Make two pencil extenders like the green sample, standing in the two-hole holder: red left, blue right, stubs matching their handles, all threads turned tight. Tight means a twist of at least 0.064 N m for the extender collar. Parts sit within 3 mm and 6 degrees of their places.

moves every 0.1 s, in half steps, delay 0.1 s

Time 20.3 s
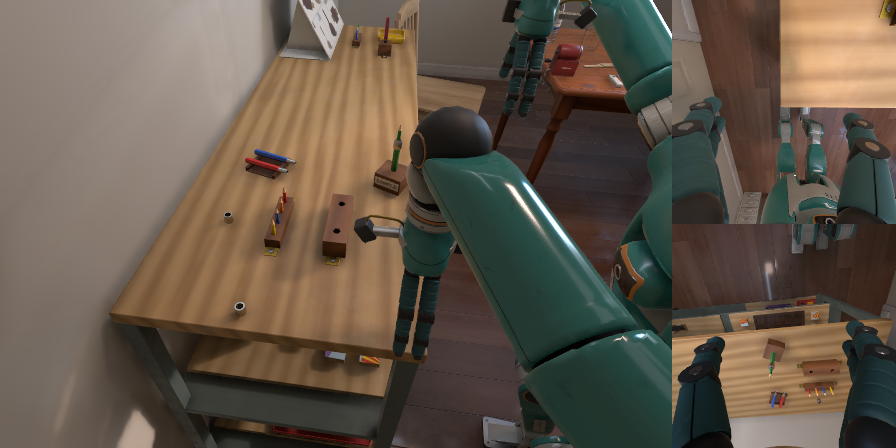C544 R577576412499600500483499402126t500425646i512574647m488574647e625543464 L529613327501600500518500598126t500575645i512426647m488426647e553566258

hold
B504498503
B514495511
B527490521
B540485531
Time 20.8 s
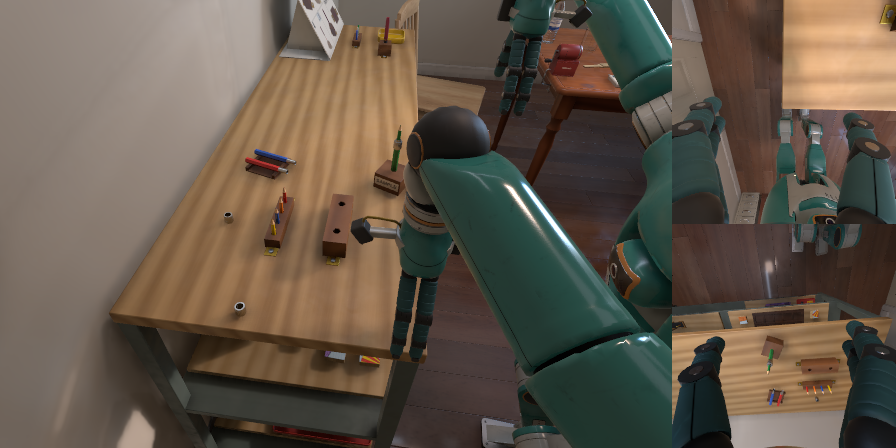C544 R570576412499600500486500401126t500425646i512574647m488574647e615543466 L525613326500600500514500599126t500575645i512426647m488426647e551566257

B549482538
B554481541
B555480542
B552481541
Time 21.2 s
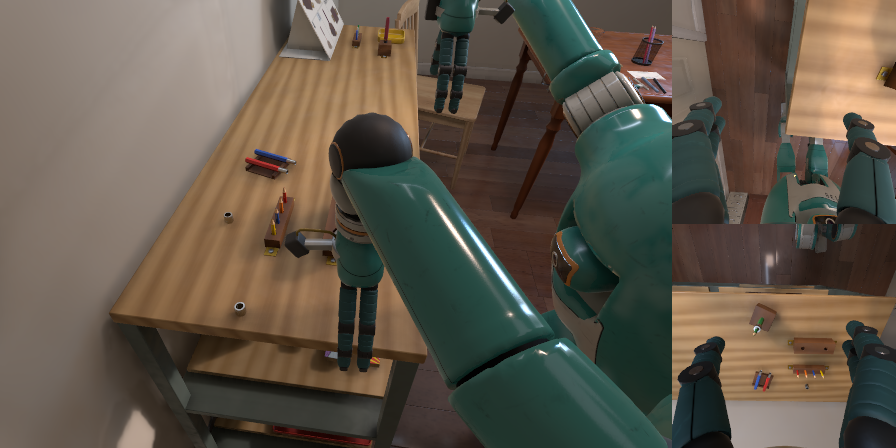C544 R538576412499600499498499400126t500425646i512574647m488574647e578543471 L505613321501600500502500600126t500575645i512426647m488426647e540566256

B545484536
B536487528
B524491519
B510496509
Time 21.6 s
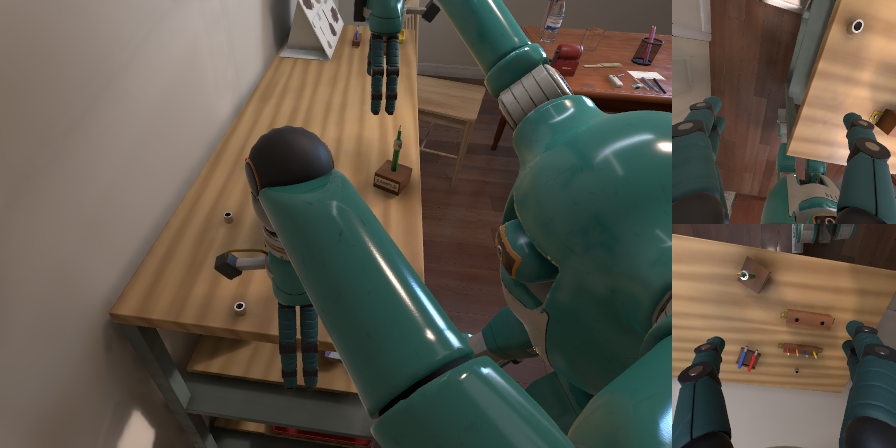C544 R516577410500600499507499400126t500425646i512574647m488574647e550543472 L491613316501600500493500600126t500575645i512426647m488426647e532566255

hold
hold
hold
hold
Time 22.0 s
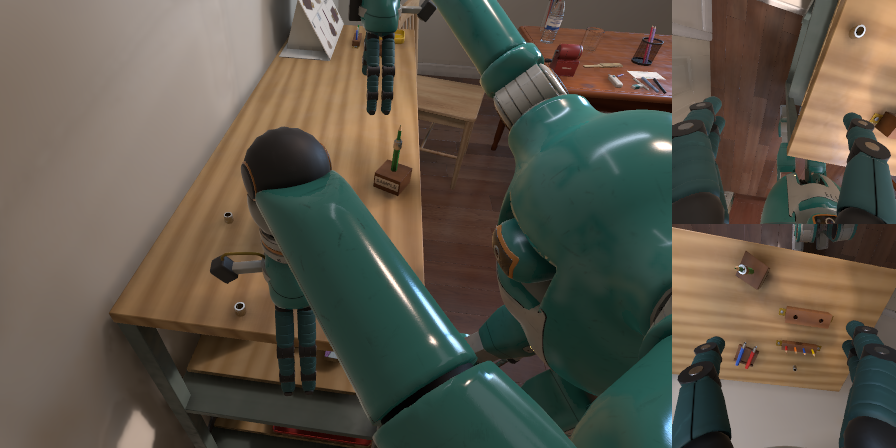C544 R517576410499600499508499400126t500425646i512574647m488574647e550543472 L492613316501600500493500600126t500575645i512426647m488426647e532566255

hold
hold
hold
hold
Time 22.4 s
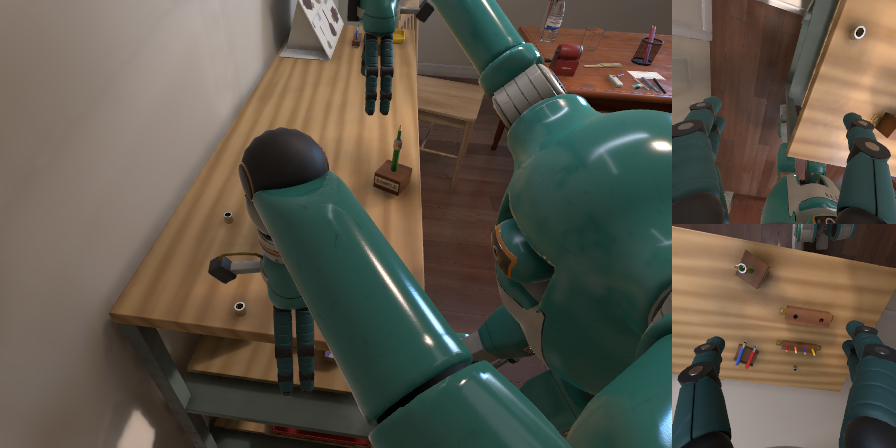C544 R517576410499600499508499400126t500425646i512574647m488574647e550543472 L491613316501600500493500600126t500575645i512426647m488426647e532566255

hold
hold
hold
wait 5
R489510504500502500500t500506500i500494500m500494500 L500486500
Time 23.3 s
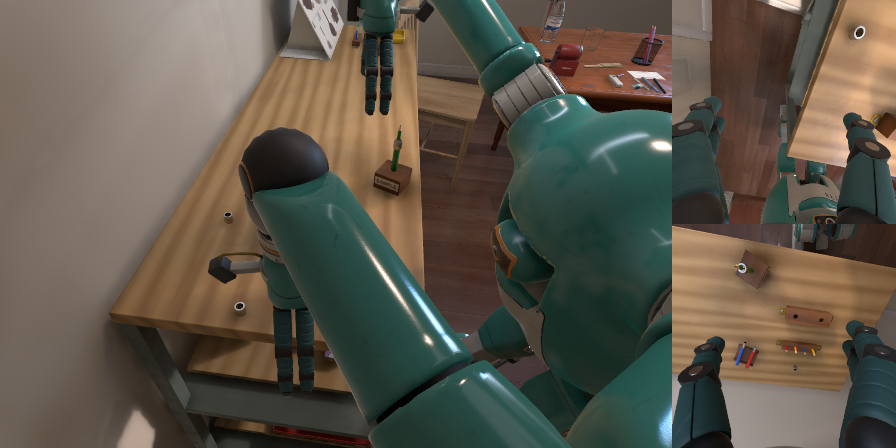C544 R516576410499600499508499400126t500425646i512574647m488574647e550543472 L491613316501600500493500600126t500575645i512426647m488426647e532566255

R476522509500506500500t500512500i500488500m500488500 L503468499
R459536516501510498500t500511500i500489500m500489500 L508446497
R443548524501514498500t500509499i500490499m500490499 L516430490
R428560531501518498500t500507500i500489500m500489500 L532424478e527454488
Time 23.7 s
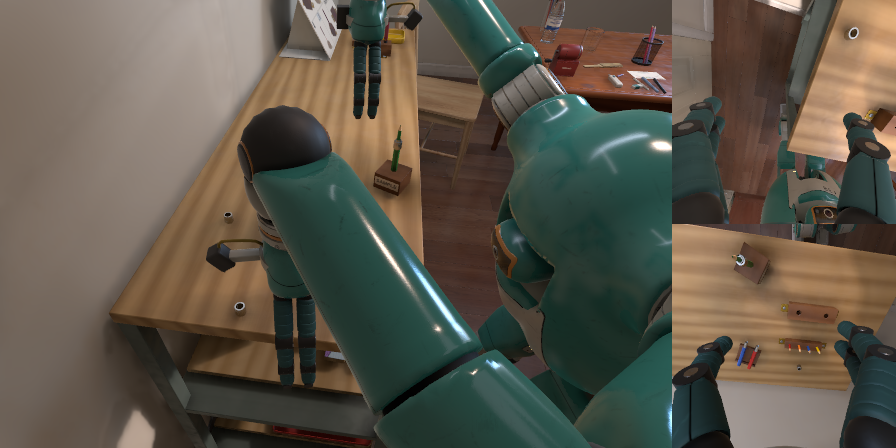C544 R510582412500600500502500400108t500437646i512562647m488562647e548546473 L493604315501600500493500600126t500575645i512426647m488426647e534562255

R419568537505520498500t500506500i500489500m500489500 L552430469e547448471
R416570543508520497500t500506500i500488500m500488500 L567446460
R416572543508520497500t500507500i500489498m500489498 L572464454
R418574544507520499500t500507499i500489493m500489493e468518483 L576478451
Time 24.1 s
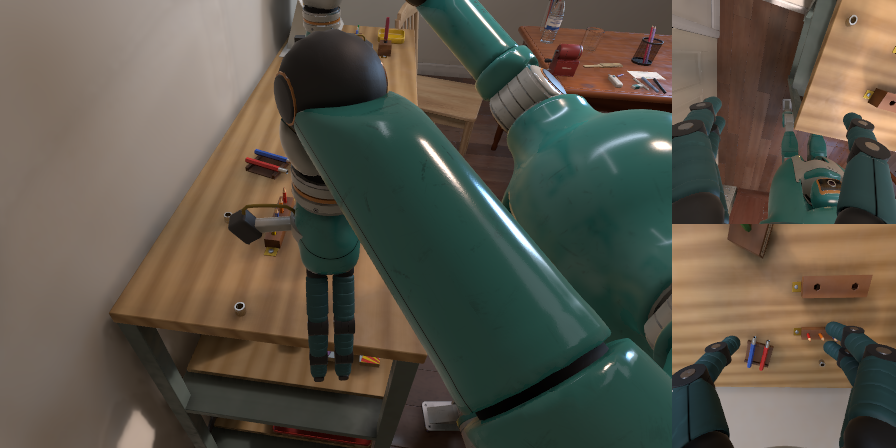C544 R492597422503600503487504401087t500444646i512549647m488549647e541551471 L505590308500600500493500600126t500575645i512426647m488426647e545554246

R417574545509522500500t500508499i500488487m500488487e467518480 L580484451
R421574547510522502500t500509498i500488486m500488486e462522478 L583484450
R424576544510520502500t500509494i500489490m500489490e463524476 L580484451
R434572538508518502500t500509491i500489495m500489495 L574488455
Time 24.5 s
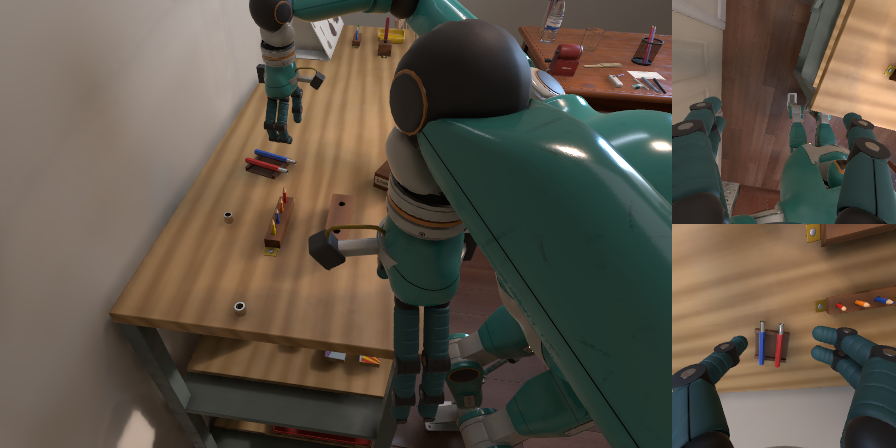C544 R474614432505599509471510405061t500454644i512532633m488532633e533556466 L522586297500600500493500600126t500575645i512426647m488426647e560554235

R449564529506516501500t500511488i500490499m500490499 L566488458
R465548519505512503500t500511489i500495500m500495500 L550490468
R479532512504506502500t500509493i500495500m500495500 L533494480
R489516506t500507497 L516496490
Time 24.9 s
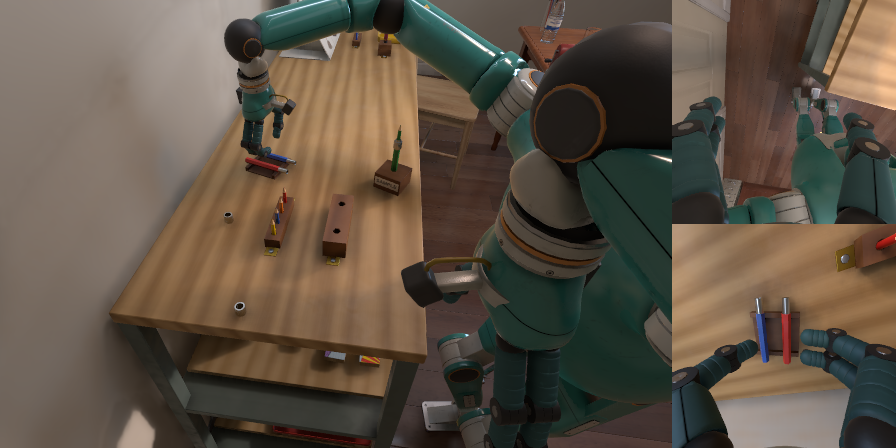C544 R464627438506599513461515409037t500468631i512523631m488523631e527561462 L535584288500600500493500600126t500575645i512426647m488426647e571555229

Rt500506500i500497500m500497500
R500500500501502503500t500505500
Rt500504500
R501500498500500500500t500506498i500497499m500497499
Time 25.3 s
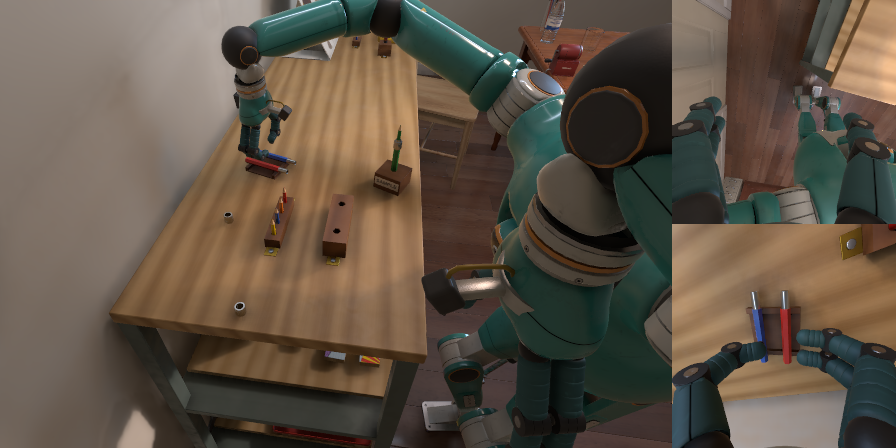C544 R463628439506599514460515410027t500475629i512520631m488520631e527562462 L536583288501600500493500600126t500575645i512426647m488426647e571555229

R501502498t500501500i500499500m500499500
R500512500t500503499i500497499m500497499
R501526503t500501501i500501500m500501500
R503534503
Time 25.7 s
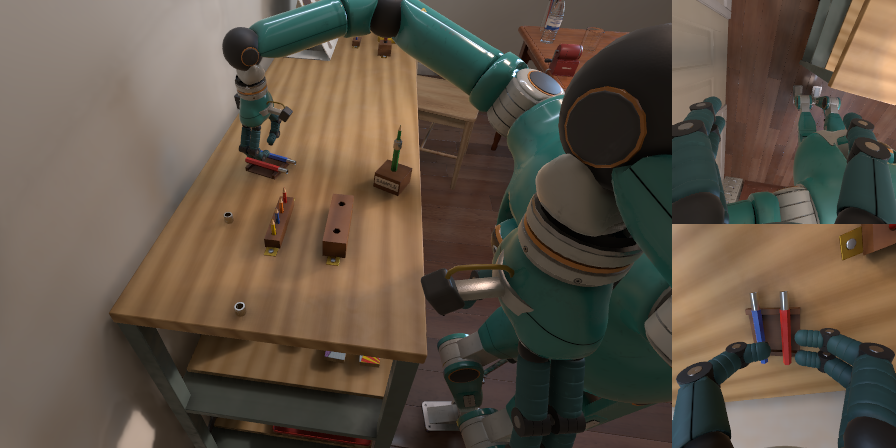C544 R464629439506599514460515410023t500478629i512518630m488518630e527562462 L536583288501600500493500600126t500575645i512426647m488426647e571555229

R505538504
R503538503e497508501
R502534501
R501524498
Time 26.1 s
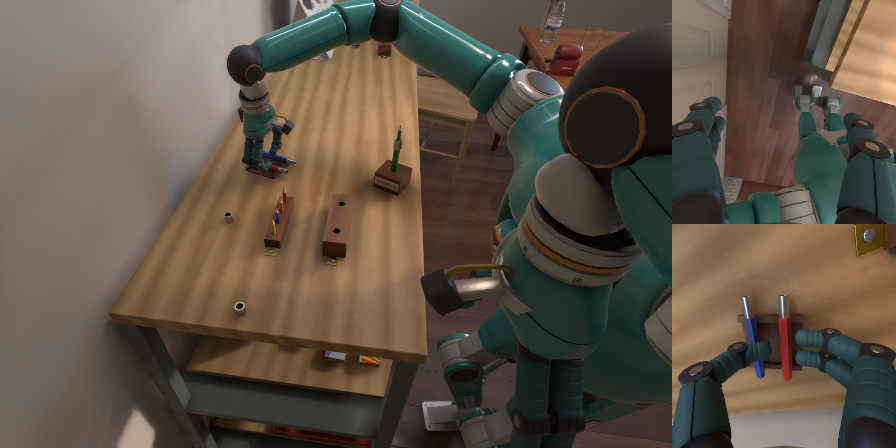C544 R464638440506599514460515410022t500480629i512519630m488519630e527565463 L536584288501600500493500600126t500575645i512426647m488426647e571555229

R500518500
R500510500
hold
hold
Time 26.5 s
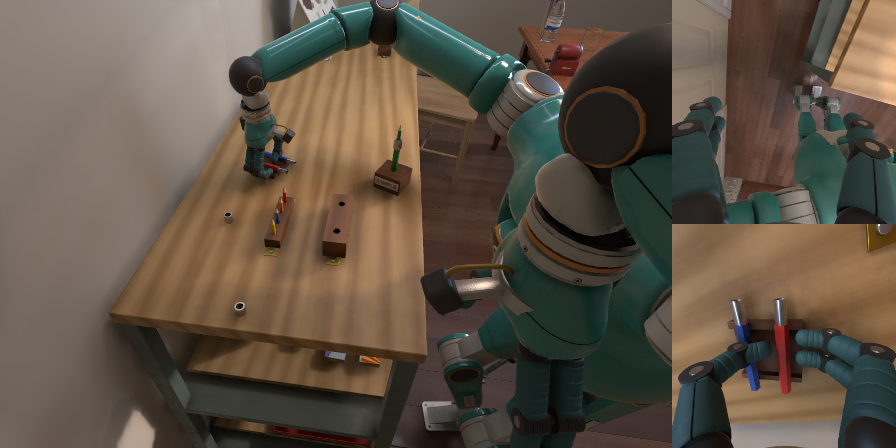C544 R464641440506599514460515410022t500480629i512519630m488519630e526566463 L536583288501600500493500600126t500575645i512426647m488426647e571555229

Rt500504500i500496500m500496500
Rt500505500
Ri500496500m500496500
Rt500504500i500496500m500496500
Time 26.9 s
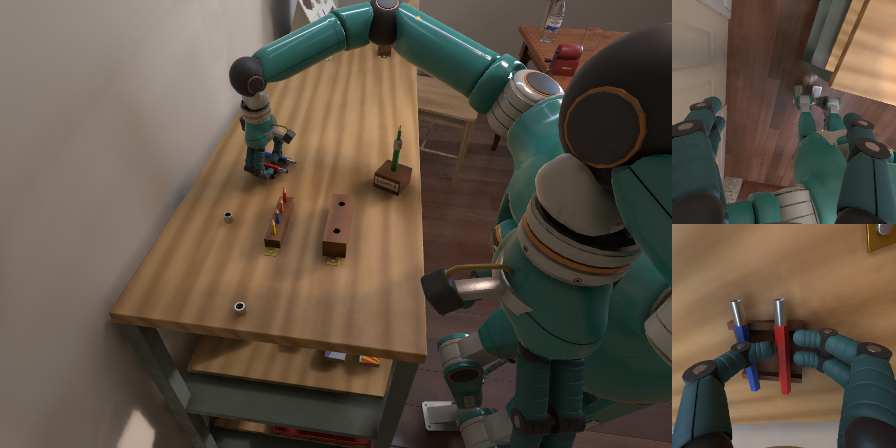C544 R464641440506599514460515410015t500484629i512516630m488516630e526566463 L536583288501600500493500600126t500575645i512426647m488426647e571555229

Ri500496500m500496500
Rt500503500i500496500m500496500
Rt500503500i500495500m500495500
Rt500504500
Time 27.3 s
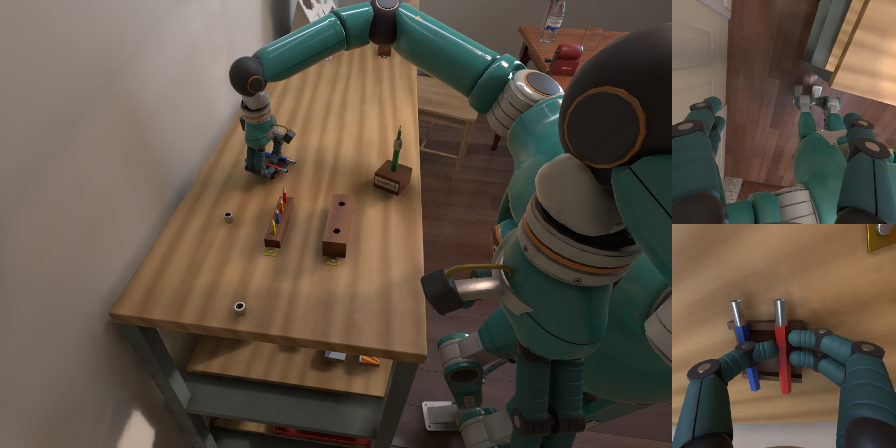C544 R464641440506599514460515410008t500487630i512512630m488512630e526566463 L536583288501600500493500600126t500575645i512426647m488426647e571555229

Rt500500499i500500499m500500499
Rt500502498i500499499m500499499
R500500500t500502497
R500492500t500503498i500498499m500498499
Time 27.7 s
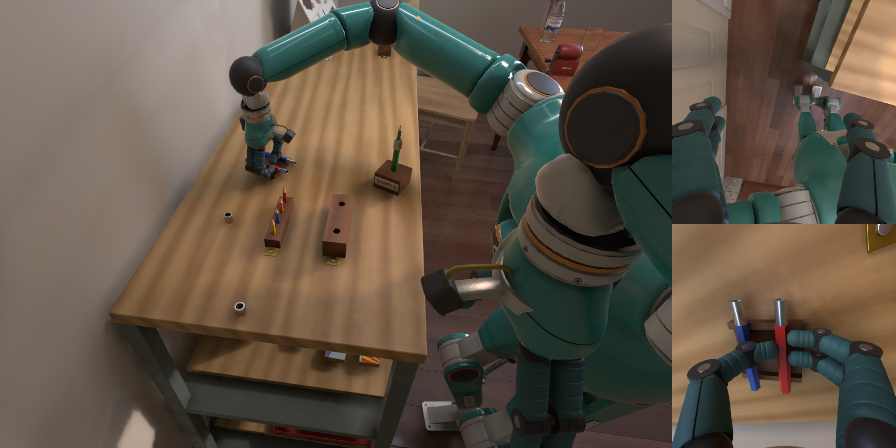C544 R464641440506599514460515410007t500487629i512511630m488511630e526566463 L536584288501600500493500600126t500575645i512426647m488426647e571555229

R500482500
R500472500
R500466500
R500466500
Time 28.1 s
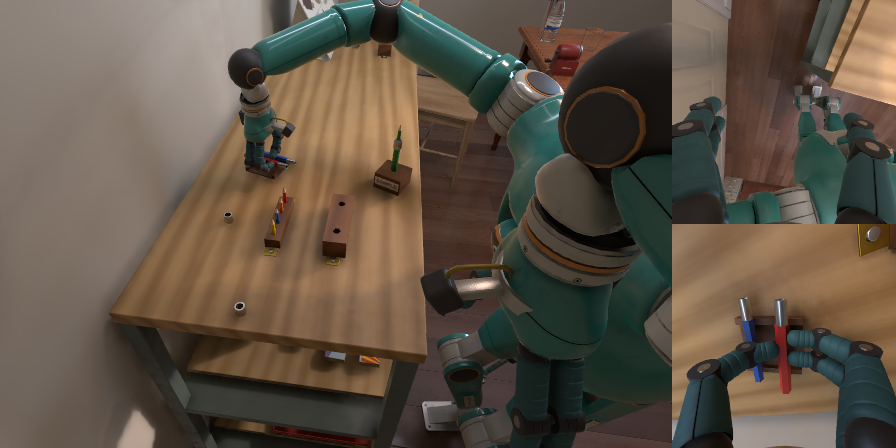C544 R464637440506599514460515410007t500487629i512511630m488511630e527565463 L536583288501600500493500600126t500575645i512426647m488426647e571555229

R500468500
R500480500
hold
hold
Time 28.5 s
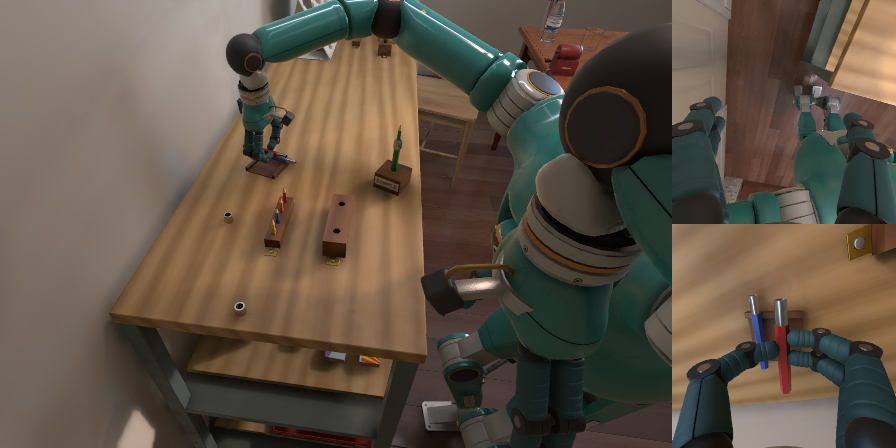C544 R464631439506599513460515410007t500487629i512511630m488511630e528563463 L536583288501600500493500600126t500575645i512426647m488426647e571555229

R501496494495504502500
R505492485488510508500
R509488471481516513500 L502500501
R513482458472524518500e535490534
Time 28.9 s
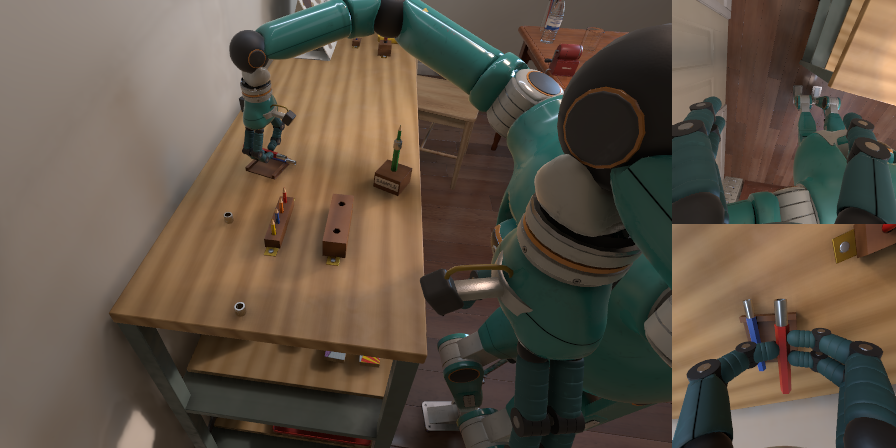C544 R465630436501600505453505412007t500487629i512511630m488511630e531562467 L536584288501600500493500600126t500575645i512426647m488426647e571555229

R518476447464532521500e547488542
R522472439458538524500
R522470433453542525500
R524468430450542523500
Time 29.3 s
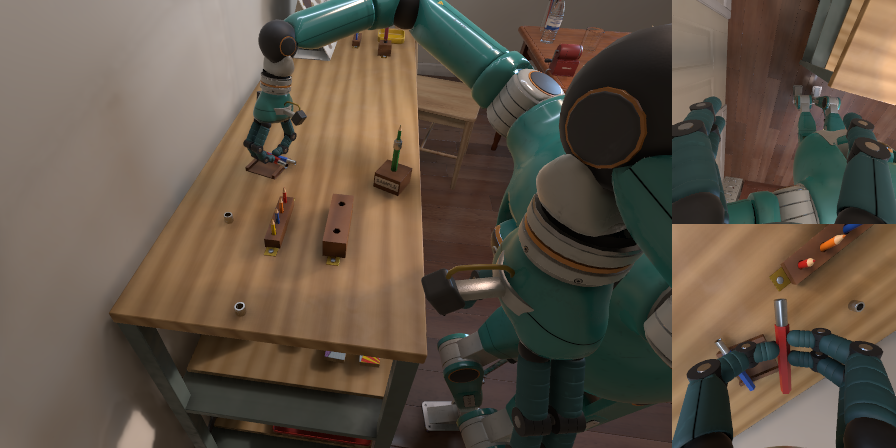C544 R469624422480595477433470432007t500487629i512511630m488511630e542561477 L536584288501600500493500600126t500575645i512426647m488426647e571556229

R524470430448540522500
R524472430446540521500
R525474432443538518500
R529478434439532512500
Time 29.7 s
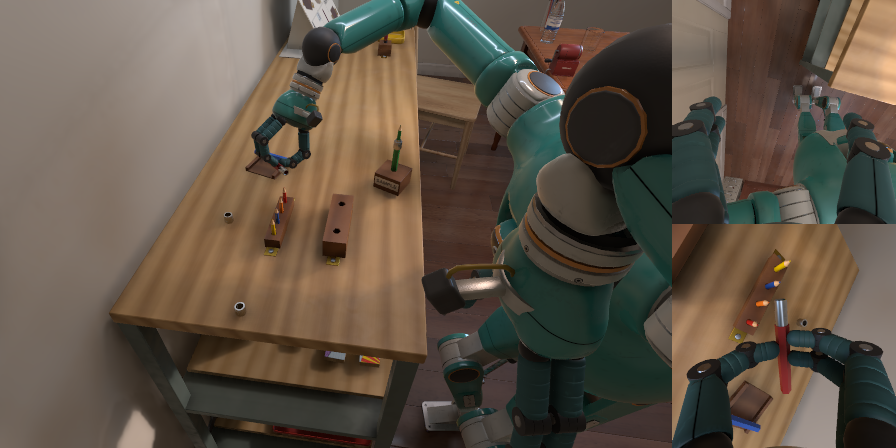C544 R474617405455575451426439473007t500487629i512511630m488511630e554564485 L536584288501600500493500600126t500575645i512426647m488426647e571556229

R530480441442524506500
R527484451444520503500
R531488453442512497500
R538490451436502490500
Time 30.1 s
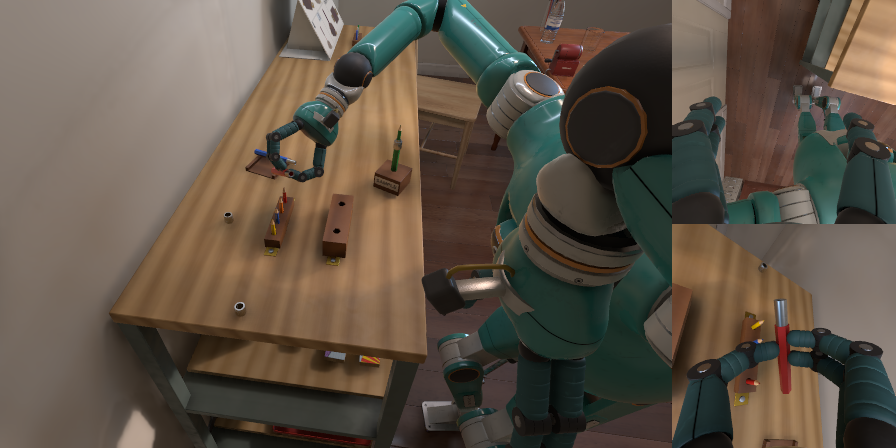C544 R480612393446547431426434513007t500487629i512511630m488511630e560566488 L536584288501600500493500600126t500575645i512426647m488426647e571556229

R530492463444500487500e500502500
R520496476461496489500e494490493
R517500483476492489500e491488491
R522502486479490488500
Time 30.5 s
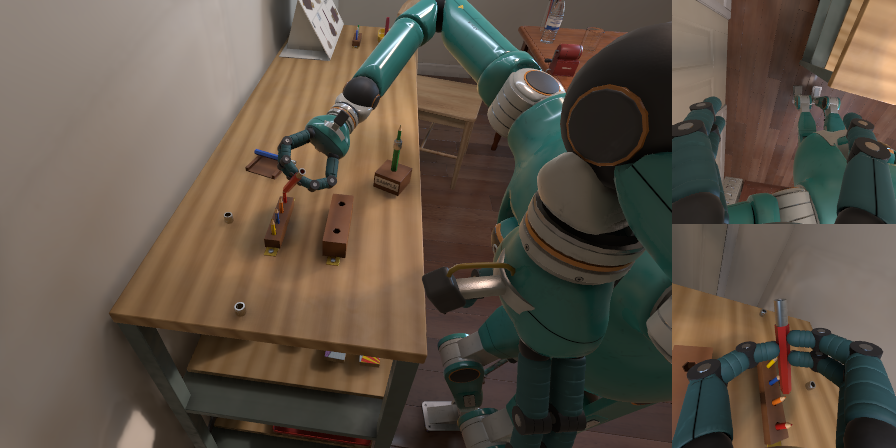C544 R486611387451528418420448530007t500487629i512511630m488511630e559566488 L536584288501600500493500600126t500575645i512426647m488426647e571556229

R518500489481490489500
R515504492481492489500
R517502488480490486500
R532506484470480475500
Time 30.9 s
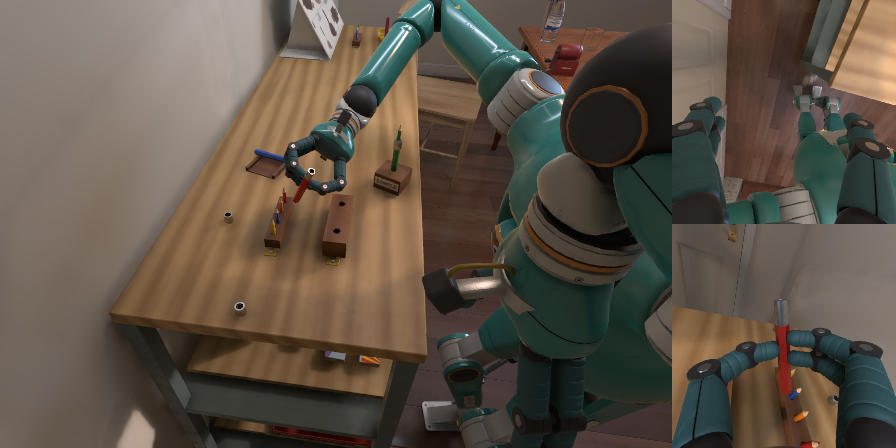C544 R490611384460519411413461531007t500487629i512511630m488511630e558566487 L536584288501600500493500600126t500575645i512426647m488426647e571555229

R544510481464470463500
R544514485468466461500e463512485
R536514488474470466500e463514485
R526512492483478475500e472516489
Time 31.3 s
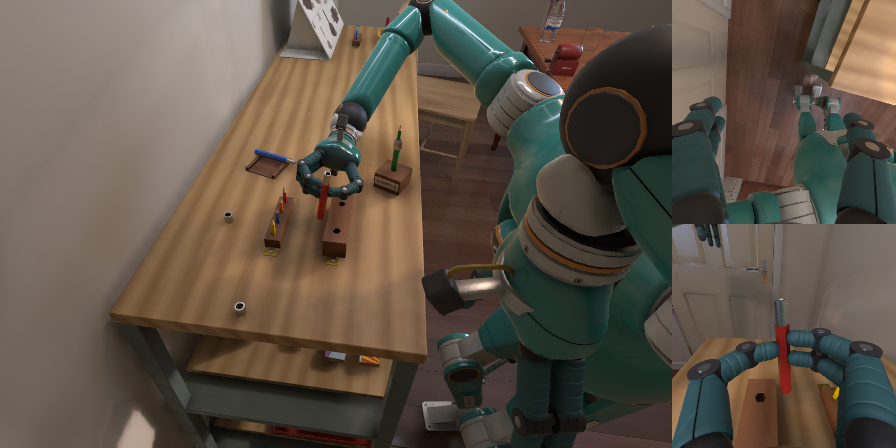C544 R500613380485504401401492515007t500487629i512511630m488511630e550568484 L536584288501600500493500600126t500575645i512426647m488426647e571555229

R515506496490484484500e483510494
R505504498495492491500e492508498
hold
R500500500
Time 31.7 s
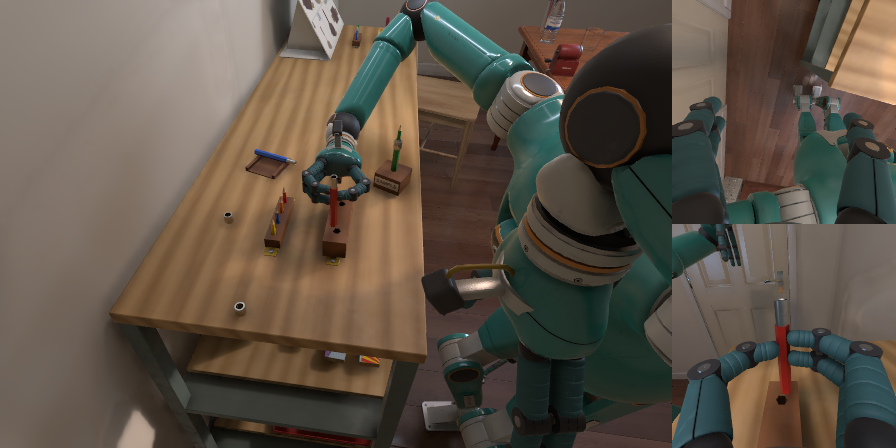C544 R502614380492500400400501508007t500487629i512511630m488511630e548570483 L536583288501600500493500600126t500575645i512426647m488426647e571555229

hold
R500502500
R504506502
R505510503499500502500
R507512503
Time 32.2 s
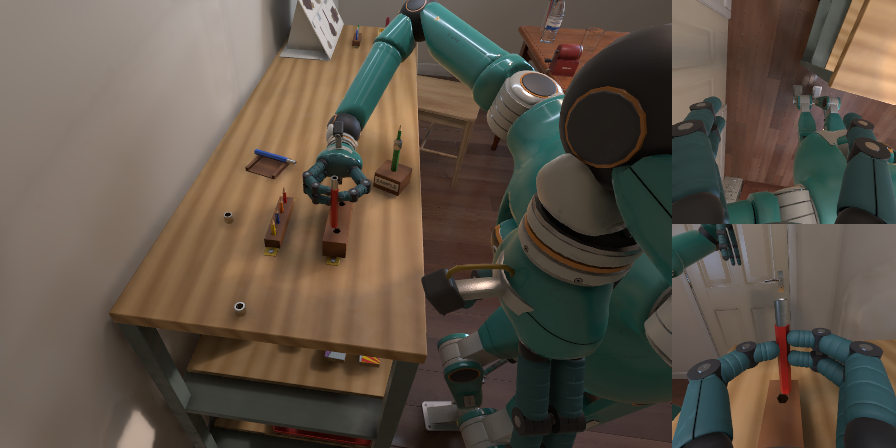C544 R503615380492500400400500508007t500487629i512511630m488511630e548571483 L536584288501600500493500600126t500575645i512426647m488426647e571555229

R507512503
R504512502
R500508500
R499506497
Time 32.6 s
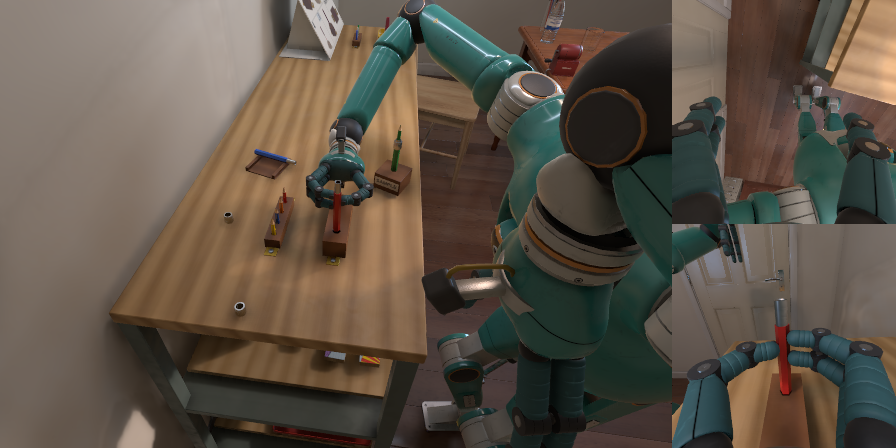C544 R504618381492500400400500508007t500487629i512511630m488511630e547572483 L536584288501600500493500600126t500575645i512426647m488426647e571555229

R500506496
R501508498
R499512502
R499518502
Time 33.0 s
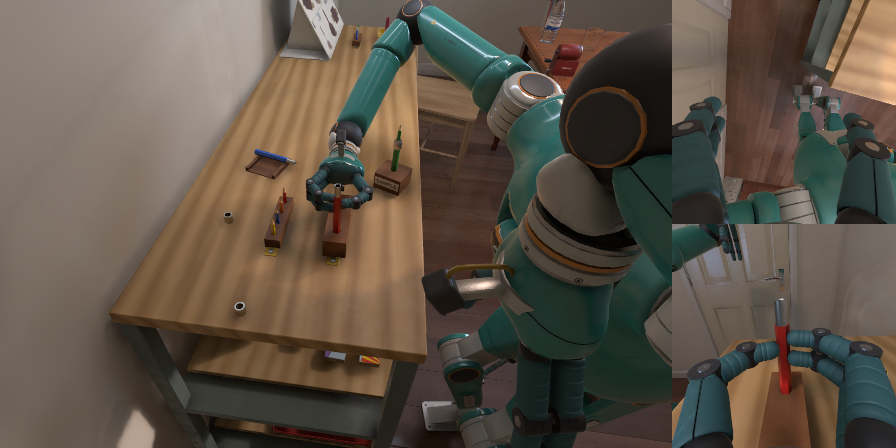C544 R504620380492500400400500508007t500487629i512511630m488511630e546572483 L536584288501600500493500600126t500575645i512426647m488426647e571555229

R500520500
R500522500
R500522500
R500518500
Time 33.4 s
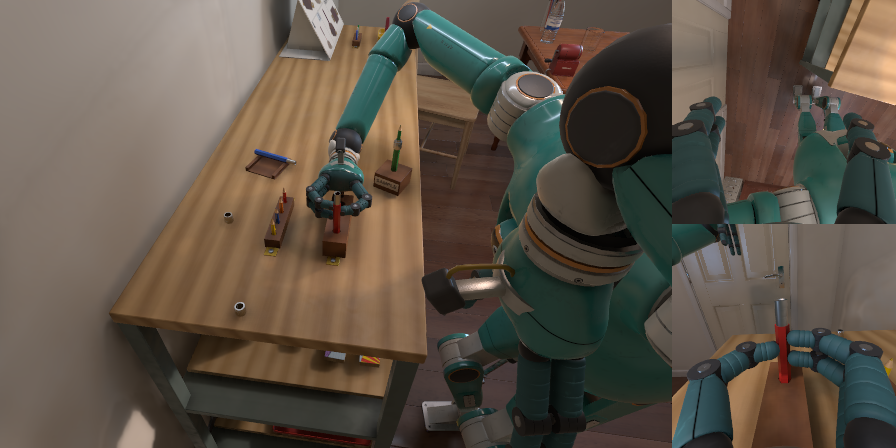C544 R504624380492500400400500508007t500487629i512511630m488511630e544575482 L536584288501600500493500600126t500575645i512426647m488426647e571555229

R500514500
hold
hold
Rt500502500i500497499
Rt500501500i500499500m500499500
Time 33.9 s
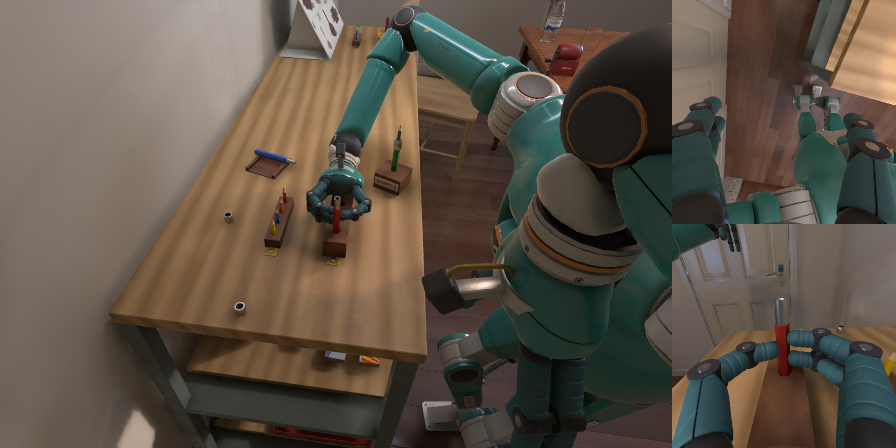C544 R504626380492500400400500508007t500487629i512511630m488511630e543575481 L536584288501600500493500600126t500575645i512426647m488426647e571555229

Rt500499500i500501500m500501500
Rt500498500i500502500m500502500
Rt500497500i500503500m500503500
Rt500496500i500505500m500505500
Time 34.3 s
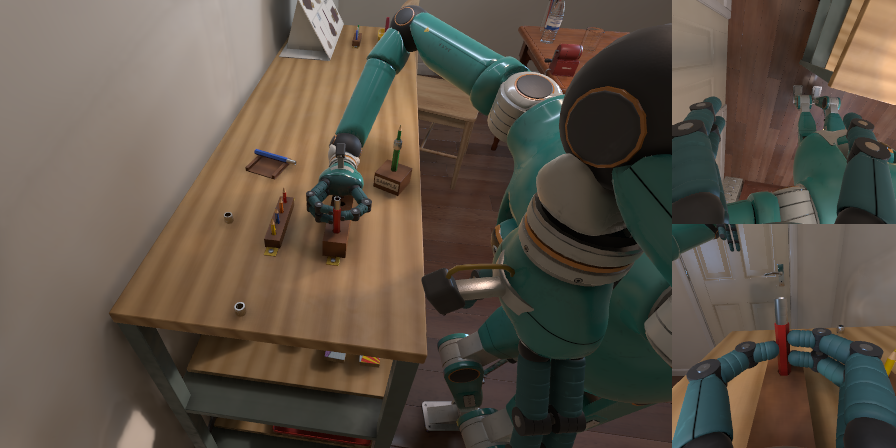C544 R504626380492500400400500508009t500486630i512512630m488512630e543575482 L536584288501600500493500600126t500575645i512426647m488426647e571555229

R500500500t500494500i500507500m500506500
Rm500505500
hold
hold
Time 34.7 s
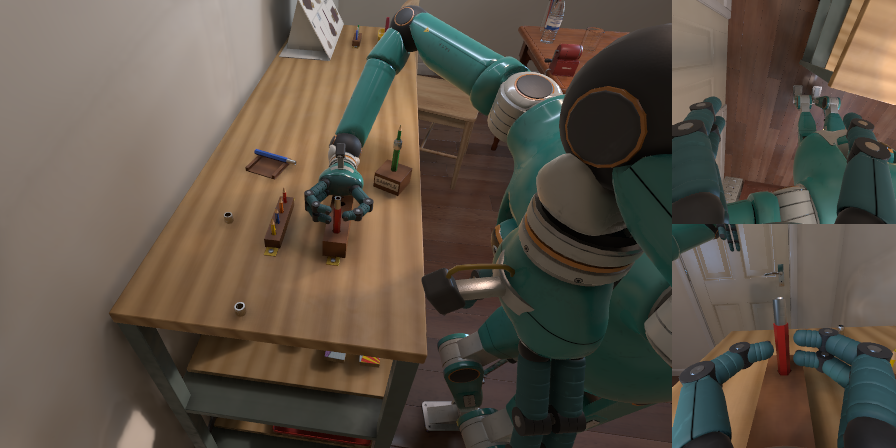C544 R504626380492500400400500508021t500480630i512519630m488518630e543575481 L536584288501600500493500600126t500575645i512426647m488426647e571555229

hold
R501496507m500501500
R501492521
R503482532 L500500500
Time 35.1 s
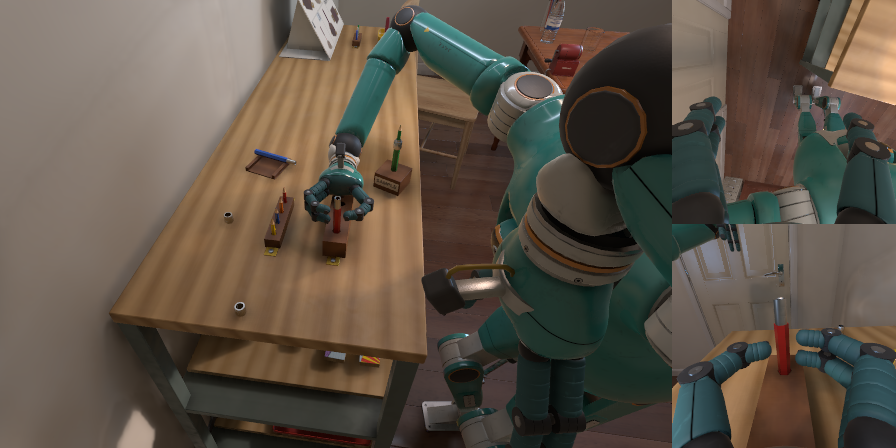C544 R504626382492500400400500508023t500479630i512519630m488519630e545575483 L536584288501600500493500600126t500575645i512426647m488426647e571555229

R503472541
R502470538
R501472527
R500480515
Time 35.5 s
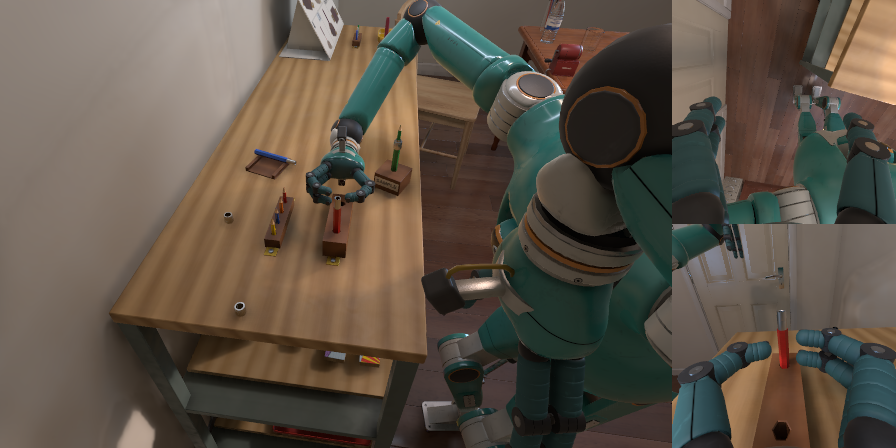C544 R505620390492500400400500508023t500479630i512519630m488519630e553572486 L536584288501600500493500600126t500575645i512426647m488426647e571555229

hold
hold
hold
R495502506505496504500
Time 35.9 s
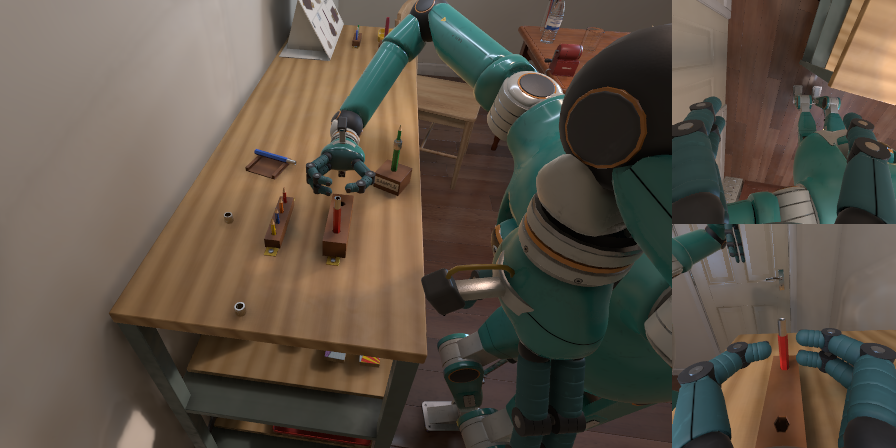C544 R505618391492500400400500508023t500479630i512519630m488519630e554571487 L536584288501600500493500600126t500575645i512426647m488426647e571555229

R488502516510492511500
R479504530517488517500
R470504541526484521500
R463504551534478527500
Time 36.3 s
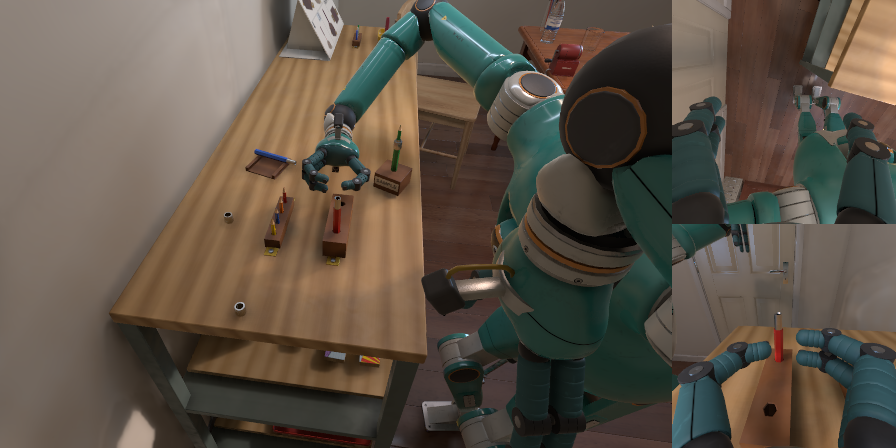C544 R502619396499510400400490500023t500479630i512519630m488519630e554570486 L536584288501600500493500600126t500575645i512426647m488426647e571555229

R457506559540474532500
R454506565547474533500
R454504565548474534500e478476481
R454502565548472534500e477474478
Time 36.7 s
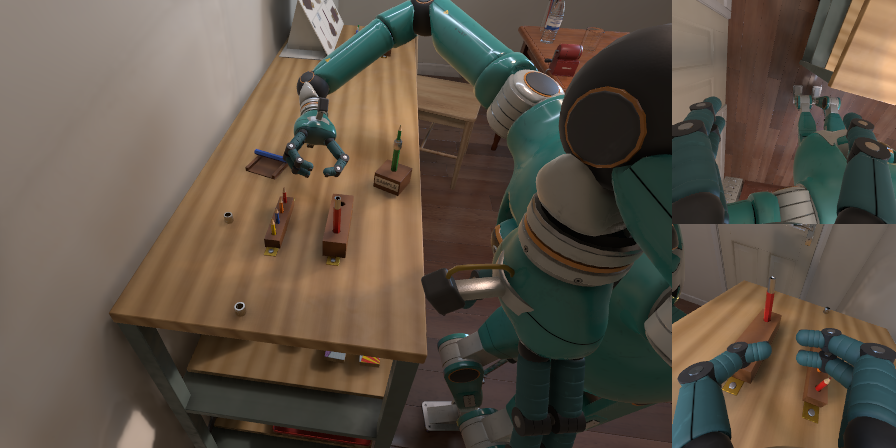C544 R493621410511543410408471475023t500479630i512519630m488519630e550566483 L536584288501600500493500600126t500575645i512426647m488426647e571555229

R455504563549472532500e474472475
R458504562552472531500
R458504562553472529500
R456506561551472528500
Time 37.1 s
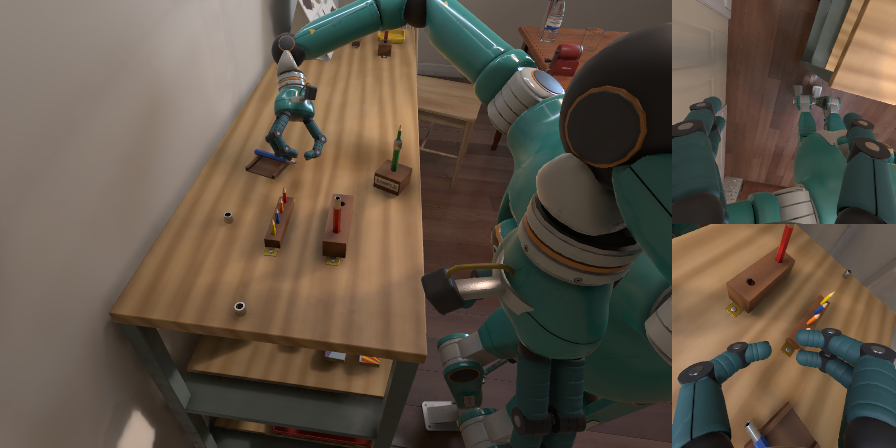C544 R483623425514576436424467444023t500479630i512519630m488519630e545560478 L536584288501600500493500600126t500575645i512426647m488426647e571555229

R457506559552470526500
R458508558553470524500
R459510554549470523500
R466514544544474518500e484492482
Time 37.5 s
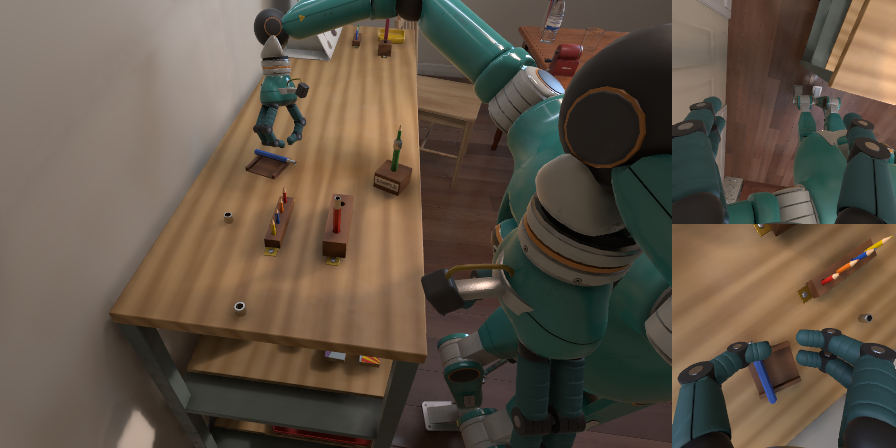C544 R473625440508596472444481419023t500479630i512519630m488519630e540556472 L536584288501600500493500600126t500575645i512426647m488426647e571555229

R474514532537478515500
R482514520526482510500
R490510513517488506500
R495506506510494502500
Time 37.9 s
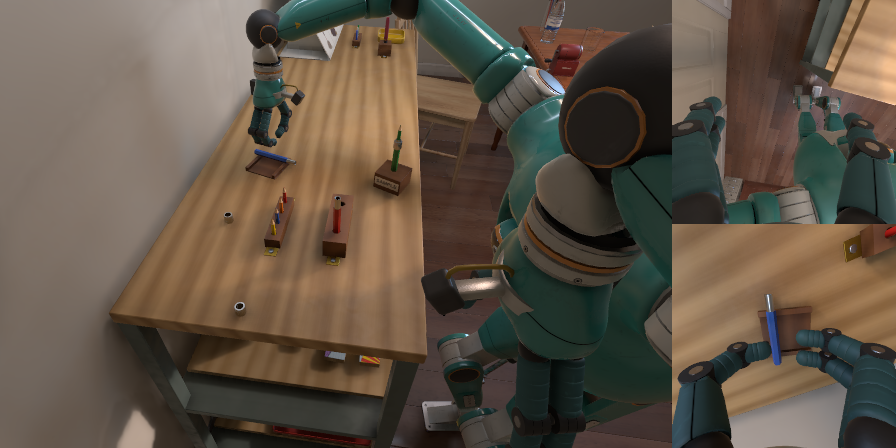C544 R468627447501600497459498409023t500479630i512519630m488519630e538555470 L536584288501600500493500600126t500575645i512426647m488426647e571555229

hold
hold
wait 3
R503502499
hold
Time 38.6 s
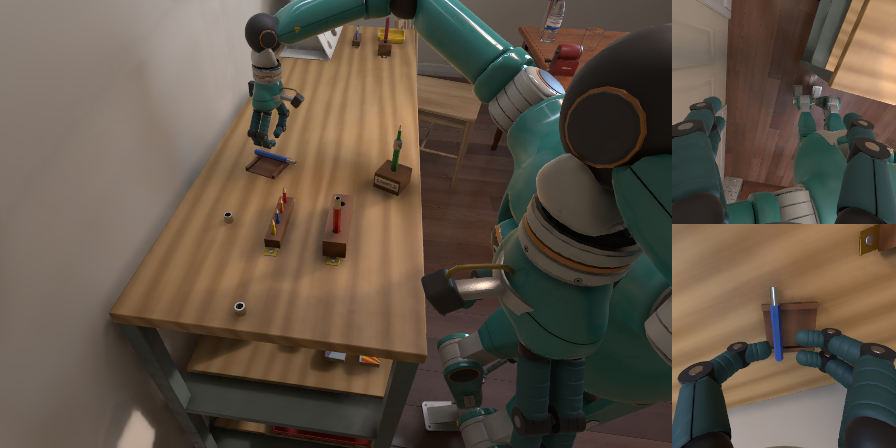C544 R467628448500600500460500408023t500479630i512519630m488519630e537555470 L536584288501600500493500600126t500575645i512426647m488426647e571555229

hold
hold
R503512503
R506526505
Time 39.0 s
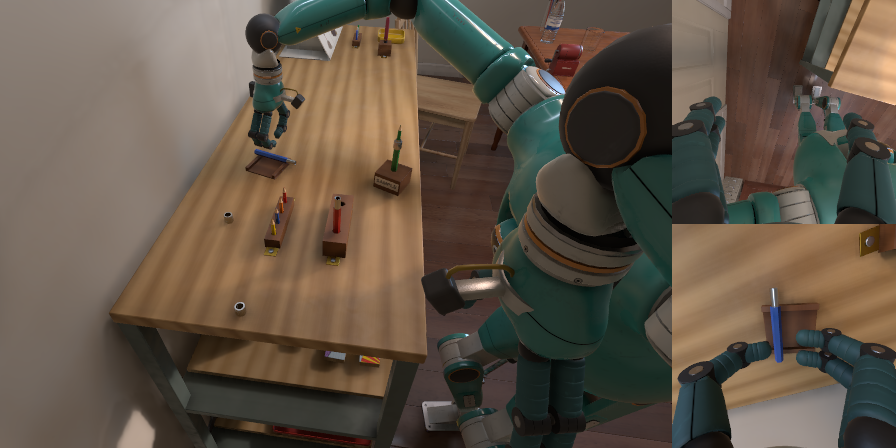C544 R468629448500600500460500408023t500479630i512519630m488519630e538555470 L536584288501600500493500600126t500575645i512426647m488426647e571555229

R510536507
R510540507
R506538505500502500500
R503534503
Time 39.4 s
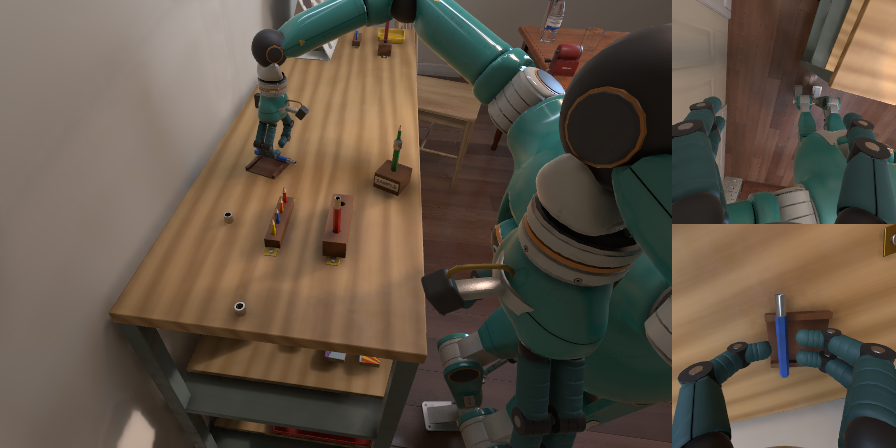C544 R470637450500600500460500408023t500479630i512519630m488519630e538558472 L536584288501600500493500600126t500575645i512426647m488426647e571555229

R500526500e497516505
R500520500e499516506
hold
R500502500
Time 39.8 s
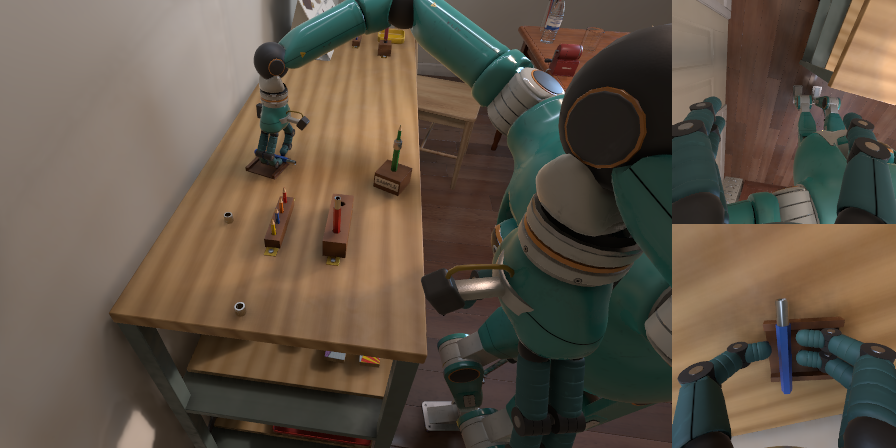C544 R470642450500600500460500408023t500479630i512519630m488519630e537561472 L536584288501600500493500600126t500575645i512426647m488426647e571555229

Rt500505500i500496500m500496500
Ri500495500
Rt500505500m500496500
Rt500503500i500495500m500495500
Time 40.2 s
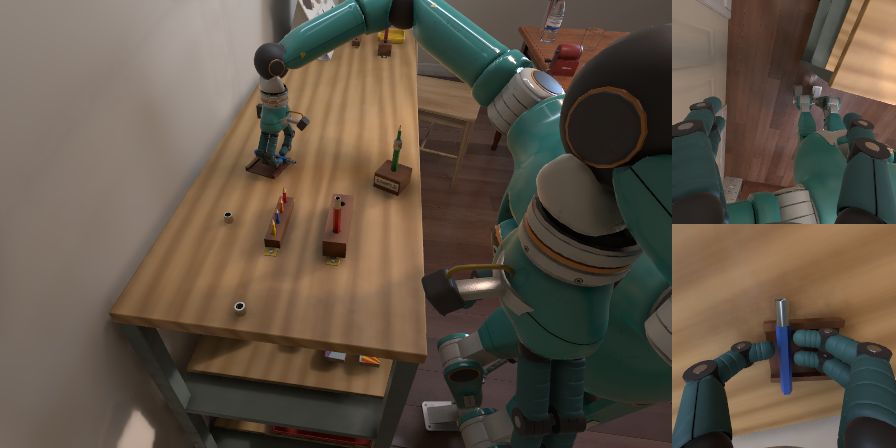C544 R470642450500600500460500408016t500483630i512516630m488516630e537561472 L536584288501600500493500600126t500575645i512426647m488426647e571555229

Rt500503500i500495500
Rt500503500i500495500m500495500
Rt500503500i500495500m500495500
Rt500499499i500499500m500500501
Rt500501498i500499499m500500499
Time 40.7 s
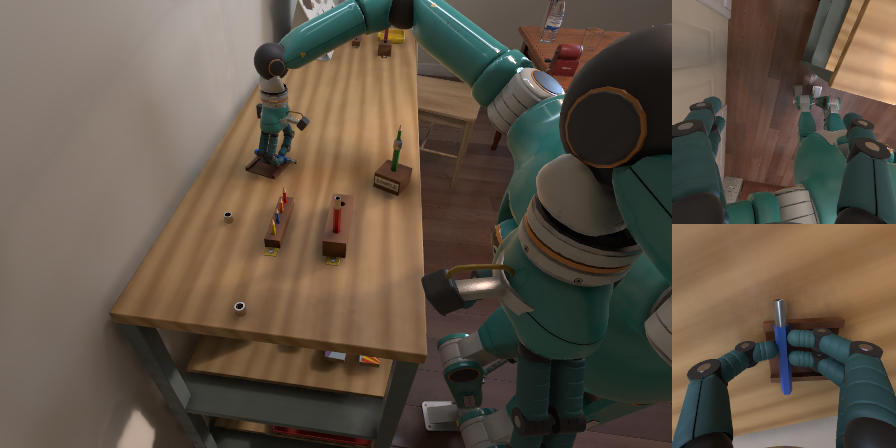C544 R470642450500600500460500408008t500486630i512511631m488511631e537561472 L536584288501600500493500600126t500575645i512426647m488426647e571555229

Rt500503497i500498498m500499498
R500500500t500503498
R500492500t500503499i500498499m500498499
R500482500
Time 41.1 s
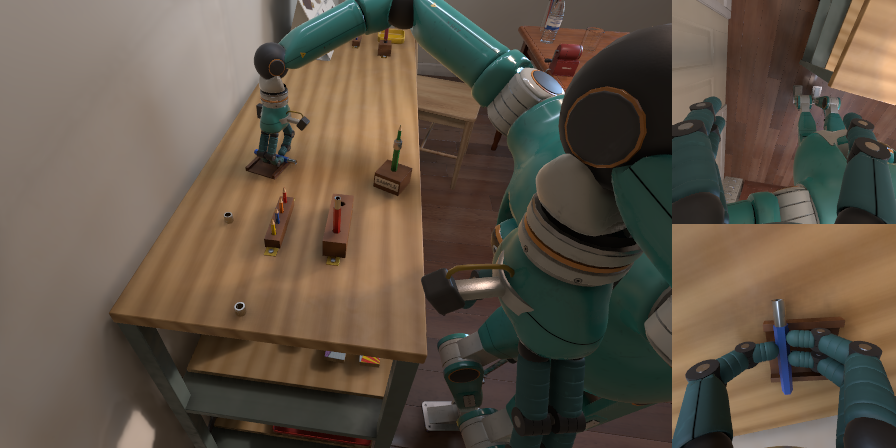C544 R470641450500600500460500408007t500487628i512511630m488511630e537560472 L536584288501600500493500600126t500575645i512426647m488426647e571555229

R500472500
R500466500
R500466500
R500468500i500497499
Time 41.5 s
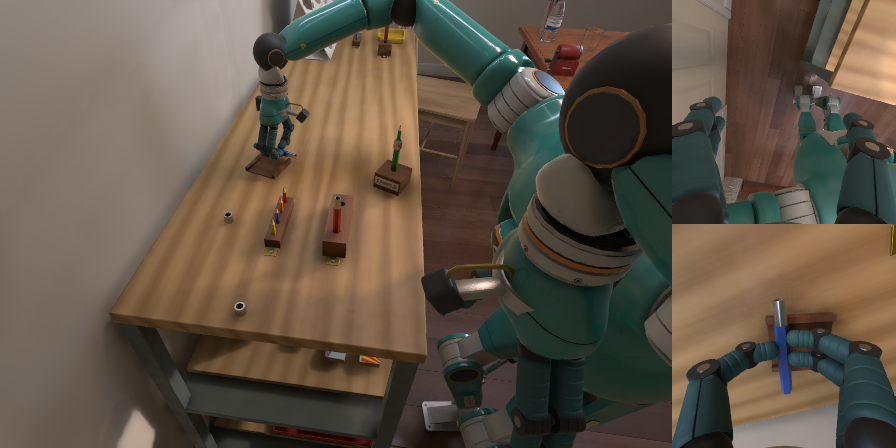C544 R470635450500600500460500409007t500487629i512511630m488511630e539559473 L536584288501600500493500600126t500575645i512426647m488426647e571555229

R500480500
hold
hold
R505498494495502497500
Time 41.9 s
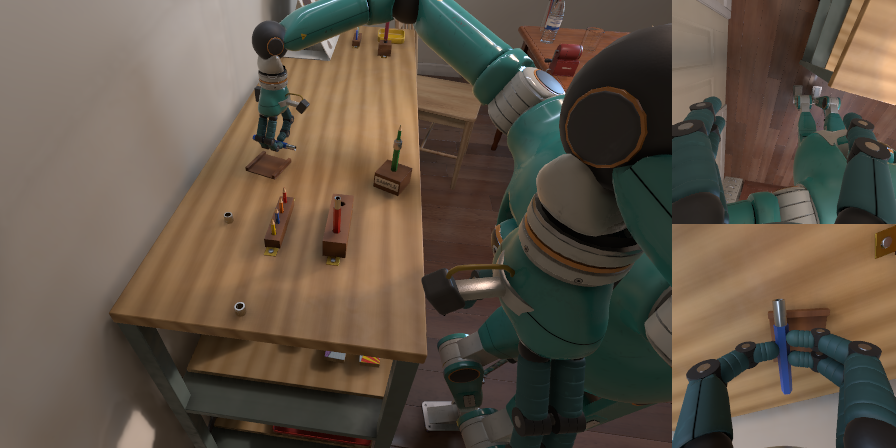C544 R470632450500600500460500409007t500487629i512510630m488511630e539558473 L536584288501600500493500600126t500575645i512426647m488426647e571555229

R511494485486508496500
R520488476477514492500
R528484469470518488500
R535480459460524486500
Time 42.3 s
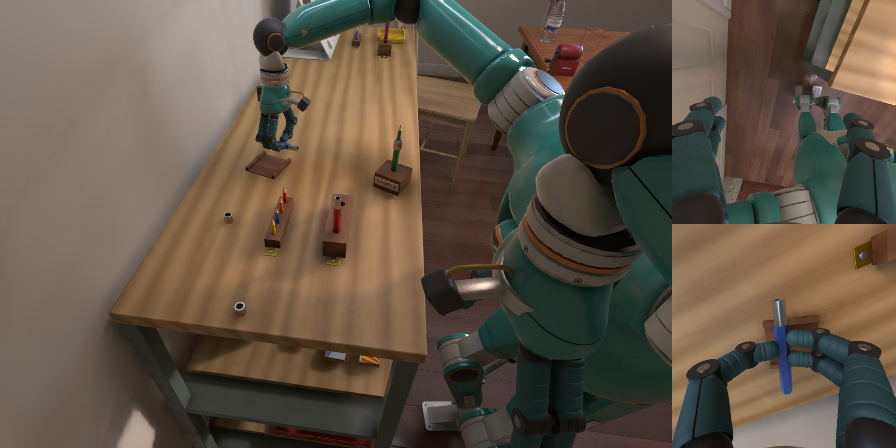C544 R473630445504599487452491413007t500487629i512510630m488511630e542559475 L536584288501600500493500600126t500575645i512426647m488426647e571555229

R541476451454528481500
R542474447450530479500
R543474445447532476500
R543474445448530474500
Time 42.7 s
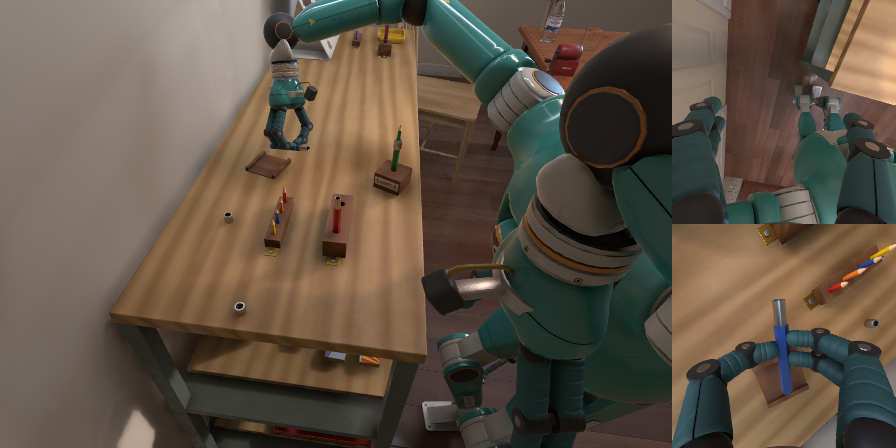C544 R482624433510587452432471432007t500487629i512510630m488511630e548562481 L536584288501600500493500600126t500575645i512426647m488426647e571555229

R542476447448528474500
R541476446446530473500
R541476446447530471500
R541478449448528469500
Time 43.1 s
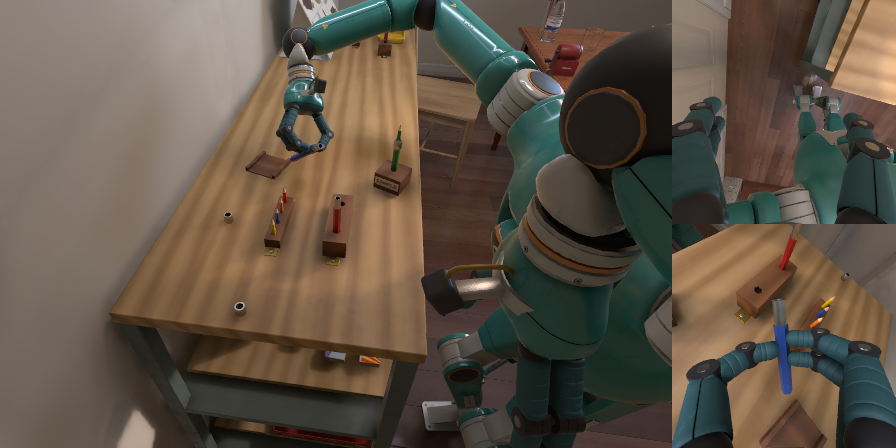C544 R491618420511559420413466463007t500487629i512510630m488511630e556566487 L536584288501600500493500600126t500575645i512426647m488426647e571555229

R541480449449528467500
R541486451451528468500
R540492452452528466500
R536502460458526467500
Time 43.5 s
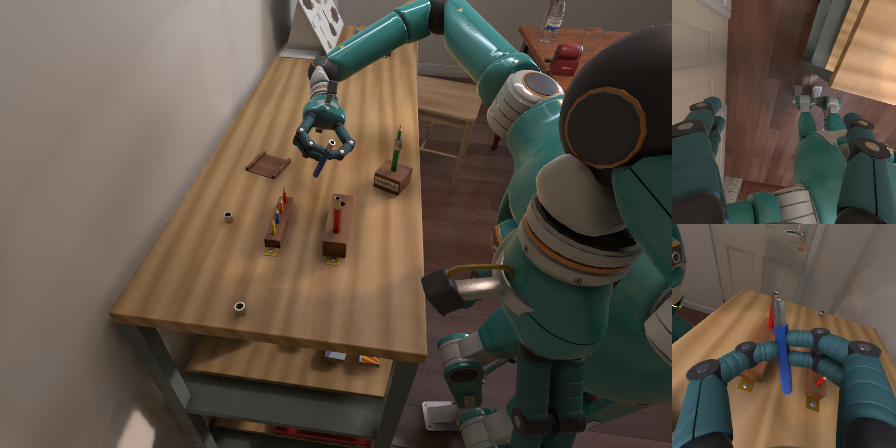C544 R500613408501523403402480494007t500487629i512510630m488511630e563569490 L536584288501600500493500600126t500575645i512426647m488426647e571555229

R532510469467524471500
R524512478477518478500
R515510487487512485500
R507506494494506493500
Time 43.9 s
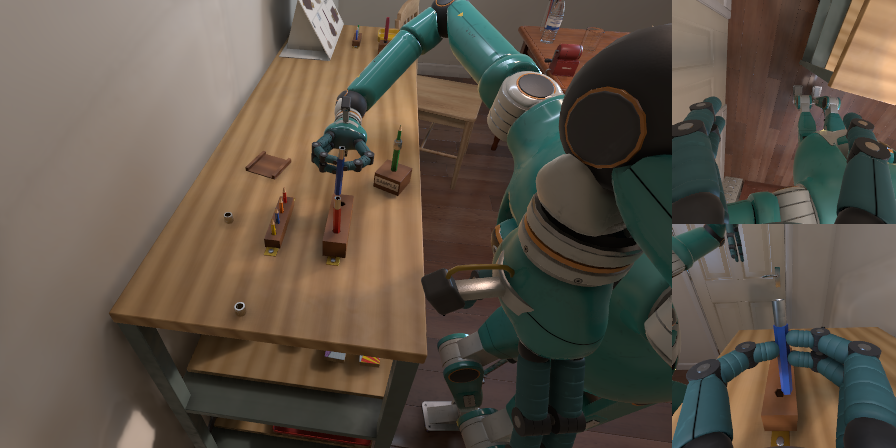C544 R506614401487502401401501513007t500487629i512510630m488511630e566570491 L536584288501600500493500600126t500575645i512426647m488426647e571555229

R503502499
hold
hold
R500504500498498499500
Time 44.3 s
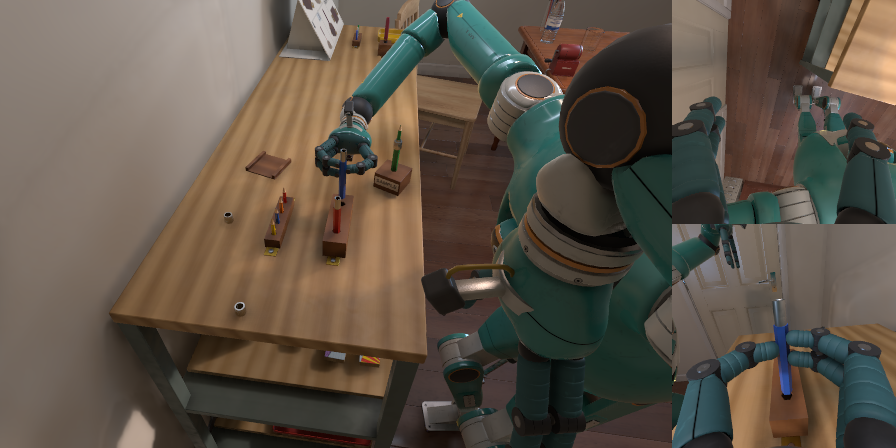C544 R507615401485500401401503515007t500487629i512510630m488511630e566571491 L536584288501600500493500600126t500575645i512426647m488426647e571555229

R501508498
R499510497497498501500
R501510498
R501508498
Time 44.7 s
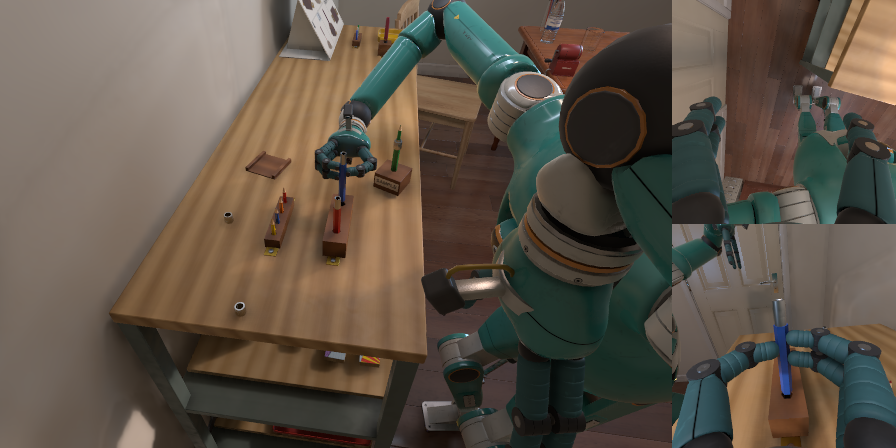C544 R507617400487499401401503513007t500487629i512510630m488511630e564571491 L536584288501600500493500600126t500575645i512426647m488426647e571555229

R501508498
R499506497
R499506497
R501508498
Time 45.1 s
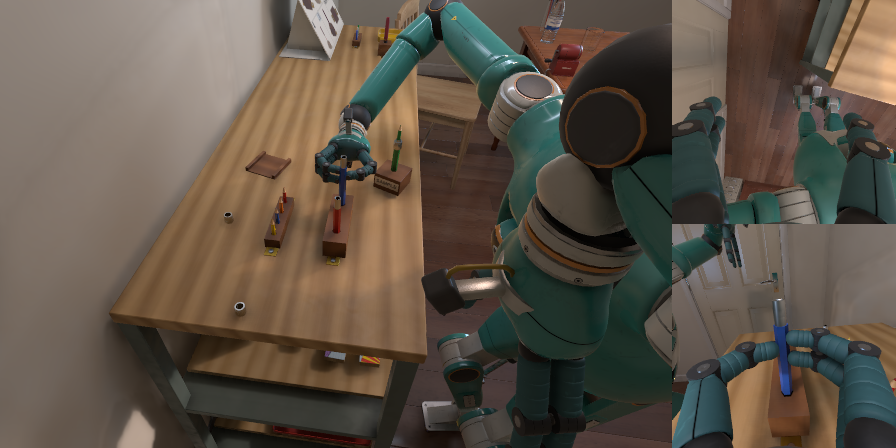C544 R507618400487499401401503513007t500487629i512510630m488511630e563572490 L536584288501600500493500600126t500575645i512426647m488426647e571555229

R500512500
R499516502
R500520500
R500522500
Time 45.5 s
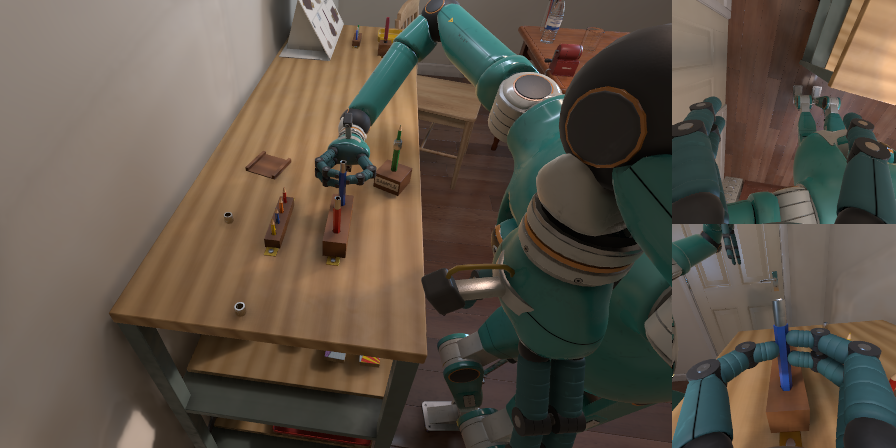C544 R507622400487499401401503513007t500487629i512510630m488511630e560573490 L536584288501600500493500600126t500575645i512426647m488426647e571555229

R500522500
R500520500
R500514500
R500506500
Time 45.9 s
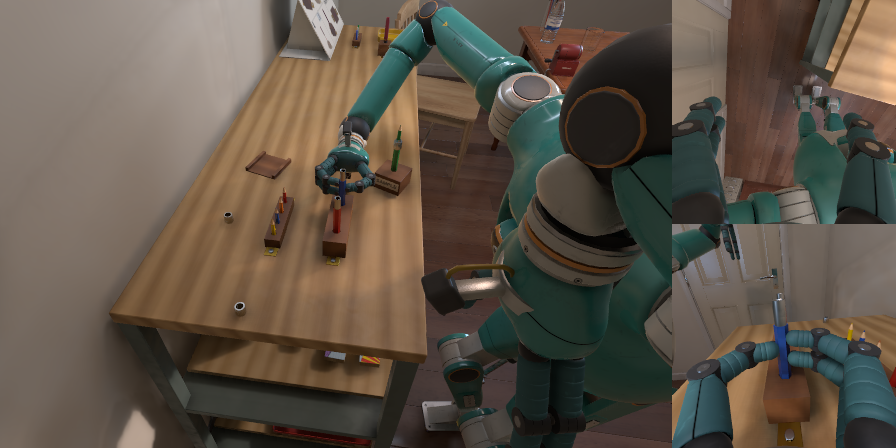C544 R507626400487498401401503513007t500487629i512510630m488511630e558574489 L536584288501600500493500600126t500575645i512426647m488426647e571555229

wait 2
Rt500501500i500498499m500499500
Rt500501500i500499500m500499500
Rt500498500i500502500m500502500
Rt500497500i500503500m500503500
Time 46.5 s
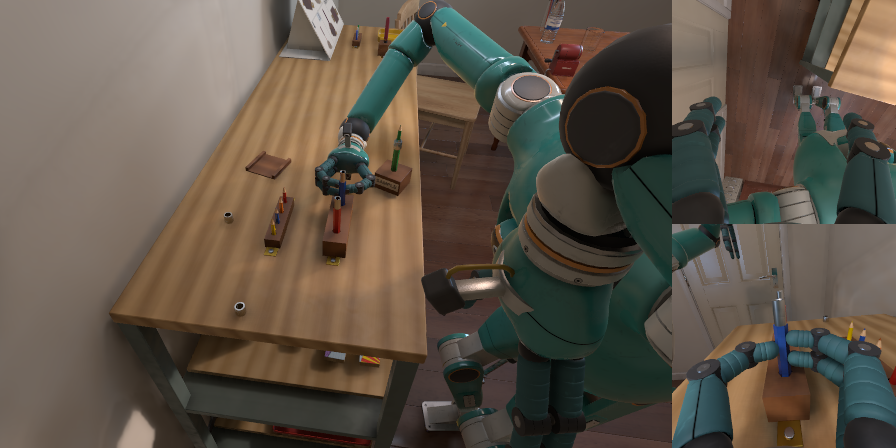C544 R507626400487499401401503513007t500486629i512510630m488511630e558574489 L536584288501600500493500600126t500575645i512426647m488426647e571555229

Rt500495500i500505500m500505500
Rt500494500i500508500m500506500
Rm500505500
hold
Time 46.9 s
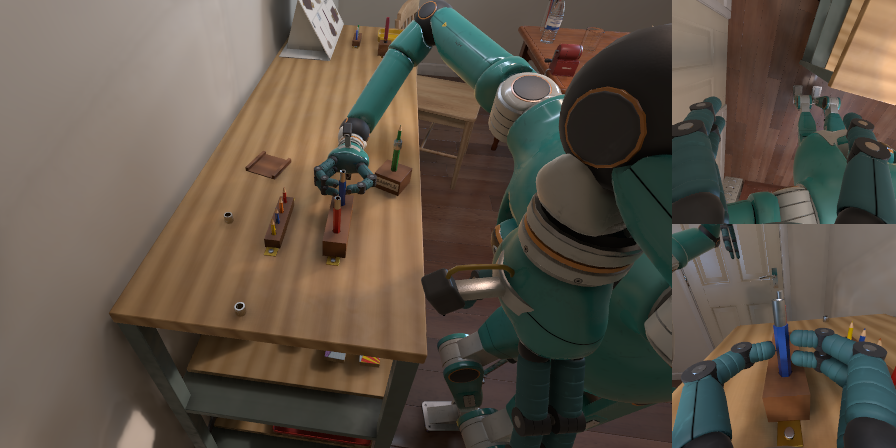C544 R507626400487499401401503513018t500481629i512516630m488516630e558574489 L536584288501600500493500600126t500575645i512426647m488426647e571555229

hold
hold
R501498507m500501500
R502494519
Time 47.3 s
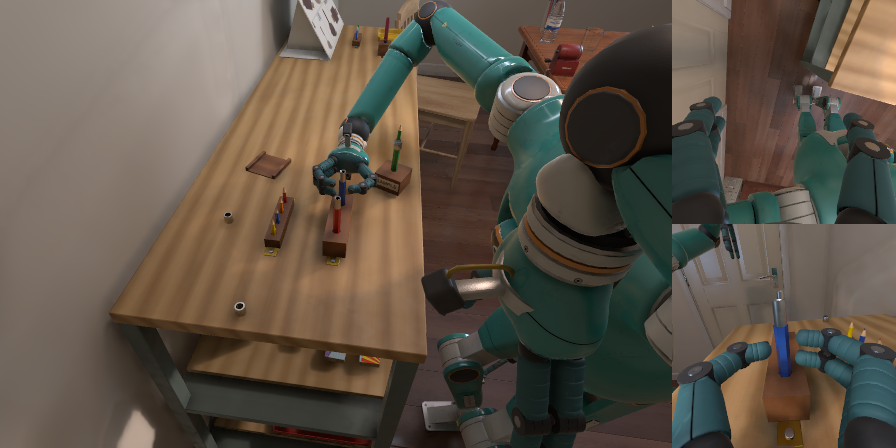C544 R507626400487499401401503513023t500479629i512519630m488519630e558574489 L536584288501600500493500600126t500575645i512426647m488426647e571555229

R504484530
R506472540
R504468539
R502472529
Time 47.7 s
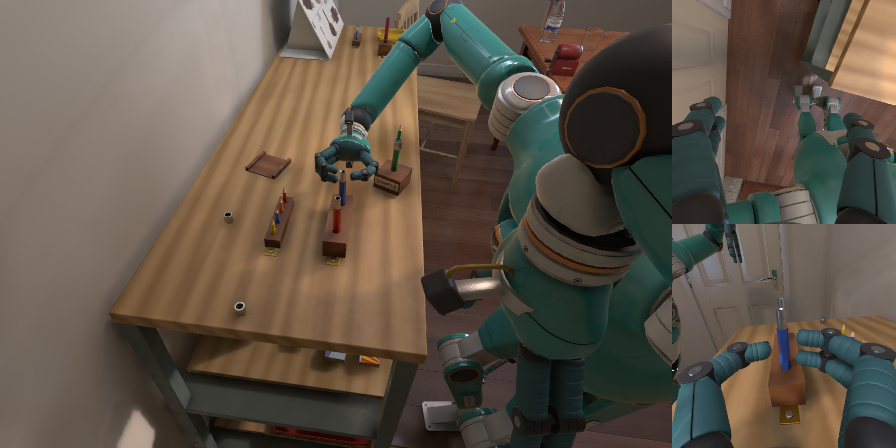C544 R508621408487499401401503513023t500479629i512519630m488519630e566572491 L536584288501600500493500600126t500575645i512426647m488426647e571555229

R501480516
hold
hold
R500500500
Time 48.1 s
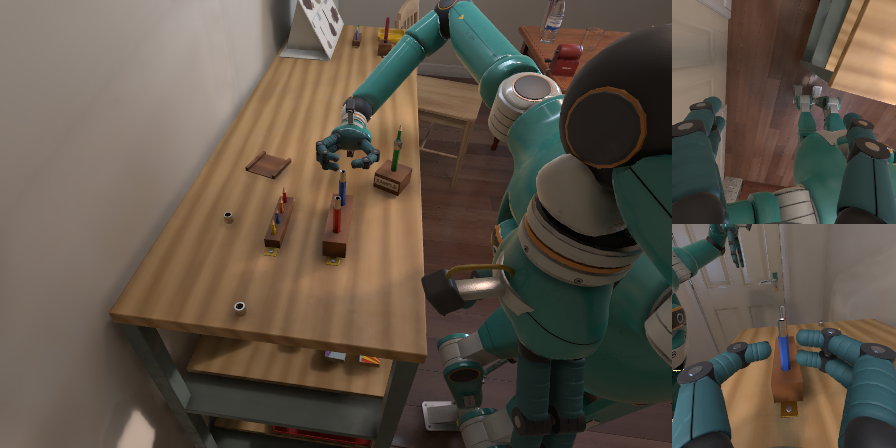C544 R508618410487499401401503513023t500479629i512519630m488519630e568571492 L536584288501600500493500600126t500575645i512426647m488426647e571555229

hold
R497500501502496505500t500501500
R493498506504490515500t500503499i500498499m500498500
R488496508509482528500t500501500i500499500m500500501
R481494509515470544500t500502500i500498500m500499500
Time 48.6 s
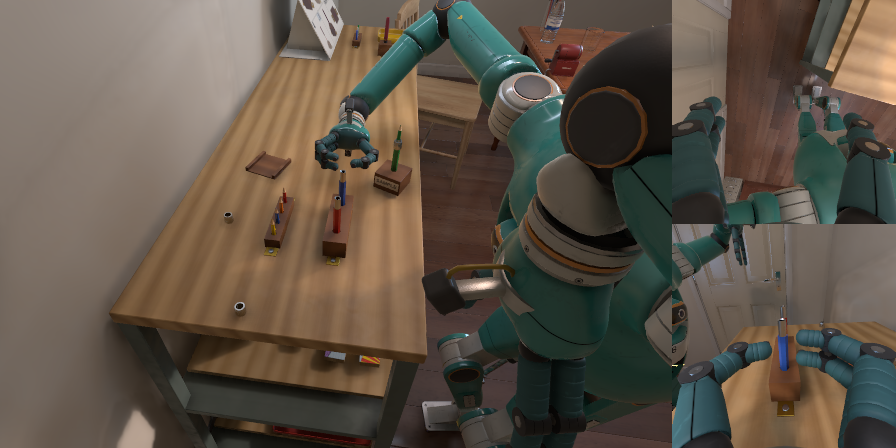C544 R507618411492500400400494508021t500481629i512519630m488519630e565571491 L536584288501600500493500600126t500575645i512426647m488426647e571555229

R477492507517462554500t500503499i500498499m500498499
R475492502519456559500t500499500i500500501m500499500e441494475
R474494499520454562500t500501500i500499500m500498500e439488470
R476494495520452562500t500499500i500500501m500500501
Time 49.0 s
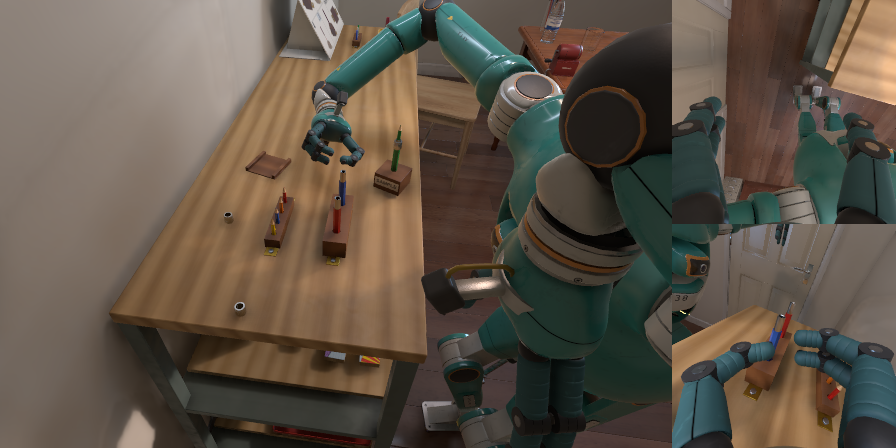C544 R503617413519516403414455475019t500482629i512518630m488518630e553570486 L536583288501600500493500600126t500575645i512426647m488426647e571555229

R477494492518452561500t500502499i500498499m500499499
R476492491516450560500t500501500i500499500m500499500
R476494489517450559500
R475496486518448557500t500502500i500498500m500498500
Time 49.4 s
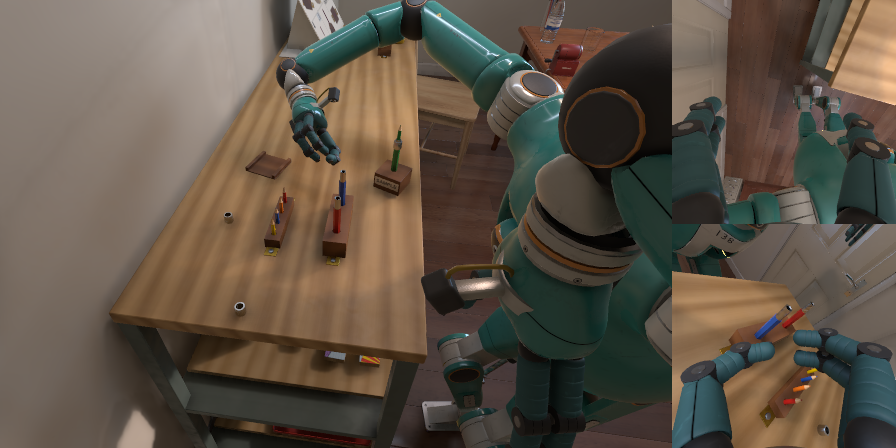C544 R498616412540543419458430442017t500483628i512516630m488517630e542568479 L536584288501600500493500600126t500575645i512426647m488426647e571555229

R475496486518446557500t500499501i500500501m500500501
R475496486518446557500t500500501e469470462
R474498486517446554500
R474500486518444552500
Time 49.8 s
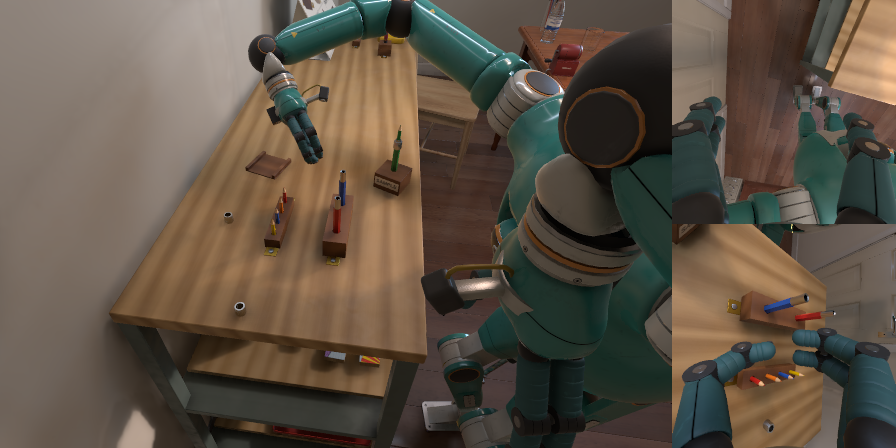C544 R492616410543571444517433428016t500483629i512516631m488516631e534563470 L536584288501600500493500600126t500575645i512426647m488426647e571555229

R471502487518442552500
R471504487518440550500
R472508485519440549500
R472514485520438547500
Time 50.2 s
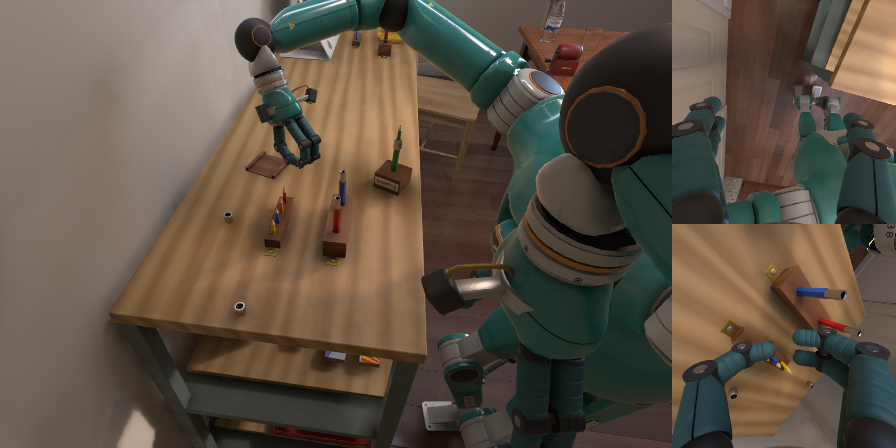C544 R485617408530591473570460441016t500483630i512516631m488516631e530558463 L536584288501600500493500600126t500575645i512426647m488426647e571555229

R474520486519440544500e490484478
R477524487517444539500e494486484
R483522490515452529500
R488518492510466520500
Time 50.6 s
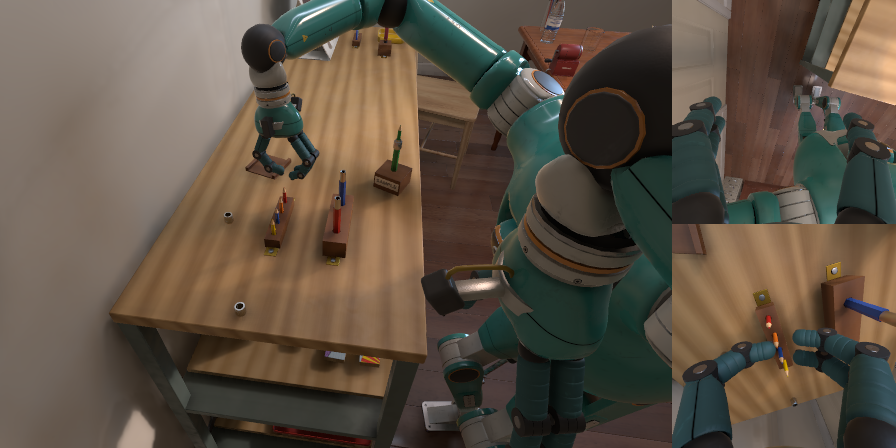C544 R479622405507600496597492476016t500483630i512516631m488516631e528556460 L536583288501600500493500600126t500575645i512426647m488426647e571555229

R493514497506482511500
R498504499502494505500
hold
R500500500500500500500
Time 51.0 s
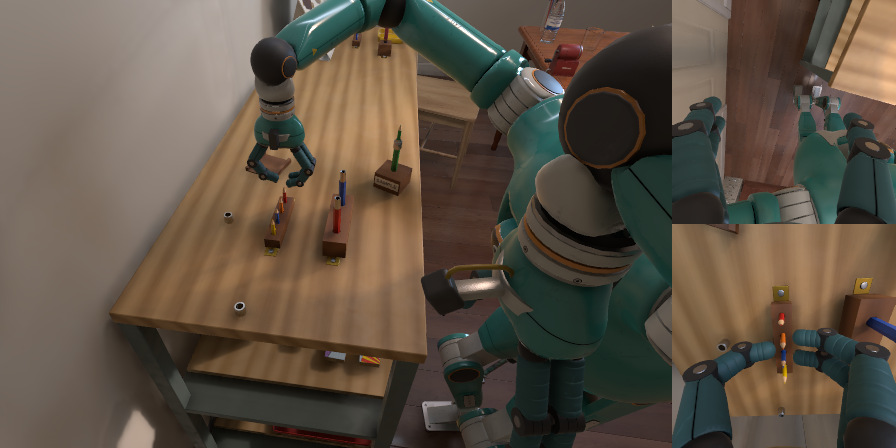C544 R478624405500600500599500488016t500483630i512516631m488516631e528556459 L536584288501600500493500600126t500575645i512426647m488426647e571555229

R500500500
R499506502
R499516506
R498526508
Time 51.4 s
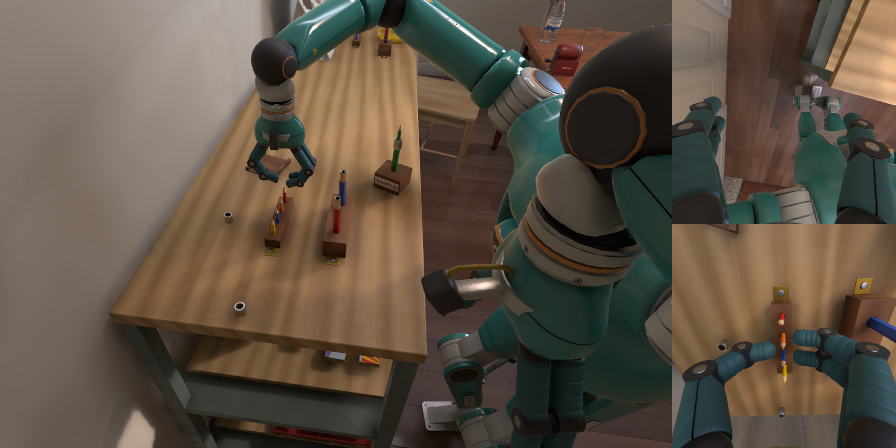C544 R477625405500600500599500489016t500483630i512516631m488516631e527557460 L536584288501600500493500600126t500575645i512426647m488426647e571555229

R498532508
R499534506503500499500
R499534502
R500530500
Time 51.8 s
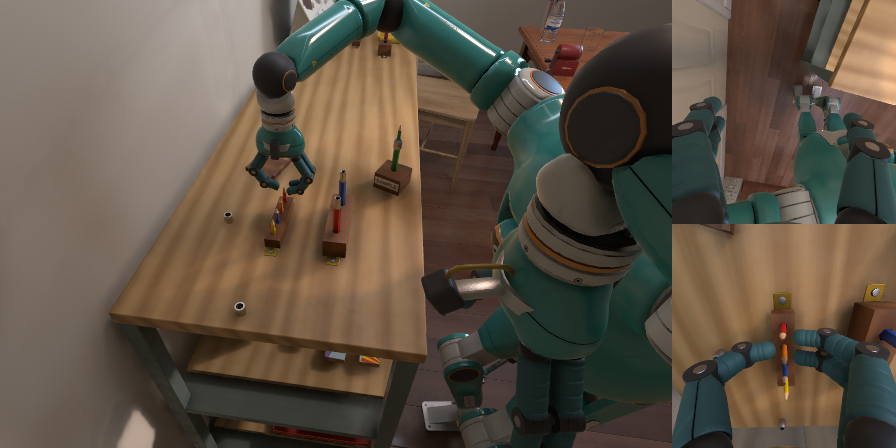C544 R477631406500600501599500489016t500483630i512516631m488516631e527559460 L536584288501600500493500600126t500575645i512426647m488426647e571555229

R500524500
R500514500
hold
hold
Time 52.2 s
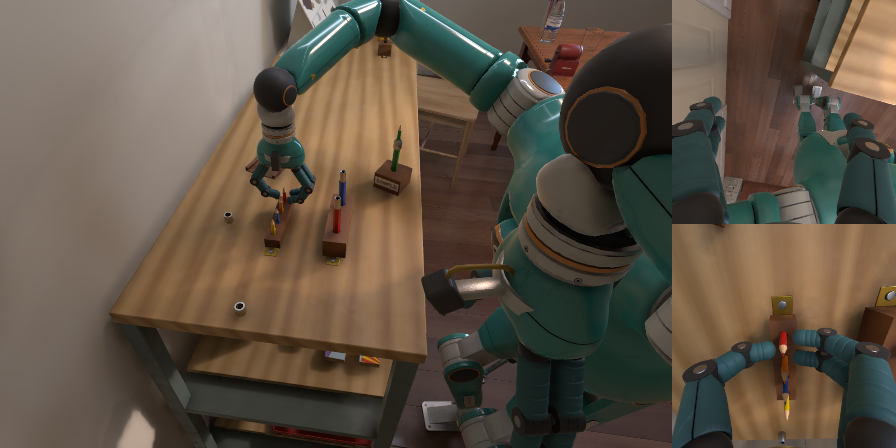C544 R477637406500600501599500489016t500483630i512516631m488516631e526561460 L536584288501600500493500600126t500575645i512426647m488426647e571555229

Rt500504500i500495500m500495500
Rt500505500
Ri500494500m500494500
Rt500504500i500494500m500494500
Rt500503500i500494500m500494500
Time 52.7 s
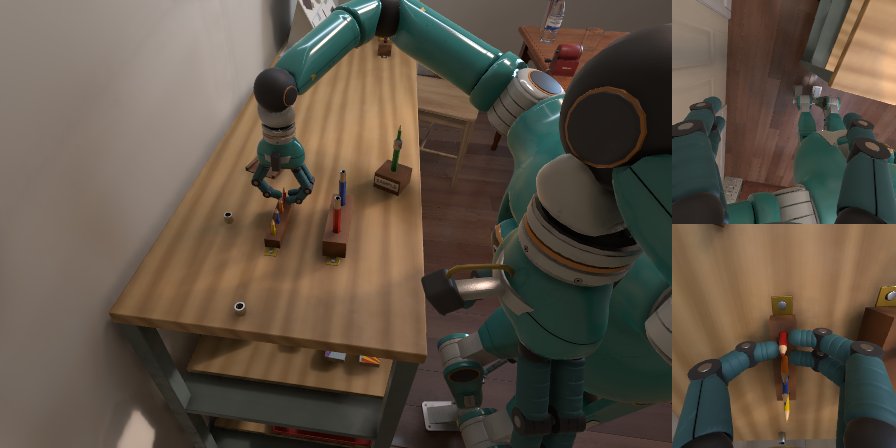C544 R477636406500600501599500489006t500488630i512511631m488511631e526561460 L536584288501600500493500600126t500575645i512426647m488426647e571555229

Rt500503500i500494500m500494500
Rt500499499i500499499m500499499
R500494500t500501498i500498498m500499498
R500486500
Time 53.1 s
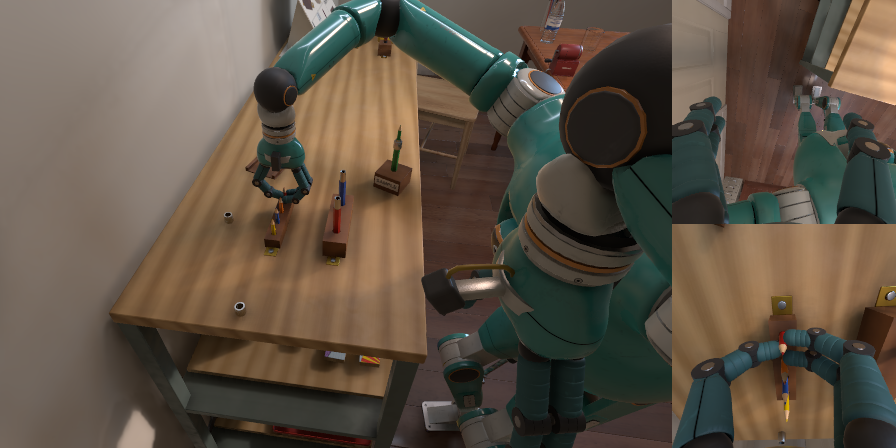C544 R477636406500600501599500489001t500489630i512508632m488506631e526561460 L536584288501600500493500600126t500575645i512426647m488426647e571555229

R500480500t500503498i500497498m500499499
R500480500t500503499
R500476500
R500474500t500502500
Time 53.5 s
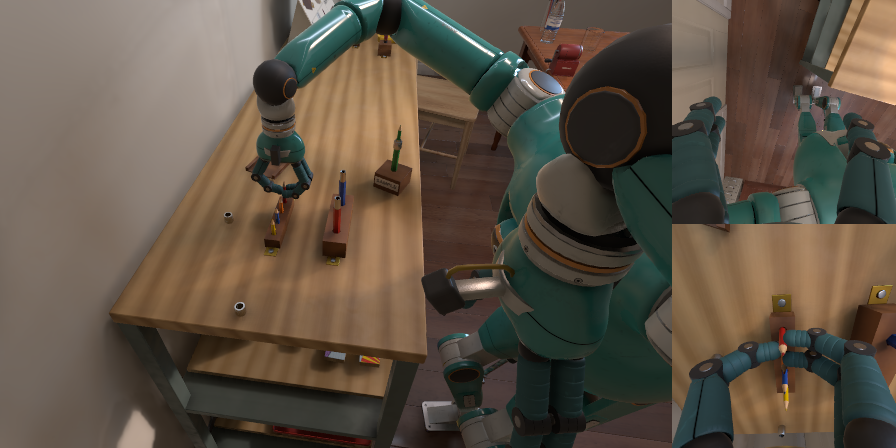C544 R477632406500600501599500489000t500489629i512508631m488505629e527559460 L536584288501600500493500600126t500575645i512426647m488426647e571555229

R500474500t500501500i500497499e505486498
R500478500e505486498
R500486500
hold
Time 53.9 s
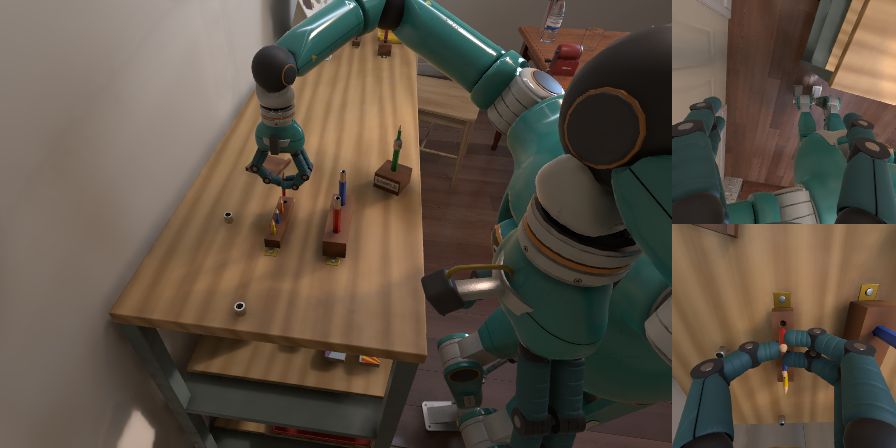C544 R477627406500600501599500489000t500489629i512508631m488505629e528557460 L536584288501600500493500600126t500575645i512426647m488426647e571555229

hold
hold
R506492496
R516480490
R529468480
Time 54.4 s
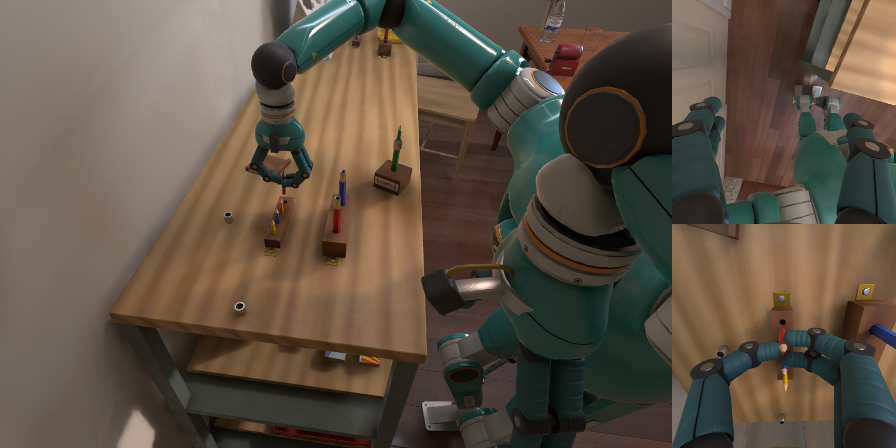C544 R478625406500600501599500488000t500489629i512508631m488505629e528556460 L536584288501600500493500600126t500575645i512426647m488426647e571555229

R540460470501500498500
R549450457
R557444445499500497500
R563444441
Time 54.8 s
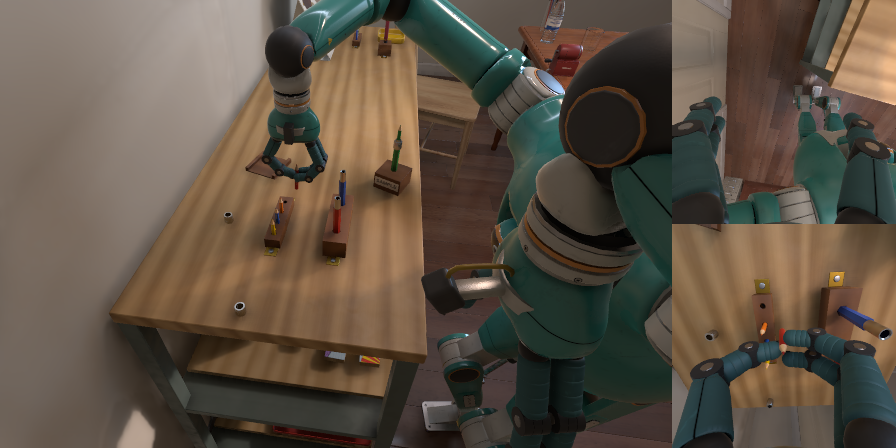C544 R488615398501600502599499488000t500489629i512508631m488505629e530551458 L536584288501600500493500600126t500575645i512426647m488426647e571555229

R563446441e507462475
R557456449500500500500
R549468457
R535482468
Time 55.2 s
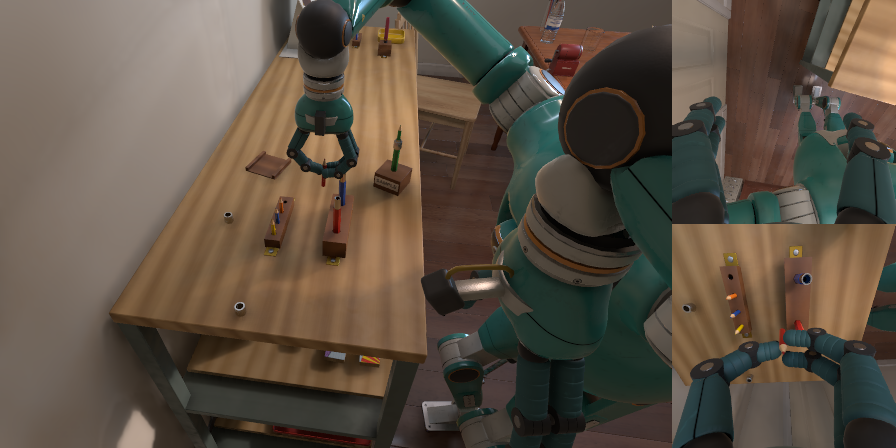C544 R501605386500600501599500488000t500489629i512508631m488505629e531544453 L536584288501600500493500600126t500575645i512426647m488426647e571556229

R523494480
R511500490
hold
hold
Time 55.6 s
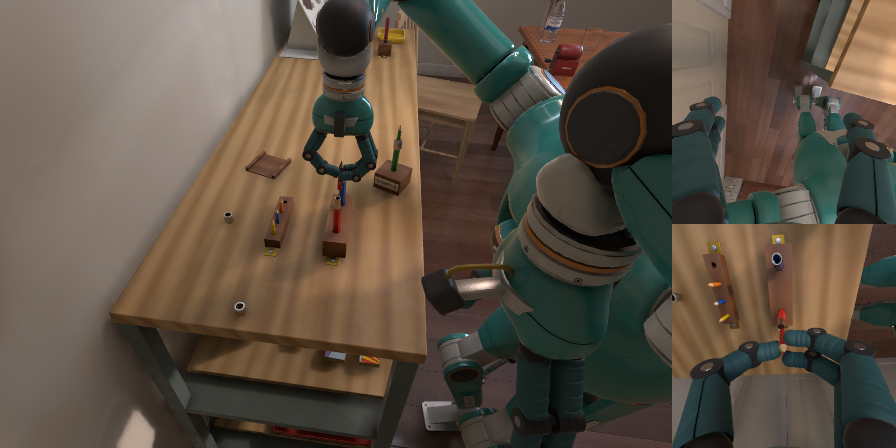C544 R505603382501600501599499488000t500489629i512508631m488505629e530542451 L536584288501600500493500600126t500575645i512426647m488426647e571556229

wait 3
R498498499
hold
hold
R500500500499500502500
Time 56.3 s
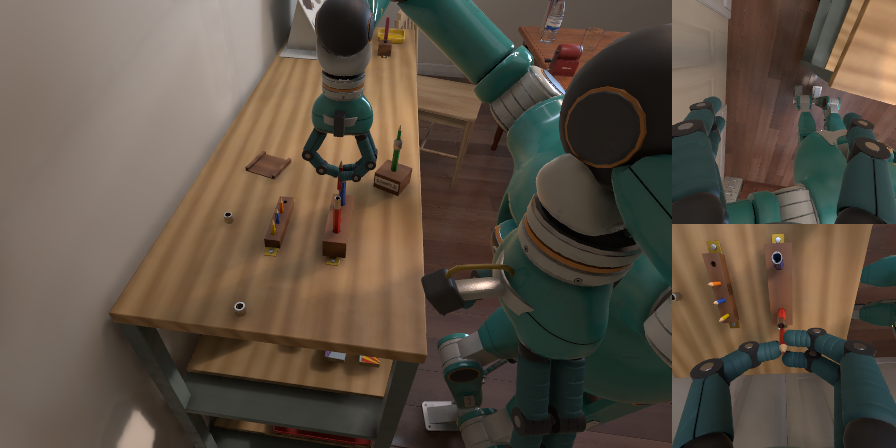C544 R505603382501600501599499488000t500489629i512508631m488505629e530542451 L536584288501600500493500600126t500575645i512426647m488426647e571556229

hold
R500502500500500500500
R498508499503500499500
R498514499505500498500
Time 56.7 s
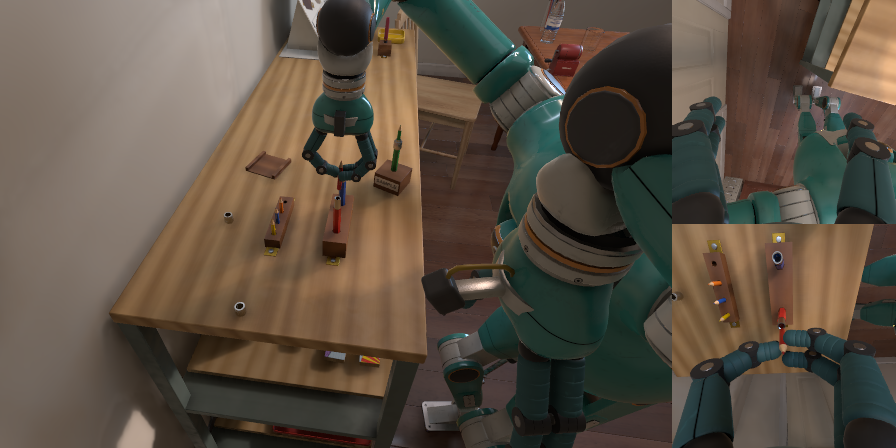C544 R505603382500600501599500488000t500489629i512508631m488505629e530543451 L536584288501600500493500600126t500575645i512426647m488426647e571556229

R498516499506500496500
R496516500505500498500
R498514499503500499500
R499510497
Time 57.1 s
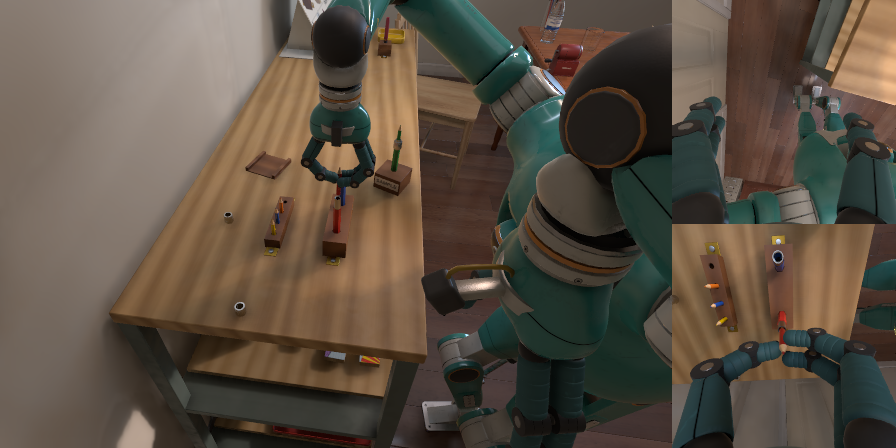C544 R504607382502600505599499488000t500489629i512508631m488505629e528543449 L536584288501600500493500600126t500575645i512426647m488426647e571556229

R499508497
R499508497
R500510500
R501512503
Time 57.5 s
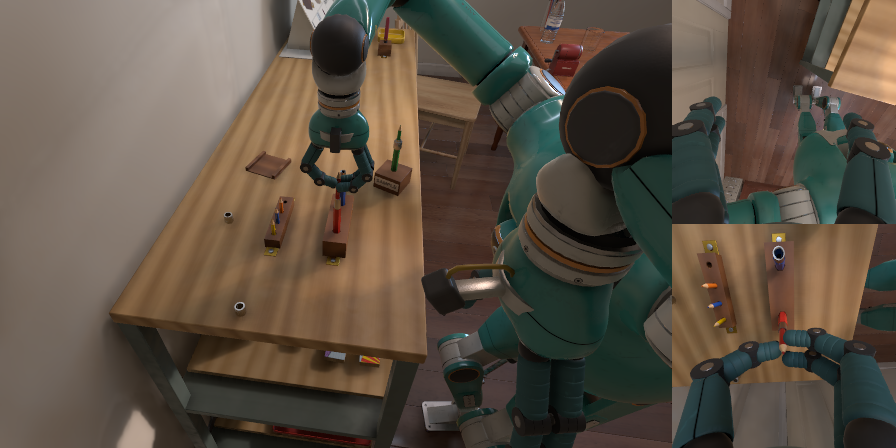C544 R504609381502600505599498488000t500489629i512508631m488505629e528544448 L536584288501600500493500600126t500575645i512426647m488426647e571556229

R501514503
R500514500
R500516500
R500516500
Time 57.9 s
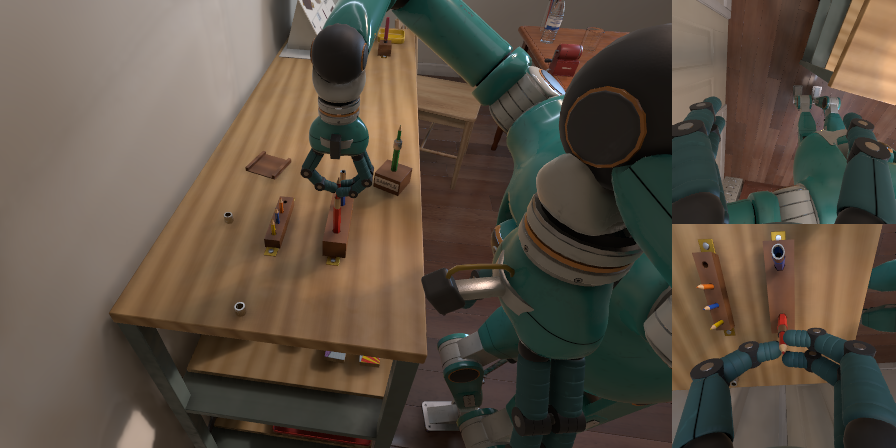C544 R504612381502600505599498488000t500489629i512508631m488505629e527545448 L536584288501600500493500600126t500575645i512426647m488426647e571556229

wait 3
Ri500498499
Rt500500499i500499500
Rt500498500i500502500m500502500
Rt500497500i500503500m500503500
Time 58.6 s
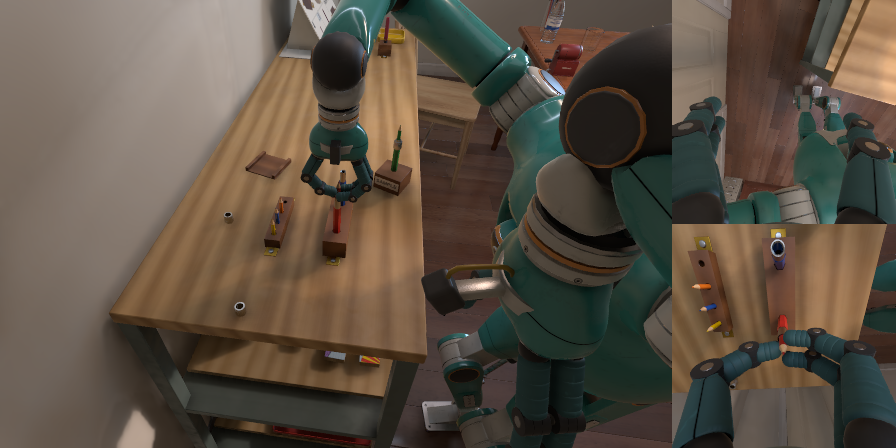C544 R504613381502600505599498488000t500489629i512508631m488505629e527546449 L536584288501600500493500600126t500575645i512426647m488426647e571556229

Rt500496500i500505500m500505500
Rt500494500i500508499m500508500
Rt500496500m500507501
Rm500506501
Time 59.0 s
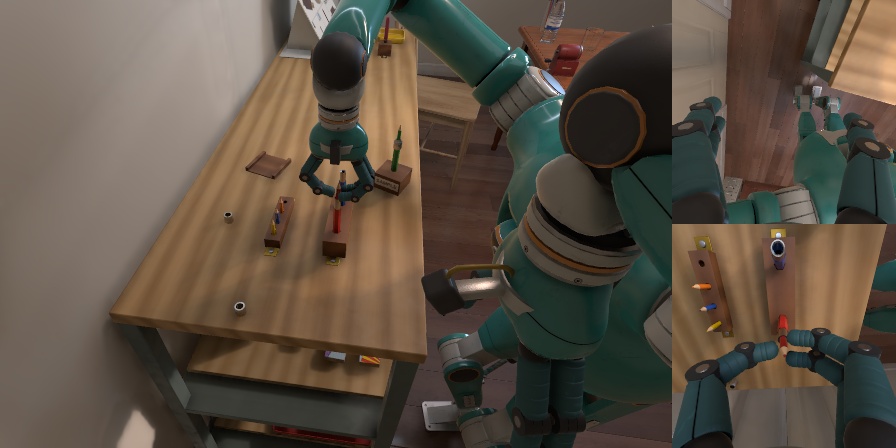C544 R504613381502600505599498488011t500484629i512514631m488511629e527546449 L536584288501600500493500600126t500575645i512426647m488426647e571556229

Ri500501500
hold
R500494500
R500484500
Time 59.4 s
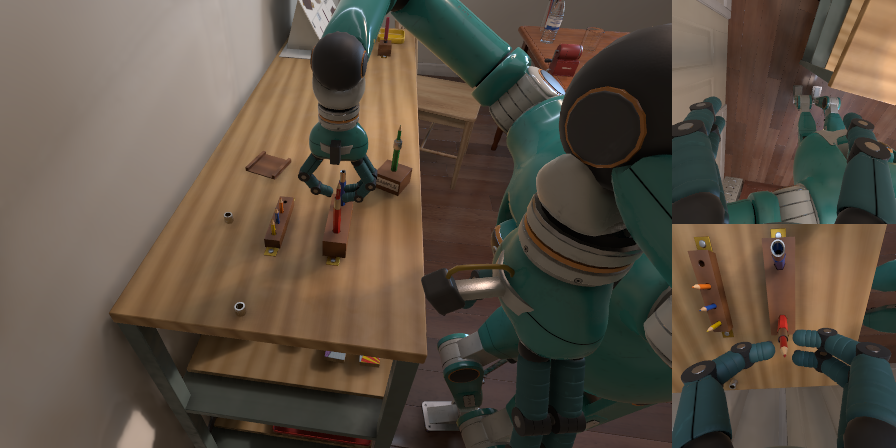C544 R504613381502600505599498488016t500483629i512516630m488516630e527546449 L536584288501600500493500600126t500575645i512426647m488426647e571556229

R501470498
R501458498e511480496
R500458500
R498466499
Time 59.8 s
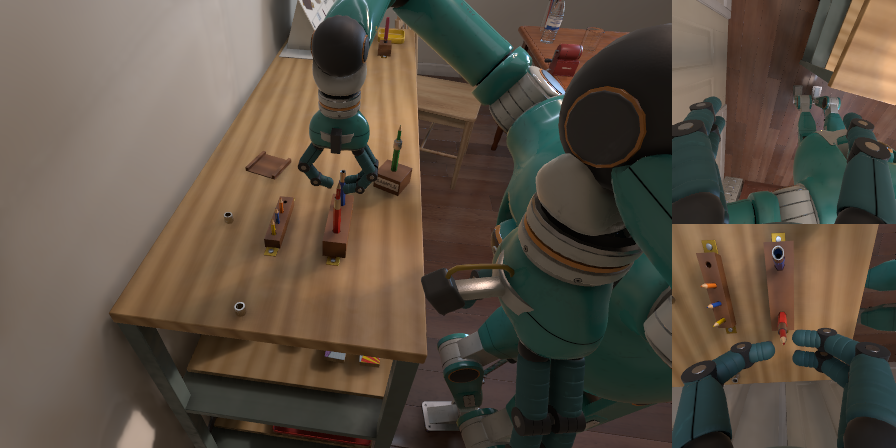C544 R504606381502600505599498488016t500483629i512516630m488516630e529542448 L536583288501600500493500600126t500575645i512426647m488426647e571555229

R500480500
R500492500
hold
hold
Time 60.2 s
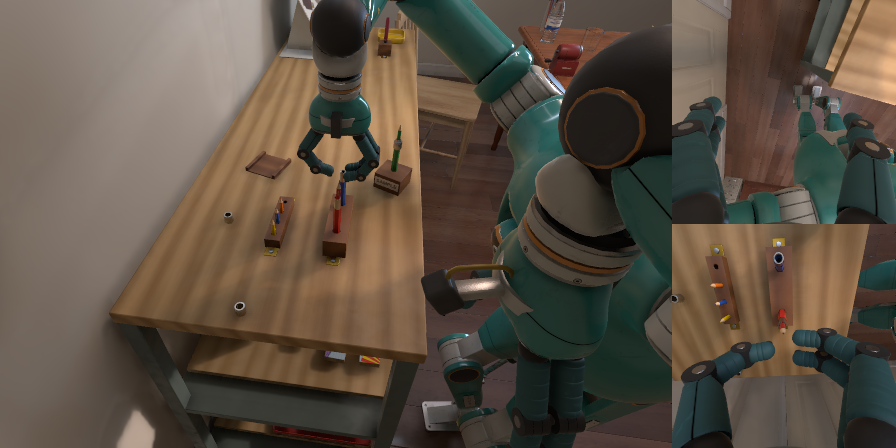C544 R504602381502600505599498488016t500483629i512516630m488516630e529542448 L536584288501600500493500600126t500575645i512426647m488426647e571555229

R491490500
R480480500497500501500
R463476505496500500500
R444482511495500502500
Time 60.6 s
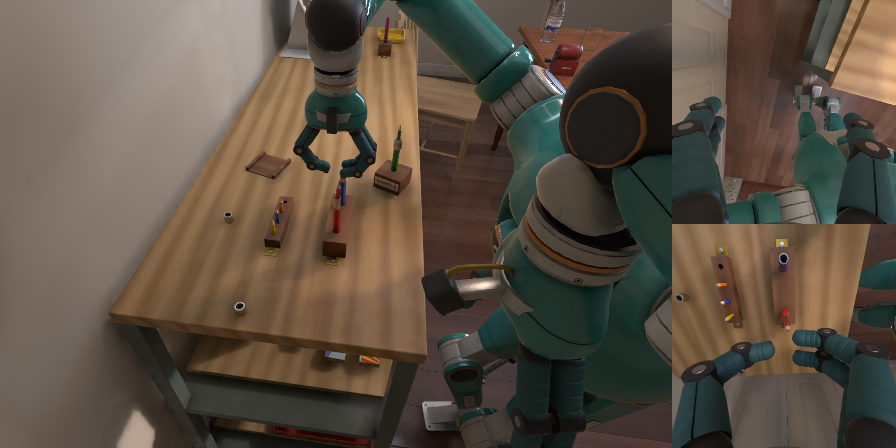C544 R501599381502600504599498488016t500483629i512516630m488516630e529542448 L536584288501600500493500600126t500575645i512426647m488426647e571555229

R431518516
R425556523497502501500
R431576525e479534501
R440582525498500504500
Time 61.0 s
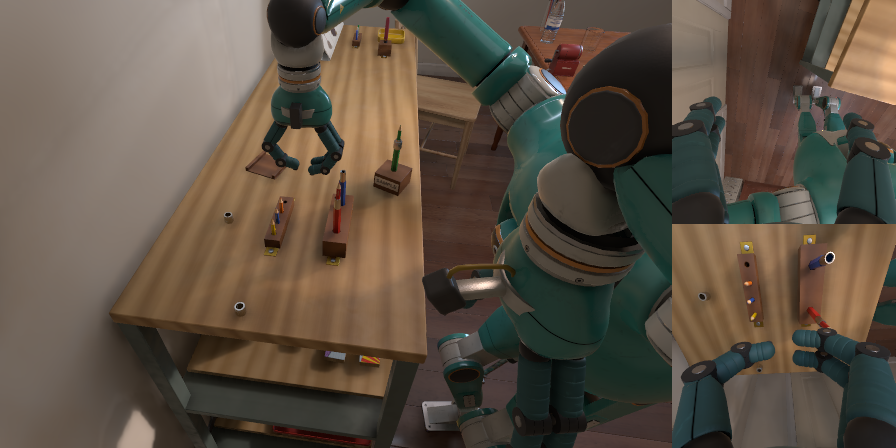C544 R486606385502600501599498487016t500483629i512516630m488516630e525548448 L536584288501600500493500600126t500575645i512426647m488426647e571555229

R452576522
R463566518
R475548511499500502500
R486532507
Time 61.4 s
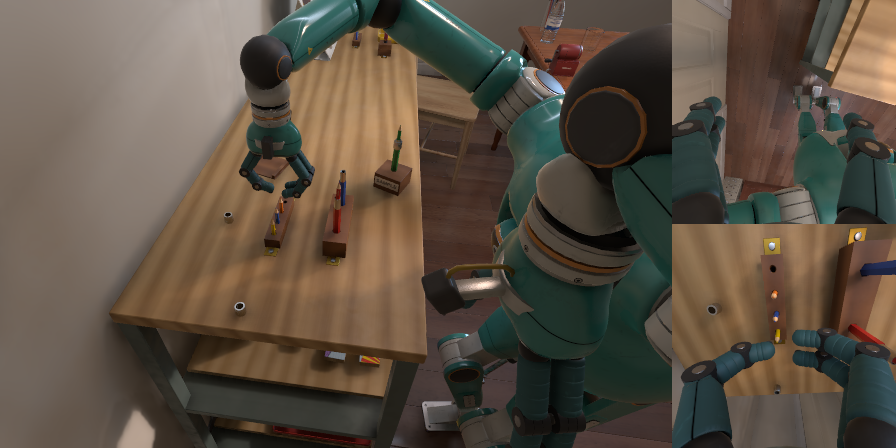C544 R476622390501600501599499488016t500483629i512516630m488516630e521555448 L536584288501600500493500600126t500575645i512426647m488426647e571555229

R494514504499500502500
hold
hold
hold
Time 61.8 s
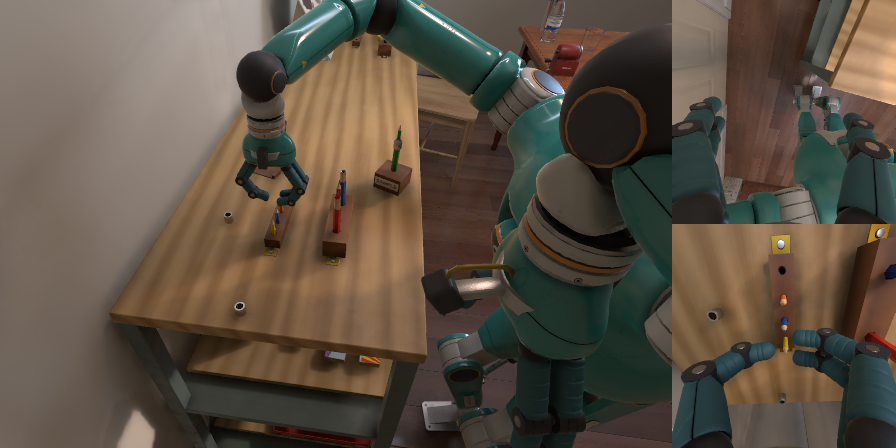C544 R475624391500600500599500488016t500483629i512516630m488516630e521556448 L536584288501600500493500600126t500575645i512426647m488426647e571555229

R500500500
R500506500
R503518499
R503526499502498501500
R502532501
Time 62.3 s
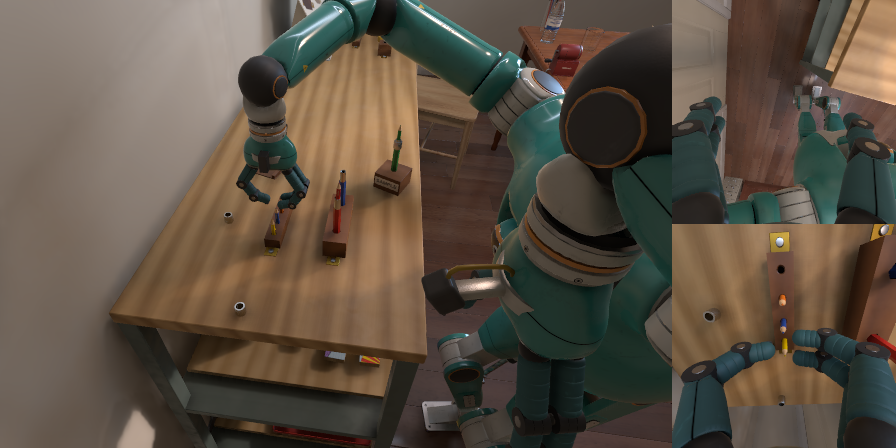C544 R475628391500600501599500488016t500483629i512516630m488516630e520557448 L536584288501600500493500600126t500575645i512426647m488426647e571555229

R500534500
R500532500
R500528500
R501522498
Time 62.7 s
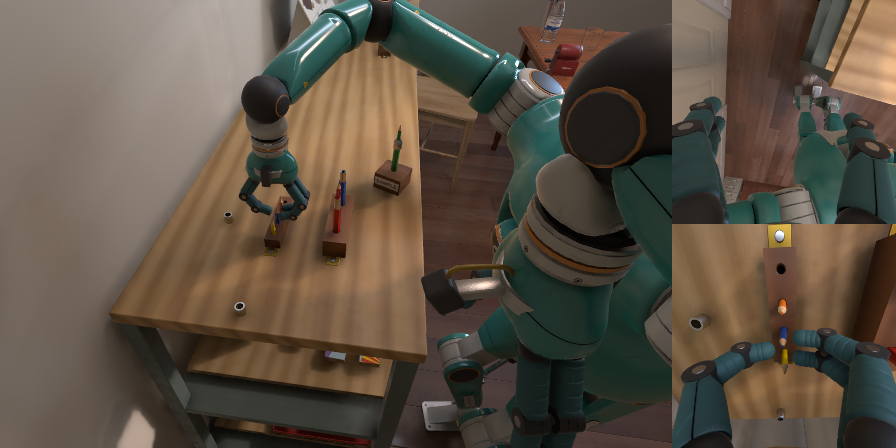C544 R475635391500600501599500489016t500483629i512516630m488516630e519560448 L536584288501600500493500600126t500575645i512426647m488426647e571555229

R501514498
hold
hold
Rt500505500i500496500m500496500
Rt500506500i500495500
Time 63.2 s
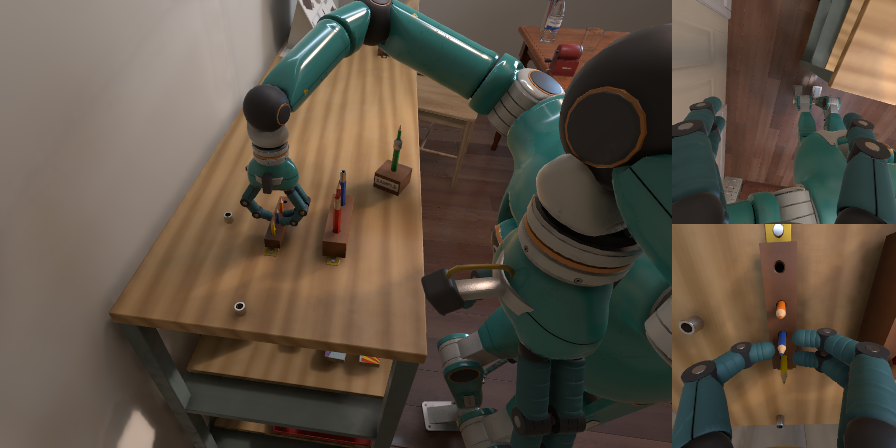C544 R475637390500600501599500489016t500483629i512516630m488516630e519561448 L536584288501600500493500600126t500575645i512426647m488426647e571555229

Ri500495500m500496500
Rt500504500i500495500m500496500
Rt500503500i500495500m500496500
Rt500503500i500495500m500496500
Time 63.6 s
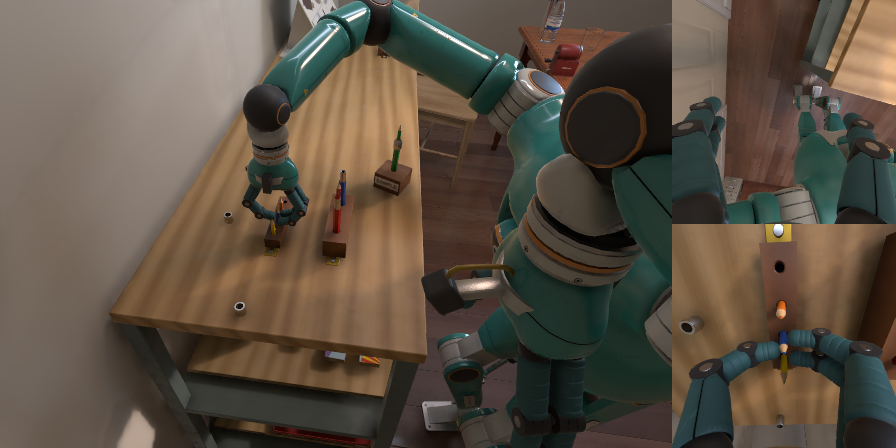C544 R475637390500600501599500489004t500489629i512510631m488511630e519561448 L536584288501600500493500600126t500575645i512426647m488426647e571555229

Rt500501500i500499500m500495500
Rt500498500i500501500
Rt500501499i500498499m500501500
Rt500502498i500496498m500500499
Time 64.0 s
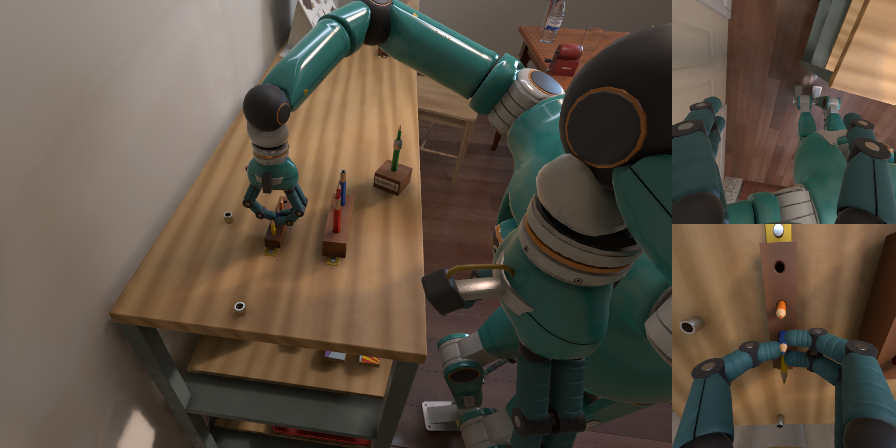C544 R475636390500600501599500489001t500489630i512509631m488506630e519561448 L536584288501600500493500600126t500575645i512426647m488426647e571555229

hold
R500492500t500503499
R500484500
R500480500e503486495
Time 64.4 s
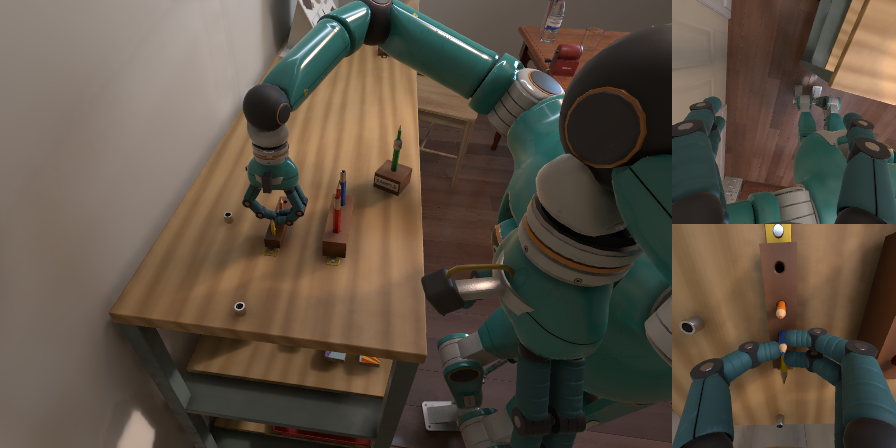C544 R475635390500600501599500489001t500490629i512508631m488507630e519560448 L536584288501600500493500600126t500575645i512426647m488426647e571555229

R500480500
R500476500
R499474502
R500474500
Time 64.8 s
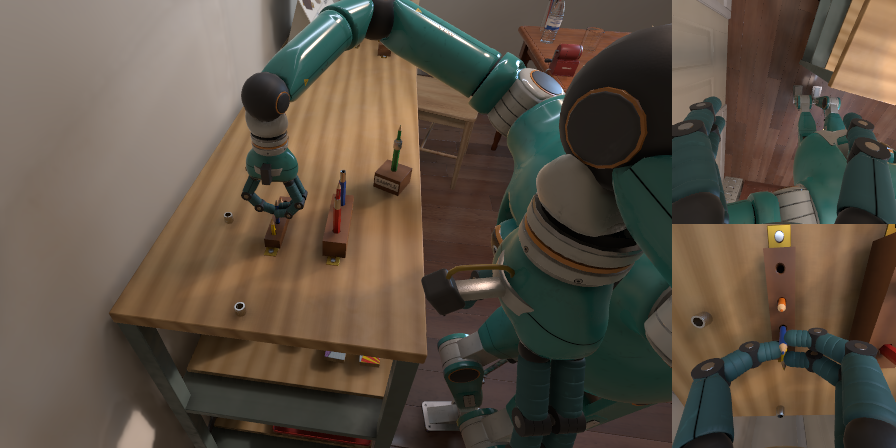C544 R475630391500600501599500489000t500490630i512508631m488507629e520558448 L536584288501600500493500600126t500575645i512426647m488426647e571555229

R501478498
R500486500
hold
hold
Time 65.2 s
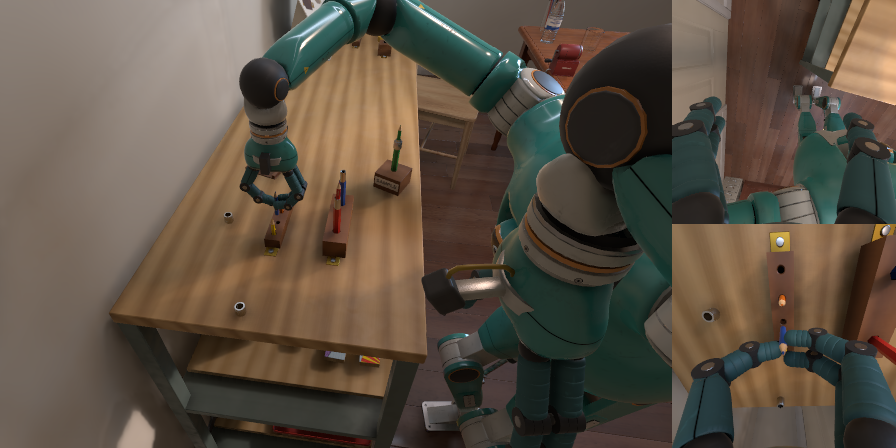C544 R475626390500600501599500489000t500490630i512508631m488507629e521556448 L536584288501600500493500600126t500575645i512426647m488426647e571555229

hold
R512490503501500498500
R525478507
R542460513
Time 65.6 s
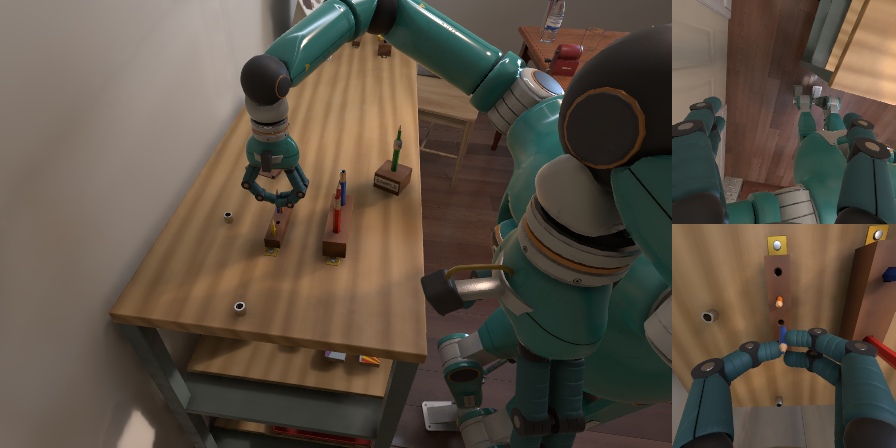C544 R478624391500600501599500489000t500490630i512508631m488507629e522555450 L536584288501600500493500600126t500575645i512426647m488426647e571555229

R560446519501500498500
R574434526
R581430529e554466549
R581436529500500500500
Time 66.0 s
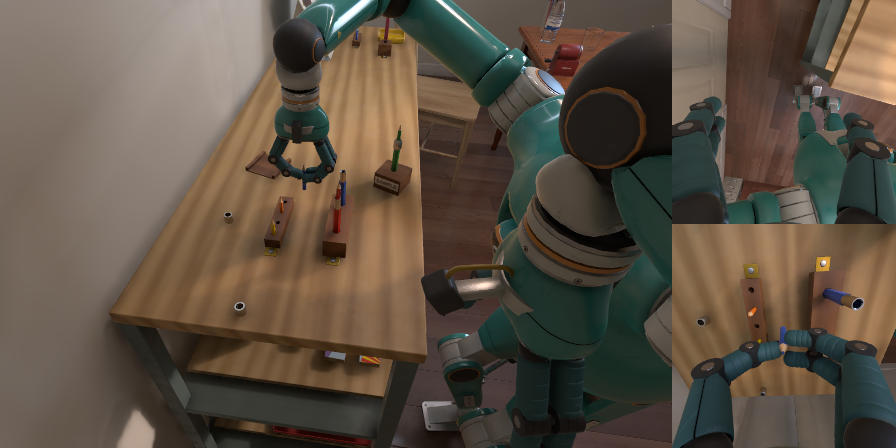C544 R493610396500600501599500489000t500490630i512508631m488507629e532549459 L536584288501600500493500600126t500575645i512426647m488426647e571555229

R572450525
R555472519
R538488513
R519496507
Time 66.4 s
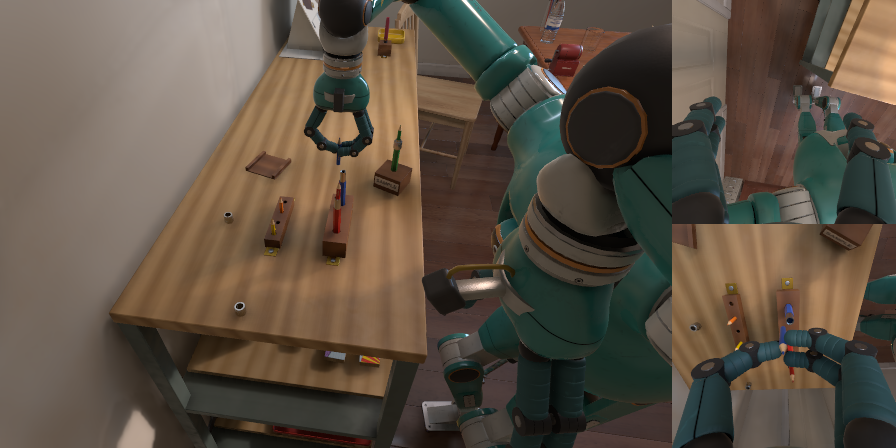C544 R506603401500600501599500488000t500490630i512508631m488507629e540547467 L536584288501600500493500600126t500575645i512426647m488426647e571555229

hold
hold
hold
R500508500
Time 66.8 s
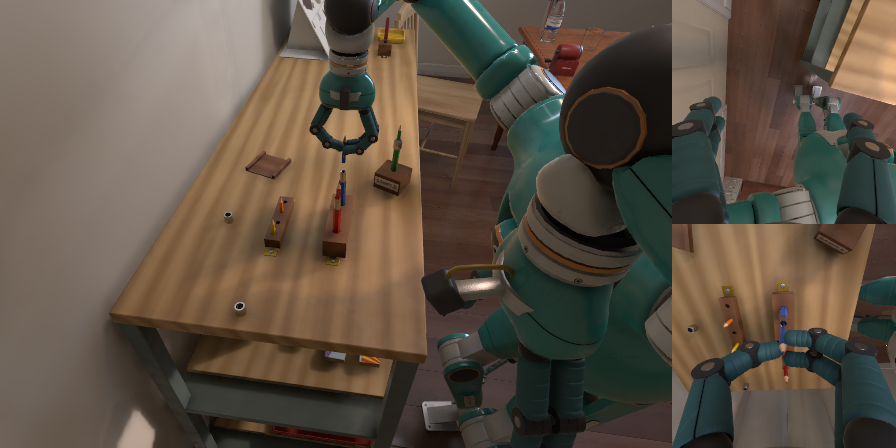C544 R506603401500600501599500488000t500490630i512508631m488507629e540547467 L536584288501600500493500600126t500575645i512426647m488426647e571555229

R500516500
R500518500
R499516502
R498512499
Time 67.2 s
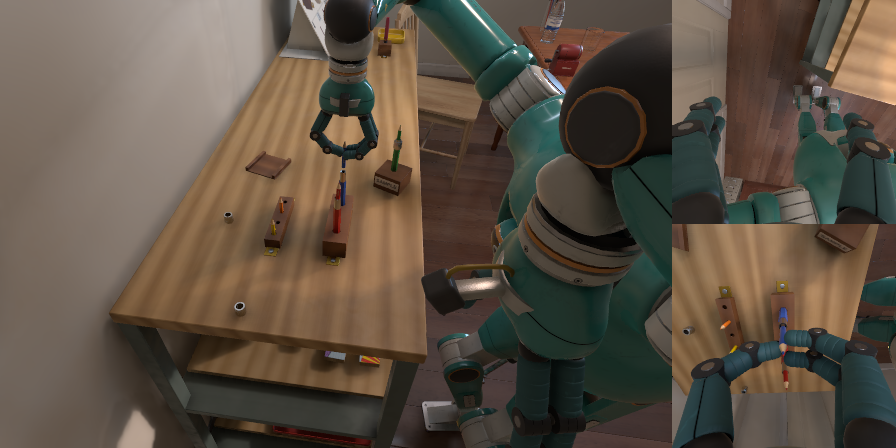C544 R506606401500600501599500488000t500490630i512508631m488507629e540548467 L536584288501600500493500600126t500575645i512426647m488426647e571555229

R499510497
R500508496
R500508496
R500510500
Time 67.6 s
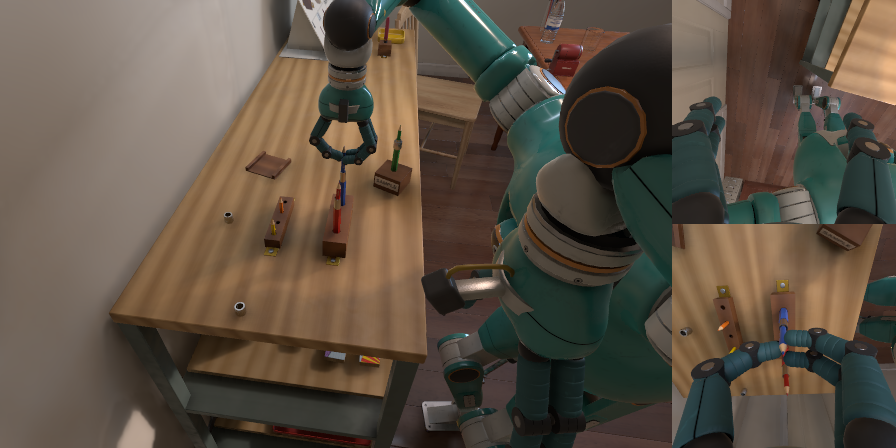C544 R506608400500600501599500488000t500490630i512508631m488507629e539548467 L536584288501600500493500600126t500575645i512426647m488426647e571555229

R501512503
R499514502
R500514500
R500516500
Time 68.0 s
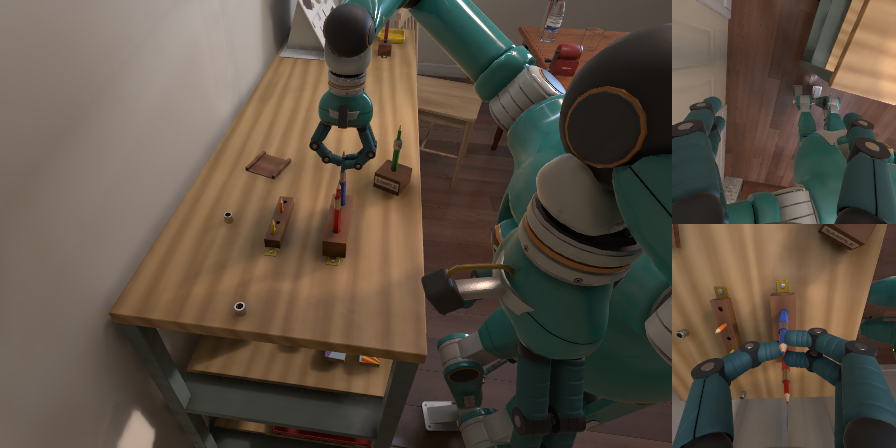C544 R506611400500600501599500489000t500490630i512508631m488507629e538549467 L536584288501600500493500600126t500575645i512426647m488426647e571555229

R500516500
hold
R500502500
hold
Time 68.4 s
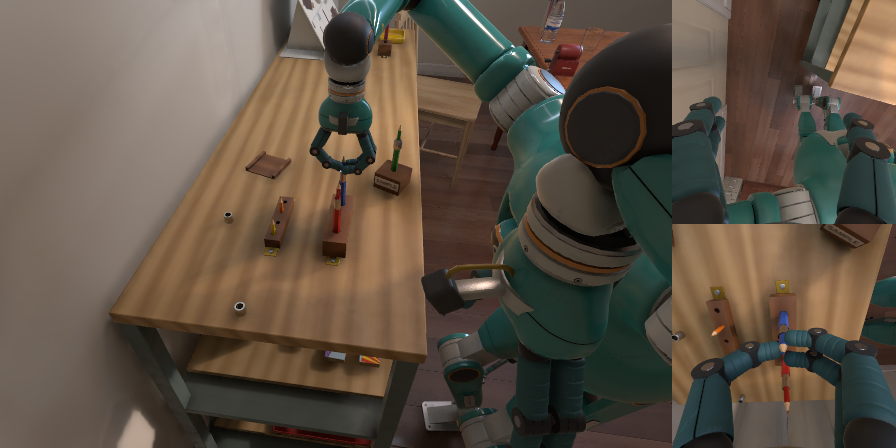C544 R506613400500600501599500489000t500490629i512508631m488507629e538550467 L536584288501600500493500600126t500575645i512426647m488426647e571555229

hold
Rt500501499i500498499
Ri500499500
Rt500499500i500501500m500501500
Rt500497500i500503500m500503500
Rt500496500i500504500m500504500
Rt500495500i500506500m500506500
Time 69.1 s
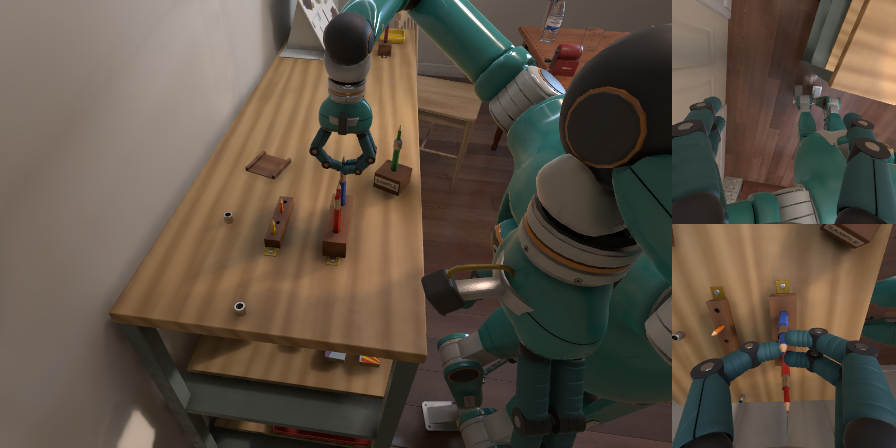C544 R506613400500600501599500489004t500488629i512510631m488508629e538550467 L536584288501600500493500600126t500575645i512426647m488426647e571555229

Rt500495500i500506500m500507501
hold
Ri500502500
hold
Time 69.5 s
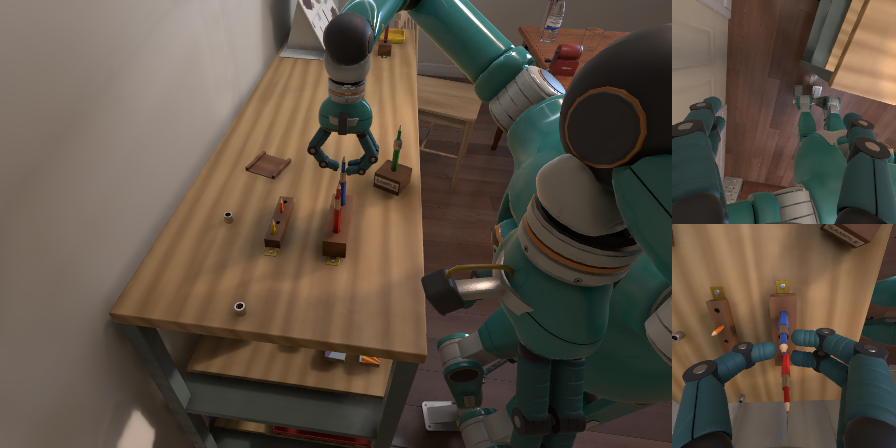C544 R506613400500600501599500489015t500483629i512516631m488515630e538550467 L536584288501600500493500600126t500575645i512426647m488426647e571555229

R500498500
R500488500
R500476500e508486497
R500462500
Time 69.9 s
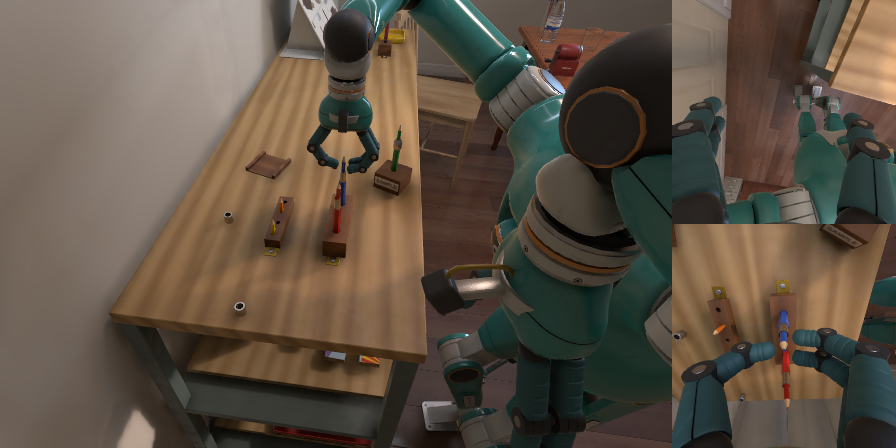C544 R506612400500600501599500489016t500483629i512516631m488515630e538550467 L536584288501600500493500600126t500575645i512426647m488426647e571555229

R500456500
R500462500
R500474500
R500486500
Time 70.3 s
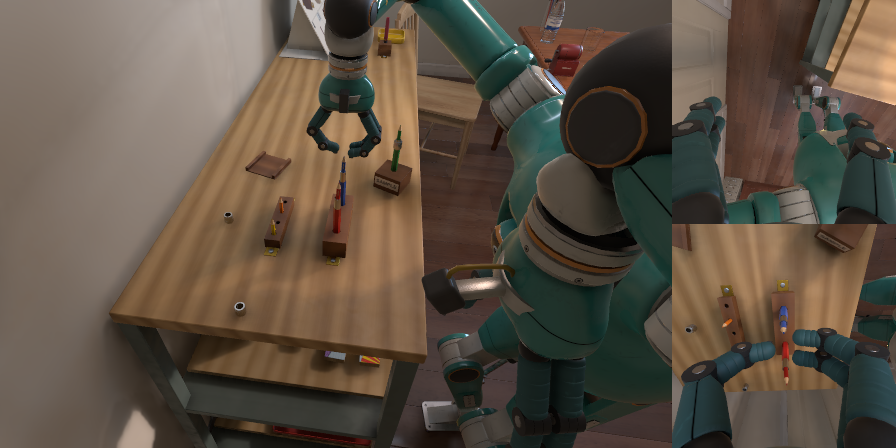C544 R506603401500600501599500488016t500483629i512516631m488515630e540547467 L536584288501600500493500600126t500575645i512426647m488426647e571556229

hold
hold
R499500497m500501500
R493494490500494500500t500495500i500505499m500506500
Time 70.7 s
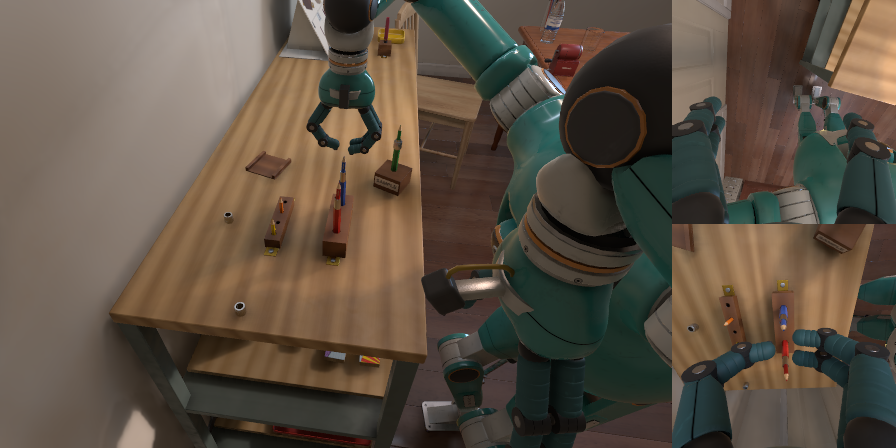C544 R506602400500600501599500489016t500483629i512516631m488516630e540546466 L536584288501600500493500600126t500575645i512426647m488426647e571556229

R484488482500486500500
R470482469498476499500i500505500
R458478454496464498500t500498500
R444488436499452497500
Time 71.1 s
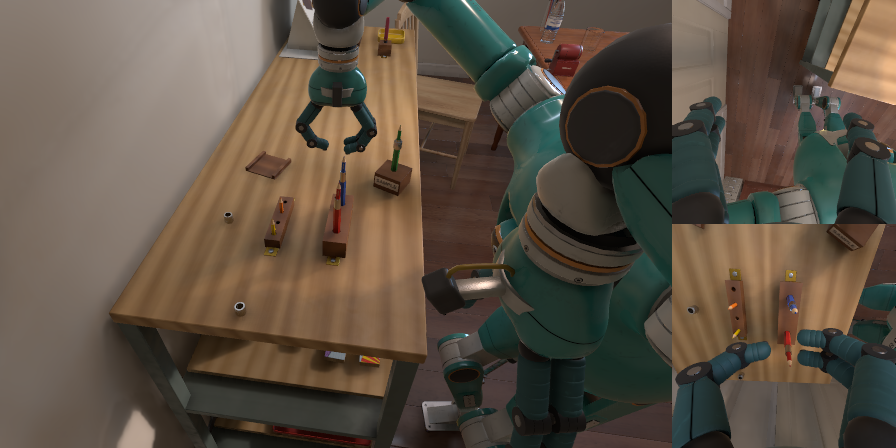C544 R500598393501600500600499507026t500478629i512521631m488521630e534545459 L536584288501600500493500600126t500575645i512426647m488426647e571555229

R434502423499444497500e444500417
R433520416498440499500
R436536415497440501500
R440550415497440501500
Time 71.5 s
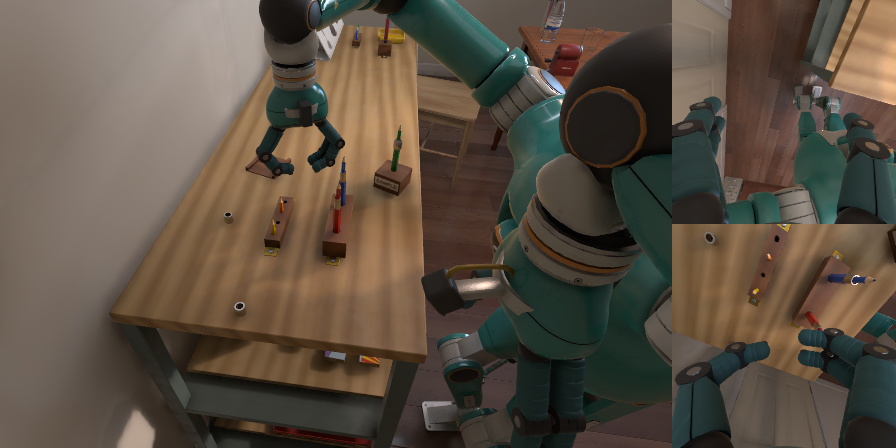C544 R486602376504600500587496549027t500478629i512522631m488521630e521548440 L536584288501600500493500600126t500575645i512426647m488426647e571555229

R445558415499440502500
R447562416498442504500
R448564418496442505500
R452566423497442505500
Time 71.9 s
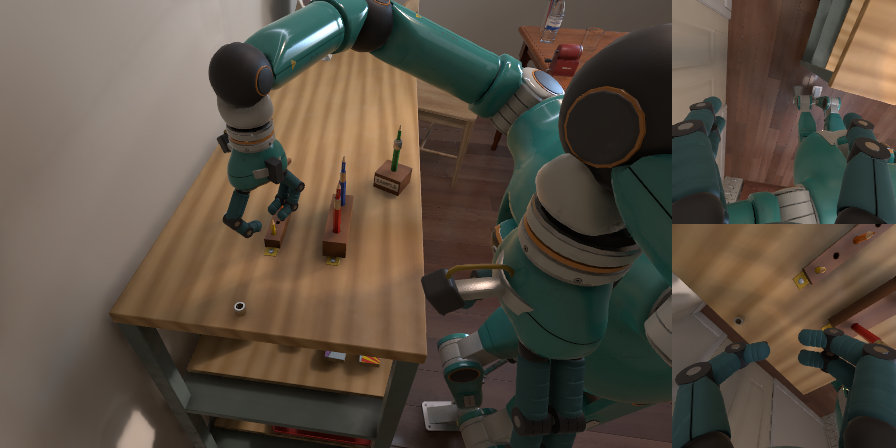C544 R474615357504600501556497583027t500478629i512522631m488521630e512558419 L536584288501600500493500600126t500575645i512426647m488426647e571555229

R457566427497444507500
R462560438497450507500
R471552453497458505500
R479540468498470504500
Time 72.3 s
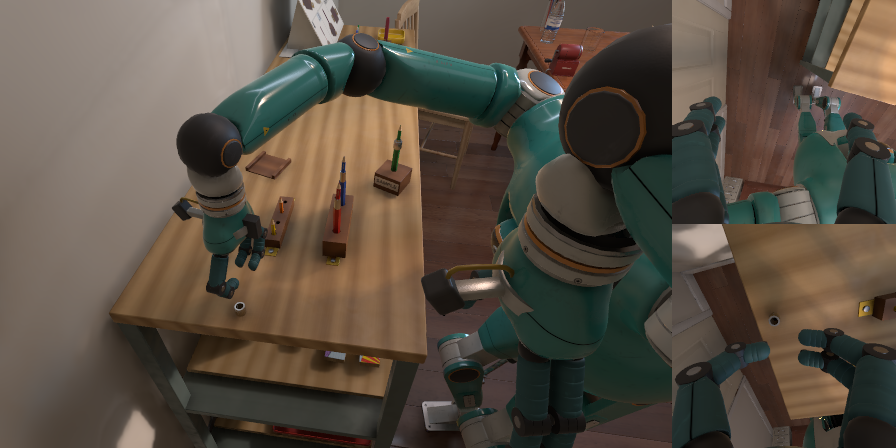C544 R465628343501600500521500598027t500478629i512522631m488521630e510569403 L536584288501600500493500600126t500575645i512426647m488426647e571555229

R487526481499480502500
R495514491
R499504497499498502500
hold
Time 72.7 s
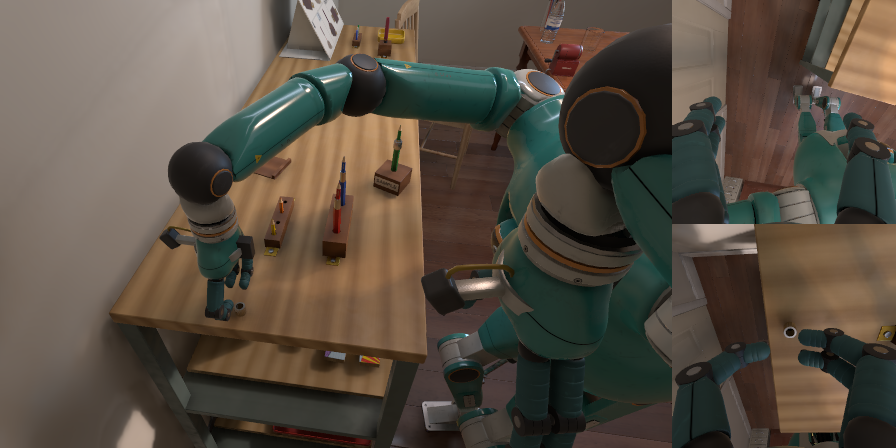C544 R464632341500600500512500599027t500478629i512522631m488521630e510572399 L536584288501600500493500600126t500575645i512426647m488426647e571555229

hold
R501512503
R503524508
R505532509
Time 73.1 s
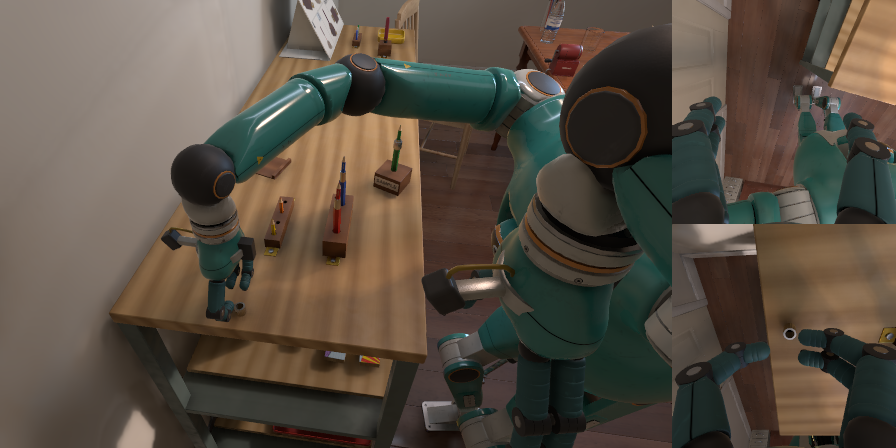C544 R464635342500600500512500599027t500478629i512522631m488521630e510573401 L536584288501600500493500600126t500575645i512426647m488426647e571555229

R504534506
R500534504502500501500
R499530502e500508500
R500526500e500508500
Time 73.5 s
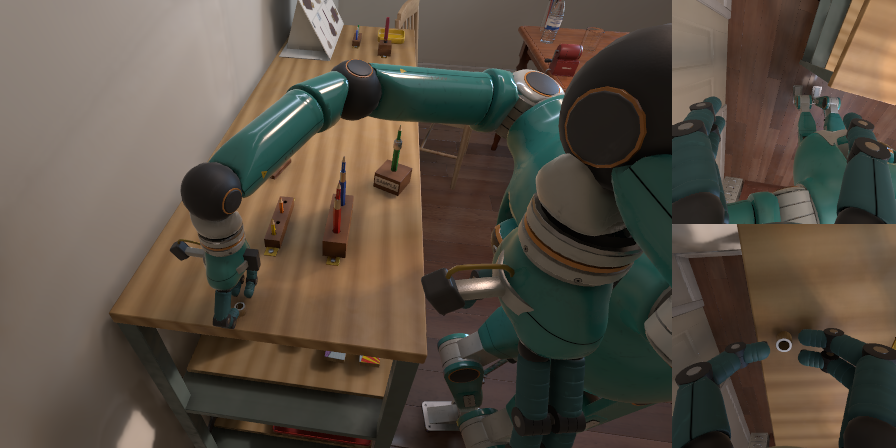C544 R464642343500600501512499599027t500478629i512522631m488521630e509576402 L536584288501600500493500600126t500575645i512426647m488426647e571555229

R501518498e500508500
R500510500e501504503
R500502500
hold
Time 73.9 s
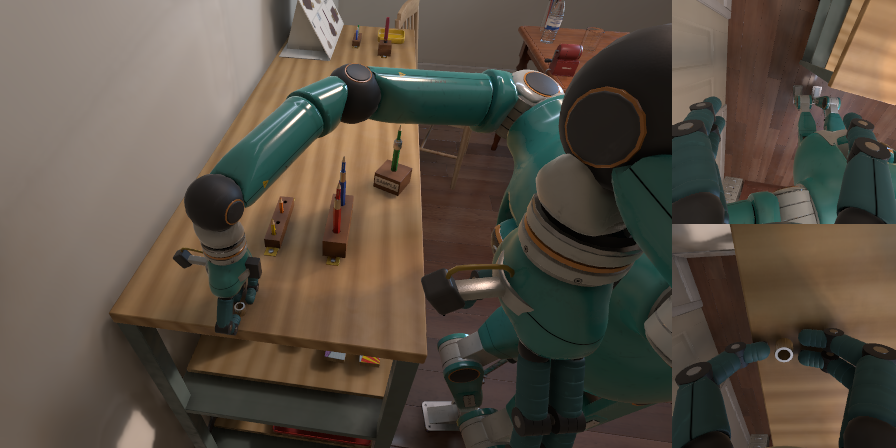C544 R464644343500600500512500599027t500478629i512522631m488521630e509577402 L536583288501600500493500600126t500575645i512426647m488426647e571555229

Rt500505500i500496500m500496500
Rt500506500i500495500m500495500
Ri500495500
Rt500503500i500495500m500495500
Rt500502500i500495500m500495500
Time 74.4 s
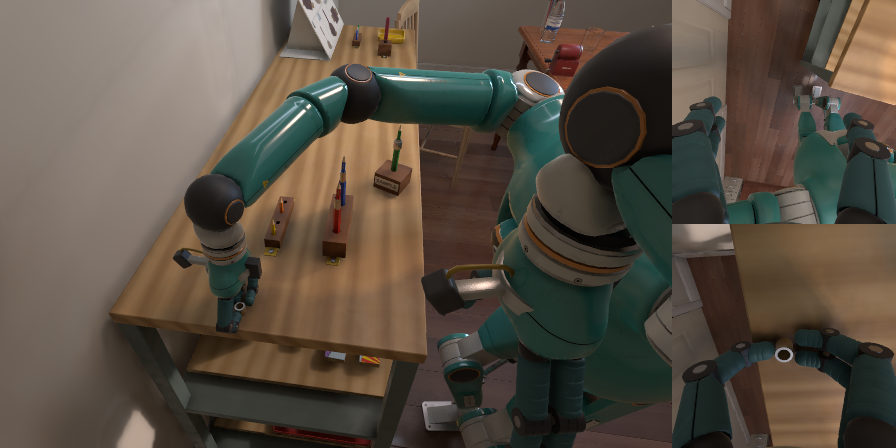C544 R464644343500600501512499599018t500483629i512518631m488517630e509577402 L536584288501600500493500600126t500575645i512426647m488426647e571555229

Rt500502500i500495500m500495500
Rt500503500i500495500m500495500
Rt500499500i500495500m500500501
Ri500495500m500501500
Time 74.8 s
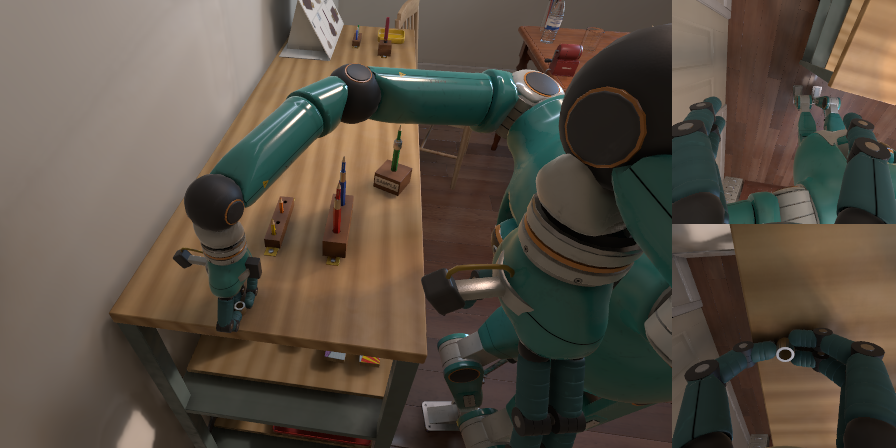C544 R464644343500600501512499599011t500485630i512512631m488513631e509577402 L536584288501600500493500600126t500575645i512426647m488426647e571555229

Rt500500499i500499499m500499499
Rt500504499i500499499m500497499
Rt500505498i500499498m500496498
Ri500499499m500497499
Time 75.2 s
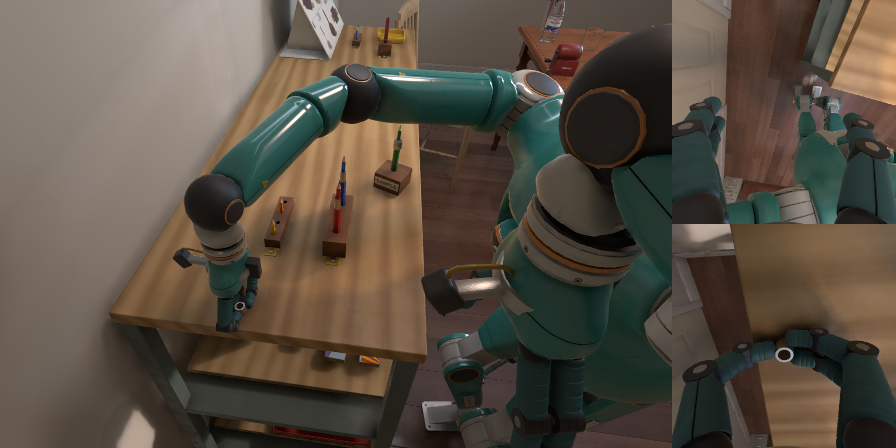C544 R464644343500600501512499599009t500485629i512510631m488513631e509577402 L536584288501600500493500600126t500575645i512426647m488426647e571555229

R500492500m500496498
R500484500i500498499
R500474500
R500470500
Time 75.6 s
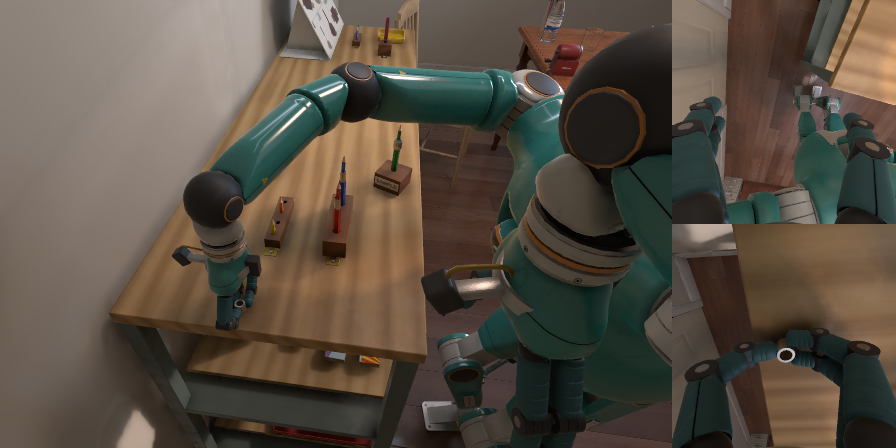C544 R464642343500600501512499599009t500486629i512510630m488513631e509575402 L536584288501600500493500600126t500575645i512426647m488426647e571555229

R500470500
R500472500
R500484500t500504499i500497499m500495498
hold
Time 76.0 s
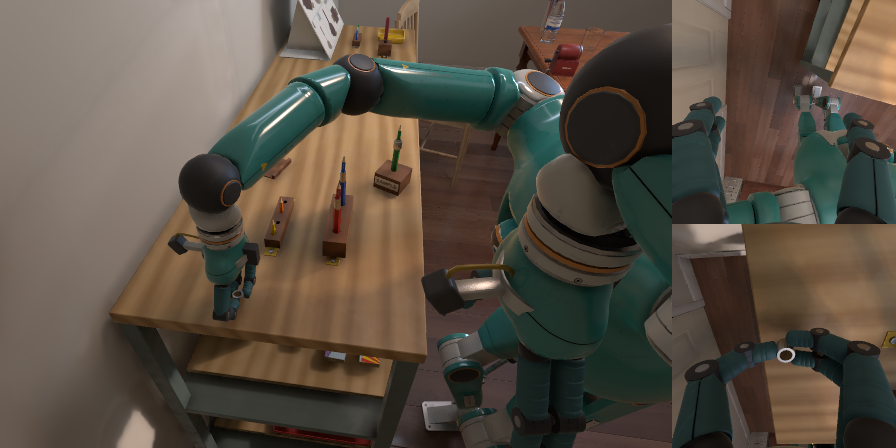C544 R464636342500600500512500599009t500486629i512510630m488513631e509572402 L536584288501600500493500600126t500575645i512426647m488426647e571555229

hold
R500500500m500494497
R502498501500498500500i500496498
R506492507500492500500t500504498
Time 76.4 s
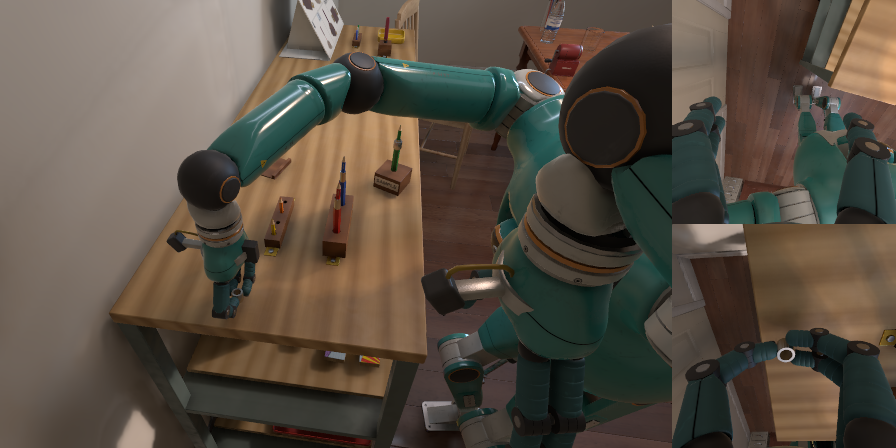C544 R465636343500600501511499599008t500486629i512510631m488513631e509572402 L536584288501600500493500600126t500575645i512426647m488426647e571555229

R511484514500486500500
R522474524499474497500
R533462533500462496500m500494496
R545450545500450496500
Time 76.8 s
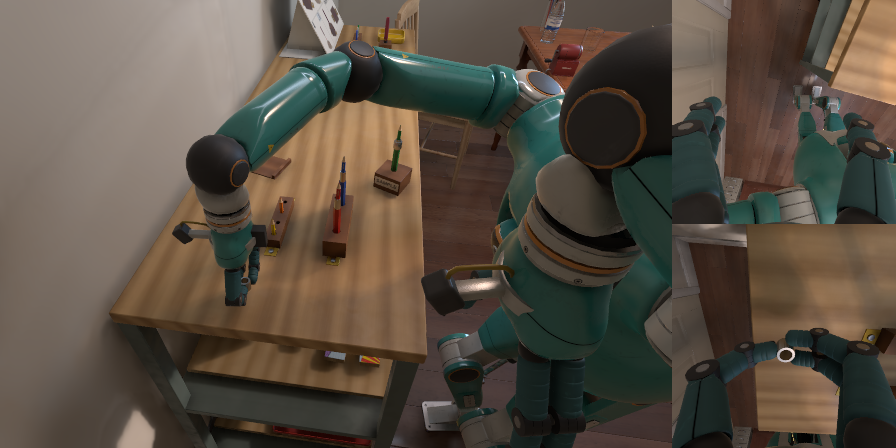C544 R469630348501600500492500600008t500486629i512510631m488513631e509568410 L536584288501600500493500600126t500575645i512426647m488426647e571555229

R554442554502442496500
R560438561501436498500
R563434564499434497500e520462580
R565436565498432499500e525466580
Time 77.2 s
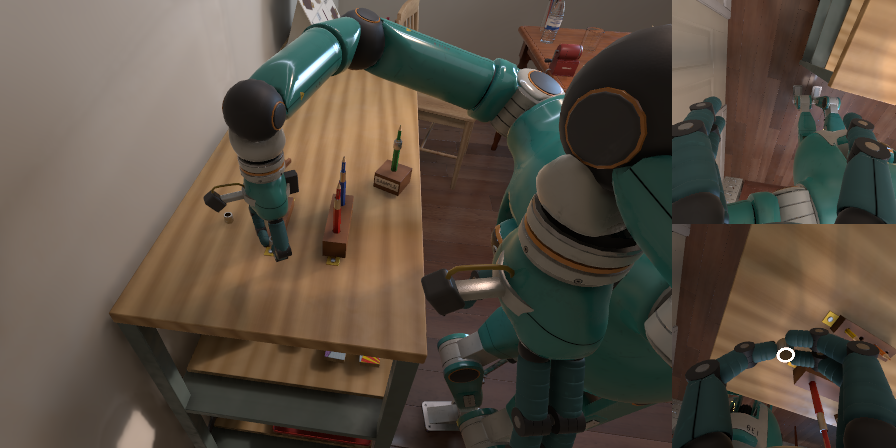C544 R482616361503600501447500585008t500486629i512509631m488512631e513560428 L536584288501600500493500600126t500575645i512426647m488426647e571555229

R565440565498432499500e528472577
R565446565498432499500
R562454562497434501500
R554472554499442502500
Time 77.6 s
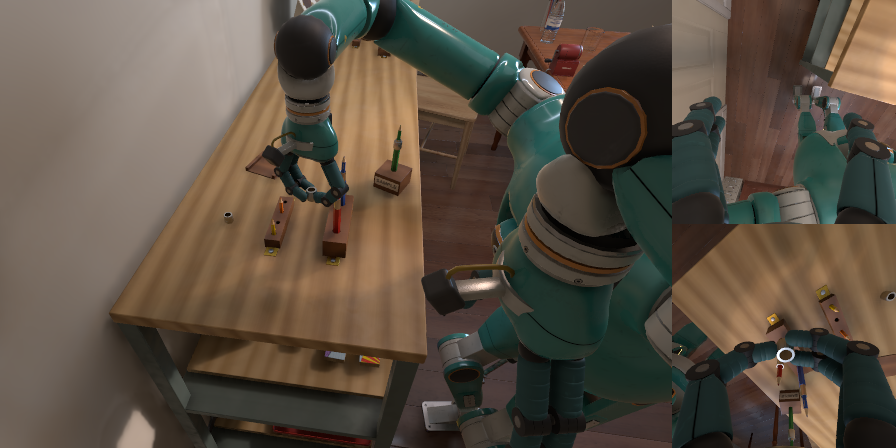C544 R497605375501600500412501548008t500486629i512509631m488512631e519556445 L536584288501600500493500600126t500575645i512426647m488426647e571555229

R543488544499450502500
R530500531500464500500
R518508519500476500500
R507506508
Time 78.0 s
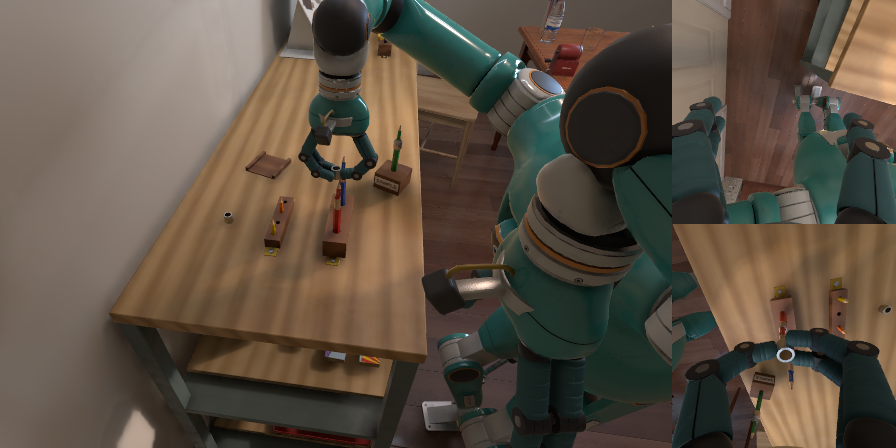C544 R504604382500600500402500520008t500486629i512509631m488512631e523557453 L536584288501600500493500600126t500575645i512426647m488426647e571555229

R502502501
R500500500501500498500
hold
hold
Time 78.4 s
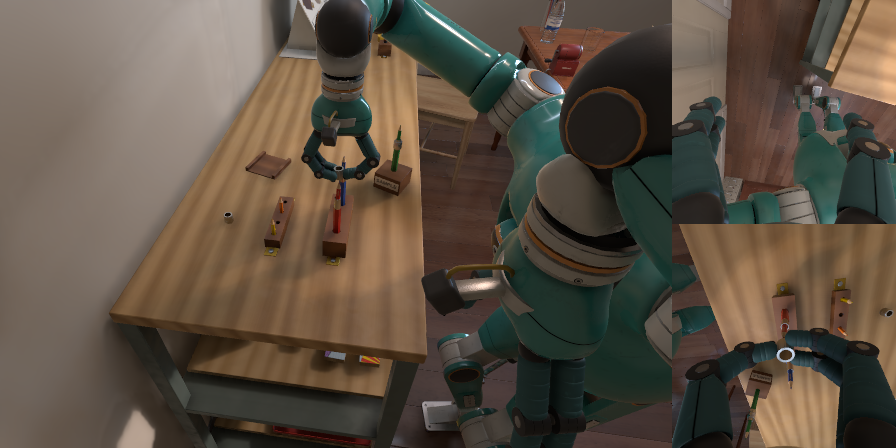C544 R504604382500600500402500519008t500486629i512509631m488512631e523557453 L536584288501600500493500600126t500575645i512426647m488426647e571555229

R501506498
R500512496502500501500
R500516496e499498497
R499520497
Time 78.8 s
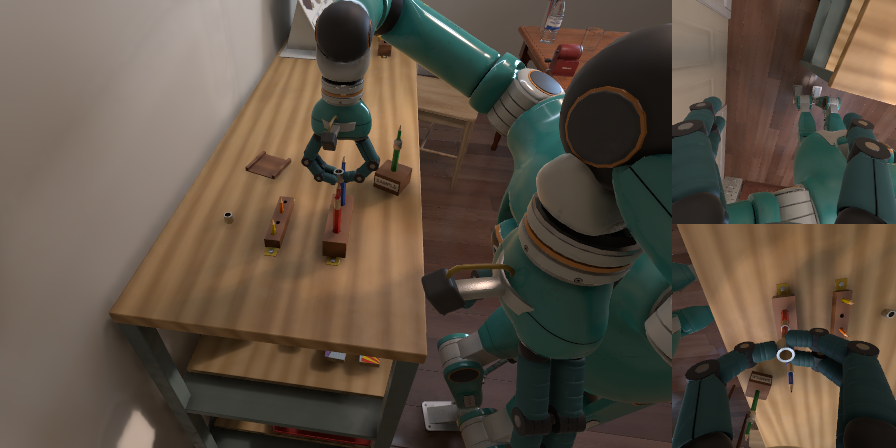C544 R504606382500600501402500519008t500486629i512509631m488512631e523557453 L536584288501600500493500600126t500575645i512426647m488426647e571555229

R498524499
R498526499
R500524500
R500520500
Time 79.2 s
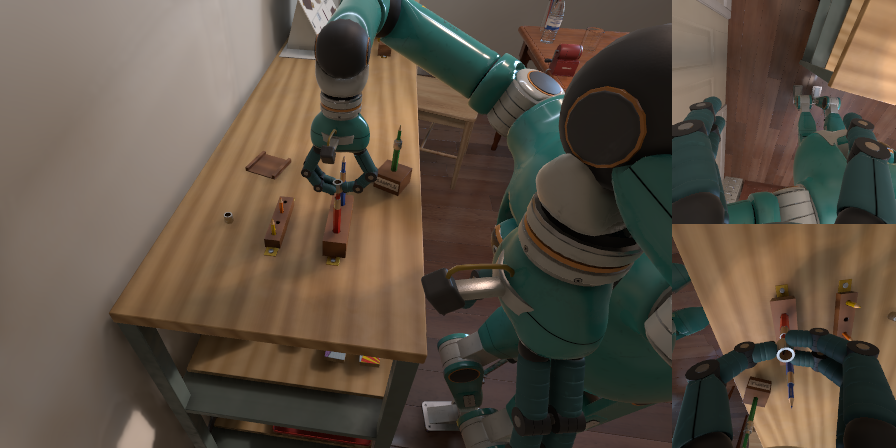C544 R504612381500600501402500519008t500486629i512509631m488512631e522559453 L536584288501600500493500600126t500575645i512426647m488426647e571555229

R497516501
R497514501
R498510499m500493495
R500506500499494502500
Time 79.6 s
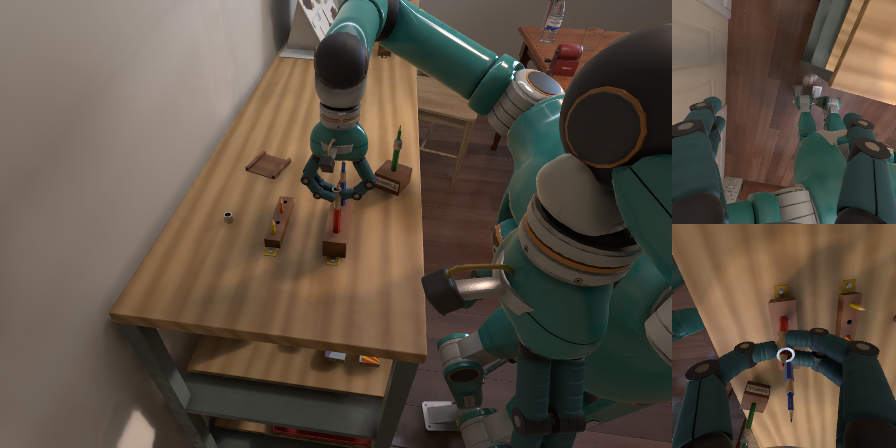C544 R503615382500600501402500519008t500486629i512509631m488512631e522561453 L536584288501600500493500600126t500575645i512426647m488426647e571555229

R502504501499466502500
R502506501500438500500
R503506499503424499500e495510497
R504504500502422501500
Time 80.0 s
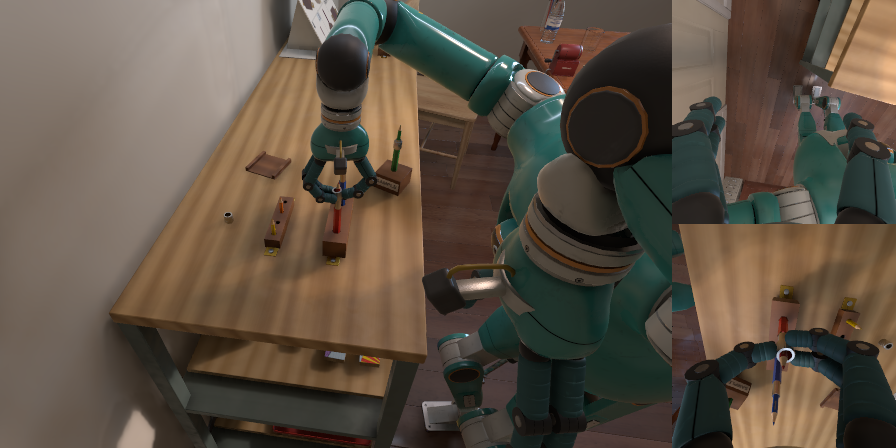C544 R504615381499600501402500479008t500485629i512509630m488512630e521563453 L536584288501600500493500600126t500575645i512426647m488426647e571555229

R504504502500422500500
R503504503500420500500e500506504
R503502503500422500500
R501500503500428500500
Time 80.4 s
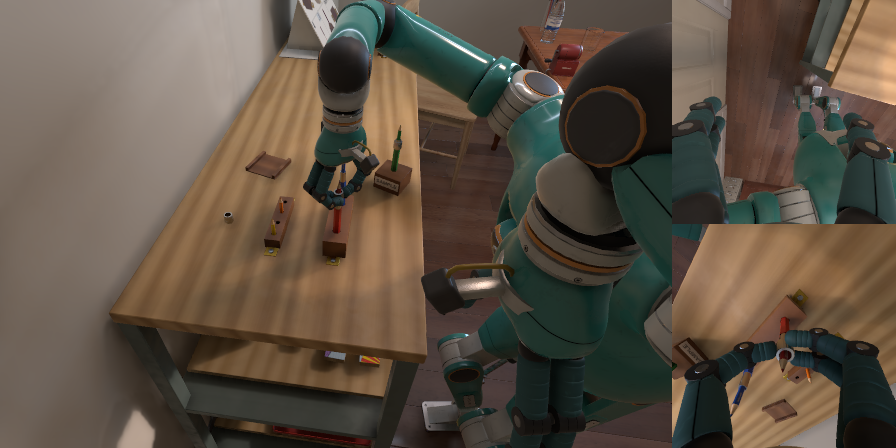C544 R505616382499600501431500428008t500485629i512509630m488512630e521564454 L536583288501600500493500600126t500575645i512426647m488426647e571555229

R499502502501456498500
R498500499501484498500
R498502499500498500500
R497502501
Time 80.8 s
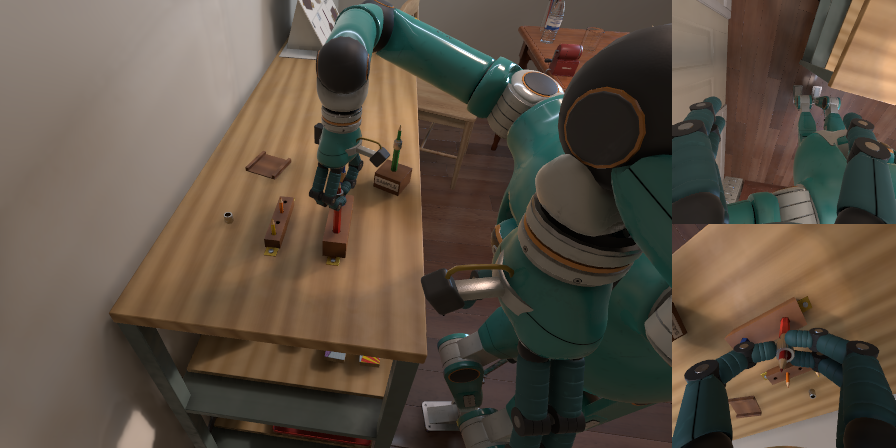C544 R504616382500600501447501415008t500485629i512509630m488512630e520566454 L536584288501600500493500600126t500575645i512426647m488426647e571555229

hold
hold
hold
R500508500
R500516500
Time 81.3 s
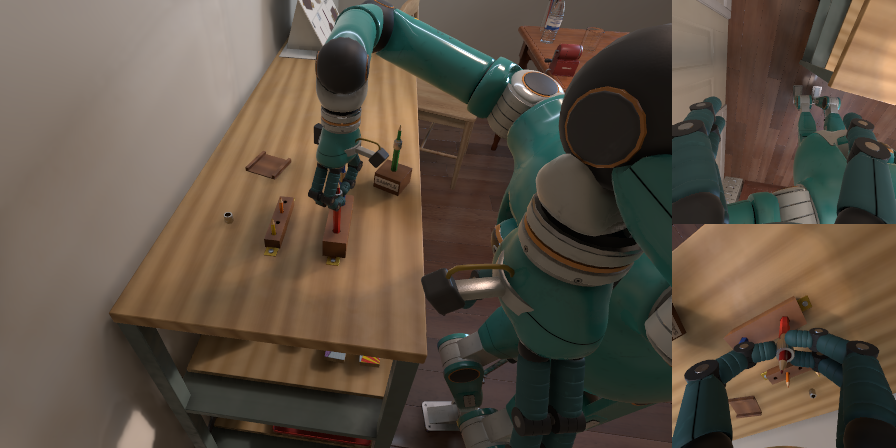C544 R504616382500600501447501415008t500485629i512509630m488512630e520566454 L536584288501600500493500600126t500575645i512426647m488426647e571555229

R502518501
R500516500501508503500
R500508500501546503500
R502504501500588500500e504486500
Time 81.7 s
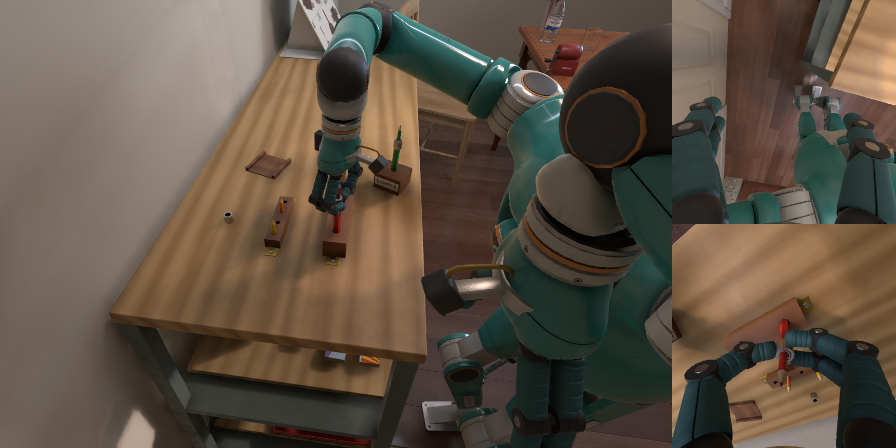C544 R504620382499600502441500419009t500485629i512509630m488512630e520567454 L536584288501600500493500600126t500575645i512426647m488426647e571555229

R502504501500608500500
R500504500500614500500
R500504500498614499500e505486503
R502504501498612499500
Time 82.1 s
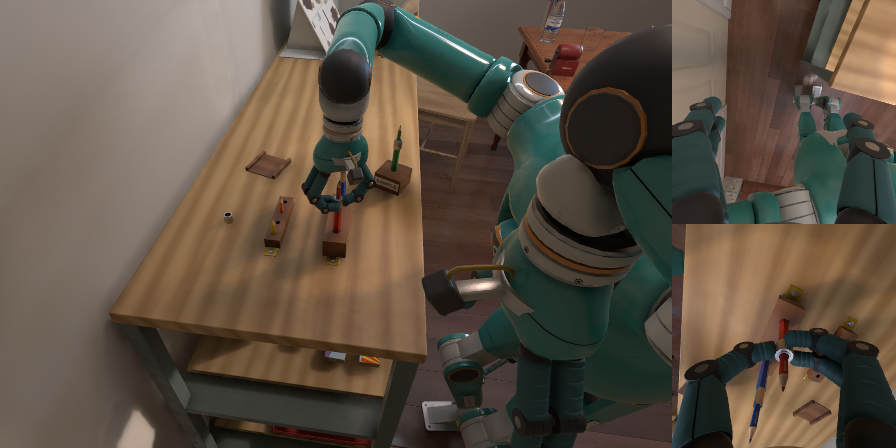C544 R504620382499600502401499487008t500485629i512509630m488512630e521564454 L536584288501600500493500600126t500575645i512426647m488426647e571555229

R502504501501612498500
R500504500501612498500e503486497
R500504500500612500500
R501502498498614499500
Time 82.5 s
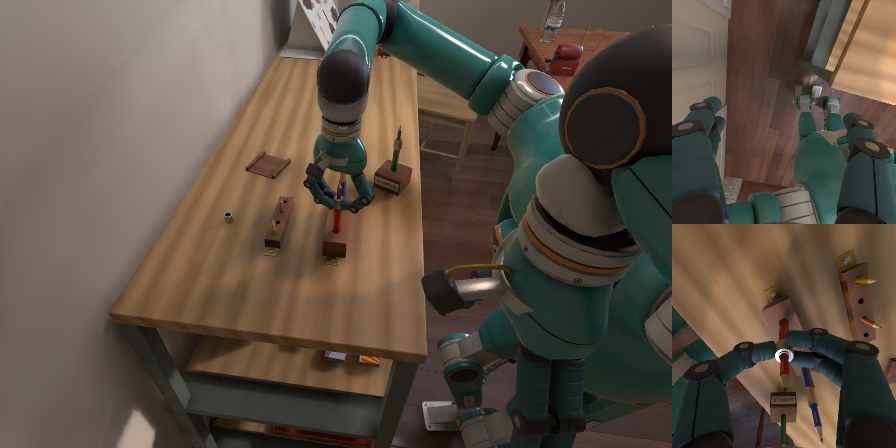C544 R504620382499600502425498566008t500485629i512509630m488512630e522561454 L536584288501600500493500600126t500575645i512426647m488426647e571556229

R500502500498614499500e504488500
R500504500500612500500
R501504498500612500500e505482498
R500504500498612499500
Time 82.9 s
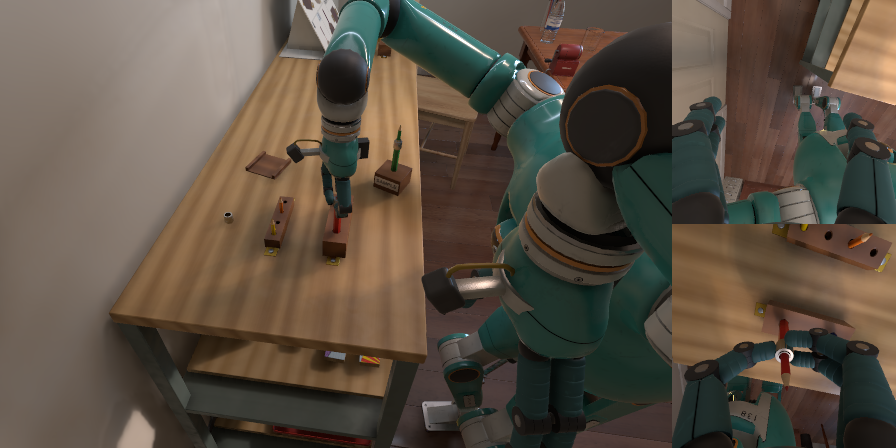C544 R504620382499600502501498600008t500485629i512509630m488512630e523558453 L536584288501600500493500600126t500575645i512426647m488426647e571555229

R500504500498612499500
R500504500500614500500e505486498
R500504500500614500500
R500502500500612500500
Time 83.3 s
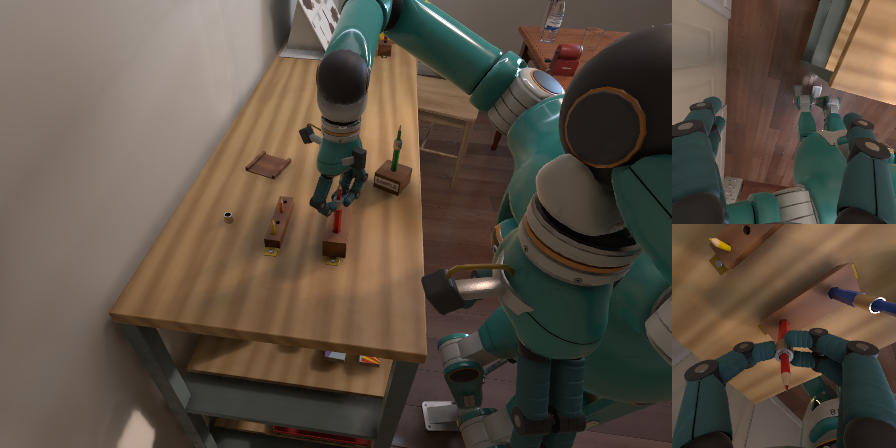C544 R504620382499600502576499565008t500485629i512509630m488512630e524555453 L536584288501600500493500600126t500575645i512426647m488426647e571556229

R500502500498612499500i500498500m500494498e508482497
R498504499498612499500
R498504499500612500500
R499504502500614500500e506484496
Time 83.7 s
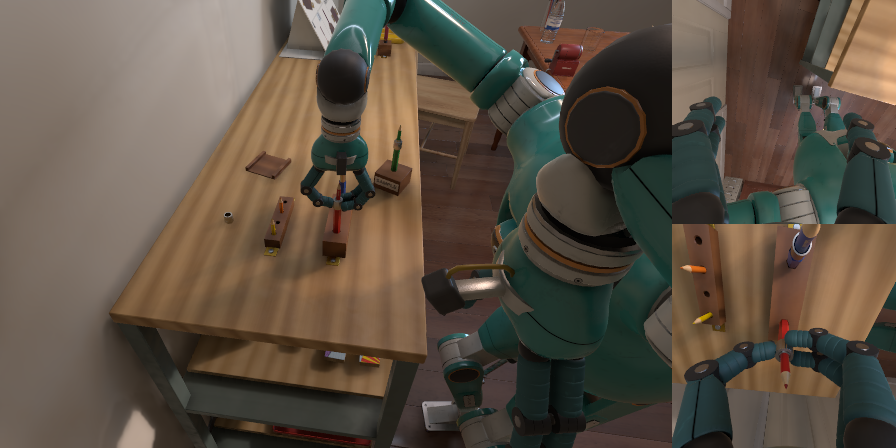C544 R504620382500600502599501485009t500485629i512509630m488512630e525551452 L536584288501600500493500600126t500575645i512426647m488426647e571556229

R499504502499614502500
R499504502500612500500
R500504500500612500500e508480493
R500504500500604500500t500504499m500495498
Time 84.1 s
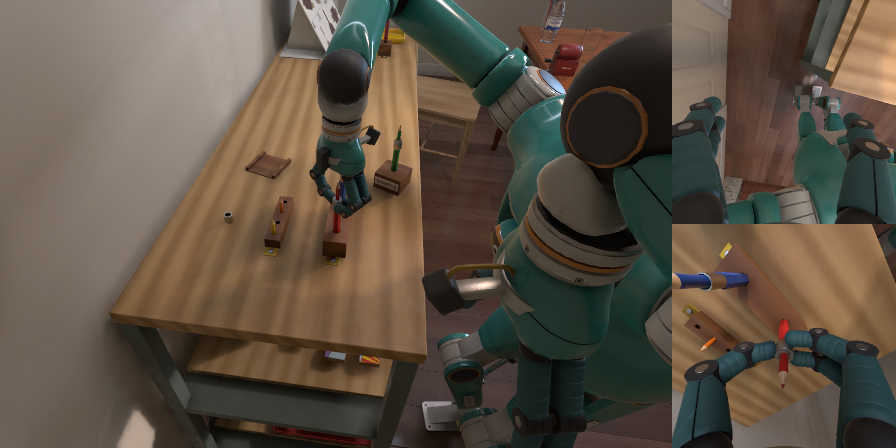C544 R504620382500600502554502416009t500485629i512509630m488512630e527547451 L536584288501600500493500600126t500575645i512426647m488426647e571555229

R499504502500566500500t500501500i500499500m500498500
Rt500499500i500501500m500501500
Rt500498500i500502500m500502500
Rt500496500i500504500m500504500
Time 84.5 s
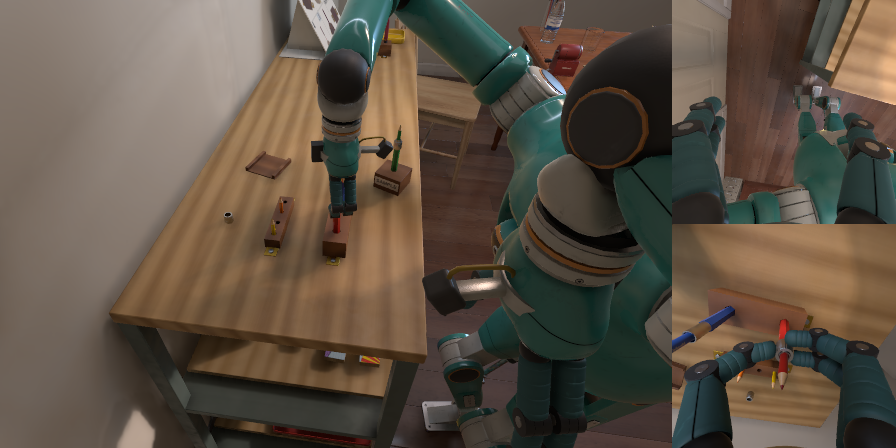C544 R504620382499600502517502401010t500484630i512509630m488513630e528546451 L536584288501600500493500600126t500575645i512426647m488426647e571555229

R500502500t500495500i500505500m500505500
Rt500497500i500509500m500505500
Rm500503500
hold
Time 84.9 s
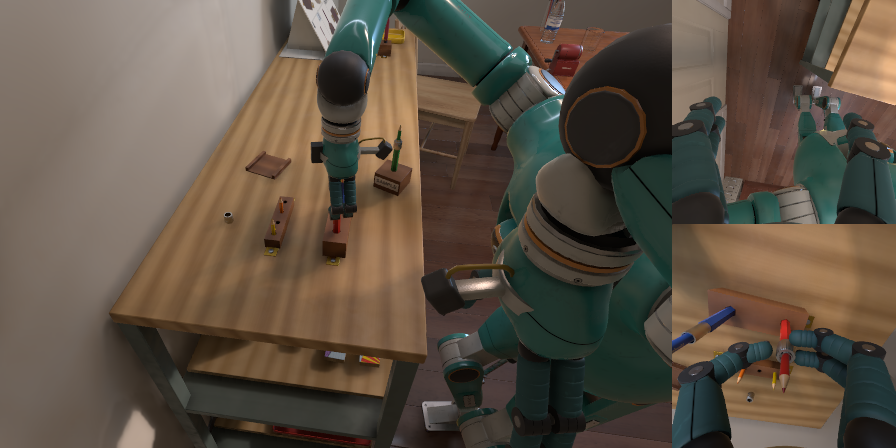C544 R504620382499600502517502401020t500480630i512516630m488518630e528546451 L536584288501600500493500600126t500575645i512426647m488426647e571555229

hold
R500500500500492500500
R500500500500454500500
R500500500500414500500
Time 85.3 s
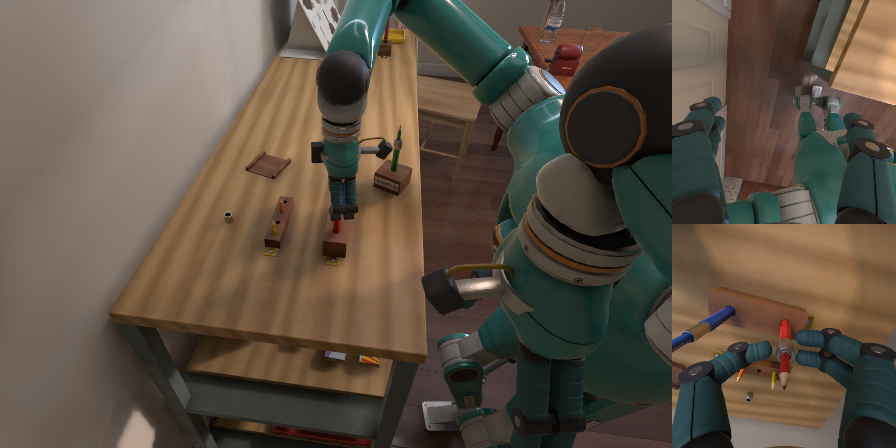C544 R504620382499600502524502403022t500480630i512519630m488519630e527547451 L536584288501600500493500600126t500575645i512426647m488426647e571555229

R498500499500396500500e494514504
R498500499500392500500
R500500500500390500500
R500500500502390501500e493514501
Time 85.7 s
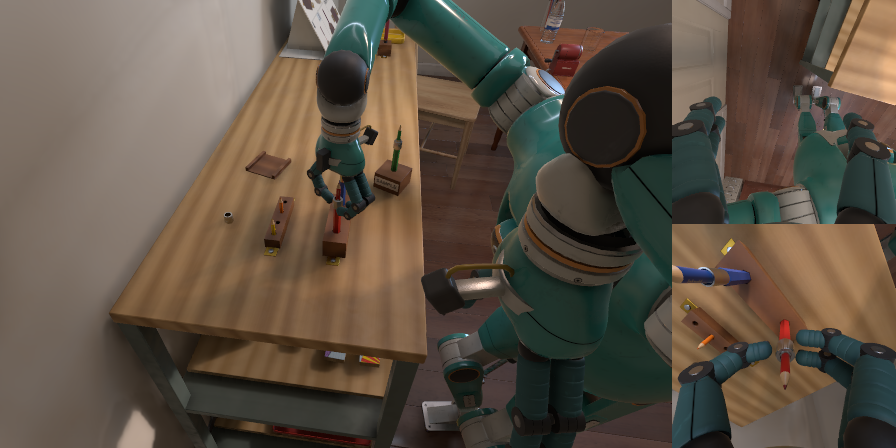C544 R504620382499600501586501449022t500480630i512519630m488519630e526551452 L536584288501600500493500600126t500575645i512426647m488426647e571555229

R500500500502392501500
R499500497500392500500
R500502500500390500500e495514502
R500500500500390500500
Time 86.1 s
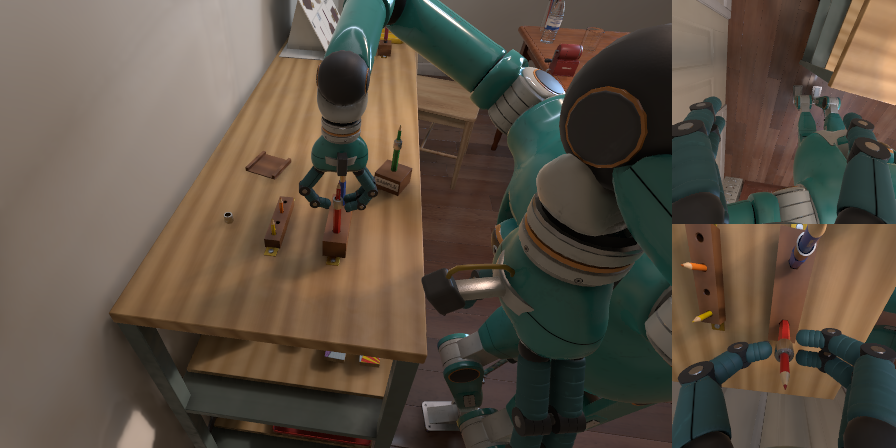C544 R504620382499600501596500530022t500480630i512519630m488519630e524554453 L536584288501600500493500600126t500575645i512426647m488426647e571555229

R501500498500392500500
R501500498502392501500e495510497
R500500500502390501500
R502500501500390500500
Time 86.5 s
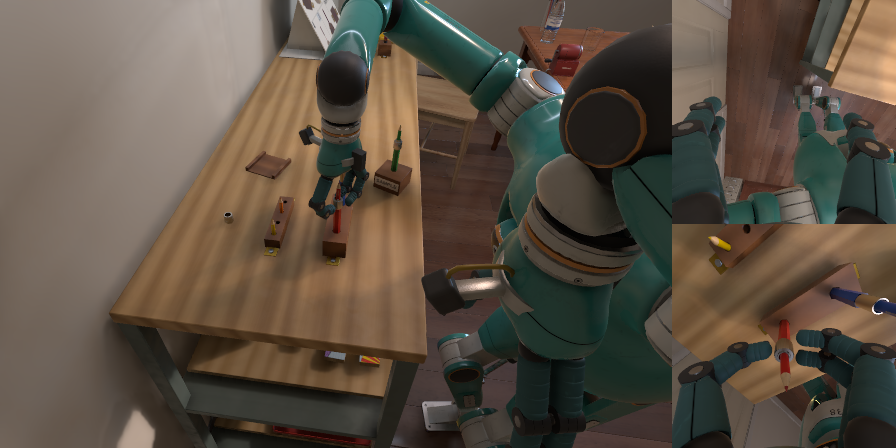C544 R504620382499600502542499591022t500480630i512519630m488519630e523557453 L536584288501600500493500600126t500575645i512426647m488426647e571556229

R502502501501392498500
R500500500500392500500e496512500
R500500500500390500500
R502500501500390500500
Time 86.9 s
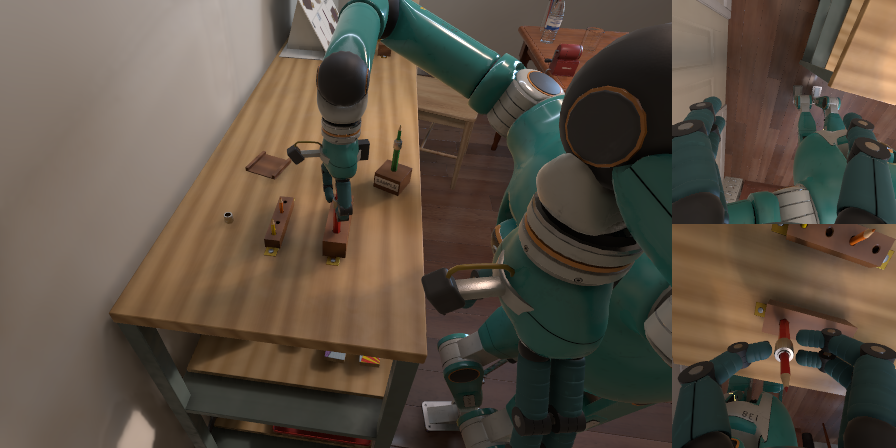C544 R504620382499600501461498592022t500480630i512519630m488519630e522561454 L536584288501600500493500600126t500575645i512426647m488426647e571555229

R502502501500392500500e496510498
R500500500502392501500
R500500500502390501500
R500500500500390500500e497514503
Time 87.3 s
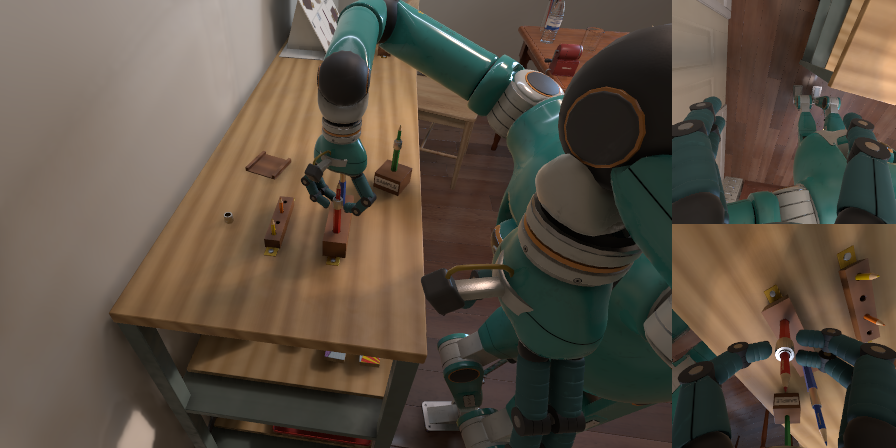C544 R504620382499600502406498533022t500480630i512519630m488519630e521564454 L536584288501600500493500600126t500575645i512426647m488426647e571556229

R501500503500392500500
R501500503500392500500
R500500500501390498500e497508501
R498500499503398499500
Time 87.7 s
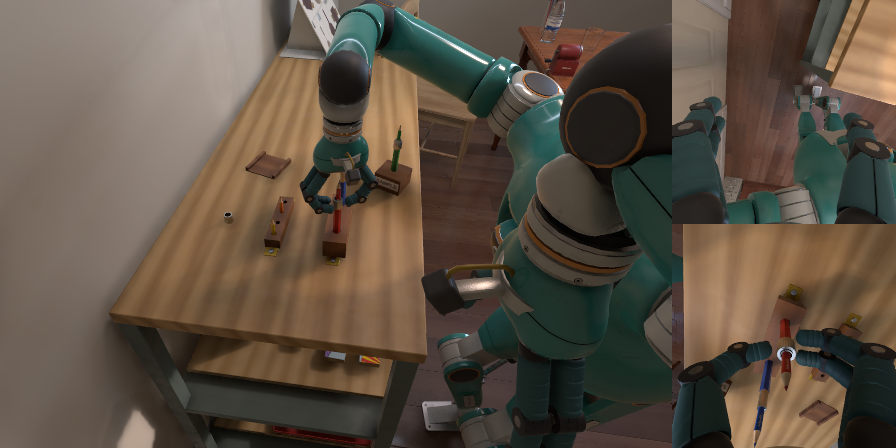C544 R504620382499600501412500452022t500480630i512519630m488519630e520566454 L536584288501600500493500600126t500575645i512426647m488426647e571556229

R498500499500438500500
R500500500500478500500
hold
R500500500
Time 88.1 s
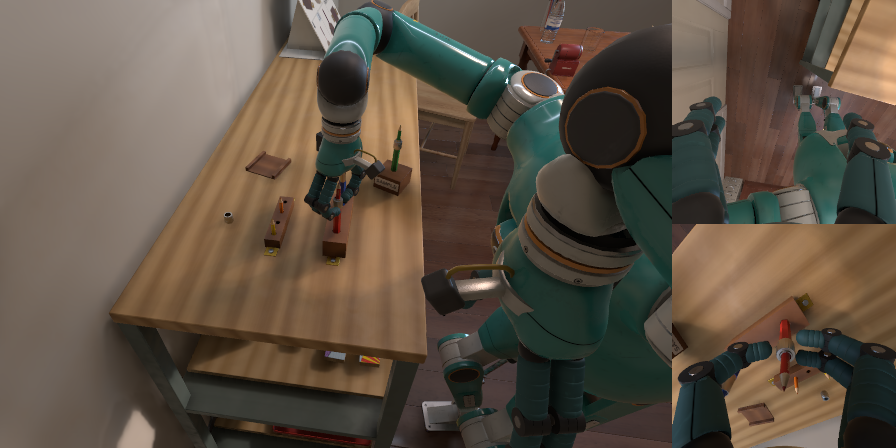C544 R504620382499600502437501422022t500480630i512519630m488519630e520567454 L536584288501600500493500600126t500575645i512426647m488426647e571556229

hold
R500498500
R501496498t500506499i500496500m500496500
R501496498t500506499m500495500
Rt500505500i500496500
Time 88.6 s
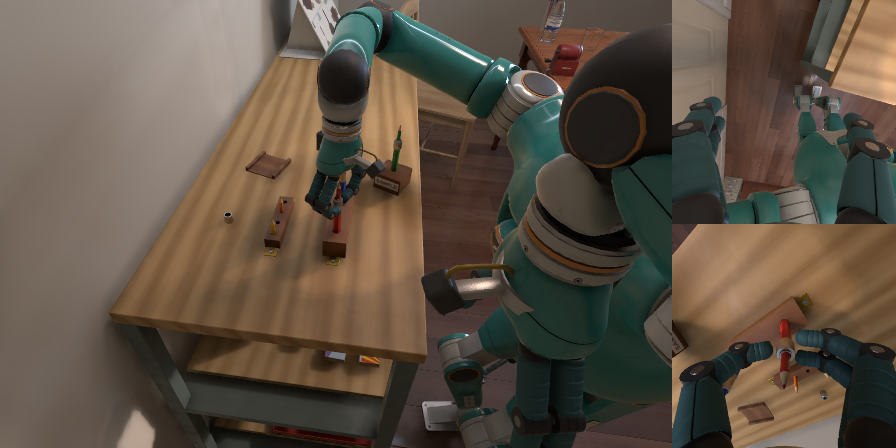C544 R504620382499600502437501422016t500484629i512517630m488516630e520567454 L536584288501600500493500600126t500575645i512426647m488426647e571556229

Rt500503500i500495500m500495500
Rm500495500
Rt500497500i500496500m500501500
Ri500495500m500501500
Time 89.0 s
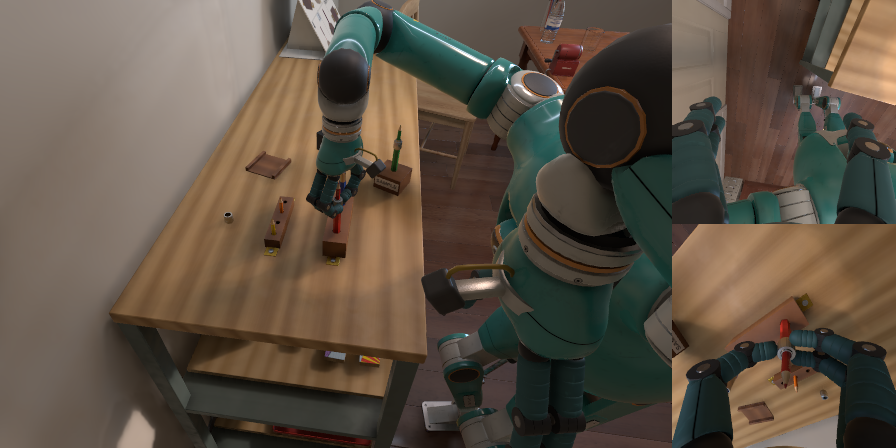C544 R504620382499600502437501422011t500485630i512513630m488513631e520567454 L536584288501600500493500600126t500575645i512426647m488426647e571556229

hold
Ri500495500
Ri500495500
Rt500502500i500500499m500499500
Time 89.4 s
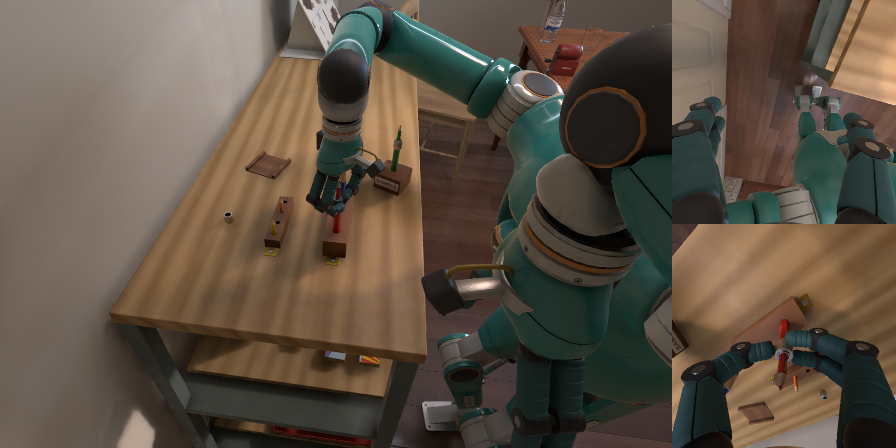C544 R504620382499600502437501422012t500482629i512508631m488514631e520567454 L536584288501600500493500600126t500575645i512426647m488426647e571556229

Rt500504499i500500499m500498499
R500500500500508500500i500500499
R500500500500546500500i500498499m500498499
R500500500499588502500i500497499m500497499
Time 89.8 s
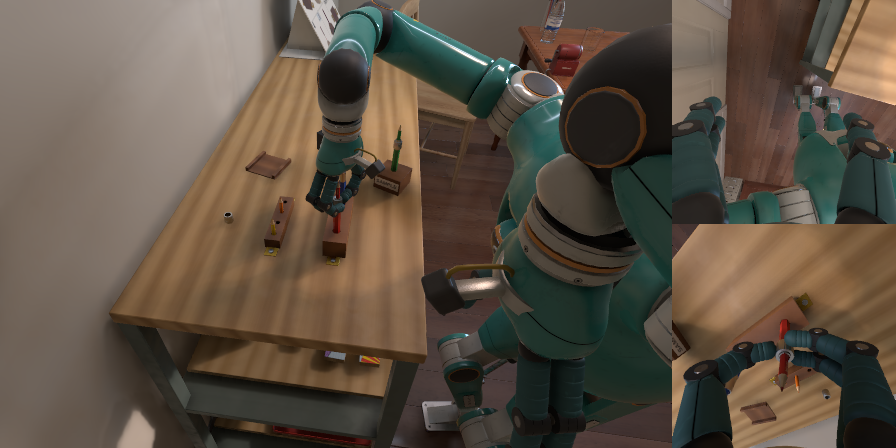C544 R504620382499600502426501433009t500485629i512508630m488514631e520567454 L536584288501600500493500600126t500575645i512426647m488426647e571556229

R500500500499606502500t500503499e505486503
R500500500498608499500m500496498
R501500498498608499500t500504498i500497499e504486500
R501500498500608500500m500495498
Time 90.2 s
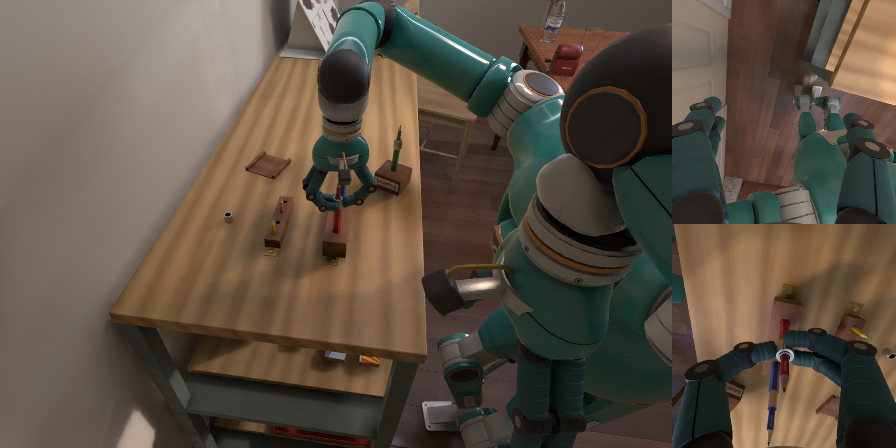C544 R504620382499600502400499508008t500485629i512507630m488513631e521564454 L536584288501600500493500600126t500575645i512426647m488426647e571555229

R501500498500608500500t500504498e503486497
R500500500498608499500
R500500500498608499500e507482499
R500500500500608500500
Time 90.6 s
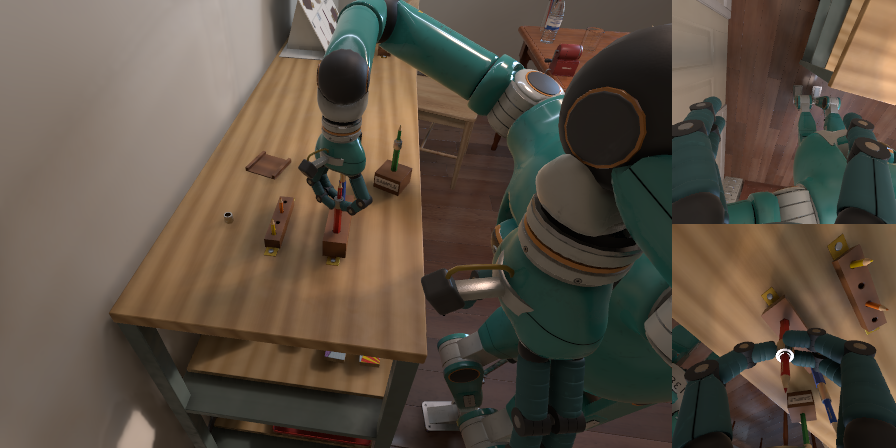C544 R504620382500600501439499579008t500485629i512507630m488513631e522560454 L536584288501600500493500600126t500575645i512426647m488426647e571556229

R500500500500608500500
R501500498499608502500
R500500500500608500500e505484498
R500500500500608500500
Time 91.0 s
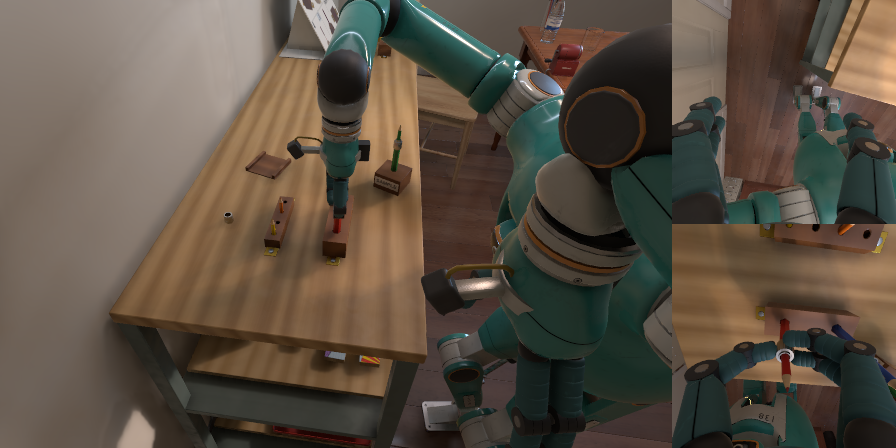C544 R504620382500600502517498599008t500485629i512507630m488513631e523558453 L536583288501600500493500600126t500575645i512426647m488426647e571556229

R498500499500608500500
R500500500499608502500e507484499
R500500500499610502500
R500500500498610499500
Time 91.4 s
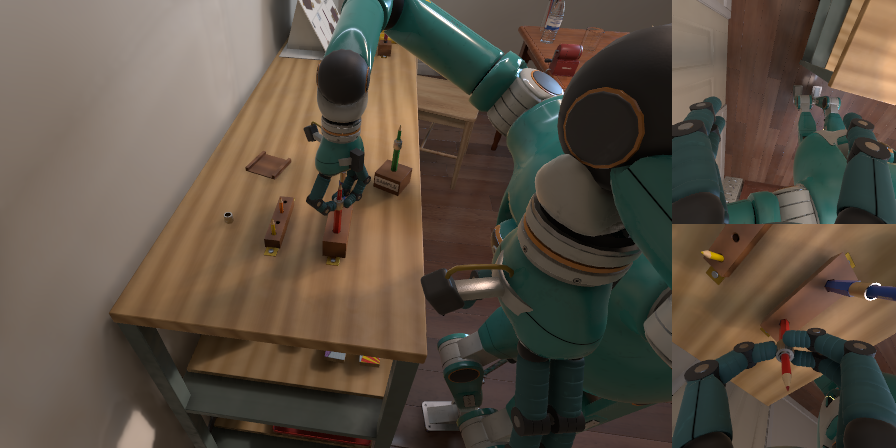C544 R504620382499600502584500554008t500485629i512507630m488513631e524554453 L536584288501600500493500600126t500575645i512426647m488426647e571556229

R500500500498608499500e506484496
R500500500500608500500
R500500500500608500500
R500500500500608500500e507482494
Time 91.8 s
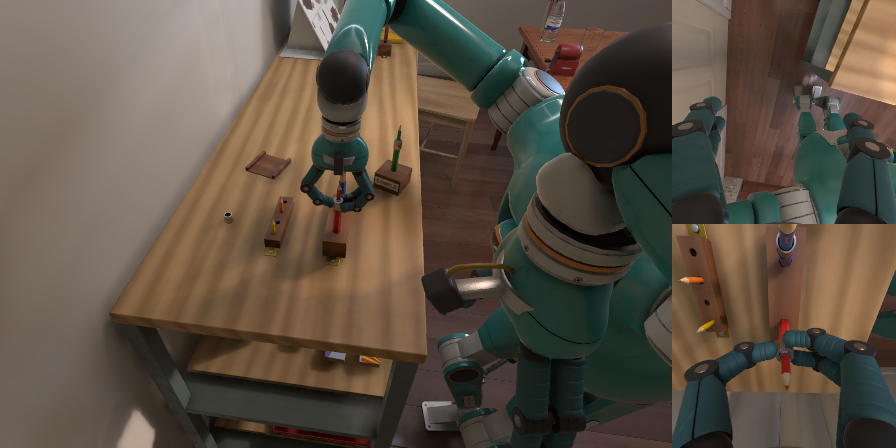C544 R504620382499600501597501475008t500485629i512507630m488513631e525551452 L536584288501600500493500600126t500575645i512426647m488426647e571555229

R500500500500608500500
R500500500500602500500t500503498i500498499m500496498
R499502502500562500500t500501499i500499499m500499499
R499500502500522500500t500499500i500501500m500501500
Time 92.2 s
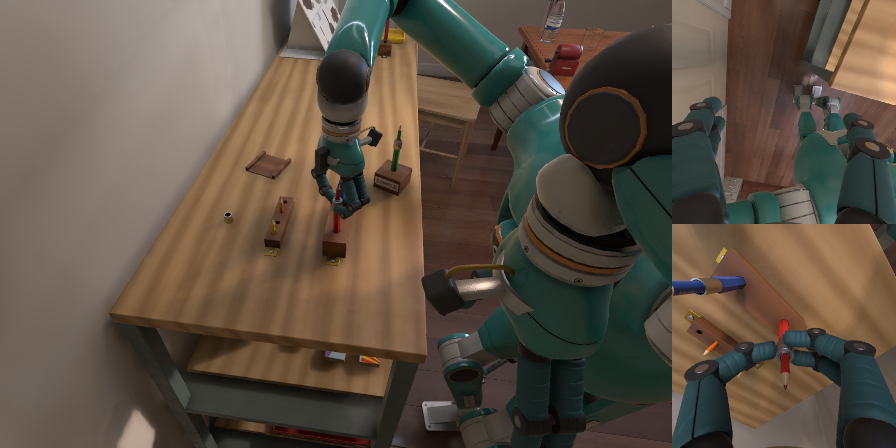C544 R504620382499600502561502421008t500485629i512507630m488513631e526549451 L536584288501600500493500600126t500575645i512426647m488426647e571555229

R500500500t500498500i500502500m500502500
Rt500497500i500504500m500504500
Rt500495500i500505500m500505500
Rt500495500i500511500
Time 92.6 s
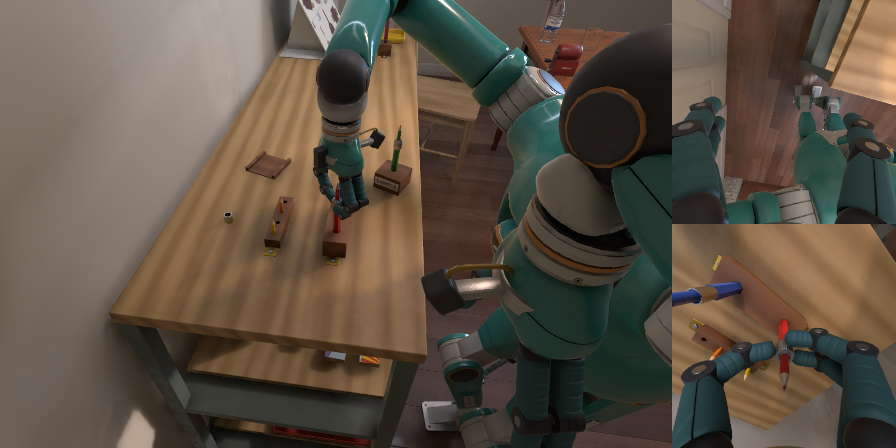C544 R504620382499600502558502418015t500482629i512511630m488517631e527548451 L536584288501600500493500600126t500575645i512426647m488426647e571555229

Rt500498500i500509500
hold
hold
R500500500500492500500
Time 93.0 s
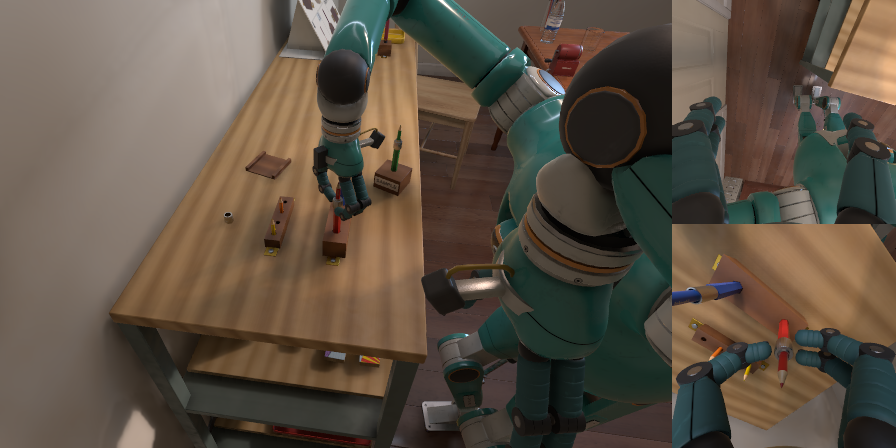C544 R504620382499600502558502418022t500479629i512519630m488519631e527548451 L536584288501600500493500600126t500575645i512426647m488426647e571555229

R500500500500454500500e499502502
R500500500500412500500
R498500499500394500500
R498502499500392500500e494514504
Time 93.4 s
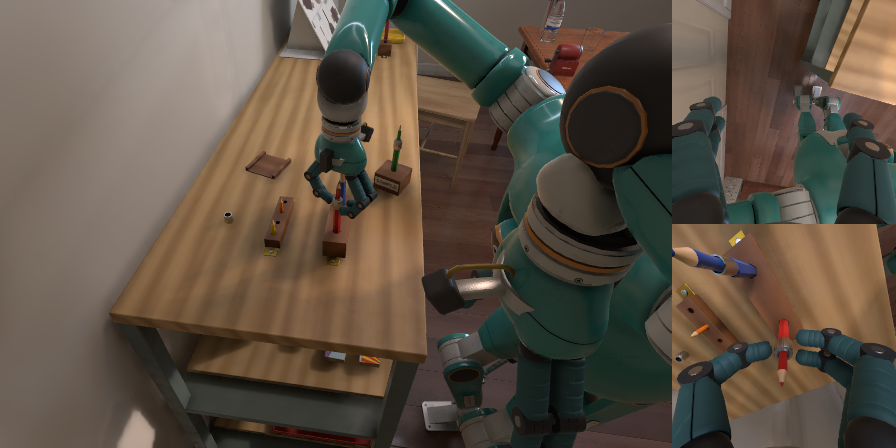C544 R504620382499600502592501461023t500479629i512519630m488519631e526551452 L536584288501600500493500600126t500575645i512426647m488426647e571555229

R500500500500392500500
R501498498500392500500
R500500500502392501500
R500500500502392501500e496510500
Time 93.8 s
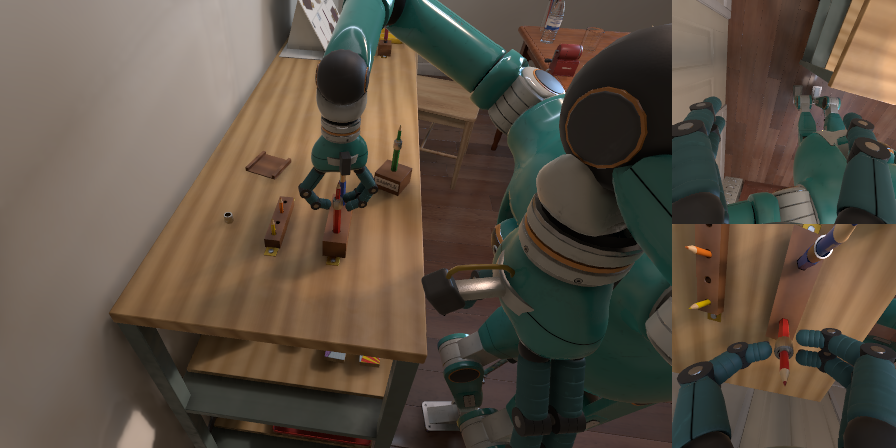C544 R504620382499600502591500542023t500479629i512519630m488519631e524554453 L536584288501600500493500600126t500575645i512426647m488426647e571555229

R502502501500392500500
R501500498500392500500
R500500500500392500500e496512500
R500500500500392500500
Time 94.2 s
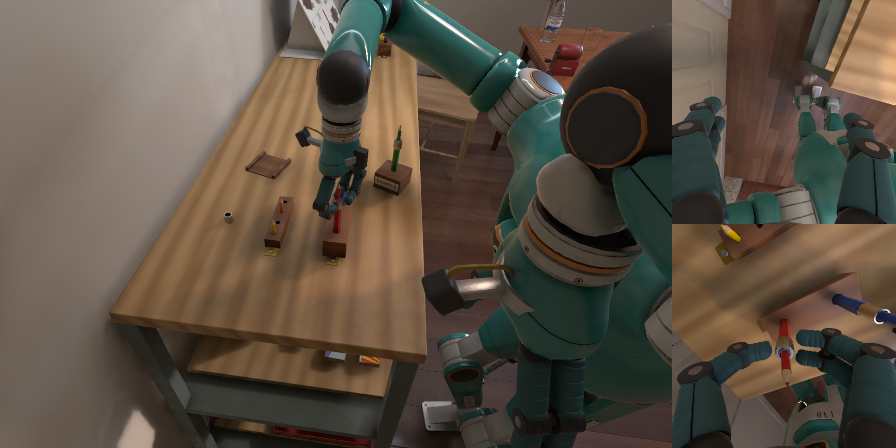C544 R504620382499600502531499595023t500479629i512519630m488519631e523557453 L536584288501600500493500600126t500575645i512426647m488426647e571555229

R502500501500392500500
R502500501500392500500e496512500
R502500501502390501500
R500500500502390501500
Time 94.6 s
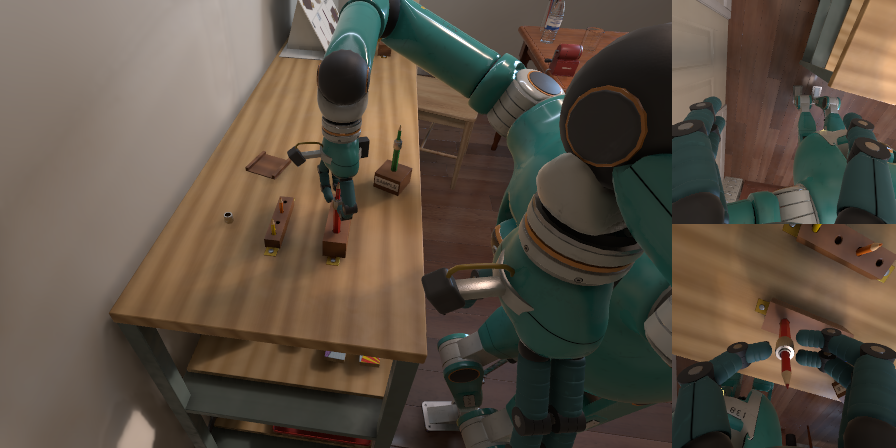C544 R504620382499600502450498587023t500479629i512519630m488519631e522560454 L536583288501600500493500600126t500575645i512426647m488426647e571555229

R500500500500392500500e496514500
R500500500500392500500
R502500501500392500500
R502500501500392500500e497510501
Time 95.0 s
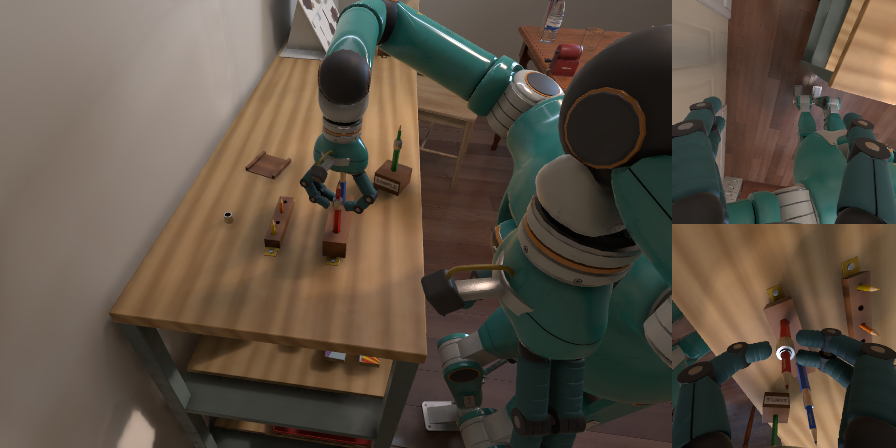C544 R504620382499600501402499522023t500479629i512519630m488519631e521564454 L536584288501600500493500600126t500575645i512426647m488426647e571556229

R500500500500392500500
R499500502502392501500
R499502502502392501500e496510498
R500500500501400498500
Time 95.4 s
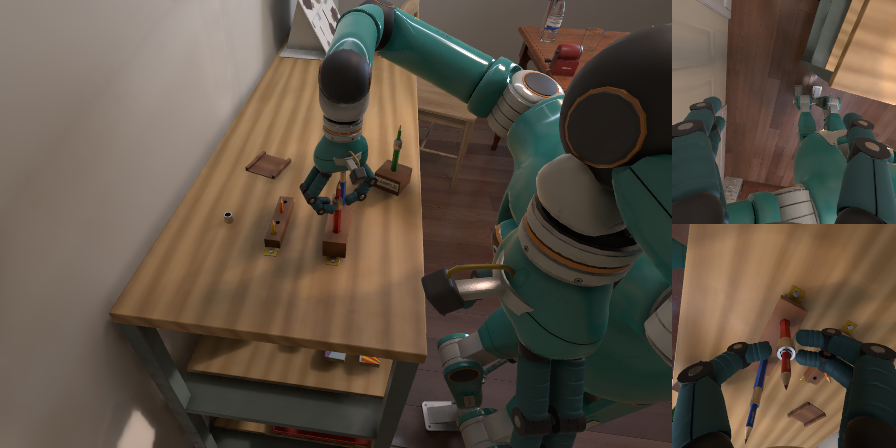C544 R504620382499600502418500443023t500479629i512519630m488519631e520566454 L536584288501600500493500600126t500575645i512426647m488426647e571555229

R500500500501438498500
R500500500500478500500
hold
hold
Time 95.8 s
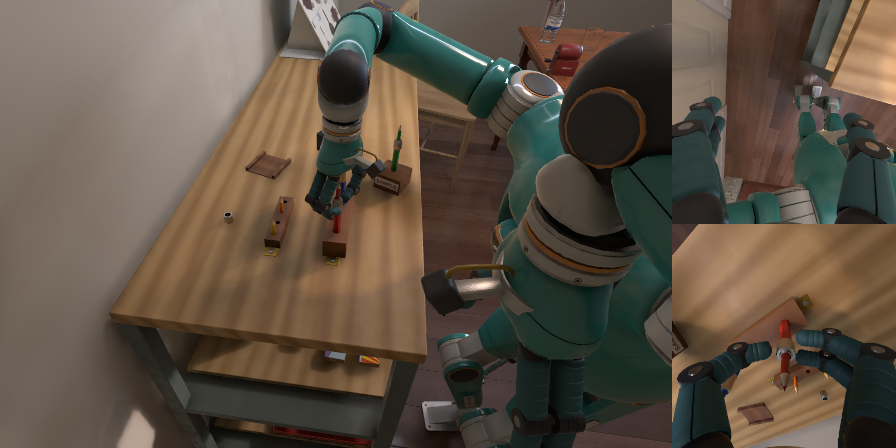C544 R504620382499600501437501422023t500479629i512519630m488519631e520567454 L536584288501600500493500600126t500575645i512426647m488426647e571555229

Rt500506500i500496500m500495499
Rm500495499
Ri500495500m500495500
Rt500503500i500495500m500495500
Rt500502500i500495500m500495500
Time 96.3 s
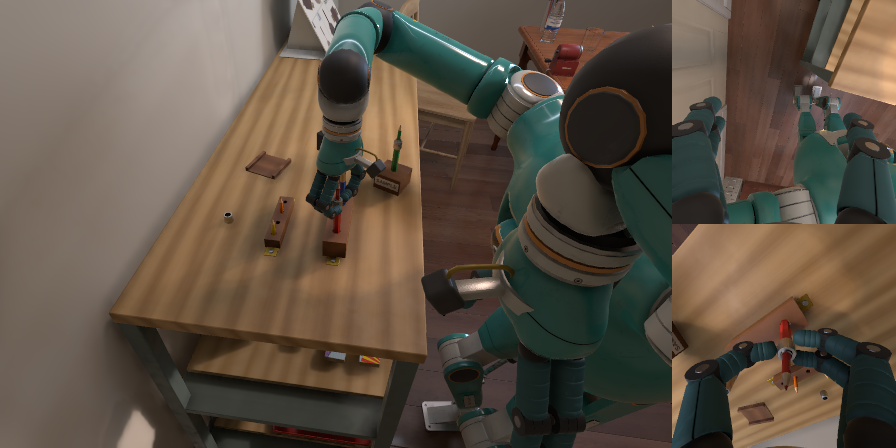C544 R504620382499600501437501422013t500485629i512515630m488514630e520567454 L536584288501600500493500600126t500575645i512426647m488426647e571555229

Rt500498500i500495500m500501500
Ri500495500m500501500
Rt500501499i500500499m500498499
Rt500505498i500500499m500496499
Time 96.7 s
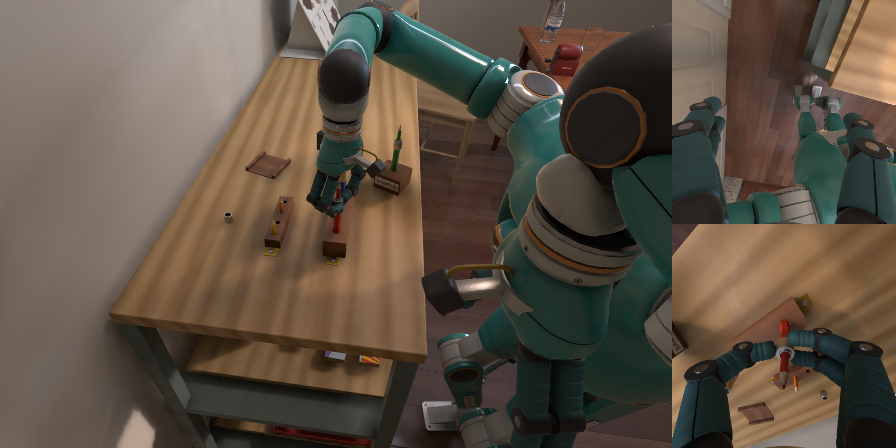C544 R504620382499600501437501422012t500483630i512511631m488514631e520567454 L536584288501600500493500600126t500575645i512426647m488426647e571555229

Rt500504498i500501499m500497499
R500500500500508500500t500503499i500499500
R498500499500546500500i500498499m500497499
R498500499500586500500t500503499
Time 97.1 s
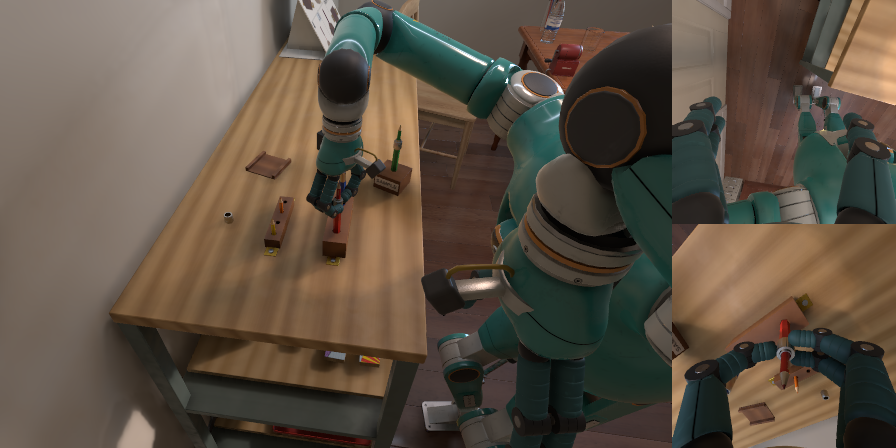C544 R504620382499600501431501427010t500485629i512512630m488513631e520567454 L536584288501600500493500600126t500575645i512426647m488426647e571555229

R500500500500604500500m500496498e505484503
R500500500498608499500t500504498i500497499m500495498
R500500500500608500500
R501500498500608500500i500497498e503486497
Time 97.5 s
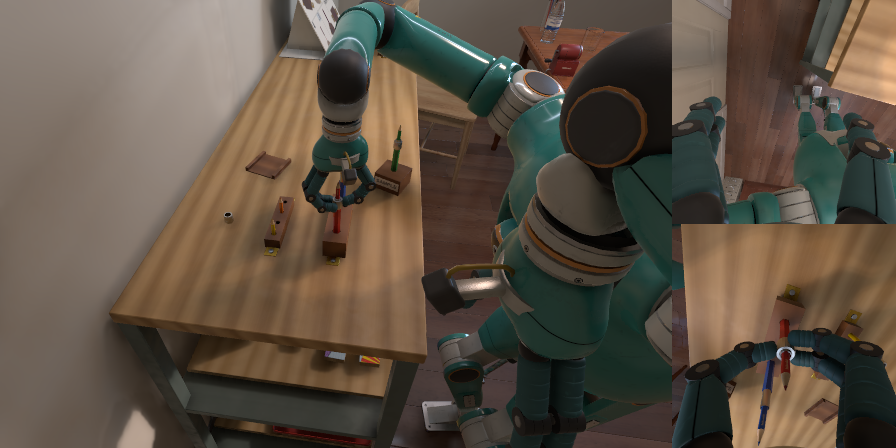C544 R504620382499600501400499497009t500485629i512512630m488512631e521564454 L536584288501600500493500600126t500575645i512426647m488426647e571555229

R501500498500608500500
R500500500498610499500e506484501
R500500500498608499500
R500500500500608500500
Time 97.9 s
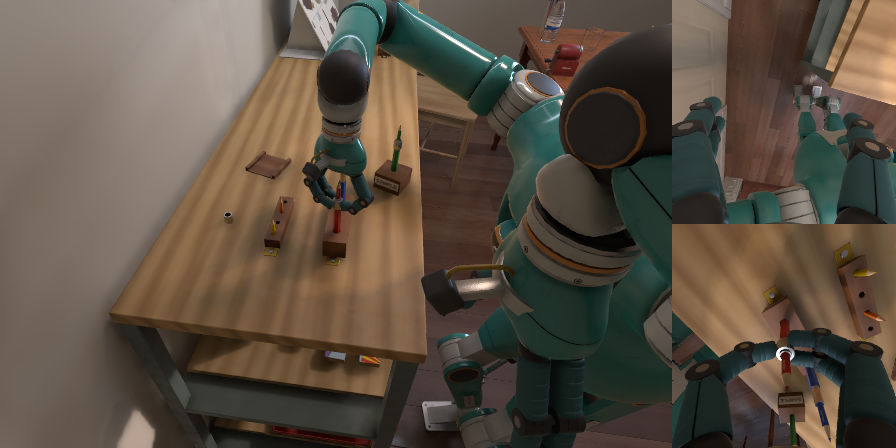C544 R504620382499600501431499572009t500485629i512511630m488512631e522561454 L536583288501600500493500600126t500575645i512426647m488426647e571555229

R498500499500608500500e505484498
R498500499500608500500
R500500500500610500500
R500500500497608501500e507484499
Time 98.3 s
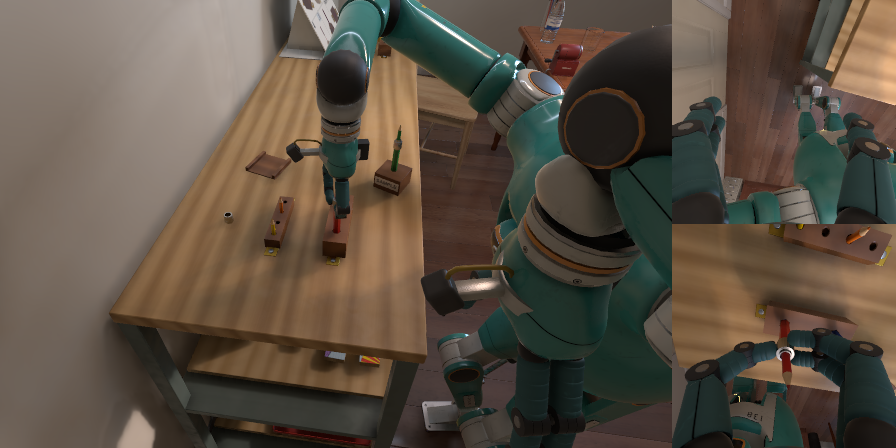C544 R504620382500600502506498600009t500485629i512511630m488512631e523558453 L536584288501600500493500600126t500575645i512426647m488426647e571556229

R500500500497608501500
R500500500500608500500
R500500500500608500500
R500500500500608500500e507482499
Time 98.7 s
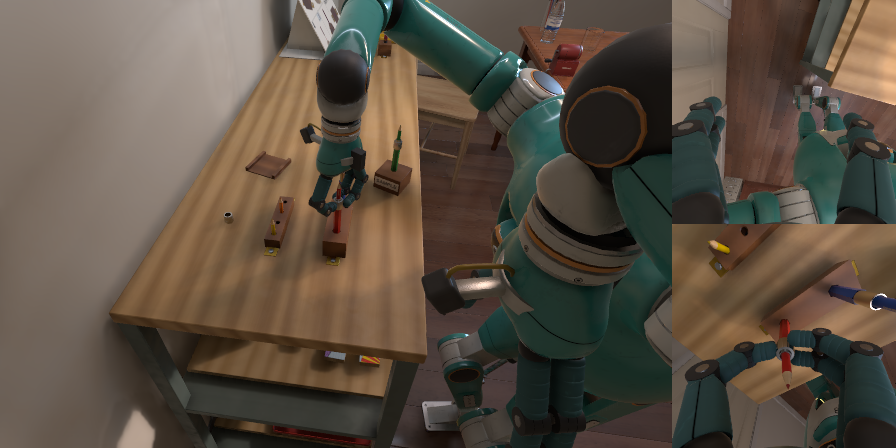C544 R504620382499600502578500563009t500485629i512511630m488512631e524555453 L536584288501600500493500600126t500575645i512426647m488426647e571556229

R500500500498608499500
R500500500498610499500
R499500502500610500500e508482497
R499500502500608500500
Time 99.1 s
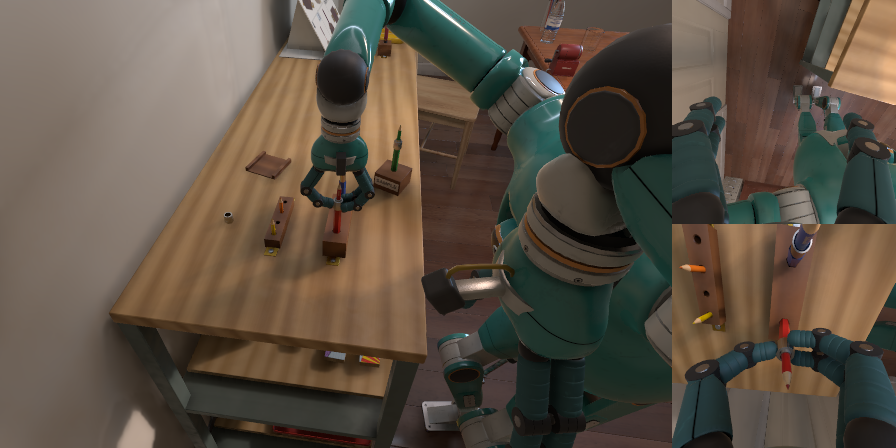C544 R504620382499600501600501495009t500485629i512511630m488512631e525552453 L536584288501600500493500600126t500575645i512426647m488426647e571555229

R500500500500608500500
R500500500500600500500i500498499m500496498e507482494
R500500500500562500500t500501500i500499500m500499500
R500500500500522500500t500499500i500501500m500501500
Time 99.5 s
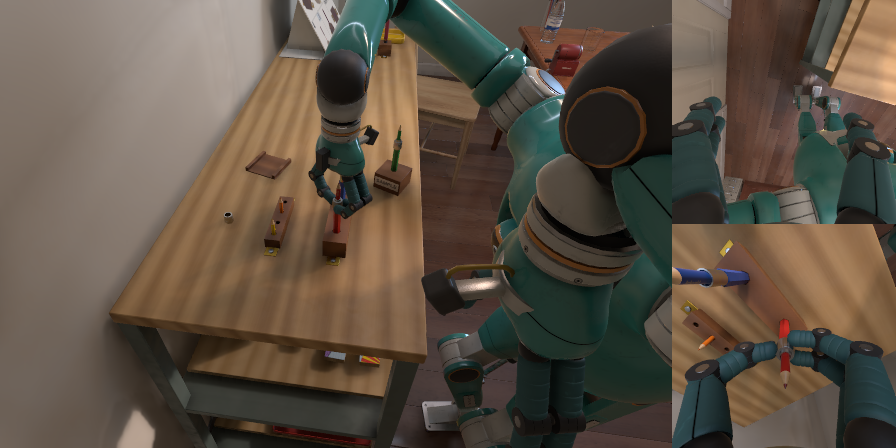C544 R504620382499600501561502421009t500485629i512511630m488512631e527548451 L536583288501600500493500600126t500575645i512426647m488426647e571555229

Rt500498500i500502500m500502500
Rt500496500i500504500m500504500
Rt500495500i500505500m500505500
Ri500505500m500505500
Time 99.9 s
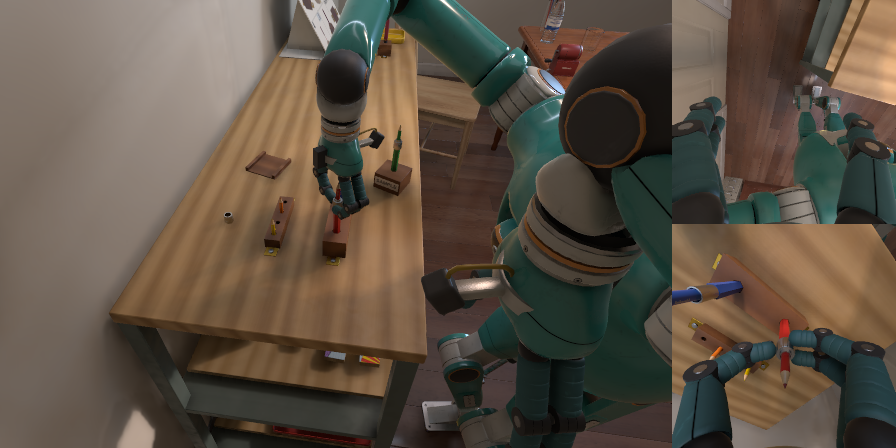C544 R504620382499600501558501418015t500482630i512514630m488515631e527548451 L536584288501600500493500600126t500575645i512426647m488426647e571555229

Rt500498500
hold
Ri500502501
R500500500500492500500
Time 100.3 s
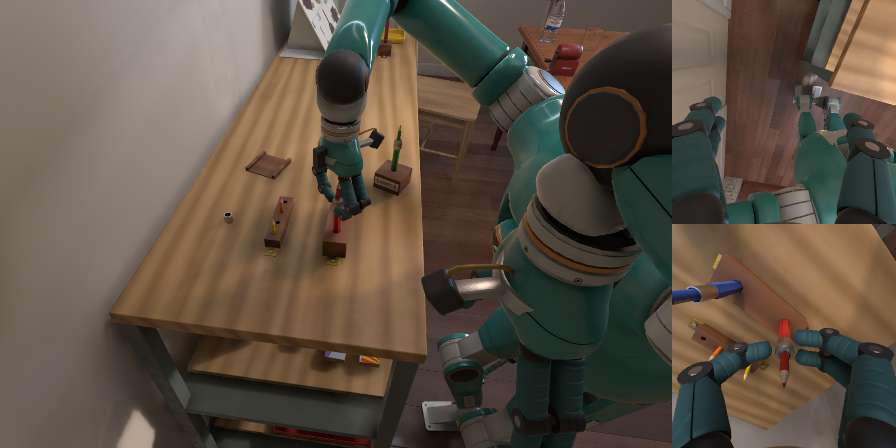C544 R504620382499600501558502419022t500479630i512518630m488519631e527548451 L536584288501600500493500600126t500575645i512426647m488426647e571555229

R500500500500454500500i500501500
R500500500500414500500
R498500499500396500500e494514504
R498500499502392501500
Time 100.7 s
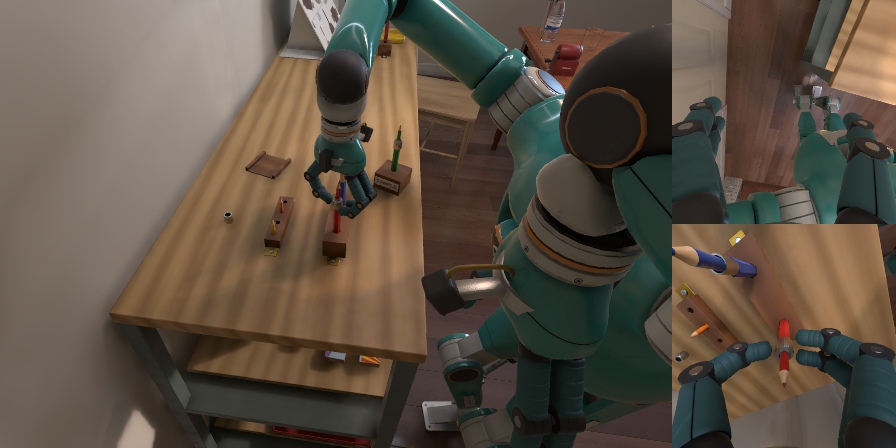C544 R504620382500600501592501461023t500479630i512519630m488519631e526551452 L536584288501600500493500600126t500575645i512426647m488426647e571555229

R501500498502392501500
R501500498500392500500e494516504
R500500500500390500500
R500500500500390500500e497510503
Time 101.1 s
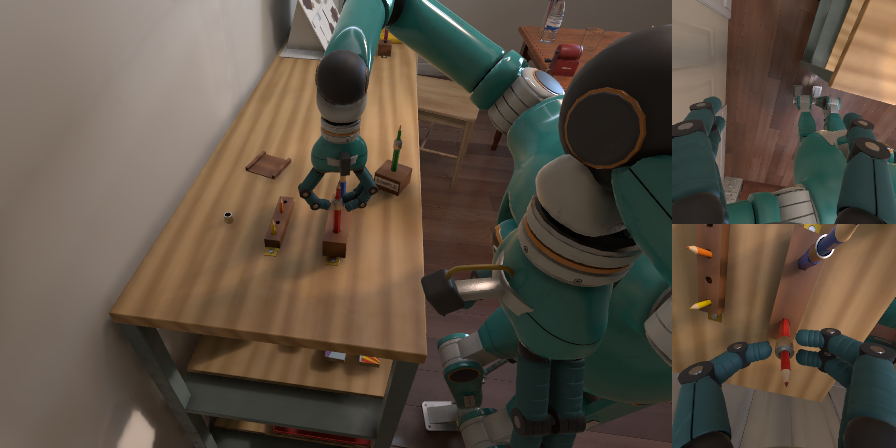C544 R504620382499600501591500542023t500479630i512519630m488519631e524554453 L536584288501600500493500600126t500575645i512426647m488426647e571555229

R500500500500392500500
R501500498500392500500
R503500499500392500500
R500500500502392501500e497510503
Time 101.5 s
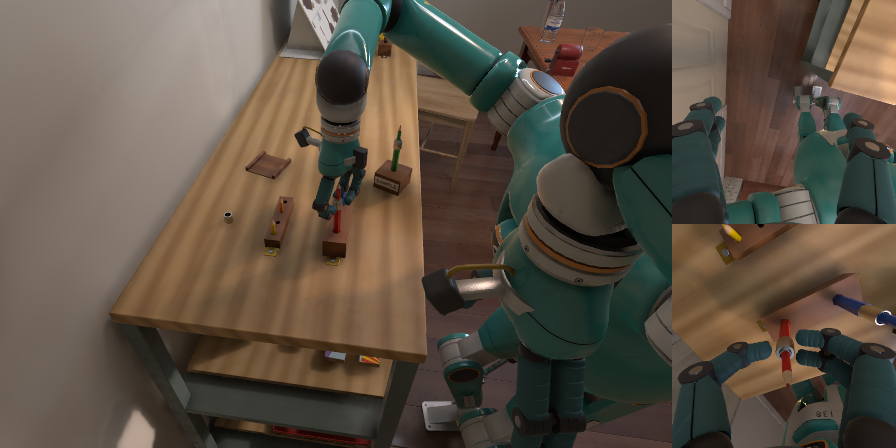C544 R504620382500600501530499595023t500479630i512519630m488519631e523558453 L536584288501600500493500600126t500575645i512426647m488426647e571555229

R500500500502392501500
R502500501500392500500
R502500501500392500500e496516505
R500500500500392500500
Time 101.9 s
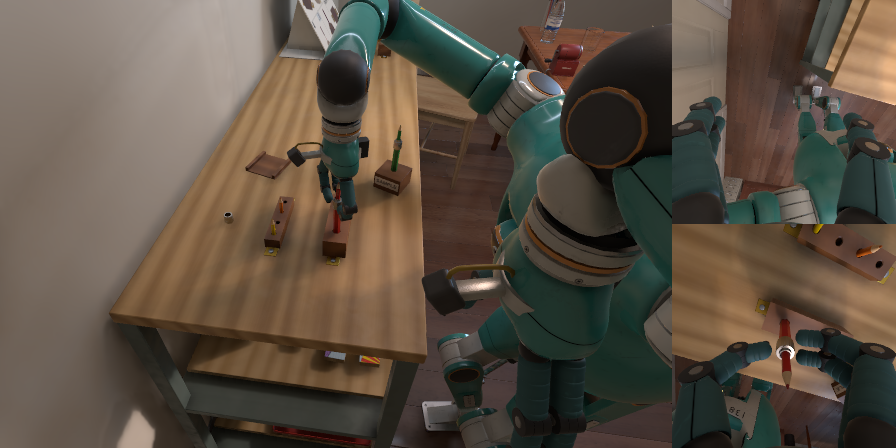C544 R504620382499600501450498587023t500479630i512519630m488519631e522561454 L536583288501600500493500600126t500575645i512426647m488426647e571556229

R500500500500392500500e497508501
R500502500500392500500
R502500501500390500500
R501500503500390500500
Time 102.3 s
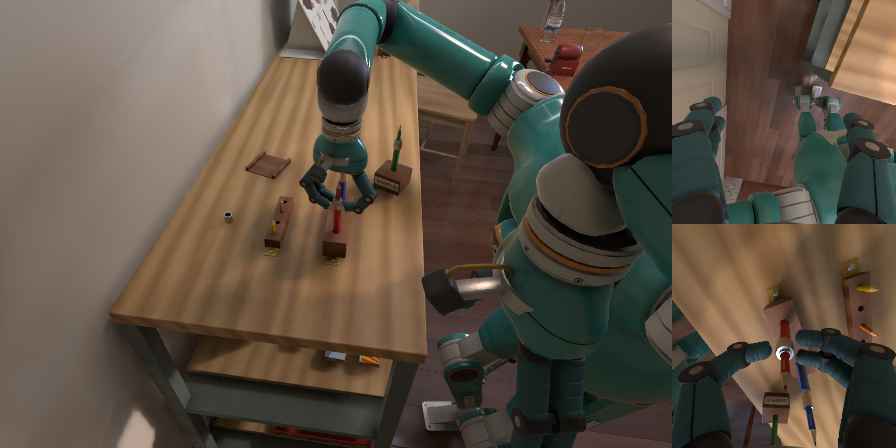C544 R504620382499600501402499521023t500479630i512519630m488519631e521564454 L536584288501600500493500600126t500575645i512426647m488426647e571555229

R499500502500392500500e498510504
R500500500502392501500
R500500500502392501500
R500502500500400500500e497510501
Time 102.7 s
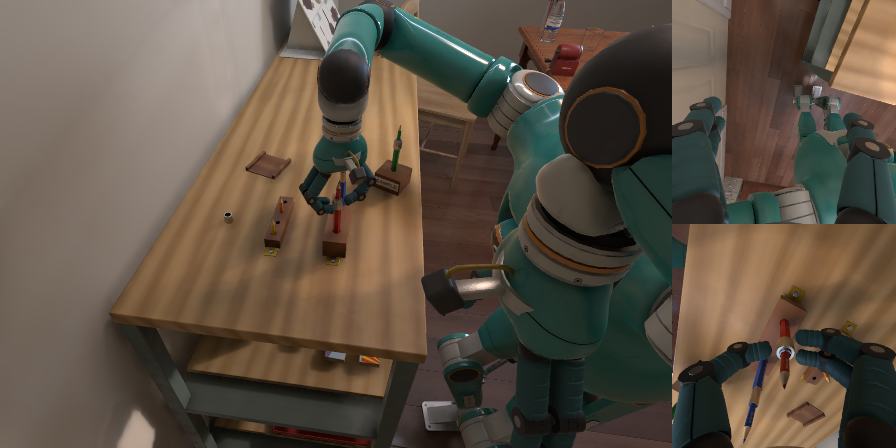C544 R504620382499600502418500442023t500479630i512519630m488519631e520567454 L536584288501600500493500600126t500575645i512426647m488426647e571555229

R499500502500438500500
R499500502500478500500
hold
hold
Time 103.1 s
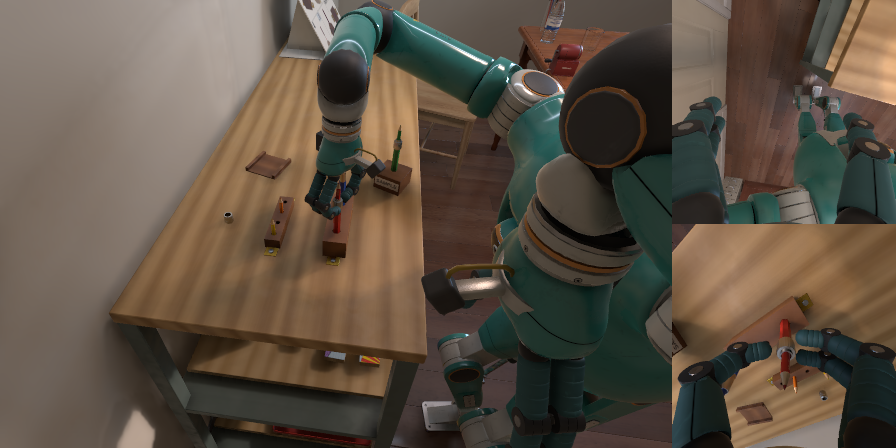C544 R504620382499600501438501422023t500479630i512519630m488519631e520567454 L536584288501600500493500600126t500575645i512426647m488426647e571555229

R501498498
Rt500505500i500496500m500495499
R501498498i500495500
Rt500505500m500495500
Rt500503500i500495500m500495500
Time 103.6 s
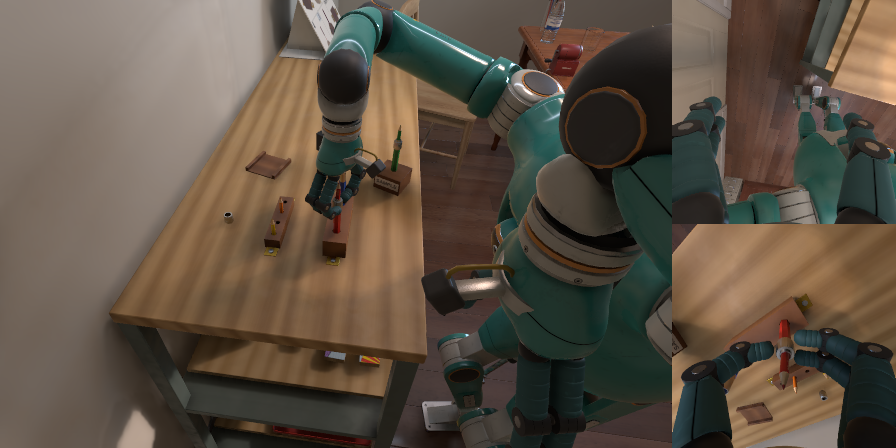C544 R504620382499600501438501422015t500483630i512516630m488515630e520567454 L536584288501600500493500600126t500575645i512426647m488426647e571555229

Rt500503500i500495500m500495500
Rt500498500i500495500m500499500
Ri500495500
R500500500501500498500t500501499i500499500m500498499
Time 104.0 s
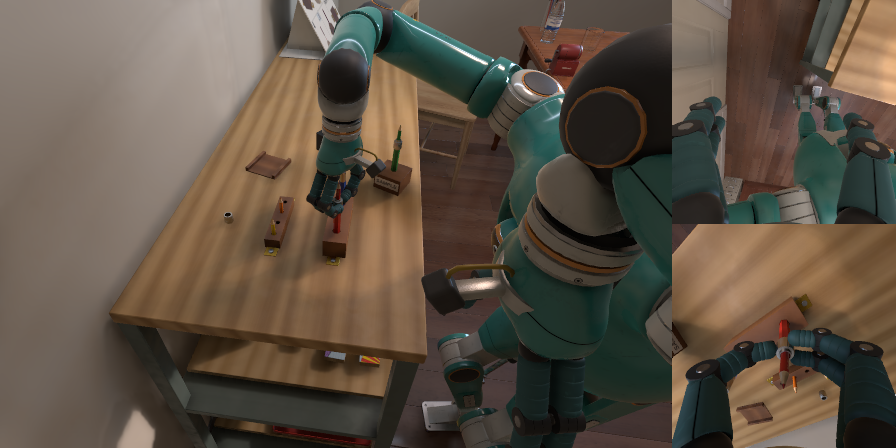C544 R504620382499600501438501422011t500484630i512511631m488513631e520567454 L536584288501600500493500600126t500575645i512426647m488426647e571555229

Rt500507497i500498498m500495498
hold
R500500500500508500500
R500500500500546500500t500505497i500497498m500494497
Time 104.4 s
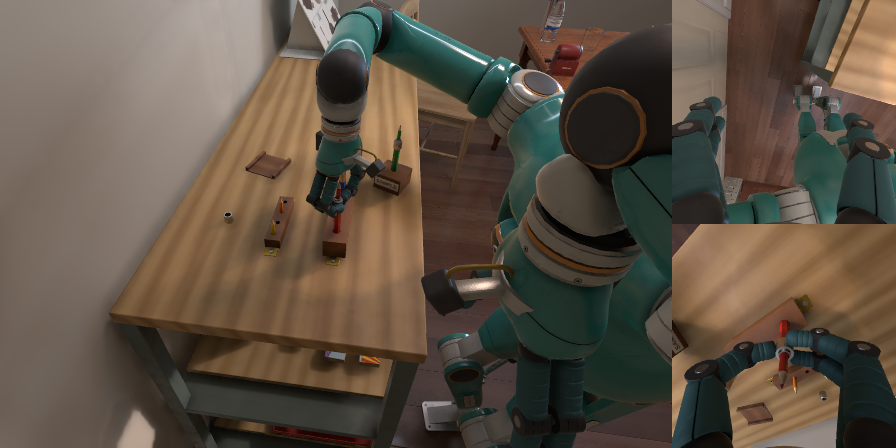C544 R504620382500600502437501422009t500485629i512510630m488513631e520567454 L536584288501600500493500600126t500575645i512426647m488426647e571555229

R500502500500586500500t500506497i500496498
R500502500500604500500t500507496m500493496e505486503
R500500500500608500500m500492496
R501500498500610500500t500508495i500495497
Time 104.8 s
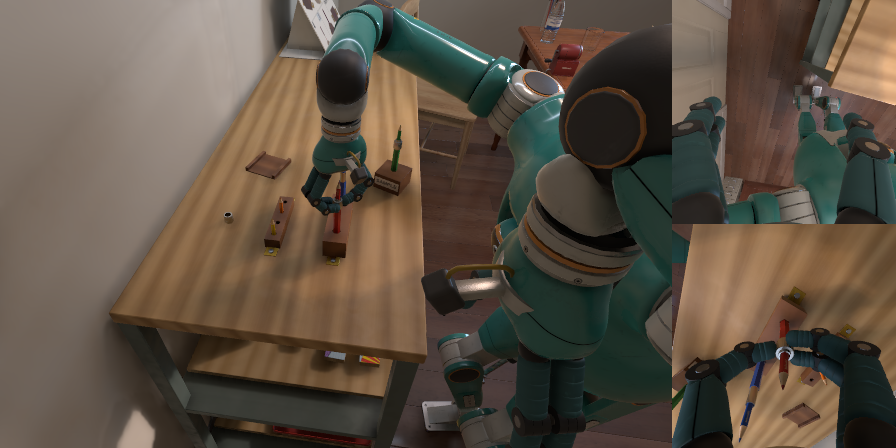C544 R504620382500600501403500476009t500485629i512510630m488513631e521565454 L536584288501600500493500600126t500575645i512426647m488426647e571555229

R501500498500610500500t500509495i500494497m500491495e503486497
R501500498500608500500m500490495
R501500498500608500500e505482498
R500500500498608499500
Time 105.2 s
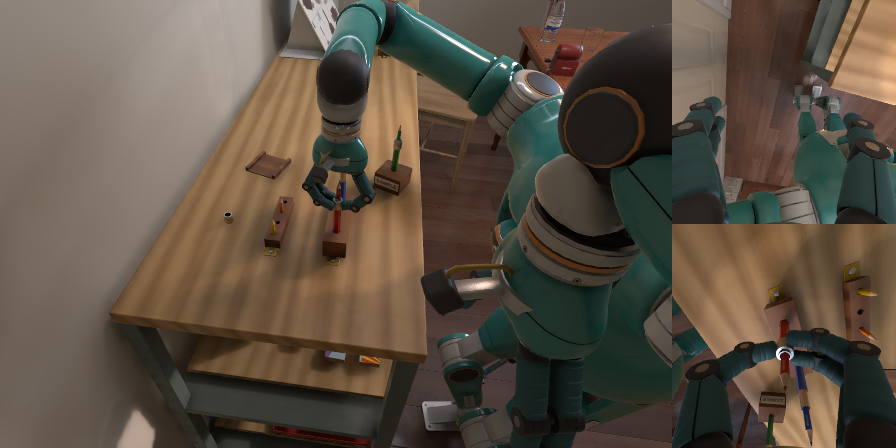C544 R504620382499600502417498556008t500486629i512510630m488513631e521561453 L536584288501600500493500600126t500575645i512426647m488426647e571556229

R500500500498608499500
R501502498501608498500
R501502498500608500500e504484495
R501500498500608500500
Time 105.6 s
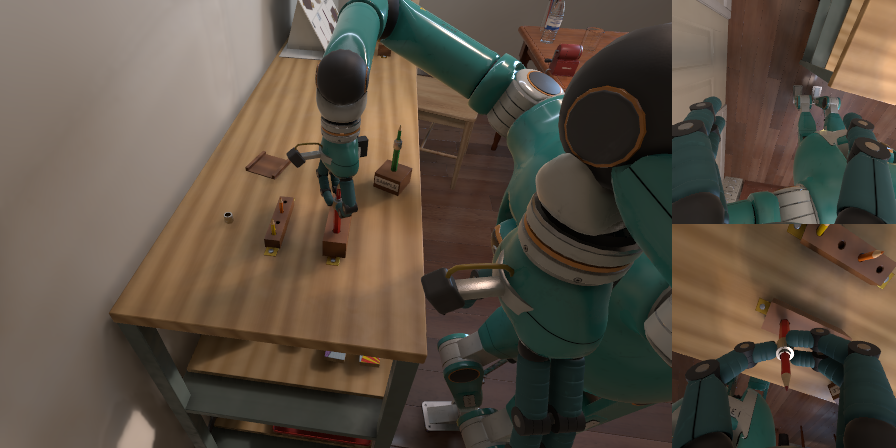C544 R504620382500600502485498599008t500486629i512510630m488513631e522558453 L536584288501600500493500600126t500575645i512426647m488426647e571555229

R500500500498608499500
R498502499498608499500e507482499
R498502499500610500500
R500500500500610500500
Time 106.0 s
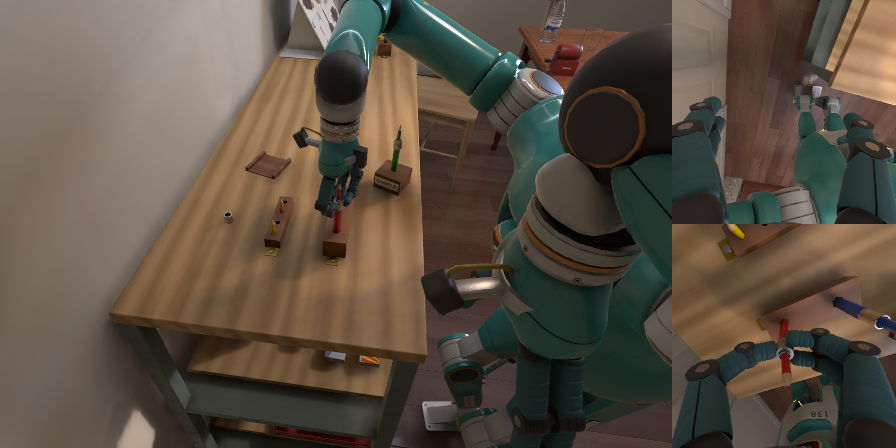C544 R504620382500600501563499578008t500486629i512510630m488513631e524555452 L536583288501600500493500600126t500575645i512426647m488426647e571555229

R500500500500608500500
R498502499500608500500e507482494
R499502497500608500500
R501500498500608500500
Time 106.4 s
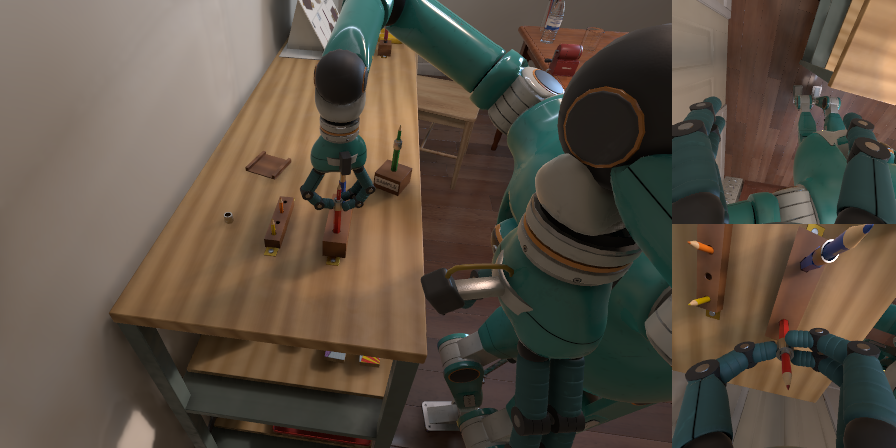C544 R504620382500600501600499506008t500486629i512508629m488513631e525552452 L536584288501600500493500600126t500575645i512426647m488426647e571556229

R501500498500610500500
R499500497501610503500i500498499m500488493e508480493
R499500497502602501500
R499498497500562500500
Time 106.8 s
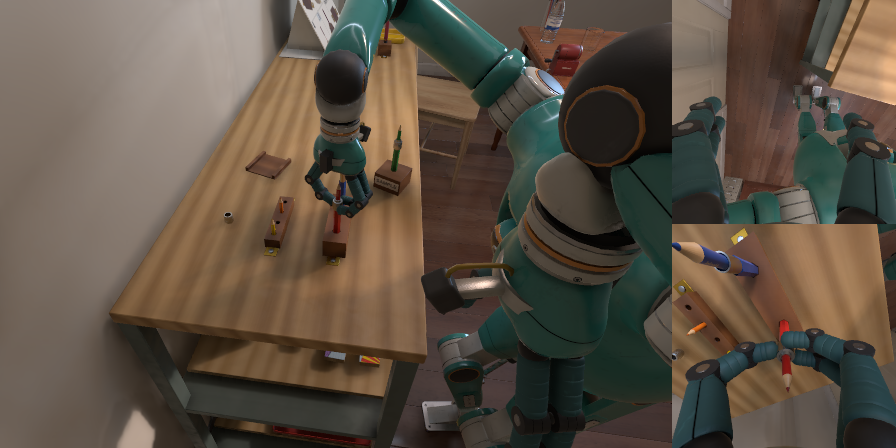C544 R504620382500600501572501431005t500486629i512504628m488514631e527548451 L536584288501600500493500600126t500575645i512426647m488426647e571556229

R499498497500522500500t500509496i500502502m500486493
hold
hold
R497498497500468500500m500485491
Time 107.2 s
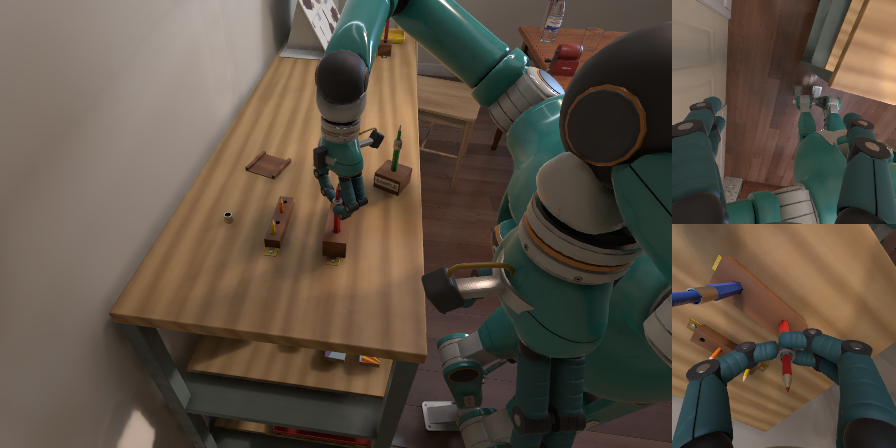C544 R504620382500600501558501419005t500487629i512503628m488514632e527548451 L536583288501600500493500600126t500575645i512426647m488426647e571556229

R497498497499442502500t500507497m500488494
R499498497501458503500t500502499i500501500m500496498
R501498498502484501500t500499500m500501500
Rt500497500i500502500m500503500
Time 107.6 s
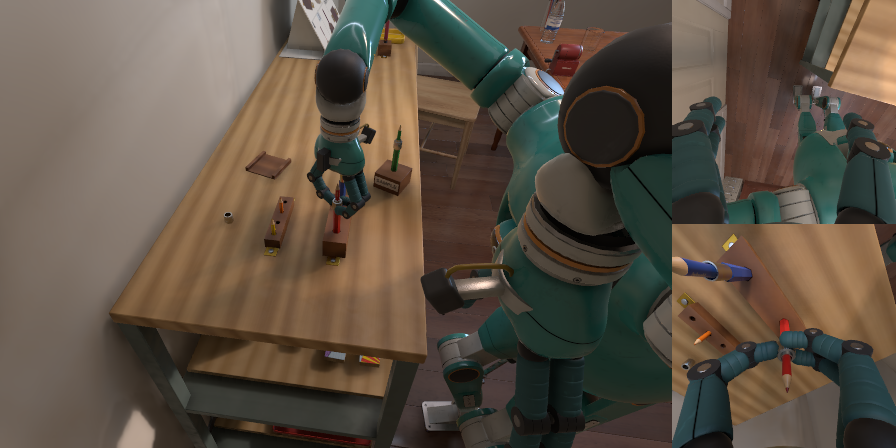C544 R504620382500600501578501438006t500487630i512504629m488514632e526550452 L536584288501600500493500600126t500575645i512426647m488426647e571556229

Rt500497500i500503500m500504500
Rt500496500i500505500m500505500
Rt500494500i500513501m500505499
Ri500516502m500502499
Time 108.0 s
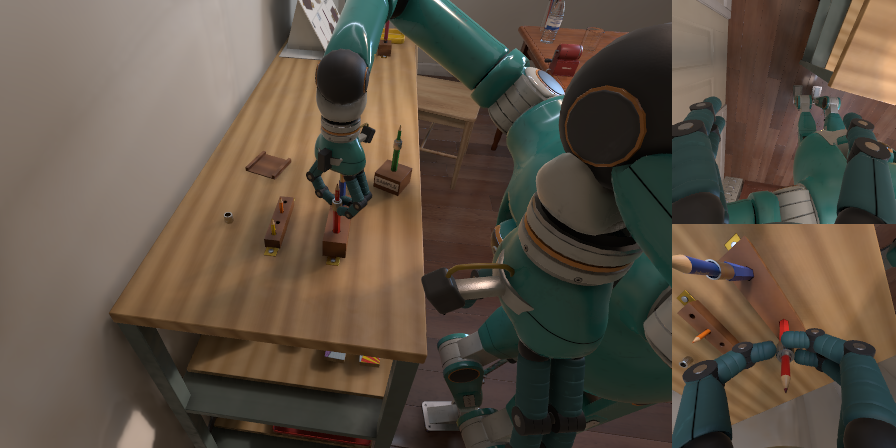C544 R504620382500600501579501438014t500482630i512508628m488518632e526550452 L536584288501600500493500600126t500575645i512426647m488426647e571556229

Rt500498500m500500499
Ri500505501
R500498500t500501500i500500501
R500490500
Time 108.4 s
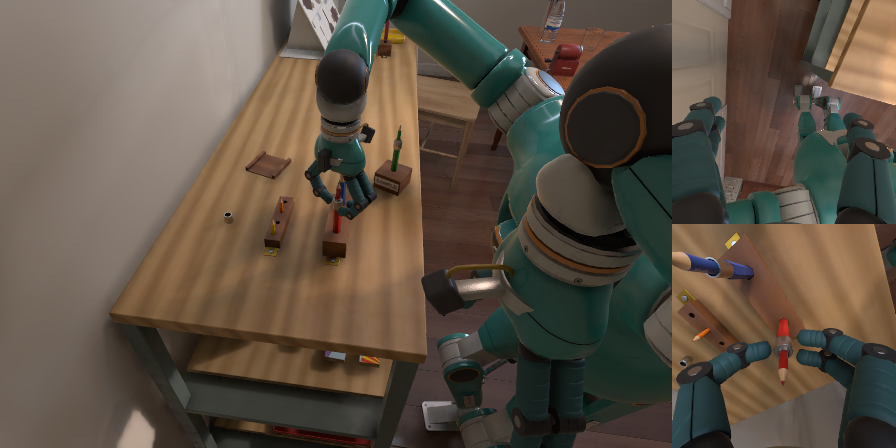C544 R504620382500600501579501438024t500479630i512521630m488520631e526550452 L536584288501600500493500600126t500575645i512426647m488426647e571556229

R500478500e507486499
R500462500i500499500e512478499
R500448500
R500444500
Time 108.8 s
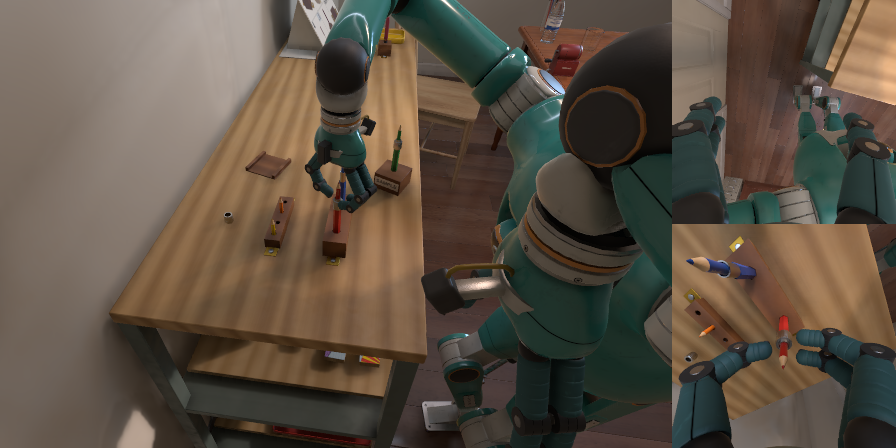C544 R504613382500600501579501438023t500480630i512520631m488519631e528546451 L536584288501600500493500600126t500575645i512426647m488426647e571555229

R500446500
R500458500
R500472500
R500486500
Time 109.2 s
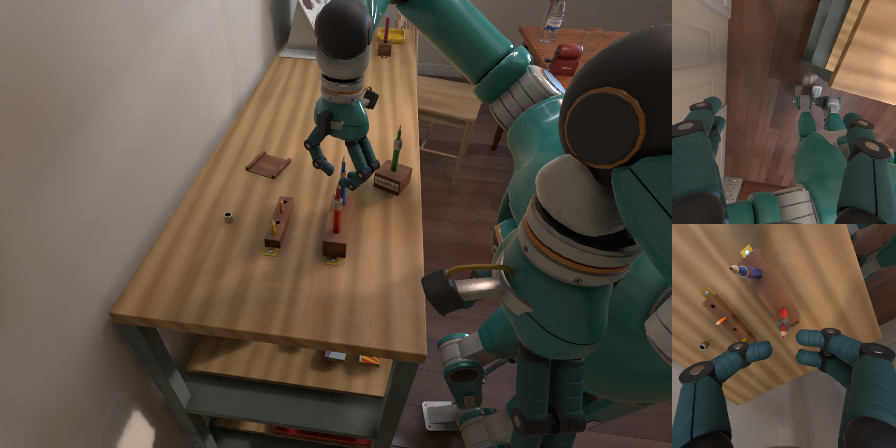C544 R504603382500600501579501438022t500480630i512519631m488519631e530543451 L536584288501600500493500600126t500575645i512426647m488426647e571555229

hold
hold
R490492502500494500500t500498500i500502500m500502500
R479482503499484497500
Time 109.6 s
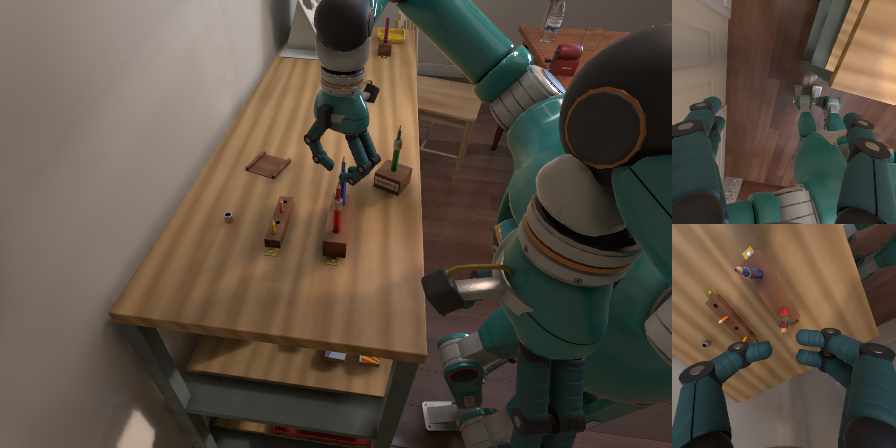C544 R503602382500600501579501439023t500480630i512519631m488519631e530543451 L536584288501600500493500600126t500575645i512426647m488426647e571555229

R464476507497470497500t500498500
R443480513497458497500
R423502519497446497500
R407528521499436497500
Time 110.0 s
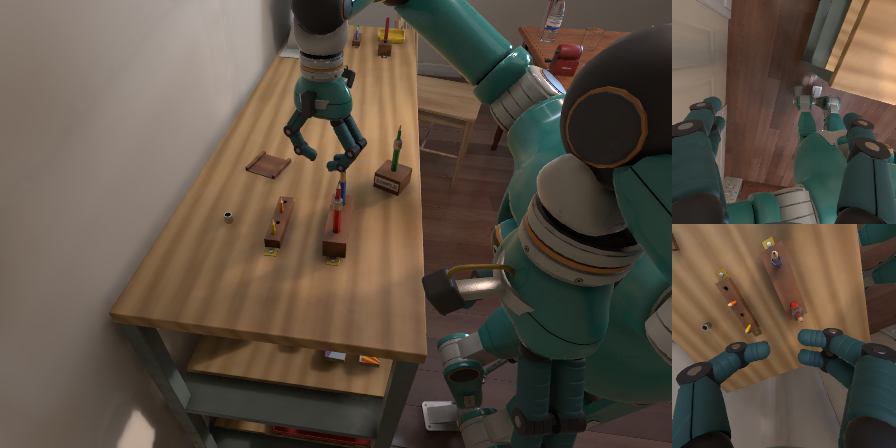C544 R493597384503600500592497461026t500478630i512521631m488521631e526547449 L536583288501600500493500600126t500575645i512426647m488426647e571555229

R402548521500432500500e467538476
R404560522499434502500e468538474
R406568522498436504500
R410572522497436505500
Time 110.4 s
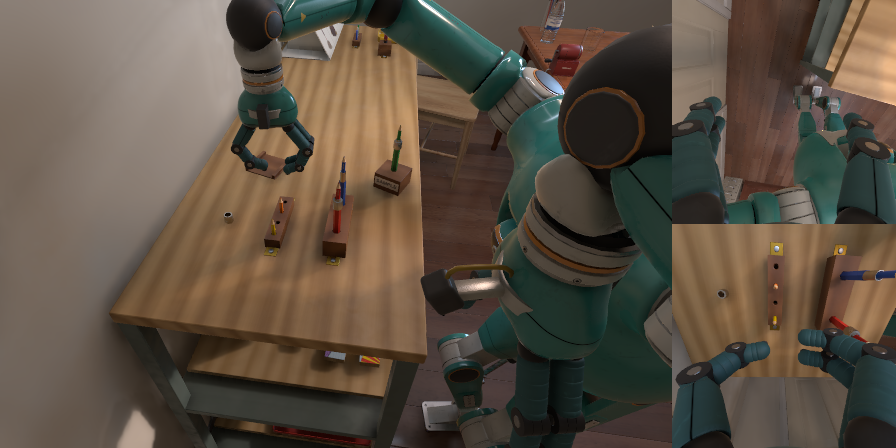C544 R472608389505600501599495511027t500478630i512521631m488521631e519556443 L536583288501600500493500600126t500575645i512426647m488426647e571555229

R413574521498436508500
R418570519498438508500
R432564517499446506500
R449554514499456506500
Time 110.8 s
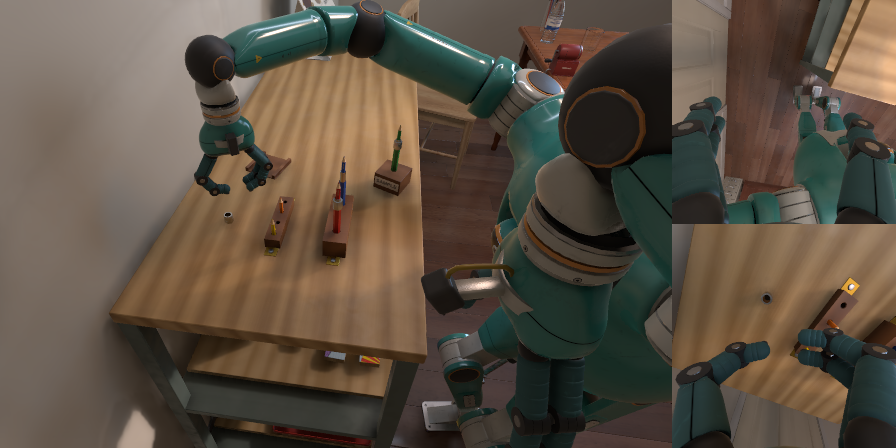C544 R454624394502600500584498555027t500478630i512521631m488521631e513568437 L536584288501600500493500600126t500575645i512426647m488426647e571555229

R465540508499468506500
R479526503498478504500
R490514502499488502500
hold
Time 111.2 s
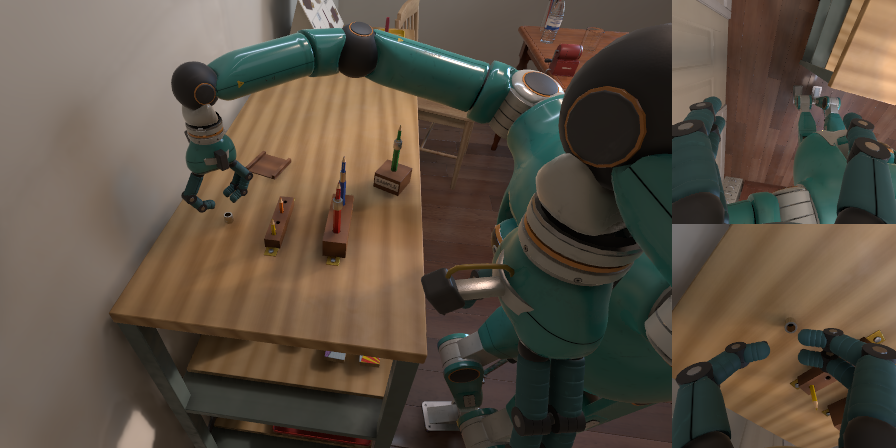C544 R447632396500600500570500572027t500478630i512521631m488521631e511572435 L536584288501600500493500600126t500575645i512426647m488426647e571555229

hold
hold
R503510503
R508524506
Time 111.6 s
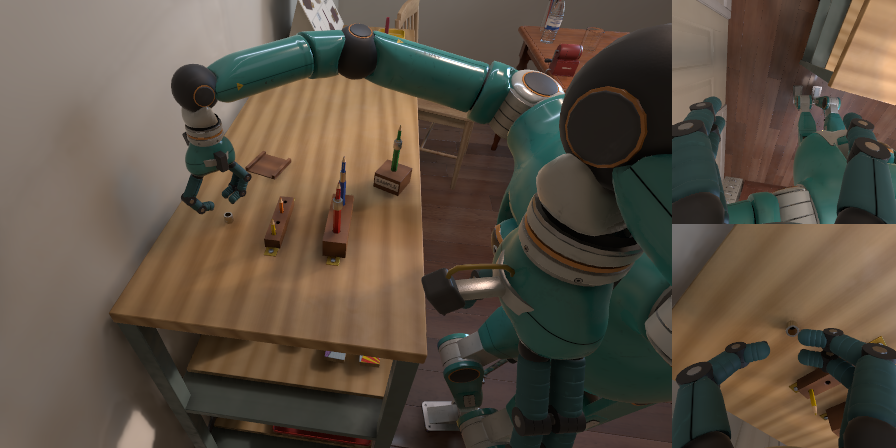C544 R447632396500600500569500572027t500478630i512521631m488521631e511572436 L536584288501600500493500600126t500575645i512426647m488426647e571555229

R509532509
R507534508
R505534504
R501532503
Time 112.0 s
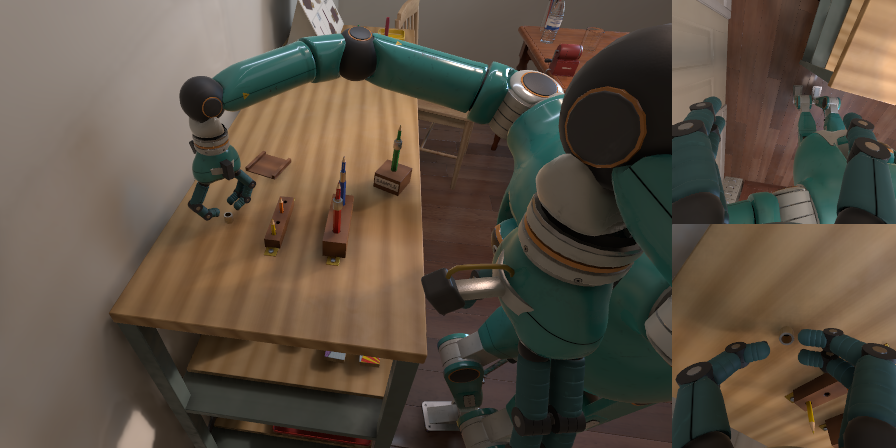C544 R449639397500600500569500572027t500478630i512521631m488521631e511575439 L536584288501600500493500600126t500575645i512426647m488426647e571555229

R500524500
R500518500
R500510500
hold
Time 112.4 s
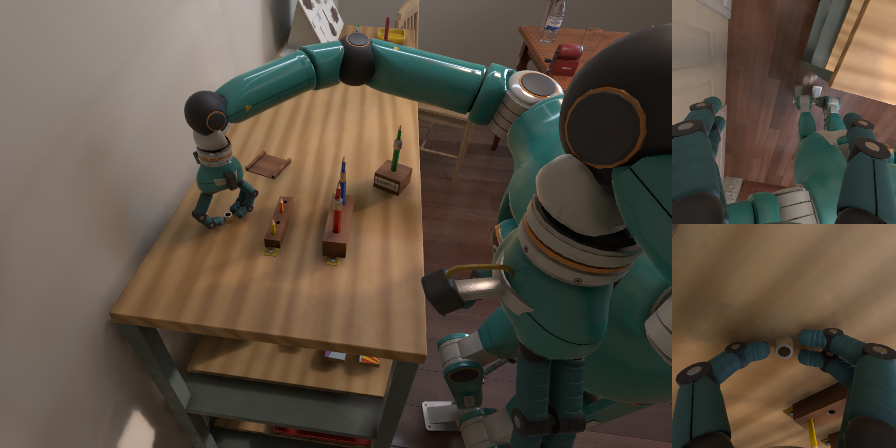C544 R449644398500600500569500572027t500478630i512521631m488521631e511577439 L536584288501600500493500600126t500575645i512426647m488426647e571555229

hold
Rt500506500i500495500m500494500
hold
Ri500495500
Rt500503500i500494500m500494500
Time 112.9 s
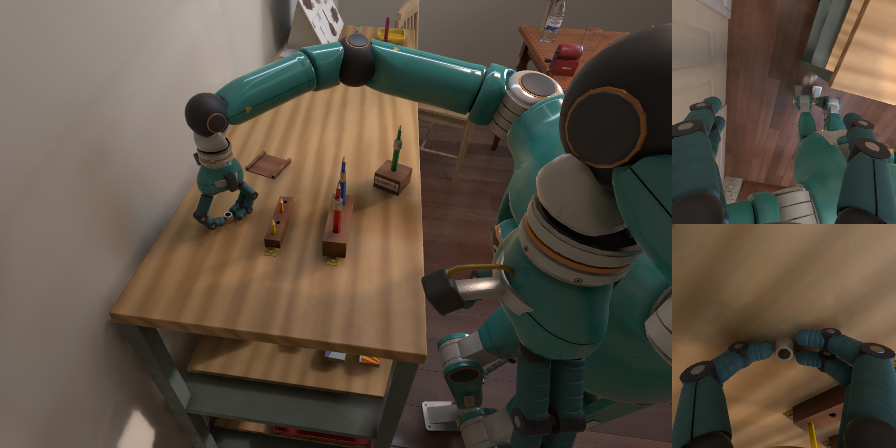C544 R449644398500600500569500572018t500482630i512517631m488517631e511577439 L536584288501600500493500600126t500575645i512426647m488426647e571555229

Rt500502500i500495500m500494500
Rt500503500i500494500m500494500
Rt500503499i500494499m500497499
Rt500499500i500494500m500500499
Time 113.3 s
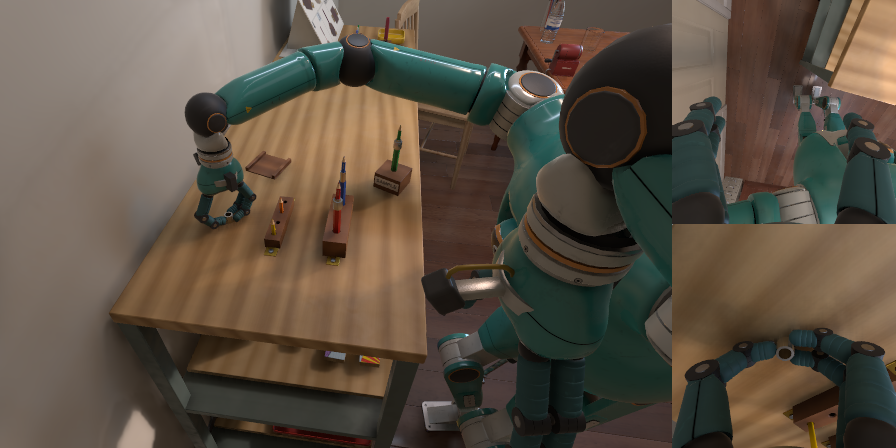C544 R449644398500600500569500572010t500484630i512512631m488512632e511577439 L536584288501600500493500600126t500575645i512426647m488426647e571555229

Rt500501499i500499499m500497498
Rt500503498i500499498m500496498
hold
Rt500504498
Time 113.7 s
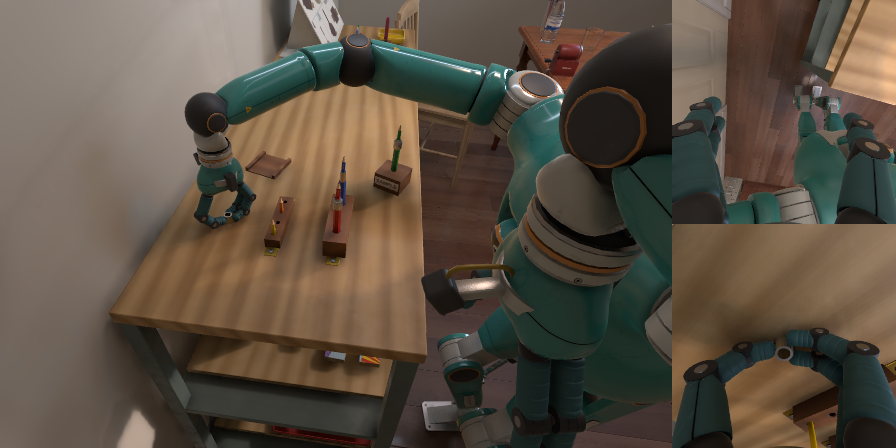C544 R449644398500600500569500572010t500484630i512510631m488511631e511577439 L536584288501600500493500600126t500575645i512426647m488426647e571555229

R500496500i500498499m500496498
R500490500
R500480500
R500470500
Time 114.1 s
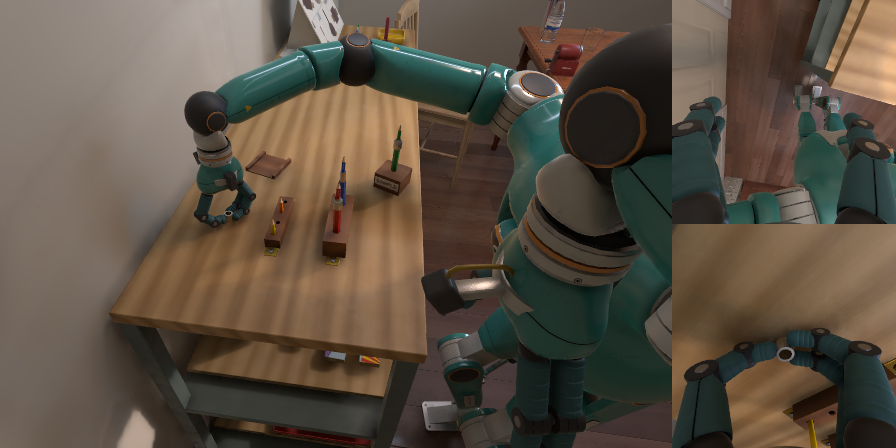C544 R449643398500600500569500572009t500485629i512510630m488512631e511576439 L536584288501600500493500600126t500575645i512426647m488426647e571555229

R500468500
R500470500
R500478500
R500490500
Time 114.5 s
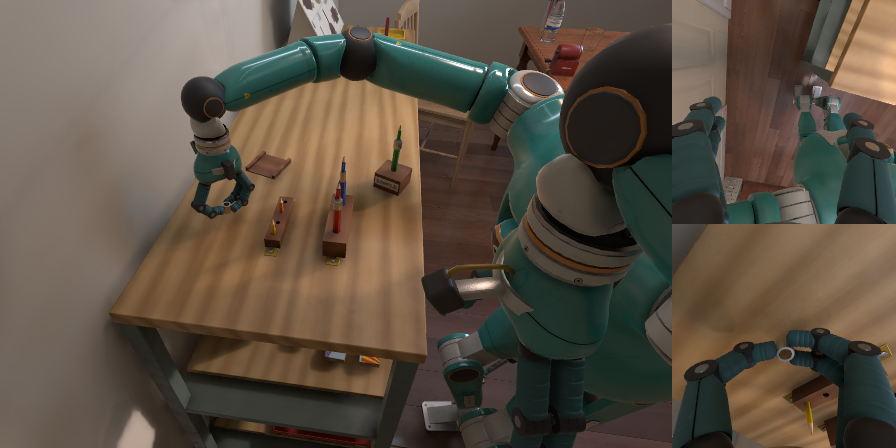C544 R449636398500600500569500572009t500485629i512510630m488512631e512574439 L536584288501600500493500600126t500575645i512426647m488426647e571555229

hold
hold
R509492500500490500500
R520484500501480498500
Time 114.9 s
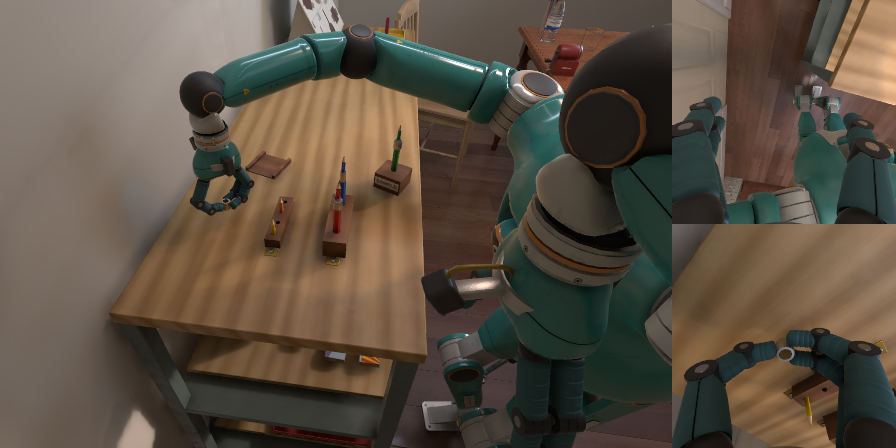C544 R449635398500600500568500573009t500485629i512510630m488512631e512573439 L536584288501600500493500600126t500575645i512426647m488426647e571555229

R535472501501466498500e513474524
R550462501499450497500
R567450503497436497500i500497499m500495498
R580440504497424497500
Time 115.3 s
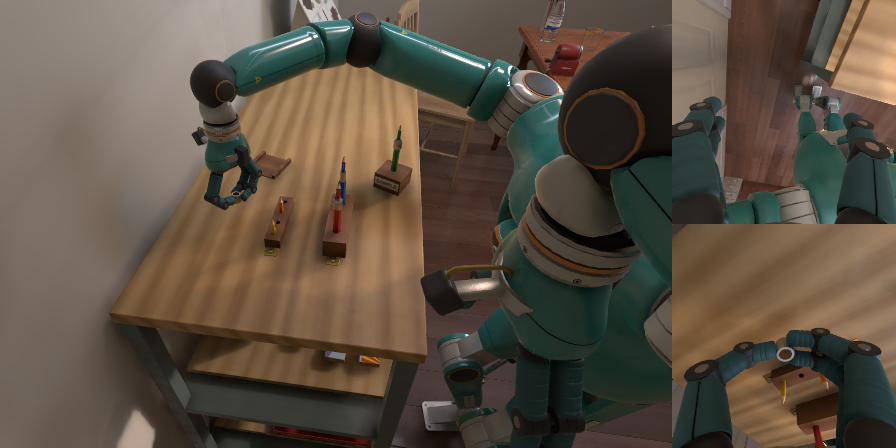C544 R458628398502600500542500591009t500485629i512510630m488512631e516567447 L536584288501600500493500600126t500575645i512426647m488426647e571556229

R589434504499414497500t500504498i500497498m500495497
R595432504499410497500m500494497
R599434506496408498500i500497498
R598436508496408500500e541474545
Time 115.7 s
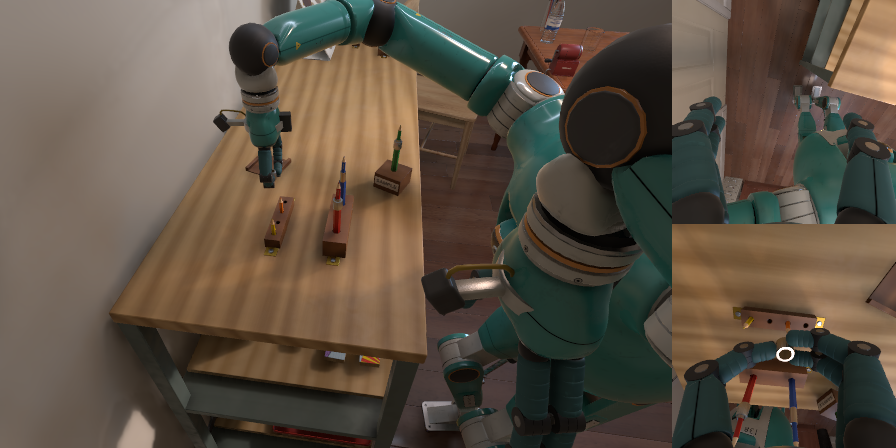C544 R478614399503600500478501598009t500485629i512510630m488511631e524561458 L536584288501600500493500600126t500575645i512426647m488426647e571556229

R595444509497408501500e541476541
R592454510498410504500e538484537
R576476511498422504500e531494532
R557494511499434502500e525500527
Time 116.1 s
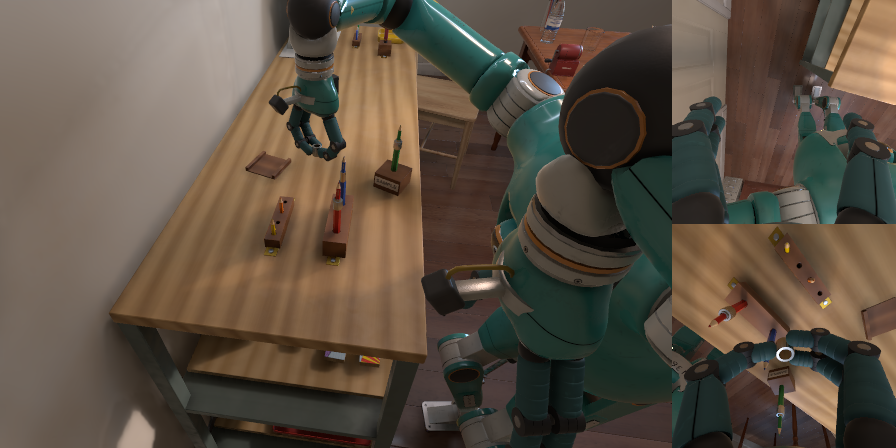C544 R499603401500600500421500562009t500485629i512510630m488511631e533558467 L536584288501600500493500600126t500575645i512426647m488426647e571555229

R538506509500450500500
R522510506500468500500
R510506502500484500500
R502502501
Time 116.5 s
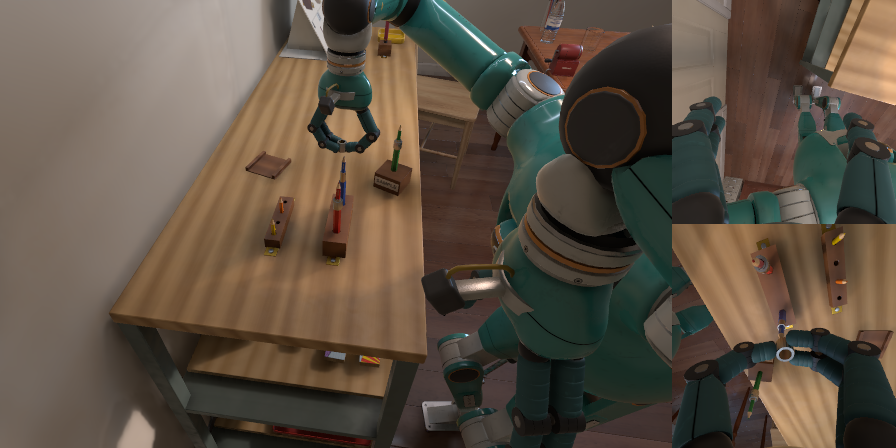C544 R506604402500600500405500532009t500485629i512510630m488511631e536559470 L536584288501600500493500600126t500575645i512426647m488426647e571556229

hold
hold
R498506499
R499514497501500498500
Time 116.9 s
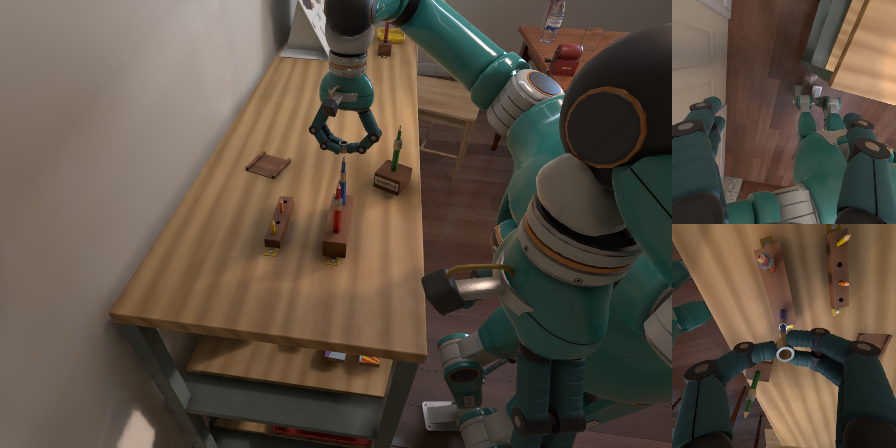C544 R506604402500600500405500532009t500485629i512510630m488511631e536559470 L536584288501600500493500600126t500575645i512426647m488426647e571556229

R499524497
R498530499
R500528500
R500526500
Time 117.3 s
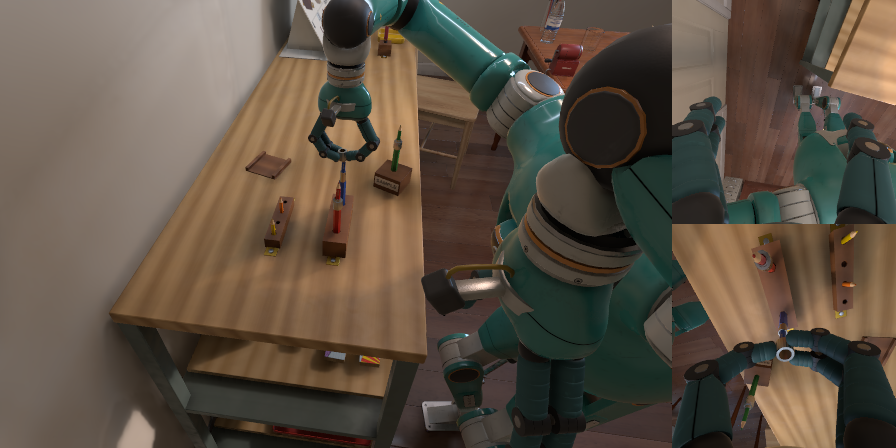C544 R506610402501600500405501532009t500485629i512510630m488511631e535561470 L536584288501600500493500600126t500575645i512426647m488426647e571556229

R498522499
R498518499
R500512500
R500508500500496500500
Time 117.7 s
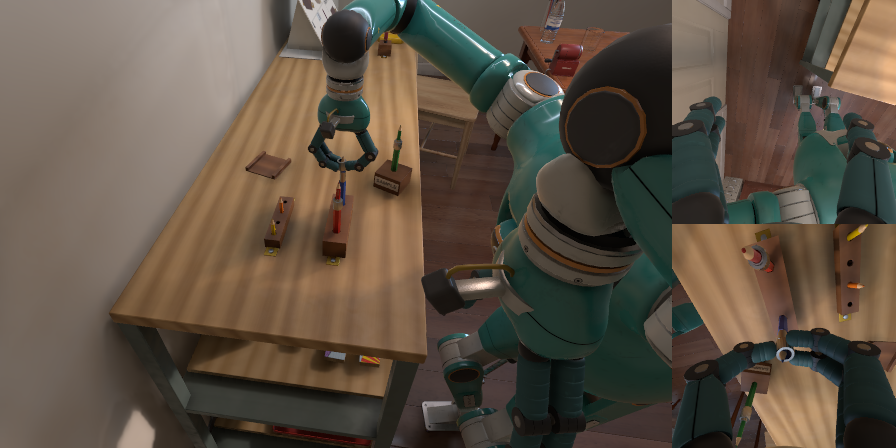C544 R506614402501600500405501532009t500485629i512510630m488511631e534563470 L536584288501600500493500600126t500575645i512426647m488426647e571556229

R500504500499468502500
R501502498499436502500e500500500
R503504499502424501500
R503504499502422501500
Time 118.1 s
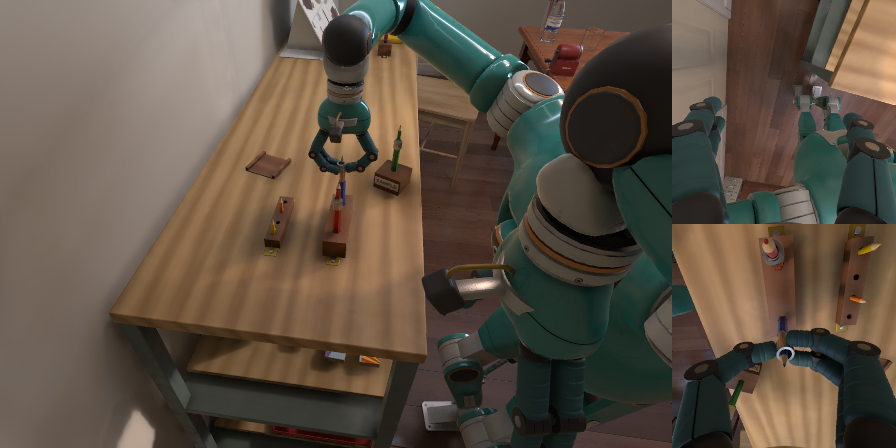C544 R506615402500600500400500500009t500485629i512510630m488511631e534563470 L536583288501600500493500600126t500575645i512426647m488426647e571555229

R504502502500422500500
R504500502499422502500
R503500503499422502500e502502501
R501500503500428500500
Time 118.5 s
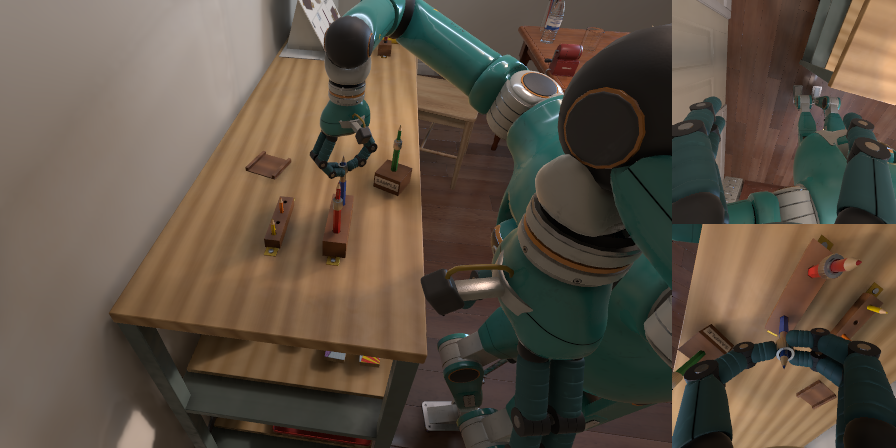C544 R507615402500600501418500443009t500485629i512510630m488511631e534565471 L536584288501600500493500600126t500575645i512426647m488426647e571555229

R500500500500456500500
R498502499
R498502499500498500500
R497502501
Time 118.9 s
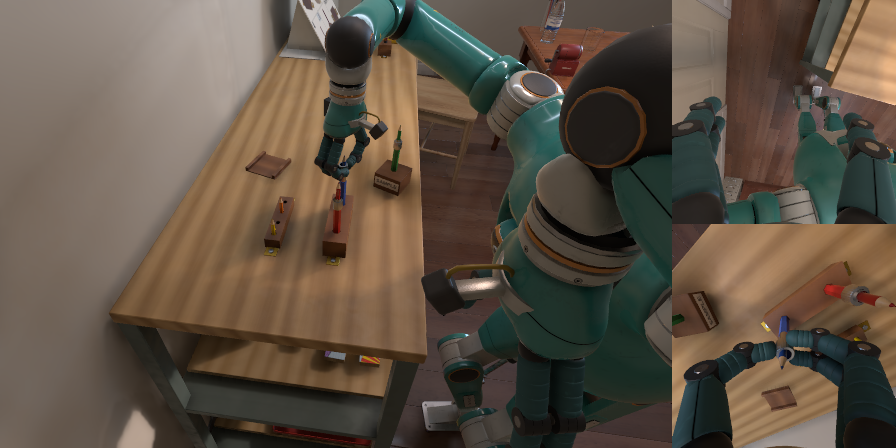C544 R507615402500600501436500423009t500485629i512510630m488511631e534565471 L536584288501600500493500600126t500575645i512426647m488426647e571555229

R499502502
hold
R500500500
hold
R500502500
R500508500
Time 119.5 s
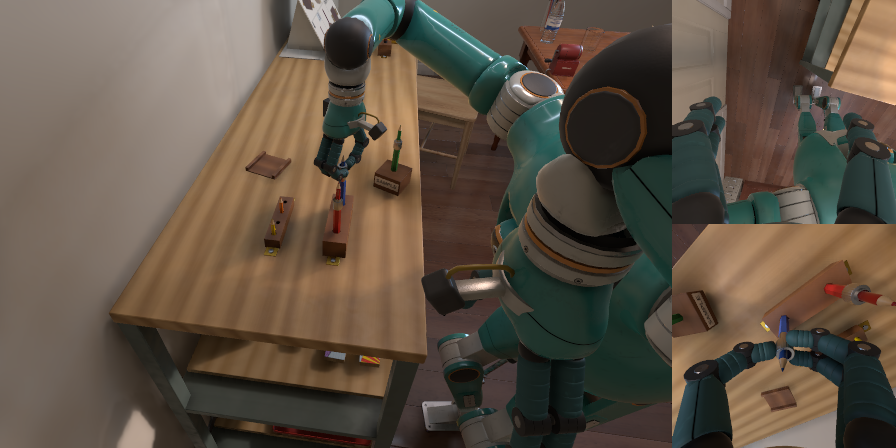C544 R506616402500600501436500423009t500485629i512510630m488511631e534566471 L536584288501600500493500600126t500575645i512426647m488426647e571555229

R500514500
R500516500
R502514501500508500500t500503499m500494496
R502510501498546499500
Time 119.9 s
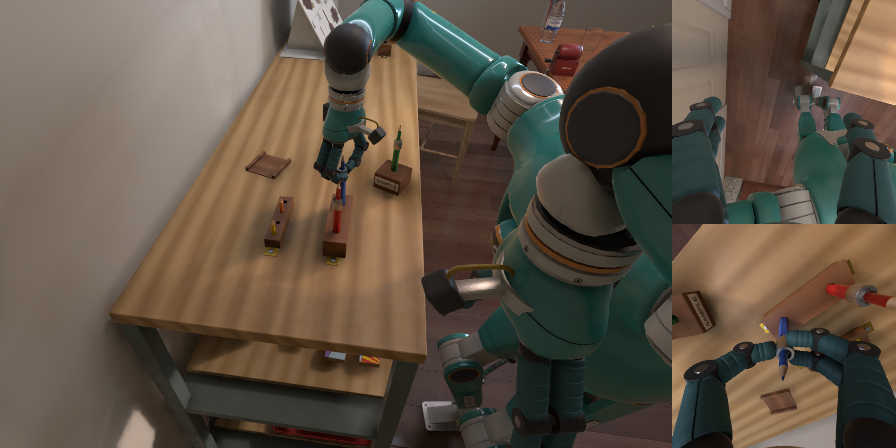C544 R506618402500600500435500424009t500485629i512510630m488511631e533567471 L536584288501600500493500600126t500575645i512426647m488426647e571555229

R500506500499590497500e504494502
R500502500501608498500
R500500500501612498500
R501500498501612498500e503488499
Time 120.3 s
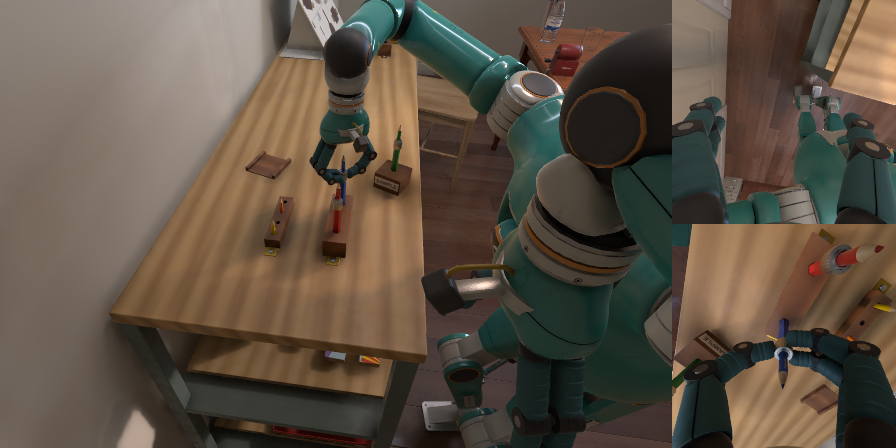C544 R506619402500600500402500480009t500484630i512510630m488511631e534566471 L536584288501600500493500600126t500575645i512426647m488426647e571555229

R500500500501612498500
R501500498500612500500
R500500500498612499500e505488498
R500500500499612497500
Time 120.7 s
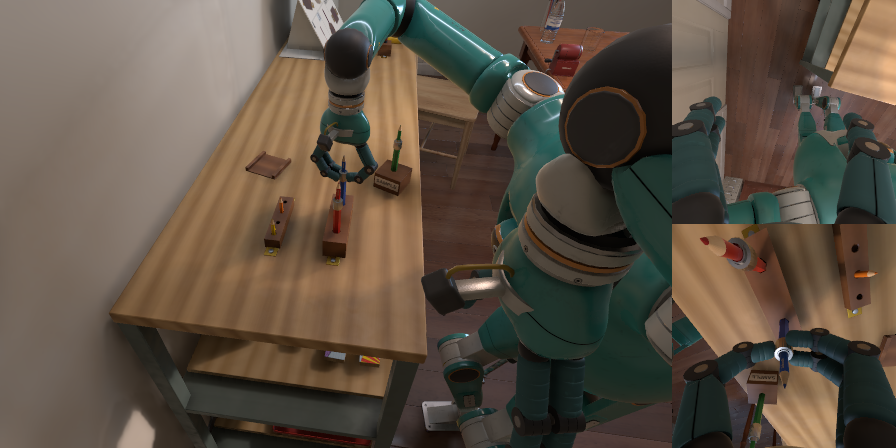C544 R506619402500600500421500561009t500484630i512510630m488511631e535563471 L536584288501600500493500600126t500575645i512426647m488426647e571555229

R500500500499612497500
R498502499501612498500
R498502499501612498500e502490496
R500500500500612500500
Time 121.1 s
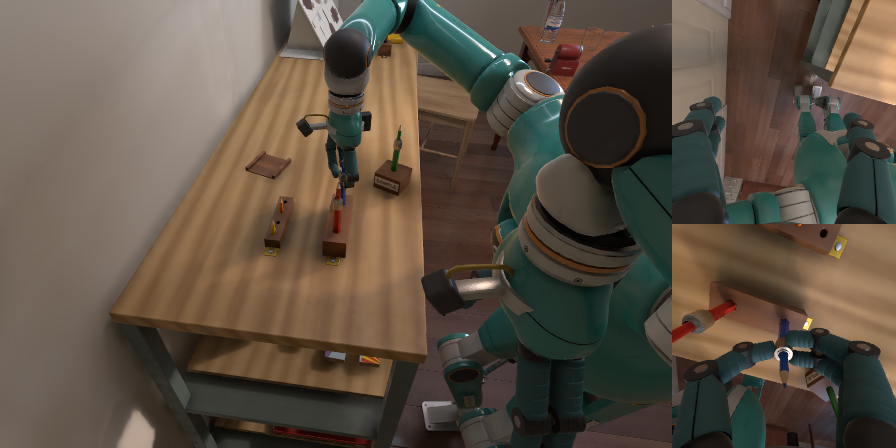C544 R506620402500600500495500600009t500484630i512510630m488511630e535561471 L536584288501600500493500600126t500575645i512426647m488426647e571556229

R500500500500612500500
R498500499501612498500e501492498
R498500499499612497500
R498502499498612499500
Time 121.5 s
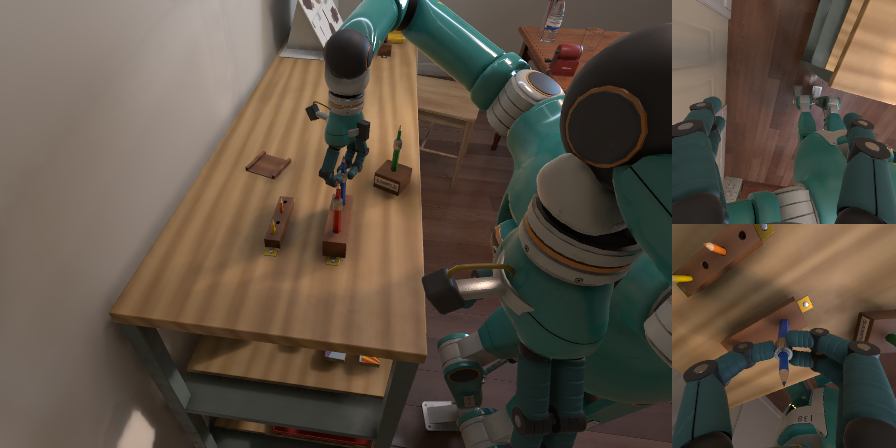C544 R506619402500600500572499570009t500484630i512510630m488511631e536560470 L536583288501600500493500600126t500575645i512426647m488426647e571555229

R499502502500612500500e505488498
R499500502501612498500
R497500501501612498500t500505498i500498499m500494497
R497502501501612498500
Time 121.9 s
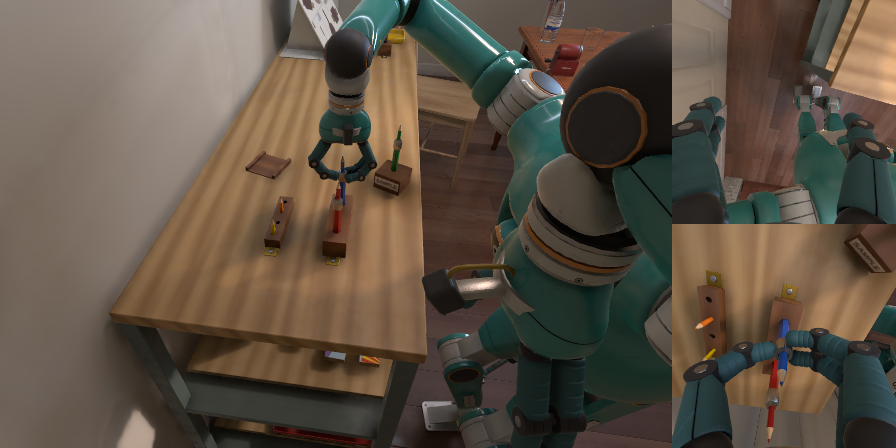C544 R506620402500600500600500491009t500484630i512510630m488511631e536558470 L536584288501600500493500600126t500575645i512426647m488426647e571556229

R500502500501612498500e504488500
R500502500499612497500
R499502502501612498500
R499502502501612498500
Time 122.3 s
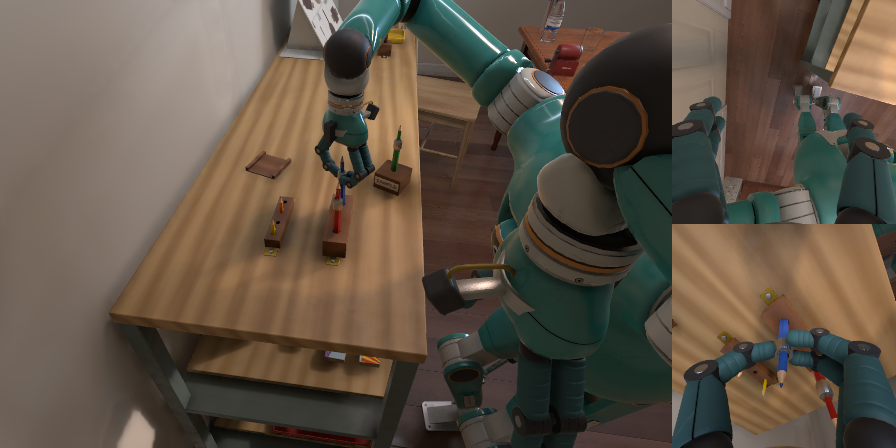C544 R506620402501600500559500419009t500484630i512510630m488511631e537556470 L536584288501600500493500600126t500575645i512426647m488426647e571555229

R502502501500604500500t500503498i500498499m500495498e505488498
R502502501500566500500t500501500i500499500m500498500
R499502502t500499500i500501500m500501500
Rt500498500i500502500m500502500
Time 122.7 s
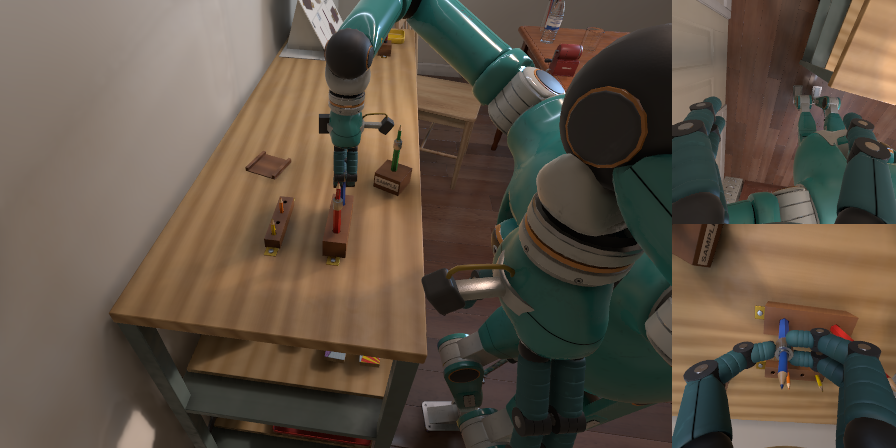C544 R506620402500600500501500400010t500484630i512510630m488512631e538555470 L536584288501600500493500600126t500575645i512426647m488426647e571555229

Rt500496500i500504500m500504500
Rt500495500i500505500m500505500
R500500500t500497500i500508501m500506500
hold
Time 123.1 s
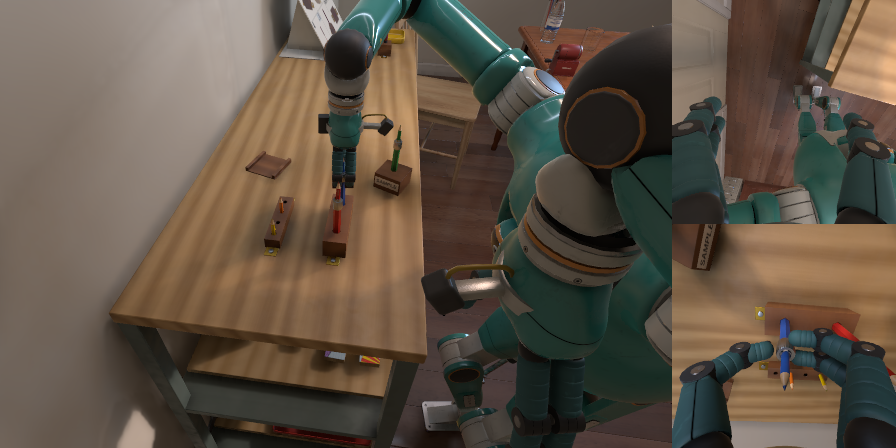C544 R506620402500600500501500400018t500480630i512514630m488516631e538555470 L536584288501600500493500600126t500575645i512426647m488426647e571555229

hold
Ri500501500m500501500
R500500500500494500500
R500500500500454500500t500501500
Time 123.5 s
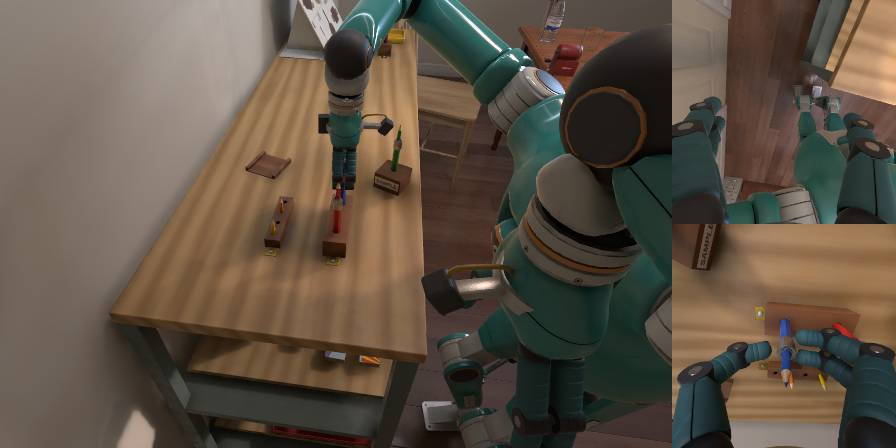C544 R506620402500600500502500400023t500479630i512519631m488519631e538555470 L536584288501600500493500600126t500575645i512426647m488426647e571555229

R500500500500412500500
R498500499499394502500
R498500499499392502500e498504499
R500500500501392503500
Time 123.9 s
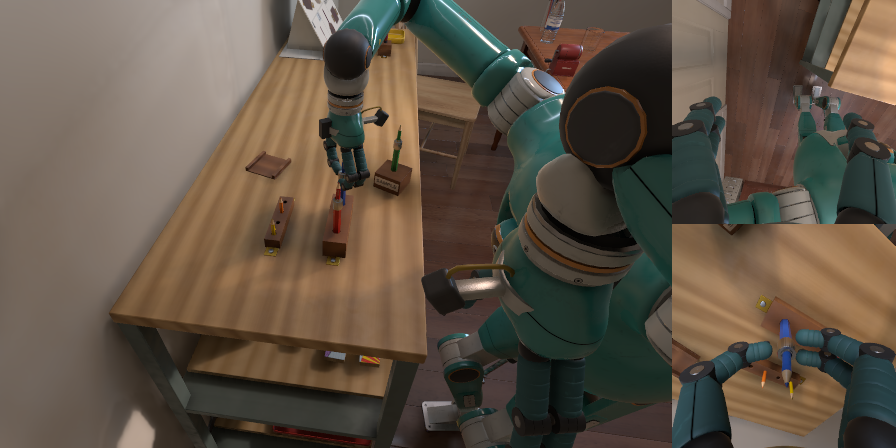C544 R506620402500600500562500422022t500480630i512519631m488519631e537557470 L536584288501600500493500600126t500575645i512426647m488426647e571555229

R501498498501390503500
R501500498499390502500
R500500500500392500500e499502502
R500500500500392500500
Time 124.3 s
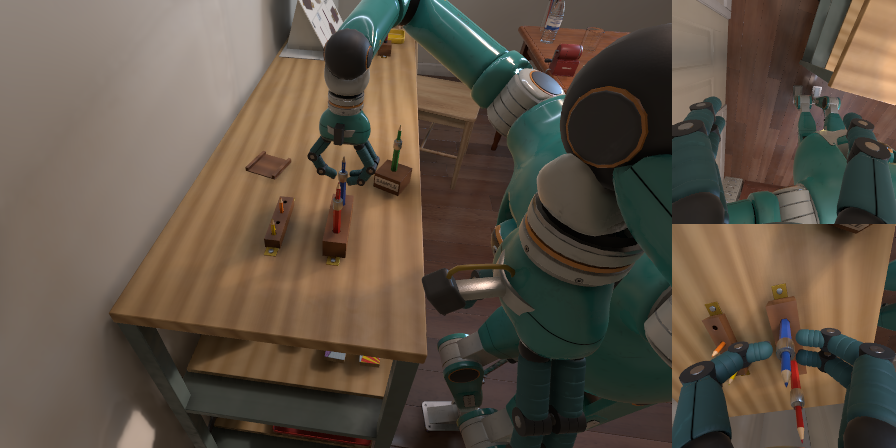C544 R506620402500600500600500494022t500480630i512519631m488519631e536558470 L536584288501600500493500600126t500575645i512426647m488426647e571555229

R499500497499392502500
R501502498499392502500
R502500501501390503500e497508501
R500500500501390503500
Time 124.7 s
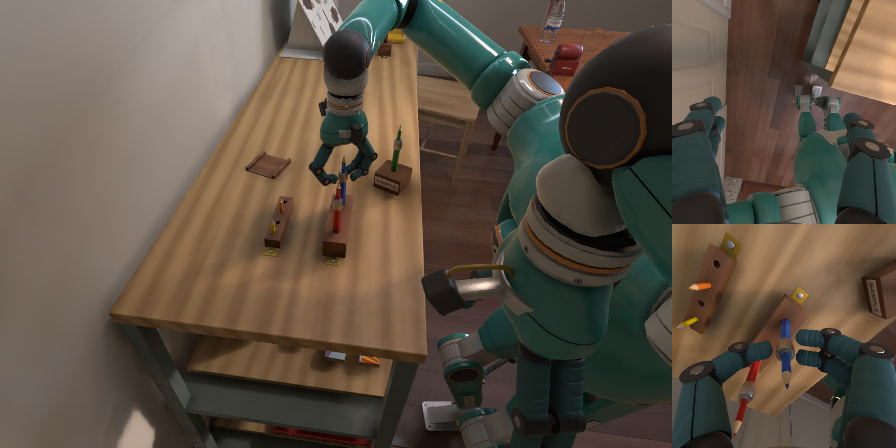C544 R506620402500600500572500569022t500480630i512519631m488519631e535560470 L536584288501600500493500600126t500575645i512426647m488426647e571555229

R500500500499392502500
R500500500499392502500e500502500
R502500501499392502500
R502500501499390502500
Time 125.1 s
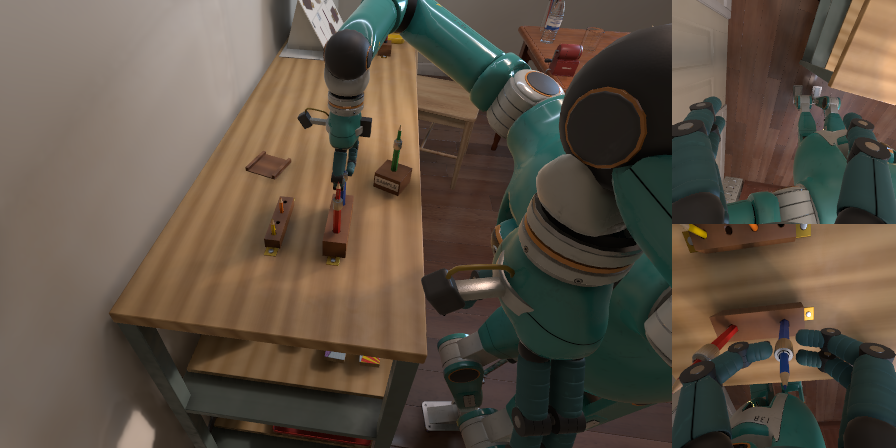C544 R506620402500600500497500600022t500480630i512519631m488519631e535562471 L536584288501600500493500600126t500575645i512426647m488426647e571555229

R502500501502390501500
R500500500502392501500e496508500
R500500500499392502500
R501500503499392502500e501506503
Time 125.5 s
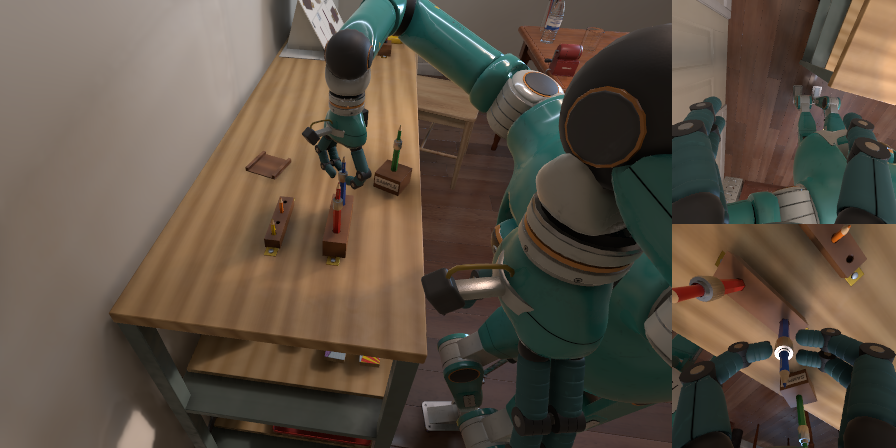C544 R506620402500600500424500565022t500480630i512519631m488519631e534564471 L536584288501600500493500600126t500575645i512426647m488426647e571556229

R501500503499390502500
R500500500500390500500
R500500500500392500500e496506498
R498500499499392502500
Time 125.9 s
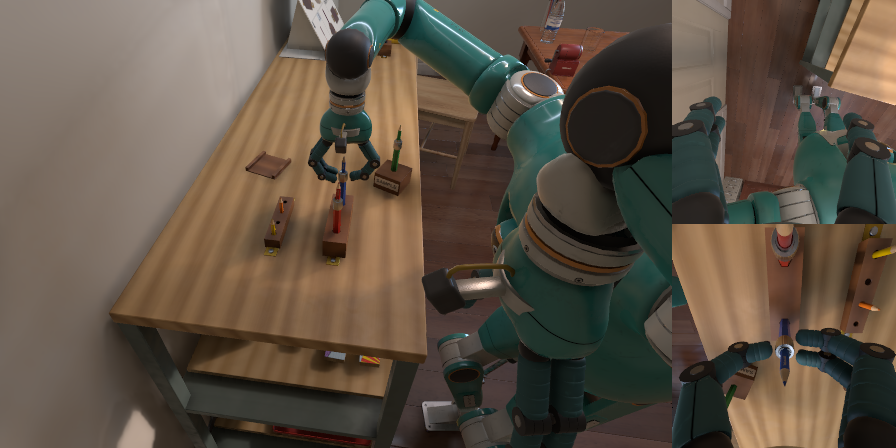C544 R507620402501600500401501487022t500480630i512519631m488519631e534566471 L536584288501600500493500600126t500575645i512426647m488426647e571556229

R499500502499398502500
R499502502502438501500
R500500500500478500500
hold
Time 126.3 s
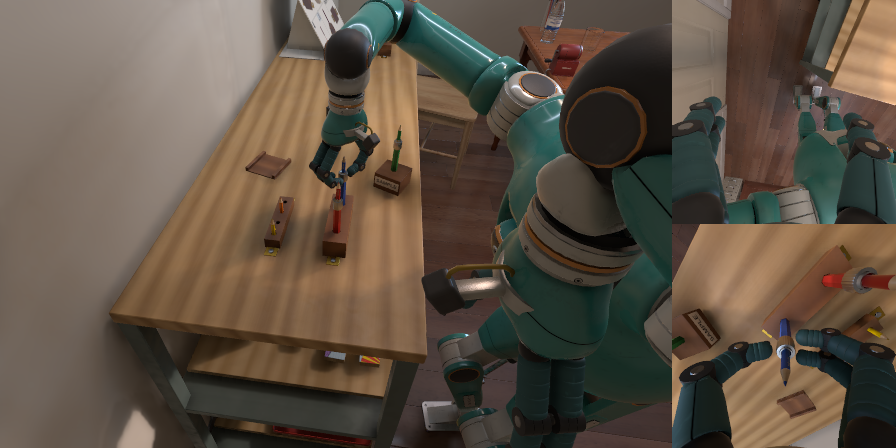C544 R506620402500600500425501434022t500480630i512519631m488519631e533567472 L536584288501600500493500600126t500575645i512426647m488426647e571556229

hold
R501498498502502501500
R502498496t500504500i500496500m500495500
R501500498502500501500t500505500i500495500
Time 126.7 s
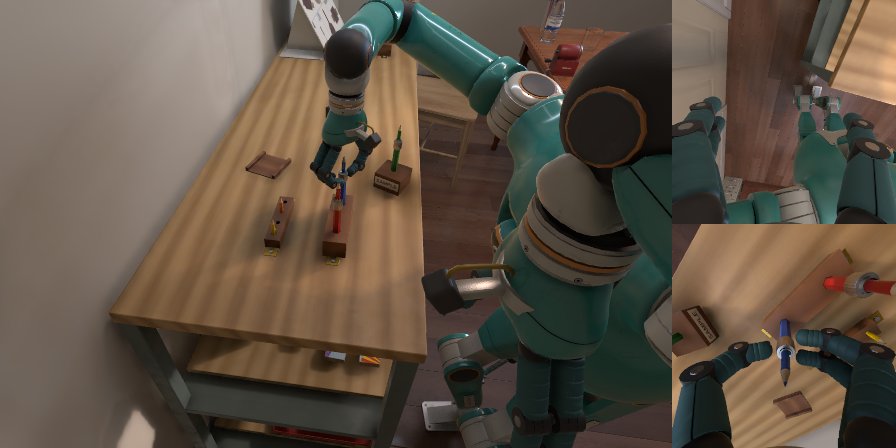C544 R507619402500600501425501434022t500480630i512519631m488519631e533567471 L536584288501600500493500600126t500575645i512426647m488426647e571556229

R500500500i500495500m500495500
Rt500503500i500495500m500495500
Rt500503500i500495500m500495500
Rt500500499i500495500m500494500
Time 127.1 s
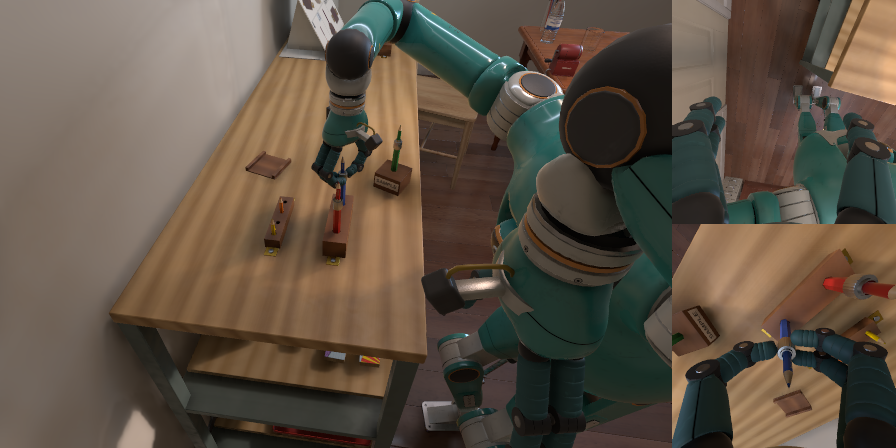C544 R507619402500600501425501434011t500485630i512513631m488513631e533567471 L536584288501600500493500600126t500575645i512426647m488426647e571556229

Ri500499499m500499499
Rt500502498i500499499m500498498
Rt500505497i500498498m500498497
Rt500506497i500497498m500496498
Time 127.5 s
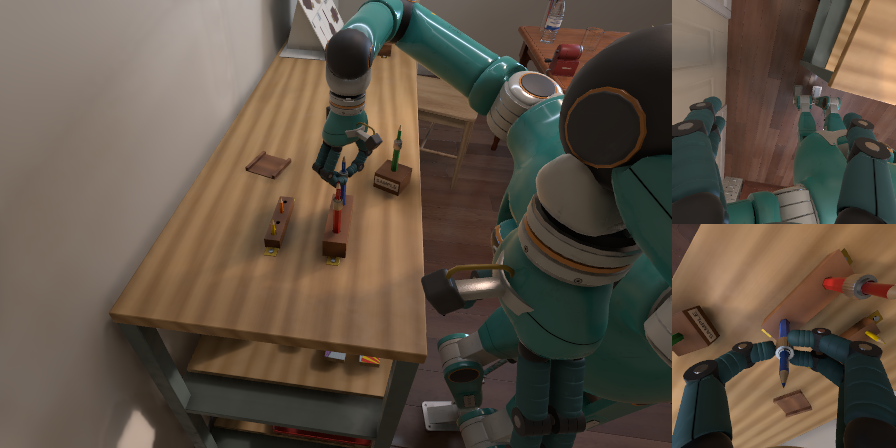C544 R507619402500600501425501434010t500484629i512512631m488512631e533567471 L536584288501600500493500600126t500575645i512426647m488426647e571556229

R500500500500508500500e504492502
R501500498500546500500t500505498i500496498m500495498e504486500
R501500498500586500500t500503499i500497499m500496499
R502500501500604500500m500496498
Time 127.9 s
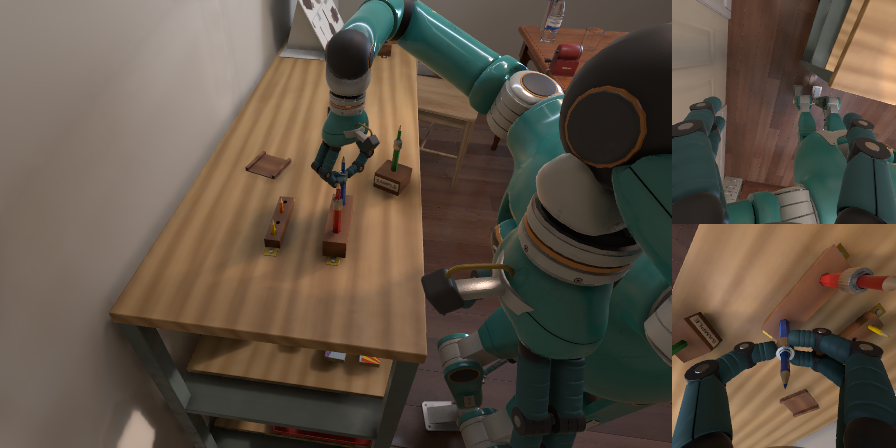C544 R507620402500600501411500454009t500485629i512511630m488512631e533565471 L536584288501600500493500600126t500575645i512426647m488426647e571556229

R500500500500608500500t500504498m500495498
R501500498498608499500i500496498
R501500498498608499500e503488497
R500500500500608500500t500505498
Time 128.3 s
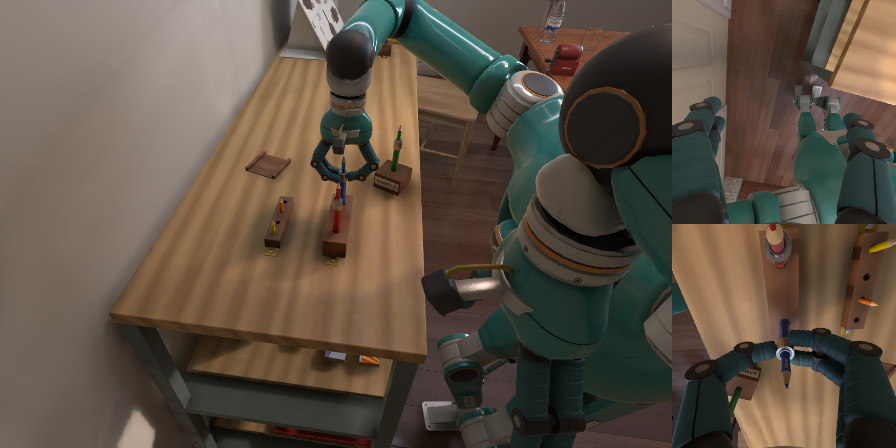C544 R507620401500600501406499534009t500485629i512511631m488512631e534564471 L536584288501600500493500600126t500575645i512426647m488426647e571556229

R500500500500608500500
R500500500498608499500e504490500
R500500500499610497500
R501500498501610498500
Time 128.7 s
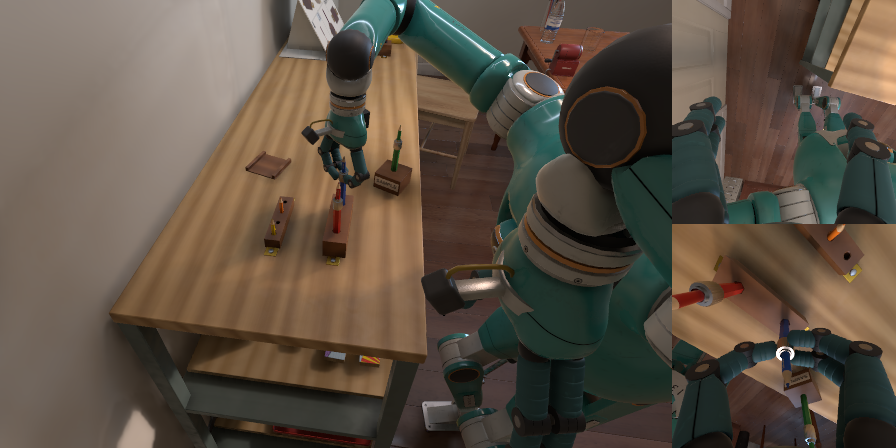C544 R507619401499600501461499592009t500485630i512511631m488512631e535562470 L536583288501600500493500600126t500575645i512426647m488426647e571555229

R501500498500608500500
R500500500500608500500e506486501
R500500500498608499500
R500500500500608500500
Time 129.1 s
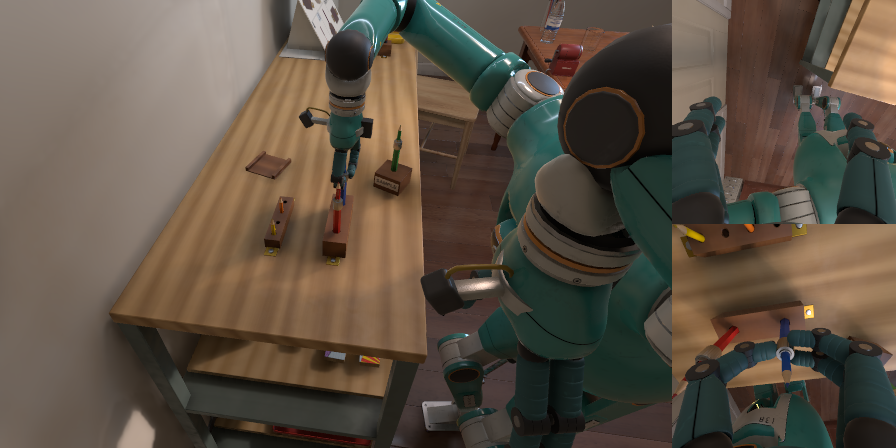C544 R507620401500600501542499591009t500486630i512511631m488512631e535560470 L536584288501600500493500600126t500575645i512426647m488426647e571555229

R500500500500608500500
R498500499500608500500
R499500502500608500500e506488501
R499500502500608500500
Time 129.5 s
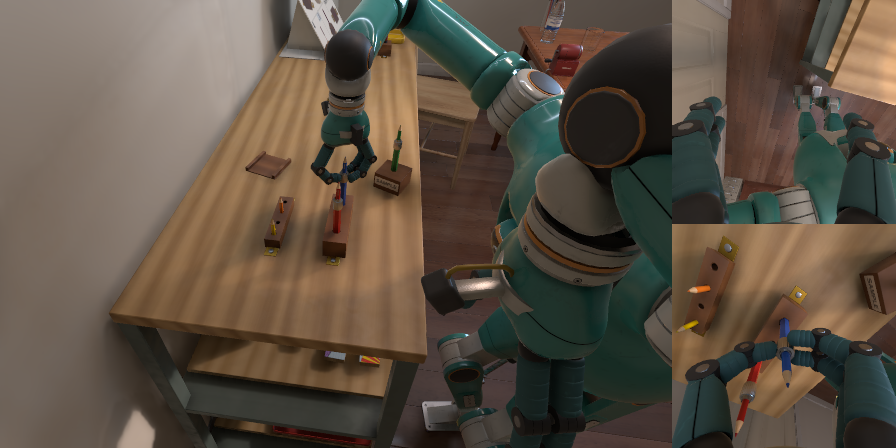C544 R506620401500600501595500531009t500486629i512511630m488512631e536558470 L536584288501600500493500600126t500575645i512426647m488426647e571556229

R500500500500608500500
R500500500498608499500
R500500500500608500500e504488500
R500500500500608500500m500494497
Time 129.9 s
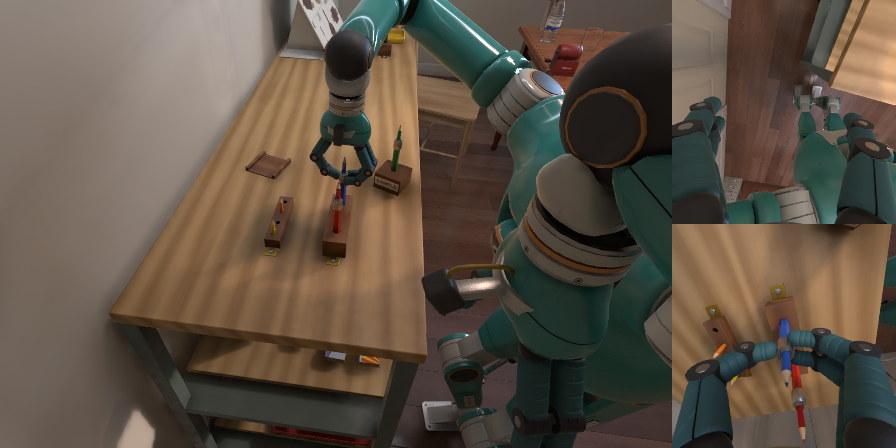C544 R506620402500600501587500451009t500486629i512511631m488512631e536557470 L536584288501600500493500600126t500575645i512426647m488426647e571555229

R500500500500602500500t500503498i500497498m500496497
R500500500500564500500t500501499i500499499m500498499
R500500500t500499500i500501500m500501500
Rt500498500i500503500m500502500
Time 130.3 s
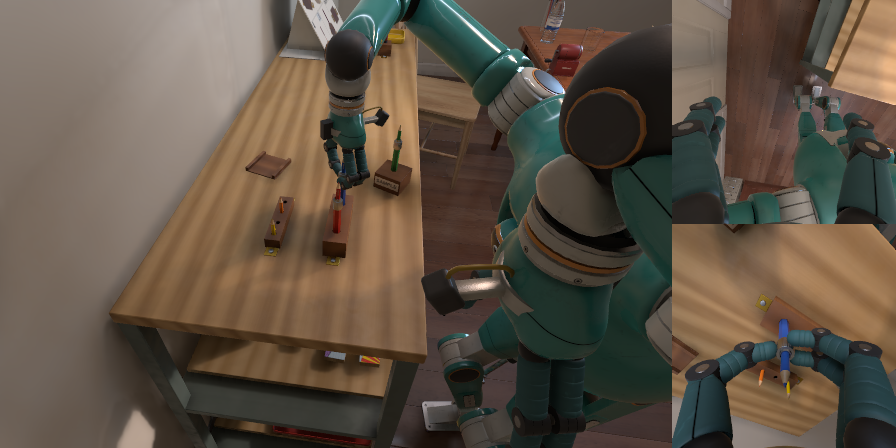C544 R506620402500600501545501411010t500485629i512511630m488512631e537556469 L536584288501600500493500600126t500575645i512426647m488426647e571555229

Rt500497500i500504500m500504500
R500500500500500500500t500496500i500505500m500505500
Rt500495500i500506500m500506500
Rt500498500i500504500m500504500
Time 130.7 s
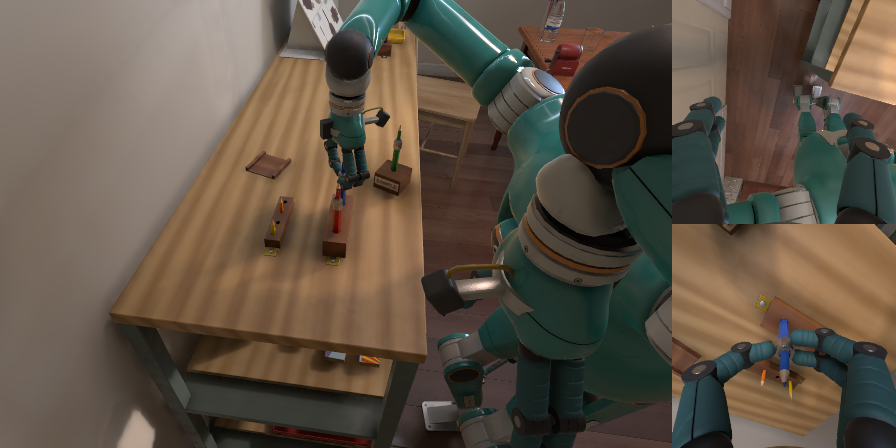C544 R506620402500600501545501410018t500481630i512516631m488516631e537556469 L536584288501600500493500600126t500575645i512426647m488426647e571555229

hold
hold
R500500500500492500500m500500499
R500500500500454500500e502498501
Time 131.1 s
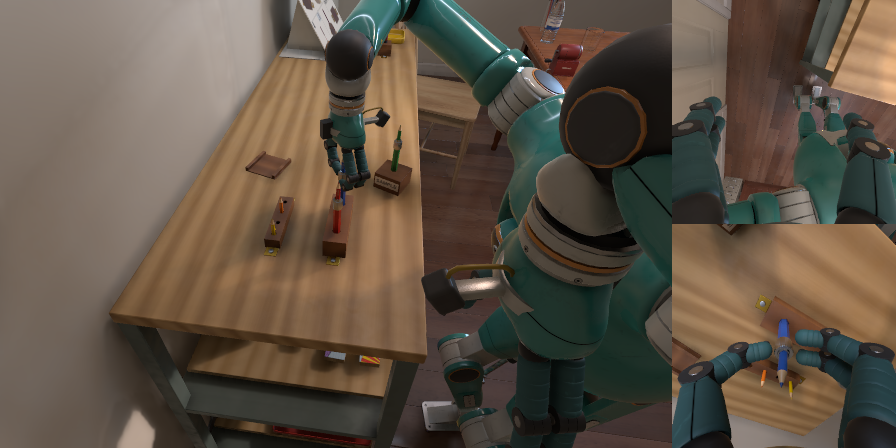C544 R506620402500600501547501412022t500480630i512519631m488519631e537556469 L536584288501600500493500600126t500575645i512426647m488426647e571555229

R500500500500414500500
R500500500500396500500
R500502500500392500500
R500500500500392500500e498504499
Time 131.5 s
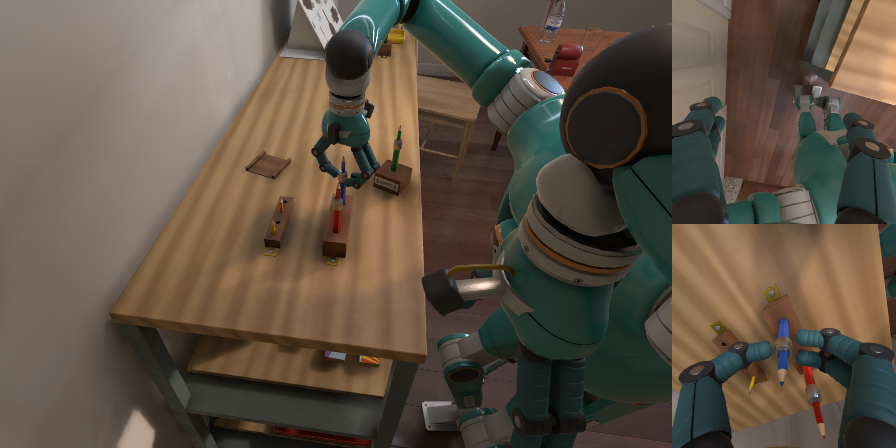C544 R507620402500600501594500466022t500480630i512519631m488519630e536558470 L536584288501600500493500600126t500575645i512426647m488426647e571555229

R499500497501392503500
R499500497501392503500
R500500500500392500500
R500500500500392500500e499504502
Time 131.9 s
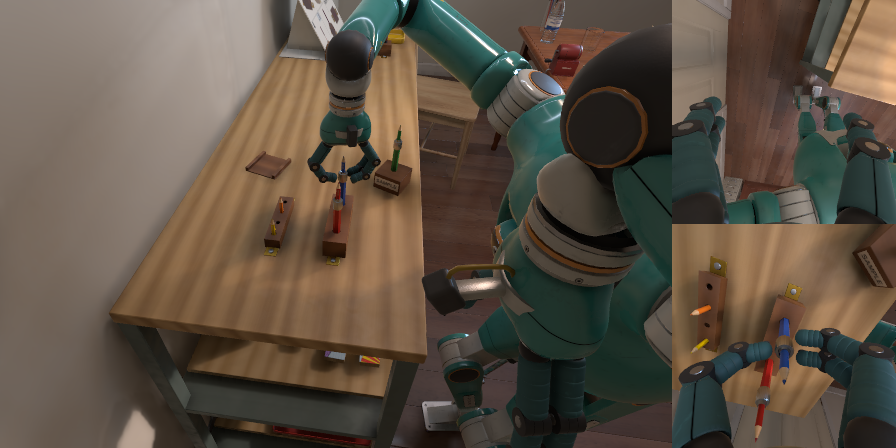C544 R506620401500600501589500546022t500480630i512519631m488519630e535559470 L536583288501600500493500600126t500575645i512426647m488426647e571556229

R500500500500392500500
R503500499502392501500
R502500501502392501500
R500500500500392500500e499504502
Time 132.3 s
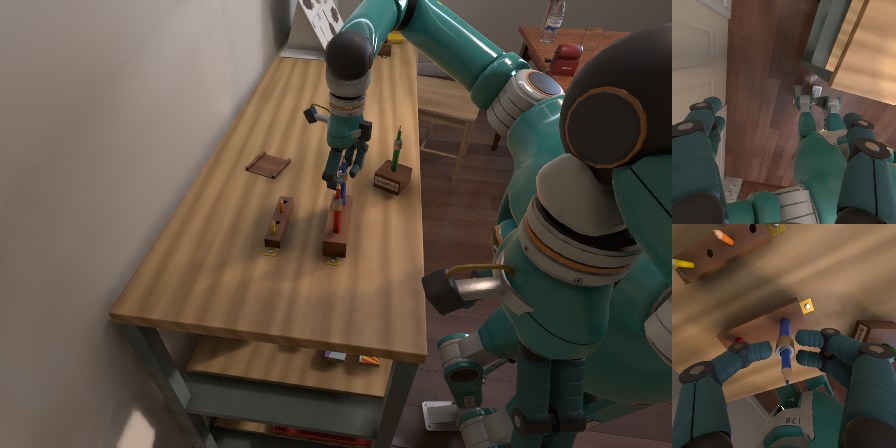C544 R507620401500600501526499597022t500480630i512519631m488519630e535561470 L536584288501600500493500600126t500575645i512426647m488426647e571556229

R500500500500392500500
R502500501500392500500
R502502501500392500500
R500500500500392500500e499504502
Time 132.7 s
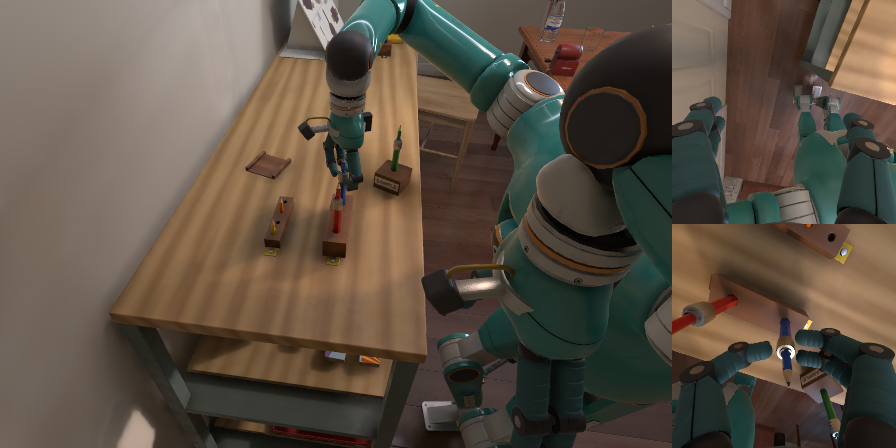C544 R507620401500600501447499585022t500480630i512519631m488519630e534563470 L536584288501600500493500600126t500575645i512426647m488426647e571555229

R500500500500392500500
R500500500500392500500
R502500501500392500500
R500500500499392502500e501504503
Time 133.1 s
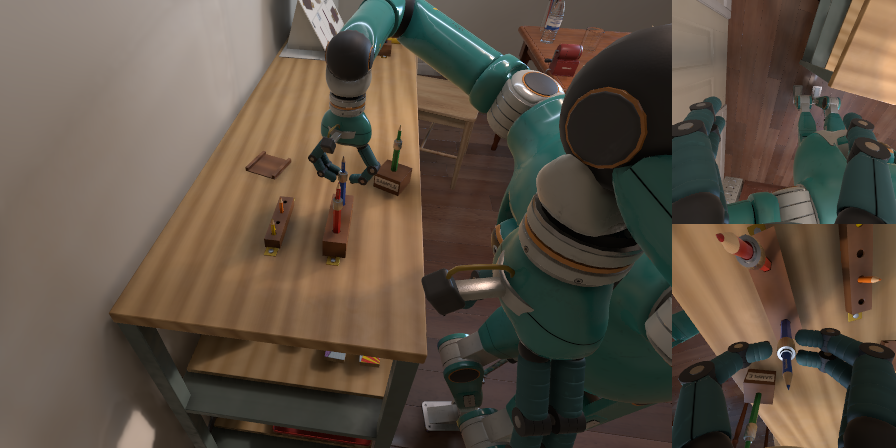C544 R507620402500600501402500518022t500480630i512519631m488519630e533565471 L536584288501600500493500600126t500575645i512426647m488426647e571555229

R499500502499392502500
R499500502500392500500
R499500502502398501500e498504499
R500500500502436501500
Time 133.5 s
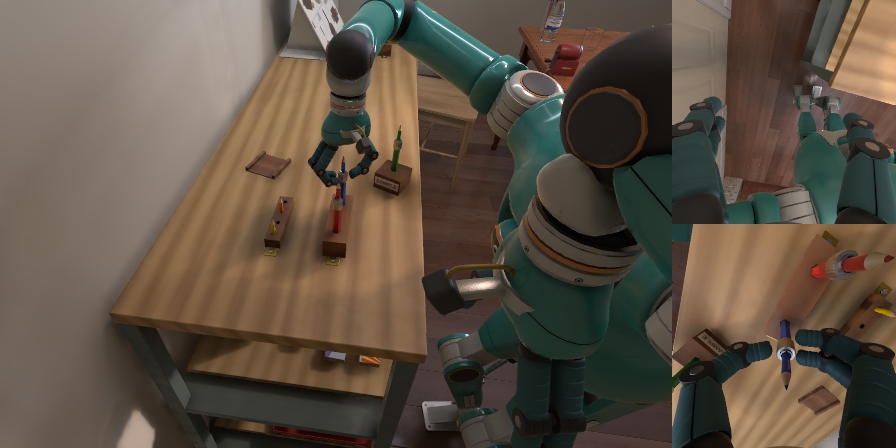C544 R507620402500600501419500441022t500480630i512519631m488519630e533566471 L536584288501600500493500600126t500575645i512426647m488426647e571555229

hold
hold
hold
Rt500505500i500495500m500495500
hold
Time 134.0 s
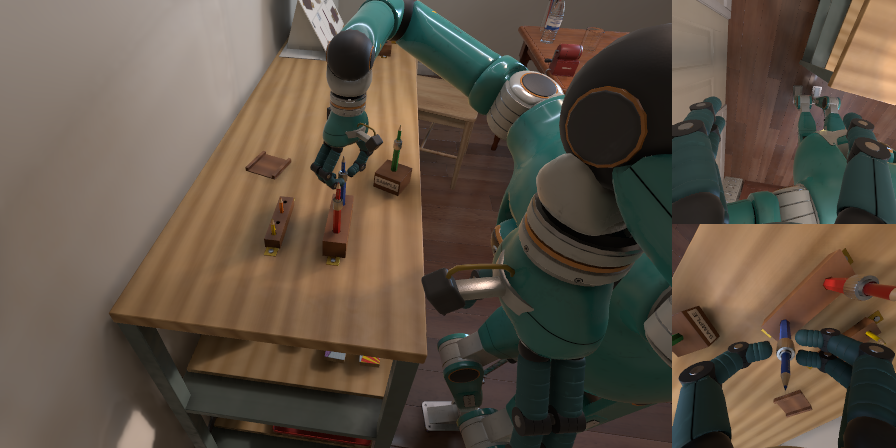C544 R507620402500600501425501434020t500481630i512518631m488518630e533566471 L536584288501600500493500600126t500575645i512426647m488426647e571556229

Ri500495500
Rt500503500i500495500m500495500
Rt500503500i500495500m500495500
Rt500498500i500495500m500500501
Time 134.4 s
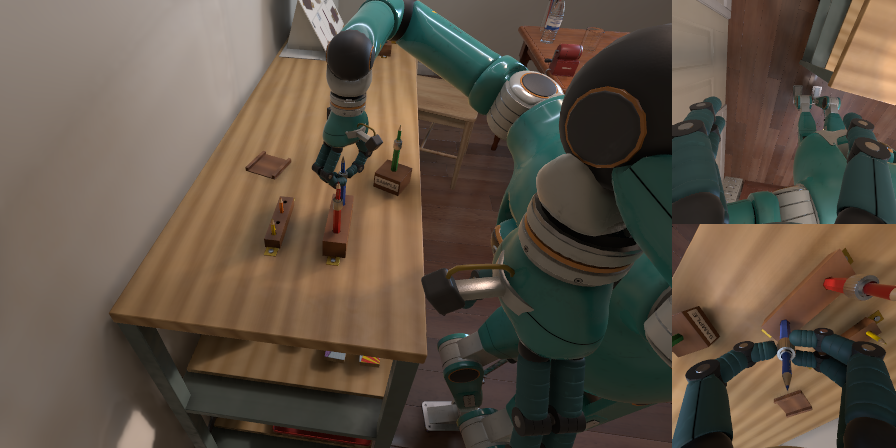C544 R507620402500600501425501434010t500485630i512512631m488513631e533566471 L536584288501600500493500600126t500575645i512426647m488426647e571556229

Rt500500499i500500499m500499499
Rt500502498i500499499m500498499
Rt500504497m500497498
Rt500503498m500498499
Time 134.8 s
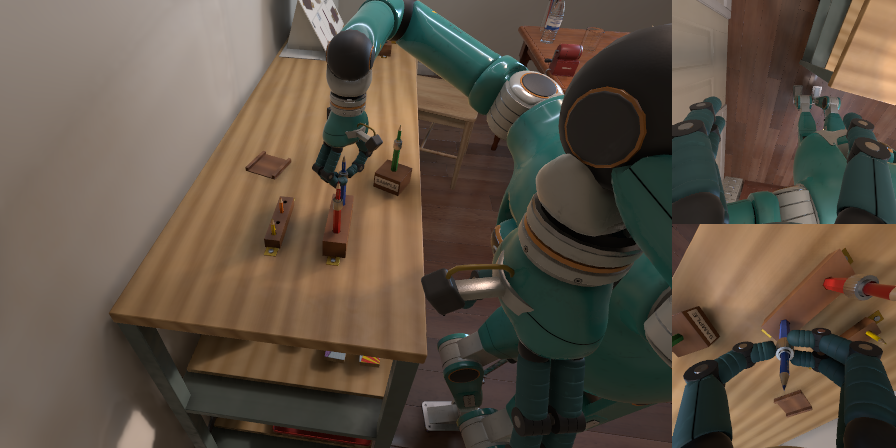C544 R507620402500600501425501434010t500485629i512511631m488513631e533566471 L536584288501600500493500600126t500575645i512426647m488426647e571556229

R500500500500524500500t500503499i500498499
R500500500498568499500
R500500500499598497500t500504499i500497499m500496499
R500500500501606498500e501492498
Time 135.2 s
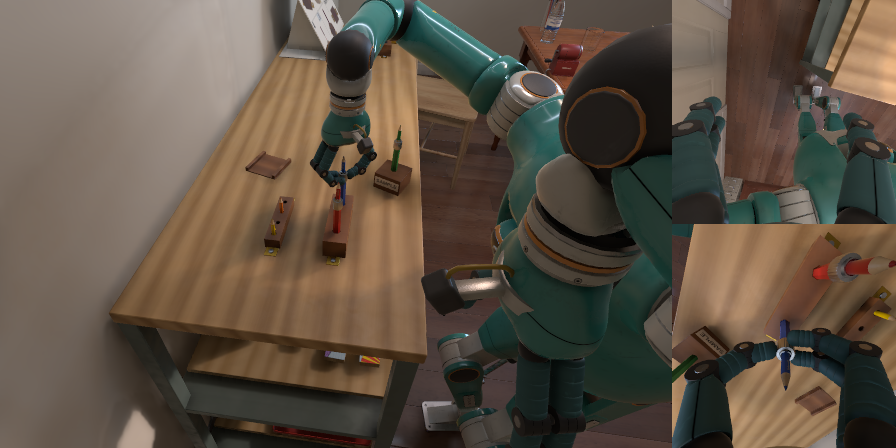C544 R507620402500600501404501473010t500485629i512511630m488513631e533566471 L536584288501600500493500600126t500575645i512426647m488426647e571556229

R500500500500608500500t500504498m500495498
R500500500500608500500i500496498
R500500500500608500500t500505498e502490496
R501500498500608500500i500495498
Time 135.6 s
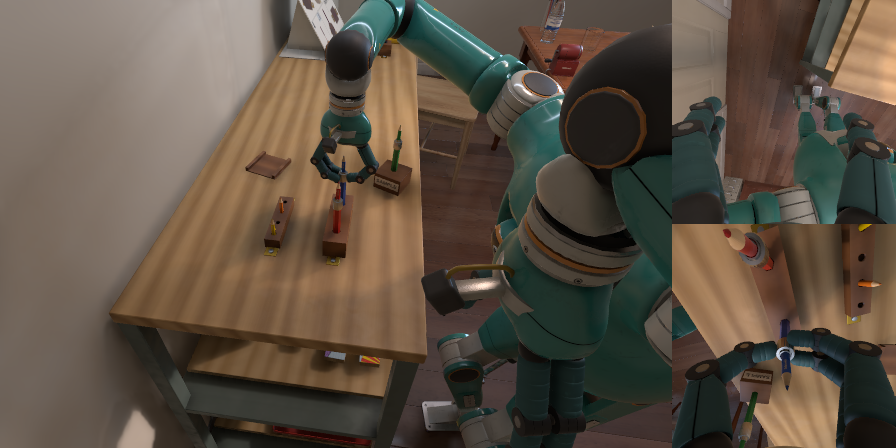C544 R507620402500600501410500543009t500485629i512511631m488513631e534565471 L536584288501600500493500600126t500575645i512426647m488426647e571555229

R501500498500608500500
R500500500501610498500e503490499
R500500500501610498500
R500500500500608500500
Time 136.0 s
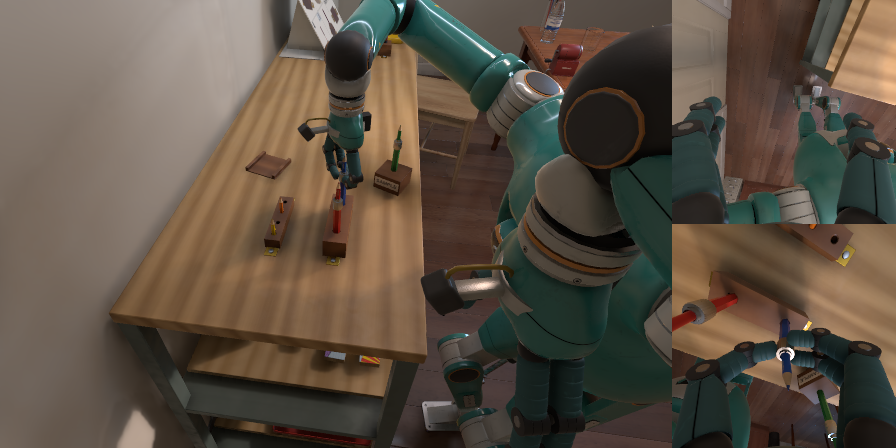C544 R507620401500600502481498598009t500486630i512511631m488513631e534562470 L536584288501600500493500600126t500575645i512426647m488426647e571556229

R500502500500608500500e504488500
R500502500500608500500
R500500500500608500500
R498500499500608500500
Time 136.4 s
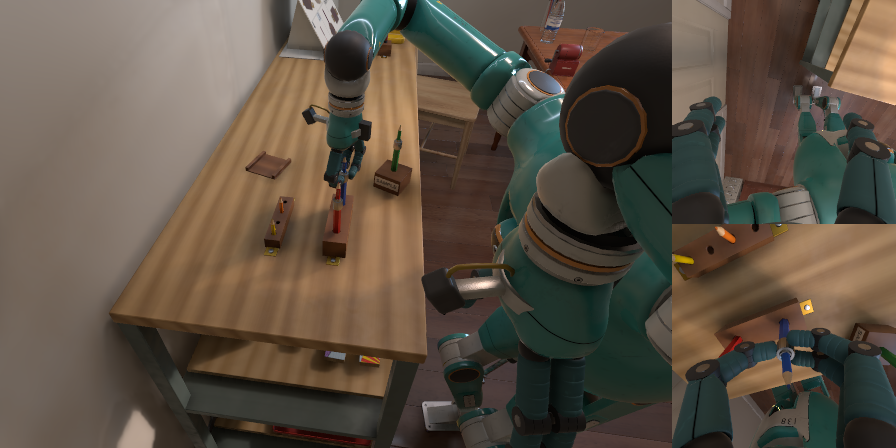C544 R506620402500600501560499580009t500486630i512511631m488513631e535560470 L536584288501600500493500600126t500575645i512426647m488426647e571555229

R498500499500608500500e504490500
R500502500500608500500
R500500500500608500500
R500500500500608500500e504490500
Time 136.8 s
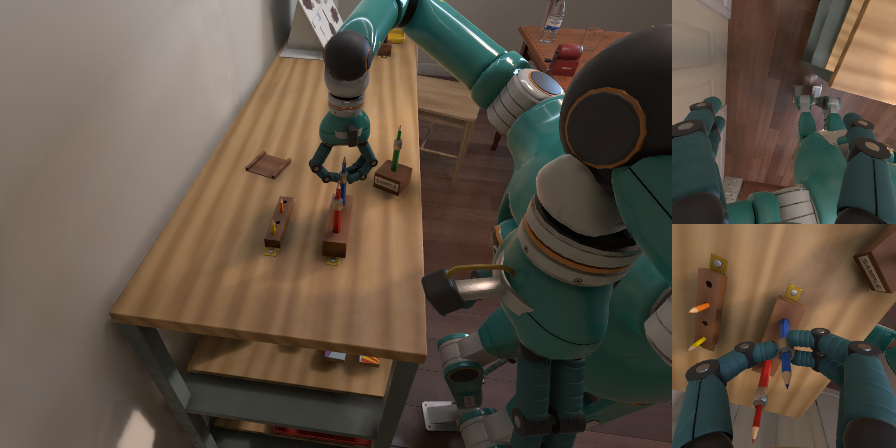C544 R506620402500600501599499510009t500486630i512511631m488513631e535559470 L536584288501600500493500600126t500575645i512426647m488426647e571556229

R499502502500608500500i500496498m500494497
R500502500500608500500
R500500500500608500500e503490497
R500500500500608500500
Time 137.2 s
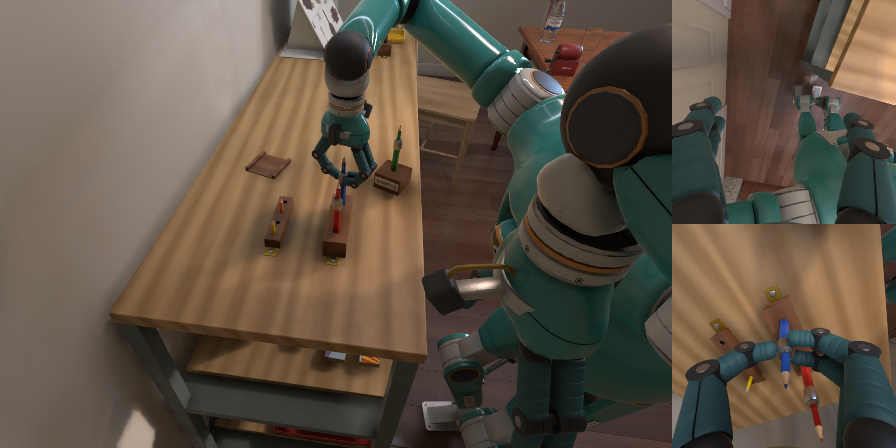C544 R506620402500600501575501434009t500486630i512511631m488513631e536556469 L536584288501600500493500600126t500575645i512426647m488426647e571555229

R500500500500584500500t500502499i500498499m500497499
R500502500500540500500t500500499i500499500m500499500
R500502500500510500500t500498500i500502500m500502500
Rt500497500i500503500m500503500
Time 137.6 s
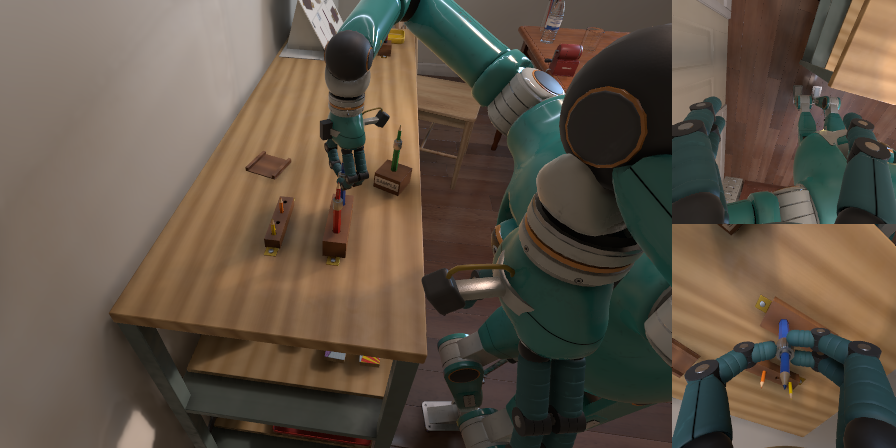C544 R506620402500600501544501410010t500484629i512511631m488513631e537556469 L536584288501600500493500600126t500575645i512426647m488426647e571555229

Rt500496500i500505500m500505500
R500500500t500495500i500507500m500505500
Rt500497500
Rt500499500
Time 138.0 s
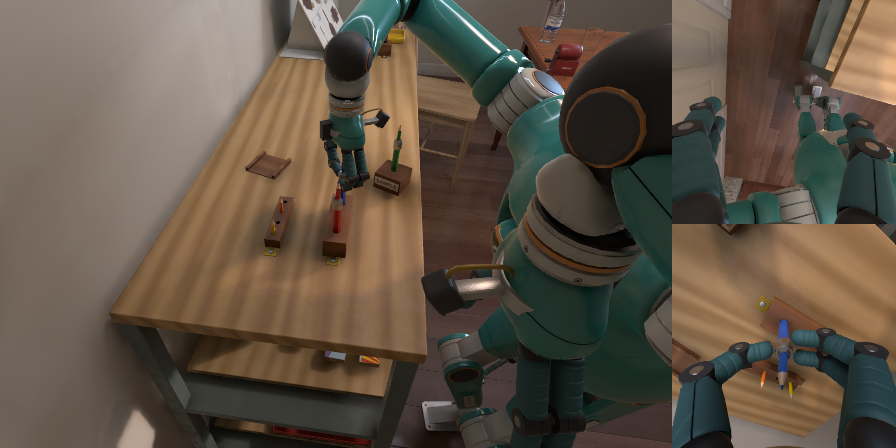C544 R506620402500600501545501411021t500480629i512517631m488518631e537556469 L536584288501600500493500600126t500575645i512426647m488426647e571555229

hold
hold
R500500500500476500500
R500500500500432500500e500500500
R500500500500402500500
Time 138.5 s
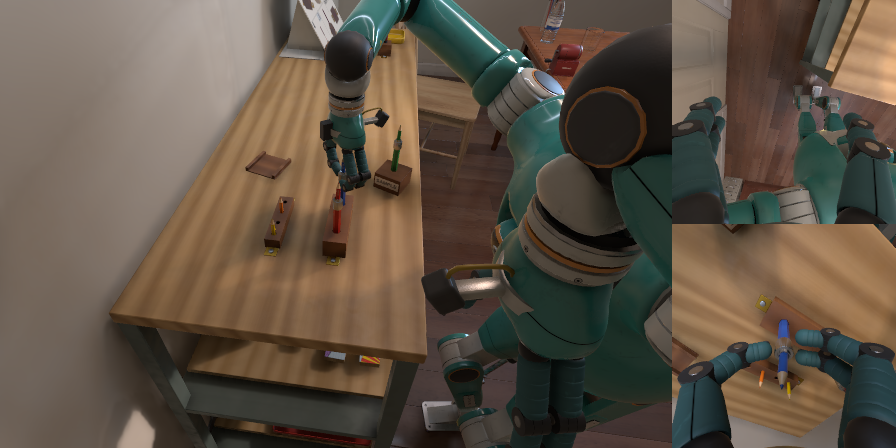C544 R506620402500600501551501414022t500480630i512519631m488519631e536556469 L536584288501600500493500600126t500575645i512426647m488426647e571555229

R498500499500392500500
R498500499500392500500
R500500500500392500500e497506501
R500500500500392500500
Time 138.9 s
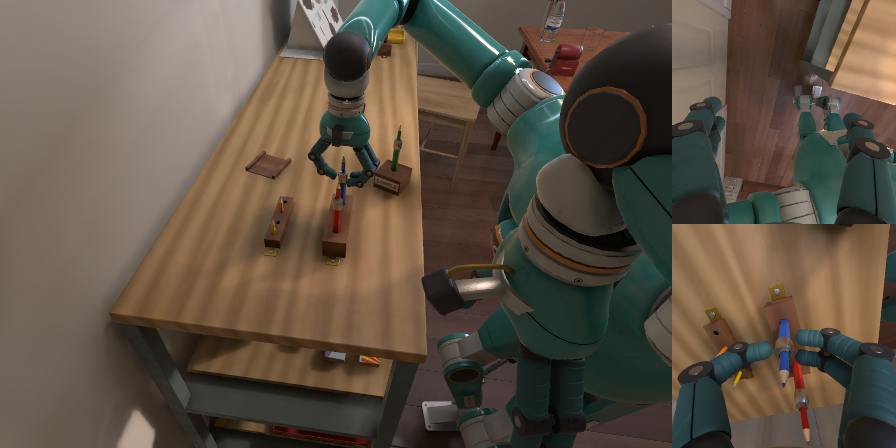C544 R506620402500600501599500486022t500480630i512519631m488519631e536558470 L536584288501600500493500600126t500575645i512426647m488426647e571555229

R501500498500392500500
R501500498499392502500e499506502
R500500500499390502500
R500500500500390500500
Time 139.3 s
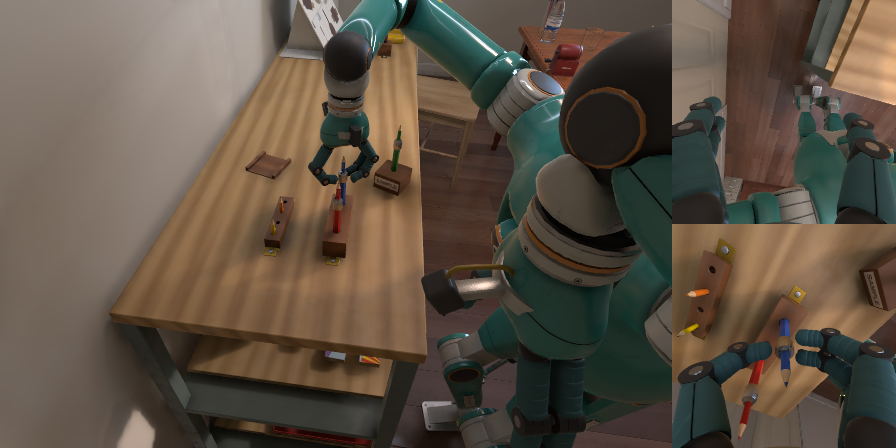C544 R506620401500600501577499564022t500480630i512519631m488519631e535560470 L536584288501600500493500600126t500575645i512426647m488426647e571556229

R500500500500392500500e497506501
R500500500500392500500
R502500501500392500500
R502502501500392500500e499506502
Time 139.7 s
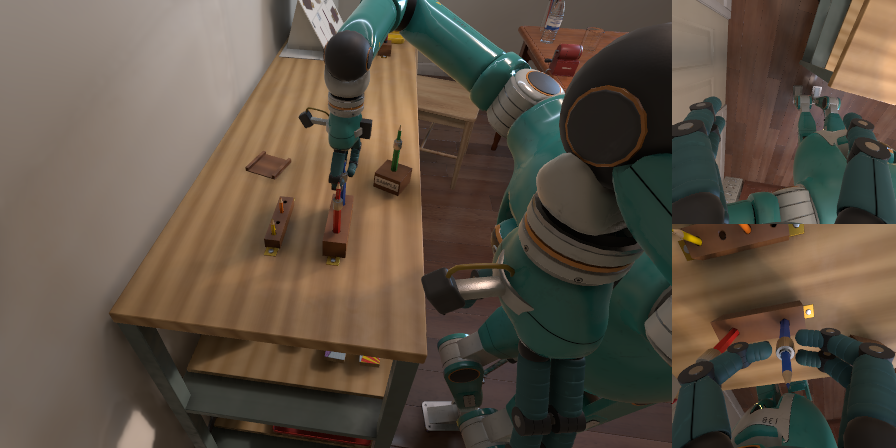C544 R506620401500600501515499599022t500480630i512519631m488519631e534561470 L536583288501600500493500600126t500575645i512426647m488426647e571555229

R502500501499392502500
R503498499500392500500
R500500500500392500500
R500500500500392500500e499504502
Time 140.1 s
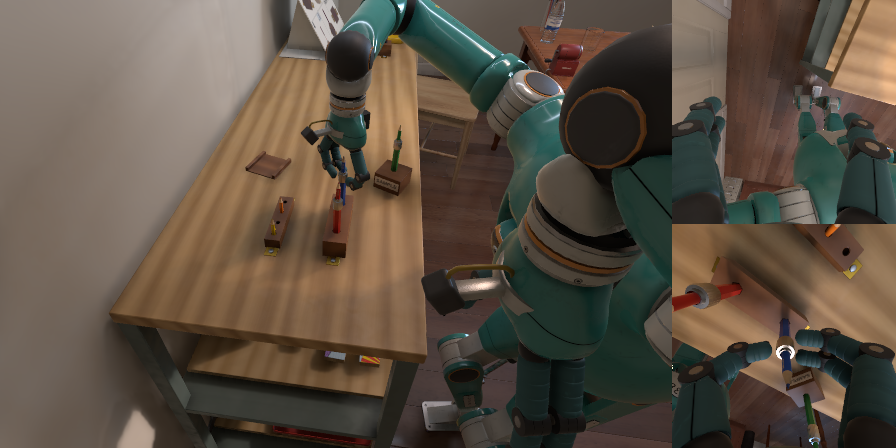C544 R507620401500600501430499571022t500480630i512519631m488519631e534564470 L536584288501600500493500600126t500575645i512426647m488426647e571555229

R499500502500392500500
R500500500500392500500
R500502500500392500500
R499500502500390500500e500502500
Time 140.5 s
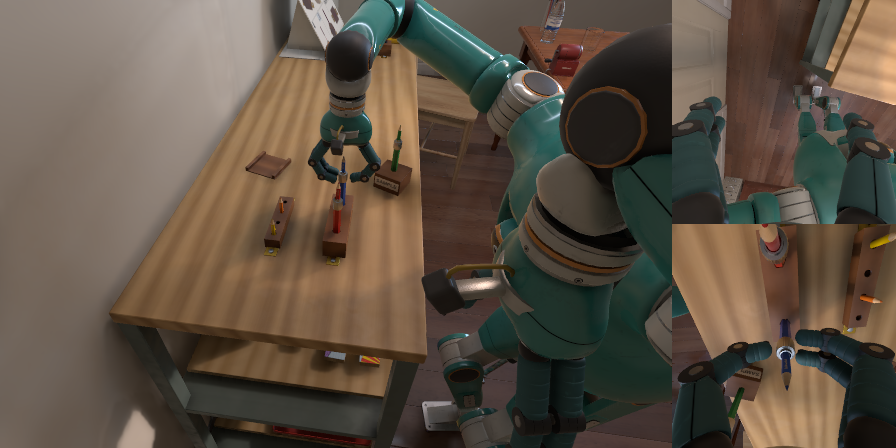C544 R507620402500600501400500496022t500480630i512519631m488519631e533566471 L536584288501600500493500600126t500575645i512426647m488426647e571555229

R499500502500390500500
R500500500500416500500
R500500500500460500500
hold
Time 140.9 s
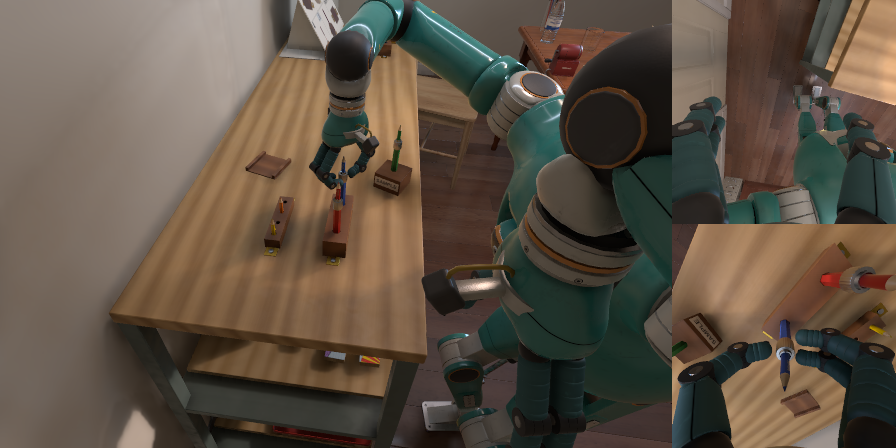C544 R507620402500600501425501433022t500480630i512519631m488519631e533567471 L536584288501600500493500600126t500575645i512426647m488426647e571556229

hold
Rt500506500i500496500m500495500
Ri500495500
Rt500506500i500495500m500494500
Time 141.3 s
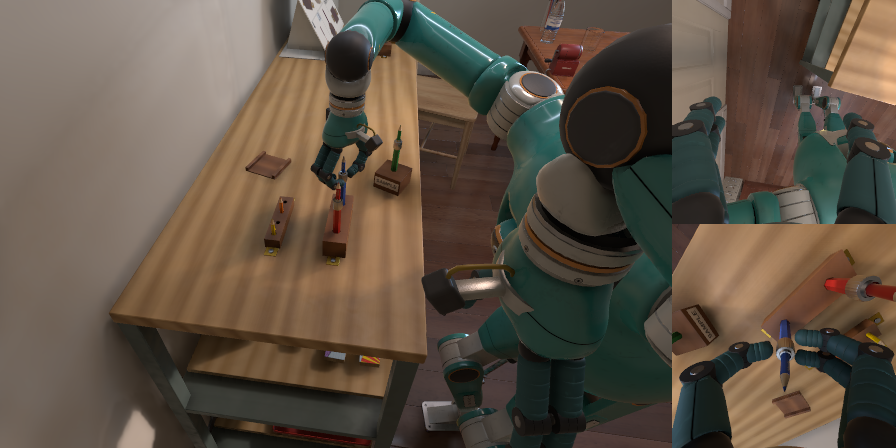C544 R507620402500600501426501433015t500484630i512516631m488516631e533567471 L536584288501600500493500600126t500575645i512426647m488426647e571556229

Ri500495500m500494500
Rt500499500i500495500m500494500
Rt500497500i500495500m500500499
Ri500494500
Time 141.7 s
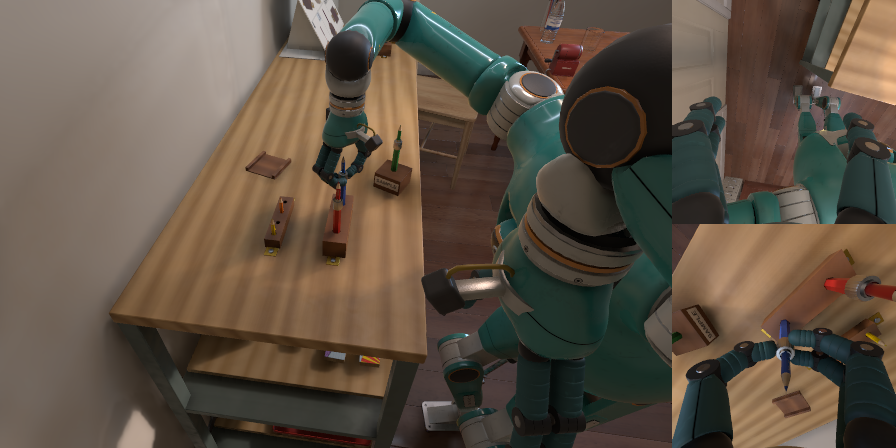C544 R507620402500600501426501433011t500484630i512511631m488512632e533566471 L536584288501600500493500600126t500575645i512426647m488426647e571556229

Rt500502498i500499499m500497498
Rt500507497i500498498m500494498
Rt500508497
R500500500500508500500t500507497i500497498m500494498
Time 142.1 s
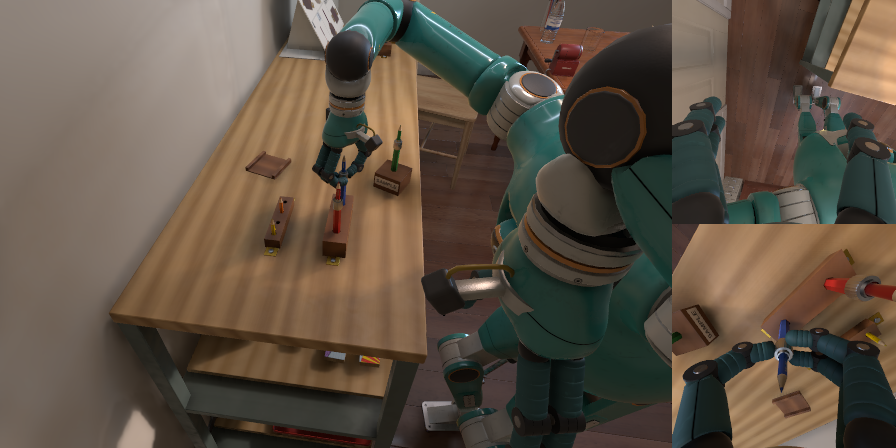C544 R507620402500600501426501433009t500484629i512510631m488512631e533566471 L536584288501600500493500600126t500575645i512426647m488426647e571556229

R500500500500546500500i500496497m500493496
R502500501500586500500t500506496m500492496
R502500501500604500500t500507496i500495497e504488500
R501500498500608500500t500508496m500491496
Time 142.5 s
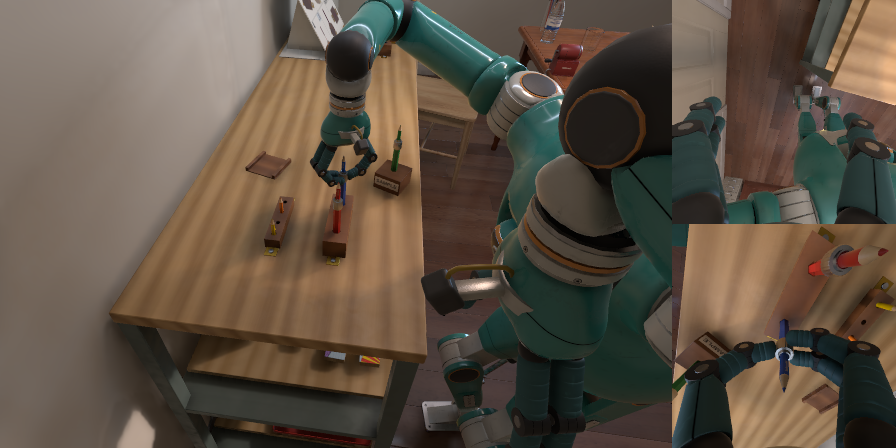C544 R507620402500600501402500481009t500485629i512510631m488512631e533565471 L536584288501600500493500600126t500575645i512426647m488426647e571555229

R501500498500610500500t500509495i500494496m500490495
R500500500498608499500e504490500
R500500500498608499500
R501500498500608500500
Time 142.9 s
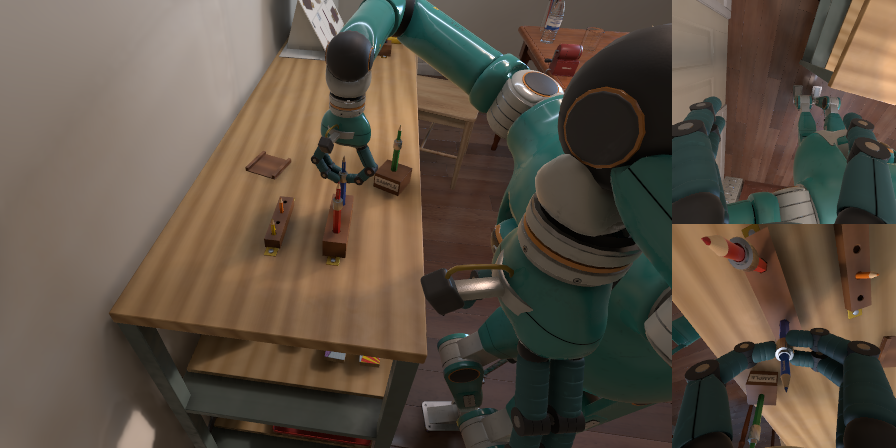C544 R507620402500600501414499551008t500485629i512510631m488512631e534564471 L536584288501600500493500600126t500575645i512426647m488426647e571555229

R501500498500608500500
R500500500498608499500e506488501
R500500500498608499500
R499500497498608499500
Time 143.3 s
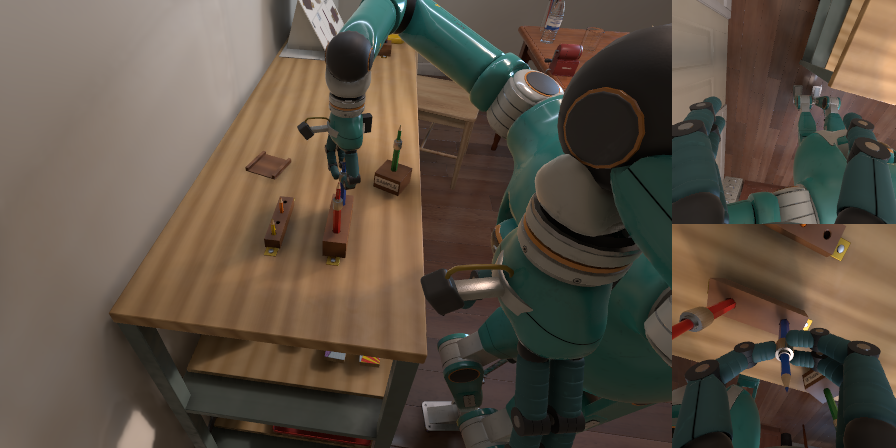C544 R507620402500600501490499599008t500485629i512510630m488512631e535561470 L536584288501600500493500600126t500575645i512426647m488426647e571555229

R498500499500608500500
R500500500500608500500e503488497
R500500500500610500500
R498500499500610500500
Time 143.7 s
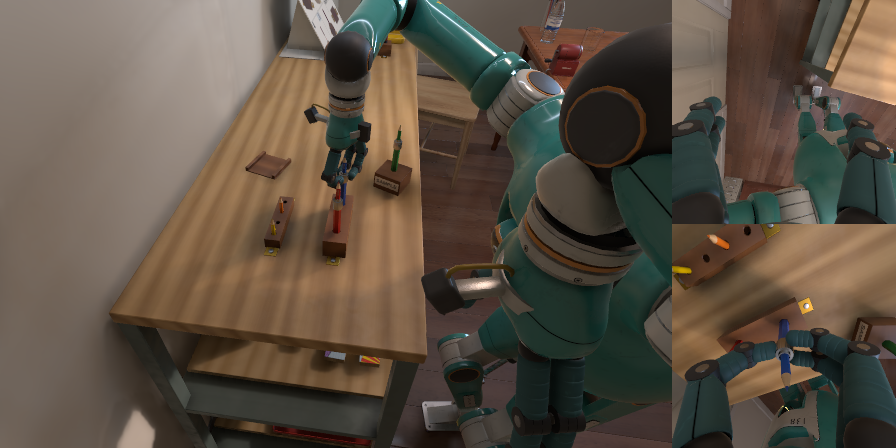C544 R507620402500600502567499574008t500485629i512510630m488512631e535560470 L536583288501600500493500600126t500575645i512426647m488426647e571555229

R498500499498608499500
R498500499499608502500e506488501
R499500502500608500500i500494497m500489494
R500500500500608500500
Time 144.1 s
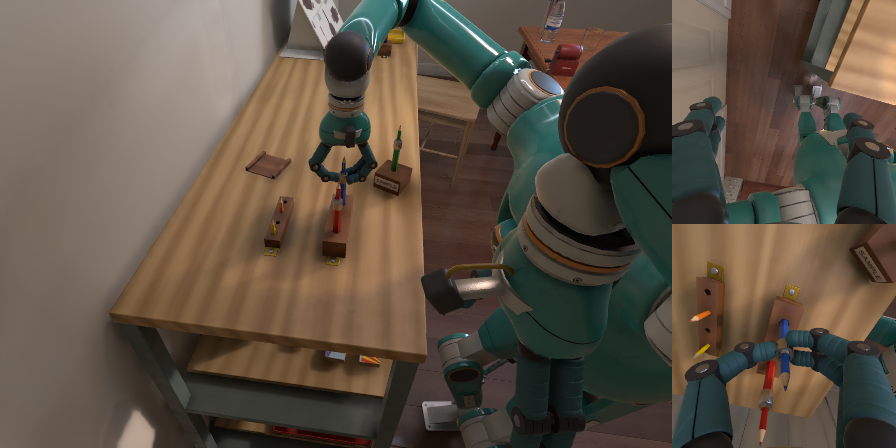C544 R506620402500600501600500501008t500485629i512509630m488512631e536558470 L536584288501600500493500600126t500575645i512426647m488426647e571556229

R498500499500608500500
R498500499500608500500e503488497
R500500500500610500500t500508496i500497498m500487493
R500498500502602501500
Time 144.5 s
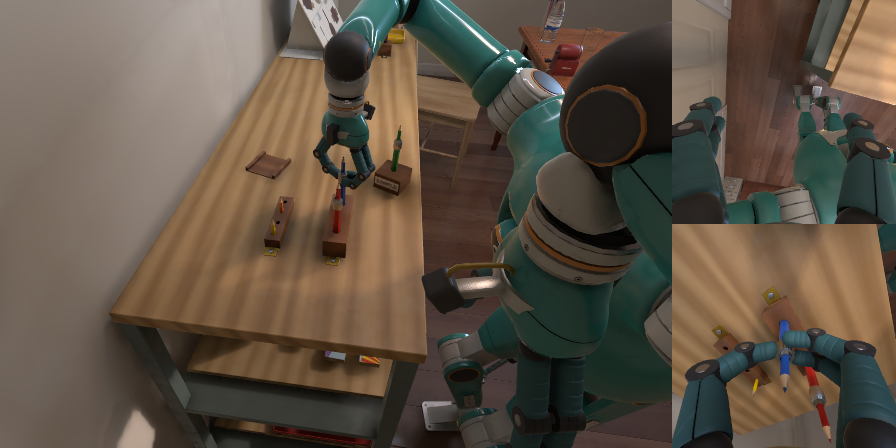C544 R507620402500600501569500427007t500486629i512506629m488513632e537556470 L536583288501600500493500600126t500575645i512426647m488426647e571555229

R498500499500564500500i500501500m500486492
R496500498
Rt500508496i500501501m500485491
R498500499502500501500t500509496i500500501m500484491
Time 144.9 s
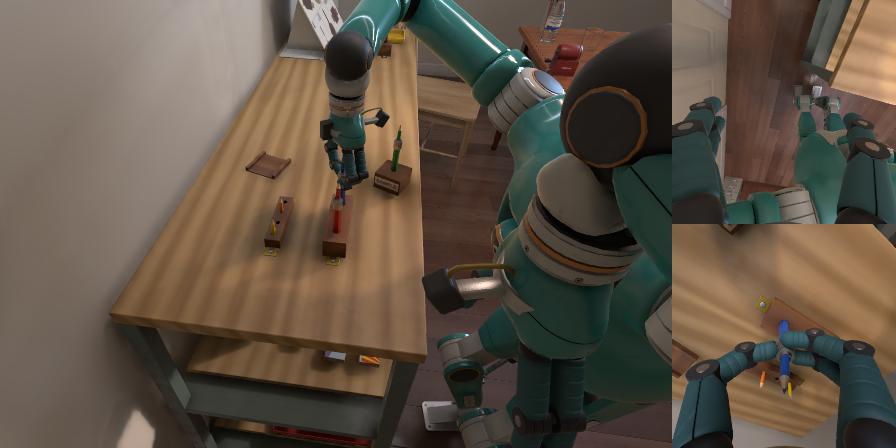C544 R507620402500600501546500411006t500486629i512505628m488513632e537556470 L536584288501600500493500600126t500575645i512426647m488426647e571555229

hold
Rm500484490
Rt500507497m500488493
Rt500502499m500495498
Rt500499500i500501500m500501500
Rt500498500i500503500m500502500
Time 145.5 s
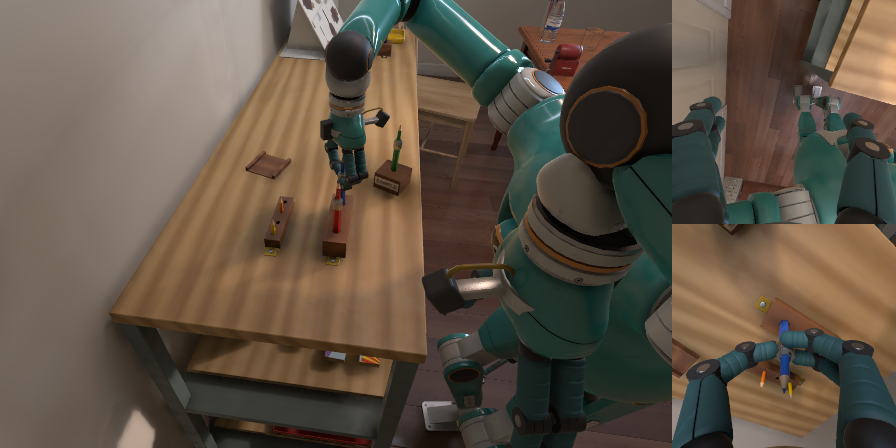C544 R507620402500600501546501411006t500486630i512505629m488514632e537556470 L536584288501600500493500600126t500575645i512426647m488426647e571555229

Rt500497500i500504500m500504500
Rt500496500i500506500m500505500
Rt500494499i500514501m500506499
Rt500496500i500514502m500503499
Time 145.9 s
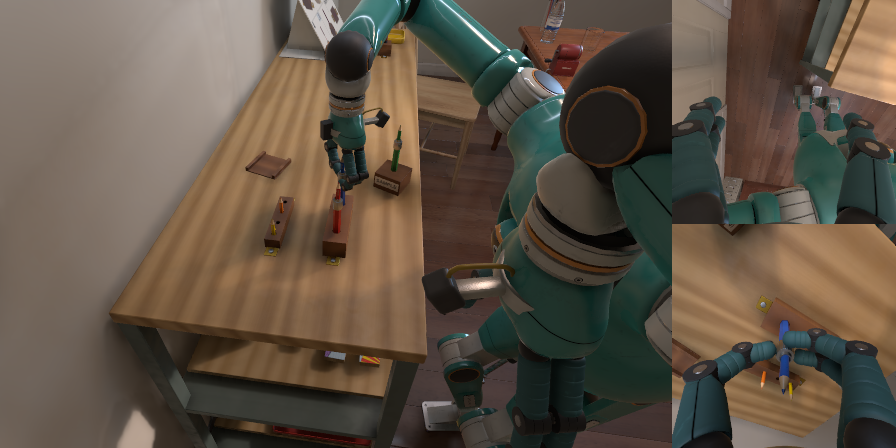C544 R507620402500600501546501411014t500482630i512509629m488518632e537556470 L536584288501600500493500600126t500575645i512426647m488426647e571555229

Rt500499500i500514502m500501499
Ri500504501
R500498500i500499501m500499500
R500488500i500497500
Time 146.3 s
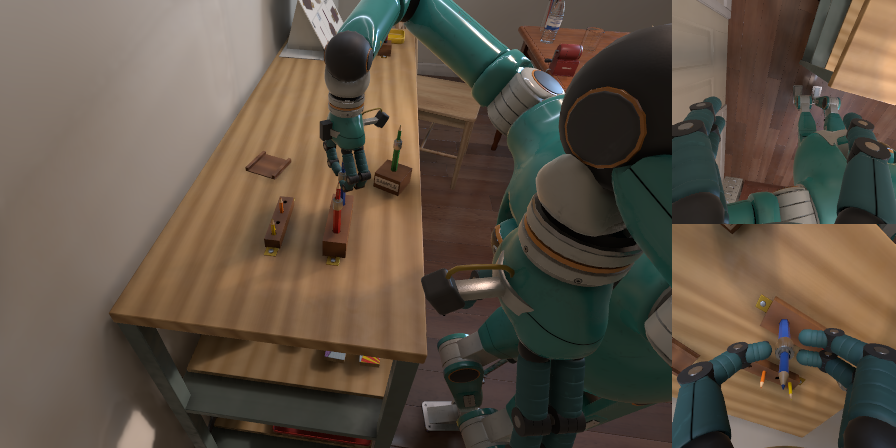C544 R506620402500600501546501411024t500480630i512522631m488520631e536556469 L536584288501600500493500600126t500575645i512426647m488426647e571555229

R500476500
R502458501
R502444501i500499500e511478496
R504436500e511474494
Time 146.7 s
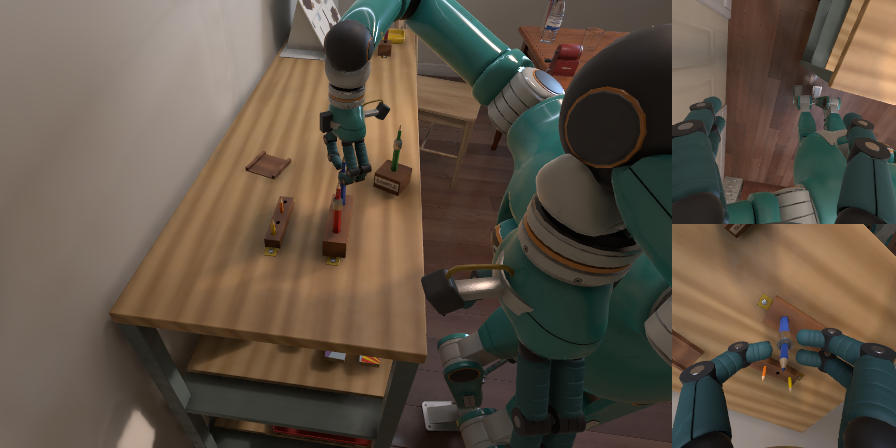C544 R507613402500600501546501411022t500480630i512520631m488519631e538553469 L536584288501600500493500600126t500575645i512426647m488426647e571555229

R512436499
R523438498
R533444495
R540450494
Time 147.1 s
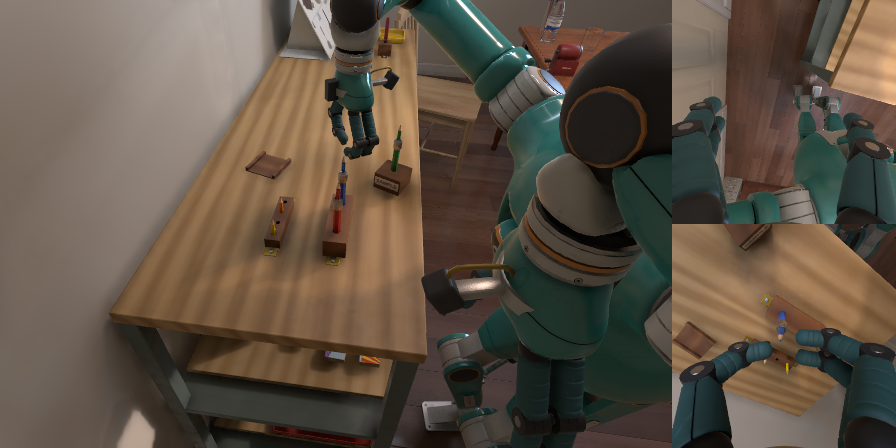C544 R510599402500600501546501411022t500480630i512519631m488519631e541549469 L536584288501600500493500600126t500575645i512426647m488426647e571555229

R542458495
R532468497
R521478499
R512490499
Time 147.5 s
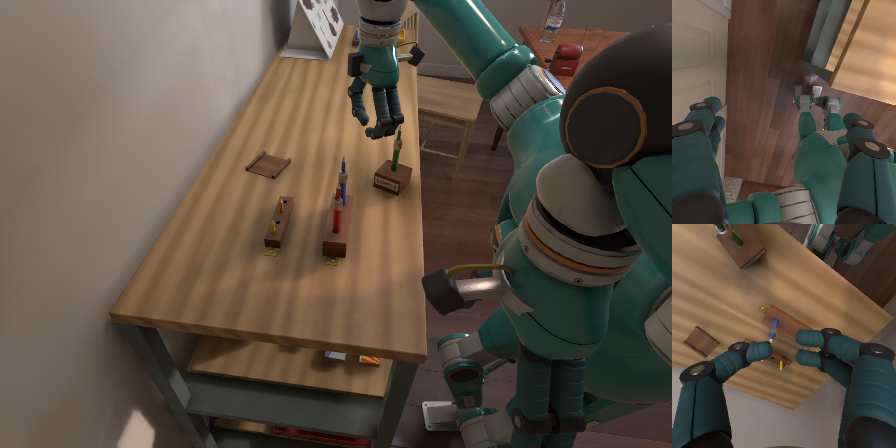C544 R518590401500600501546501411022t500480630i512519631m488519631e543546469 L536584288501600500493500600126t500575645i512426647m488426647e571555229

hold
R500500500
hold
R497502501t500497500i500503500m500502500
R490508502
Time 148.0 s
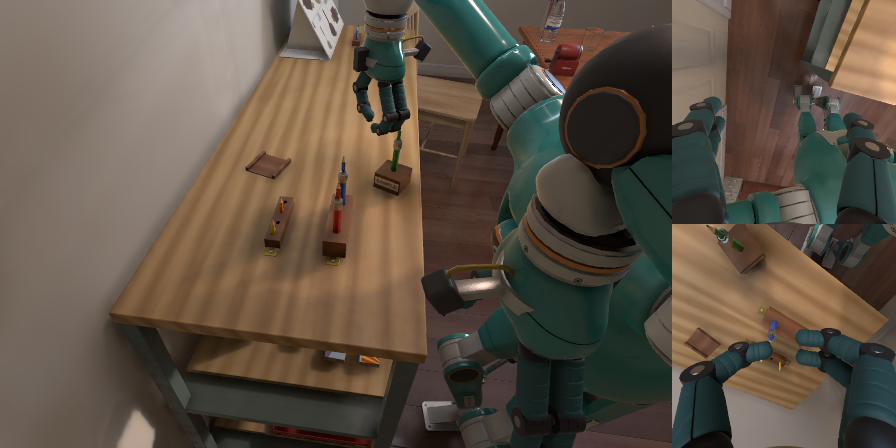C544 R519590401500600501546501411022t500480630i512519631m488519631e543546469 L536584288501600500493500600126t500575645i512426647m488426647e571555229

R479518501i500502500
R465532504
R454544505e486512496
R454548505
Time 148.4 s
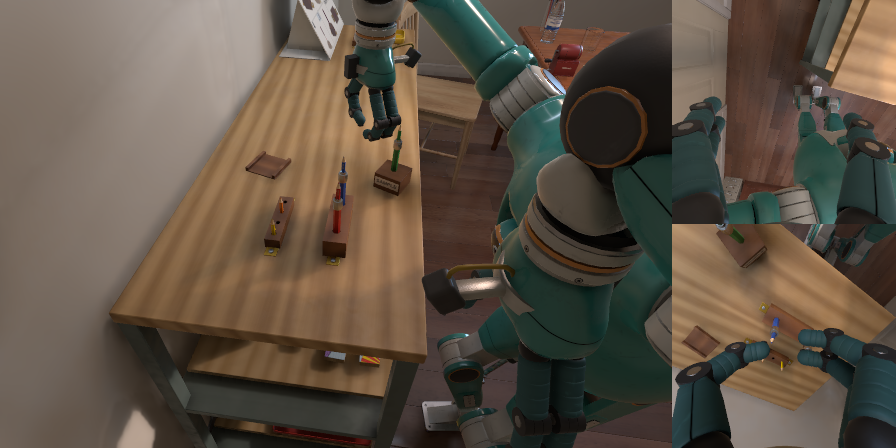C544 R513595401500600501546501411027t500477630i512521631m488521631e541548469 L536584288501600500493500600126t500575645i512426647m488426647e571555229

R463550505500500500500
R479548503
R490548502
R497548501
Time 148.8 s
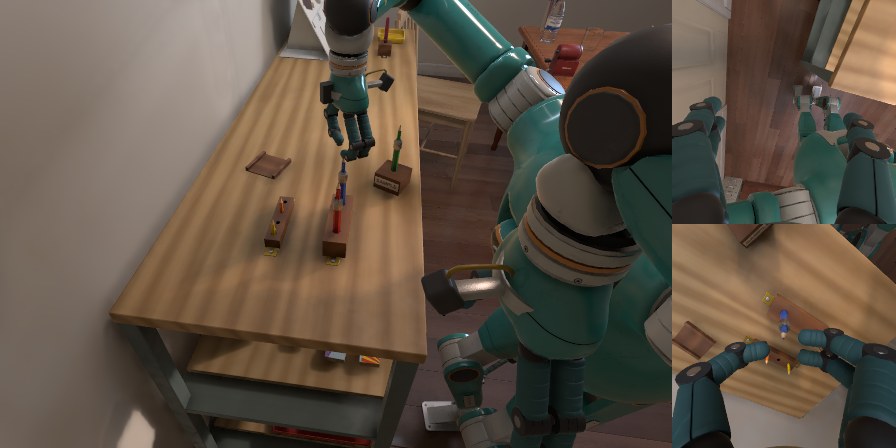C544 R506606402501600501546501411027t500477630i512521631m488521631e538552469 L536584288501600500493500600126t500575645i512426647m488426647e571555229

R500548500
R502542501
R502536501
R500528500
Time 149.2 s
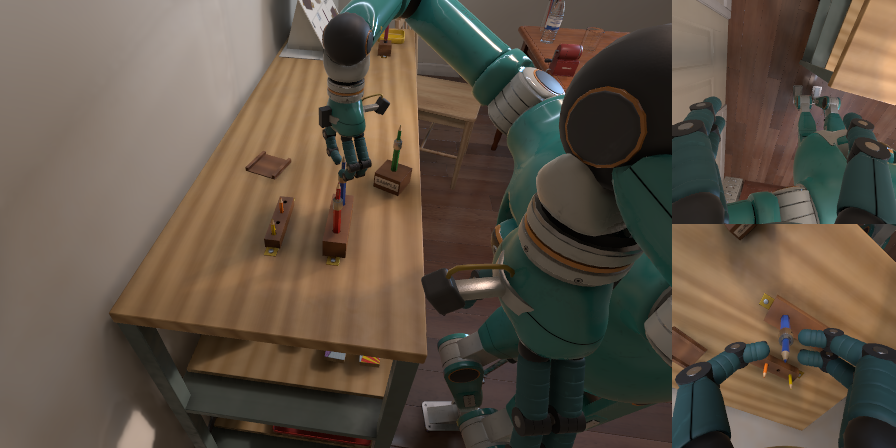C544 R506616402500600501546501411027t500477630i512521631m488521631e537555469 L536584288501600500493500600126t500575645i512426647m488426647e571555229

R500522500
R500514500
hold
hold
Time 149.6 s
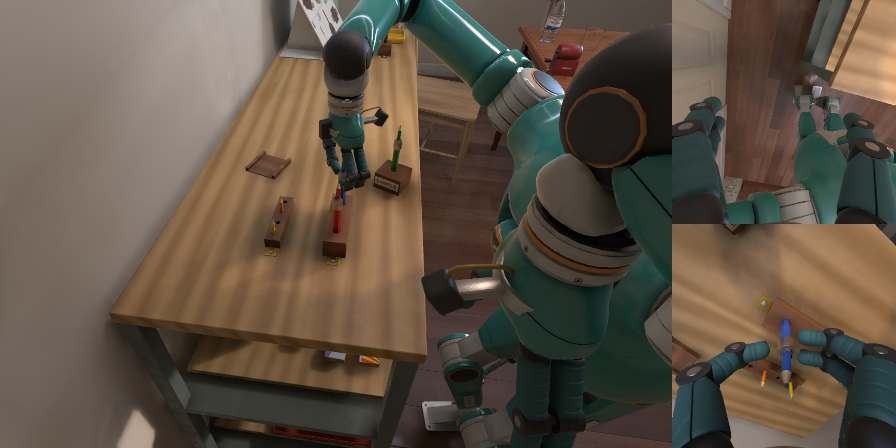C544 R506620402500600501546501411027t500477630i512521631m488521631e537556470 L536584288501600500493500600126t500575645i512426647m488426647e571555229

hold
R500498500
R503498499t500506500i500496500m500495500
Ri500495500
R500500500t500506500i500495500m500494500
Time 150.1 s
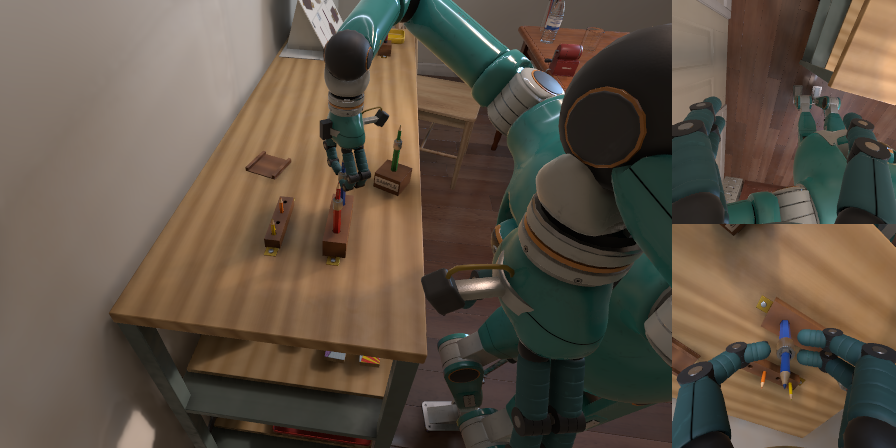C544 R507620402500600501546501411020t500481630i512519631m488518631e537556470 L536584288501600500493500600126t500575645i512426647m488426647e571555229

Ri500495500m500494500
Rt500502500i500495500m500494500
Rt500503500i500495500m500494500
Rt500503500i500495500m500499500
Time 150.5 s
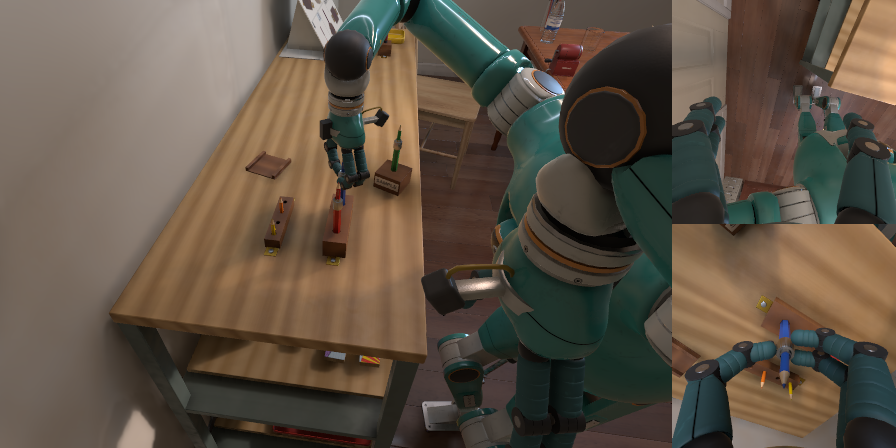C544 R506620402500600501546501411011t500484630i512513631m488513632e537556470 L536584288501600500493500600126t500575645i512426647m488426647e571555229

Rt500499499i500495500m500500499
Ri500498500
Rt500502498i500499499m500496498
Rt500505498i500499498m500495498
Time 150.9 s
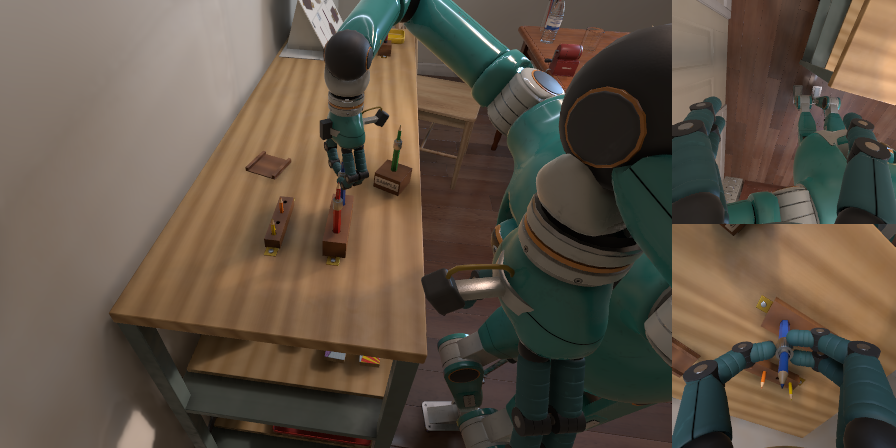C544 R506620402500600501546501411011t500484629i512510631m488513631e537556470 L536584288501600500493500600126t500575645i512426647m488426647e571555229

Rt500504499i500500499m500496499
Ri500499499
R500500500500494500500i500498499m500495498e503492499
R500500500500488500500t500504498
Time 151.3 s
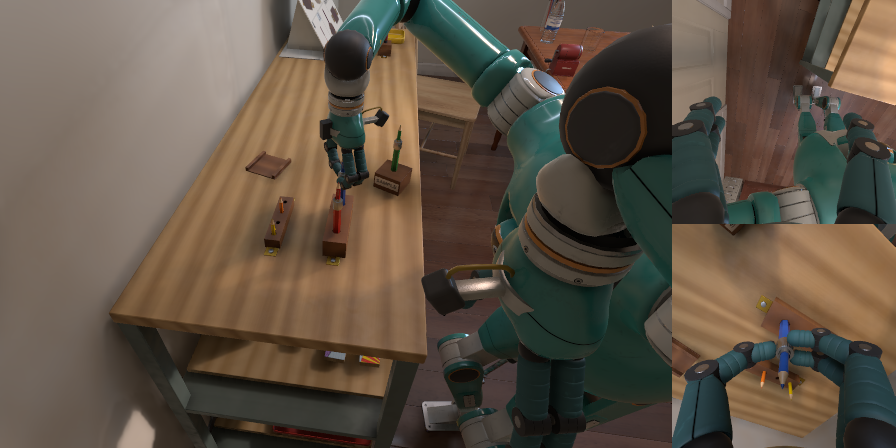C544 R506620402500600501548501412010t500485630i512511630m488512631e537556469 L536584288501600500493500600126t500575645i512426647m488426647e571555229

R500500500500486500500
R500500500500488500500
hold
R500500500500498500500t500503498m500496498
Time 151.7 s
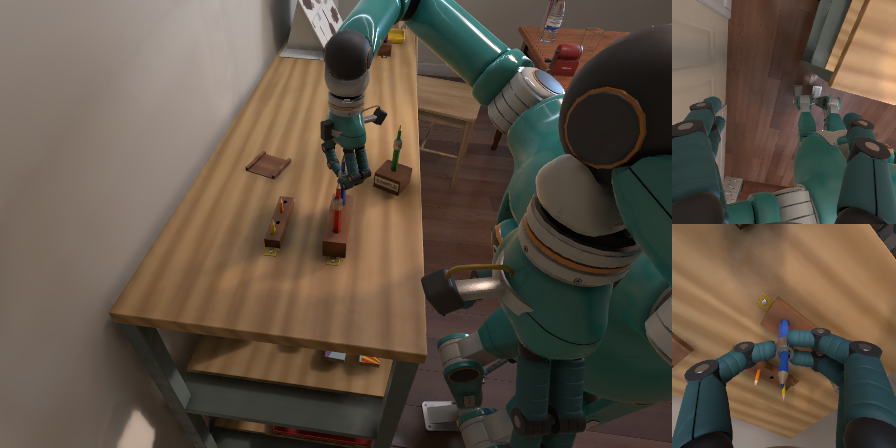C544 R506620402500600501554501416009t500485630i512511630m488512631e537556469 L536584288501600500493500600126t500575645i512426647m488426647e571555229

Rt500501500i500499500m500499500
Rt500499500i500501500m500501500
Rt500498500i500502500m500502500
Rt500496500i500504500m500504500
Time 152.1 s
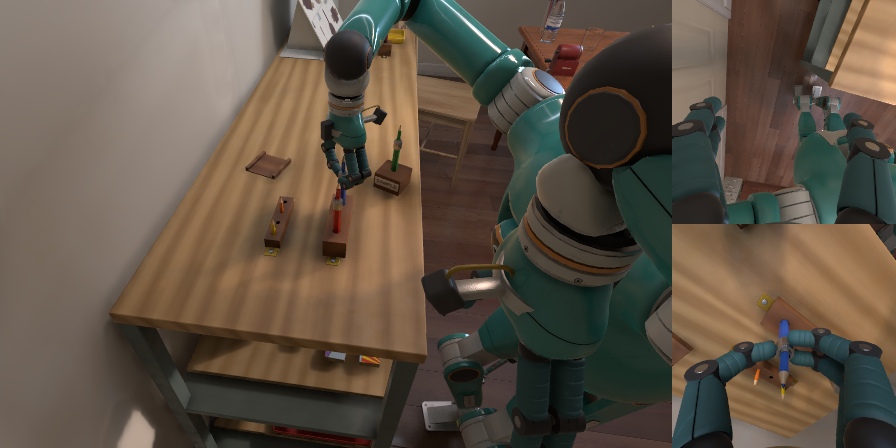C544 R506620402500600501555501416012t500484630i512512631m488513631e537556469 L536584288501600500493500600126t500575645i512426647m488426647e571555229

Rt500495500i500505500m500505500
Ri500507500m500507500
Rm500505499
hold
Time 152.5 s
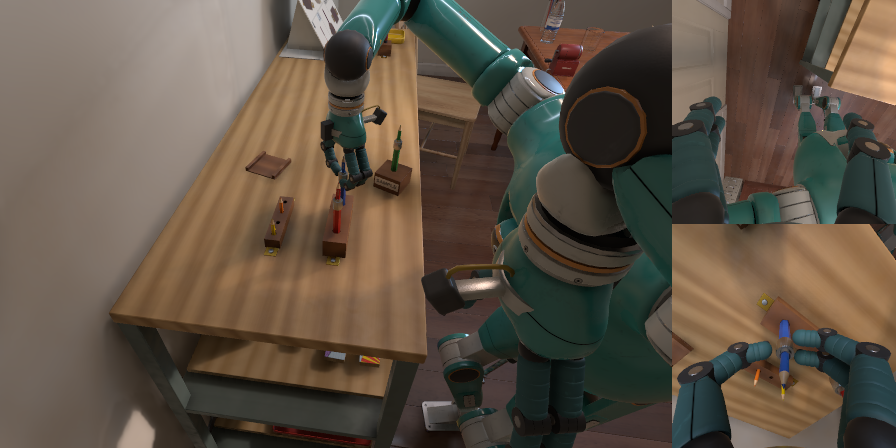C544 R506620402500600501555501416022t500479630i512518631m488519631e537556469 L536584288501600500493500600126t500575645i512426647m488426647e571555229

hold
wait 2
R500488500
R500474500
R499458502
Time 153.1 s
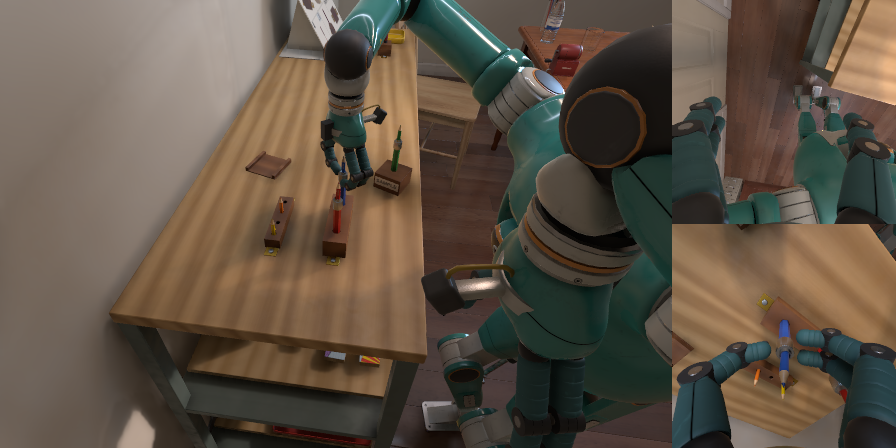C544 R506618402500600501555501416024t500479630i512520631m488521631e537555469 L536584288501600500493500600126t500575645i512426647m488426647e571555229

R502444501m500499500
R504436500
R512436499
R523440498
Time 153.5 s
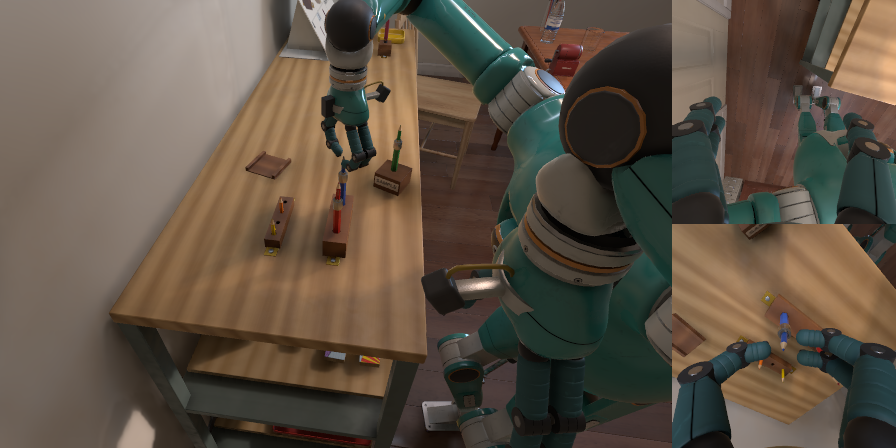C544 R507606402500600501555501416024t500479630i512520631m488520630e539551469 L536584288501600500493500600126t500575645i512426647m488426647e571555229

R535444496
R540450494
R539456496e518478499
R532468497
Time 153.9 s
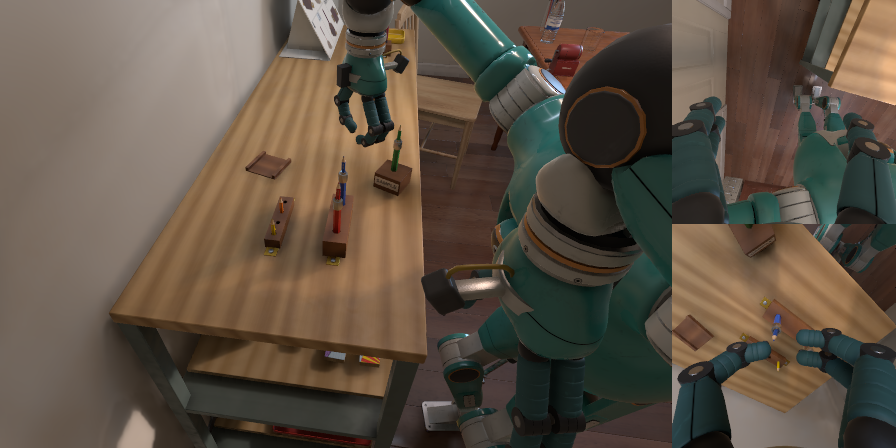C544 R515594401500600501555501416024t500479630i512520631m488520630e543547469 L536584288501600500493500600126t500575645i512426647m488426647e571555229

R523478498
R512488499
hold
hold
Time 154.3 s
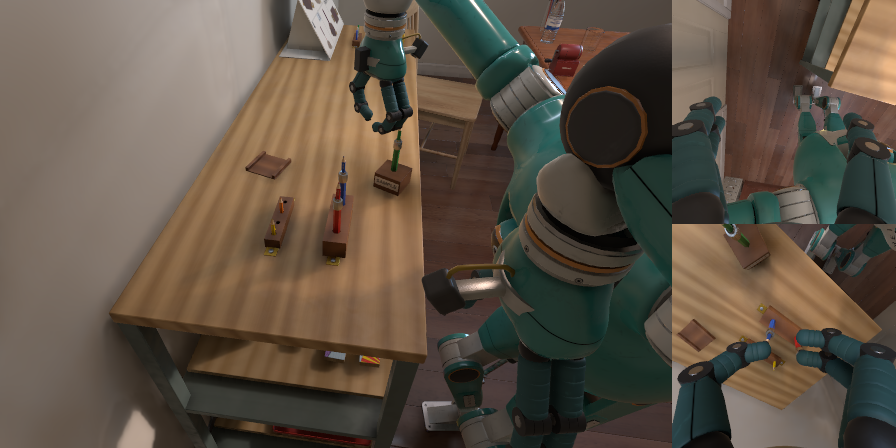C544 R519589401500600501555501416024t500479630i512520631m488520630e544546469 L536584288501600500493500600126t500575645i512426647m488426647e571555229

hold
hold
hold
hold
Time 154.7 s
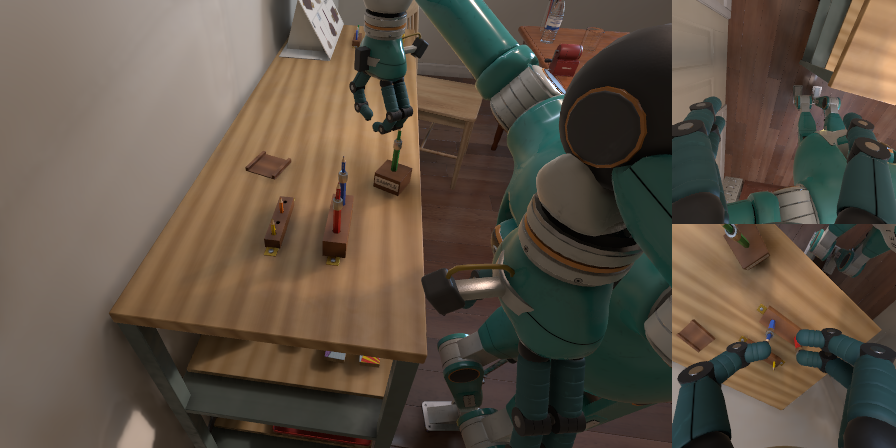C544 R519589401500600501555501416024t500479630i512520631m488520630e544546469 L536584288501600500493500600126t500575645i512426647m488426647e571555229

hold
hold
hold
hold
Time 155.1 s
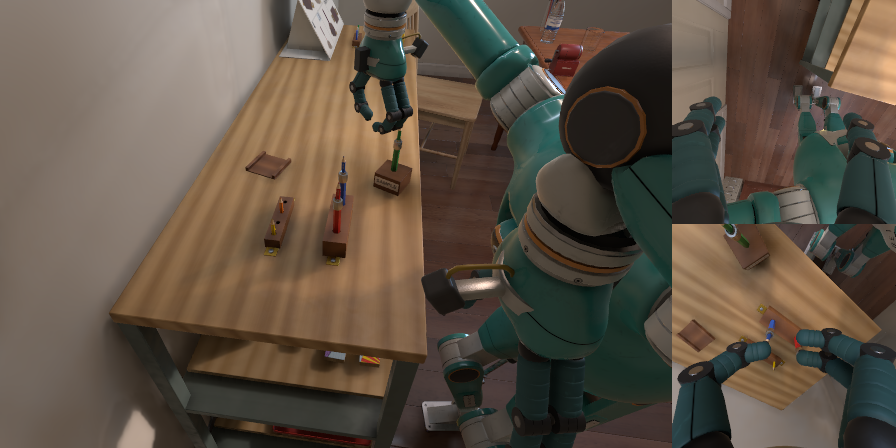C544 R519589401500600501555501416024t500479630i512520631m488520630e544546469 L536584288501600500493500600126t500575645i512426647m488426647e571555229

done
